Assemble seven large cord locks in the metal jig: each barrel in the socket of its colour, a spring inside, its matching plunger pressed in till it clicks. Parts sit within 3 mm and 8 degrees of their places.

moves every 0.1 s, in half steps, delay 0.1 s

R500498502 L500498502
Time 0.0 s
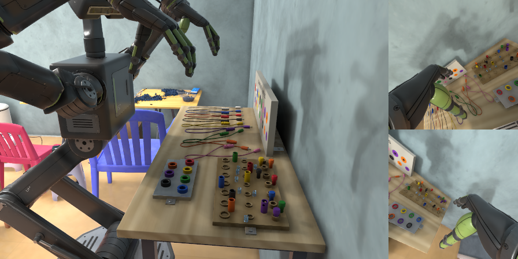C521 R480527403499600500599501490096t515488623i521606624m504606625r487607622l472604602e396517381 L498526480501600500401501511096t515512623i521394624m504394625r487393622l472396602e481494559

B495500500
B483500500
L496498504 B471500500
B466500500
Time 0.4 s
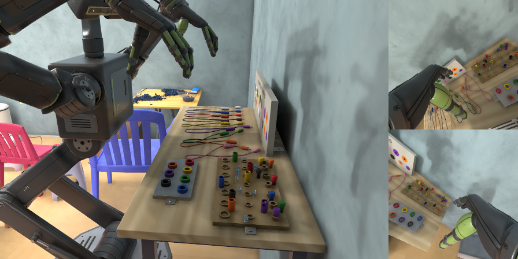C521 R475527403499600500599501490096t515488623i521606624m504606625r487607622l472604602e389517382 L493527481500600501401500511096t515512623i521394624m504394625r487393622l472396602e474494559

B472500500
B487500500
hold
hold
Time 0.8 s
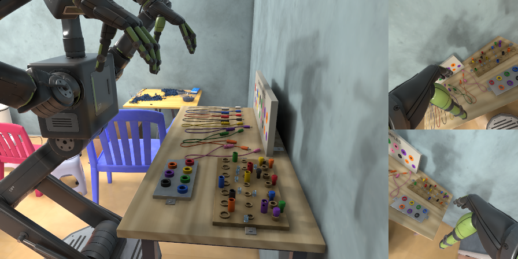C521 R463526405501600500599499490096t515488623i521606624m504606625r487607622l472604602e381517383 L482525482502600500401502511096t515512623i521394624m504394625r487393622l472396602e467494560

hold
hold
hold
hold
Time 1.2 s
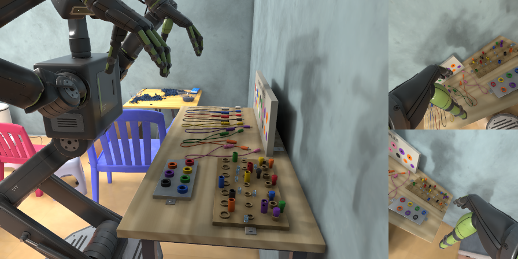C521 R467526404499600500599501490096t515488623i521606624m504606625r487607622l472604602e382517382 L485526481501600500401501511096t515512623i521394624m504394625r487393622l472396602e467494560

hold
hold
hold
hold
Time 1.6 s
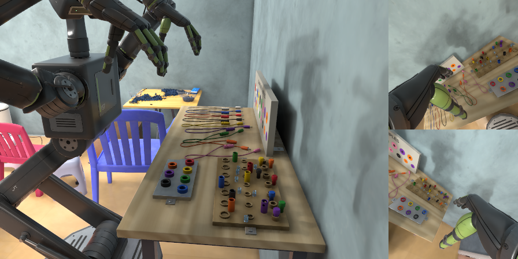C521 R467527404499600500599501490096t515488623i521606624m504606625r487607622l472604602e382517382 L485526482501600500401501511096t515512623i521394624m504394625r487393622l472396602e467494560

Ri499500500m500493500r500499500
Ri497500500m500467494r500480501l501492504
Ri495500500m501444473r501448487l503463506
Ri495500500m502448456r502437457l507439486
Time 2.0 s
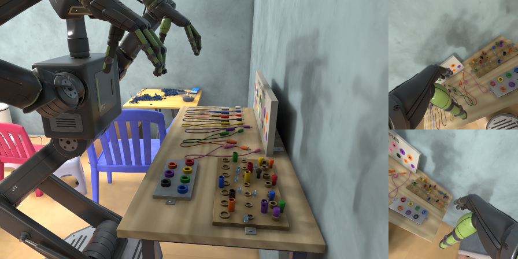C521 R466527404500600500599501490086t515488623i518605624m505573618r488584622l473593607e382517382 L485526482501600500401501511096t515512623i521394624m504394625r487393622l472396602e467494560

Rm501471460r502457447l507445457
Rr502485460l505472453
Rm501498493r501498486
Rm501499494r500500498l500500493
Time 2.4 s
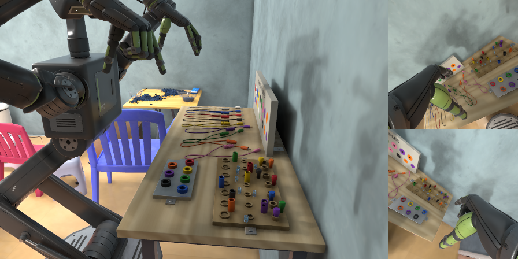C521 R466527404500600500599501490072t515488623i515605624m506544579r490540569l479538563e382517382 L485526482501600500401501511096t515512623i521394624m504394625r487393622l472396602e467494560

Rr500500498l500500498
Rr500500498l500500498
Rr500500498l500500498
Rr500500498l500501499
hold
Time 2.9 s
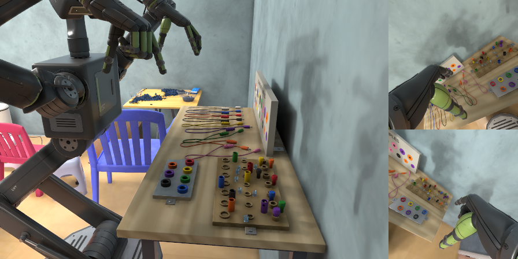C521 R466527404499600500599501490071t515488623i515605624m507543574r490540566l478539560e382517382 L485526482501600500401501511096t515512623i521394624m504394625r487393622l472396602e467494560

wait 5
R500508498t500504501i500492501
R500520494t500512502i500483502
R500532490t500511501i500484501
R503544486t500513500i500487500
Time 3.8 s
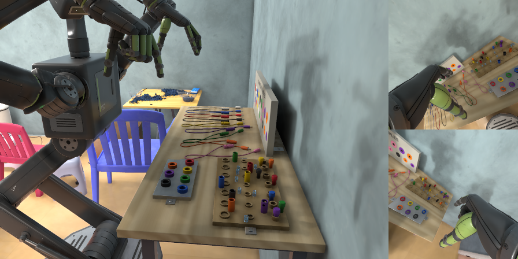C521 R466529403500600500599501490063t515492624i515597625m507543574r490540566l478539560e382519381 L485526482501600500401501511096t515512623i521394624m504394625r487393622l472396602e467494560

R507560482t500510500i500488500
R511572478t500511500i500487500
R519578479t500513500i500488500e521586473
R527578481t500511500i500488500e496548490
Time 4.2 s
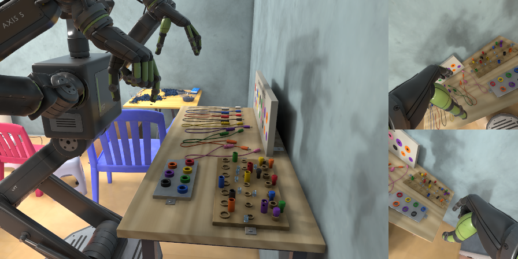C521 R468544398500600501599500490037t515508625i515578625m507543574r490540566l478539560e386538374 L485526481501600500401501511096t515512623i521394624m504394625r487393622l472396602e467494560

R535576483498500500500t500510500i500495500
R541574484t500509500i500495500
R551570486t500509500
R558566490t501510498i502486497m500500499r500500499l500500499
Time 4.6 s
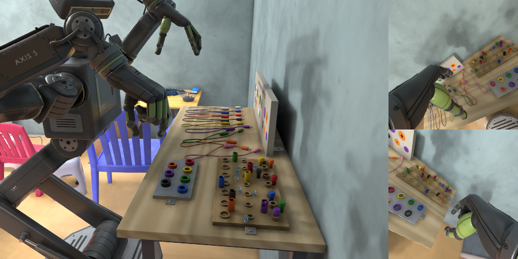C521 R475559394500600500599500490022t515520625i515570625m507543574r490540566l478539560e385540374 L485526482501600500401501511096t515512623i521394624m504394625r487393622l472396602e467494560

R566558494t500503500i500499500m499500500l501500500
R572552499t501514496i502487496m500500499r500500499l501500499
R576546503t502527490i503477490m500500497r500500497l501500497
R578542505t500498501i499505501m500500501r500500501l500499500
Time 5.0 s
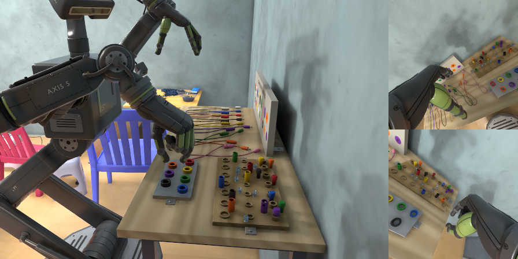C521 R491574392499600501599501490003t516532623i517559623m506543573r490540566l479539559e403556371 L485526481501600500401501511096t515512623i521394624m504394625r487393622l472396602e467494560

R580538509t499488503r500500501l500500501
R580538511l500500502
R574538513
R564538512
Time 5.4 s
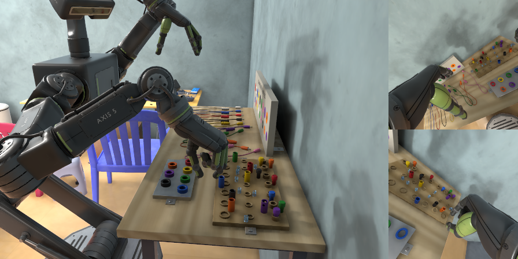C521 R509583394499600501599501490012t515527624i515566625m506543574r490540566l479539559e422569375 L485526482501600500401501511096t515512623i521394624m504394625r487393622l472396602e467494560

R546538510
R530536507
R514528505
R504518502
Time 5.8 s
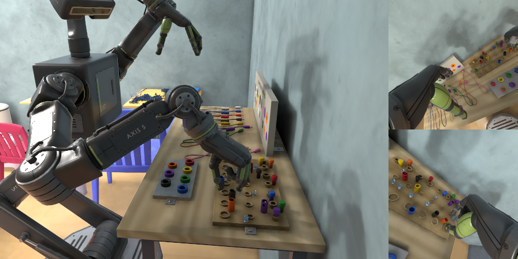C521 R518592395499600500599501490014t515526624i515567625m506543574r490540566l479539560e428574378 L485526482501600500401501511096t515512623i521394624m504394625r487393622l472396602e467494560

R500508502
hold
hold
hold
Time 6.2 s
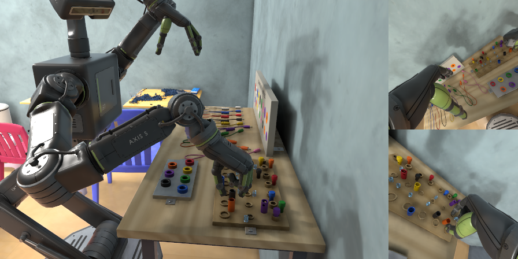C521 R519594395500600500599500489014t515526624i515567625m506543574r490540566l479539560e427574378 L485526482501600500401501511096t515512623i521394624m504394625r487393622l472396602e467494560

hold
hold
R498494504
R496494504
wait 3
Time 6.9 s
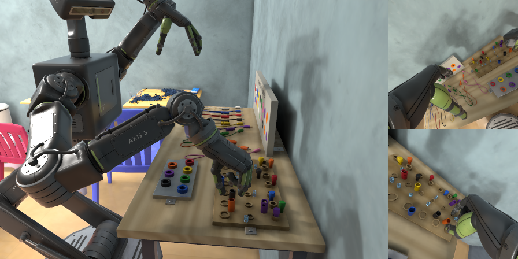C521 R518594396500600500599500489014t515526624i515567625m506543574r490540566l479539560e427574378 L485526482501600500401501511096t515512623i521394624m504394625r487393622l472396602e467494560

R500506500
R502516498
R500518500
R500514502
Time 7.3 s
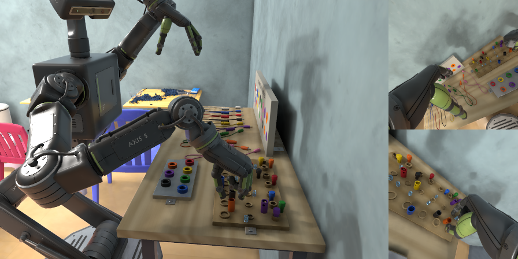C521 R519596395500600500599500489014t515526624i515567625m506543574r490540566l479539560e427575378 L485526482501600500401501511096t515512623i521394624m504394625r487393622l472396602e467494560

R498510502
R498506502
hold
hold
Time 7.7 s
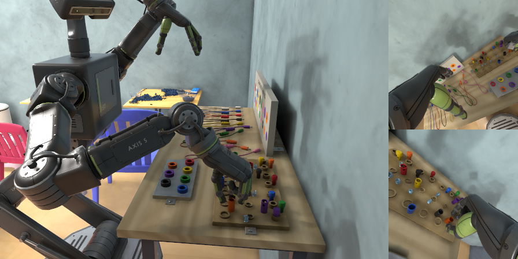C521 R519599395500600500599500489014t515526624i515567625m506543574r490540566l479539560e426576378 L485526482501600500401501511096t515512623i521394624m504394625r487393622l472396602e467494560

hold
R498498502t500504500i500496500
R498500502
Rt500504500i500496500
Rt500504500i500496500
Ri500496500
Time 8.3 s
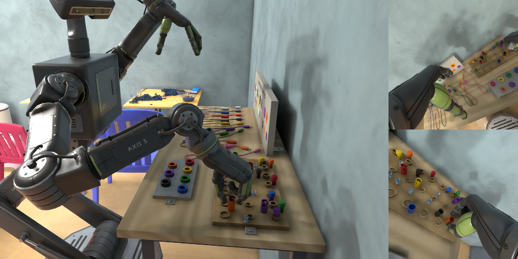C521 R519599395500600500599500489008t515530624i516563625m506543574r490540566l479539560e426576378 L485526482501600500401501511096t515512623i521394624m504394625r487393622l472396602e467494560

R498496502t499503500i500495500
R498486504t499503500i500495500
R494474510500498500500t500499500i500499500
R485468525500492500500t501504499i501496498m500500499r500500499
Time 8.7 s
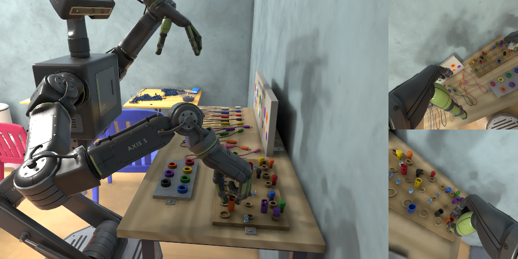C521 R518597395500600500599500489004t515532624i516559626m506543574r490540566l479539560e426575378 L485526481501600500401501511096t515512623i521394624m504394625r487393622l472396602e467494560

R475468539498486500500t502508498i502492497m500500497r500500497l500500498
R462474557500478500500t502512496i502490496l501500497
R451482568500472500500i501491497m500500497r500500497
R447488576500470500500t501511497i501490497m500500497r500500497l501501497
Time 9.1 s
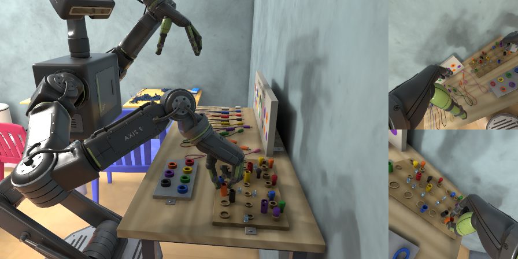C521 R513592403500600500600500500003t515533624i517558625m506543572r490540564l479539558e425574377 L485526482501600500401501511096t515512623i521394624m504394625r487393622l472396602e467494560

R445494582500468500500m500500497r500500497
R445496584502468500500m500500497r500500497l500500498
R445496582502468500500m500500497r500500497l500500498
R443498582500468502500
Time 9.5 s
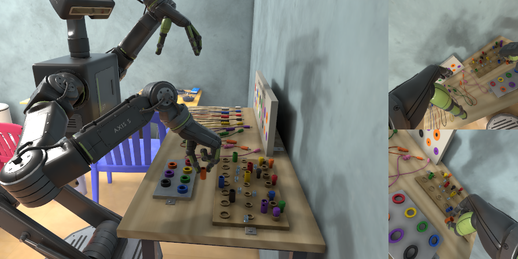C521 R502591420500600500597500523002t515533624i516558625m506544569r490540561l479540555e421573375 L485526482501600500401501511096t515512623i521394624m504394625r487393622l472396602e467494560

R445498582500470502500m500500497r500501497l500501498
R449500580502470500500
R451502574502468500500m500500497l500501498
R458504560500468502500
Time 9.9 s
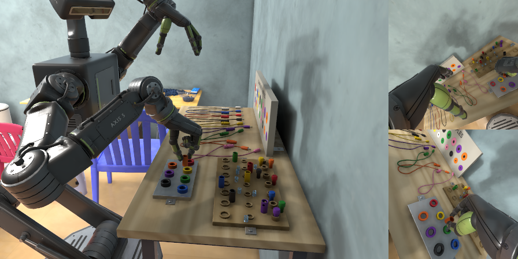C521 R488591440500600500588500548002t515533624i516558625m506544565r490541557l479541552e422575376 L485526482501600500401501511096t515512623i521394624m504394625r487393622l472396602e467494560

R468504547500470500500m500501498r499501499l500501499
R479506533502476500500
R485508521500482500500
R494504510500490500500r500502499
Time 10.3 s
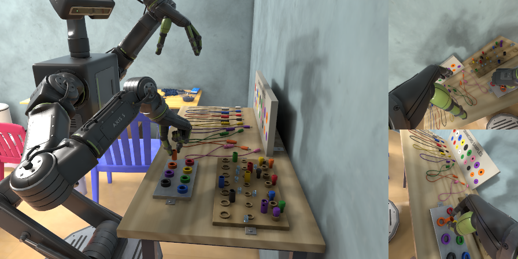C521 R482593449500600500576500565003t515533624i516558625m506545563r490541556l478542551e424577378 L485526482501600500401501511096t515512623i521394624m504394625r487393622l472396602e467494560

hold
R500498502
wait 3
R500498502
R500500502
hold
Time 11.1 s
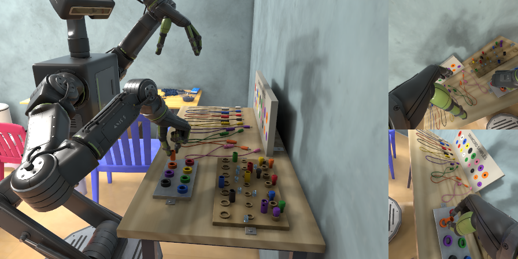C521 R482594449500600500574500567003t515533624i516558625m506545563r490543556l478542551e424577378 L485526482501600500401501511096t515512623i521394624m504394625r487393622l472396602e467494560

R500498502
hold
hold
R498504502
R496508500
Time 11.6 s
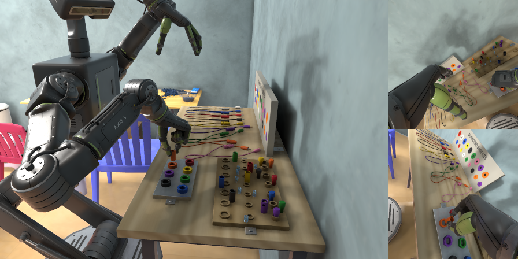C521 R482594449500600500574500567003t515533624i516558625m507545563r490543556l478542551e424577378 L485526482501600500401501511096t515512623i521394624m504394625r487393622l472396602e467494560

R496512500
R498512500
R500512502
R500510502
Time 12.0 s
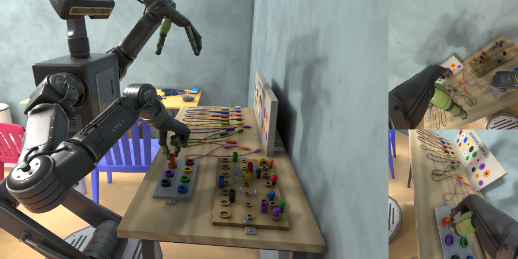C521 R482597449500600500574500567003t515533624i516558625m506545563r490543556l478542551e422578377 L485526482501600500401501511096t515512623i521394624m504394625r487393622l472396602e467494560

R498508502
R500506502
R500502502
hold
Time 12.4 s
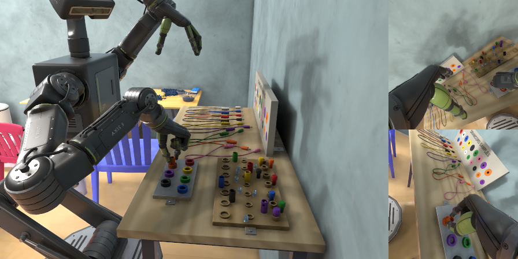C521 R482599449500600500574500567003t515533624i516558625m506545563r490543556l478542551e421578377 L485526482501600500401501511096t515512623i521394624m504394625r487393622l472396602e467494560

hold
R500500502t501505499i501495499
Rt500499500i500499500
R498500502t500498500i500502500
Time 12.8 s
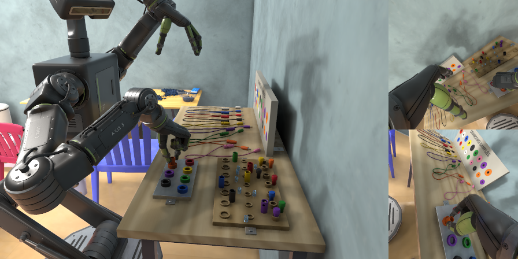C521 R482599449500600500574500567004t515532624i516559626m506545563r490543556l478542551e421578377 L485526482501600500401501511096t515512623i521394624m504394625r487393622l472396602e467494560

R500498502t500496500i499504500
R502488500t500494500i499508500m500500502r500499502l500499501
R506476494i499508500m500499505r500496503l500500503
R519468483500502500500t500497500i500505500m500499504r500498506l500499503
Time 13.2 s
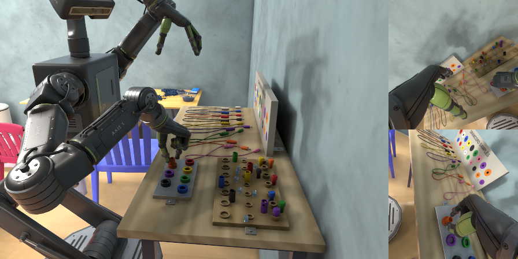C521 R482597448500600500574500567013t515527624i515566626m507544565r490542557l478541552e422577377 L485526482501600500401501511096t515512623i521394624m504394625r487393622l472396602e467494560

R531468471500504500500m500499507r500499504l501498506
R546476456500504500500r500500503
R560484442498506500500m500500505r500501504l500500503
R567490434498508500500l500500502
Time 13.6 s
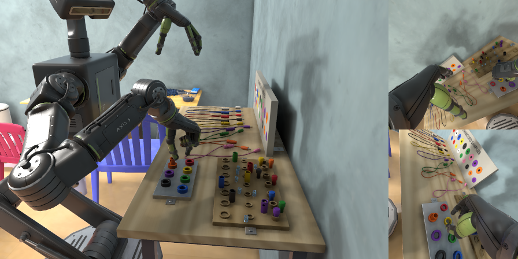C521 R492592439500600500576500565014t515526624i516568626m507543572r490540562l478539558e424576377 L485526482501600500401501511096t515512623i521394624m504394625r487393622l472396602e467494560

R569494433498508500500m500500502
R571496431500506500500r500500502
R571498431500506500500
R571500433498508500500r500499501l501500501
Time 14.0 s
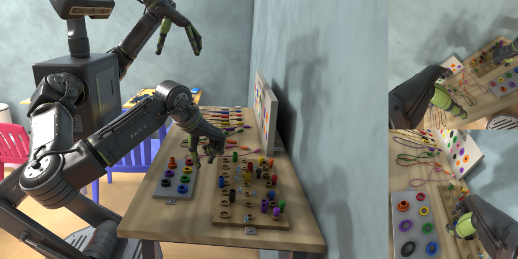C521 R506591425499600501579500561014t515526624i516568626m507543574r490541565l478539559e428576379 L485526481501600500401501511096t515512623i521394624m504394625r487393622l472396602e467494560

R569500433498508498500
R569498431498508498500
R569498433498508498500
R566498436498506500500
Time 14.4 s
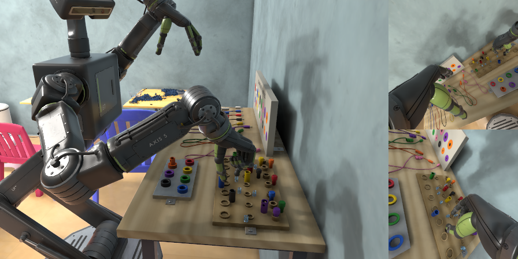C521 R521591409500600501583500557014t515526624i516568626m507543574r490540566l479539560e436576382 L485526481501600500401501511096t515512623i521394624m504394625r487393622l472396602e467494560

R560500440498506500500
R550502450498508498500
R539504461498508498500
R527506473498506498500
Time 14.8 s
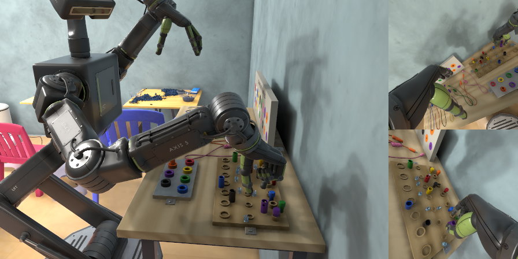C521 R535593396499600501586500552014t515526624i516568626m507543574r490540566l479539560e448573388 L485526481501600500401501511096t515512623i521394624m504394625r487393622l472396602e467494560

R515506487498504498500
R506502494
hold
hold
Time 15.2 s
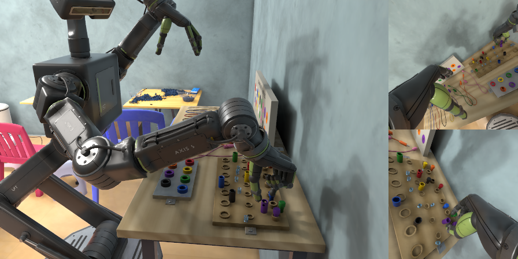C521 R537594394500600500586500550014t515526624i516568626m507543574r490540566l479539560e449572389 L485526481501600500401501511096t515512623i521394624m504394625r487393622l472396602e467494560

hold
R498498502
R498500502
R498506502
R498512502
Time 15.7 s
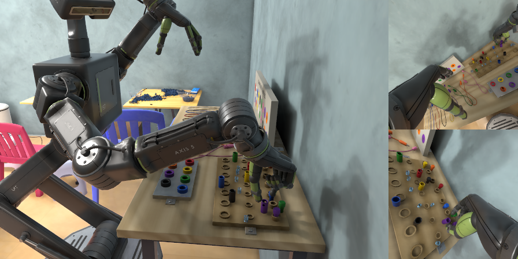C521 R537595394500600500586500550014t515526624i516568626m507543574r490540566l479539560e449573389 L485526482501600500401501511096t515512623i521394624m504394625r487393622l472396602e467494560

R500516502
R500514502
R498510502
R498504502
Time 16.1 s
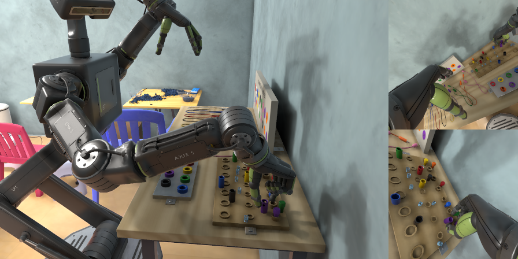C521 R538598394500600500586500550014t515526624i516568626m507543574r490540566l479539560e448574389 L485526481501600500401501511096t515512623i521394624m504394625r487393622l472396602e467494560

hold
hold
R498500504t500504500i500494500
hold
Rt500504500i500494500
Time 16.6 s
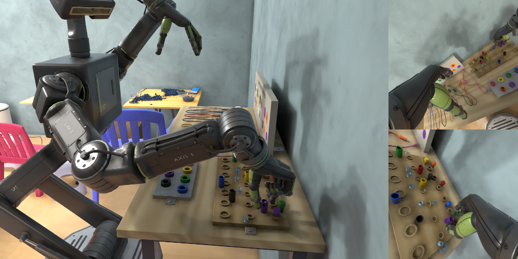C521 R538599394500600500586500550013t515526624i516567626m507543574r490540566l479539560e448575389 L485526482501600500401501511096t515512623i521394624m504394625r487393622l472396602e467494560

Rt500504500i500494500
Rt500504500i501494500
R498496502i501494500
R498486502t500501500i501497499
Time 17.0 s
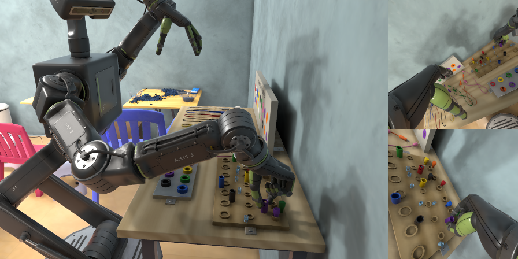C521 R537599394500600500586500550005t515531624i516559626m507543574r490540566l479539560e448575389 L485526482501600500401501511096t515512623i521394624m504394625r487393622l472396602e467494560

R496472502t501505498i501493497m500500499r500500499l500500499
R488460510t501510497i501490496m500500497r500500497l500500497
R475456519t501512496i501489496
R455464534500498500500m500500497r500500497e469496477
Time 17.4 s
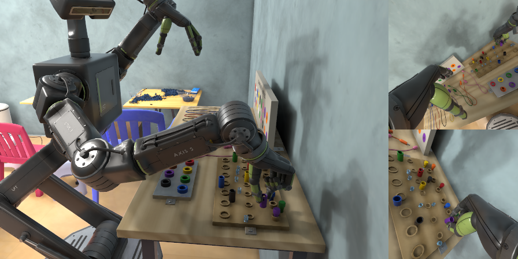C521 R536594395500600500586500550004t515531624i516557625m507543573r490540565l479539559e448573388 L485526481501600500401501511096t515512623i521394624m504394625r487393622l472396602e467494560

R438474548m500500497r500500497l501500498
R426482555500498500500m500500497l501501498
R422490557m500500497r500500497l501501498
R422496559502496502500m500500497r500500497l500500498
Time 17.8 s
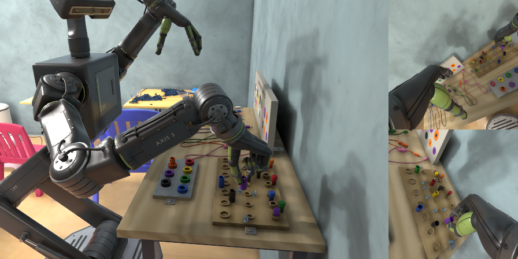C521 R522588405501600499586500551003t515532624i516557625m507543569r490540561l479540555e435574381 L485526481501600500401501511096t515512623i521394624m504394625r487393622l472396602e467494560

R422498561
R422496561502498500500t502511497m500500497r500501497l500500498
R420496561502498500500
R420498559502496500500
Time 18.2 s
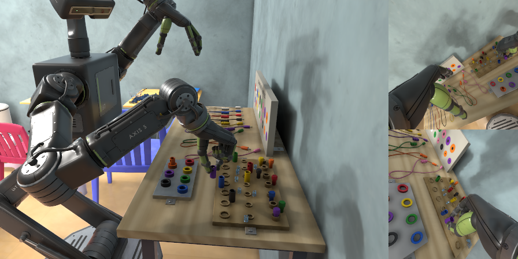C521 R505588418500600500585500553003t515532624i516557625m507544565r490541558l479540553e423573376 L485526482501600500401501511096t515512623i521394624m504394625r487393622l472396602e467494560

R422500559m500501498r499501499l500501499
R426502557
R432506551500496502500
R444512542r500501499l500501499
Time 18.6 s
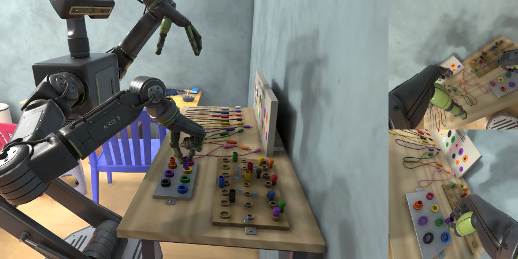C521 R488589430500600500584500554003t515532624i516557625m507545563r490542557l478541552e413568373 L485526482501600500401501511096t515512623i521394624m504394625r487393622l472396602e467494560

R457514532502498500500
R473516521502498500500
R488516512
R496510506
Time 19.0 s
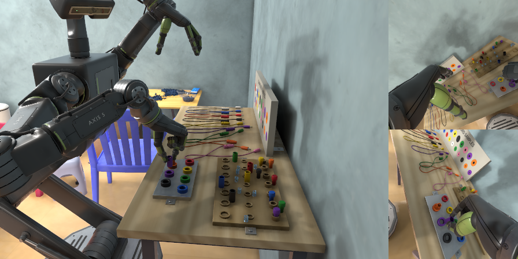C521 R480593436500600500583500556004t515532624i516557625m507545563r490542556l478542551e408565372 L485526482501600500401501511096t515512623i521394624m504394625r487393622l472396602e467494560

hold
hold
hold
R502502504
R502510504
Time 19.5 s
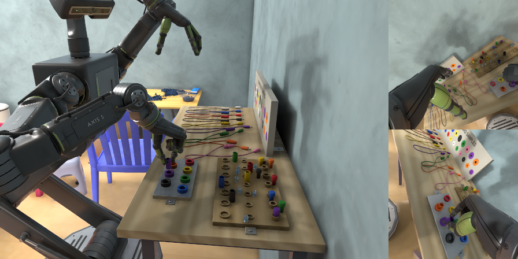C521 R480594436500600500583500556004t515532624i516557625m507545563r490542556l478542551e408565372 L485526482501600500401501511096t515512623i521394624m504394625r487393622l472396602e467494560

R502514502
R502514502
R500512502
R500510502
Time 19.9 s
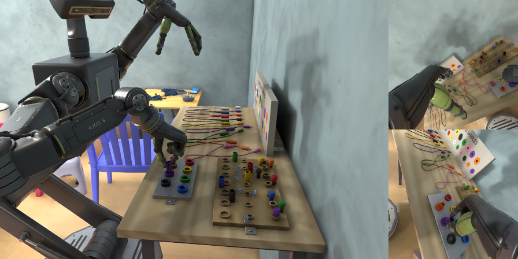C521 R480597436500600500583500556004t515532624i516557625m507545563r490542556l478542551e407566372 L485526482501600500401501511096t515512623i521394624m504394625r487393622l472396602e467494560

R500508502
R500508502
hold
hold
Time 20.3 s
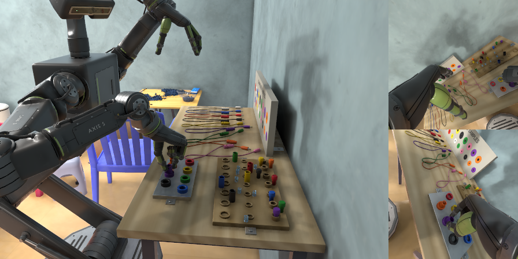C521 R480599436500600500583500556004t515532624i516557625m507545563r490542556l478542551e407566372 L485526482501600500401501511096t515512623i521394624m504394625r487393622l472396602e467494560

hold
R500498502t501506499i501495499
R500500502t501500500i500499500
Rt500498500i500502500
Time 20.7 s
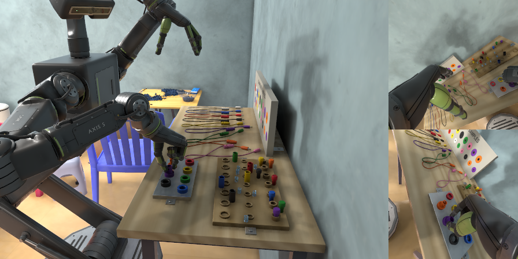C521 R480600436500600500583500556004t516532624i516558626m507545563r490542556l478542551e407566372 L485526482501600500401501511096t515512623i521394624m504394625r487393622l472396602e467494560

R500498502t500496500i500504500
R502488500t499493500i499509500m500500502r500499502l500499501
R506476498i499509499m500497504r500497503l501498505
R516470489t500498500m500499507r500499506l500499503
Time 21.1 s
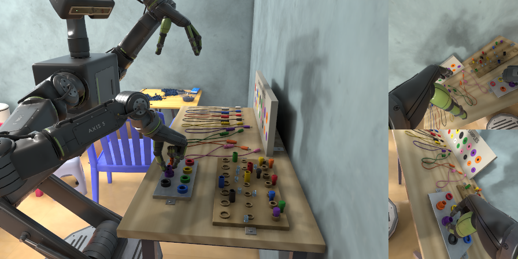C521 R481598436500600500583500556012t515526624i516564626m507545564r490542557l478541552e407566372 L485526482501600500401501511096t515512623i521394624m504394625r487393622l472396602e467494560

R531468477t500501500i500502500m500500504r500499504l501498504
R547474466m499500503r500500503l501498503
R560480454m499500502r500500502l501498503
R566488448r500500502l500500502
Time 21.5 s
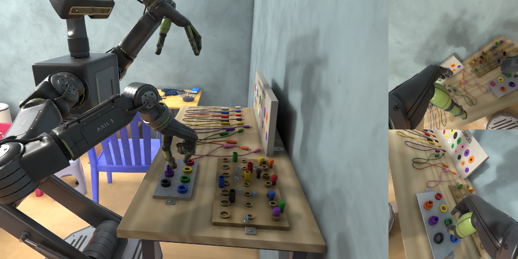C521 R491592428500600501583500556014t515526624i515568626m506543570r490540562l479538557e414570373 L485526482501600500401501511096t515512623i521394624m504394625r487393622l472396602e467494560

R570494445498500500500m500500502r500500502
R572498445m500500502r500500502l500500501
R570498445m500500502r500500502l500500502
R566500448m500500502r500500502
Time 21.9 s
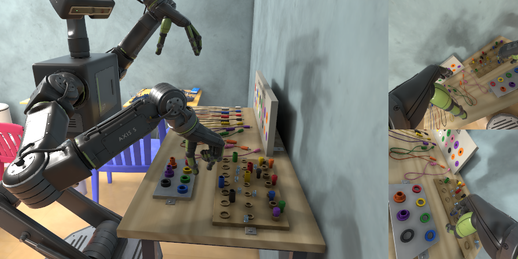C521 R504591417499600501583500556014t515526624i515568626m506543572r490540564l478539558e422574376 L485526481501600500401501511096t515512623i521394624m504394625r487393622l472396602e467494560

R562500452
R552504460m500501502
R539504469
R527506481
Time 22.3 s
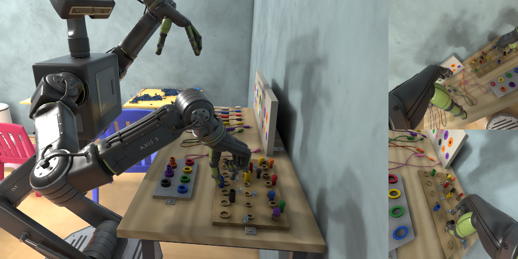C521 R518593406500600501583500556014t515526624i515568626m506543574r490540566l478539560e433576381 L485526481501600500401501511096t515512623i521394624m504394625r487393622l472396602e467494560

R514506489
R506504496
R500500500
hold
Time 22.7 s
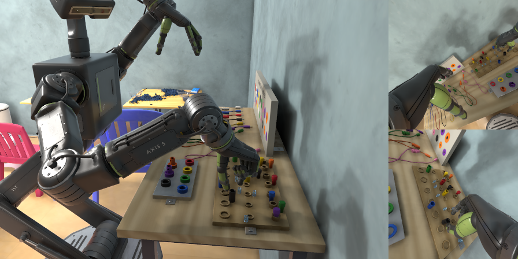C521 R521594405500600500583500556014t515526624i515568626m506543574r490540566l478539560e435576381 L485526482501600500401501511096t515512623i521394624m504394625r487393622l472396602e467494560

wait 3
R498496502
hold
hold
R498504500
R498514500
R498516502
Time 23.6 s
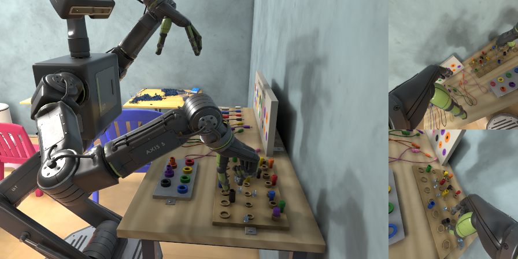C521 R520594404500600500583500556014t515526624i515568626m506543574r490540566l478539560e434576381 L485526482501600500401501511096t515512623i521394624m504394625r487393622l472396602e467494560

R498514502
R498510502
R500506502
hold
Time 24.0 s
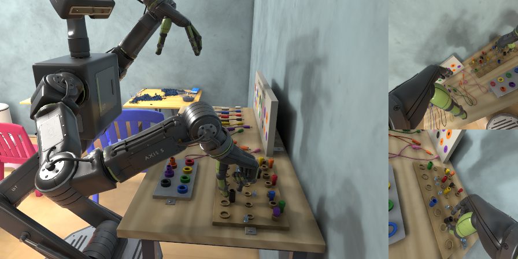C521 R520598404500600500583500556014t515526624i515568626m506543574r490540566l478539560e433578381 L485526481501600500401501511096t515512623i521394624m504394625r487393622l472396602e467494560

hold
hold
R498498502t500504500i500495500
R496500504
Rt500504500i500494500
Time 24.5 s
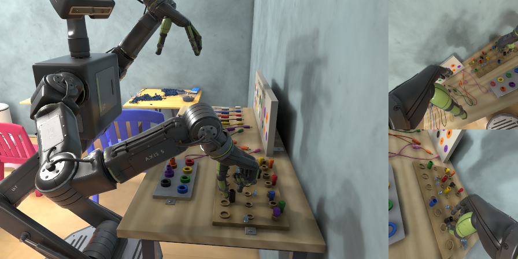C521 R520599404500600500583500556011t515528624i515566626m506543574r490540566l478539560e433578381 L485526482501600500401501511096t515512623i521394624m504394625r487393622l472396602e467494560

R498498502t500504500i500494500
Ri500494500
R498496502t500504500i501494500
R496484504t500501500i500497499
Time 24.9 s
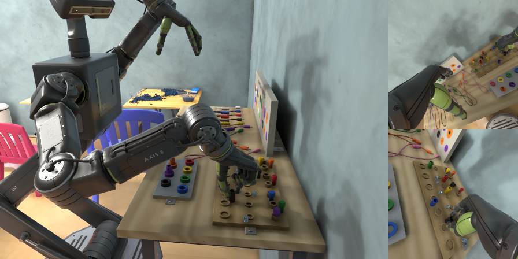C521 R520599404500600500583500556005t515531624i516559626m506544574r490540566l478539560e433578381 L485526482501600500401501511096t515512623i521394624m504394625r487393622l472396602e467494560

R490472506t500505499i501494498m500500499r500500499l501500499
R475468513t501510497i502490496m500500497r500500497l501500497
R457470520t501512496i502489496e469482481
R437476530m500500497r500500497
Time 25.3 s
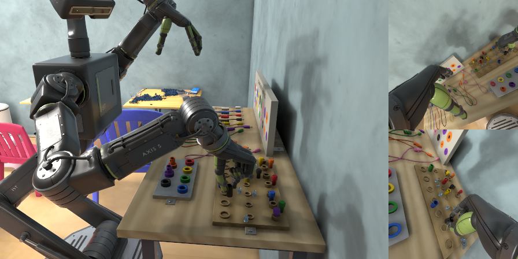C521 R517594406500600500583500556003t515532624i516557625m506544573r490540564l479539558e430575379 L485526482501600500401501511096t515512623i521394624m504394625r487393622l472396602e467494560

R421482537t501512496i501489496m500500497r500500497l501501497
R410490543m500500497
R408494545t501512497m500500497r500500497
R412498543t501511497m500500497r500500497l500500498
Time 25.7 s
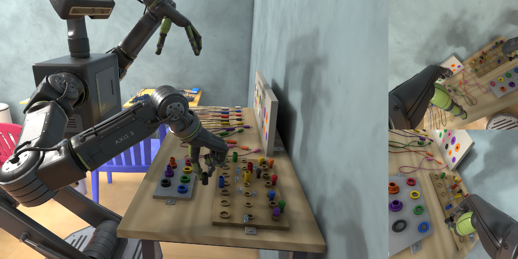C521 R499591414500600500583500556003t515533624i516557625m506544569r490540561l479540555e413569373 L485526481501600500401501511096t515512623i521394624m504394625r487393622l472396602e467494560

R418500539
R433502532t501512496m500500497r500501497l500500498
R447504526
R463508519
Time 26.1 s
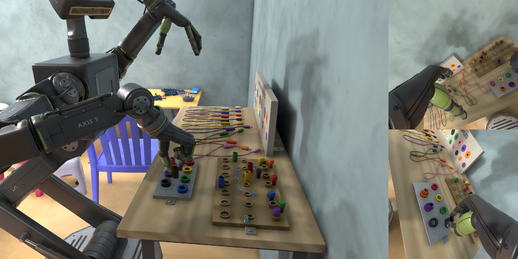C521 R483592422500600499583500556003t515533624i516557625m506544566r490540558l479540553e398550371 L485526482501600500401501511096t515512623i521394624m504394625r487393622l472396602e467494560

R478508511t501511497m500501497r499501499l500501499
R492504506
hold
Rt501512497r500502499l500501499
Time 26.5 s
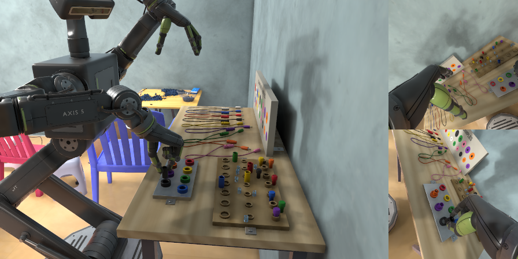C521 R479594424500600500583500556004t515532624i516557625m506545563r490541557l478541552e395544372 L485526482501600500401501511096t515512623i521394624m504394625r487393622l472396602e467494560

R500498502
hold
hold
R500504504
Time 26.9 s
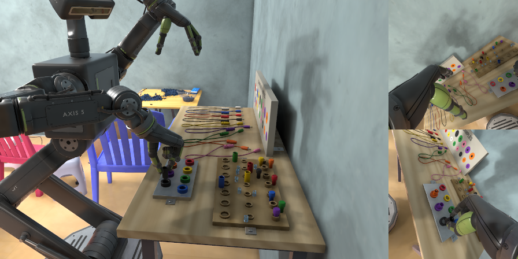C521 R479594424500600500583500556003t515533624i516557625m506545563r490543556l478541551e395544372 L485526482501600500401501511096t515512623i521394624m504394625r487393622l472396602e467494560

R502510504
R502514504
R500514502
R500512502
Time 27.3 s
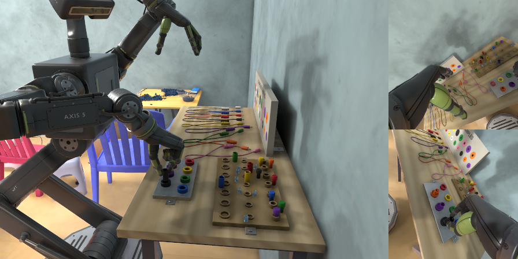C521 R479596424500600500583500556003t515533624i516557625m506545563r490543556l478541551e395545372 L485526482501600500401501511096t515512623i521394624m504394625r487393622l472396602e467494560

R500510502
R500510502
R500508502
hold
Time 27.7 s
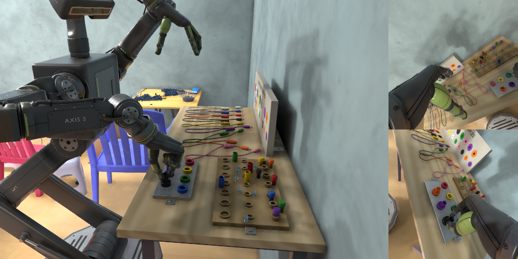C521 R479599424500600500583500556003t515533624i516557625m506545563r490543556l478541551e395545371 L485526482501600500401501511096t515512623i521394624m504394625r487393622l472396602e467494560

hold
hold
hold
hold
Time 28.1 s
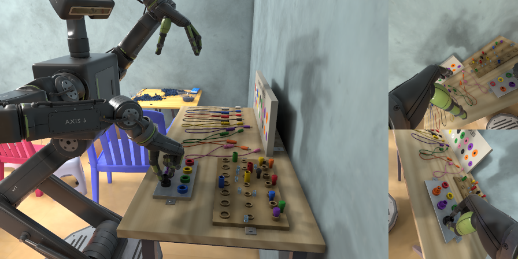C521 R479599424500600500583500556003t515533624i516557625m506545563r490543556l478541551e395545371 L485526482501600500401501511096t515512623i521394624m504394625r487393622l472396602e467494560

R502498502
hold
hold
hold
R500500502t501506498i501495498
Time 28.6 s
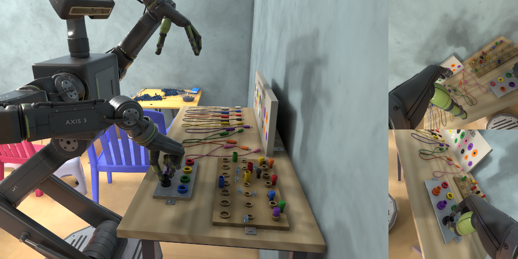C521 R479599424500600500583500556003t515533624i516557625m506545563r490543556l478541551e395546371 L485526482501600500401501511096t515512623i521394624m504394625r487393622l472396602e467494560

Rt499500500i500499500
R500500502t500498500i500502500
R500498502t500496500i500504500
R502486502t500493500i499509500m500500502r500499502l500499501
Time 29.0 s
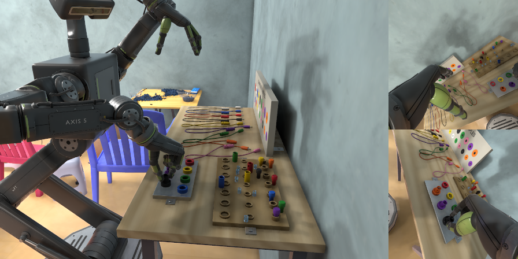C521 R479600424500600500583500556006t515531624i516559626m506545563r490543556l478541551e395546371 L485526482501600500401501511096t515512623i521394624m504394625r487393622l472396602e467494560

R506472502i499509500m500497504r500497503l501497503
R524466501t500498500i499506500m500500505r500498506l501498505
R546466498i500501500m500498505r500499504
R572476493m500500506e590626509
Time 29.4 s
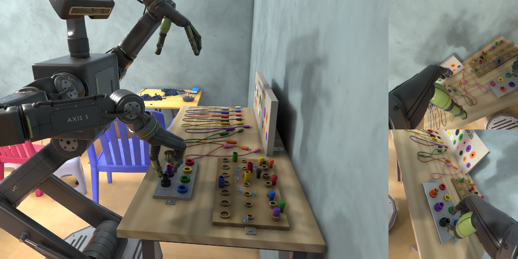C521 R482594424500600500583500556015t515525624i515568625m507544567r490540560l479539555e402558371 L485526482501600500401501511096t515512623i521394624m504394625r487393622l472396602e467494560

R592486493i500499500m500500505r500501504l500501503e611604524
R600494498m500501505l500500504
R596498498m500500502r500500502
R582502495m500500502r500500502
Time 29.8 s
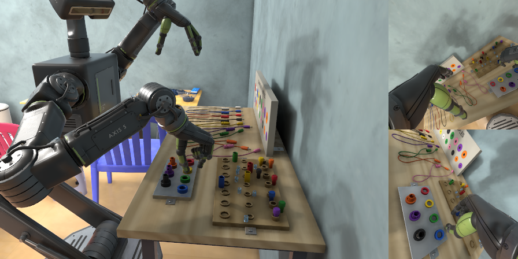C521 R502592422499600501583500556014t515526624i515567626m507543573r490541564l478539559e426576378 L485526481501600500401501511096t515512623i521394624m504394625r487393622l472396602e467494560

R562506496r500499501
R540508498
R524508499
R510504500
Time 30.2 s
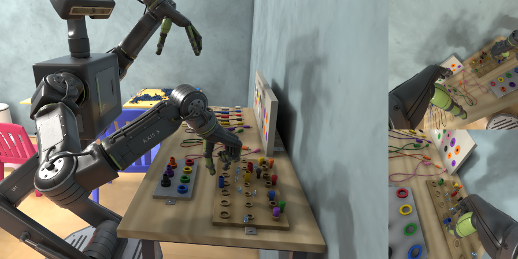C521 R515593421499600500583500556014t515526624i515567626m507543574r490540566l478539560e434578382 L485526482501600500401501511096t515512623i521394624m504394625r487393622l472396602e467494560

R502500500
hold
R498498502
hold
hold
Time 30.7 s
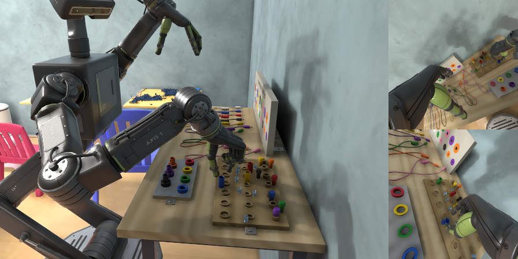C521 R516594421500600500583500556014t515526624i515567626m507543574r490540566l478539560e434578382 L485526482501600500401501511096t515512623i521394624m504394625r487393622l472396602e467494560

hold
R496496502
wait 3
R500508502
R498516502
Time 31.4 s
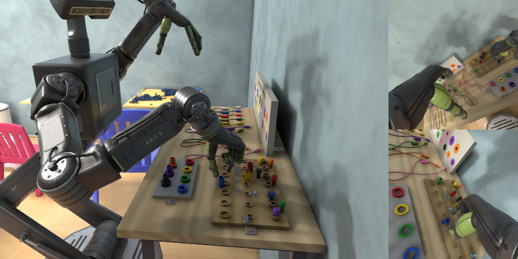C521 R515594421500600500583500556014t515526624i515567626m507543574r490540566l478539560e434578382 L485526482501600500401501511096t515512623i521394624m504394625r487393622l472396602e467494560

R498518502
R498514502
R498510502
R498506502
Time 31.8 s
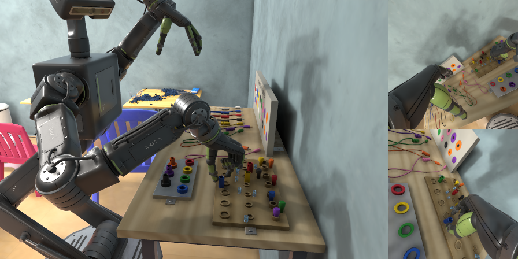C521 R515598421500600500583500556014t515526624i515567626m507543574r490540566l478539560e432580382 L485526481501600500401501511096t515512623i521394624m504394625r487393622l472396602e467494560

hold
hold
hold
R500498500t500505500i500495500
hold
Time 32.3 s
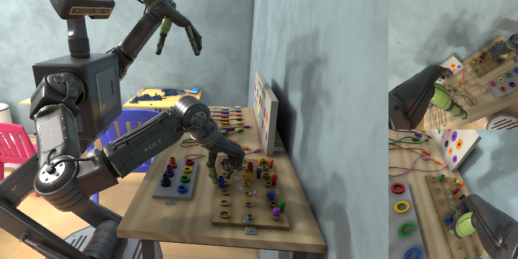C521 R515599421500600500583500556013t515527624i515567626m507543574r490540566l478539560e432580382 L485526482501600500401501511096t515512623i521394624m504394625r487393622l472396602e467494560

Rt500505500i500494500
R498498502t500504500i501494500
Rt500504500i501494500
R498496502t500504500i501494500
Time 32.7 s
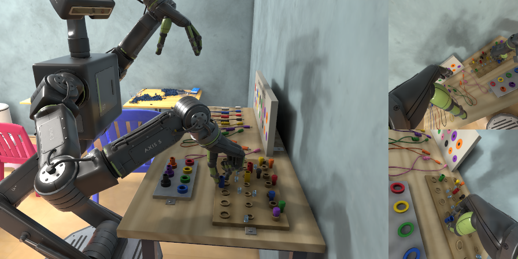C521 R515599421500600500583500556005t515532625i516560626m507543574r490540566l478539560e432580382 L485526482501600500401501511096t515512623i521394624m504394625r487393622l472396602e467494560

R496484502t500503499i500496499
R490472502t501507497i501493497m500500498r500500499l501500498
R472466499t501511496i502489495m500500497r500500497
R452466494t501512496l501500497
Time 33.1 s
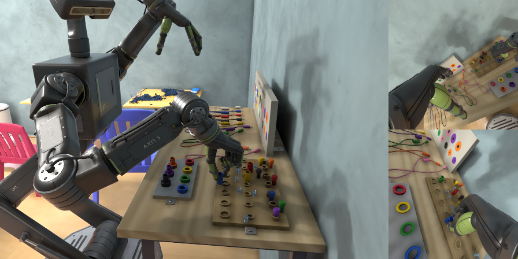C521 R513595420500600500583500556003t515533624i516558625m507544573r490540565l479539558e431578380 L485526482501600500401501511096t515512623i521394624m504394625r487393622l472396602e467494560

R430474487m500500497r500500497
R415488485m500500497r500500497l501500497
R420498487m500500497
R436504492m500500497r500500497l500500498
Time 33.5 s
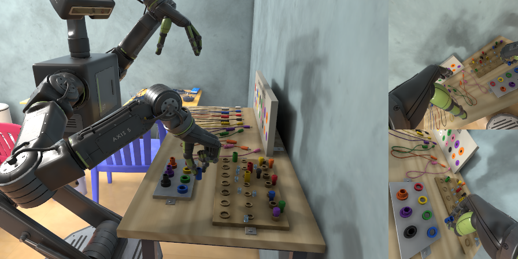C521 R496592417500600500583500556002t515533624i516558625m507544569r490540561l479539555e414570373 L485526481501600500401501511096t515512623i521394624m504394625r487393622l472396602e467494560

R458508496m500500497r500500497l500500498
R476508499
R490506500t502511497m500500497r500501498l500501498
hold
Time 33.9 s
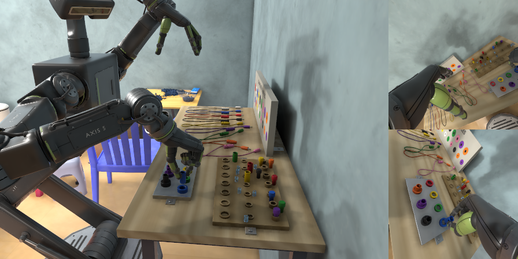C521 R490594416500600500583500556002t515533624i516558625m507544566r491540558l479539553e406563371 L485526482501600500401501511096t515512623i521394624m504394625r487393622l472396602e467494560

hold
Rm500501498r499501499l500501499
hold
hold
R500502502r500501499l500501499
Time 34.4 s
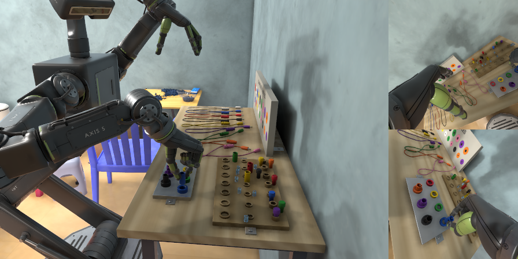C521 R490594416500600500583500556003t515533624i516558625m507545563r490542557l478541552e405563371 L485526482501600500401501511096t515512623i521394624m504394625r487393622l472396602e467494560

R500508500
R500512500
R500514502
R500512502
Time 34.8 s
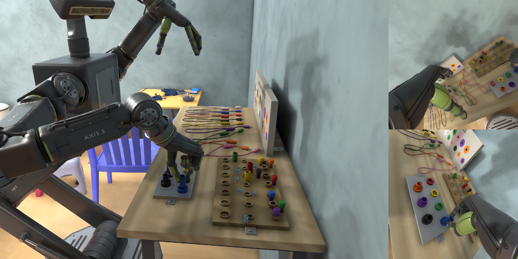C521 R490597416500600500583500556003t515533624i516558625m507545563r490542556l478542551e404563371 L485526482501600500401501511096t515512623i521394624m504394625r487393622l472396602e467494560

R500510502
R498508502
R498506502
R500502502
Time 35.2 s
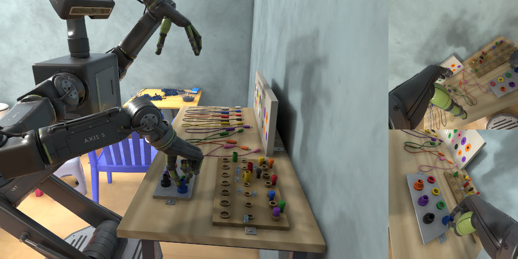C521 R490599416500600500583500556003t515533624i516558625m507545563r490542556l478542551e404562371 L485526482501600500401501511096t515512623i521394624m504394625r487393622l472396602e467494560

R500500502
hold
hold
R500498502t502509498i501492498r500501500
R500500502t500503499i500497499r500501500
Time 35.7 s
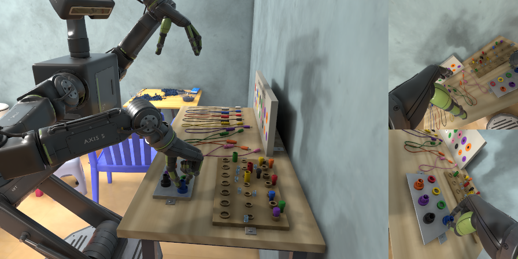C521 R490599416500600500583500556003t516533624i516558625m507545563r490542556l478542551e404562371 L485526482501600500401501511096t515512623i521394624m504394625r487393622l472396602e467494560

Rt500499500i500501500r500499500
R500498502t500496500i500503500r500499500
R500486502t500495500i500505500
R502472502t500494500i499508500m500500502r500499504l500498504
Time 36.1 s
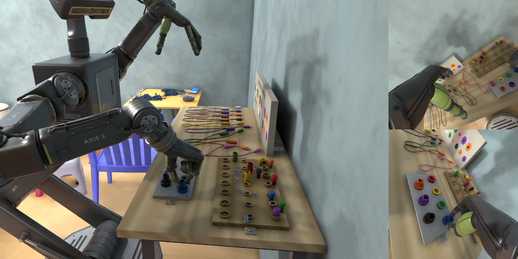C521 R490599416500600500583500556008t516530624i516561625m507545563r490542556l478542551e404563371 L485526482501600500401501511096t515512623i521394624m504394625r487393622l472396602e467494560

R516466507500496500500t499496500i499506500m500499507l500499503
R536466511500492500500m500499505r500499507l501498506
R563474518500488500500m500497505r500499505
R585486525500484500500m499499504r500500504l500500503
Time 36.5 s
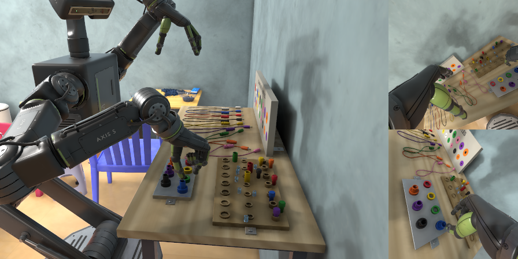C521 R496593417500600500580500559014t515526624i515567625m507544569r490541562l478540556e411569373 L485526482501600500401501511096t515512623i521394624m504394625r487393622l472396602e467494560

R595494530498482500500r500500502l500500502
R597496530498482500500r500500502l500500502
R593498530498482500500m500501502
R585500527498482498500
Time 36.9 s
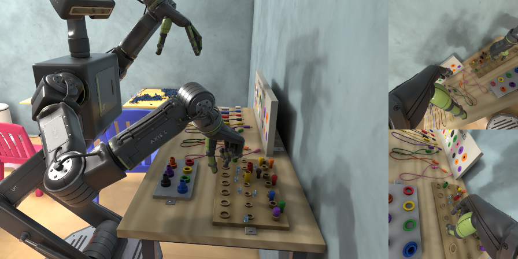C521 R517592423499600500571500570014t515526624i515568625m506542572r490540565l478539559e437578383 L485526482501600500401501511096t515512623i521394624m504394625r487393622l472396602e467494560

R571502521500482498500m500501502
R555506516500482498500
R538508511500486498500
R522508507498490498500
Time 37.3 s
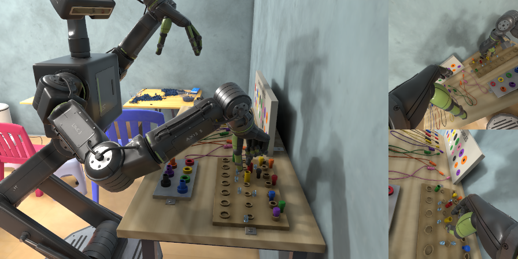C521 R532593427499600500560500580015t515526624i515568625m506543574r490540566l478539559e454577395 L485526482501600500401501511096t515512623i521394624m504394625r487393622l472396602e467494560

hold
R500498502
hold
hold
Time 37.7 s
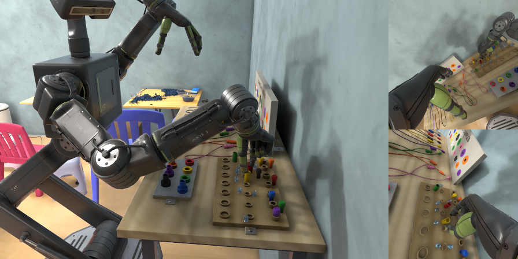C521 R533594428500600500559500581015t515526624i515568625m506543574r490540566l478539559e455577396 L485526481501600500401501511096t515512623i521394624m504394625r487393622l472396602e467494560

R500506502
R500516502
R498518502
R498514502
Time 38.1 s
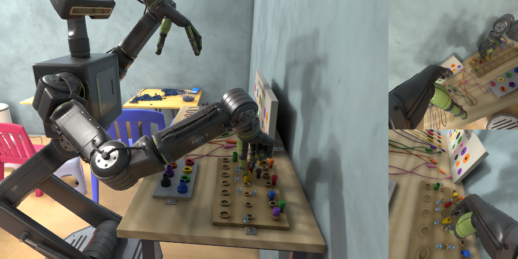C521 R534597428500600500559500581015t515526624i515568625m506543574r490540566l478539559e455578396 L485526482501600500401501511096t515512623i521394624m504394625r487393622l472396602e467494560

R498510502
R498506502
hold
hold
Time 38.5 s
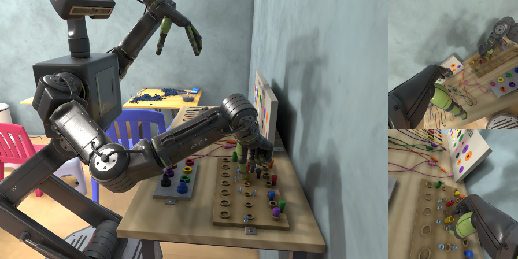C521 R534599428500600500559500581015t515526624i515568625m506543574r490540566l478539559e454579396 L485526482501600500401501511096t515512623i521394624m504394625r487393622l472396602e467494560

hold
Rt500504500i500495500
R498498504
Rt500504500i500495500
Rt500504500i500495500
R498498502i500495500
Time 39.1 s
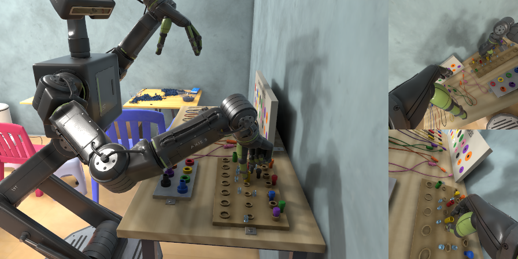C521 R534599428500600500559500581008t515530624i515563626m506543574r490540566l478539559e454579396 L485526482501600500401501511096t515512623i521394624m504394625r487393622l472396602e467494560

R498496502t500503500i500495500
R496486502t500504500i501494500
R492474504t500502500i500497499
R480466509500502500500t501506498i501493497m500500499r500500499l501500499
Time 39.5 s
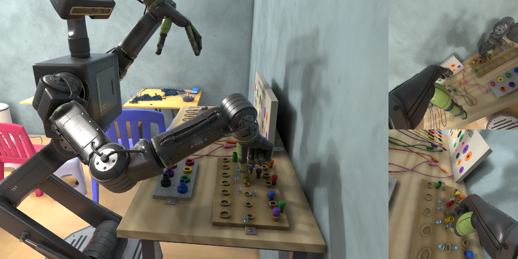C521 R533598428500600500559500581004t515532625i516559626m506544574r490540566l478539559e454578395 L485526481501600500401501511096t515512623i521394624m504394625r487393622l472396602e467494560

R461464515500504500500t501511497i502490496m500500497r500500497l501500497
R439468520500504500500t501512496i502490496
R421476527502506500500i502489496m500500497r500500497
R411488531502508500500m500500497r500500497l500500498e443506462
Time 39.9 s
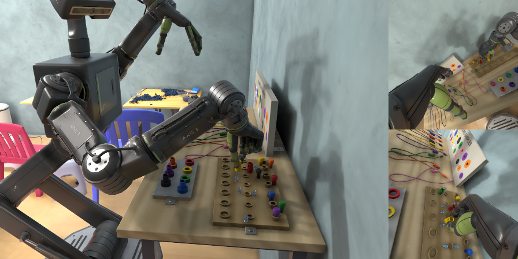C521 R525591430500600499560500580003t515533624i516558625m506544572r490540563l479540557e450578392 L485526482501600500401501511096t515512623i521394624m504394625r487393622l472396602e467494560

R409494533500508500500m500500497l500500498
R411498533500506502500m500500497r500500497l500500498
R419502531502506502500m500500497r500500497l500501498
R431508525502506502500
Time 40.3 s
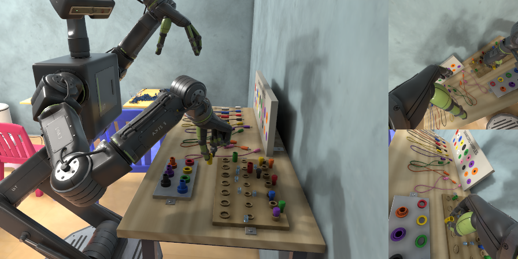C521 R504590438500600500565500576003t515533624i516558625m506544568r490540560l479540554e435580383 L485526481501600500401501511096t515512623i521394624m504394625r487393622l472396602e467494560

R445510520500506500500m500500497r500501498l500501498
R465512513500506500500
R482512507t502511497m500500497r499501498l500501498
R492508504502502502500
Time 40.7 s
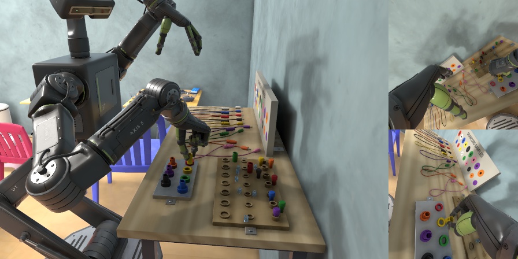C521 R494593441500600500569500572003t515533624i516558625m506544565r491541558l479541552e428580380 L485526482501600500401501511096t515512623i521394624m504394625r487393622l472396602e467494560

hold
R500498502500500500500m500501499r500502499
hold
hold
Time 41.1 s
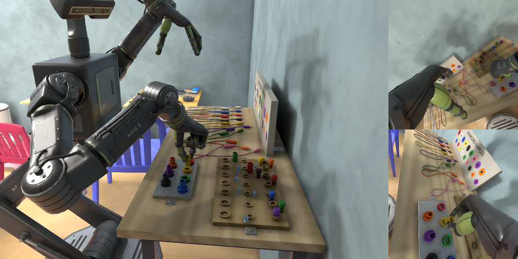C521 R493594441500600500569500572003t515533624i516558625m506545563r490543556l478542551e427580380 L485526482501600500401501511096t515512623i521394624m504394625r487393622l472396602e467494560

hold
R500502502
R500508500
R498512500
R498514500
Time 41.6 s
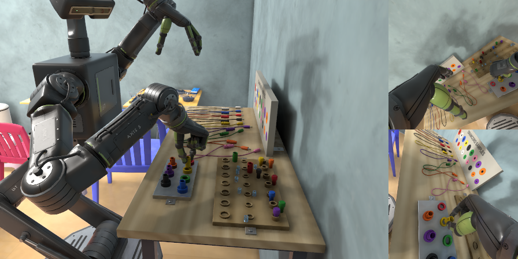C521 R493595441500600500569500572003t516533624i516558625m506545563r490543556l478542551e427580380 L485526482501600500401501511096t515512623i521394624m504394625r487393622l472396602e467494560

R498512502
R500510502
R500508502
R498506502
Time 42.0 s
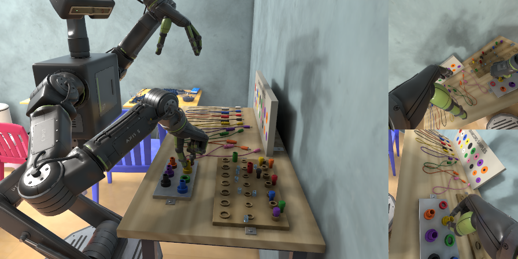C521 R493599441500600500569500572003t516533624i516558625m506545563r490543556l478542551e425581379 L485526482501600500401501511096t515512623i521394624m504394625r487393622l472396602e467494560

R498502502
hold
hold
R500500502t501506499i501495499
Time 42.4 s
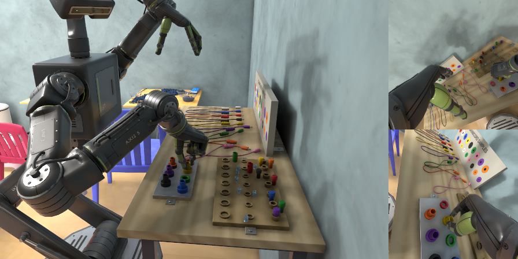C521 R493599441500600500569500572003t516533624i516558625m506545563r490543556l478542551e425581379 L485526482501600500401501511096t515512623i521394624m504394625r487393622l472396602e467494560

Rt499500500i500499500
Rt500498500i500502500
R498498502t500496500i499504500
R500488502t500494500i499508500m500500502r500499502l500499501
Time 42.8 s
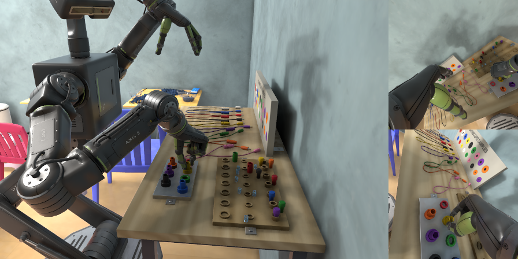C521 R493600441500600500569500572007t515530624i516560625m506545563r490543556l478542551e425581379 L485526482501600500401501511096t515512623i521394624m504394625r487393622l472396602e467494560

R504474502t500494500i499508500m500501504r500497503l501497503
R520466501500504500500t500498500m500499504r500498506l501498505
R540466501500508500500i500502500m500498507r500499504
R564474502498514500500t500501500m500499506r500500503l500500502
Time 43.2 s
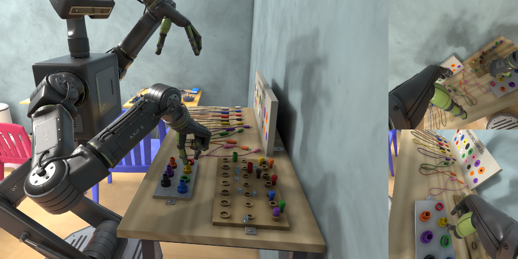C521 R496594441500600500571500571015t515526624i515567625m506545567r490540560l479539555e428581380 L485526481501600500401501511096t515512623i521394624m504394625r487393622l472396602e467494560

R584484501498518500500m500501504r500500502l500501503
R594492502500518500500m500500502r500500502
R598496500500518498500m500500502r500500502l500500503
R594498500498518498500r500500502
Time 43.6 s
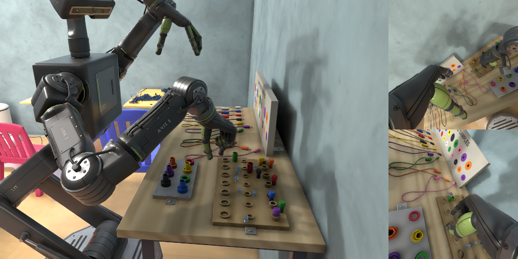C521 R518592441499600500580500560014t515526624i515568626m507544572r490540563l478540558e446581390 L485526482501600500401501511096t515512623i521394624m504394625r487393622l472396602e467494560

R586500501498518498500m500500502r500500502
R574502501500518498500r500500502
R558504500500518498500
R538508499498516498500
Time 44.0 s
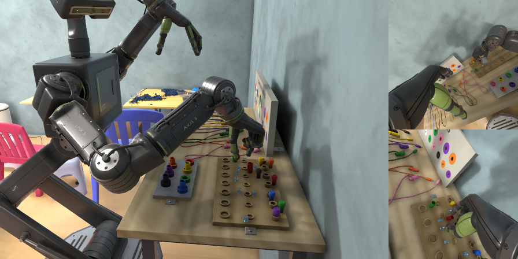C521 R535593440499600501587501549014t515526624i515568626m507544574r490540566l478539559e456579398 L485526482501600500401501511096t515512623i521394624m504394625r487393622l472396602e467494560

R522508501498512498500
R510504502
hold
hold
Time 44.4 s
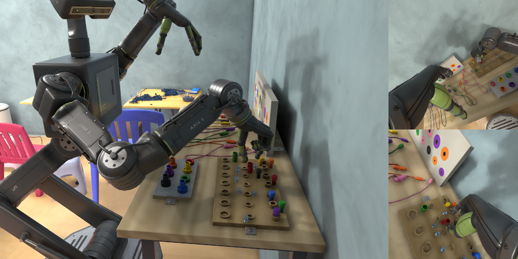C521 R538594440500600500590500544014t515526624i515568626m507544574r490540566l478539559e457579399 L485526481501600500401501511096t515512623i521394624m504394625r487393622l472396602e467494560

hold
R496506500
R496516500
R498518500
R498514502
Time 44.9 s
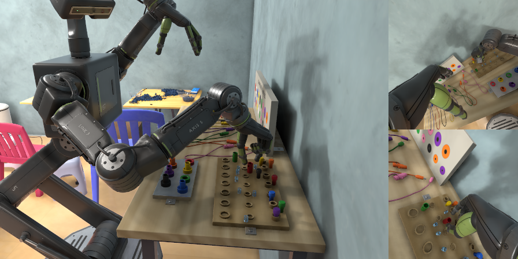C521 R538597440500600500590500544014t515526624i515567626m507544574r490540566l478539559e456581399 L485526481501600500401501511096t515512623i521394624m504394625r487393622l472396602e467494560

R498510502
R498506502
hold
hold
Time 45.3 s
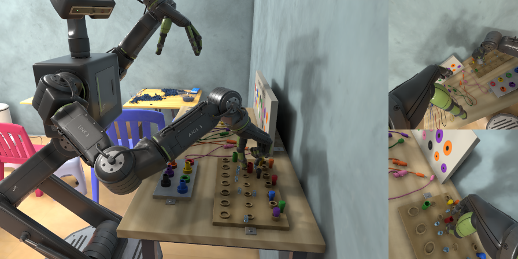C521 R538599440500600500590500544014t515526624i515567626m507544574r490540566l478539559e455582399 L485526482501600500401501511096t515512623i521394624m504394625r487393622l472396602e467494560

hold
R500498504t500505500i500495500
R500500504
Rt500505500i500494500
Rt499504500i500494500
R498498502t499504500i500494500
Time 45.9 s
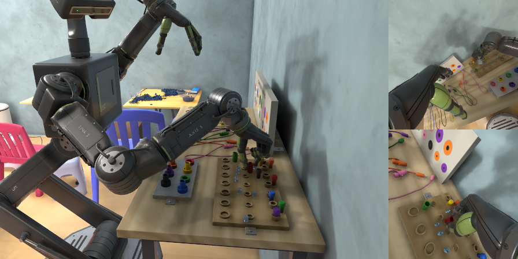C521 R538599440500600500590500544007t515531624i516563626m507544574r490540566l478539559e456582399 L485526482501600500401501511096t515512623i521394624m504394625r487393622l472396602e467494560

R498496502t500504500i501494500
R498484502t501503499i501496499
R494472502t501507498i501492497m500500498r500500498l501500499
R478468507t501511496i502489495m500500497r500500497l501500497
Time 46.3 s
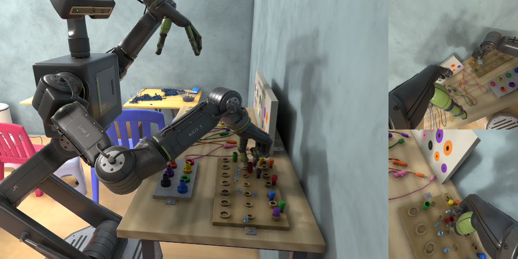C521 R538597440500600500590500544004t515532625i516559626m507544574r490540566l478539559e456581399 L485526481501600500401501511096t515512623i521394624m504394625r487393622l472396602e467494560

R455470514t501512496
R433476524t501513496i502488496m500500497r500500497
R417482527m500500497r500500497l501500498
R407490531502500500500m500500497l501501498
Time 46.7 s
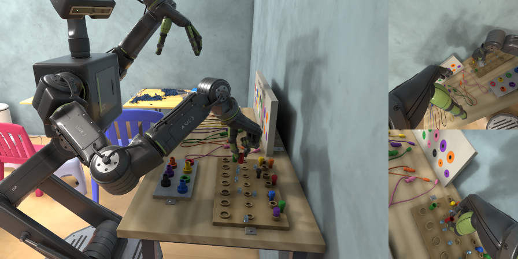C521 R529593443500600500590500544002t515534624i516558625m507544571r490540563l479539556e453581396 L485526482501600500401501511096t515512623i521394624m504394625r487393622l472396602e467494560

R403496532m500500497r500500497l500501498
R407498533m500500497l500500498
R415500529m500500497r500501497l500500498e469498477
R427504525
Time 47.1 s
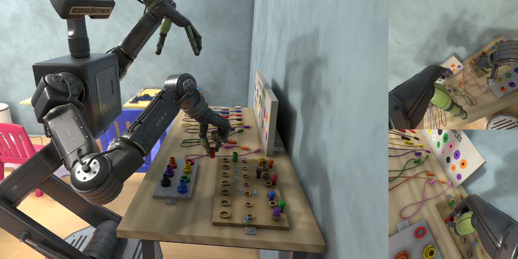C521 R509592449501600500590499544003t515533624i516558626m507544567r490540559l479540554e445583390 L485526481501600500401501511096t515512623i521394624m504394625r487393622l472396602e467494560

R441506520m500500497l500501498
R459506514r499501498
R476508509
R490504506m500501498r499501499l500501499
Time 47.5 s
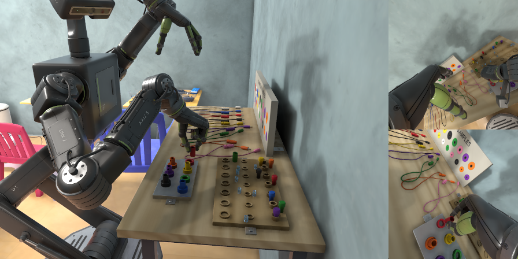C521 R495593453500600500590500544003t515533624i516558626m507544564r490541557l479541551e439583387 L485526482501600500401501511096t515512623i521394624m504394625r487393622l472396602e467494560

hold
hold
Rr500502500
R498498502
R498504502
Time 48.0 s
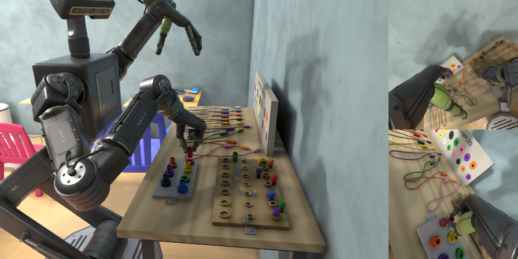C521 R495594454500600500590500544003t515533624i516558626m507545562r490543556l478542551e439583387 L485526482501600500401501511096t515512623i521394624m504394625r487393622l472396602e467494560

R496510500
R496512500
R498512500
R500514502
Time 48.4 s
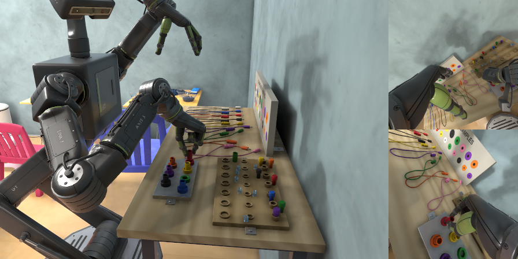C521 R494596453500600500590500544003t515533624i516558626m507545562r490543556l478542551e438584386 L485526481501600500401501511096t515512623i521394624m504394625r487393622l472396602e467494560

R500512502
R498508502
R498506502
hold
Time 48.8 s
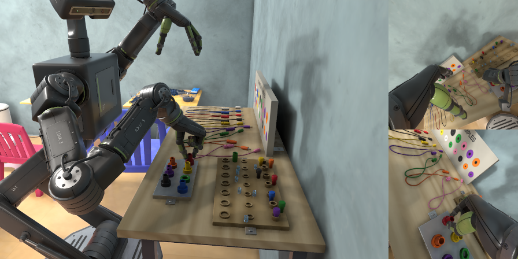C521 R494599453500600500590500544003t515533624i516558626m507545562r490543556l478542551e436585386 L485526482501600500401501511096t515512623i521394624m504394625r487393622l472396602e467494560

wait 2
R498500502t500506498i501494498
Rt499500500i500499500
R500500502t500498500i500502500
R500498502t500496500i499504500
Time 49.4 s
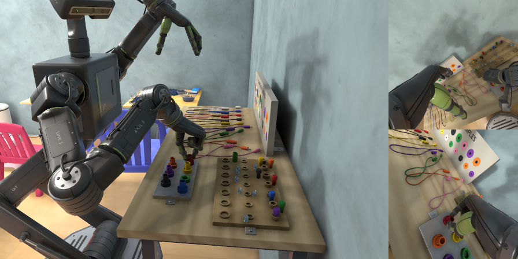C521 R494600453500600500590500544005t515532624i516559626m507545562r490543556l478542551e436586386 L485526482501600500401501511096t515512623i521394624m504394625r487393622l472396602e467494560

R500486502t500493500i499509500m500500502r500499502l500499501
R502472502t500493500i499508500m500497504r500498506l501497503
R518464505t500497500i500505500m500499506r500499504l501498505
R538464507m499499508r500497504
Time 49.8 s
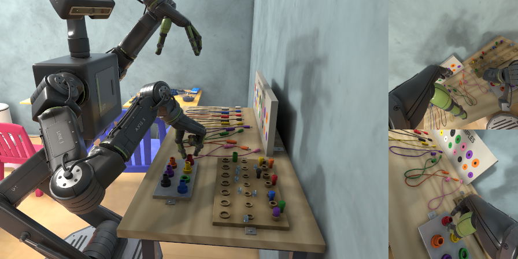C521 R495596453500600500590500544015t515525624i515567626m507544565r490542560l479540553e439584387 L485526481501600500401501511096t515512623i521394624m504394625r487393622l472396602e467494560

R566474510r500499504l500500502
R588486511i500499500m500500505r500498503l500501503
R596494514m500500502r500500502
R594498514m500500502r500500502l500500503
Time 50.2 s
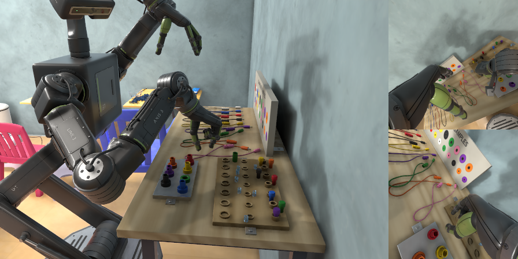C521 R508592455499600500590501544015t515526624i515568626m506543572r490540564l478539556e448583393 L485526482501600500401501511096t515512623i521394624m504394625r487393622l472396602e467494560

R580502511
R562506508
R540508505
R522508505
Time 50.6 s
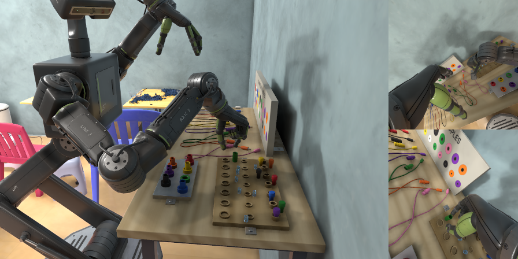C521 R527593457499600500590501544014t515526624i515567626m506543574r490540566l478539559e458582402 L485526482501600500401501511096t515512623i521394624m504394625r487393622l472396602e467494560

R510506502
hold
hold
hold
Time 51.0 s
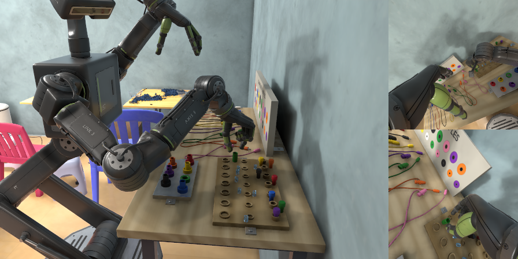C521 R529594457500600500590500544014t515526624i515567626m506543574r490540566l478539559e459582402 L485526481501600500401501511096t515512623i521394624m504394625r487393622l472396602e467494560

R498506502
R498514502
R498516502
R498514502
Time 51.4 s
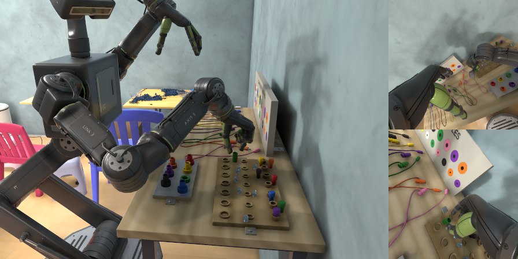C521 R529597457500600500590500544014t515526624i515567626m506543574r490540566l478539559e458584402 L485526482501600500401501511096t515512623i521394624m504394625r487393622l472396602e467494560

R498510502
R498506502
hold
hold
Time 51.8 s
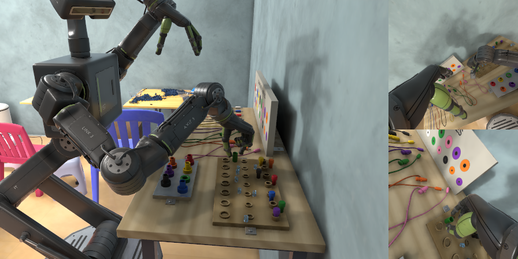C521 R529599457500600501590500544014t515526624i515567626m506543574r490540566l478539559e457585402 L485526482501600500401501511096t515512623i521394624m504394625r487393622l472396602e467494560

hold
R500500502t500505500i500494500
hold
Ri500494500
R498498502t500504500i501493500
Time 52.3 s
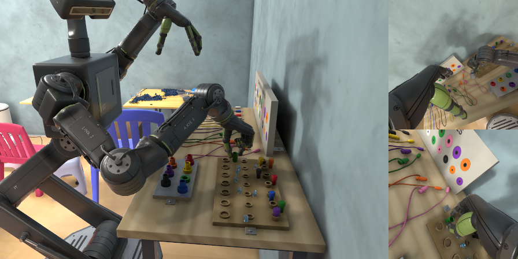C521 R529599457500600500590500544007t515530624i515562626m506543574r490540566l478539559e457585402 L485526482501600500401501511096t515512623i521394624m504394625r487393622l472396602e467494560

Rt500504500i501494500
R498496500t500504500i501493500
R496486498t500502499i500495498
R490474496t500507498i501492497m500500499r500500499l501500499
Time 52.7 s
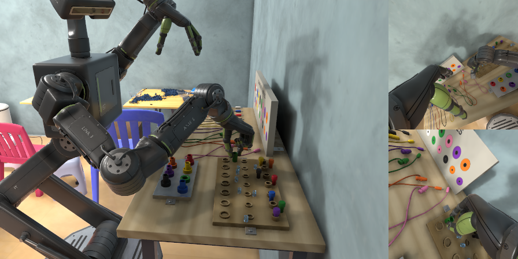C521 R529598457500600501590500544004t515531625i516558627m506543574r490540566l478539559e457584402 L485526482501600500401501511096t515512623i521394624m504394625r487393622l472396602e467494560

R477468485t501512496i502488495m500500497r500500497l501500497
R459468472i502489496
R442476458t501513496i502488496m500500497r500500497
R428484447m500500497r500500497l501500498
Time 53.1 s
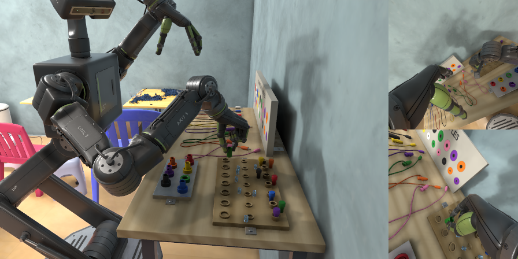C521 R523593453500600500590500544003t515532624i516557626m506543571r490540563l479539557e455583398 L485526482501600500401501511096t515512623i521394624m504394625r487393622l472396602e467494560

R422490441m500500497l501501498
R418494441m500500497r500500497l500501498
R420498443
R426500447m500500497r500501497l500500498
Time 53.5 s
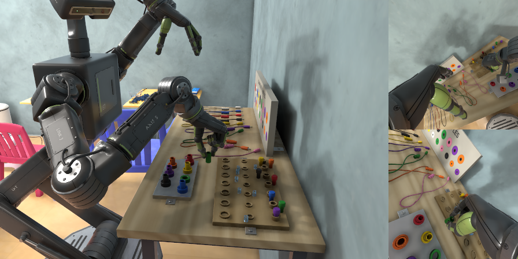C521 R504592438500600500590499544003t515532624i516557626m506544567r490540560l479540554e433580382 L485526481501600500401501511096t515512623i521394624m504394625r487393622l472396602e467494560

R440504456
R451506464m500500497r500501498l500501498
R467506477
R480508487
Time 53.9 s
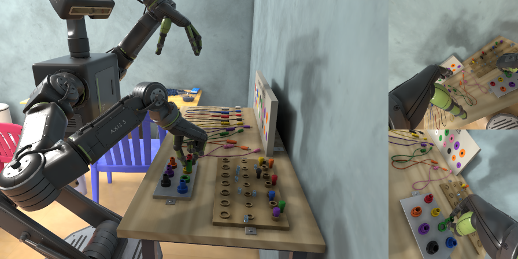C521 R493593430500600500590500544003t515532624i516557626m506544565r490541557l478541552e420575376 L485526481501600500401501511096t515512623i521394624m504394625r487393622l472396602e467494560

R492504496m500501498r499501499l500501499
hold
R500498502
Rr500502499
hold
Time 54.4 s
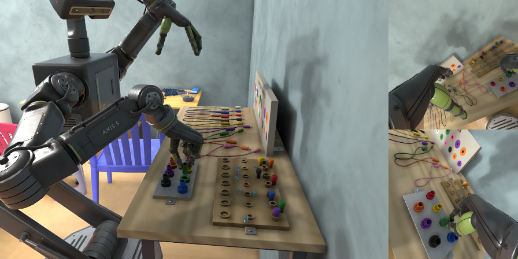C521 R492594429500600500590500544003t515532624i516557626m506545563r490543556l478542551e415573374 L485526482501600500401501511096t515512623i521394624m504394625r487393622l472396602e467494560

hold
R500504502
R500510502
R500512502
R500514502
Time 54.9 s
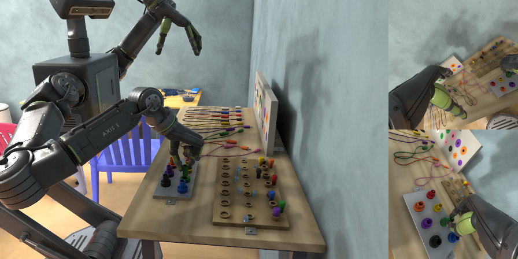C521 R492596429500600500590500544003t515532624i516557626m506545563r490543556l478542551e414573374 L485526482501600500401501511096t515512623i521394624m504394625r487393622l472396602e467494560

R500512502
R498510500
R498508500
R500506502
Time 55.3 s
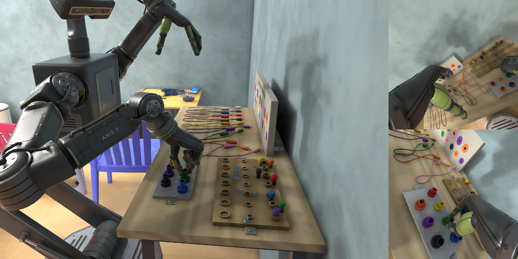C521 R492599428500600500590500544003t515532624i516557626m506545563r490543556l478542551e413573374 L485526482501600500401501511096t515512623i521394624m504394625r487393622l472396602e467494560

hold
hold
hold
R498500502t501506499i501494498
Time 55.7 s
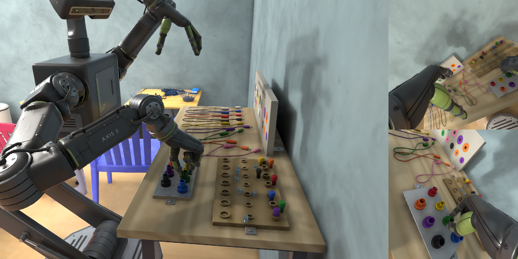C521 R492599429500600500590500544003t515532624i516557626m506545563r490543556l478542551e413574374 L485526482501600500401501511096t515512623i521394624m504394625r487393622l472396602e467494560

Rt501500500i500499500
R500500502t500498500i500502500
R500498502t500496500i500504500
R500488502t500494499i499510499m500500502r500499502l500499501
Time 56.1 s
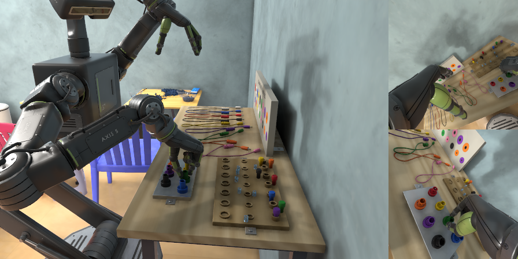C521 R492600429500600500590500544007t515530624i516559626m506545563r490543556l478542551e413574374 L485526482501600500401501511096t515512623i521394624m504394625r487393622l472396602e467494560

R502476502t500494500m500497504r500496504l501498505
R512470506500498500500t500499500i499505500m500499507r500499505l500498503
R528470509500496500500m500500504r500499503l501498505
R552478514500496500500i500499500m500500503r500501505l501499504
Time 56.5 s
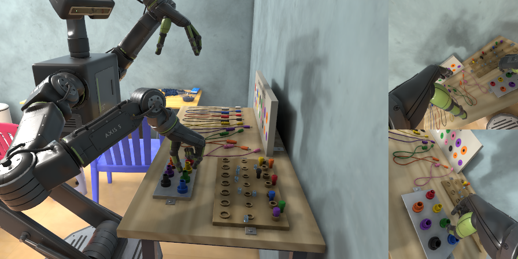C521 R495594429500600501589500545014t515526624i515567626m507543568r490541560l478540555e419575376 L485526482501600500401501511096t515512623i521394624m504394625r487393622l472396602e467494560

R571490519498494500500m500500502l501499504
R583496523498492500500l500500502
R587498523500492500500m500500502r500500502l500500502
R581500523500494498500m500500502l500500501
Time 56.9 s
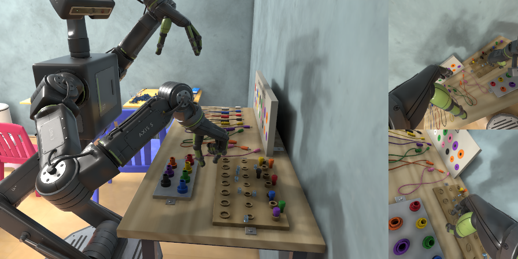C521 R512593433499600501587501550013t515527624i515567625m507543570r490541564l478539559e438581385 L485526482501600500401501511096t515512623i521394624m504394625r487393622l472396602e467494560

R573504521498494498500m500500502r500499501
R561508516498492498500m500500502r500499501
R548510514500492498500m500500502
R530512509500496498500
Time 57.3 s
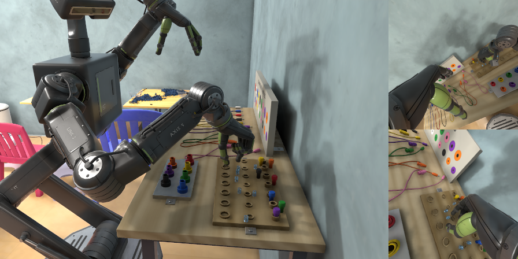C521 R526595437499600500584500555012t515527624i515567625m507543573r490540566l478539560e449582392 L485526482501600500401501511096t515512623i521394624m504394625r487393622l472396602e467494560

R514512505500498498500m499501502
R504508502
hold
hold
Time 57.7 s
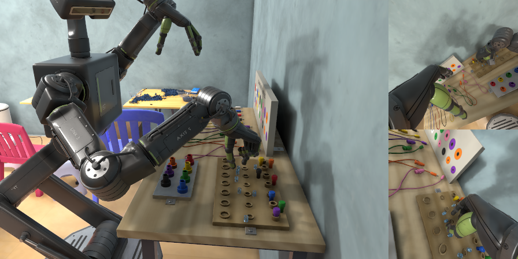C521 R529597437500600500583500556013t515527624i515567625m506543574r490540566l478539560e450583393 L485526481501600500401501511096t515512623i521394624m504394625r487393622l472396602e467494560

hold
R498506502
R498514502
R498516502
R498514502
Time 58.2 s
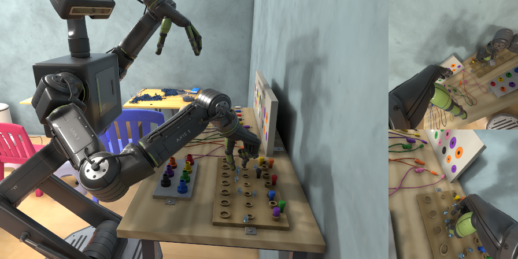C521 R529600437500600500583500556013t515527624i515567625m506543574r490540566l478539560e449584393 L485526482501600500401501511096t515512623i521394624m504394625r487393622l472396602e467494560

R498510502
R498506502
hold
hold
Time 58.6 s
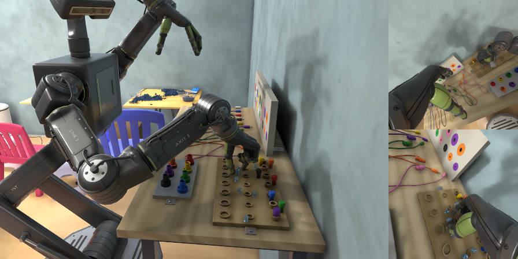C521 R528602437500600500583500556013t515527624i515567625m506543574r490540566l478539560e448585393 L485526482501600500401501511096t515512623i521394624m504394625r487393622l472396602e467494560

hold
R498498502t499504500i500495500
hold
Rt499504500i500495500
Rt500504500i500495500
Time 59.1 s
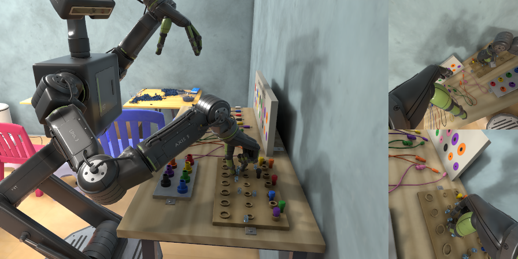C521 R528602437500600500583500556007t515531624i515562626m506544574r490540566l478539560e448585393 L485526482501600500401501511096t515512623i521394624m504394625r487393622l472396602e467494560

Rt500504500i500495500
Rt501504500i501495500
Rt500504500i501494500
R498494504t500504500i501494500
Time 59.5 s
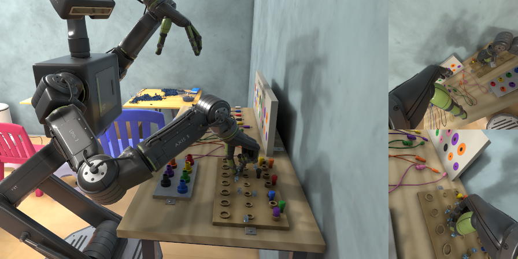C521 R528602437500600500583500556001t515535624i516557626m506544574r490540566l478539560e448585393 L485526482501600500401501511096t515512623i521394624m504394625r487393622l472396602e467494560

R498486504t500502499i500497499
R496476504t501506498i501494497m500500498r500500499l500500499
R488462506t502511496i502490495m501500497r500500497l501500497
R478454511t502512496i502490496
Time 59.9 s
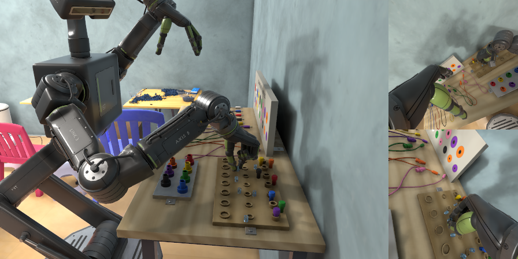C521 R527598438500600500583500556000t515535624i516555625m506544573r490540565l479539559e449583393 L485526482501600500401501511096t515512623i521394624m504394625r487393622l472396602e467494560

R457456522i501490496m500500497r500500497
R437462532t501511497m500500497r500500497l501501497
R425474537i502489496m500500497
R420486539m500500497r500500497
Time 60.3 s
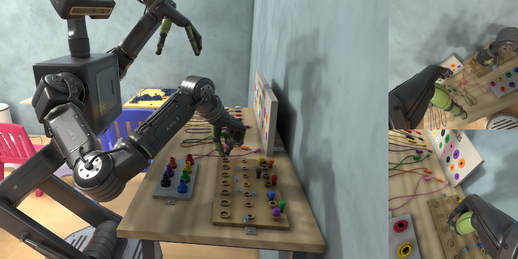C521 R515590444501600500583499556000t515536624i516555625m506544569r490540561l479540555e446581390 L485526482501600500401501511096t515512623i521394624m504394625r487393622l472396602e467494560

R420496539m500500497r500500497l500500498
R425500537500498502500
R437504532m500500497r500501497l500500498
R451506526
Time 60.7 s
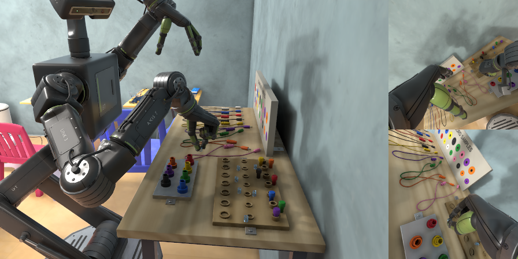C521 R501590451500600500583500556000t515536624i517555625m506544567r490540559l479540553e442582388 L485526482501600500401501511096t515512623i521394624m504394625r487393622l472396602e467494560

R467508517
R482508509i501489496m500501498r499501499l500501499
R492504506
hold
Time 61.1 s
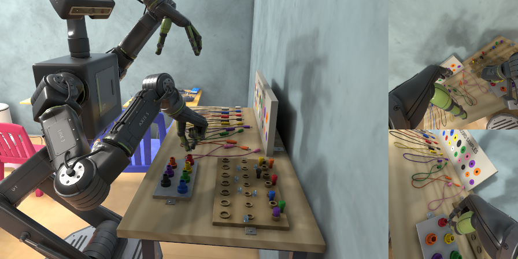C521 R495592453500600500583500556000t515536624i516555625m506545564r490541557l479541551e439583386 L485526482501600500401501511096t515512623i521394624m504394625r487393622l472396602e467494560

Rt503510496m500500499r500502499l500501499
hold
R498498502
R498502502
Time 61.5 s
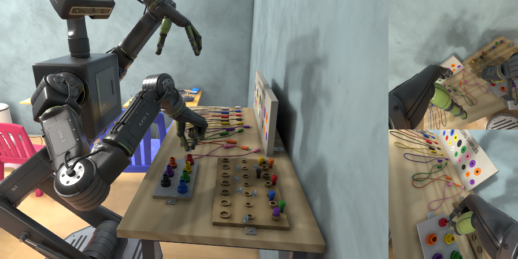C521 R495592454500600500583500556000t516536624i516556625m506545563r490543556l478542551e439583386 L485526482501600500401501511096t515512623i521394624m504394625r487393622l472396602e467494560

R498508502
R498512502
R498510502t500510497
R498508500
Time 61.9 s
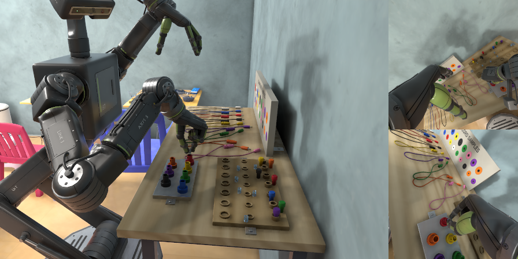C521 R494595454500600500583500556000t516536623i516556625m506545563r490543556l478542551e438584386 L485526481501600500401501511096t515512623i521394624m504394625r487393622l472396602e467494560

R498506500
R498502502
hold
hold
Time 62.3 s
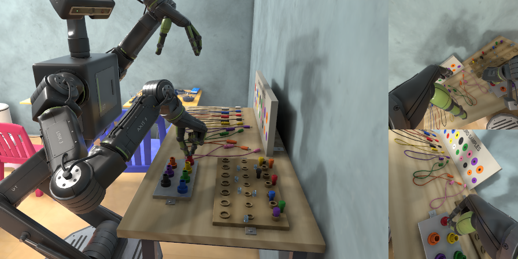C521 R494596453500600500583500556000t515536624i516555625m506545563r490543556l478542551e437585386 L485526481501600500401501511096t515512623i521394624m504394625r487393622l472396602e467494560

R500500502t501505499i501494498
Rt501500500i500499500
Rt500498500i500502500
Rt500496500i500504500
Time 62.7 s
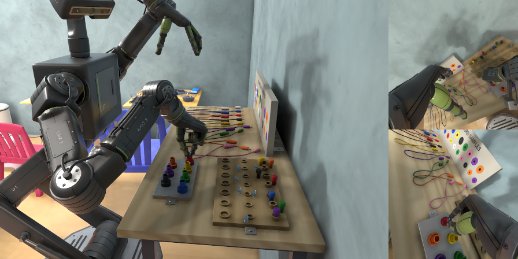C521 R494596453500600500583500556001t516534624i516556626m506545563r490543556l478542551e437585386 L485526482501600500401501511096t515512623i521394624m504394625r487393622l472396602e467494560

R502488502t499494500i499508500m500500502r500499502l500499501
R506476500t500494500m500497504r500497503l501498505
R520472495500494500500t500498500i499505500m500500505r500499505l500499504
R538474491500488500500m500500504r500499503l501498504
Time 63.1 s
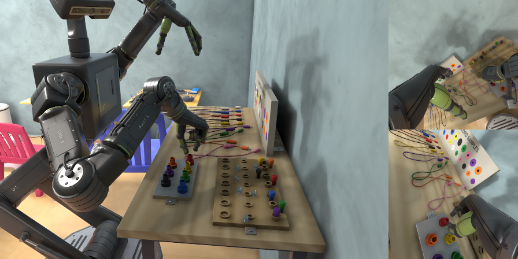C521 R497593453500600500582500558010t515529624i515564626m507543566r490541559l478540554e439583387 L485526482501600500401501511096t515512623i521394624m504394625r487393622l472396602e467494560

R557480486500482500500m500499504r500501505l500499504
R571486481500478500500m500500506r500499505l501499504
R579492479500476500500r500499505
R581498479498476498500
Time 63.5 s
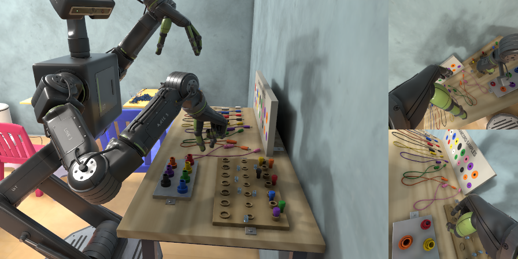C521 R512590449499600500572500570009t515530624i515565625m507543572r490540565l479539559e447581391 L485526481501600500401501511096t515512623i521394624m504394625r487393622l472396602e467494560

R577506481498474498500m500500502l500500501
R569514481500474498500
R553522484500476498500
R536526489498476498500
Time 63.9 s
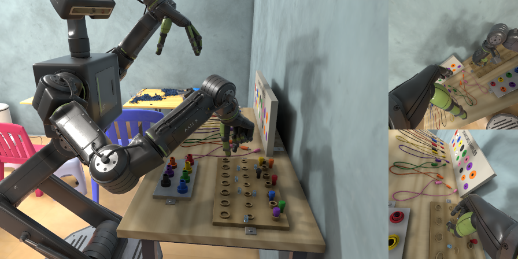C521 R527593444500600501557500582009t515530624i515565625m507543574r490540566l479539559e455580397 L485526482501600500401501511096t515512623i521394624m504394625r487393622l472396602e467494560

R520524495498480500500
R508516500500486500500
R500508502
R498502502500498498500
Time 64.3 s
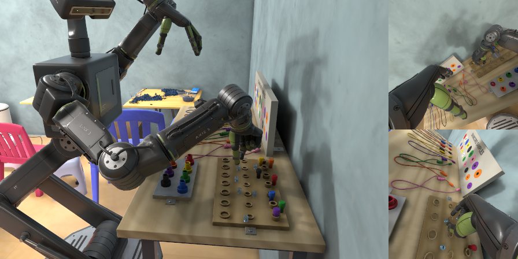C521 R530597443499600501547500588009t515530624i515565625m507543574r490540566l478539559e458580400 L485526482501600500401501511096t515512623i521394624m504394625r487393622l472396602e467494560

hold
hold
R498506502
R498514502498500500500
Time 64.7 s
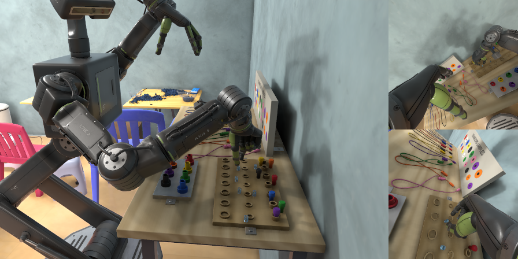C521 R530598444500600501547499588009t515530624i515565625m507543574r490540566l478539559e457581400 L485526482501600500401501511096t515512623i521394624m504394625r487393622l472396602e467494560

R498516502
R498514502
R498510502
R500506502
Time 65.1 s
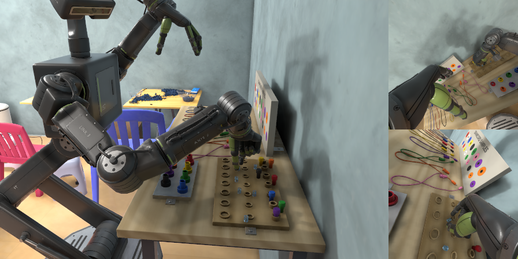C521 R530601443500600500547500588009t515530624i515565625m507543574r490540566l478539559e457582400 L485526482501600500401501511096t515512623i521394624m504394625r487393622l472396602e467494560

hold
R498498502
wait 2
R498500502t500504500i501495500
hold
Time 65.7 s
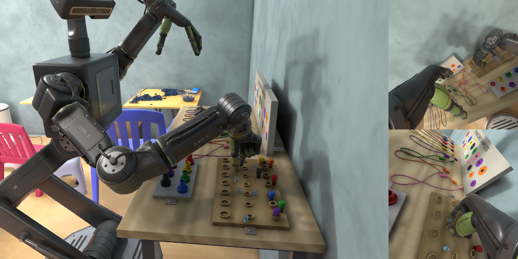C521 R530602443500600500547500588009t515530624i515565625m507543574r490540566l478539559e456583400 L485526482501600500401501511096t515512623i521394624m504394625r487393622l472396602e467494560

Ri501495500
R498498502t500503500i500495500
Rt500503500i500495500
R498496502i500495500
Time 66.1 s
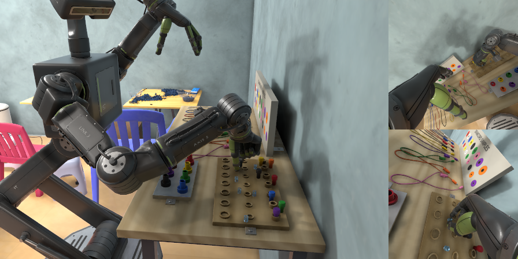C521 R530602443500600500547500588001t515534624i516558626m507543574r490540566l478539559e456583400 L485526482501600500401501511096t515512623i521394624m504394625r487393622l472396602e467494560

R498486502t500501500i501496500
R496472502t500503499i501495498m500500499
R486462503500502500500t500508498i501492497m500500497r500500498l500501498
R472456505t501511496i502490495r500500497l501500497
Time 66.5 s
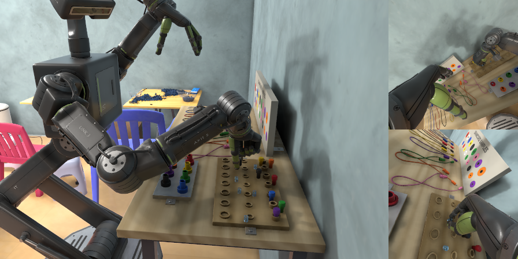C521 R529600443500600500547500588000t515534624i516556626m507543574r490540566l478539559e457582400 L485526481501600500401501511096t515512623i521394624m504394625r487393622l472396602e467494560

R450458508500504500500m500500497l501501497
R430462509500506500500t502512496i502489496m500500497r500500497l501501497
R416476511500506500500t501511497m500500497r500500497
R410486511502506500500m500500497l500500498
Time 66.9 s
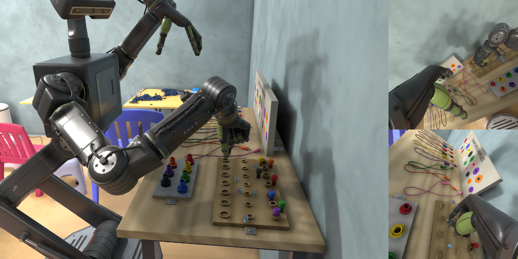C521 R517591445501600500550500587000t515536624i517555625m507543570r490540562l479540556e449581392 L485526482501600500401501511096t515512623i521394624m504394625r487393622l472396602e467494560

R407492513502506502500m500500497r500500497l500500498e443500460
R409496513500506502500
R413500513500506502500t502511497m500500497r500501497l500501498
R418502511502506502500
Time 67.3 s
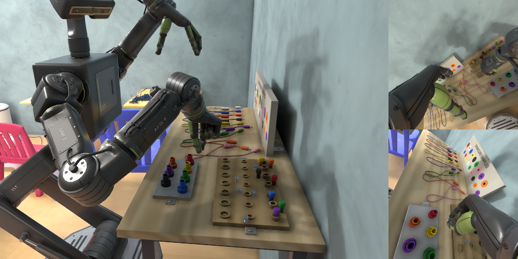C521 R497590447500600500554500584000t515536624i517555625m507543567r490540559l479540553e437581384 L485526481501600500401501511096t515512623i521394624m504394625r487393622l472396602e467494560

R432502509502504500500
R446504508500504500500m500501498r500501498l500501498
R464506507500504502500
R478508505500504502500
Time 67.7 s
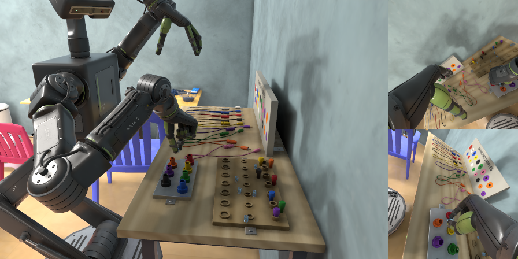C521 R483591449500600500558500582000t515536624i517555625m507544564r490541557l478541551e427580380 L485526481501600500401501511096t515512623i521394624m504394625r487393622l472396602e467494560

Rm500501499r499502499
hold
hold
hold
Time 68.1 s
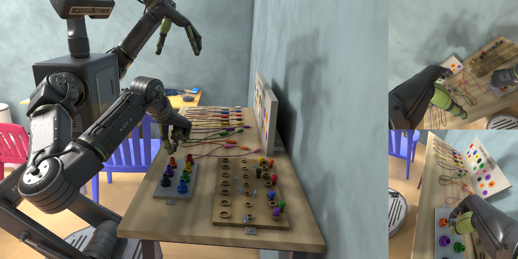C521 R482592449500600500559500581000t515536624i517555625m507545563r490543556l478542551e426579379 L485526482501600500401501511096t515512623i521394624m504394625r487393622l472396602e467494560

hold
R500500500
hold
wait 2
R498504502
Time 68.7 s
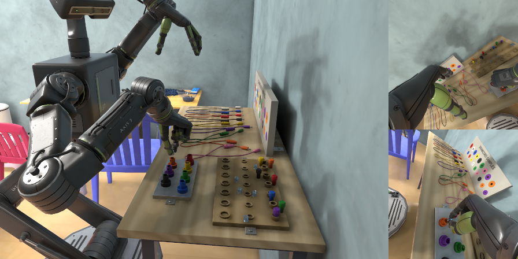C521 R482592449500600500559500581000t515536624i517555625m507545563r490543556l478542551e426580379 L485526482501600500401501511096t515512623i521394624m504394625r487393622l472396602e467494560

R498508502
R498510502
R500510502
R500508502
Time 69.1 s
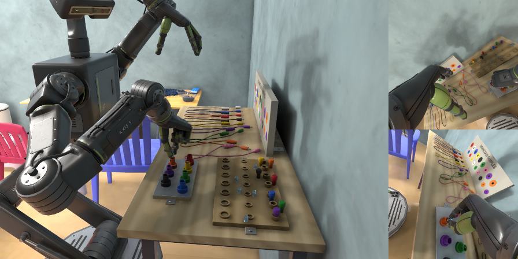C521 R482595449499600500559500581000t515536624i517555625m507545563r490543556l478542551e425580379 L485526482501600500401501511096t515512623i521394624m504394625r487393622l472396602e467494560

R500506502
hold
R498500502
hold
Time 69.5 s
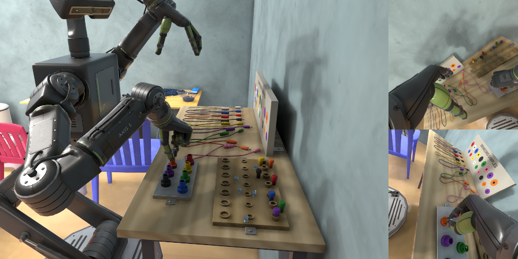C521 R482596449500600500559500581000t515536624i517555625m507545563r490543556l478542551e424580379 L485526482501600500401501511096t515512623i521394624m504394625r487393622l472396602e467494560

hold
Rt502508497i501492497
R500500502t500503499i500497499
Rt500499500i500501500
R500498502t500497500i500503500
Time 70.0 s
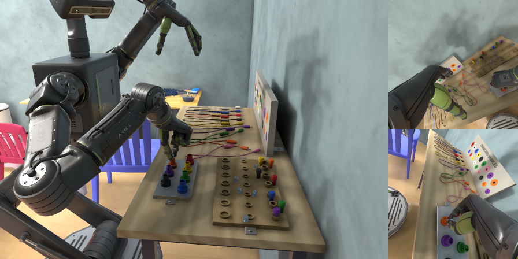C521 R482596449500600500559500581000t515535624i516556625m507545563r490543556l478542551e424581379 L485526482501600500401501511096t515512623i521394624m504394625r487393622l472396602e467494560

R502488502t500495500i500505500
R508478498t500493500i499508500m500498503r500498504l500498504
R522474491t500496500m500499504r500499504l500499503
R539474483500502500500i499504500m500500506r500498507l501498506
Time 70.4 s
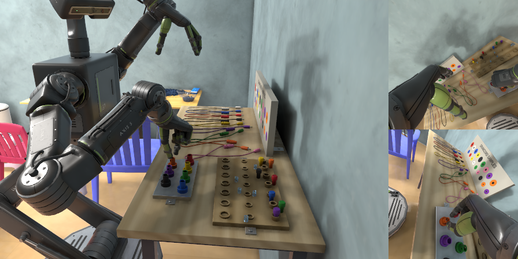C521 R483593448500600500559500581009t515529624i516562625m507544564r490542558l478541552e427580380 L485526482501600500401501511096t515512623i521394624m504394625r487393622l472396602e467494560

R555480476500506500500t500501500m500500504r500500504l501499503
R569486469500506500500m500498505r500500504l500500502
R577490465498506500500m499498504r500500502l500500502
R581494463498506498500m499500505r500500502
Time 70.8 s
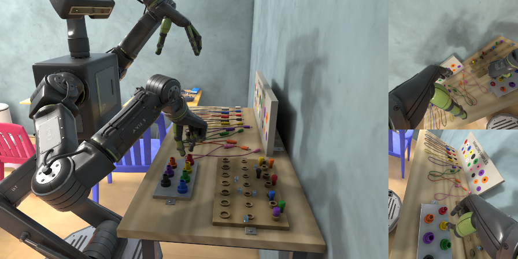C521 R496590442499600501561500579009t515529624i515565626m507543570r490541563l478540556e435580383 L485526482501600500401501511096t515512623i521394624m504394625r487393622l472396602e467494560

R581498463498506498500m500500502r500500502
R579502463500506498500m500501502l501500502
R575508465500508498500r500499501
R569514469498508500500
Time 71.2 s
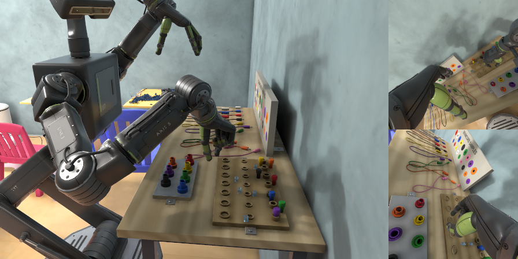C521 R515590433500600501565500576009t515530624i515565626m506543574r490541565l479539559e444579388 L485526482501600500401501511096t515512623i521394624m504394625r487393622l472396602e467494560

R555518476498506500500
R539524483498506498500
R520522491
R506518496500504498500
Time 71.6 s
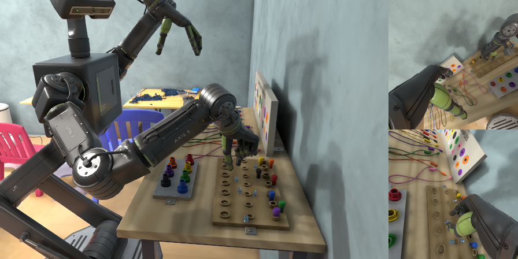C521 R526595428499600500568500573009t515530624i515565626m506543574r490540566l479540559e447580391 L485526482501600500401501511096t515512623i521394624m504394625r487393622l472396602e467494560

hold
R500500502
hold
hold
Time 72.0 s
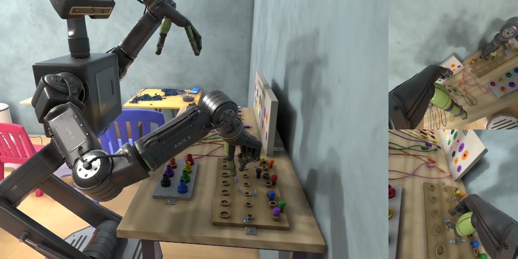C521 R526597428500600500569500572009t515530624i515565626m506543574r490540566l479540559e447581391 L485526481501600500401501511096t515512623i521394624m504394625r487393622l472396602e467494560

hold
hold
R496496502
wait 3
R498506502
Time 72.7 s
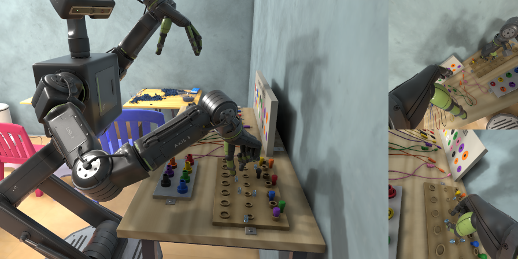C521 R526597428500600500569500572009t515530624i515565626m506543574r490540566l479540559e447581390 L485526482501600500401501511096t515512623i521394624m504394625r487393622l472396602e467494560

R498514502
R498518502
R498514502
R500510502
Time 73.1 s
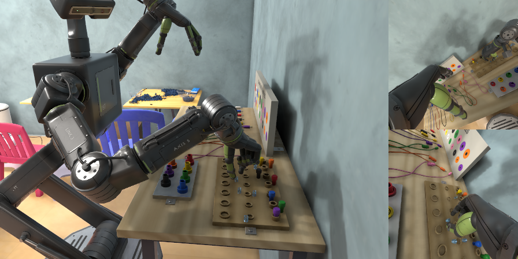C521 R526600428500600500569500572009t515530624i515565626m506543574r490540566l479540559e446582390 L485526482501600500401501511096t515512623i521394624m504394625r487393622l472396602e467494560

R500504502
R498502502
hold
hold
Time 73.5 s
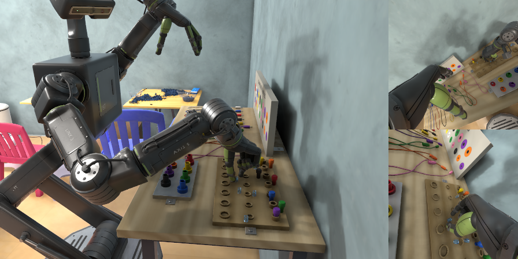C521 R526602428500600500569500572009t515530624i515565626m506543574r490540566l479540559e445583390 L485526482501600500401501511096t515512623i521394624m504394625r487393622l472396602e467494560

hold
Rt500504500i501495500
R498500504
Rt499504500i500494500
Rt500504500i500495500
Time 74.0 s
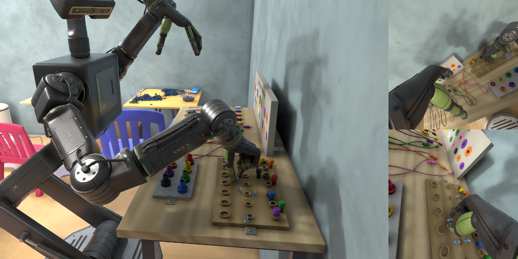C521 R526602428500600500569500572003t515533624i516560626m506543574r490540566l479540559e445583390 L485526482501600500401501511096t515512623i521394624m504394625r487393622l472396602e467494560

R500496502t500504500i500495500
Rt500504500i501494500
Rt500501500i500498499
R498494502t500505498i501494497m500500499l500500499
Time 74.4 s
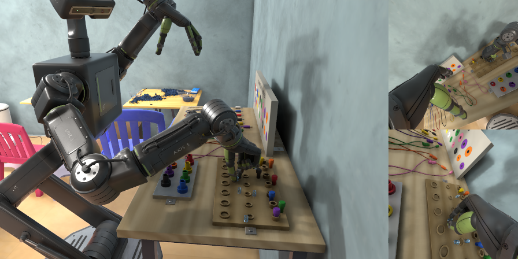C521 R526602428500600500569500572000t515535625i516557626m506543574r490540566l479540559e446583391 L485526482501600500401501511096t515512623i521394624m504394625r487393622l472396602e467494560

R498486502t501510497i501490496m500500497r500500497l500500497
R496476502t501512496i502489496
R488464506m500500497r500500497
R478454509i502489496m500500497r500500497l501501498
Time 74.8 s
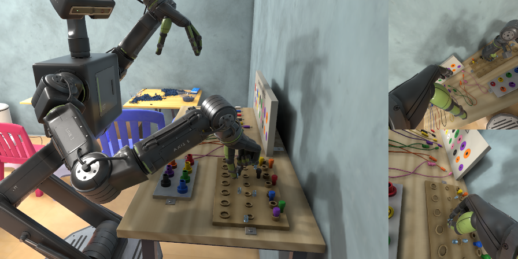C521 R525598428500600500569500572000t515536624i516556625m506544571r490540563l479540557e446581390 L485526481501600500401501511096t515512623i521394624m504394625r487393622l472396602e467494560

R457454518t502511496m500500497l501501498
R439462526m500500497r500500497l501501498
R427476531m500500497r500501497l500500498
R421486533
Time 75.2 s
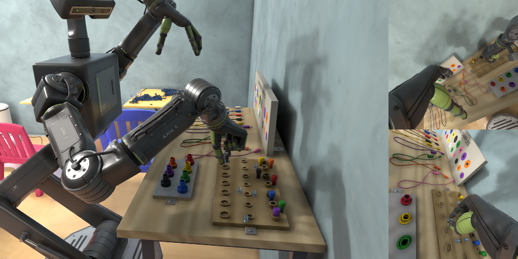C521 R515591432500600500569500572000t515536624i516556625m506544568r490540560l479541554e443580387 L485526482501600500401501511096t515512623i521394624m504394625r487393622l472396602e467494560

R423494533m500500497r500501497l500500498
R427500531
R439504528t502511497m500500497r500501498l500501498
R451504522
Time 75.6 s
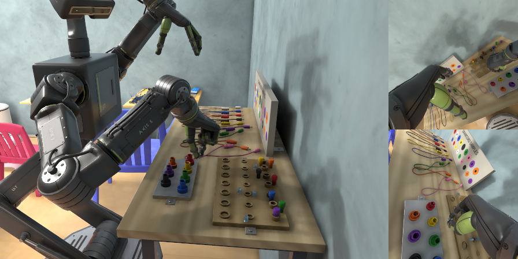C521 R499590439500600500569500572000t515536624i516556625m506544565r490541557l479541552e434580382 L485526481501600500401501511096t515512623i521394624m504394625r487393622l472396602e467494560

R467508515
R482508509m500501499r499501499
R492504504
hold
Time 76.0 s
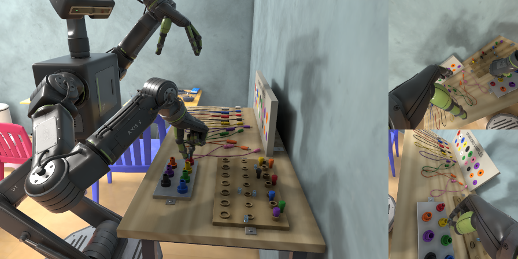C521 R493592441500600500569500572000t515536624i516556625m506545563r490542556l478541551e428580380 L485526482501600500401501511096t515512623i521394624m504394625r487393622l472396602e467494560

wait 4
R500498502
hold
hold
R498504504
R498510504
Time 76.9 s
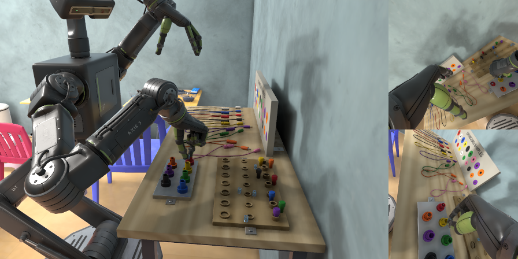C521 R493592441500600500569500572000t515536624i516556625m506545563r490542556l478542551e428580380 L485526482501600500401501511096t515512623i521394624m504394625r487393622l472396602e467494560

R498512502
R498510500
R498508502
R500506502
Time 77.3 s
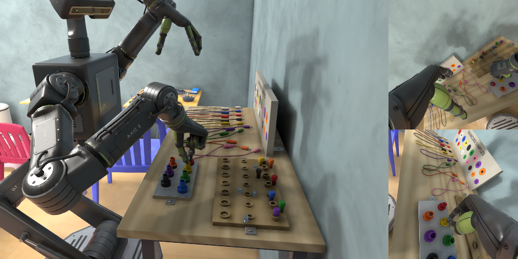C521 R493595441500600500569500572000t515536624i516556625m506545563r490542556l478542551e427581380 L485526482501600500401501511096t515512623i521394624m504394625r487393622l472396602e467494560

hold
hold
hold
R498498502t501506498i500495498
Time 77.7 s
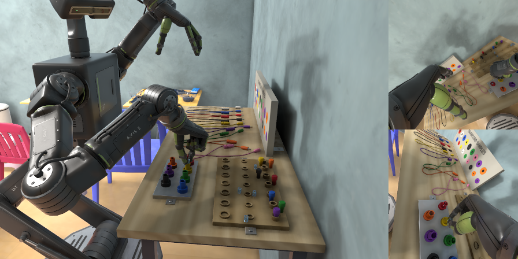C521 R493596441500600500569500572000t515536624i516556625m506545563r490542556l478542551e427581380 L485526482501600500401501511096t515512623i521394624m504394625r487393622l472396602e467494560

R498500502t500501500i500499500
Rt500498500i500502500
R500496502t500496500i500504500
R502486500t500493500i499507500m500500502r500499502l500499501
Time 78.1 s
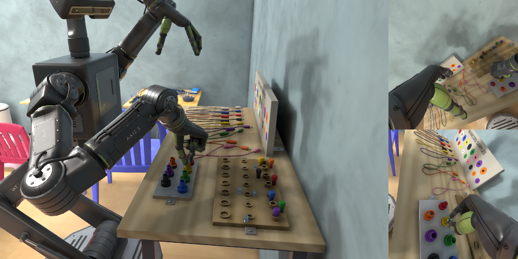C521 R493596441500600500569500572001t515535624i516557626m506545563r490542556l478542551e426581380 L485526482501600500401501511096t515512623i521394624m504394625r487393622l472396602e467494560

R508476494i499507500m500500504r501497503l500499504
R521472483500502500500t500497500m500499504r500498506l500499503
R535476471m500499507r500499504l501499505
R554480458500504500500m500500504r500500503l501499504
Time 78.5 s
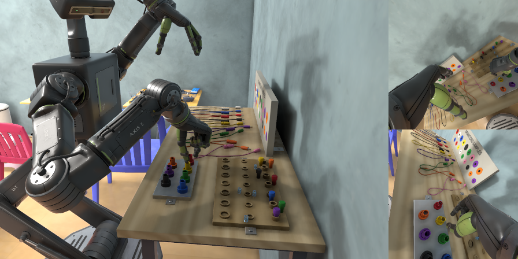C521 R498591437500600500570500571010t515529624i515565625m507544568r490540561l478540555e430580381 L485526482501600500401501511096t515512623i521394624m504394625r487393622l472396602e467494560

R566486448500508500500m500501504r500500502l501499504
R572492443498508500500i500499500m500500502r500500502
R572498439498508500500m500500502r500500502
R570506441498508498500m500500502r500500502l500500501
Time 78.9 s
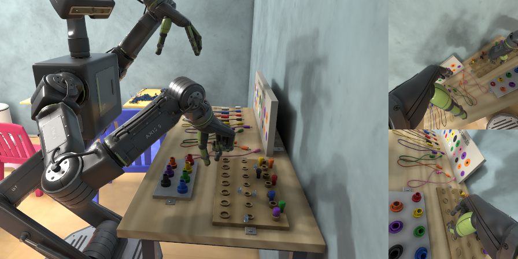C521 R513590425499600500574501567010t515529624i515564626m507544572r490540564l479539559e437578384 L485526481501600500401501511096t515512623i521394624m504394625r487393622l472396602e467494560

R564512446498508498500r500500502
R552520458498508498500r500500502
R537524471500506498500m499499501
R521524485500506498500
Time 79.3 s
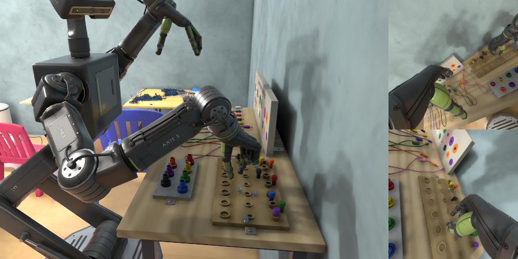C521 R525594415499600501577500563010t515529624i515564626m507544573r490540566l478539559e443579387 L485526481501600500401501511096t515512623i521394624m504394625r487393622l472396602e467494560

R506520494
R500510500498502500500
hold
hold
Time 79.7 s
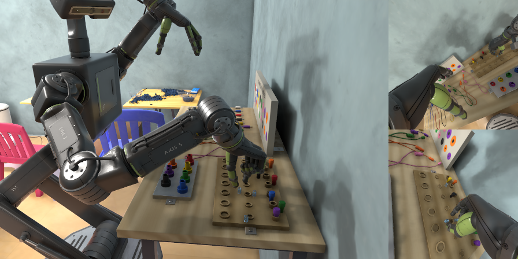C521 R526597414500600500579500562009t515529624i515564625m506543574r490540566l478539559e442580387 L485526481501600500401501511096t515512623i521394624m504394625r487393622l472396602e467494560

hold
R498506502
R498514502
R498516502
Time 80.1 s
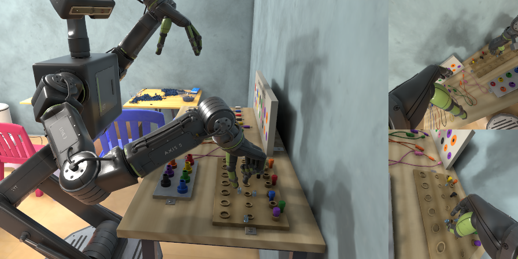C521 R526599414500600500579500562009t515529624i515564625m506543574r490540566l478539559e442580387 L485526482501600500401501511096t515512623i521394624m504394625r487393622l472396602e467494560

R498514502
R498510502
R498504502
R498500502
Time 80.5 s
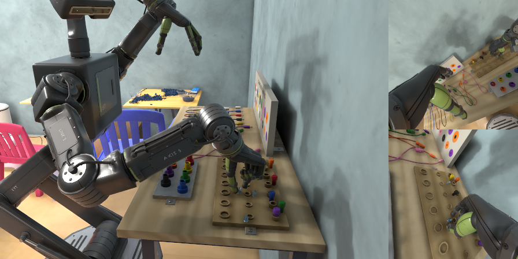C521 R526602414500600500579500562009t515529624i515564625m506543574r490540566l478539559e441582387 L485526482501600500401501511096t515512623i521394624m504394625r487393622l472396602e467494560

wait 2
R500498502t500505500i500495500
R498500502
R498500502i500494500
Rt500504500i501494500
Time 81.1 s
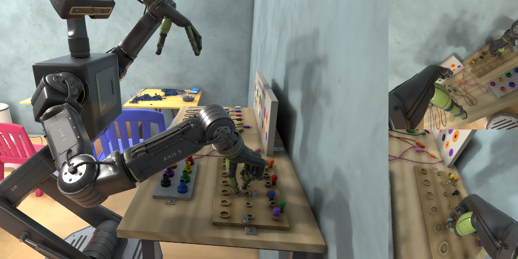C521 R526602414500600500579500562003t515533624i516560626m506543574r490540566l478539559e441582387 L485526482501600500401501511096t515512623i521394624m504394625r487393622l472396602e467494560

Rt500504500i501494500
R498496502t500504500i501494500
R498484502t500502499i500496498
R496472504t501507498i501492497m501500498r500501498l501500499
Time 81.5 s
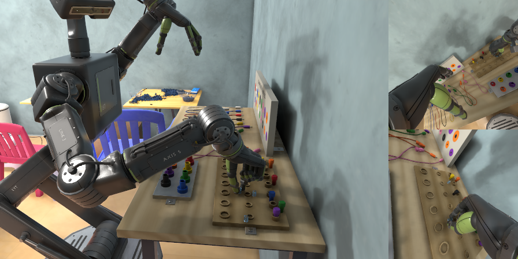C521 R526602414500600500579500562000t515535625i516556627m506543574r490540566l478539559e441582387 L485526482501600500401501511096t515512623i521394624m504394625r487393622l472396602e467494560

R486460509t502511496i502489495m501500497r500500497l501500497
R471454515t502512496
R451456524t501513496i502489496m500500497r500500497
R433464534m500500497r500500497l501500498
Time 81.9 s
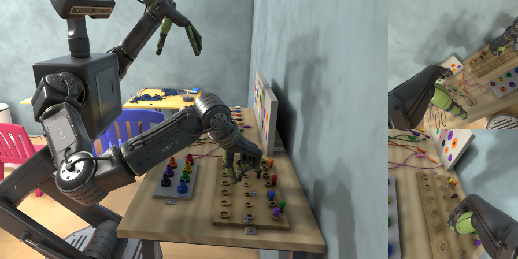C521 R522594416500600500579500562000t515536624i516555625m507543571r490540563l479539557e439579384 L485526482501600500401501511096t515512623i521394624m504394625r487393622l472396602e467494560

R420478541i502488496m500500497l501500498
R414486545502500500500t502511497m500500497r500500497l500500498e441488470
R412492545m500500497l500500498
R412496545
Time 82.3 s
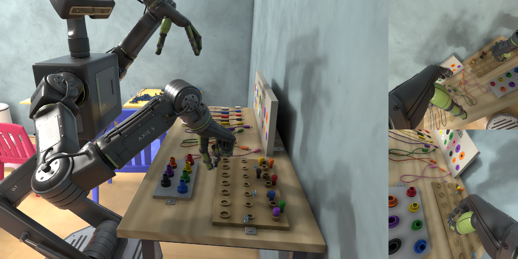C521 R504590424500600500579500562000t514536624i517555626m507543567r490540560l479539555e426577378 L485526481501600500401501511096t515512623i521394624m504394625r487393622l472396602e467494560

R416500543m500500497r500501498l500501498
R422502539
R435502534
R449504528m500501498r500501498l500501499
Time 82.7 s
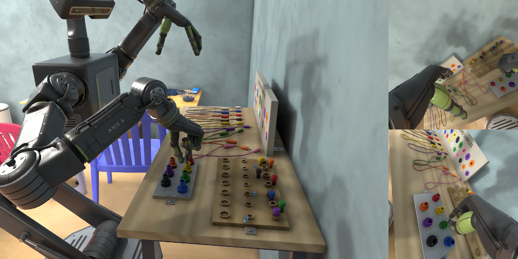C521 R487590433500600500579500562000t515536624i517555626m507544564r490541558l479540552e414572374 L485526482501600500401501511096t515512623i521394624m504394625r487393622l472396602e467494560

R465508519
R480508511
R492504506t503512496r499501499l500501499
hold
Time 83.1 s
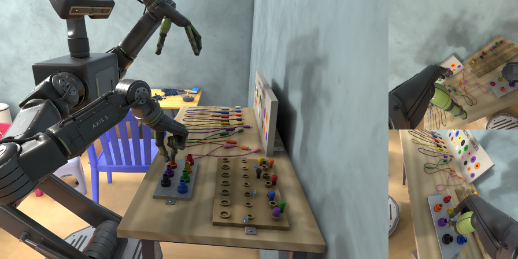C521 R480592436500600500579500562000t515536624i517555626m507545563r490541556l478541552e410569373 L485526482501600500401501511096t515512623i521394624m504394625r487393622l472396602e467494560

R500498502
hold
hold
R500504500
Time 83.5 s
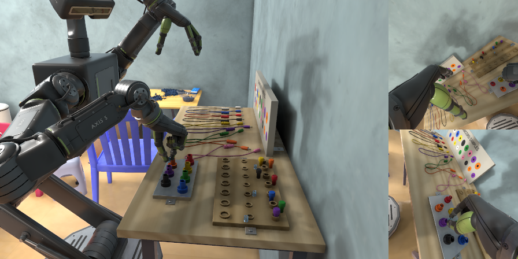C521 R480592436500600500579500562000t516536624i517555626m507545563r490542556l478542551e410569373 L485526482501600500401501511096t515512623i521394624m504394625r487393622l472396602e467494560

R500510500
R500512500
R500510502
R498508502
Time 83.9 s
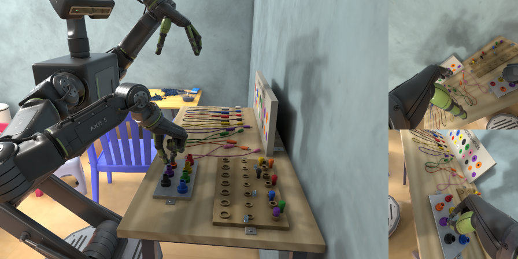C521 R480595436500600500579500562000t516536624i517555626m507545563r490542556l478542551e409568372 L485526482501600500401501511096t515512623i521394624m504394625r487393622l472396602e467494560

R498506502
R500502502
hold
hold
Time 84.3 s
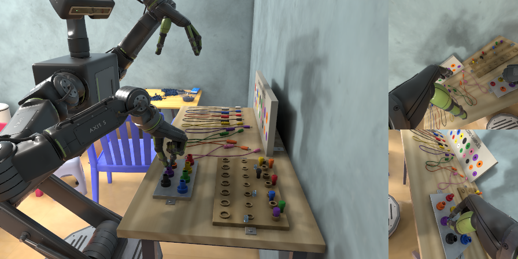C521 R480596436500600500579500562000t516536624i517555626m507545563r490542556l478542551e408568372 L485526482501600500401501511096t515512623i521394624m504394625r487393622l472396602e467494560

R500500502t501508498i501490497r500501500
Rt500503499i500497499
R500500502t500499500i500501500r500499500
R500498502t500497500i500503500r500499500
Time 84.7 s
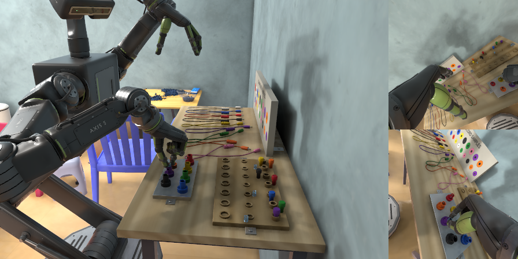C521 R480596436500600500579500562000t516536624i516556626m507545563r490543556l478542551e408568372 L485526482501600500401501511096t515512623i521394624m504394625r487393622l472396602e467494560

R504486500t500495500i500505500
R512474496t500492500i499509499m500499505r500499504l500498504
R530472489t500495500i499507499m500499504l500499503
R549476480500498500500t500498500i499504500m500499508r500499507l501498506
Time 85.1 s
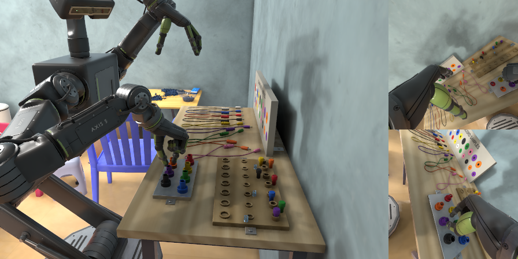C521 R482593435500600500579500562009t516529624i516563626m507544565r490541558l478541553e412571373 L485526482501600500401501511096t515512623i521394624m504394625r487393622l472396602e467494560

R571480469l501500503
R586486461498498500500r500499503l500500503
R594494457498496500500m499501503r500500502l500500502
R598498458i500499499m499500502r500500502
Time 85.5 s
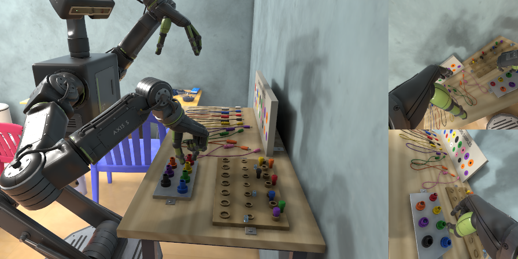C521 R499590427499600500578500563010t516529624i515565626m507543571r490540563l478540557e427577378 L485526481501600500401501511096t515512623i521394624m504394625r487393622l472396602e467494560

R600498456498498498500m500500502r500500502
R598500456498498498500m500500502r500500502l501500501
R594504457498498498500t499501500
R586510461498498498500
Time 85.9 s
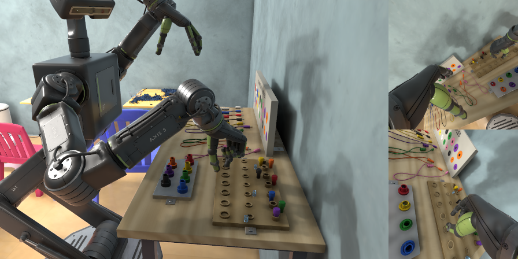C521 R520590417499600500576500565010t516529624i515564625m506543574r490540566l479540559e443577386 L485526482501600500401501511096t515512623i521394624m504394625r487393622l472396602e467494560

R567518466498498498500l500499501
R549524476498498498500
R529524487500498498500
R512520494
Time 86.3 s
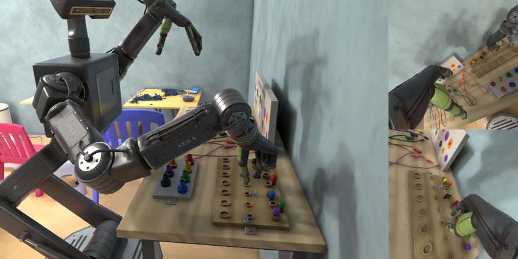C521 R534595411499600500575500567009t515530624i515564625m506543574r490540566l479539560e451576391 L485526482501600500401501511096t515512623i521394624m504394625r487393622l472396602e467494560

R502512498
R498502500498500500500
R498496502
hold
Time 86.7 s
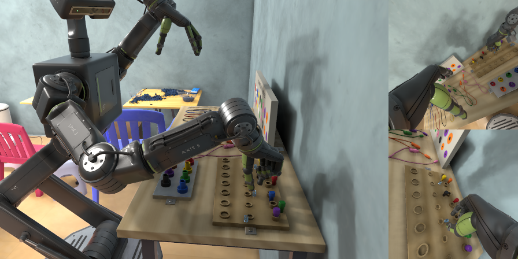C521 R535597410499600500574500567009t515530624i515564625m506543574r490540566l479539560e451577392 L485526481501600500401501511096t515512623i521394624m504394625r487393622l472396602e467494560

hold
hold
R498506502
R498514502
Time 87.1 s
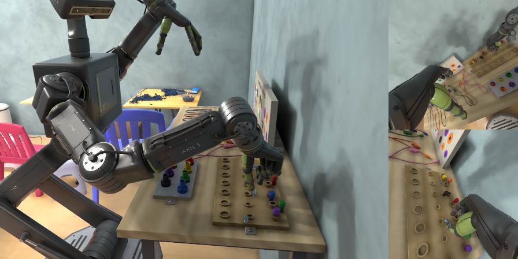C521 R535598410500600500574500567009t515530624i515564625m506543574r490540566l479539560e450577392 L485526482501600500401501511096t515512623i521394624m504394625r487393622l472396602e467494560

R498516502
R498514502
R498510502
R500504502
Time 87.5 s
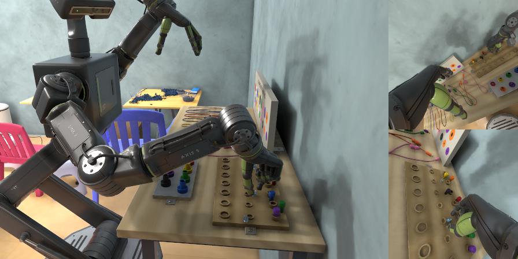C521 R535601410499600500574500567009t515530624i515564625m506543574r490540566l479539560e450579392 L485526481501600500401501511096t515512623i521394624m504394625r487393622l472396602e467494560

R500500502
hold
R498498502
hold
Rt500505500i500497500
R498498504
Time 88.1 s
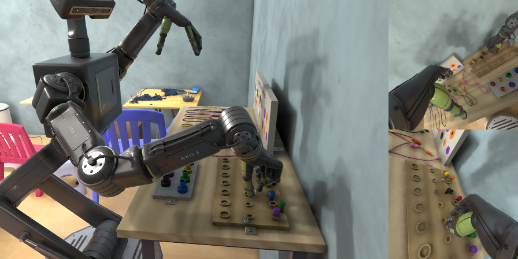C521 R535602410500600500574500567008t515530624i515564625m506543574r490540566l479539560e450579392 L485526482501600500401501511096t515512623i521394624m504394625r487393622l472396602e467494560

R496500504t500505500i500497500
Rt500505500i500496500
Rt500504500
Rt500505500i500496500
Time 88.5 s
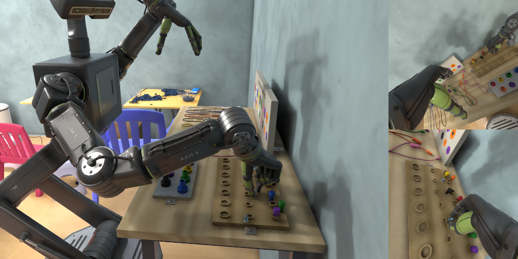C521 R535602411500600500574500567000t515537625i516560625m506543574r490540566l479539560e449579392 L485526482501600500401501511096t515512623i521394624m504394625r487393622l472396602e467494560

Rt500505500i500496500
R498496502t501503499i501497499r500500499
R498494502t501507497i501493497m500500497r500500498l500501498
R498484502t501511495i502489495r500500497l501500497
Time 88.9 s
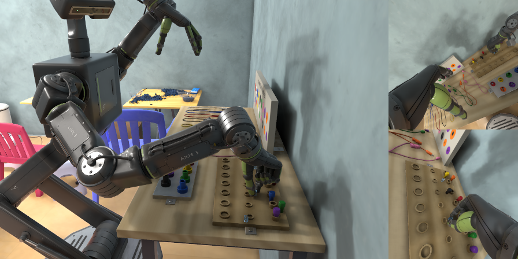C521 R535602411499600500574500567000t515538625i516559625m506544574r490540566l479539559e449579392 L485526482501600500401501511096t515512623i521394624m504394625r487393622l472396602e467494560

R496470504i501490497m500500497r500500497
R482458509m500500497r500500497l501501497
R463452515m500500497r500500497l501501497
R441456526i502489496m500500497r500500497
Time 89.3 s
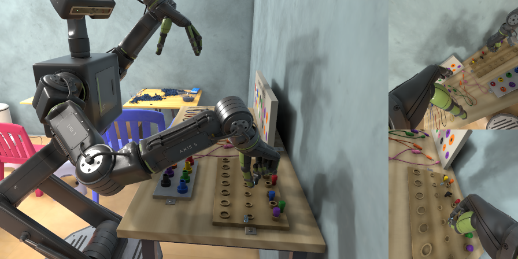C521 R531594412500600500574500567000t515539624i516558625m506544570r490540562l479540555e448577390 L485526482501600500401501511096t515512623i521394624m504394625r487393622l472396602e467494560

R419466535m500500497r500500497l500500498
R404480540
R400490544502500500500t502510497m500500497r500501497l500500498
R402496544e423494463
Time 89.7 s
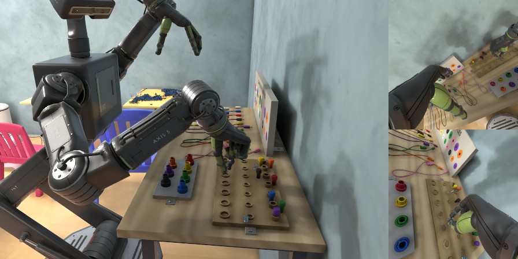C521 R514590419500600499574500567000t514539624i516558625m506544567r490540559l479540554e438578384 L485526481501600500401501511096t515512623i521394624m504394625r487393622l472396602e467494560

R408500541i501490497m500500497l500501498
R423504533
R439506528m500501498r500501499
R459506518
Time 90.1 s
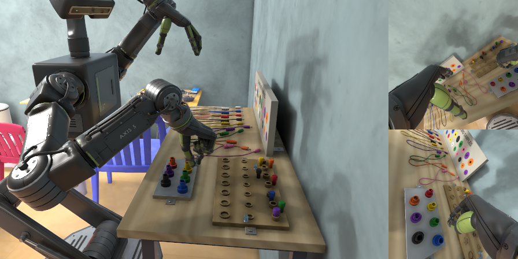C521 R495591427500600499575500567000t515538624i516558625m506544564r490541557l478541551e421575376 L485526482501600500401501511096t515512623i521394624m504394625r487393622l472396602e467494560

R475508513
R488506508m500500499r499501499l500501499
hold
R500498502500498500500
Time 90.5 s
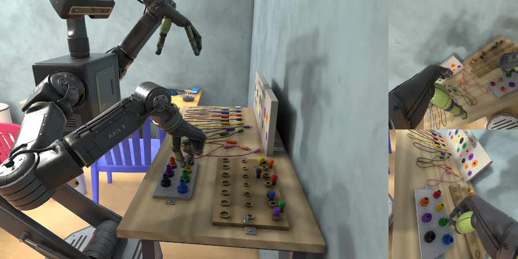C521 R491592429500600500575500567000t515538624i516558625m506545563r490542556l478542551e417574375 L485526482501600500401501511096t515512623i521394624m504394625r487393622l472396602e467494560

hold
hold
R498502500
R496508500
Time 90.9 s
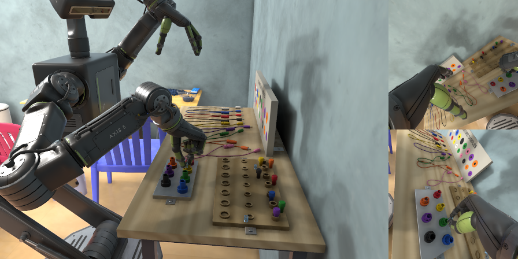C521 R491593429500600500574500567000t515538624i516558625m506545563r490542556l478542551e417574375 L485526482501600500401501511096t515512623i521394624m504394625r487393622l472396602e467494560

R496510500
R498510500
R498508502
R498506502
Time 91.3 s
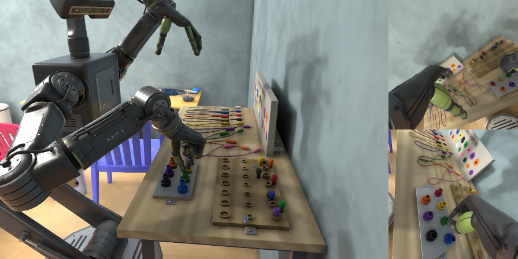C521 R491595428500600500574500567000t515538624i516558625m506545563r490542556l478542551e415574375 L485526481501600500401501511096t515512623i521394624m504394625r487393622l472396602e467494560

R500502502
hold
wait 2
R498500502t501505498i501495498
Rt501500500i500499500
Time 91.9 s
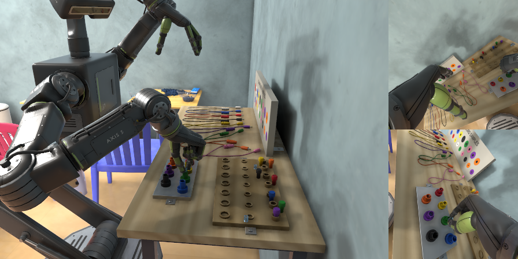C521 R491596428500600500574500567000t515538624i516558625m506545563r490542556l478542551e415574375 L485526482501600500401501511096t515512623i521394624m504394625r487393622l472396602e467494560

Rt500498500i500502500
R500496502t500496500i499504500
R504488504t500493500i499506500m500500502r500499502l500499501
R512478506t500493500i499506500m500497504r500499506l501497503
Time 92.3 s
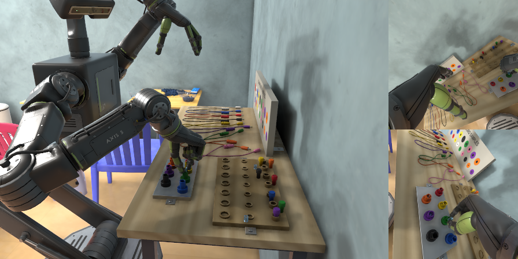C521 R491595428500600500574500567004t515534624i515562625m507545563r490542556l478542551e416575375 L485526481501600500401501511096t515512623i521394624m504394625r487393622l472396602e467494560

R528472511500494500500i500503500m500500505r500499505l500499504
R543474518500486500500t500498500m500500504l500499503
R563480524500476500500i500499500m500501507r500500502l501499506
R579486529500470500500r500500502
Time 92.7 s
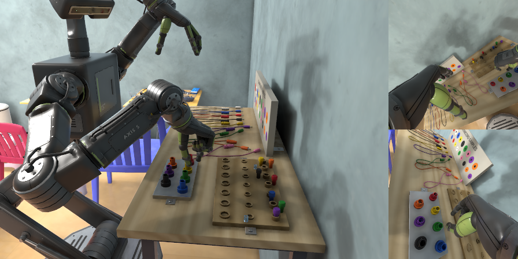C521 R499591431500600500569500573010t515529624i515565625m507544568r490541561l478540555e425577378 L485526482501600500401501511096t515512623i521394624m504394625r487393622l472396602e467494560

R587492533498468500500m500500505r500500502
R591496533498466498500r500500502
R591498533500466498500r500500502
R589498533500468500500r500500502
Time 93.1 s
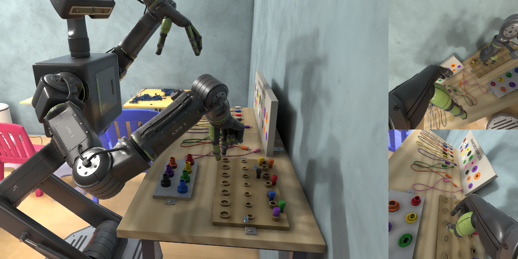C521 R521590438499600500545500589010t515529624i515564625m507544574r490541564l479539559e453578394 L485526482501600500401501511096t515512623i521394624m504394625r487393622l472396602e467494560

R585502531498468498500
R579508527498468498500
R565514522498468498500
R549516518500468498500
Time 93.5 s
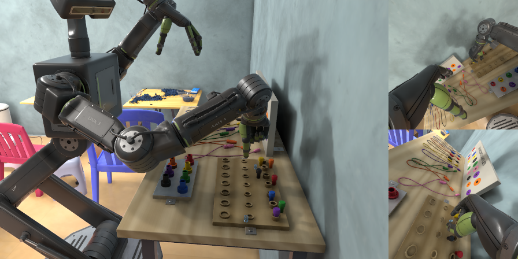C521 R538591444499600500522500598010t515529624i515564625m507544574r490541565l479539559e469570410 L485526482501600500401501511096t515512623i521394624m504394625r487393622l472396602e467493560

R528518509500474500500
R512518504498482500500
R502510502498490498500
R500500502
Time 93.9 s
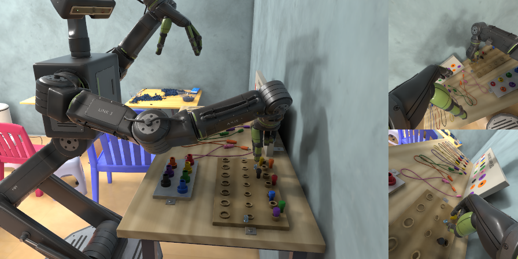C521 R542595446499600500507500600010t515529624i515564625m507544574r490541565l479539559e474566417 L485526482501600500401501511096t515512623i521394624m504394625r487393622l472396602e467493560

hold
hold
R498506502
R498514502
R498518502
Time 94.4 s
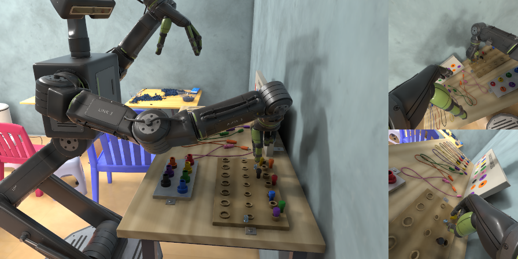C521 R543596446500600500507500600010t515529624i515564625m507544574r490541565l479539559e474567417 L485526482501600500401501511096t515512623i521394624m504394625r487393622l472396602e467493560

R498518502
R498516502
R498512502
R498508502
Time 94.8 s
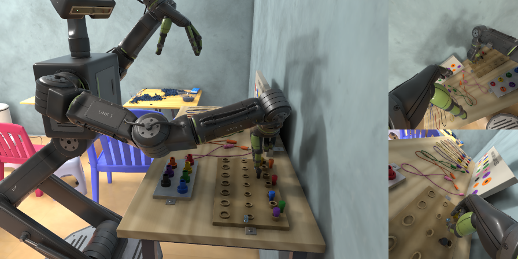C521 R543601446500600500507500600010t515529624i515564625m507544574r490541565l479539559e473569417 L485526482501600500401501511096t515512623i521394624m504394625r487393622l472396602e467493560

R498504502
hold
hold
hold
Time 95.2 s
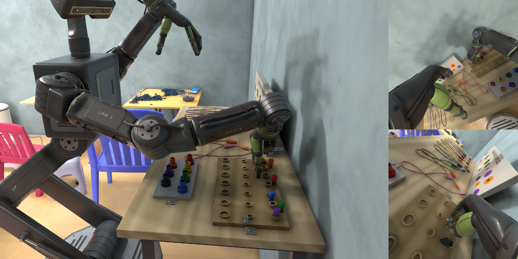C521 R543602446500600500507500600010t515529624i515564625m507544574r490541565l479539559e473570417 L485526482501600500401501511096t515512623i521394624m504394625r487393622l472396602e467493560

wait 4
R496498502t500504500i500495500
R496500502
Rt500504500i501495500
Rt500504500i501494500
Rt500504500i501495500
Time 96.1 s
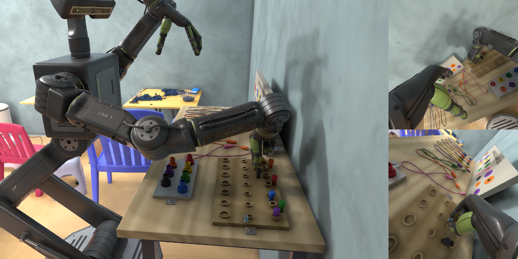C521 R542602446500600500507500600002t515534624i516558626m507544574r490541565l479539559e473570417 L485526482501600500401501511096t515512623i521394624m504394625r487393622l472396602e467493560

R498496504t500504500i500494500
R498484502t500501500i500497499
R494470500500502500500t501505498i501493497m500500499l500500499
R482458495500508500500t501510497i502490496m500500497r500500497l500500498
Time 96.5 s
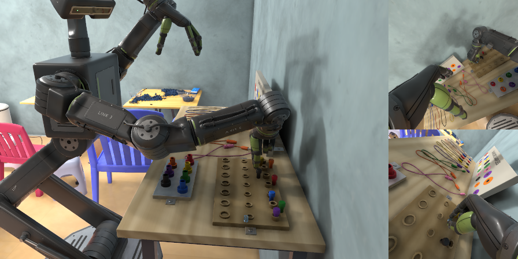C521 R542599446500600500507500600000t515534625i516555626m507544574r490541565l479539559e473569417 L485526482501600500401501511096t515512623i521394624m504394625r487393622l472396602e467493560

R466454491500514500500t501512496i502489496l501500497
R443458482500524500500t501512496m500500497
R421466473502532500500m500500497r500500497l501501497e433534415
R407478469502534500500i502489496m500500497
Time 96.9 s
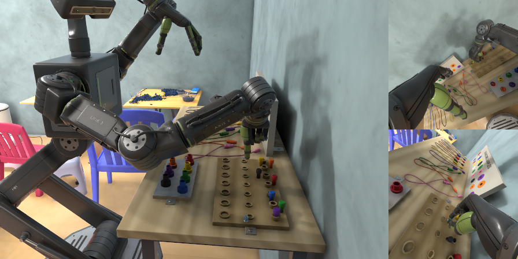C521 R530591441500600500524500597000t515536624i516555626m507544570r490541562l479539556e463574403 L485526482501600500401501511096t515512623i521394624m504394625r487393622l472396602e467494560

R401488468502532500500m500500497r500500497l500500498
R401494470502532500500m500500497r500501497l500500498
R401498468500534502500
R399498468500534502500i501488496m500500497r500501497l500501498
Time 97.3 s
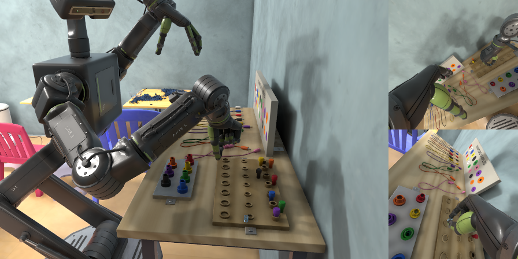C521 R509590434501600500548500588000t515536624i517555626m507544566r490541559l479539553e442580386 L485526481501600500401501511096t515512623i521394624m504394625r487393622l472396602e467494560

R399498468502534502500
R405500468502534500500
R413500471500532500500t502510497m500501498r500501499l500501499
R435500480500528502500
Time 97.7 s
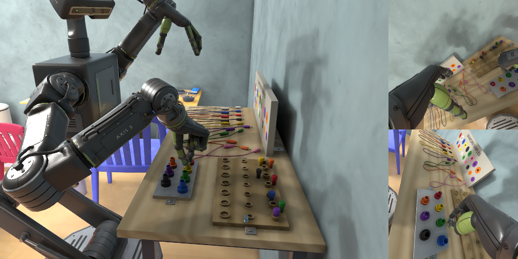C521 R488590427501600500569500572000t515536624i516555626m507544564r490542557l478540552e414572374 L485526481501600500401501511096t515512623i521394624m504394625r487393622l472396602e467494560

R454502486500524502500
R466504491500520500500
R474506493500518500500e432360497
R480506495500516500500e456382510
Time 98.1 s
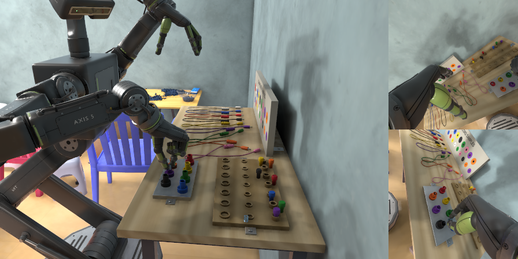C521 R480592424500600500580500560000t515536624i516555626m507545563r490542556l478541551e397548371 L485526482501600500401501511096t515512623i521394624m504394625r487393622l472396602e467494560

R490502496500510500500e476434509
R496502500e492478504
hold
hold
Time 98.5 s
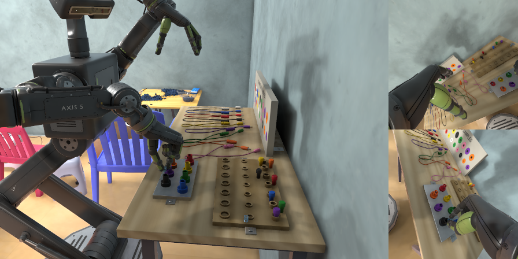C521 R478592424500600500583500556000t515536624i516555626m507545563r490542556l478541551e394540372 L485526482501600500401501511096t515512623i521394624m504394625r487393622l472396602e467494560

hold
hold
R502498502500502500500
R504498502
R502498502500500500500
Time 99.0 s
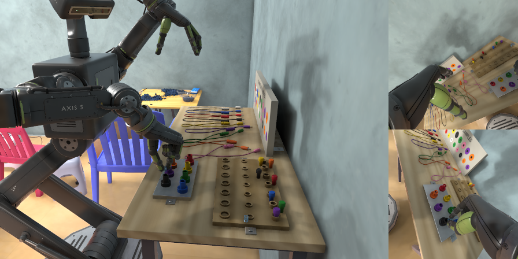C521 R479592424500600500583500556000t515536624i516555626m507545563r490542556l478541551e394540372 L485526482501600500401501511096t515512623i521394624m504394625r487393622l472396602e467494560

hold
hold
R500504504
R500510506
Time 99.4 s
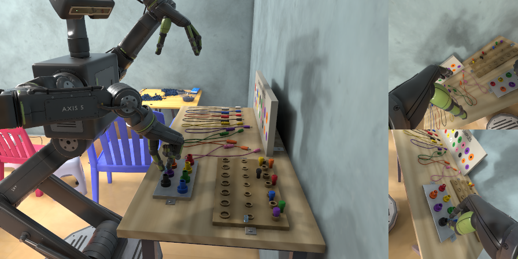C521 R479592424500600500583500556000t515536624i516555626m507545563r490542556l478541551e395540372 L485526482501600500401501511096t515512623i521394624m504394625r487393622l472396602e467494560

R500512504
R502510502
R502508502
R500506504
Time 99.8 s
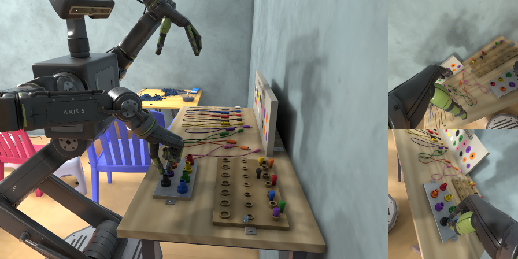C521 R479595424500600500583500556000t515536624i516555626m507545563r490542556l478541551e395541372 L485526482501600500401501511096t515512623i521394624m504394625r487393622l472396602e467494560

hold
R500500502
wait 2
Rt502508498i502492497
R500500502t500503499i500497499
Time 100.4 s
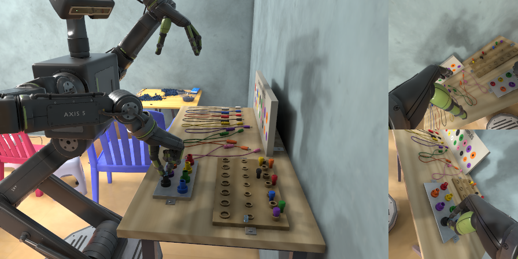C521 R479596424500600500583500556000t515536624i516555626m507545563r490542556l478541551e395541372 L485526482501600500401501511096t515512623i521394624m504394625r487393622l472396602e467494560

Rt500499500i500501500
R500498502t500497500i499503500
R504486500t500495500i499505500
R512474494t500493500i499510499m500498503r500499502l500500503
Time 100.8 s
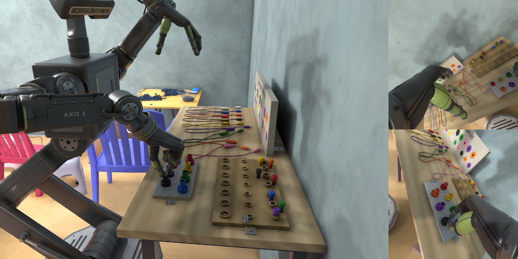C521 R479596424500600500583500556003t515533624i516557626m507545563r490542556l478541551e395542372 L485526482501600500401501511096t515512623i521394624m504394625r487393622l472396602e467494560

R527472481500504500500t500496500i499507500m500499503r500498506l500499503
R543474466500510500500t500499500m500499508r500500505l501498506
R558482452500518500500m500500505r500499503
R570488443500524500500r500500502l501499504
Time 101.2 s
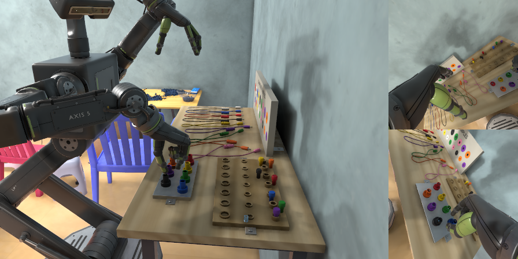C521 R486590418500600501586500552010t515529624i515565626m507543568r490541561l479539556e403562371 L485526482501600500401501511096t515512623i521394624m504394625r487393622l472396602e467494560

R580492439498524500500m499500502r500500502l500500502
R584496435498524500500m499500502r500500502l500500502
R587498433498524500500r500500502
R585500431498524500500m500500502r500500502
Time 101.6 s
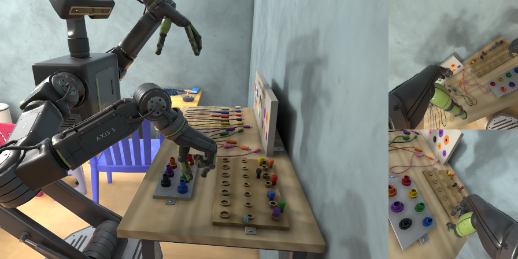C521 R501589406500600501593500538010t515529624i515565626m506543571r490541564l479539559e415572374 L485526481501600500401501511096t515512623i521394624m504394625r487393622l472396602e467494560

R581504433498526500500m500500502r500500502
R574510439496526498500m500500502r500499501
R562516450496524498500m500500502
R545524462498524498500
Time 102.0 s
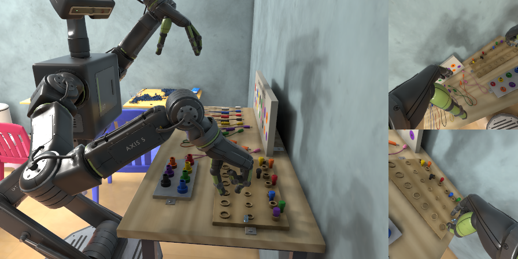C521 R519591391499600501598501520010t515529624i515565626m506543573r490541566l479539560e429576379 L485526481501600500401501511096t515512623i521394624m504394625r487393622l472396602e467494560

R527524477498520498500
R510520490498516498500
R502512498
hold
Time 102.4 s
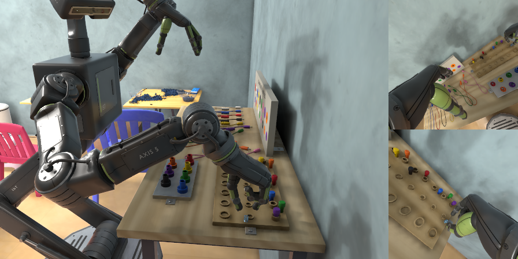C521 R526597386500600501600500504010t515529624i515565626m506543574r490540566l479539560e433578381 L485526481501600500401501511096t515512623i521394624m504394625r487393622l472396602e467494560

hold
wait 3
R496496502
hold
hold
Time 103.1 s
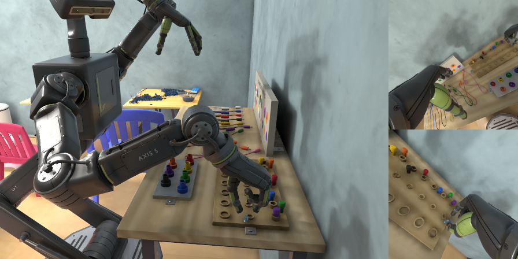C521 R525597385500600500600500504010t515529624i515565626m506543574r490540566l479539560e432578381 L485526482501600500401501511096t515512623i521394624m504394625r487393622l472396602e467494560

hold
R500506502
R500514502
R498516502
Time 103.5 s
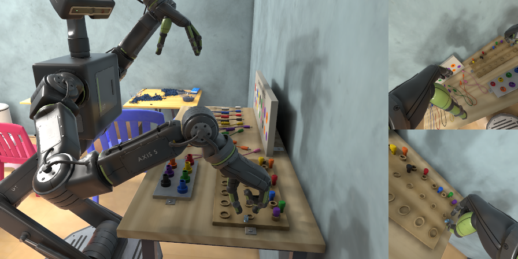C521 R526599385500600500600500504010t515529624i515565626m506543574r490540566l479539560e432579381 L485526482501600500401501511096t515512623i521394624m504394625r487393622l472396602e467494560

R498512502
R498508502
R498506502
hold
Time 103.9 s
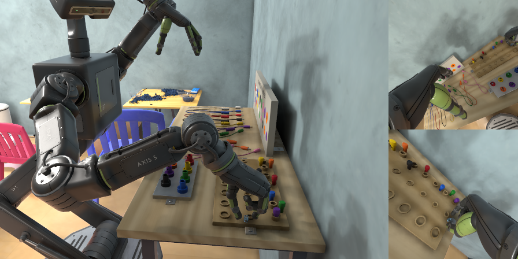C521 R525602385500600500600500504010t515529624i515565626m506543574r490540566l479539560e431580381 L485526481501600500401501511096t515512623i521394624m504394625r487393622l472396602e467494560

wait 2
R500498502t500505500i501494500
hold
Ri501493500
Rt500504500i500493500
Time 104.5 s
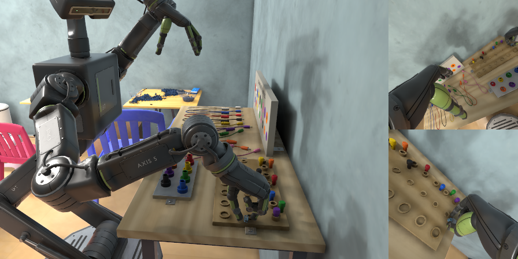C521 R526602385500600500600500504003t515533624i516560626m506543574r490540566l479539560e431580381 L485526482501600500401501511096t515512623i521394624m504394625r487393622l472396602e467494560

Rt500504500i500494500
Rt500504500i501493499
Rt501503499i501495498
R498494502t501507497i502491496m500500498r500501498l500500498
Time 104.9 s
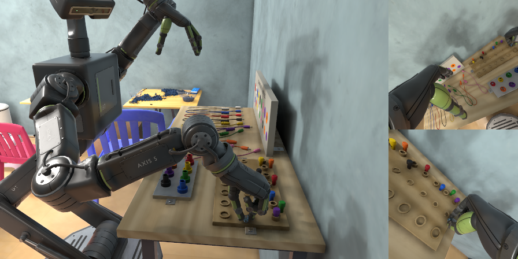C521 R526602385500600500600500504000t515535625i516556626m506543574r490540566l479539560e431580381 L485526482501600500401501511096t515512623i521394624m504394625r487393622l472396602e467494560

R496484504t502512495i502488495m500500497r500500497l501500497
R494470506i502489496m500500497
R483458513m500500497r500500497l501501497
R471452525t501511497m500500497r500500497
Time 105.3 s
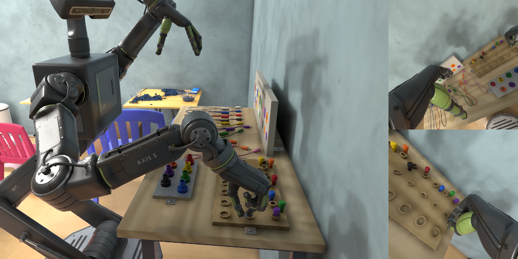C521 R525598386500600500600500504000t515536624i517555626m506543571r491540563l479539557e431578380 L485526481501600500401501511096t515512623i521394624m504394625r487393622l472396602e467494560

R450456542m500500497l500500498
R434466558i501488496m500500497r500500497l500500498
R423480567
R417490571m500500497r500501497l500501498
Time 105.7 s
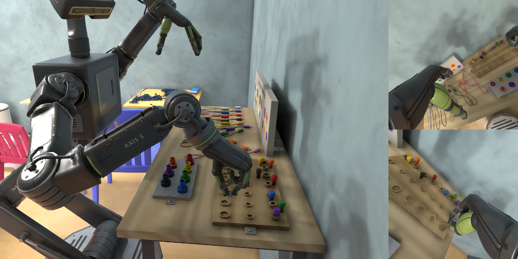C521 R513590396500600500600500504000t515536624i516555626m506543568r491540560l479540554e422575377 L485526482501600500401501511096t515512623i521394624m504394625r487393622l472396602e467494560

R419496571
R426500565t502511497m500500497r499501498l500501498e445466482
R438504556
R450504544
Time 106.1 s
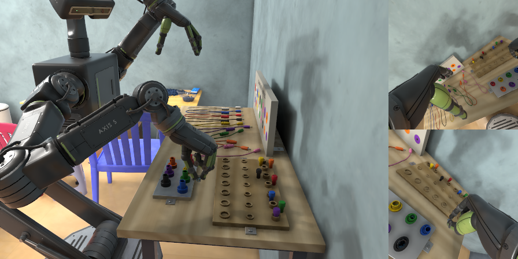C521 R497590410500600499600500504000t515536624i516555626m506543565r490541557l479541552e411569373 L485526482501600500401501511096t515512623i521394624m504394625r487393622l472396602e467494560

R467508531m500501498r500501499l500501499
R479508519
R490504510
hold
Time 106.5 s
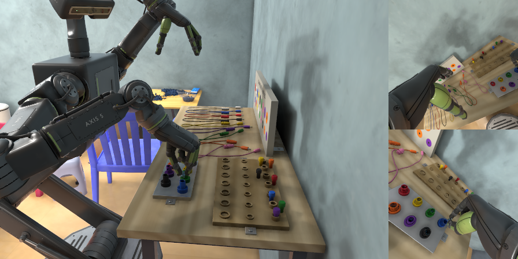C521 R490592415500600500600500504000t515536624i516555626m506544563r490542556l478542551e407566372 L485526482501600500401501511096t515512623i521394624m504394625r487393622l472396602e467494560

hold
hold
hold
R502500502
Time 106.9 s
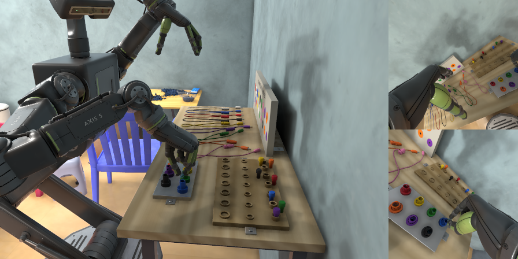C521 R490592416500600500600500504000t515536624i516555626m506544563r490542556l478542551e407566372 L485526482501600500401501511096t515512623i521394624m504394625r487393622l472396602e467494560

hold
R502498502
hold
hold
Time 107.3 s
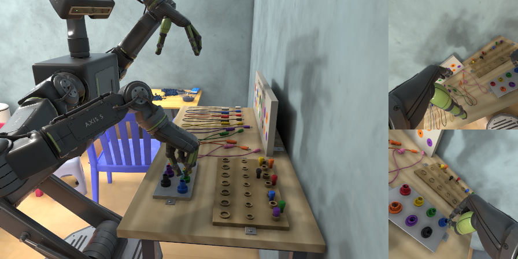C521 R490592416500600500600500504000t515536624i516555626m506544563r490542556l478542551e407566372 L485526482501600500401501511096t515512623i521394624m504394625r487393622l472396602e467494560

hold
R500504502
R500510502
R500510502
R498510502
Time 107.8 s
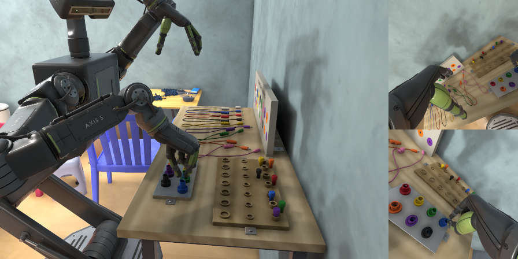C521 R490594416500600500600500504000t515536624i516555626m506544563r490542556l478542551e407566372 L485526482501600500401501511096t515512623i521394624m504394625r487393622l472396602e467494560

R498508502
R500506502
hold
hold
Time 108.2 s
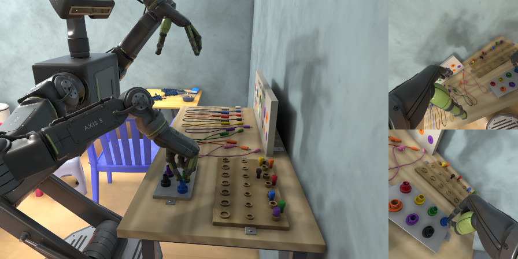C521 R490596416500600500600500504000t515536624i516555626m506544563r490542556l478542551e406566372 L485526482501600500401501511096t515512623i521394624m504394625r487393622l472396602e467494560

R500498502
hold
Rt502508498i502491497r500501500
Rt500503499i500497499
R500500502t500499500i500501500r500499500
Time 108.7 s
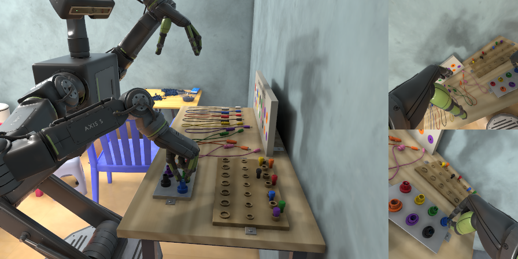C521 R490596416500600500600500504000t515535624i516555626m506544563r490542556l478542551e406566372 L485526482501600500401501511096t515512623i521394624m504394625r487393622l472396602e467494560

Rt499497500i499503500r500499500
R500498502t500495500i499505500
R504486500t500489500i499513499m500501504r500500503l500498504
R512476496i499511499m500499504r500499504l500499503
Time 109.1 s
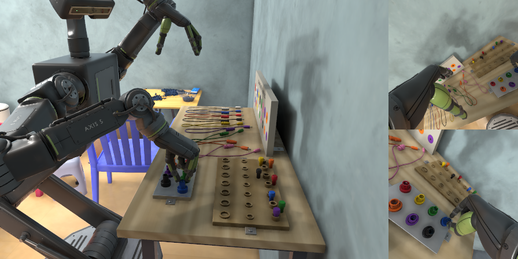C521 R491595415500600500600500504008t515530624i515561626m506545563r490541557l478541551e406566372 L485526482501600500401501511096t515512623i521394624m504394625r487393622l472396602e467494560

R527472487t500496500i499507500m500499508r500499507l501498506
R545474478t500501500m500500505
R565480466m500501504r500500503l500500503
R580486459i500499500m500500502r500500502l500500502
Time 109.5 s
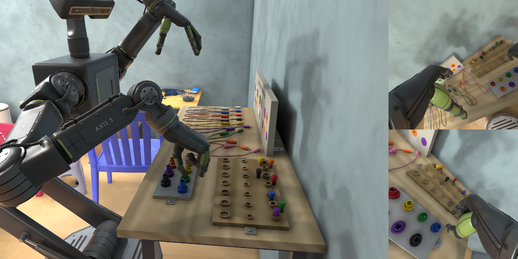C521 R500590410500600500600500504015t515526624i515568626m507544570r490540563l479539557e416573375 L485526482501600500401501511096t515512623i521394624m504394625r487393622l472396602e467494560

R588492453m500500502r500500502l500500502
R590496451m500500502
R592498451m500500502r500500502
R592500451
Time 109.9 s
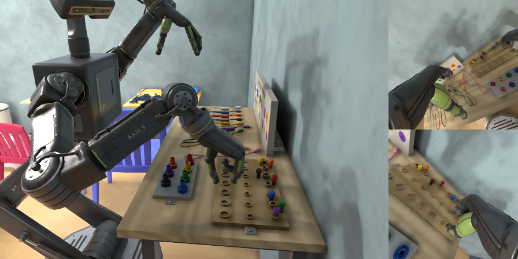C521 R520590399499600501600501504015t515526624i515568626m507544573r490540565l479539559e432577381 L485526481501600500401501511096t515512623i521394624m504394625r487393622l472396602e467494560

R586502453498502498500m500500502
R580504455
R565508462
R551510472
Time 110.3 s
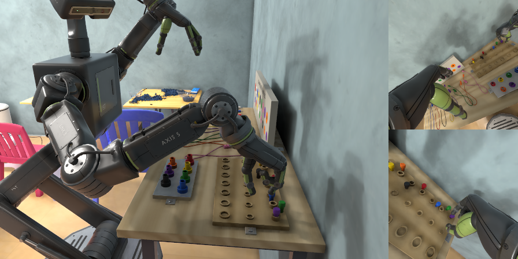C521 R538591390499600501600501504014t515526624i515568626m507544574r490540566l479539559e446575388 L485526482501600500401501511096t515512623i521394624m504394625r487393622l472396602e467494560

R531512481
R516514491
R504508496
R500502500
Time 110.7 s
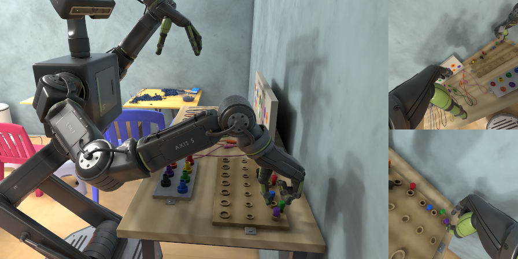C521 R543594387500600501600500504014t515526624i515568626m507544574r490540566l479539559e450575390 L485526482501600500401501511096t515512623i521394624m504394625r487393622l472396602e467494560

hold
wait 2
R498496502
R496494502
hold
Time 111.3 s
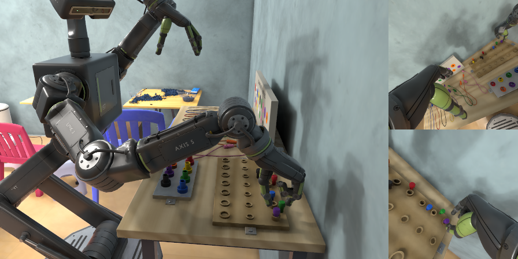C521 R543594387500600500600500504014t515526624i515568626m507544574r490540566l479539559e450575390 L485526481501600500401501511096t515512623i521394624m504394625r487393622l472396602e467494560

hold
hold
R498506502
R498514502
R498516502
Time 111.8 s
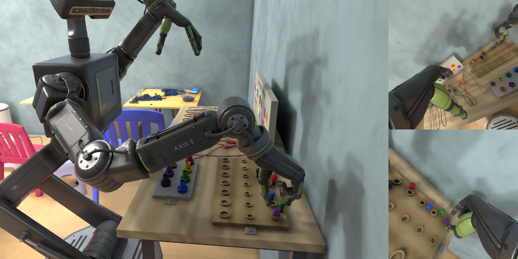C521 R542595387500600500600500504014t515526624i515568626m507544574r490540566l479539559e449576390 L485526482501600500401501511096t515512623i521394624m504394625r487393622l472396602e467494560

R500514502
R500510502
R498506504
hold
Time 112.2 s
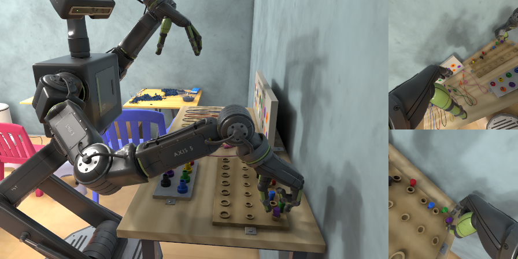C521 R543599387500600500600500504014t515526624i515568626m507544574r490540566l479539559e448577390 L485526481501600500401501511096t515512623i521394624m504394625r487393622l472396602e467494560

hold
hold
R498498500t500505500i501493500
R498500500
Rt500505500i501493500
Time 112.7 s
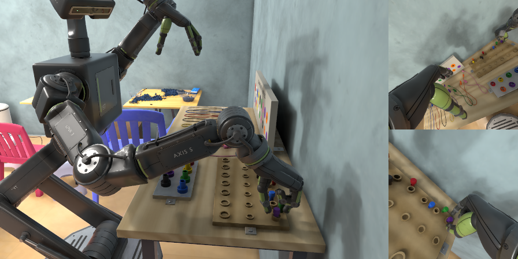C521 R542599387500600500600500504009t515530624i515563626m507544574r490540566l479539559e448577390 L485526482501600500401501511096t515512623i521394624m504394625r487393622l472396602e467494560

Rt500504500i501493500
Rt500504500i501493500
Rt500502500
R500490502t500505499i500495498m500500499r500500499
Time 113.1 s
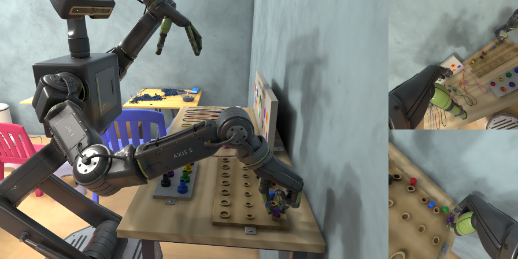C521 R542599387500600500600500503004t515532625i516558627m507544574r490540566l479539559e448577390 L485526482501600500401501511096t515512623i521394624m504394625r487393622l472396602e467494560

R500484502t501509497i501491496m500500497r500500497l500500498
R498480504t501513496i502488495
R496478504m500500497r500500497l501500497
R496474504t501513496i502487496m500500497r500500497
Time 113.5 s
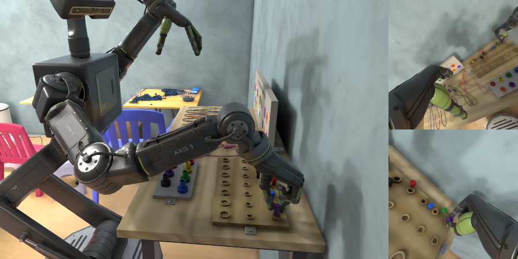C521 R542596387500600500600500504003t515533624i516558626m507544572r490540563l479539557e449576390 L485526482501600500401501511096t515512623i521394624m504394625r487393622l472396602e467494560

R492470506m500500497l501501498
R479466517500496500500m500500497r500500497l500500498
R465464529500492500500
R446472544500486500500m500500497r500500497l500500498
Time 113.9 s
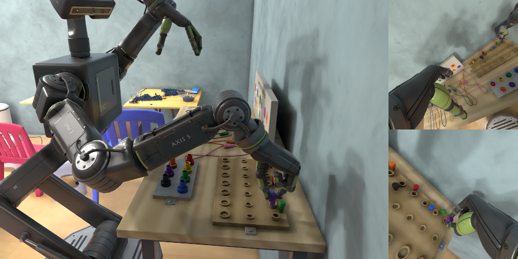C521 R539590389500600500600500506003t515533624i516558626m507544568r491540560l479540555e448574389 L485526482501600500401501511096t515512623i521394624m504394625r487393622l472396602e467494560

R432478555500482500500
R424486561500482502500m500500497r499501498l500501498
R420492565500482502500
R417498567502482500500m500500497r500501498l500501498e443500472
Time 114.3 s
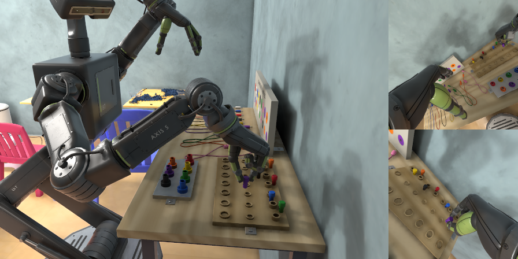C521 R522586403500600499598500519003t515533624i516558626m507544565r490541558l479541552e437577383 L485526481501600500401501511096t515512623i521394624m504394625r487393622l472396602e467494560

R417498567502480500500e443498474
R418498565502480502500
R420498565502482502500m500501499r499502499l500501500
R419496567502482502500
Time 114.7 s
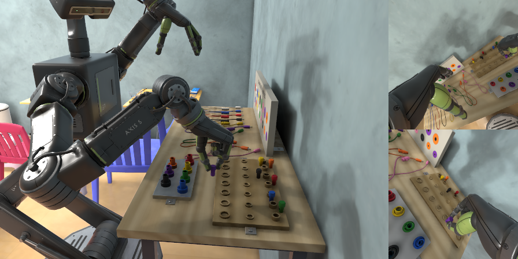C521 R505587417500600500594500533003t515533624i516558626m507545563r490542556l478541551e425576378 L485526482501600500401501511096t515512623i521394624m504394625r487393622l472396602e467494560

R419498567502480500500
R422500563502480500500
R428500557502482502500
R440502550500482502500
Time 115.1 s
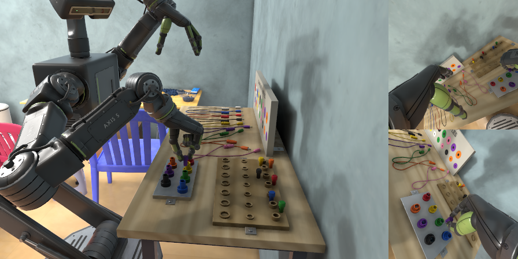C521 R488587430500600500589500546003t515533624i516558626m507545562r490543556l478542551e417574375 L485526482501600500401501511096t515512623i521394624m504394625r487393622l472396602e467494560

R452504540500482500500
R467506527502484500500
R481508517502490502500
R492504510500494502500
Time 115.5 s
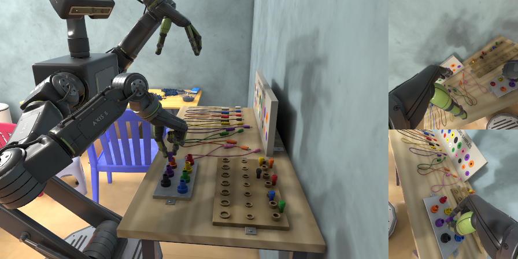C521 R481588436500600500584500555003t515533624i516558626m507545562r490543556l478542551e413572374 L485526482501600500401501511096t515512623i521394624m504394625r487393622l472396602e467494560

R498500504500498500500
R500498502
hold
hold
hold
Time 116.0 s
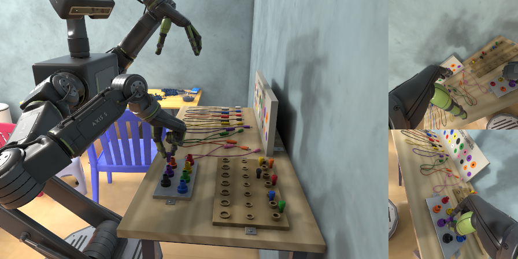C521 R480589436500600500583500556003t515533624i516558626m507545562r490543556l478542551e412572374 L485526482501600500401501511096t515512623i521394624m504394625r487393622l472396602e467494560

R502500502
hold
R502500502
hold
hold
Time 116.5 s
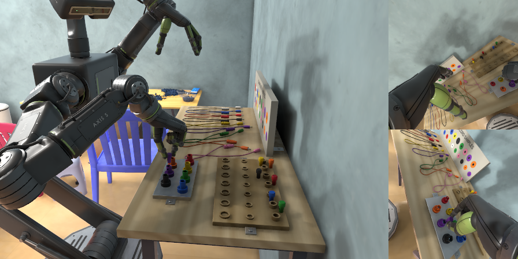C521 R480589436500600500583500556003t515533624i516558626m507545562r490543556l478542551e413573374 L485526482501600500401501511096t515512623i521394624m504394625r487393622l472396602e467494560

hold
R498504502
R498510502
R498512502
R498512502
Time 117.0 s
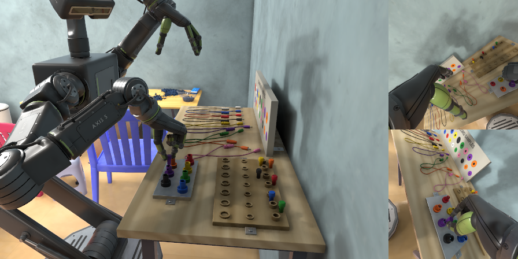C521 R480591436500600500583500556003t515533624i516558626m507545562r490543556l478542551e411573374 L485526482501600500401501511096t515512623i521394624m504394625r487393622l472396602e467494560

R500512502
R500510502
R500508502
R500506502
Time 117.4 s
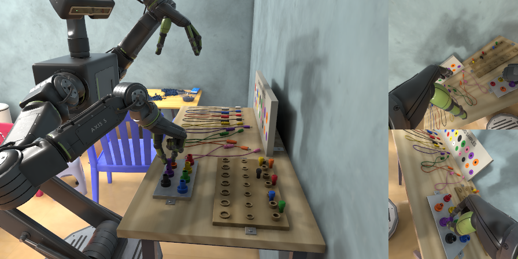C521 R480594436500600500583500556003t515533624i516558626m507545562r490543556l478542551e410573374 L485526482501600500401501511096t515512623i521394624m504394625r487393622l472396602e467494560

R500504502
hold
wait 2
Rt501506499i501493498
R500500502t501500500i500499500
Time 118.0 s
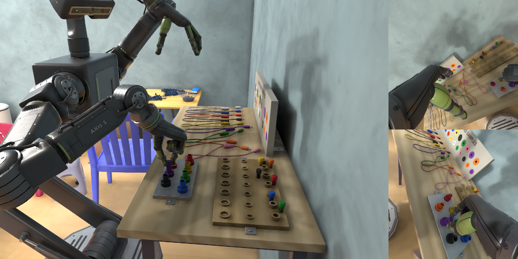C521 R480595436500600500583500556003t515533624i516558626m507545562r490543556l478542551e410573374 L485526482501600500401501511096t515512623i521394624m504394625r487393622l472396602e467494560

Rt500498500i500502500
R500498502t500496500i500504500
R500490502t500492500i499511499m500500502r500499502l500499501
R500480502m500497504r501497503l501498505
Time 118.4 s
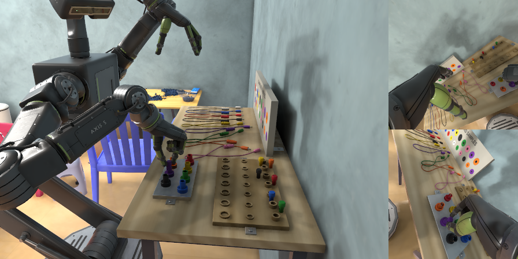C521 R480595436500600500583500556007t515530625i516560626m507545563r490543556l478542551e409573374 L485526482501600500401501511096t515512623i521394624m504394625r487393622l472396602e467494560

R502478504t500498499i499506499m500499505r500498506l500499503
R504480506t500501500i500501500m499499508r500499504l501498505
R508486508t500502500i500499500l501499504
R514490511r500500502
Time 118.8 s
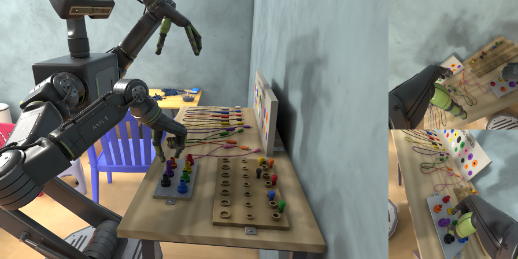C521 R481591437500600500583500556015t515525624i515569625m507544568r490540561l478540555e412573374 L485526482501600500401501511096t515512623i521394624m504394625r487393622l472396602e467494560

R514494513m500500502r500500502l500500502
R512498510i500499500m500500502r500500502l500500502
R508502508m500500502r500500502
R504504504r500500502
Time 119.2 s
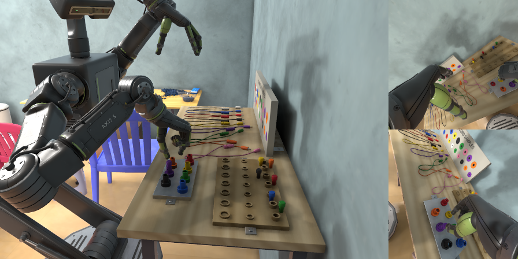C521 R484590439500600500583500556014t515526625i515568626m506543573r490540564l478539559e418577376 L485526482501600500401501511096t515512623i521394624m504394625r487393622l472396602e467494560

R502506504r500500502
R500508502
R500508502
R498508502
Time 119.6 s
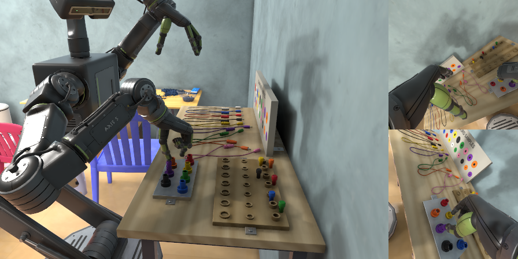C521 R484592439500600500583500556014t515526625i515568626m506543574r490540566l479539560e418577376 L485526482501600500401501511096t515512623i521394624m504394625r487393622l472396602e467494560

R498512502
R500516502
R502518502
R502520502t499499500
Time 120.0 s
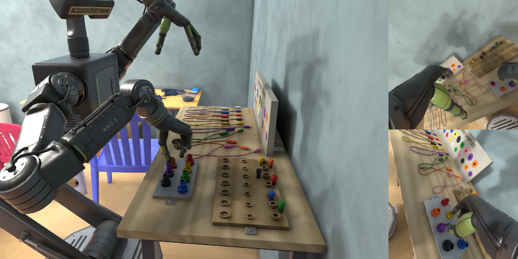C521 R484593439500600500583500556013t516527624i515568626m506543574r490540566l479539560e418577376 L484526482501600500401501511096t515512623i521394624m504394625r487393622l472396602e467494560

hold
Rt498498501
R502520502t498497501
hold
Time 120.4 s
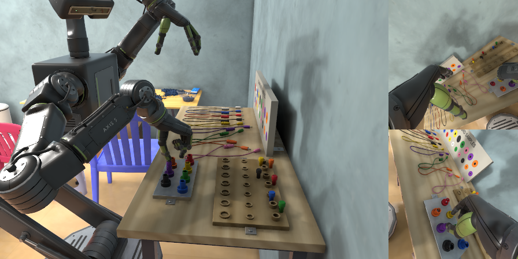C521 R484593439500600500583500556012t516528623i515568626m506543574r490540566l479539560e418577376 L484526482501600500401501511096t515512623i521394624m504394625r487393622l472396602e467494560

hold
R502514502t498496502
R502506502
R502496502
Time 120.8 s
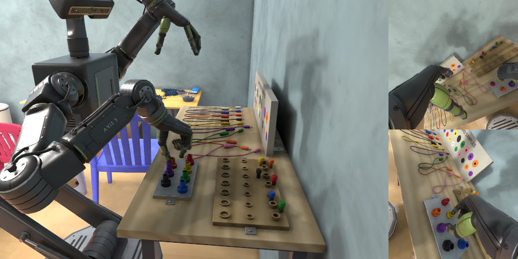C521 R484593439499600500583501556014t515526624i515568626m506543574r490540566l479539560e418577376 L484526482501600500401501511096t515512623i521394624m504394625r487393622l472396602e467494560

R502488502
R504480500
R508472496t501502499
R523472485500502500500
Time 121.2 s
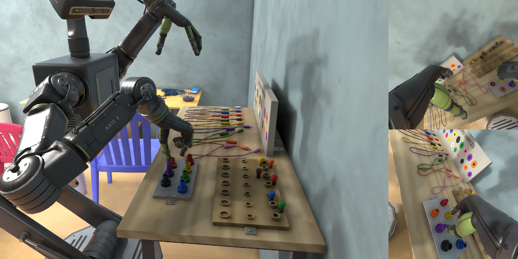C521 R485590438500600500583500556017t514524625i515568626m506543574r490540566l479539560e420577376 L485526481501600500401501511096t515512623i521394624m504394625r487393622l472396602e467494560

R541474472500504500500t501502499
R560480460500508500500
R572488451498512500500
R578494445498512498500
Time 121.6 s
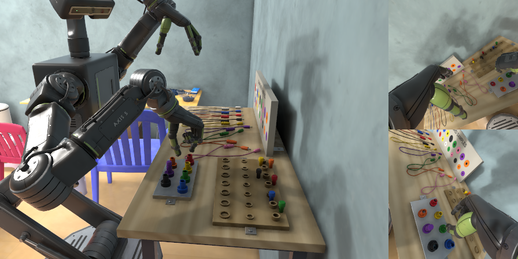C521 R495585431499600500585500552014t515526624i515568626m506543574r490540566l479539560e427577378 L485526482501600500401501511096t515512623i521394624m504394625r487393622l472396602e467494560

R580496443500510498500
R582496441500512498500
R582498441498512500500
R582498443498512500500
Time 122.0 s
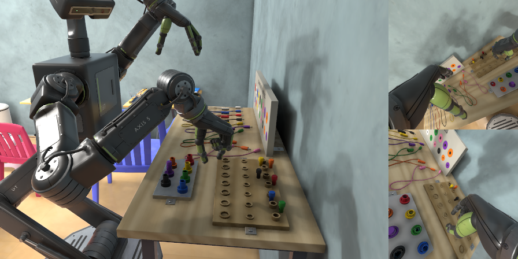C521 R513585418499600501590500545014t515526624i515568626m506543574r490540566l479539560e436577382 L485526481501600500401501511096t515512623i521394624m504394625r487393622l472396602e467494560

R582498443498512498500
R582498441498512498500
R582500441498512498500
R578508445498512498500
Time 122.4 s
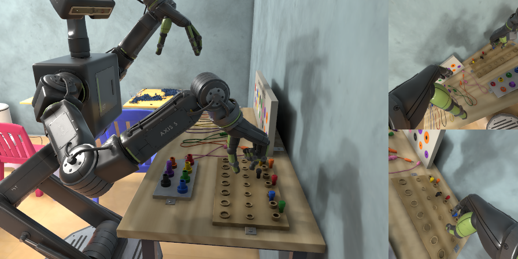C521 R532585405499600501593501537014t515526624i515568626m506543574r490540566l479539560e448573388 L485526482501600500401501511096t515512623i521394624m504394625r487393622l472396602e467494560

R570516451498512498500
R553526462498512498500
R535530473498512498500
R519528487498510498500
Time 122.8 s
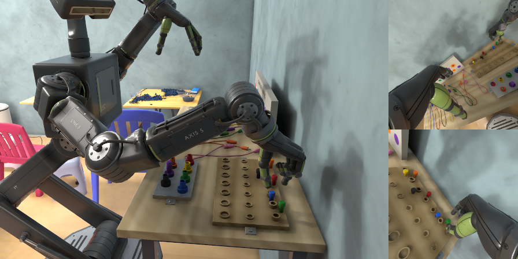C521 R545590395499600501596501528014t515526624i515568626m506543574r490540566l479539560e456571394 L485526482501600500401501511096t515512623i521394624m504394625r487393622l472396602e467494560

R508520496498506498500
R500510500
R498502502
hold
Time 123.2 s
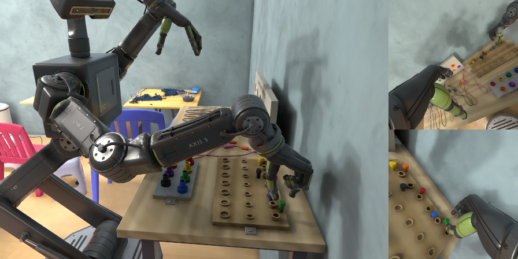C521 R547594393499600500597500525014t515526624i515568626m506543574r490540566l479539560e456572394 L485526481501600500401501511096t515512623i521394624m504394625r487393622l472396602e467494560

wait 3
R498496502
hold
hold
R498504502
R498512502
R498516502
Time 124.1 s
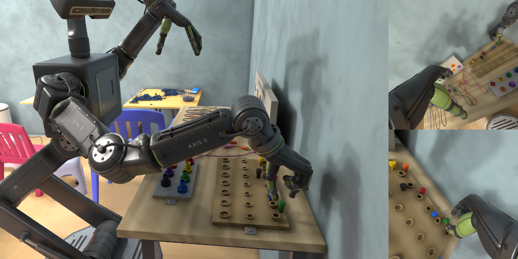C521 R547595393500600500597500525014t515526624i515568626m506543574r490540566l479539560e455573394 L485526482501600500401501511096t515512623i521394624m504394625r487393622l472396602e467494560

R498514502
R498510502
R498504502
hold
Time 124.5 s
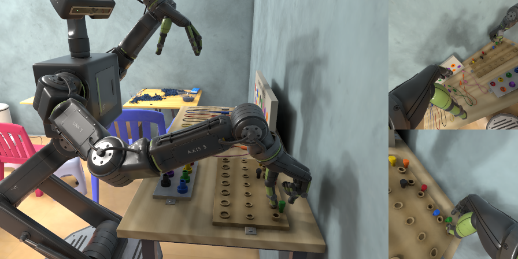C521 R547599393500600500597500525014t515526624i515568626m506543574r490540566l479539560e454575394 L485526481501600500401501511096t515512623i521394624m504394625r487393622l472396602e467494560

hold
hold
R498500504t500505500i500494500
R500502504
Ri500494500
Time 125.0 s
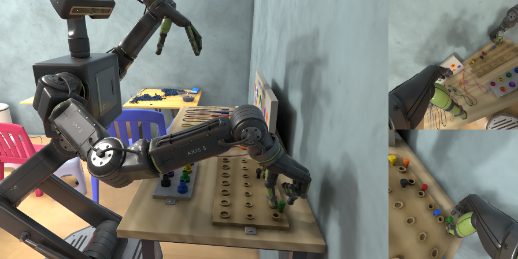C521 R547599394500600500597500525009t515529624i515564626m506543574r490540566l479539560e454575394 L485526482501600500401501511096t515512623i521394624m504394625r487393622l472396602e467494560

Rt500504500i501494500
Rt500504500i501494500
R498494502t500504500i501494500
R496484502t500502499i500497499
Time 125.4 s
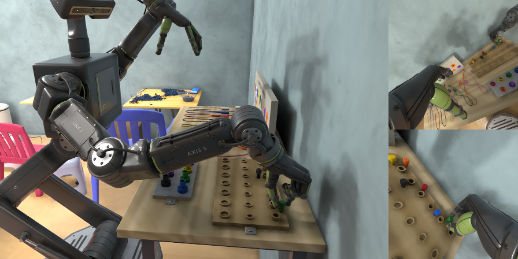C521 R547599394500600500597500525004t515532625i516559626m506543574r490540566l479539560e455575394 L485526482501600500401501511096t515512623i521394624m504394625r487393622l472396602e467494560

R492470504t501506498i501493497m500500499r500500499l500500499
R484458511t501511497i501489496m500500497r500500497l501500497
R471452519t501512496i502489496
R451456532t501512496m500500497r500500497
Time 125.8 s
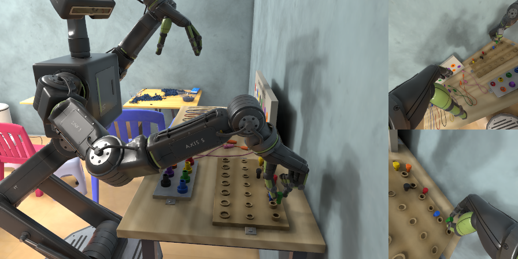C521 R544592396500600500597500525003t515533624i516558625m506543572r490540564l479539558e453573392 L485526482501600500401501511096t515512623i521394624m504394625r487393622l472396602e467494560

R432464543500502500500i502489496m500500497r500500497l501500497
R418478551m500500497
R414488555m500500497r500500497
R412494557m500500497r500501497l500500498
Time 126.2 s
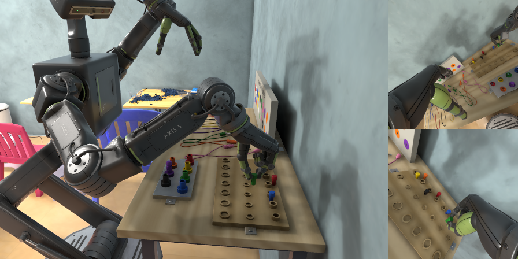C521 R528587406500600499597500524002t515533624i516558625m506544568r490540560l479539555e442577385 L485526481501600500401501511096t515512623i521394624m504394625r487393622l472396602e467494560

R412498557502498500500e439504470
R412500557m500500497r500501497l500500498
R412498557
R416498555502500502500
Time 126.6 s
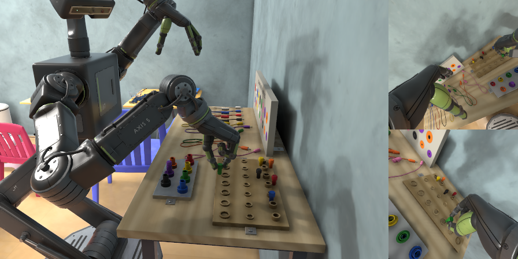C521 R508587418501600499597499524003t515533624i516558625m506544565r490541557l479539553e429577379 L485526481501600500401501511096t515512623i521394624m504394625r487393622l472396602e467493560

R422500551m500501498r499501499l500501499
R434504542
R449506534
R465506525t502512497r500502499l500501499
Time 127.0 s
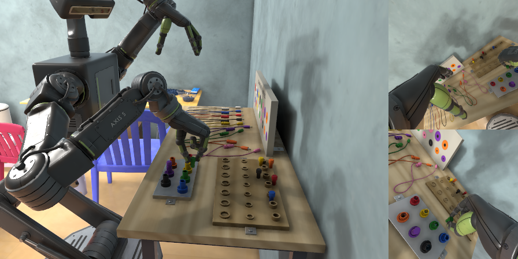C521 R494588427500600500597500524003t515533624i516558625m506545563r490542556l478540552e421575376 L485526482501600500401501511096t515512623i521394624m504394625r487393622l472396602e467494560

R479508515
R492504508
hold
hold
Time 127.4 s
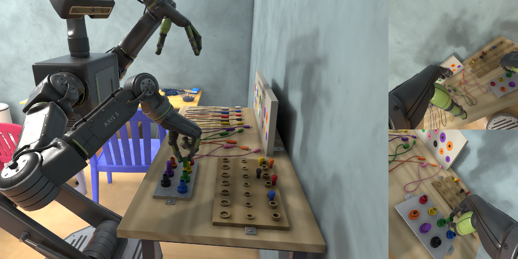C521 R491589428500600500597500524003t515533624i516558625m506545563r490543556l478541551e419575376 L485526482501600500401501511096t515512623i521394624m504394625r487393622l472396602e467493560

hold
hold
R500500502
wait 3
R500502500
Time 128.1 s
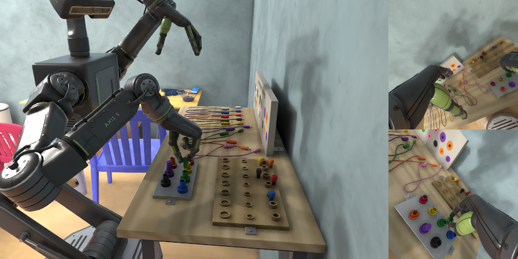C521 R492589428500600500597500524003t515533624i516558625m506545563r490543556l478541551e419575376 L485526482501600500401501511096t515512623i521394624m504394625r487393622l472396602e467493560

R500508500
R498512502
R498514502
R498514502
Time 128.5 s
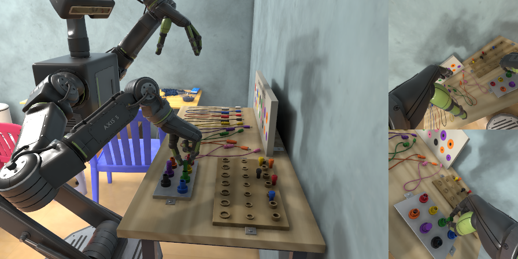C521 R492592428500600500597500524003t515533624i516558625m506545563r490543556l478541551e418576376 L485526482501600500401501511096t515512623i521394624m504394625r487393622l472396602e467493560

R500512502
R500508502
R500506502
hold
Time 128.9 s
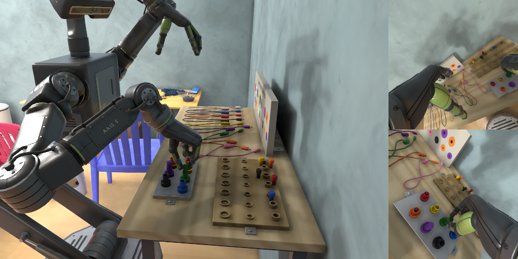C521 R492595428500600500597500524003t515533624i516558625m506545563r490543556l478541551e416576376 L485526482501600500401501511096t515512623i521394624m504394625r487393622l472396602e467493560

hold
hold
R498500502t501506498i501494498
Rt500499500i500499500
Rt500498500i500502500
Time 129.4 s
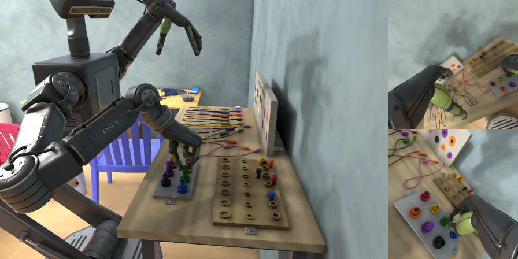C521 R492595428500600500597500524003t515533624i516558625m506545563r490543556l478541551e416576375 L485526482501600500401501511096t515512623i521394624m504394625r487393622l472396602e467493560

Rt500496500i499504500
R500488502t500493500i499509500m500500502r500499502l500499501
R500478502i499508500m500499505r500496504l501497503
R502476504t500497500m500499504r500499505l501498505
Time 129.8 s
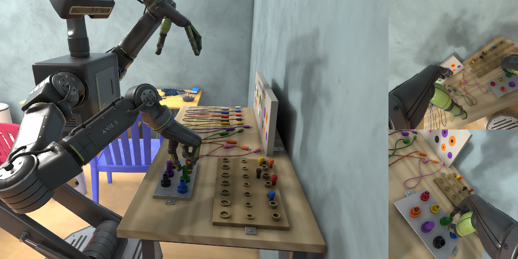C521 R492594428500600500597500524012t515527624i515564626m506545564r490543557l478541551e417576376 L485526482501600500401501511096t515512623i521394624m504394625r487393622l472396602e467493560

R506480504i500501500m500499507r500499503
R510486504t500501500r500501505
R514490507m500500505l500500502
R516496507
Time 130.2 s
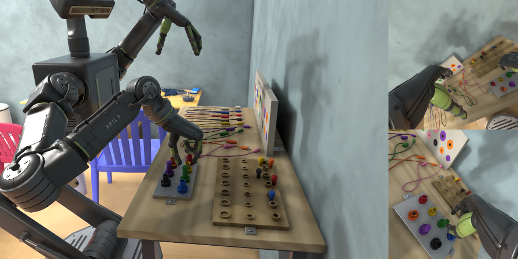C521 R493590429500600500597500524014t515526624i515568626m506543571r490541562l479539556e421577377 L485526482501600500401501511096t515512623i521394624m504394625r487393622l472396602e467493560

R516500507m500500502r500500502l500500502
R510502504
R504504504r500499501l501500502
R500504502r500499501
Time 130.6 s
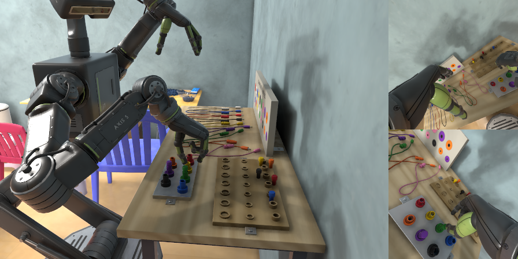C521 R496591429500600500597500524014t515526624i515567626m507543574r490541565l478539558e424578378 L485526482501600500401501511096t515512623i521394624m504394625r487393622l472396602e467493560

R500506502
R500508502
R498510502
R498512502
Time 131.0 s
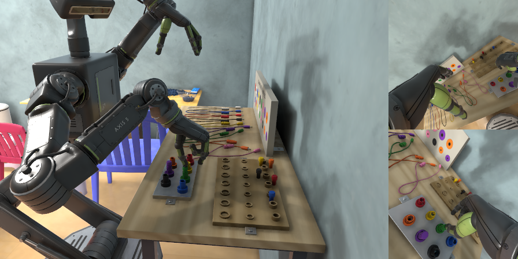C521 R496592430500600500597500524014t515526624i515567626m507543574r490540566l479539559e423578378 L485526482501600500401501511096t515512623i521394624m504394625r487393622l472396602e467493560

R500516502
R500518502
R500520502
Rt499499501
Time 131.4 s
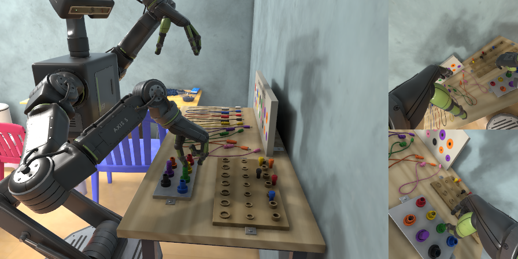C521 R496593430500600500597500524013t516527624i515567626m507543574r490540566l479539559e423579378 L484526482501600500401501511096t515512623i521394624m504394625r487393622l472396602e467493560

R500520500
hold
Rt498498501
hold
R502514502t498497502
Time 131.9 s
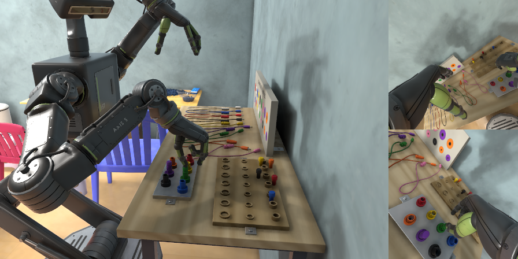C521 R496593430500600500597500524012t516528624i515567626m507543574r490540566l479539559e423579378 L484526482501600500401501511096t515512623i521394624m504394625r487393622l472396602e467493560

R502506502
R502498502t498497501
R502488500
R504478500
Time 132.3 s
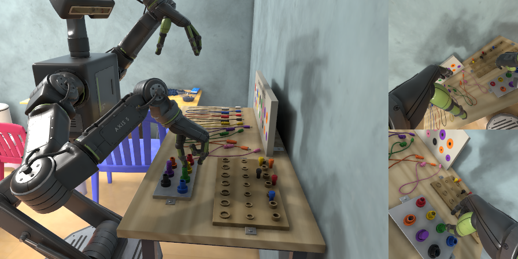C521 R496592429499600500597501524015t514525625i515567626m507543574r490540566l479539559e424578378 L485526481501600500401501511096t515512623i521394624m504394625r487393622l472396602e467494560

R508472498t501500500
R524474489t501501499
R543476478t501502499
R561480468
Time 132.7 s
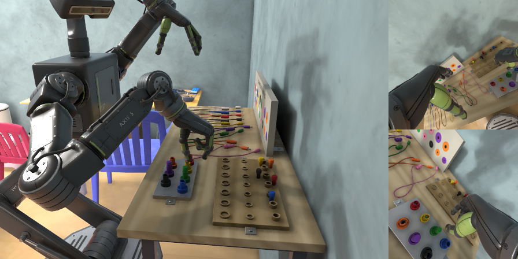C521 R502586427500600500597500524014t515526625i515567626m507543574r490540566l479539559e429578379 L485526482501600500401501511096t515512623i521394624m504394625r487393622l472396602e467493560

R576486461
R584492457
R588496455
R590498453
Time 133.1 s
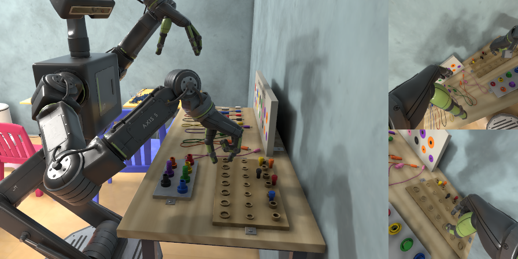C521 R520585417499600501597501525013t515527624i515567626m507543574r490540566l479539559e440577384 L485526481501600500401501511096t515512623i521394624m504394625r487393622l472396602e467493560

R588502453
R582508455
R574516461
R557526470
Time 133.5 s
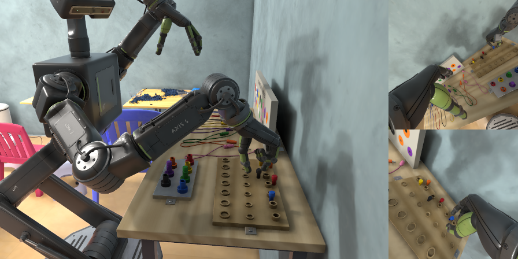C521 R538587407499600501597501525013t515527624i515567626m507543574r490540566l479539559e451575391 L485526482501600500401501511096t515512623i521394624m504394625r487393622l472396602e467493560

R539532479
R520528489
R508522496
R500510500498500500500
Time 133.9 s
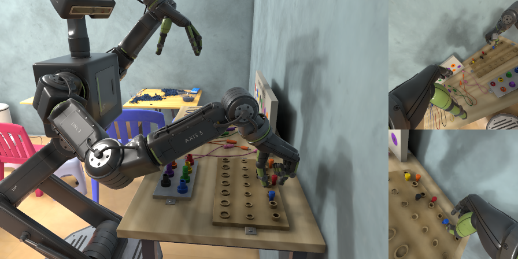C521 R544594404500600501597500524013t515527624i515567626m507543574r490540566l479539559e453576393 L485526481501600500401501511096t515512623i521394624m504394625r487393622l472396602e467493560

R498502502498500500500
hold
hold
R498496502
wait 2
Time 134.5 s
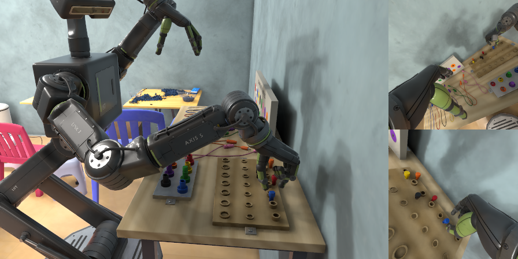C521 R544594404500600500597500524013t515527624i515567626m507543574r490540566l479539559e453576393 L485526482501600500401501511096t515512623i521394624m504394625r487393622l472396602e467493560

R498494502
hold
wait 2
R498506502
R496516502
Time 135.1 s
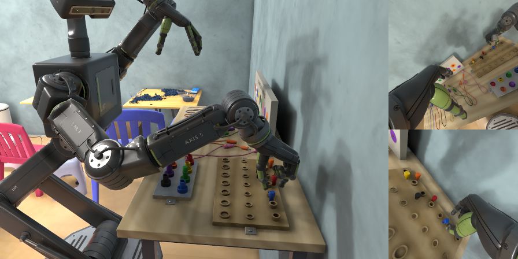C521 R544594404500600500597500524013t515527624i515567626m507543574r490540566l479539559e453576393 L485526482501600500401501511096t515512623i521394624m504394625r487393622l472396602e467493560

R498518502
R498514502
R498510502
R498506502
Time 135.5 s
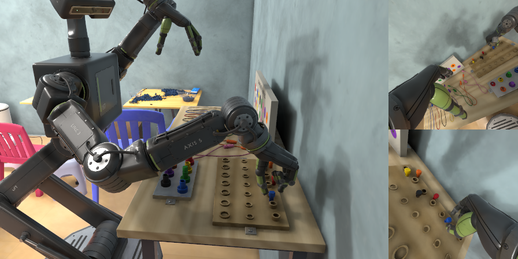C521 R544598404500600500597500524013t515527624i515567626m507543574r490540566l479539559e452578393 L485526481501600500401501511096t515512623i521394624m504394625r487393622l472396602e467493560

hold
hold
hold
R500500502t500505500i500494500
hold
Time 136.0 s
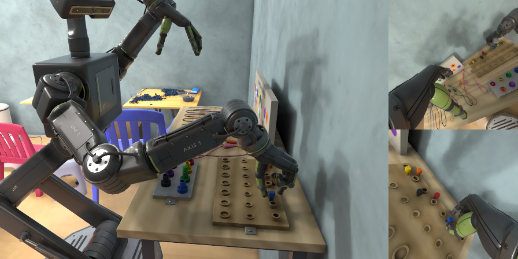C521 R544599404500600500597500524013t515527624i515567626m507543574r490540566l479539559e452578393 L485526482501600500401501511096t515512623i521394624m504394625r487393622l472396602e467493560

R498500502i500494500
Rt500504500i500493500
Rt500504500i501494500
R498494502t500504500i501493500
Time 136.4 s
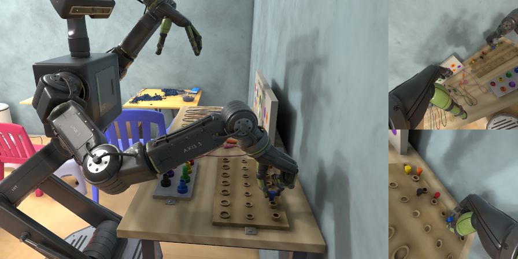C521 R544599404500600500597500524004t515532625i516559626m507543574r490540566l479539559e452578393 L485526482501600500401501511096t515512623i521394624m504394625r487393622l472396602e467493560

R498484502t501503499i501495498
R494470504t501507497i501491496m500500498r500500498l500501499
R480458507t501512496i502488495m500500497r500500497l500500497
R466452509i502489496m500500497l501500497
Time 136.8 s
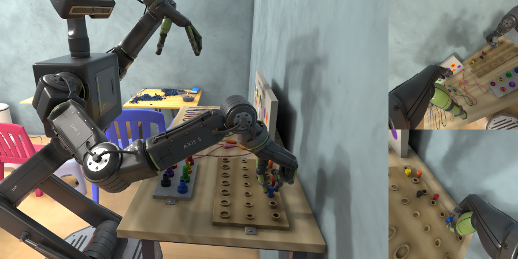C521 R542594404500600500597500524003t515532624i516557625m507543572r490540564l479539558e451577392 L485526482501600500401501511096t515512623i521394624m504394625r487393622l472396602e467493560

R441454514m500500497r500500497l501500497
R421464519m500500497r500500497l501501498
R407478523m500500497l500500498
R399488524m500500497r500500497l500500498
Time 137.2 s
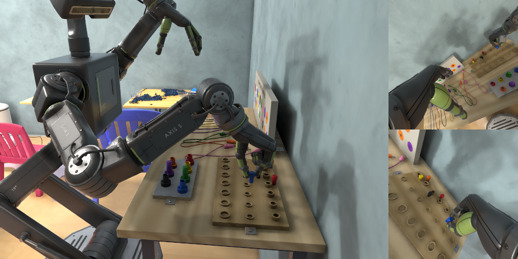C521 R527587408500600499597500524003t515532624i516557625m507544569r490540561l479540555e441577385 L485526481501600500401501511096t515512623i521394624m504394625r487393622l472396602e467493560

R397496524e418496457
R397498524502500500500t502512496m500500497r500501497l500501498
R401500524
R409500525m500500497l500501498
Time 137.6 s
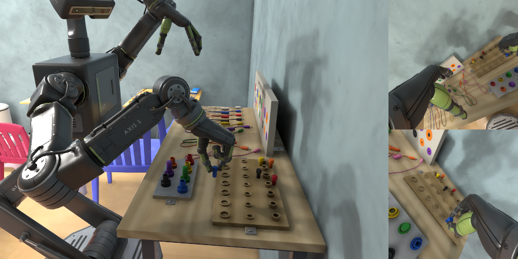C521 R505587412501600499597499524003t515533624i516557626m507544566r490541558l479540553e422575376 L485526481501600500401501511096t515512623i521394624m504394625r487393622l472396602e467494560

R425502521t501511497m500501498r499501498
R439504516
R460508510
R476508507t502512497m500501499r500502499l500501499
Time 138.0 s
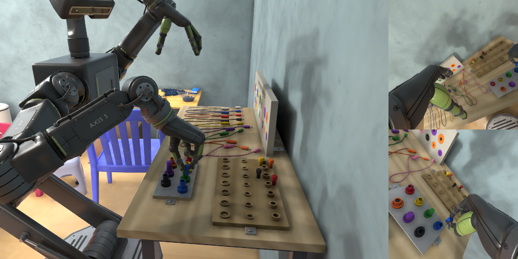C521 R492588415501600499597500524003t515532624i516557626m507545564r490542556l478541551e410569373 L485526482501600500401501511096t515512623i521394624m504394625r487393622l472396602e467494560

R490506504
hold
R500498502
hold
hold
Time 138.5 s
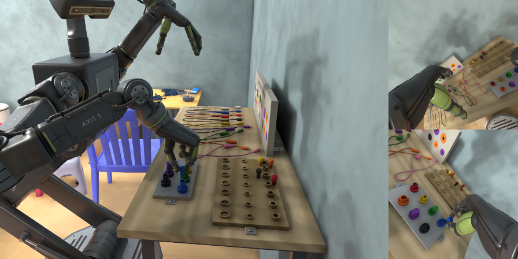C521 R490589416500600500597500524004t516533624i516557626m507545563r490543556l478542550e406565372 L485526482501600500401501511096t515512623i521394624m504394625r487393622l472396602e467494560

R500504502
R500510502
R500514502
R500514502
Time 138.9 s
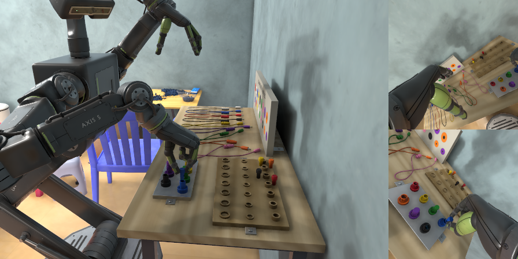C521 R490591416500600500597500524004t516533624i516557626m507545563r490543556l478542550e405564372 L485526482501600500401501511096t515512623i521394624m504394625r487393622l472396602e467494560

R500512502
R500510502
R500510502
R500508502
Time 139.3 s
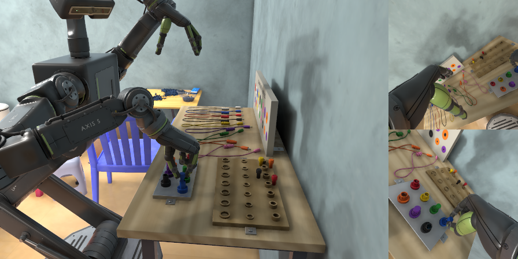C521 R490594416500600500597500524004t516533624i516557626m507545563r490543556l478542550e404564371 L485526482501600500401501511096t515512623i521394624m504394625r487393622l472396602e467494560

hold
hold
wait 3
R502500502
hold
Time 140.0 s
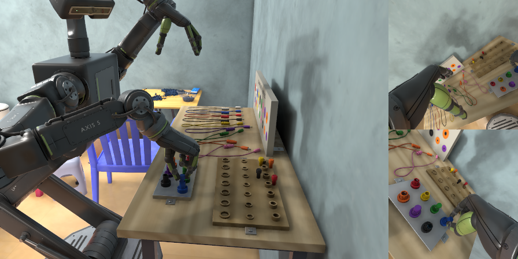C521 R490595416500600500597500524004t516533624i516557626m507545563r490543556l478542550e403564371 L485526482501600500401501511096t515512623i521394624m504394625r487393622l472396602e467494560

hold
hold
R500498502t501506498i501495498
R500500502t499500500i500499500
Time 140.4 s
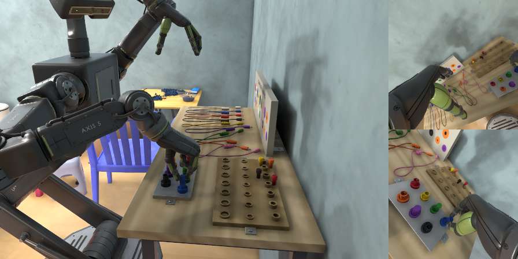C521 R490595416500600500597500524004t516533624i516558626m507545563r490543556l478542550e404564372 L485526482501600500401501511096t515512623i521394624m504394625r487393622l472396602e467494560

Rt500498500i500502500
R500496502t500496500i499504500
R500488502t500492500i499509500m500500502r500499502l500499501
R500480502i499509500m500498507r500496504l500499503
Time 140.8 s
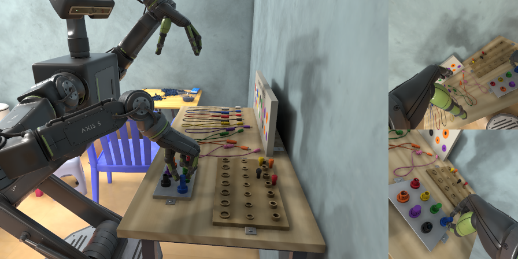C521 R490595416500600500597500524008t515530624i516561626m507545563r490543556l478542550e404564372 L485526482501600500401501511096t515512623i521394624m504394625r487393622l472396602e467494560

R502476502t500498500i500505500m500499504r500499505l501498506
R506478504m499499507r500499503l501499504
R510484506m499500505r500500506
R514490507m500500505l500500502
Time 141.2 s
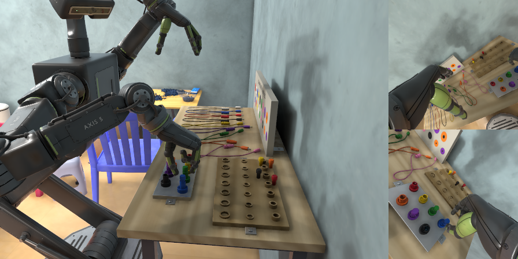C521 R491591416500600500597500524015t515526624i516568626m506544570r490541561l479540555e406566372 L485526482501600500401501511096t515512623i521394624m504394625r487393622l472396602e467494560

R516496507r500500505
R516500507m500500502r500500502
R510502506l500500502
R504504504
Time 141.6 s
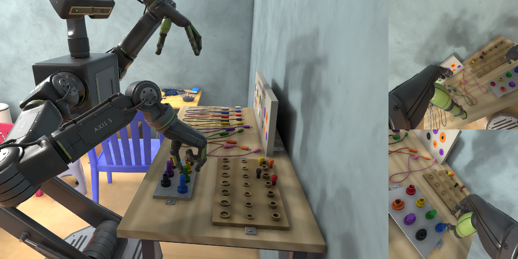C521 R495591417500600500597500524014t515526624i516568626m506544574r490540566l478540558e412571374 L485526482501600500401501511096t515512623i521394624m504394625r487393622l472396602e467494560

R502504502500500500500
R500506502l501500501
R498508502
R498508502
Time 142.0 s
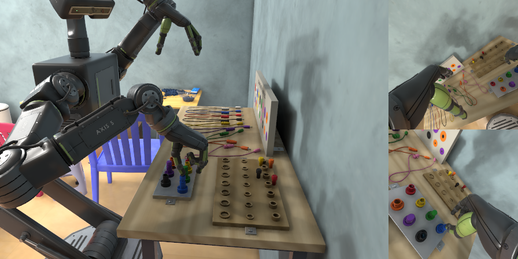C521 R495592417500600500597500524014t515526624i516568626m506544574r490540566l479539559e412572374 L485526482501600500401501511096t515512623i521394624m504394625r487393622l472396602e467494560

R500512502
R500516502i499500500
R500520502t499499501
R500520502
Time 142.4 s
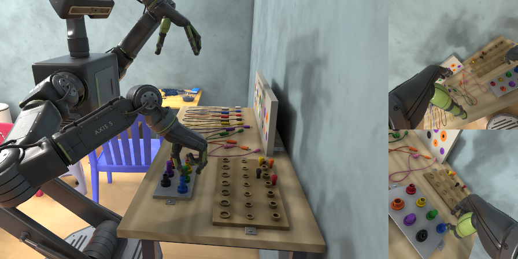C521 R495593417500600500597500524013t516527624i515568626m506544574r490540566l479540559e412572374 L484526482501600500401501511096t515512623i521394624m504394625r487393622l472396602e467494560

R502522502
Rt499498501
hold
Rt498498501
R502522500
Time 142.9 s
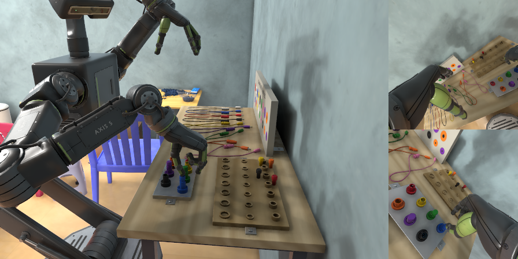C521 R494592417500600500597500524013t515527624i515568626m506544574r490540566l479540559e412572374 L484526482501600500401501511096t515512623i521394624m504394625r487393622l472396602e467494560

R502516500t498497501
R502510502
R502498502
R502488502
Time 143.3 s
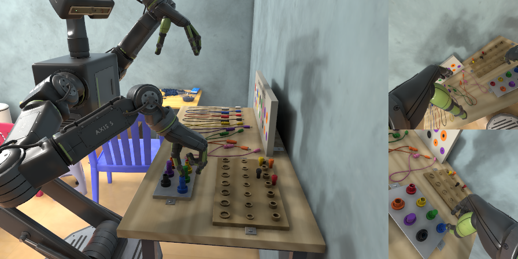C521 R495592417499600500597501524015t515526625i515568626m506544574r490540566l479540559e412572374 L485526482501600500401501511096t515512623i521394624m504394625r487393622l472396602e467494560

R506480502
R512474504t501501500
R530472507
R552472508t501502499
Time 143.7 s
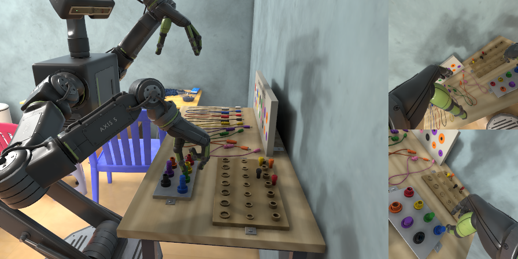C521 R498588417500600500597500524015t514525625i515568626m506544574r490540566l479540559e418574375 L485526482501600500401501511096t515512623i521394624m504394625r487393622l472396602e467494560

R574480511
R590486513
R598492514
R602496514
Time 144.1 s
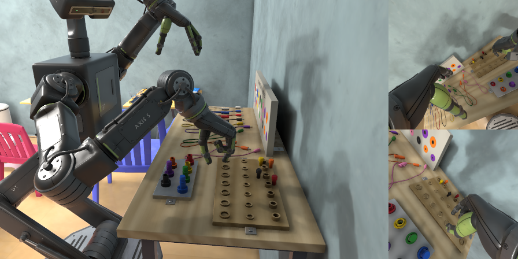C521 R517585420499600501597500525014t515527624i515568626m506544574r490540566l479540559e438577384 L485526482501600500401501511096t515512623i521394624m504394625r487393622l472396602e467494560

R602500514
R602502512
R596508512
R588516511498500498500
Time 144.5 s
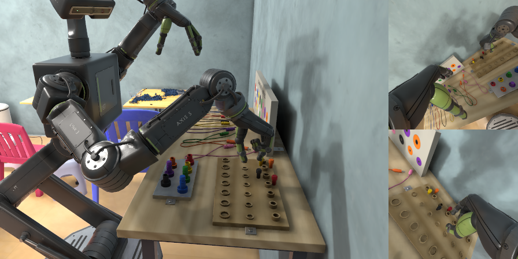C521 R539586422499600501597501525014t515527624i515568626m506544574r490540566l479540559e455576395 L485526482501600500401501511096t515512623i521394624m504394625r487393622l472396602e467494560

R568526509
R546532506
R524530503
R508524500
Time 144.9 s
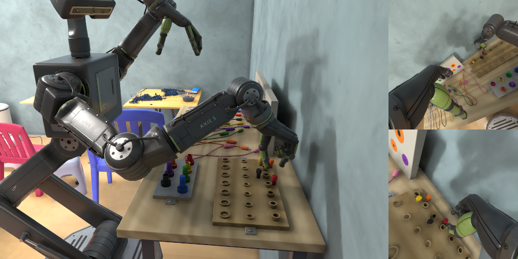C521 R551592423499600500597501525014t515527624i515568626m506544574r490540566l479540559e461575402 L485526482501600500401501511096t515512623i521394624m504394625r487393622l472396602e467493560

hold
R498502502
hold
hold
R498506502
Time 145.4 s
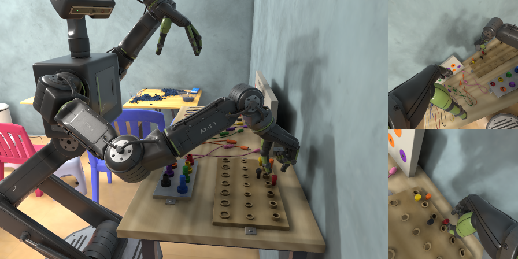C521 R551594423500600500597500525014t515527624i515568626m506544574r490540566l479540559e461576402 L485526482501600500401501511096t515512623i521394624m504394625r487393622l472396602e467493560

R498514502
R498516500
R498514502
R498510502
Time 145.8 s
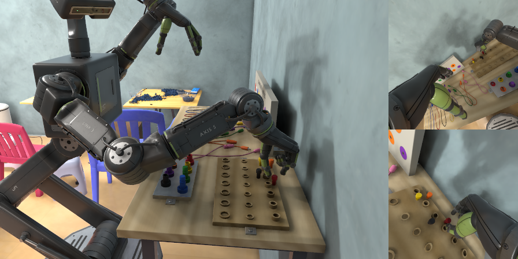C521 R551597423500600500597500525014t515527624i515568626m506544574r490540566l479540559e460578402 L485526482501600500401501511096t515512623i521394624m504394625r487393622l472396602e467494560

R498506502
hold
hold
hold
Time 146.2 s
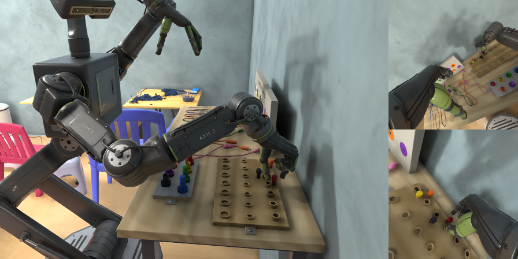C521 R551599423500600500597500524014t515527624i515568626m506544574r490540566l479540559e460579402 L485526482501600500401501511096t515512623i521394624m504394625r487393622l472396602e467494560

hold
hold
R498496502
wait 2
R498498502t500504500i500493499
R498500502
Rt500504500
Rt500504500i500496500
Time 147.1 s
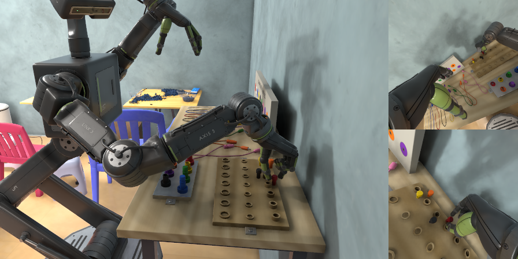C521 R551599423500600500597500524007t515530624i515562625m506544574r490540566l479540559e460579402 L485526482501600500401501511096t515512623i521394624m504394625r487393622l472396602e467494560

Ri500497500
R498494502t500504500i500496500
R498484502t501500500i500499500
R494472504t501504499i501496499m500500499r500500499
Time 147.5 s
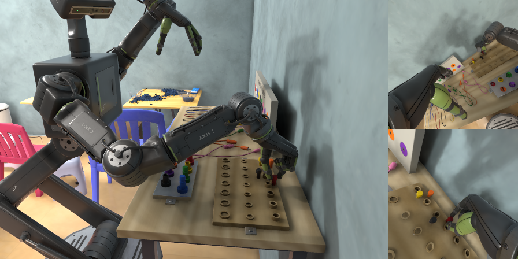C521 R551598423500600500597500524004t515532625i516560626m506544574r490540566l479540559e460579401 L485526481501600500401501511096t515512623i521394624m504394625r487393622l472396602e467494560

R484460509t501508497i502492497m500500497r500500497l500500498
R471454517t501511496i502490496
R451456528500498500500t500510497m500500497r500500497l501500497
R433464538t500511497i501490497m500500497r500500497
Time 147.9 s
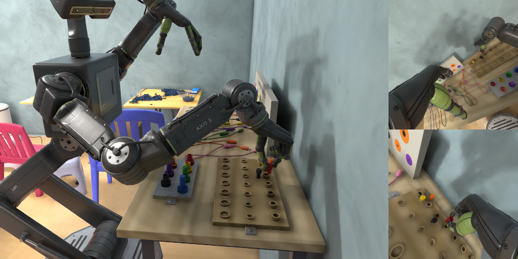C521 R544590427500600500597500525002t515533624i516559625m506544571r490540563l479540557e458577399 L485526482501600500401501511096t515512623i521394624m504394625r487393622l472396602e467493560

R418478545500498500500m500500497l501501498
R412488549500496500500t501510497m500500497r500500497l500500498
R410494549502496502500m500500497l500500498e467510475
R410498551m500500497r500500497l500500498
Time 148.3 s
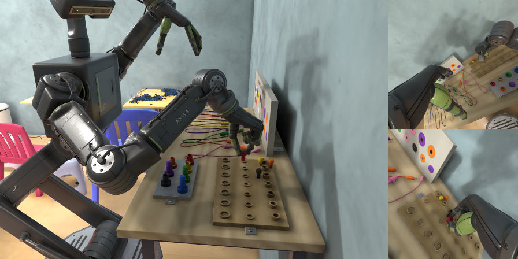C521 R529587435501600500596499527002t515534624i516559625m506544568r490540560l479540555e453580395 L485526482501600500401501511096t515512623i521394624m504394625r487393622l472396602e467494560

R410498551500498502500
R412498551500496502500m500500497r500501498l500501498
R414500547
R420502545502496502500
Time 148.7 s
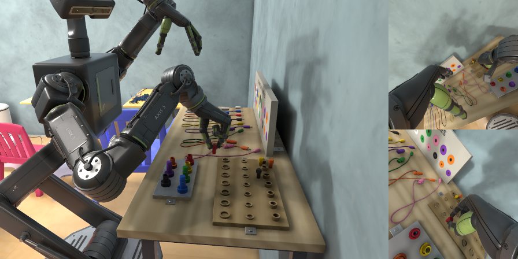C521 R507587446501600500596500529002t515534624i516559625m506544564r491541558l479541552e446582391 L485526482501600500401501511096t515512623i521394624m504394625r487393622l472396602e467494560

R433504538m500501498r499501499l500501499
R447506530
R465508521500498502500
R479508513t502510497r500501499
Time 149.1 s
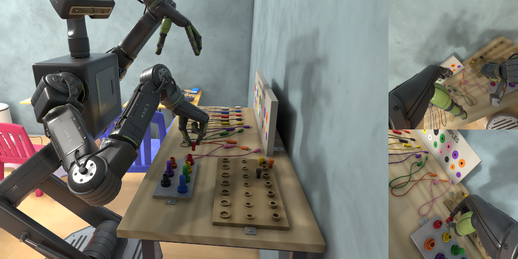C521 R496588453500600500595500530003t515534624i516559625m506545563r490541557l478542551e444584390 L485526482501600500401501511096t515512623i521394624m504394625r487393622l472396602e467494560

R490504508500498500500
hold
hold
R498504502
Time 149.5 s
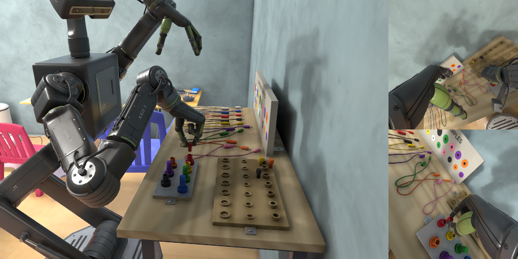C521 R494589453500600500595500531003t516534624i516559625m506545562r490542556l478542551e444584390 L485526481501600500401501511096t515512623i521394624m504394625r487393622l472396602e467494560

R498510502
R498512502
R498512500
R498514502
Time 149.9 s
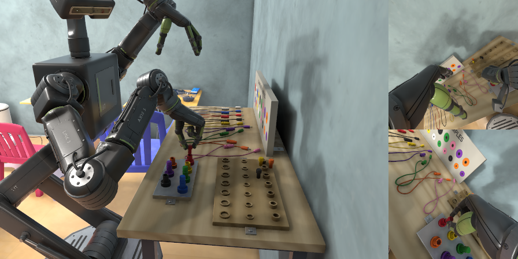C521 R494592453500600500595500531003t516534624i516559625m506545562r490542556l478542551e442586389 L485526482501600500401501511096t515512623i521394624m504394625r487393622l472396602e467494560

R498512502
R500508502
R500506502
R498504502
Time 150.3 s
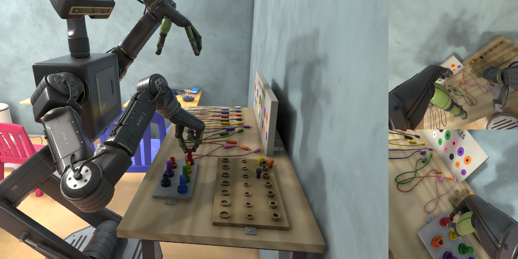C521 R494594453500600500595500531003t516534624i516559625m506545562r490542556l478542551e441587389 L485526482501600500401501511096t515512623i521394624m504394625r487393622l472396602e467494560

hold
hold
hold
R500498502t501505499i501495499
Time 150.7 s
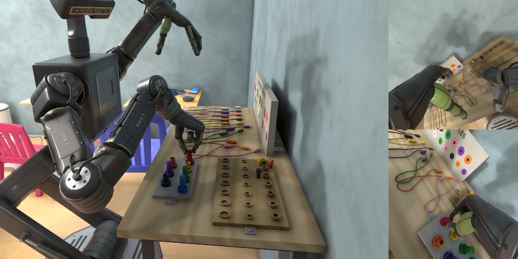C521 R494595453500600500595500531003t516534624i516559625m506545562r490542556l478542551e440587389 L485526482501600500401501511096t515512623i521394624m504394625r487393622l472396602e467494560

Rt500501500i500499500
R498500502t500498500i500502500
R498498502t500496500i499504500
R498488502t500494500i499507500m500500502r500499502l500499501
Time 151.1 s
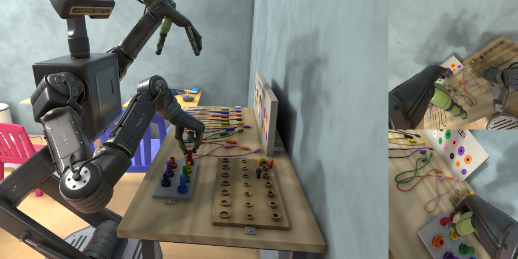C521 R494595453500600500595500531006t515531624i516561625m506545562r490542556l478542551e440587389 L485526482501600500401501511096t515512623i521394624m504394625r487393622l472396602e467494560

R500478502t500494500i499507500m500497504r500497503l500500503
R502476502t500497500i500504500m500500506r500499506l500499504
R504480504m500498505r500499504
R510486506m500500506r500500503l501497504
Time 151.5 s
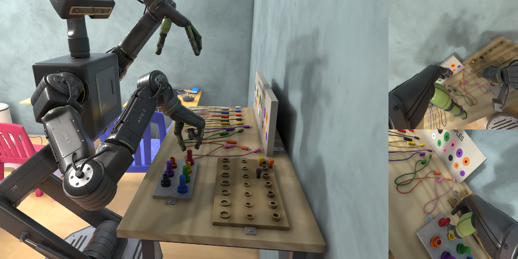C521 R495591453500600500595500531014t515526624i515567626m506544568r490540561l478541555e443585390 L485526482501600500401501511096t515512623i521394624m504394625r487393622l472396602e467494560

R514490509m500500505r500500502l501498503
R514494507m500501505r500500502l501499503
R514500507m500500502r500500502
R510504506m500500502r500500502l500500502
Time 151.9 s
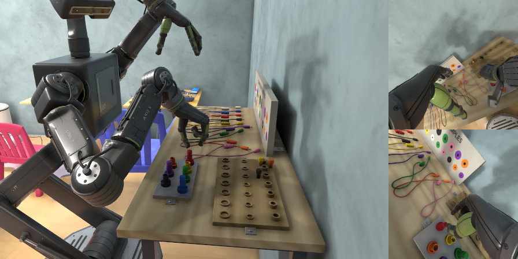C521 R498590455500600500595500531014t515527624i515567626m507543574r490540564l479539558e446585392 L485526482501600500401501511096t515512623i521394624m504394625r487393622l472396602e467494560

R504504504r500500502
R500504502
R498506502
R498508502
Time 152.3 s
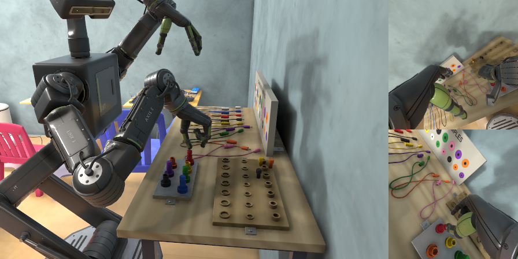C521 R499592455500600500595500531014t515527624i515567626m507543574r490540566l478539560e445586392 L485526482501600500401501511096t515512623i521394624m504394625r487393622l472396602e467494560

R498510502
R498512502
R498516502t499499501
R500518500
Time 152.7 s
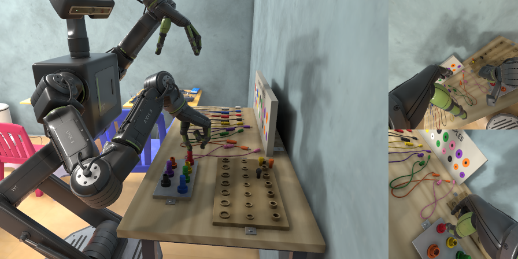C521 R499593455500600500595499531012t516528624i515567626m507543574r490540566l478539560e445586392 L485526482501600500401501511096t515512623i521394624m504394625r487393622l472396602e467494560

R500520500t499498501
R500522500t499497501
Rt498497501
Rt498497501
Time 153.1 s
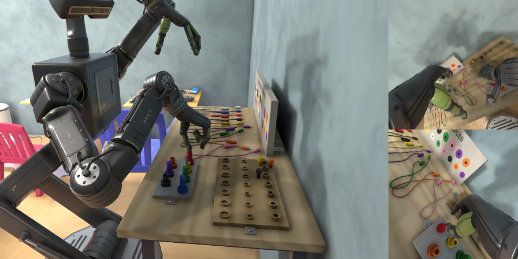C521 R499593455500600500595500531013t516527624i515567626m507543574r490540566l478539560e445586392 L484526482501600500401501511096t515512623i521394624m504394625r487393622l472396602e467494560

hold
R500520500
R500516500t498497502
R500508500
R500498500
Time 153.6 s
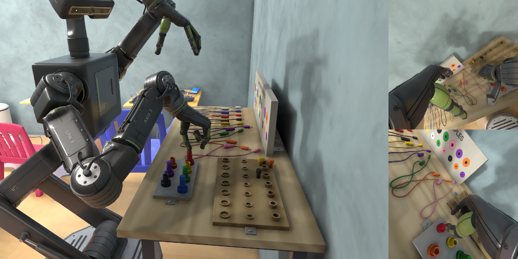C521 R499592455499600500595500531014t515526625i515567626m507543574r490540566l478539560e445586392 L485526482501600500401501511096t515512623i521394624m504394625r487393622l472396602e467494560

R500488500t498497501
R504478500t499499500
R508474498t501501499
R520474491t501502499
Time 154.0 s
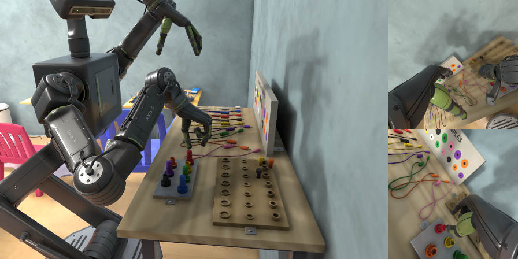C521 R500590454500600500595500531016t514524626i515567626m507543574r490540566l478539560e446585392 L485526481501600500401501511096t515512623i521394624m504394625r487393622l472396602e467494560

R537474481t501502499
R555478472
R569486467
R577492463
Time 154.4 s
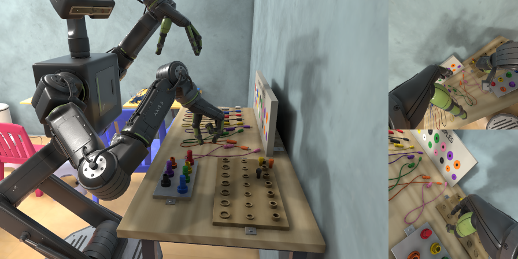C521 R512585448500600500595500531014t515526625i515567626m507543574r490540566l478539560e450581393 L485526481501600500401501511096t515512623i521394624m504394625r487393622l472396602e467494560

R580496459
R580498457
R580504459498500498500
R576510461
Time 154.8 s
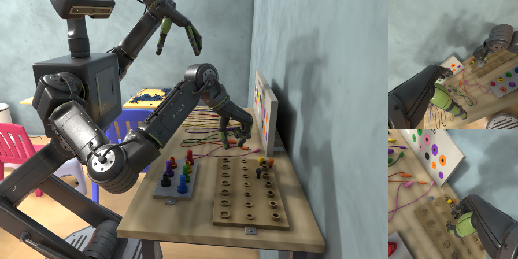C521 R529585439499600500595500531014t515526625i515567626m507543574r490540566l478539560e455579396 L485526481501600500401501511096t515512623i521394624m504394625r487393622l472396602e467494560

R565518466
R549528474
R533532483
R516528493
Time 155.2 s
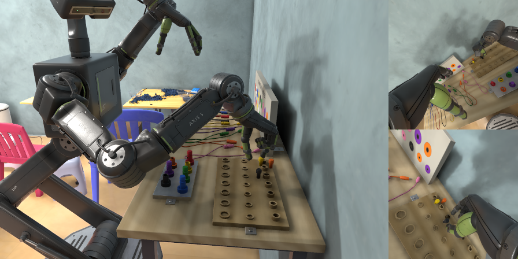C521 R541591433500600500595500531014t515526625i515567626m507543574r490540566l478539560e458579399 L485526482501600500401501511096t515512623i521394624m504394625r487393622l472396602e467494560

R506520498
hold
R500500502
hold
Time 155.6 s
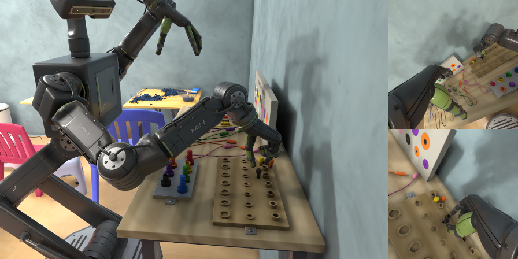C521 R542594432500600500595500531014t515526625i515567626m507543574r490540566l478539560e457580399 L485526482501600500401501511096t515512623i521394624m504394625r487393622l472396602e467493560

hold
R498506502
R496514502
R496518502
R498514502
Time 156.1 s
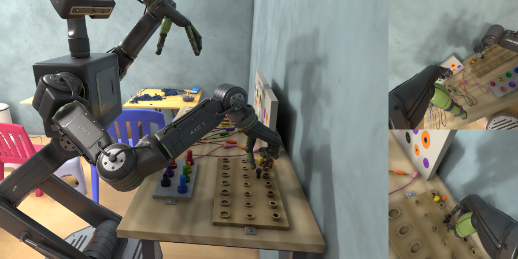C521 R542596432500600500595500531014t515526625i515567626m507543574r490540566l478539560e456581399 L485526482501600500401501511096t515512623i521394624m504394625r487393622l472396602e467494560

R500510502
R500506502
hold
hold
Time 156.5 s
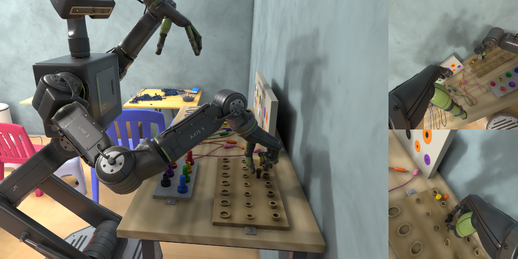C521 R542599432500600500595500531014t515526625i515567626m507543574r490540566l478539560e456582399 L485526482501600500401501511096t515512623i521394624m504394625r487393622l472396602e467494560

hold
R498498502t501506500i500495500
R496500502
Rt500505500i500494500
R498498502t500505500i500494500
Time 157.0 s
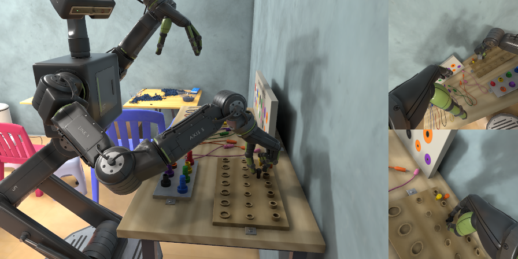C521 R542599432500600500595500531006t515532625i516563626m507543574r490540566l478539560e456583399 L485526482501600500401501511096t515512623i521394624m504394625r487393622l472396602e467494560

Rt500505500i501494500
R500494502t500505500i501494500
R498484502t500504498i501495498m500500499
R494472502t501508497i501491497m500500497r500501498l501501498
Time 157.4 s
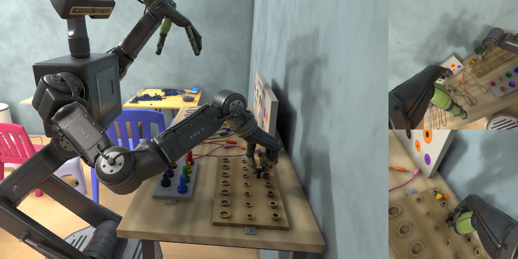C521 R542598432500600500595500531003t515533625i516560627m507543574r490540566l478539560e456582399 L485526482501600500401501511096t515512623i521394624m504394625r487393622l472396602e467494560

R486458499500498500500t502512495i502488495r500500497
R472448497500494500500m500500497l501500497
R446450494500490500500t502512496i502488496m500500497r500500497l501500497
R424458493500488500500t501512497m500500497r500500497
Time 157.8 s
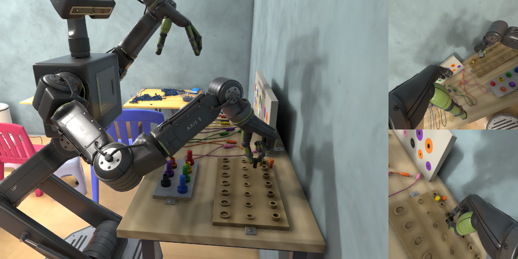C521 R536589431500600500594500535002t515534624i516559625m507544571r490540563l479539557e454579396 L485526482501600500401501511096t515512623i521394624m504394625r487393622l472396602e467494560

R408472491500488502500m500500497r500500497l500500498
R400486488500488502500m500500497r500500497l500500498
R398494488500486502500
R396498488500486502500t502512496m500500497r500501497l500501498
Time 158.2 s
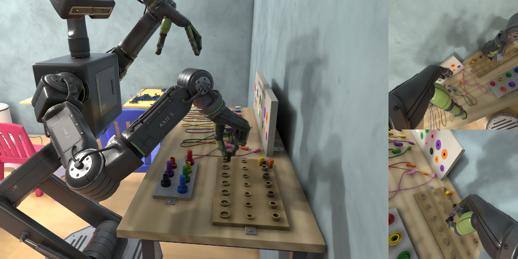C521 R515585428500600500590500544002t515534624i516559626m507544567r490540559l479540554e441579386 L485526481501600500401501511096t515512623i521394624m504394625r487393622l472396602e467494560

R396498490500486502500
R396500490500486502500m500500497l500501498
R402502488502486500500
R410504489502486500500m500501498r499501499l500501499e389448462
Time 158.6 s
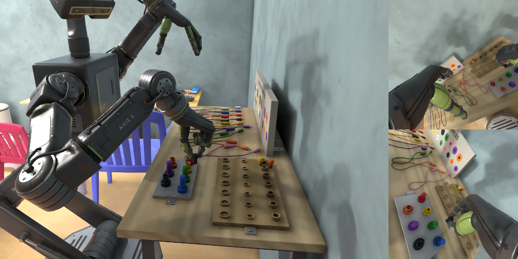C521 R495585426500600499586500552002t515534624i516559626m507544564r491541557l479541552e426577378 L485526481501600500401501511096t515512623i521394624m504394625r487393622l472396602e467494560

R428506491500488502500
R448506496500490502500e427454483
R464508499500490502500r500502499l500501499e452484494
R476512499500492502500e472516501
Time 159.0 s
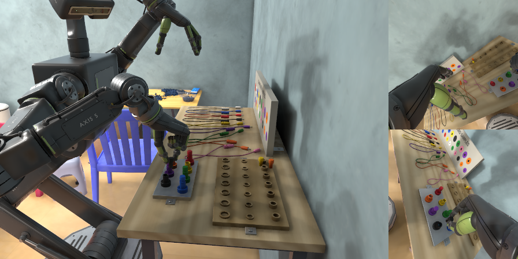C521 R480587424500600500580500560002t515534624i516559626m507545563r490542556l478542551e403566372 L485526482501600500401501511096t515512623i521394624m504394625r487393622l472396602e467494560

R486512499500494502500
hold
R500500502
hold
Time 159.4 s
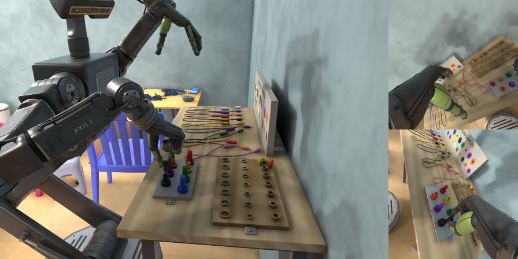C521 R479589424500600500579500562002t515534624i516559626m507545563r490543556l478542551e402569372 L485526482501600500401501511096t515512623i521394624m504394625r487393622l472396602e467494560

R500498502
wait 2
Rt503512497
hold
R502498502
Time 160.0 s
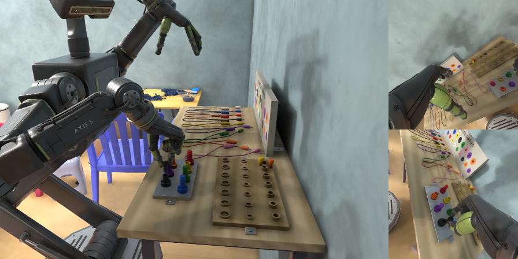C521 R479589424499600500579501562003t516534624i516559626m507545563r490543556l478542551e402569372 L485526482501600500401501511096t515512623i521394624m504394625r487393622l472396602e467494560

hold
hold
hold
R500504502
R500510502
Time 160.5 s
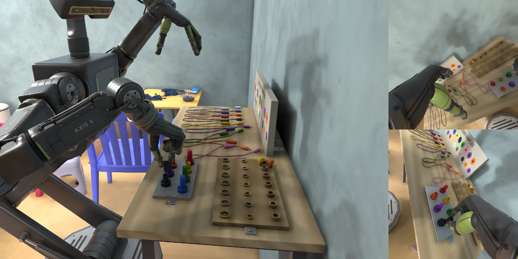C521 R479590424499600500579501562003t516534625i516559626m507545563r490543556l478542551e402569372 L485526482501600500401501511096t515512623i521394624m504394625r487393622l472396602e467494560

R500514502
R500514502
R500512502
R500510502
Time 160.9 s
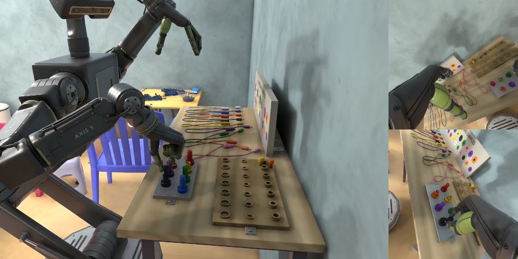C521 R479593424499600500579500562003t516534625i516559626m507545563r490543556l478542551e401572373 L485526482501600500401501511096t515512623i521394624m504394625r487393622l472396602e467494560

R500510502
R500508502
hold
hold
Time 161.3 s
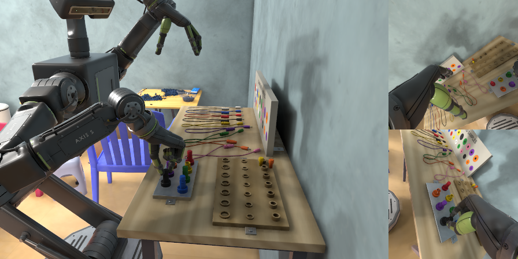C521 R479595424499600500579501562003t516534625i516559626m507545563r490543556l478542551e401574374 L485526482501600500401501511096t515512623i521394624m504394625r487393622l472396602e467494560

hold
R500500502t501506498i501494498
Rt499500500i500499500
Rt500498500i500502500
Rt500496500i499504500
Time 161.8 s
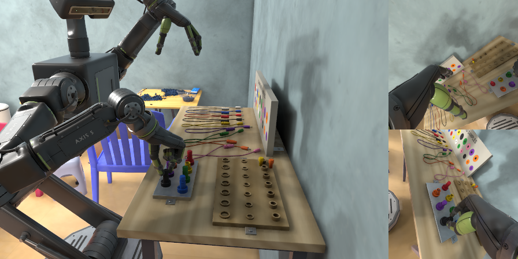C521 R479595424500600500579500562004t516533625i516559626m507545563r490543556l478542551e401574374 L485526482501600500401501511096t515512623i521394624m504394625r487393622l472396602e467494560

R500490502t500492500i499508500m500500502r500499502l500499501
R500480502i499507500m500500504r500496504l501497503
R502476504t499496500m500499504r500499505l501498506
R504480508m499499507r500499503l501499504
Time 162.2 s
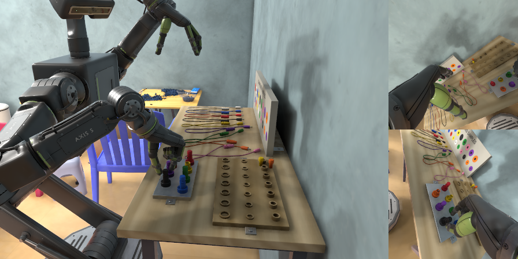C521 R479593424500600500579501562015t515526625i515567626m507545566r490541558l478540553e401571373 L485526482501600500401501511096t515512623i521394624m504394625r487393622l472396602e467494560

R510484510t500501500r500501505l500500502
R514490513i500499500m500501504l500500502
R514496513m500500502l500500503
R512500512m500500502r500500502l500500502e510500498
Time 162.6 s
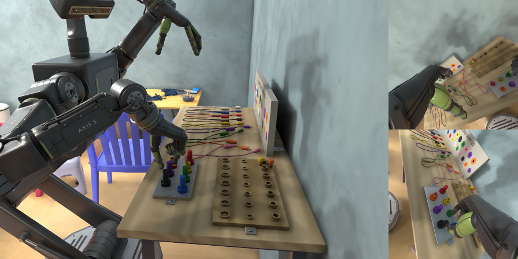C521 R481590425499600500579501562015t515526625i515568626m506544571r490541564l478540557e405568372 L485526482501600500401501511096t515512623i521394624m504394625r487393622l472396602e467494560

R508502510m500500502l500500502
R504502506500500498500m500500502
R502506504r500499501
R500506502l501499501
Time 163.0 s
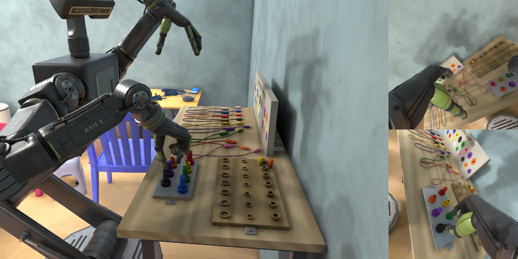C521 R482591427500600500579500562014t515526625i515567626m506544574r490541565l478540559e406568372 L485526482501600500401501511096t515512623i521394624m504394625r487393622l472396602e467494560

R500508502
R500510502
R500514502
R502518502t499500500
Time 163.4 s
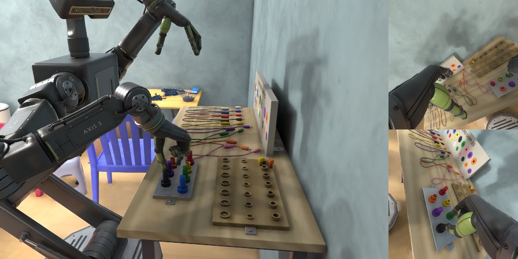C521 R482592427500600500579500562013t516527625i515567626m506543574r490540566l479539560e405568372 L485526482501600500401501511096t515512623i521394624m504394625r487393622l472396602e467494560

R502522502
R502524502t499499500
hold
Rt499498501
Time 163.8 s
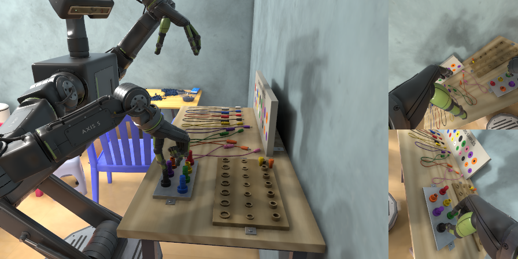C521 R482593427500600499579500562012t516528624i515567626m506543574r490540566l479539560e404568372 L484526482501600500401501511096t515512623i521394624m504394625r487393622l472396602e467494560

Rt499497501
hold
hold
R506516504t498496502
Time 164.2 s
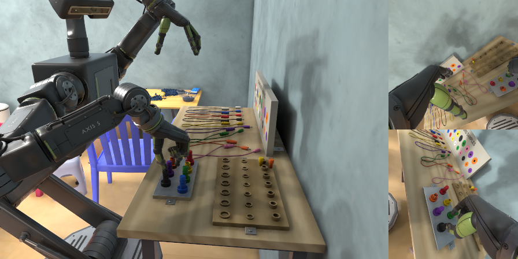C521 R482593427500600499579500562012t515528623i515567626m506543574r490540566l479539560e405568372 L484526482501600500401501511096t515512623i521394624m504394625r487393622l472396602e467494560

R506508504
R504498502
R504488502
R508480504
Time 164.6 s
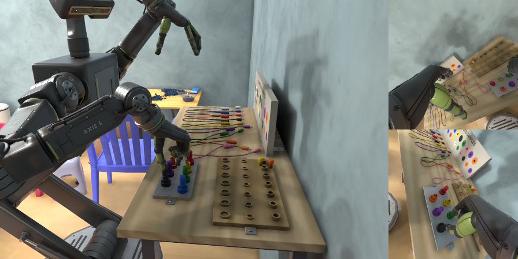C521 R482592427500600499579501562016t514524625i515567626m506543574r490540566l479539560e406568372 L485526481501600500401501511096t515512623i521394624m504394625r487393622l472396602e467494560

R514474509t501501499
R529472515t501502499
R549474522
R571480529
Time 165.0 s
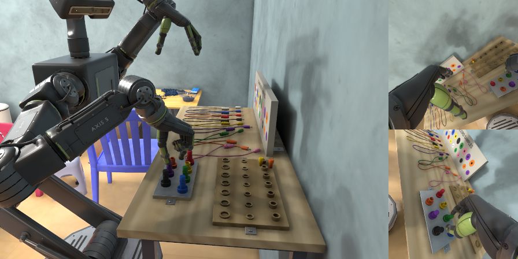C521 R487587429500600500579500562015t514525624i515567626m506543574r490540566l479539560e418574375 L485526482501600500401501511096t515512623i521394624m504394625r487393622l472396602e467494560

R587486533
R595492538
R599496540
R599496540
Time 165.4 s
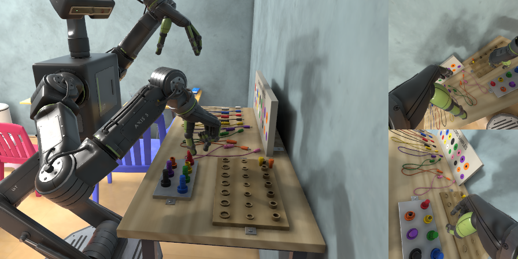C521 R507585436499600500579500562014t515526624i515567626m506543574r490540566l479539560e441579386 L485526482501600500401501511096t515512623i521394624m504394625r487393622l472396602e467494560

R599498538
R601500538
R599502538
R593508535
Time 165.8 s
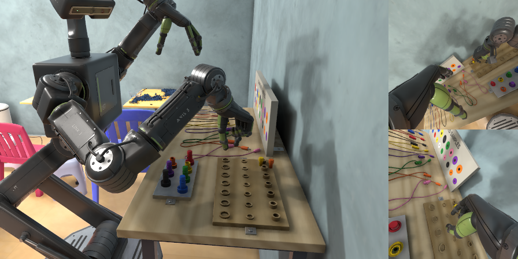C521 R529585444499600500578501562014t515526624i515567626m506543574r490540566l479539560e459577399 L485526482501600500401501511096t515512623i521394624m504394625r487393622l472396602e467494560

R583518531
R565528522
R545534516
R524532509
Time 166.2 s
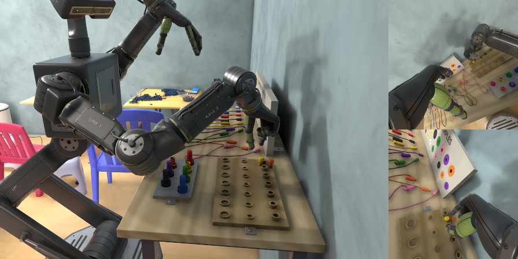C521 R546590450499600500578500562014t515526624i515567626m506543574r490540566l479539560e467575410 L485526482501600500401501511096t515512623i521394624m504394625r487393622l472396602e467493560

R508524502
R500512500
hold
R498498502
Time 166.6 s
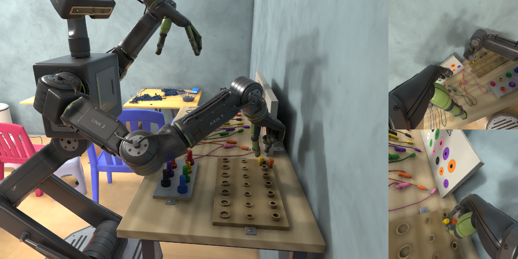C521 R548594451500600500579500562014t515526624i515567626m506543574r490540566l479539560e467577410 L485526481501600500401501511096t515512623i521394624m504394625r487393622l472396602e467493560

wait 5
R498496502
hold
hold
R498506502
R498514500
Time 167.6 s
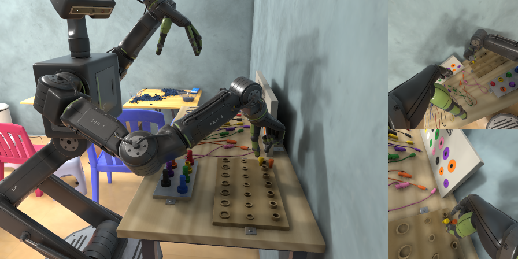C521 R548594451500600501579500562014t515526624i515567626m506543574r490540566l479539560e466578410 L485526482501600500401501511096t515512623i521394624m504394625r487393622l472396602e467493560

R498518500
R498516502
R498510504
R498504502
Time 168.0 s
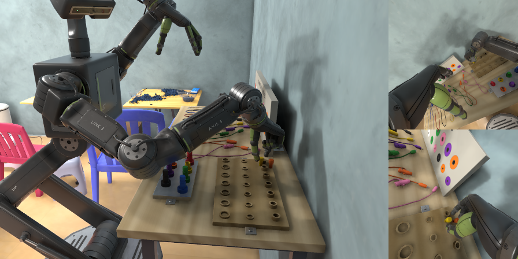C521 R548598450500600501579500562014t515526624i515567626m506543574r490540566l479539560e466579410 L485526481501600500401501511096t515512623i521394624m504394625r487393622l472396602e467493560

hold
hold
hold
R498500502t500505500i500493500
R498502504
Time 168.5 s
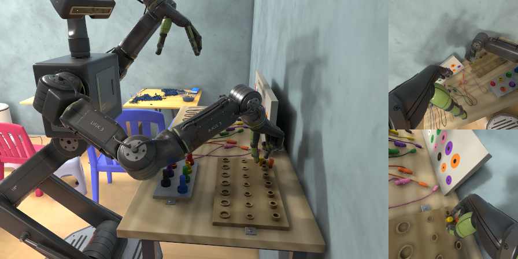C521 R548599450500600501579500562013t515527624i515566626m506543574r490540566l479539560e465580410 L485526482501600500401501511096t515512623i521394624m504394625r487393622l472396602e467493560

Ri500493499
Rt501504500i501492499
Rt501504500
R498494502t501500500i500498500
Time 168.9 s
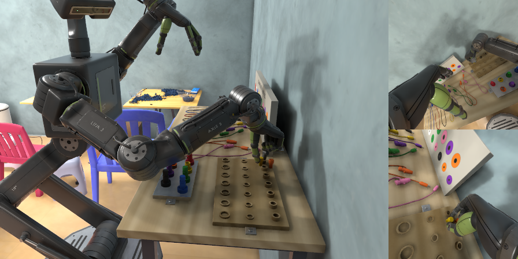C521 R548599451500600501579500562005t515531625i516558626m506543574r490540566l479539560e465580410 L485526482501600500401501511096t515512623i521394624m504394625r487393622l472396602e467493560

R498484500t500505498i500497498m500500499l500500499
R494470500t500509497i501493497m500500497r500500497l500500498
R482458497t501512496i502490496l501500497
R466452497m500500497r500500497
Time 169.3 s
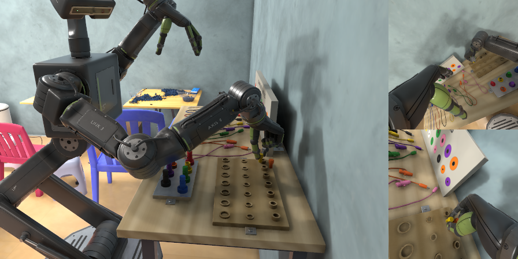C521 R546594450500600500579500562003t515532624i516558625m506544572r490540564l479539558e465578409 L485526482501600500401501511096t515512623i521394624m504394625r487393622l472396602e467493560

R440456492t501510497m500500497r500500497l501501497
R418466489m500500497r500500497
R407478484m500500497r500500497l500500498
R399490484m500500497r500500497l500500498
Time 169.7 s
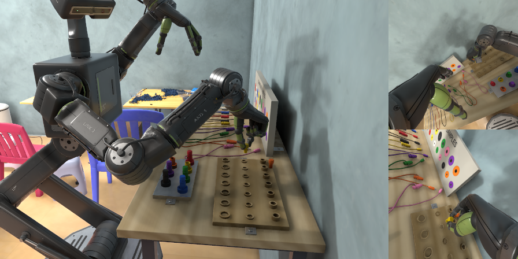C521 R530587447501600500579499562003t515533624i516558625m506544569r490540561l479540555e458579400 L485526481501600500401501511096t515512623i521394624m504394625r487393622l472396602e467493560

R397496484
R396498486m500500497r500501497l500501498
R400500486
R408502487m500500497l500501498e432494453
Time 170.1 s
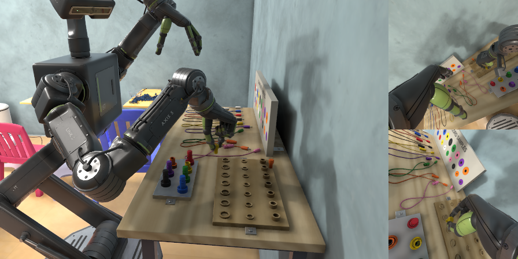C521 R511587444501600500579499562003t515533624i516558625m507544566r491540558l479540553e447582391 L485526481501600500401501511096t515512623i521394624m504394625r487393622l472396602e467494560

R422502489
R438504492m500501498r499501499l500501499
R458508496
R476508499
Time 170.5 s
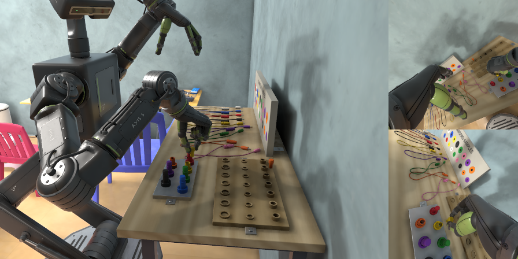C521 R495588441501600500579500562003t515533624i516558625m507545563r490541557l478541551e433580382 L485526481501600500401501511096t515512623i521394624m504394625r487393622l472396602e467494560

R488504500r500502499
hold
hold
hold
R500504502
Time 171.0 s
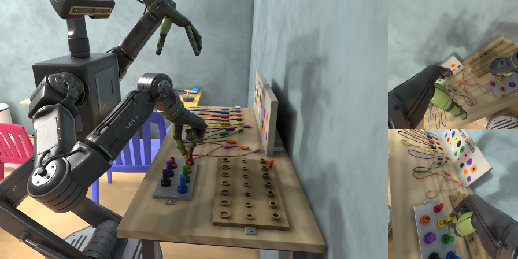C521 R493589441500600500579500562003t515533624i516558625m507545563r490543556l478541551e430580381 L485526482501600500401501511096t515512623i521394624m504394625r487393622l472396602e467494560

R498512502
R498514502
R498514502
R498512502
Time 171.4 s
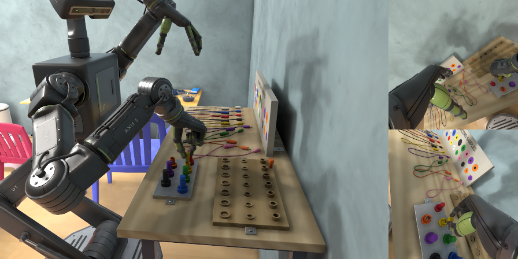C521 R493592441500600500579500562003t515533624i516558625m507545563r490543556l478541551e428581380 L485526482501600500401501511096t515512623i521394624m504394625r487393622l472396602e467494560

R500512502
R500510502
R498506502
R498502502t502509498
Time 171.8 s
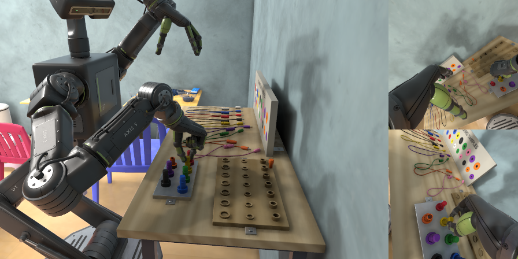C521 R493595441500600500579500562003t515533624i516558625m507545563r490543556l478541551e427582380 L485526482501600500401501511096t515512623i521394624m504394625r487393622l472396602e467494560

hold
hold
R500500502t501508498i501492497
Rt500503499i500497499
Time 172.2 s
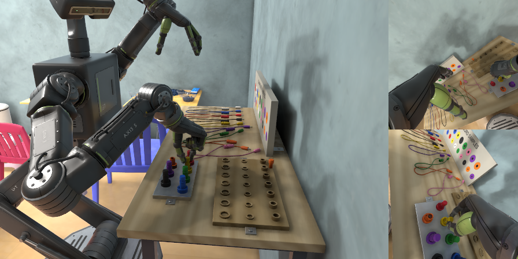C521 R493595441500600500579500562004t515532624i516558625m507545563r490543556l478541551e426582380 L485526482501600500401501511096t515512623i521394624m504394625r487393622l472396602e467494560

Rt500499500i500501500
R498496502t500497500i500503500
R498488502t500495500i500505500
R500478502t500494500i499508500m500499505r500498504l500500503
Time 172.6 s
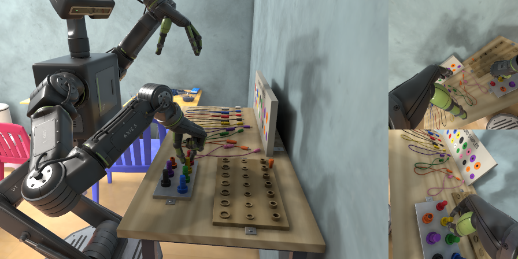C521 R493595441500600500579500562008t515529624i516561625m507545563r490543556l478541551e427582380 L485526482501600500401501511096t515512623i521394624m504394625r487393622l472396602e467494560

R502476504t500497500m500499504l500499503
R504478506m500499508r500498507l501498506
R508484508m500500504r500500504
R512490512m500501504r500500502l500500503
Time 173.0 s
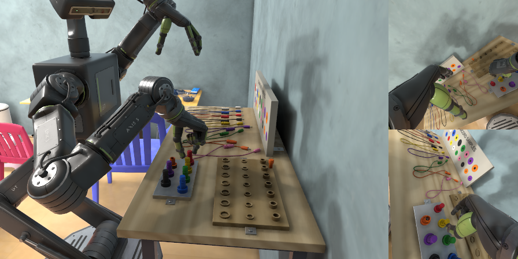C521 R494590442500600500579500562014t515526624i515568625m507543570r490541562l479539557e430581381 L485526482501600500401501511096t515512623i521394624m504394625r487393622l472396602e467494560

R512496512m500500502r500500502l500500502
R512500510m500500502r500500502l500500502
R508502508m499500502
R502504506m499500502r500500502
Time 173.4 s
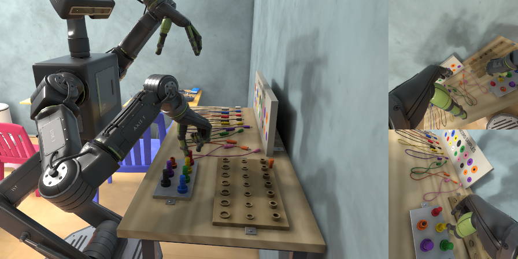C521 R497591444500600500579500562014t515526624i515568625m507544572r490541564l478539559e434582383 L485526482501600500401501511096t515512623i521394624m504394625r487393622l472396602e467494560

R500506504
R498508502m500500502r500499501
R498508502
R498508502
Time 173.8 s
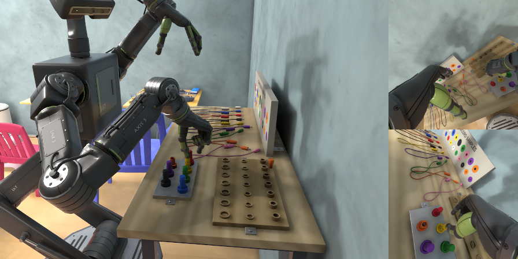C521 R497592444500600500579500562014t515526624i515568625m506543574r490540566l478539559e433583383 L485526482501600500401501511096t515512623i521394624m504394625r487393622l472396602e467494560

R498512502
R500516500
R500520500
R500522500t499498501
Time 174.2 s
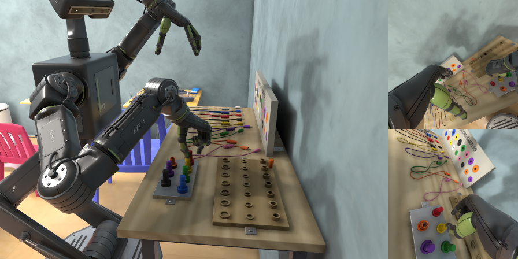C521 R497593444500600500579500562013t516528623i515568625m506544574r490540566l478539559e433583383 L484526482501600500401501511096t515512623i521394624m504394625r487393622l472396602e467494560

Rt498498501
Rt498497502
R500522502
Rt498496502
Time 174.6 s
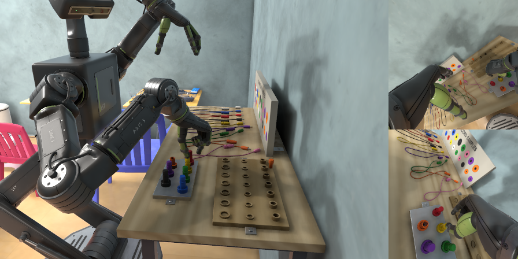C521 R496592444500600500579500561013t516528624i515568625m506544574r490540566l478539559e433583383 L484526482501600500401501511096t515512623i521394624m504394625r487393622l472396602e467494560

hold
Rt498496501
hold
Rt498495501
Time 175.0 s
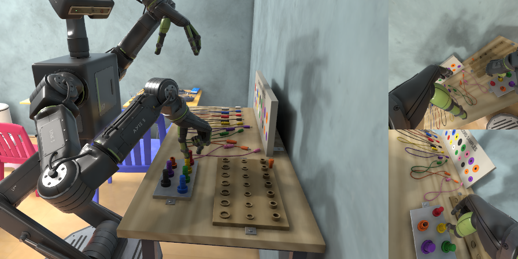C521 R496593444500600499579500562013t515527624i515568625m506544574r490540566l478539559e433583383 L484526482501600500401501511096t515512623i521394624m504394625r487393622l472396602e467494560

hold
hold
hold
R500516500
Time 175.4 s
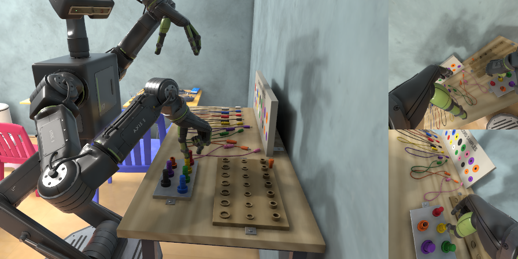C521 R496593444500600499579500562014t515527624i515568625m506544574r490540566l478539559e433583383 L484526482501600500401501511096t515512623i521394624m504394625r487393622l472396602e467494560

R500508500t499495501
R502498500
R502488502
R504478502
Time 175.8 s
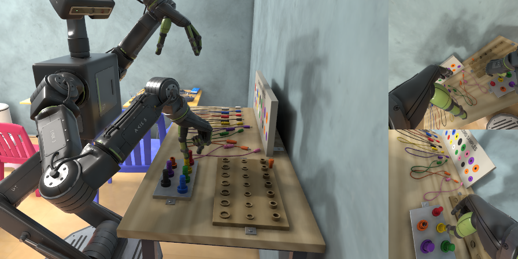C521 R497592444499600500579501562018t514523625i515568625m506544574r490540566l478539559e434582383 L485526481501600500401501511096t515512623i521394624m504394625r487393622l472396602e467494560

R510472504t501502499
R530472505500504500500t501504499
R552474506500508500500
R576480505500514500500
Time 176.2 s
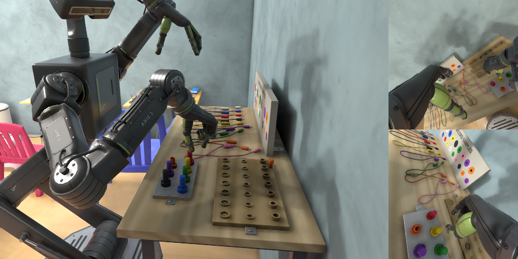C521 R504586444500600500580500559015t514525624i515568625m506544574r490540566l478539559e441581386 L485526482501600500401501511096t515512623i521394624m504394625r487393622l472396602e467494560

R592486505500516500500
R600492508500518498500
R604496508498518498500
R606498506498518498500
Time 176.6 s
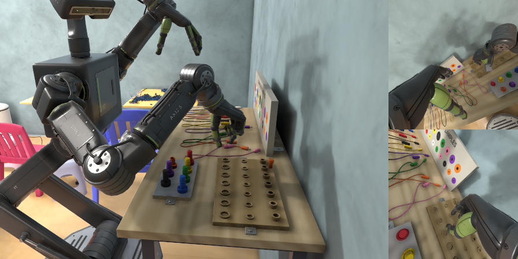C521 R522585445499600500587501550015t515526624i515568625m506544574r490540566l478539559e452579393 L485526482501600500401501511096t515512623i521394624m504394625r487393622l472396602e467494560

R606502506500520498500
R600508506500520498500
R590516507498518498500
R570526507498518498500
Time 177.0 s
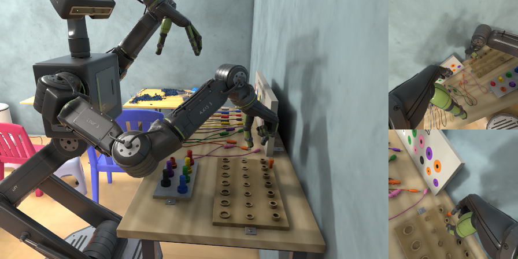C521 R547587447498600500593501536015t515526624i515568625m506544574r490540566l478539559e466574408 L485526482501600500401501511096t515512623i521394624m504394625r487393622l472396602e467494560

R548532504498518496500
R524530501498516496500
R508524500500510498500
R502512502
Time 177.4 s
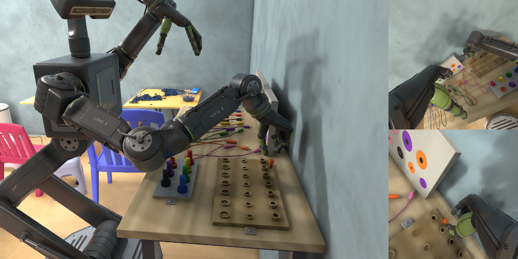C521 R554593447500600500597500525015t515526624i515568625m506544574r490540566l478539559e468576412 L485526482501600500401501511096t515512623i521394624m504394625r487393622l472396602e467494560

R500504502500502498500
hold
hold
R498506502
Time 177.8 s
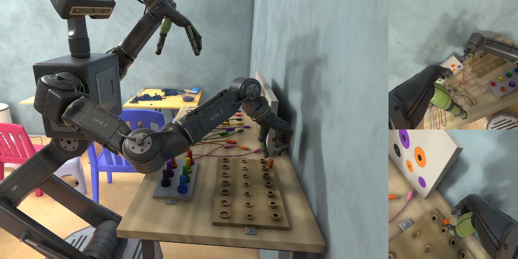C521 R555594447500600500597500524015t515526624i515568625m506544574r490540566l478539559e468576412 L485526482501600500401501511096t515512623i521394624m504394625r487393622l472396602e467494560

R498514502
R498516502
R498514502
R498510502
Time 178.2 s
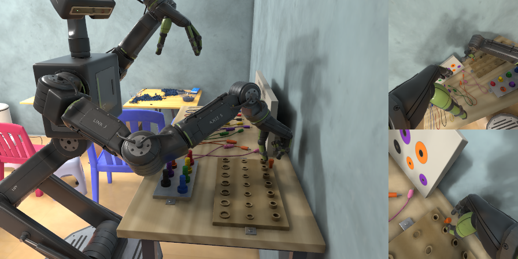C521 R554598447500600500597500524015t515526624i515568625m506544574r490540566l478539559e467578412 L485526482501600500401501511096t515512623i521394624m504394625r487393622l472396602e467494560

R498506502
hold
hold
hold
R498486502
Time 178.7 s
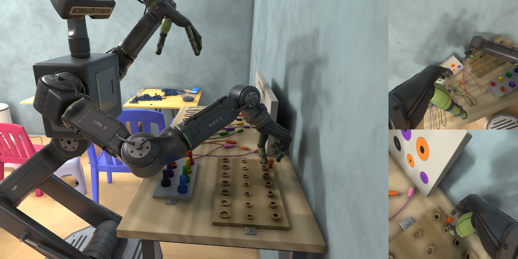C521 R554599447500600500597500524015t515526624i515568625m506544574r490540566l478539559e467579412 L485526482501600500401501511096t515512623i521394624m504394625r487393622l472396602e467494560

R498476502
R498474502
R498478502
R500484502
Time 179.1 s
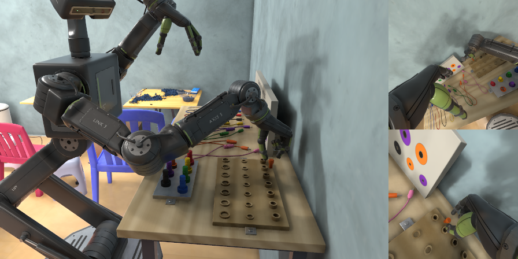C521 R554596447500600500597500524015t515526624i515568625m506544574r490540566l478539559e468577412 L485526482501600500401501511096t515512623i521394624m504394625r487393622l472396602e467494560

hold
R498498502
hold
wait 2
R498506502
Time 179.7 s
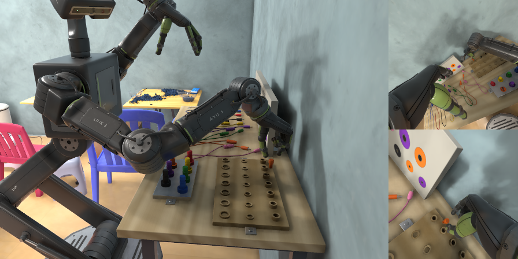C521 R554594447500600500597500524015t515526624i515568625m506544574r490540566l478539559e468577412 L485526482501600500401501511096t515512623i521394624m504394625r487393622l472396602e467494560

R498514502
R498518502
R498514502
R498510502
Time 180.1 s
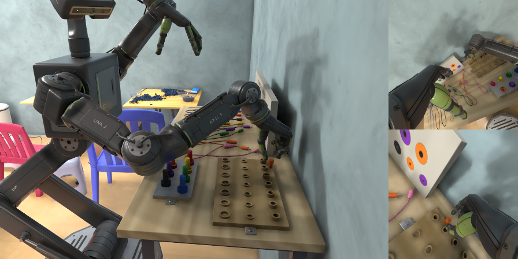C521 R554598447500600500597500524015t515526624i515568625m506544574r490540566l478539559e467579412 L485526482501600500401501511096t515512623i521394624m504394625r487393622l472396602e467494560

R498506502
hold
hold
hold
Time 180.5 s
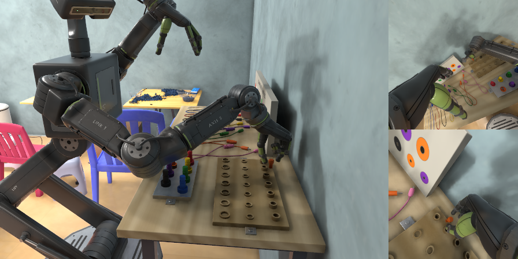C521 R554599447500600500597500524015t515526624i515568625m506544574r490540566l478539559e467579412 L485526482501600500401501511096t515512623i521394624m504394625r487393622l472396602e467494560

R500486502
R500476502
R498474502
R498478502
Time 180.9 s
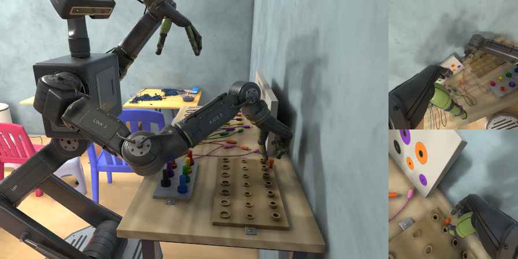C521 R554596447500600500597500524015t515526624i515568625m506544574r490540566l478539559e467578412 L485526482501600500401501511096t515512623i521394624m504394625r487393622l472396602e467494560

R498484502
hold
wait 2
R500506502
R500516502
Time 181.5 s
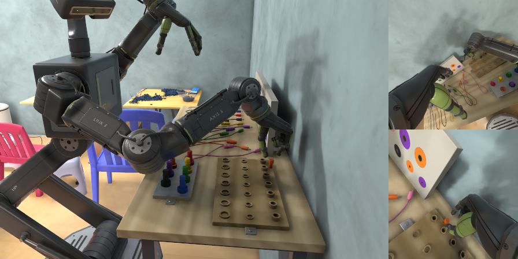C521 R554594447500600500597500524015t515526624i515568625m506544574r490540566l478539559e468577412 L485526482501600500401501511096t515512623i521394624m504394625r487393622l472396602e467494560

R498518502
R498514502
R498510502
R498506502
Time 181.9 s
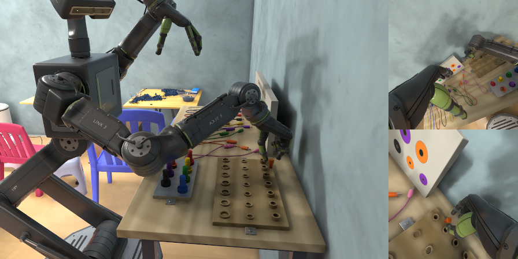C521 R554598447500600500597500524015t515526624i515568625m506544574r490540566l478539559e467579412 L485526482501600500401501511096t515512623i521394624m504394625r487393622l472396602e467494560

R498502502
hold
hold
hold
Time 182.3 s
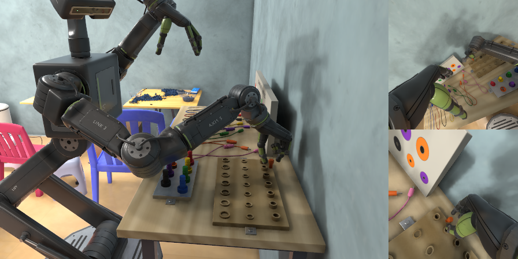C521 R554599447500600500597500524015t515526624i515568625m506544574r490540566l478539559e467579412 L485526482501600500401501511096t515512623i521394624m504394625r487393622l472396602e467494560

Rt501505500i500496500
R498498502
Rt500504500i500496500
Rt500504500i500496500
Rt500504500i500496500
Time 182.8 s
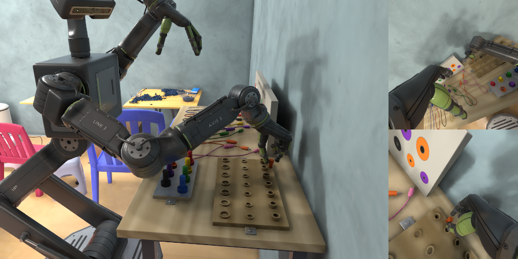C521 R554599447500600500597500524007t515531624i516563625m506544575r490540566l478539559e467579412 L485526482501600500401501511096t515512623i521394624m504394625r487393622l472396602e467494560

R498496502t500504500i500495500
R498486502t500504500i500495500
R494472502t500501499i500498499
R484460501500496500500t500506498i501494498m500500498r500500499l500500499
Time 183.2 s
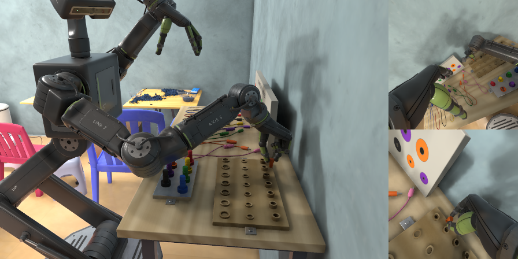C521 R554598447500600500597500524004t515533625i515560626m506544575r490540566l478539559e467579412 L485526481501600500401501511096t515512623i521394624m504394625r487393622l472396602e467494560

R470456501500492500500t501510496i502491496m500500497r500500497l501500497
R446456502500490500500t501512497i502490497
R426462505500486502500t501511497m500500497r500500497e474496459
R412476505500484502500m500500497r500500497l501500498
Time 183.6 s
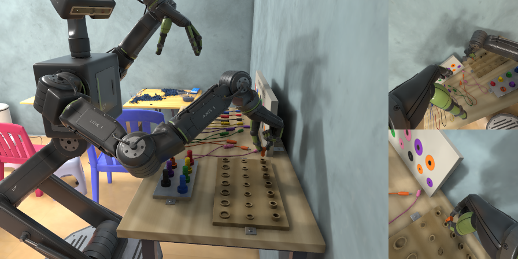C521 R543588447500600500595500532002t515535624i516560625m506544572r490540563l479540556e464577406 L485526482501600500401501511096t515512623i521394624m504394625r487393622l472396602e467494560

R404488504500484502500m500500497l500500498
R400496504500484502500m500500497r500500497l500500498
R400498504500484502500m500500497r500500497l500500498
R402498504500484502500
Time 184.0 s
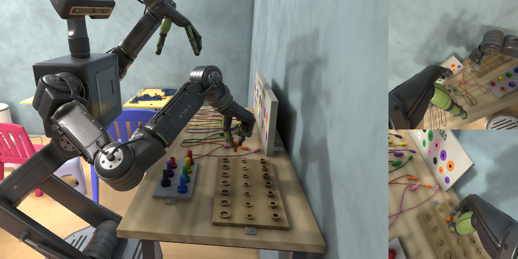C521 R522587447500600500590500543002t515535624i516560625m506544568r490540559l479540554e453580396 L485526481501600500401501511096t515512623i521394624m504394625r487393622l472396602e467494560

R402498506502484502500m500500497r500501498l500501498
R400498506502484502500
R402500504500482502500
R406500504500482502500m500501497r499501499l500501499
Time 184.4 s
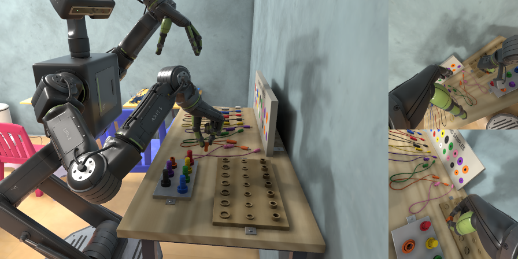C521 R501587448500600500584500554002t515535624i516560625m506544565r491541558l479541552e442581387 L485526482501600500401501511096t515512623i521394624m504394625r487393622l472396602e467494560

R414502505500484502500
R426504505500484502500
R442506504500484502500t502510497r500501499l500501499
R460508502502486500500
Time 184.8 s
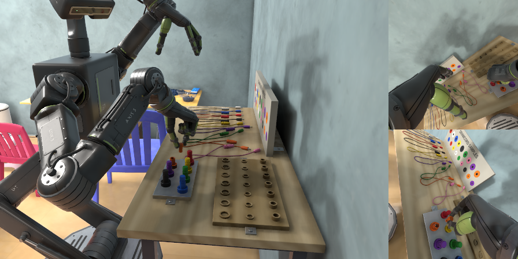C521 R485588449500600499577500564003t515535624i516560625m506545563r490541557l478542551e431580381 L485526482501600500401501511096t515512623i521394624m504394625r487393622l472396602e467494560

R476508503502490500500
hold
R498500502
hold
hold
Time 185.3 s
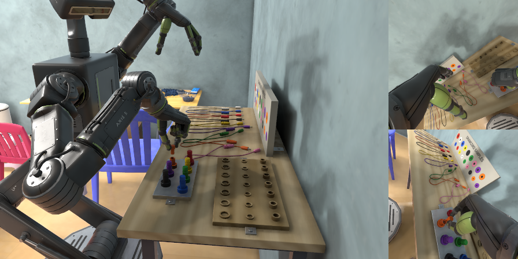C521 R482589449500600500574500567003t516535624i516560625m506545563r490542556l478542551e427580380 L485526482501600500401501511096t515512623i521394624m504394625r487393622l472396602e467494560

R498504500
R498510498
R498512500
R498514502
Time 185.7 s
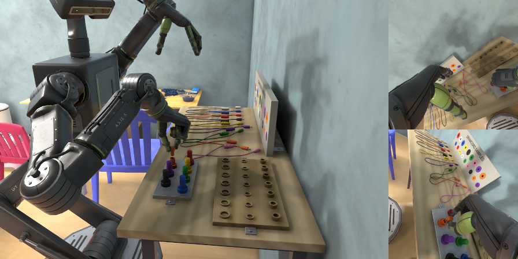C521 R481591448500600500574500567003t516535624i516560625m506545563r490542556l478542551e426581379 L485526482501600500401501511096t515512623i521394624m504394625r487393622l472396602e467494560

R500514502
R500510502
R500508502
R498506502
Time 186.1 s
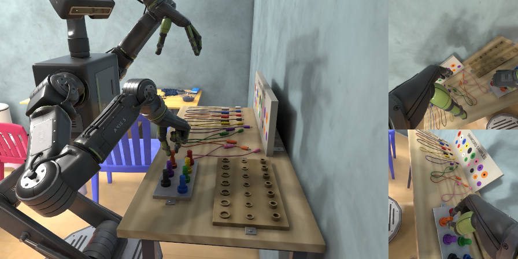C521 R481594448500600500574500567003t516535624i516560625m506545563r490542556l478542551e424582379 L485526482501600500401501511096t515512623i521394624m504394625r487393622l472396602e467494560

hold
R500500502
hold
hold
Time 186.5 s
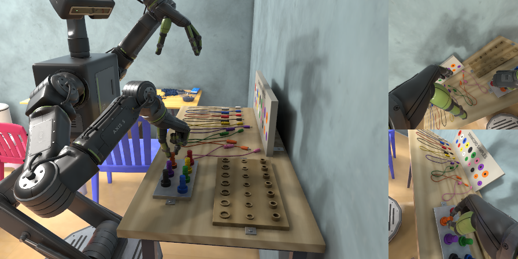C521 R482595448500600500574500567003t516535624i516560625m506545563r490542556l478542551e424582379 L485526482501600500401501511096t515512623i521394624m504394625r487393622l472396602e467494560

Rt501508498i501492498r500501500
R498500502t500503499i500497499
Rt500499500i500501500r500499500
Rt500497500i500503500r500499500
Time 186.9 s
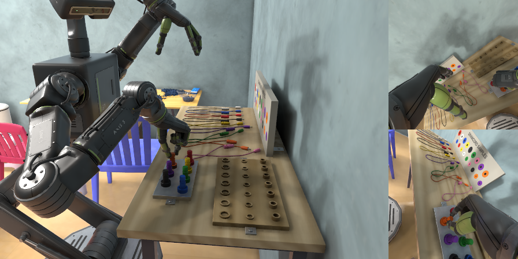C521 R481595448500600501574500567003t516534624i516560626m506545563r490543556l478542551e423582379 L485526482501600500401501511096t515512623i521394624m504394625r487393622l472396602e467494560

R500488502t500495500i500505500
R500480502t500493500i499507500m500499505r500499504l500498503
R502476504i499504500m500499504l500499504
R504478506i499502500m500498506r500499507l501498506
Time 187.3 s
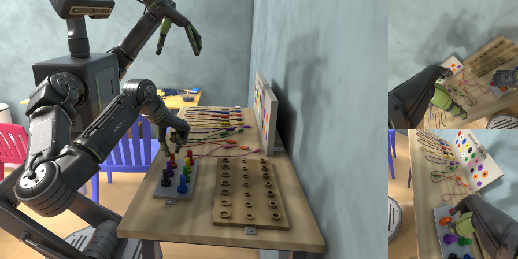C521 R482592448500600500574500567012t516528624i516566626m506544565r490541558l478541552e425581380 L485526482501600500401501511096t515512623i521394624m504394625r487393622l472396602e467494560

R508486510m500500503l501499503
R511492514m500498505r500500504l500500502
R511496514r500500502l500500502
R509498514m500499504r500500502
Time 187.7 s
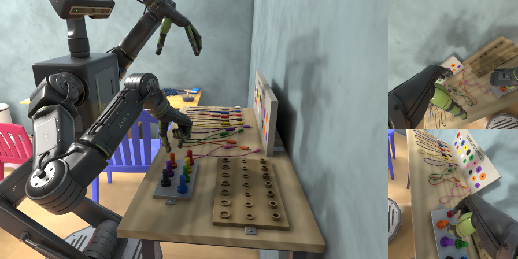C521 R483590450500600500574500567014t516526624i515567626m506543569r490540564l478540556e429582381 L485526482501600500401501511096t515512623i521394624m504394625r487393622l472396602e467494560

R508502508r500500502
R504504506l500500501
R500506504m500501501
R498506502
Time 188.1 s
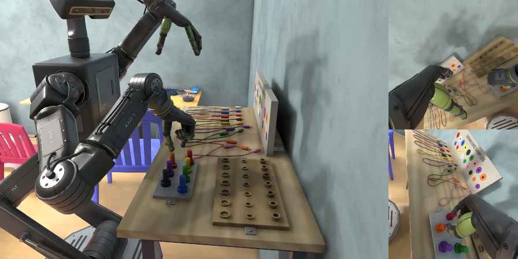C521 R485591452500600500574500567013t516526624i515567626m506542573r490540566l478540558e432583383 L485526482501600500401501511096t515512623i521394624m504394625r487393622l472396602e467494560

R498508502m500501501l501499501
R500510502
R500512502t499500500
R500516502
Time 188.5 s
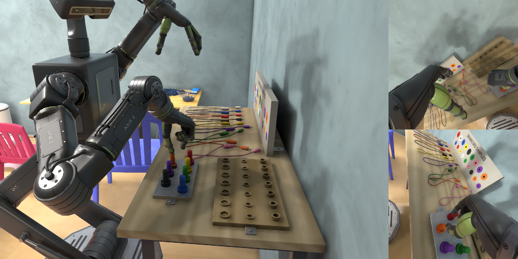C521 R485592452500600500574499567014t516526624i515567626m507543574r490540566l479539560e431583382 L485526482501600500401501511096t515512623i521394624m504394625r487393622l472396602e467494560

R500518500
R500520500
hold
Rt498499501
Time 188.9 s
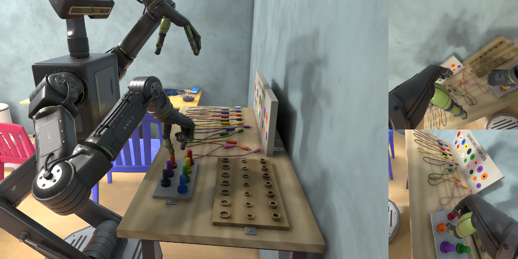C521 R485593452500600500574500567013t516527623i515567626m507543574r490540566l479539560e431583382 L484526482501600500401501511096t515512623i521394624m504394625r487393622l472396602e467494560

hold
Rt497498502
hold
R502514502
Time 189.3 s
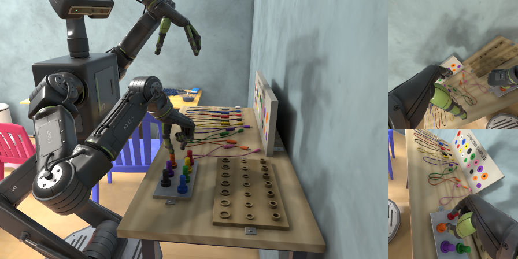C521 R485593452500600500574500567013t516527624i515567626m507543574r490540566l479539560e431583382 L484526482501600500401501511096t515512623i521394624m504394625r487393622l472396602e467494560

R502508502
R502498502t497498501
R500486502
R500474500
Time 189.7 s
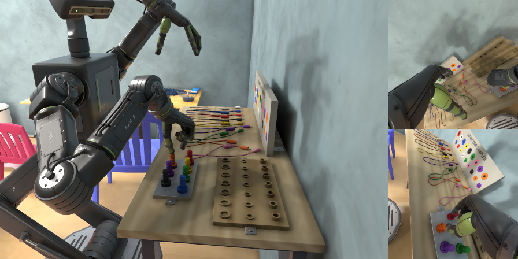C521 R485592452499600500574500567014t514526625i515567626m507543574r490540566l479539560e432583383 L485526481501600500401501511096t515512623i521394624m504394625r487393622l472396602e467494560

R498464498t501500499
R498454490t502501499
R497444478
R494440454
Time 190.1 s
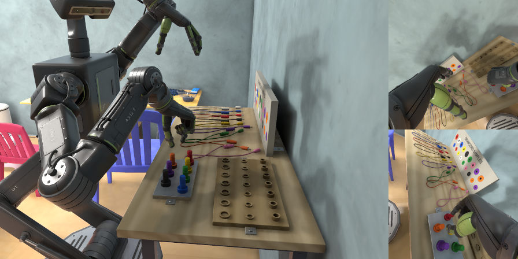C521 R485584450500600500574500567014t514526625i515567626m507543574r490540566l479539560e434578382 L485526482501600500401501511096t515512623i521394624m504394625r487393622l472396602e467494560

R491440432
R489448416
R487458409e445474476
R488468405498500502500
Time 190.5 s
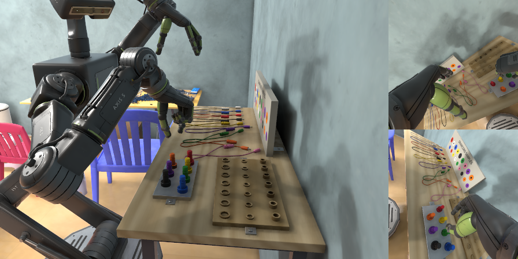C521 R483572434500600501574499567014t514526625i515567626m507543574r490540566l479539560e424571376 L485526481501600500401501511096t515512623i521394624m504394625r487393622l472396602e467494560

R488476401
R488482401
R488486401
R488490401e454484492
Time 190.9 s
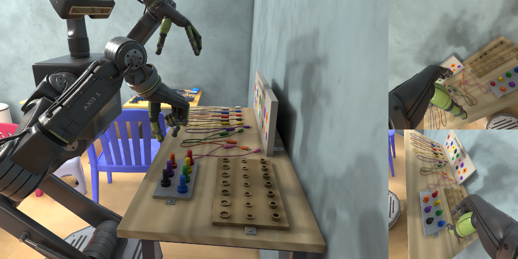C521 R480567412500600501574500567014t514526625i515567626m507543574r490540566l479539560e410565372 L485526481501600500401501511096t515512623i521394624m504394625r487393622l472396602e467494560

R490492406e472498497
R491496418e486504499
R492496434e496506502
R494498452e496500500
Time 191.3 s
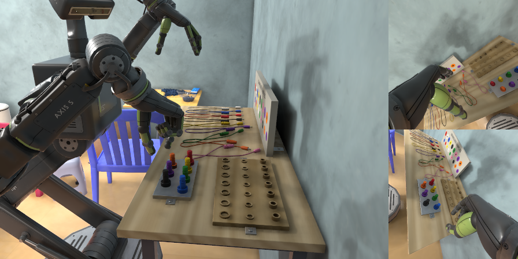C521 R478566392500600501574499567014t514526625i515567626m507543574r490540566l479539560e406566372 L485526481501600500401501511096t515512623i521394624m504394625r487393622l472396602e467494560

R495500468e488488498
R497500486
R498496498498502500500
hold
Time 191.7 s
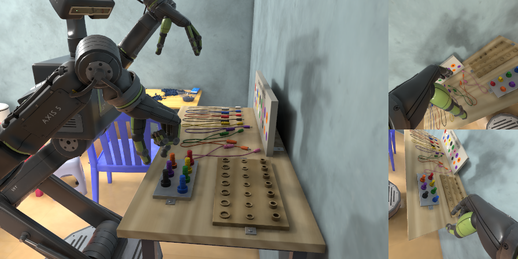C521 R477566386500600501574500567014t514526625i515567626m507543574r490540566l479539560e404564372 L485526482501600500401501511096t515512623i521394624m504394625r487393622l472396602e467494560

R500498502
hold
hold
hold
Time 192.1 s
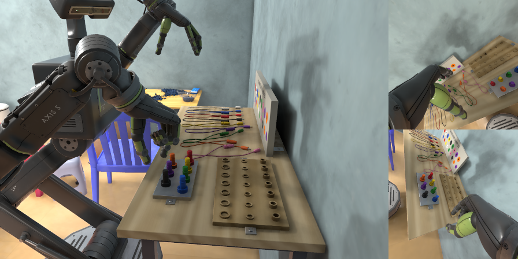C521 R477566386500600500574500567014t514526625i515567626m507543574r490540566l479539560e404564372 L485526482501600500401501511096t515512623i521394624m504394625r487393622l472396602e467494560

hold
hold
hold
hold
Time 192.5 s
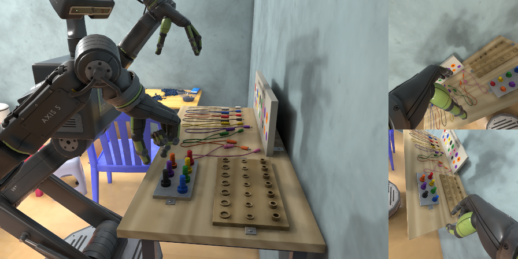C521 R477566386500600500574500567014t514526625i515567626m507543574r490540566l479539560e404564372 L485526482501600500401501511096t515512623i521394624m504394625r487393622l472396602e467494560

hold
hold
hold
hold
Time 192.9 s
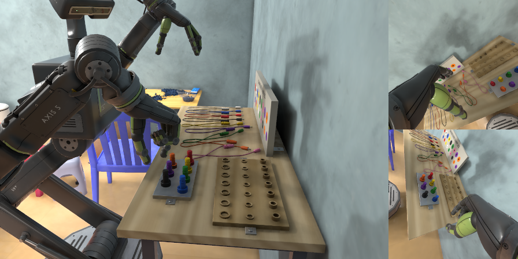C521 R477566386500600500574500567014t514526625i515567626m507543574r490540566l479539560e404564372 L485526482501600500401501511096t515512623i521394624m504394625r487393622l472396602e467494560

done
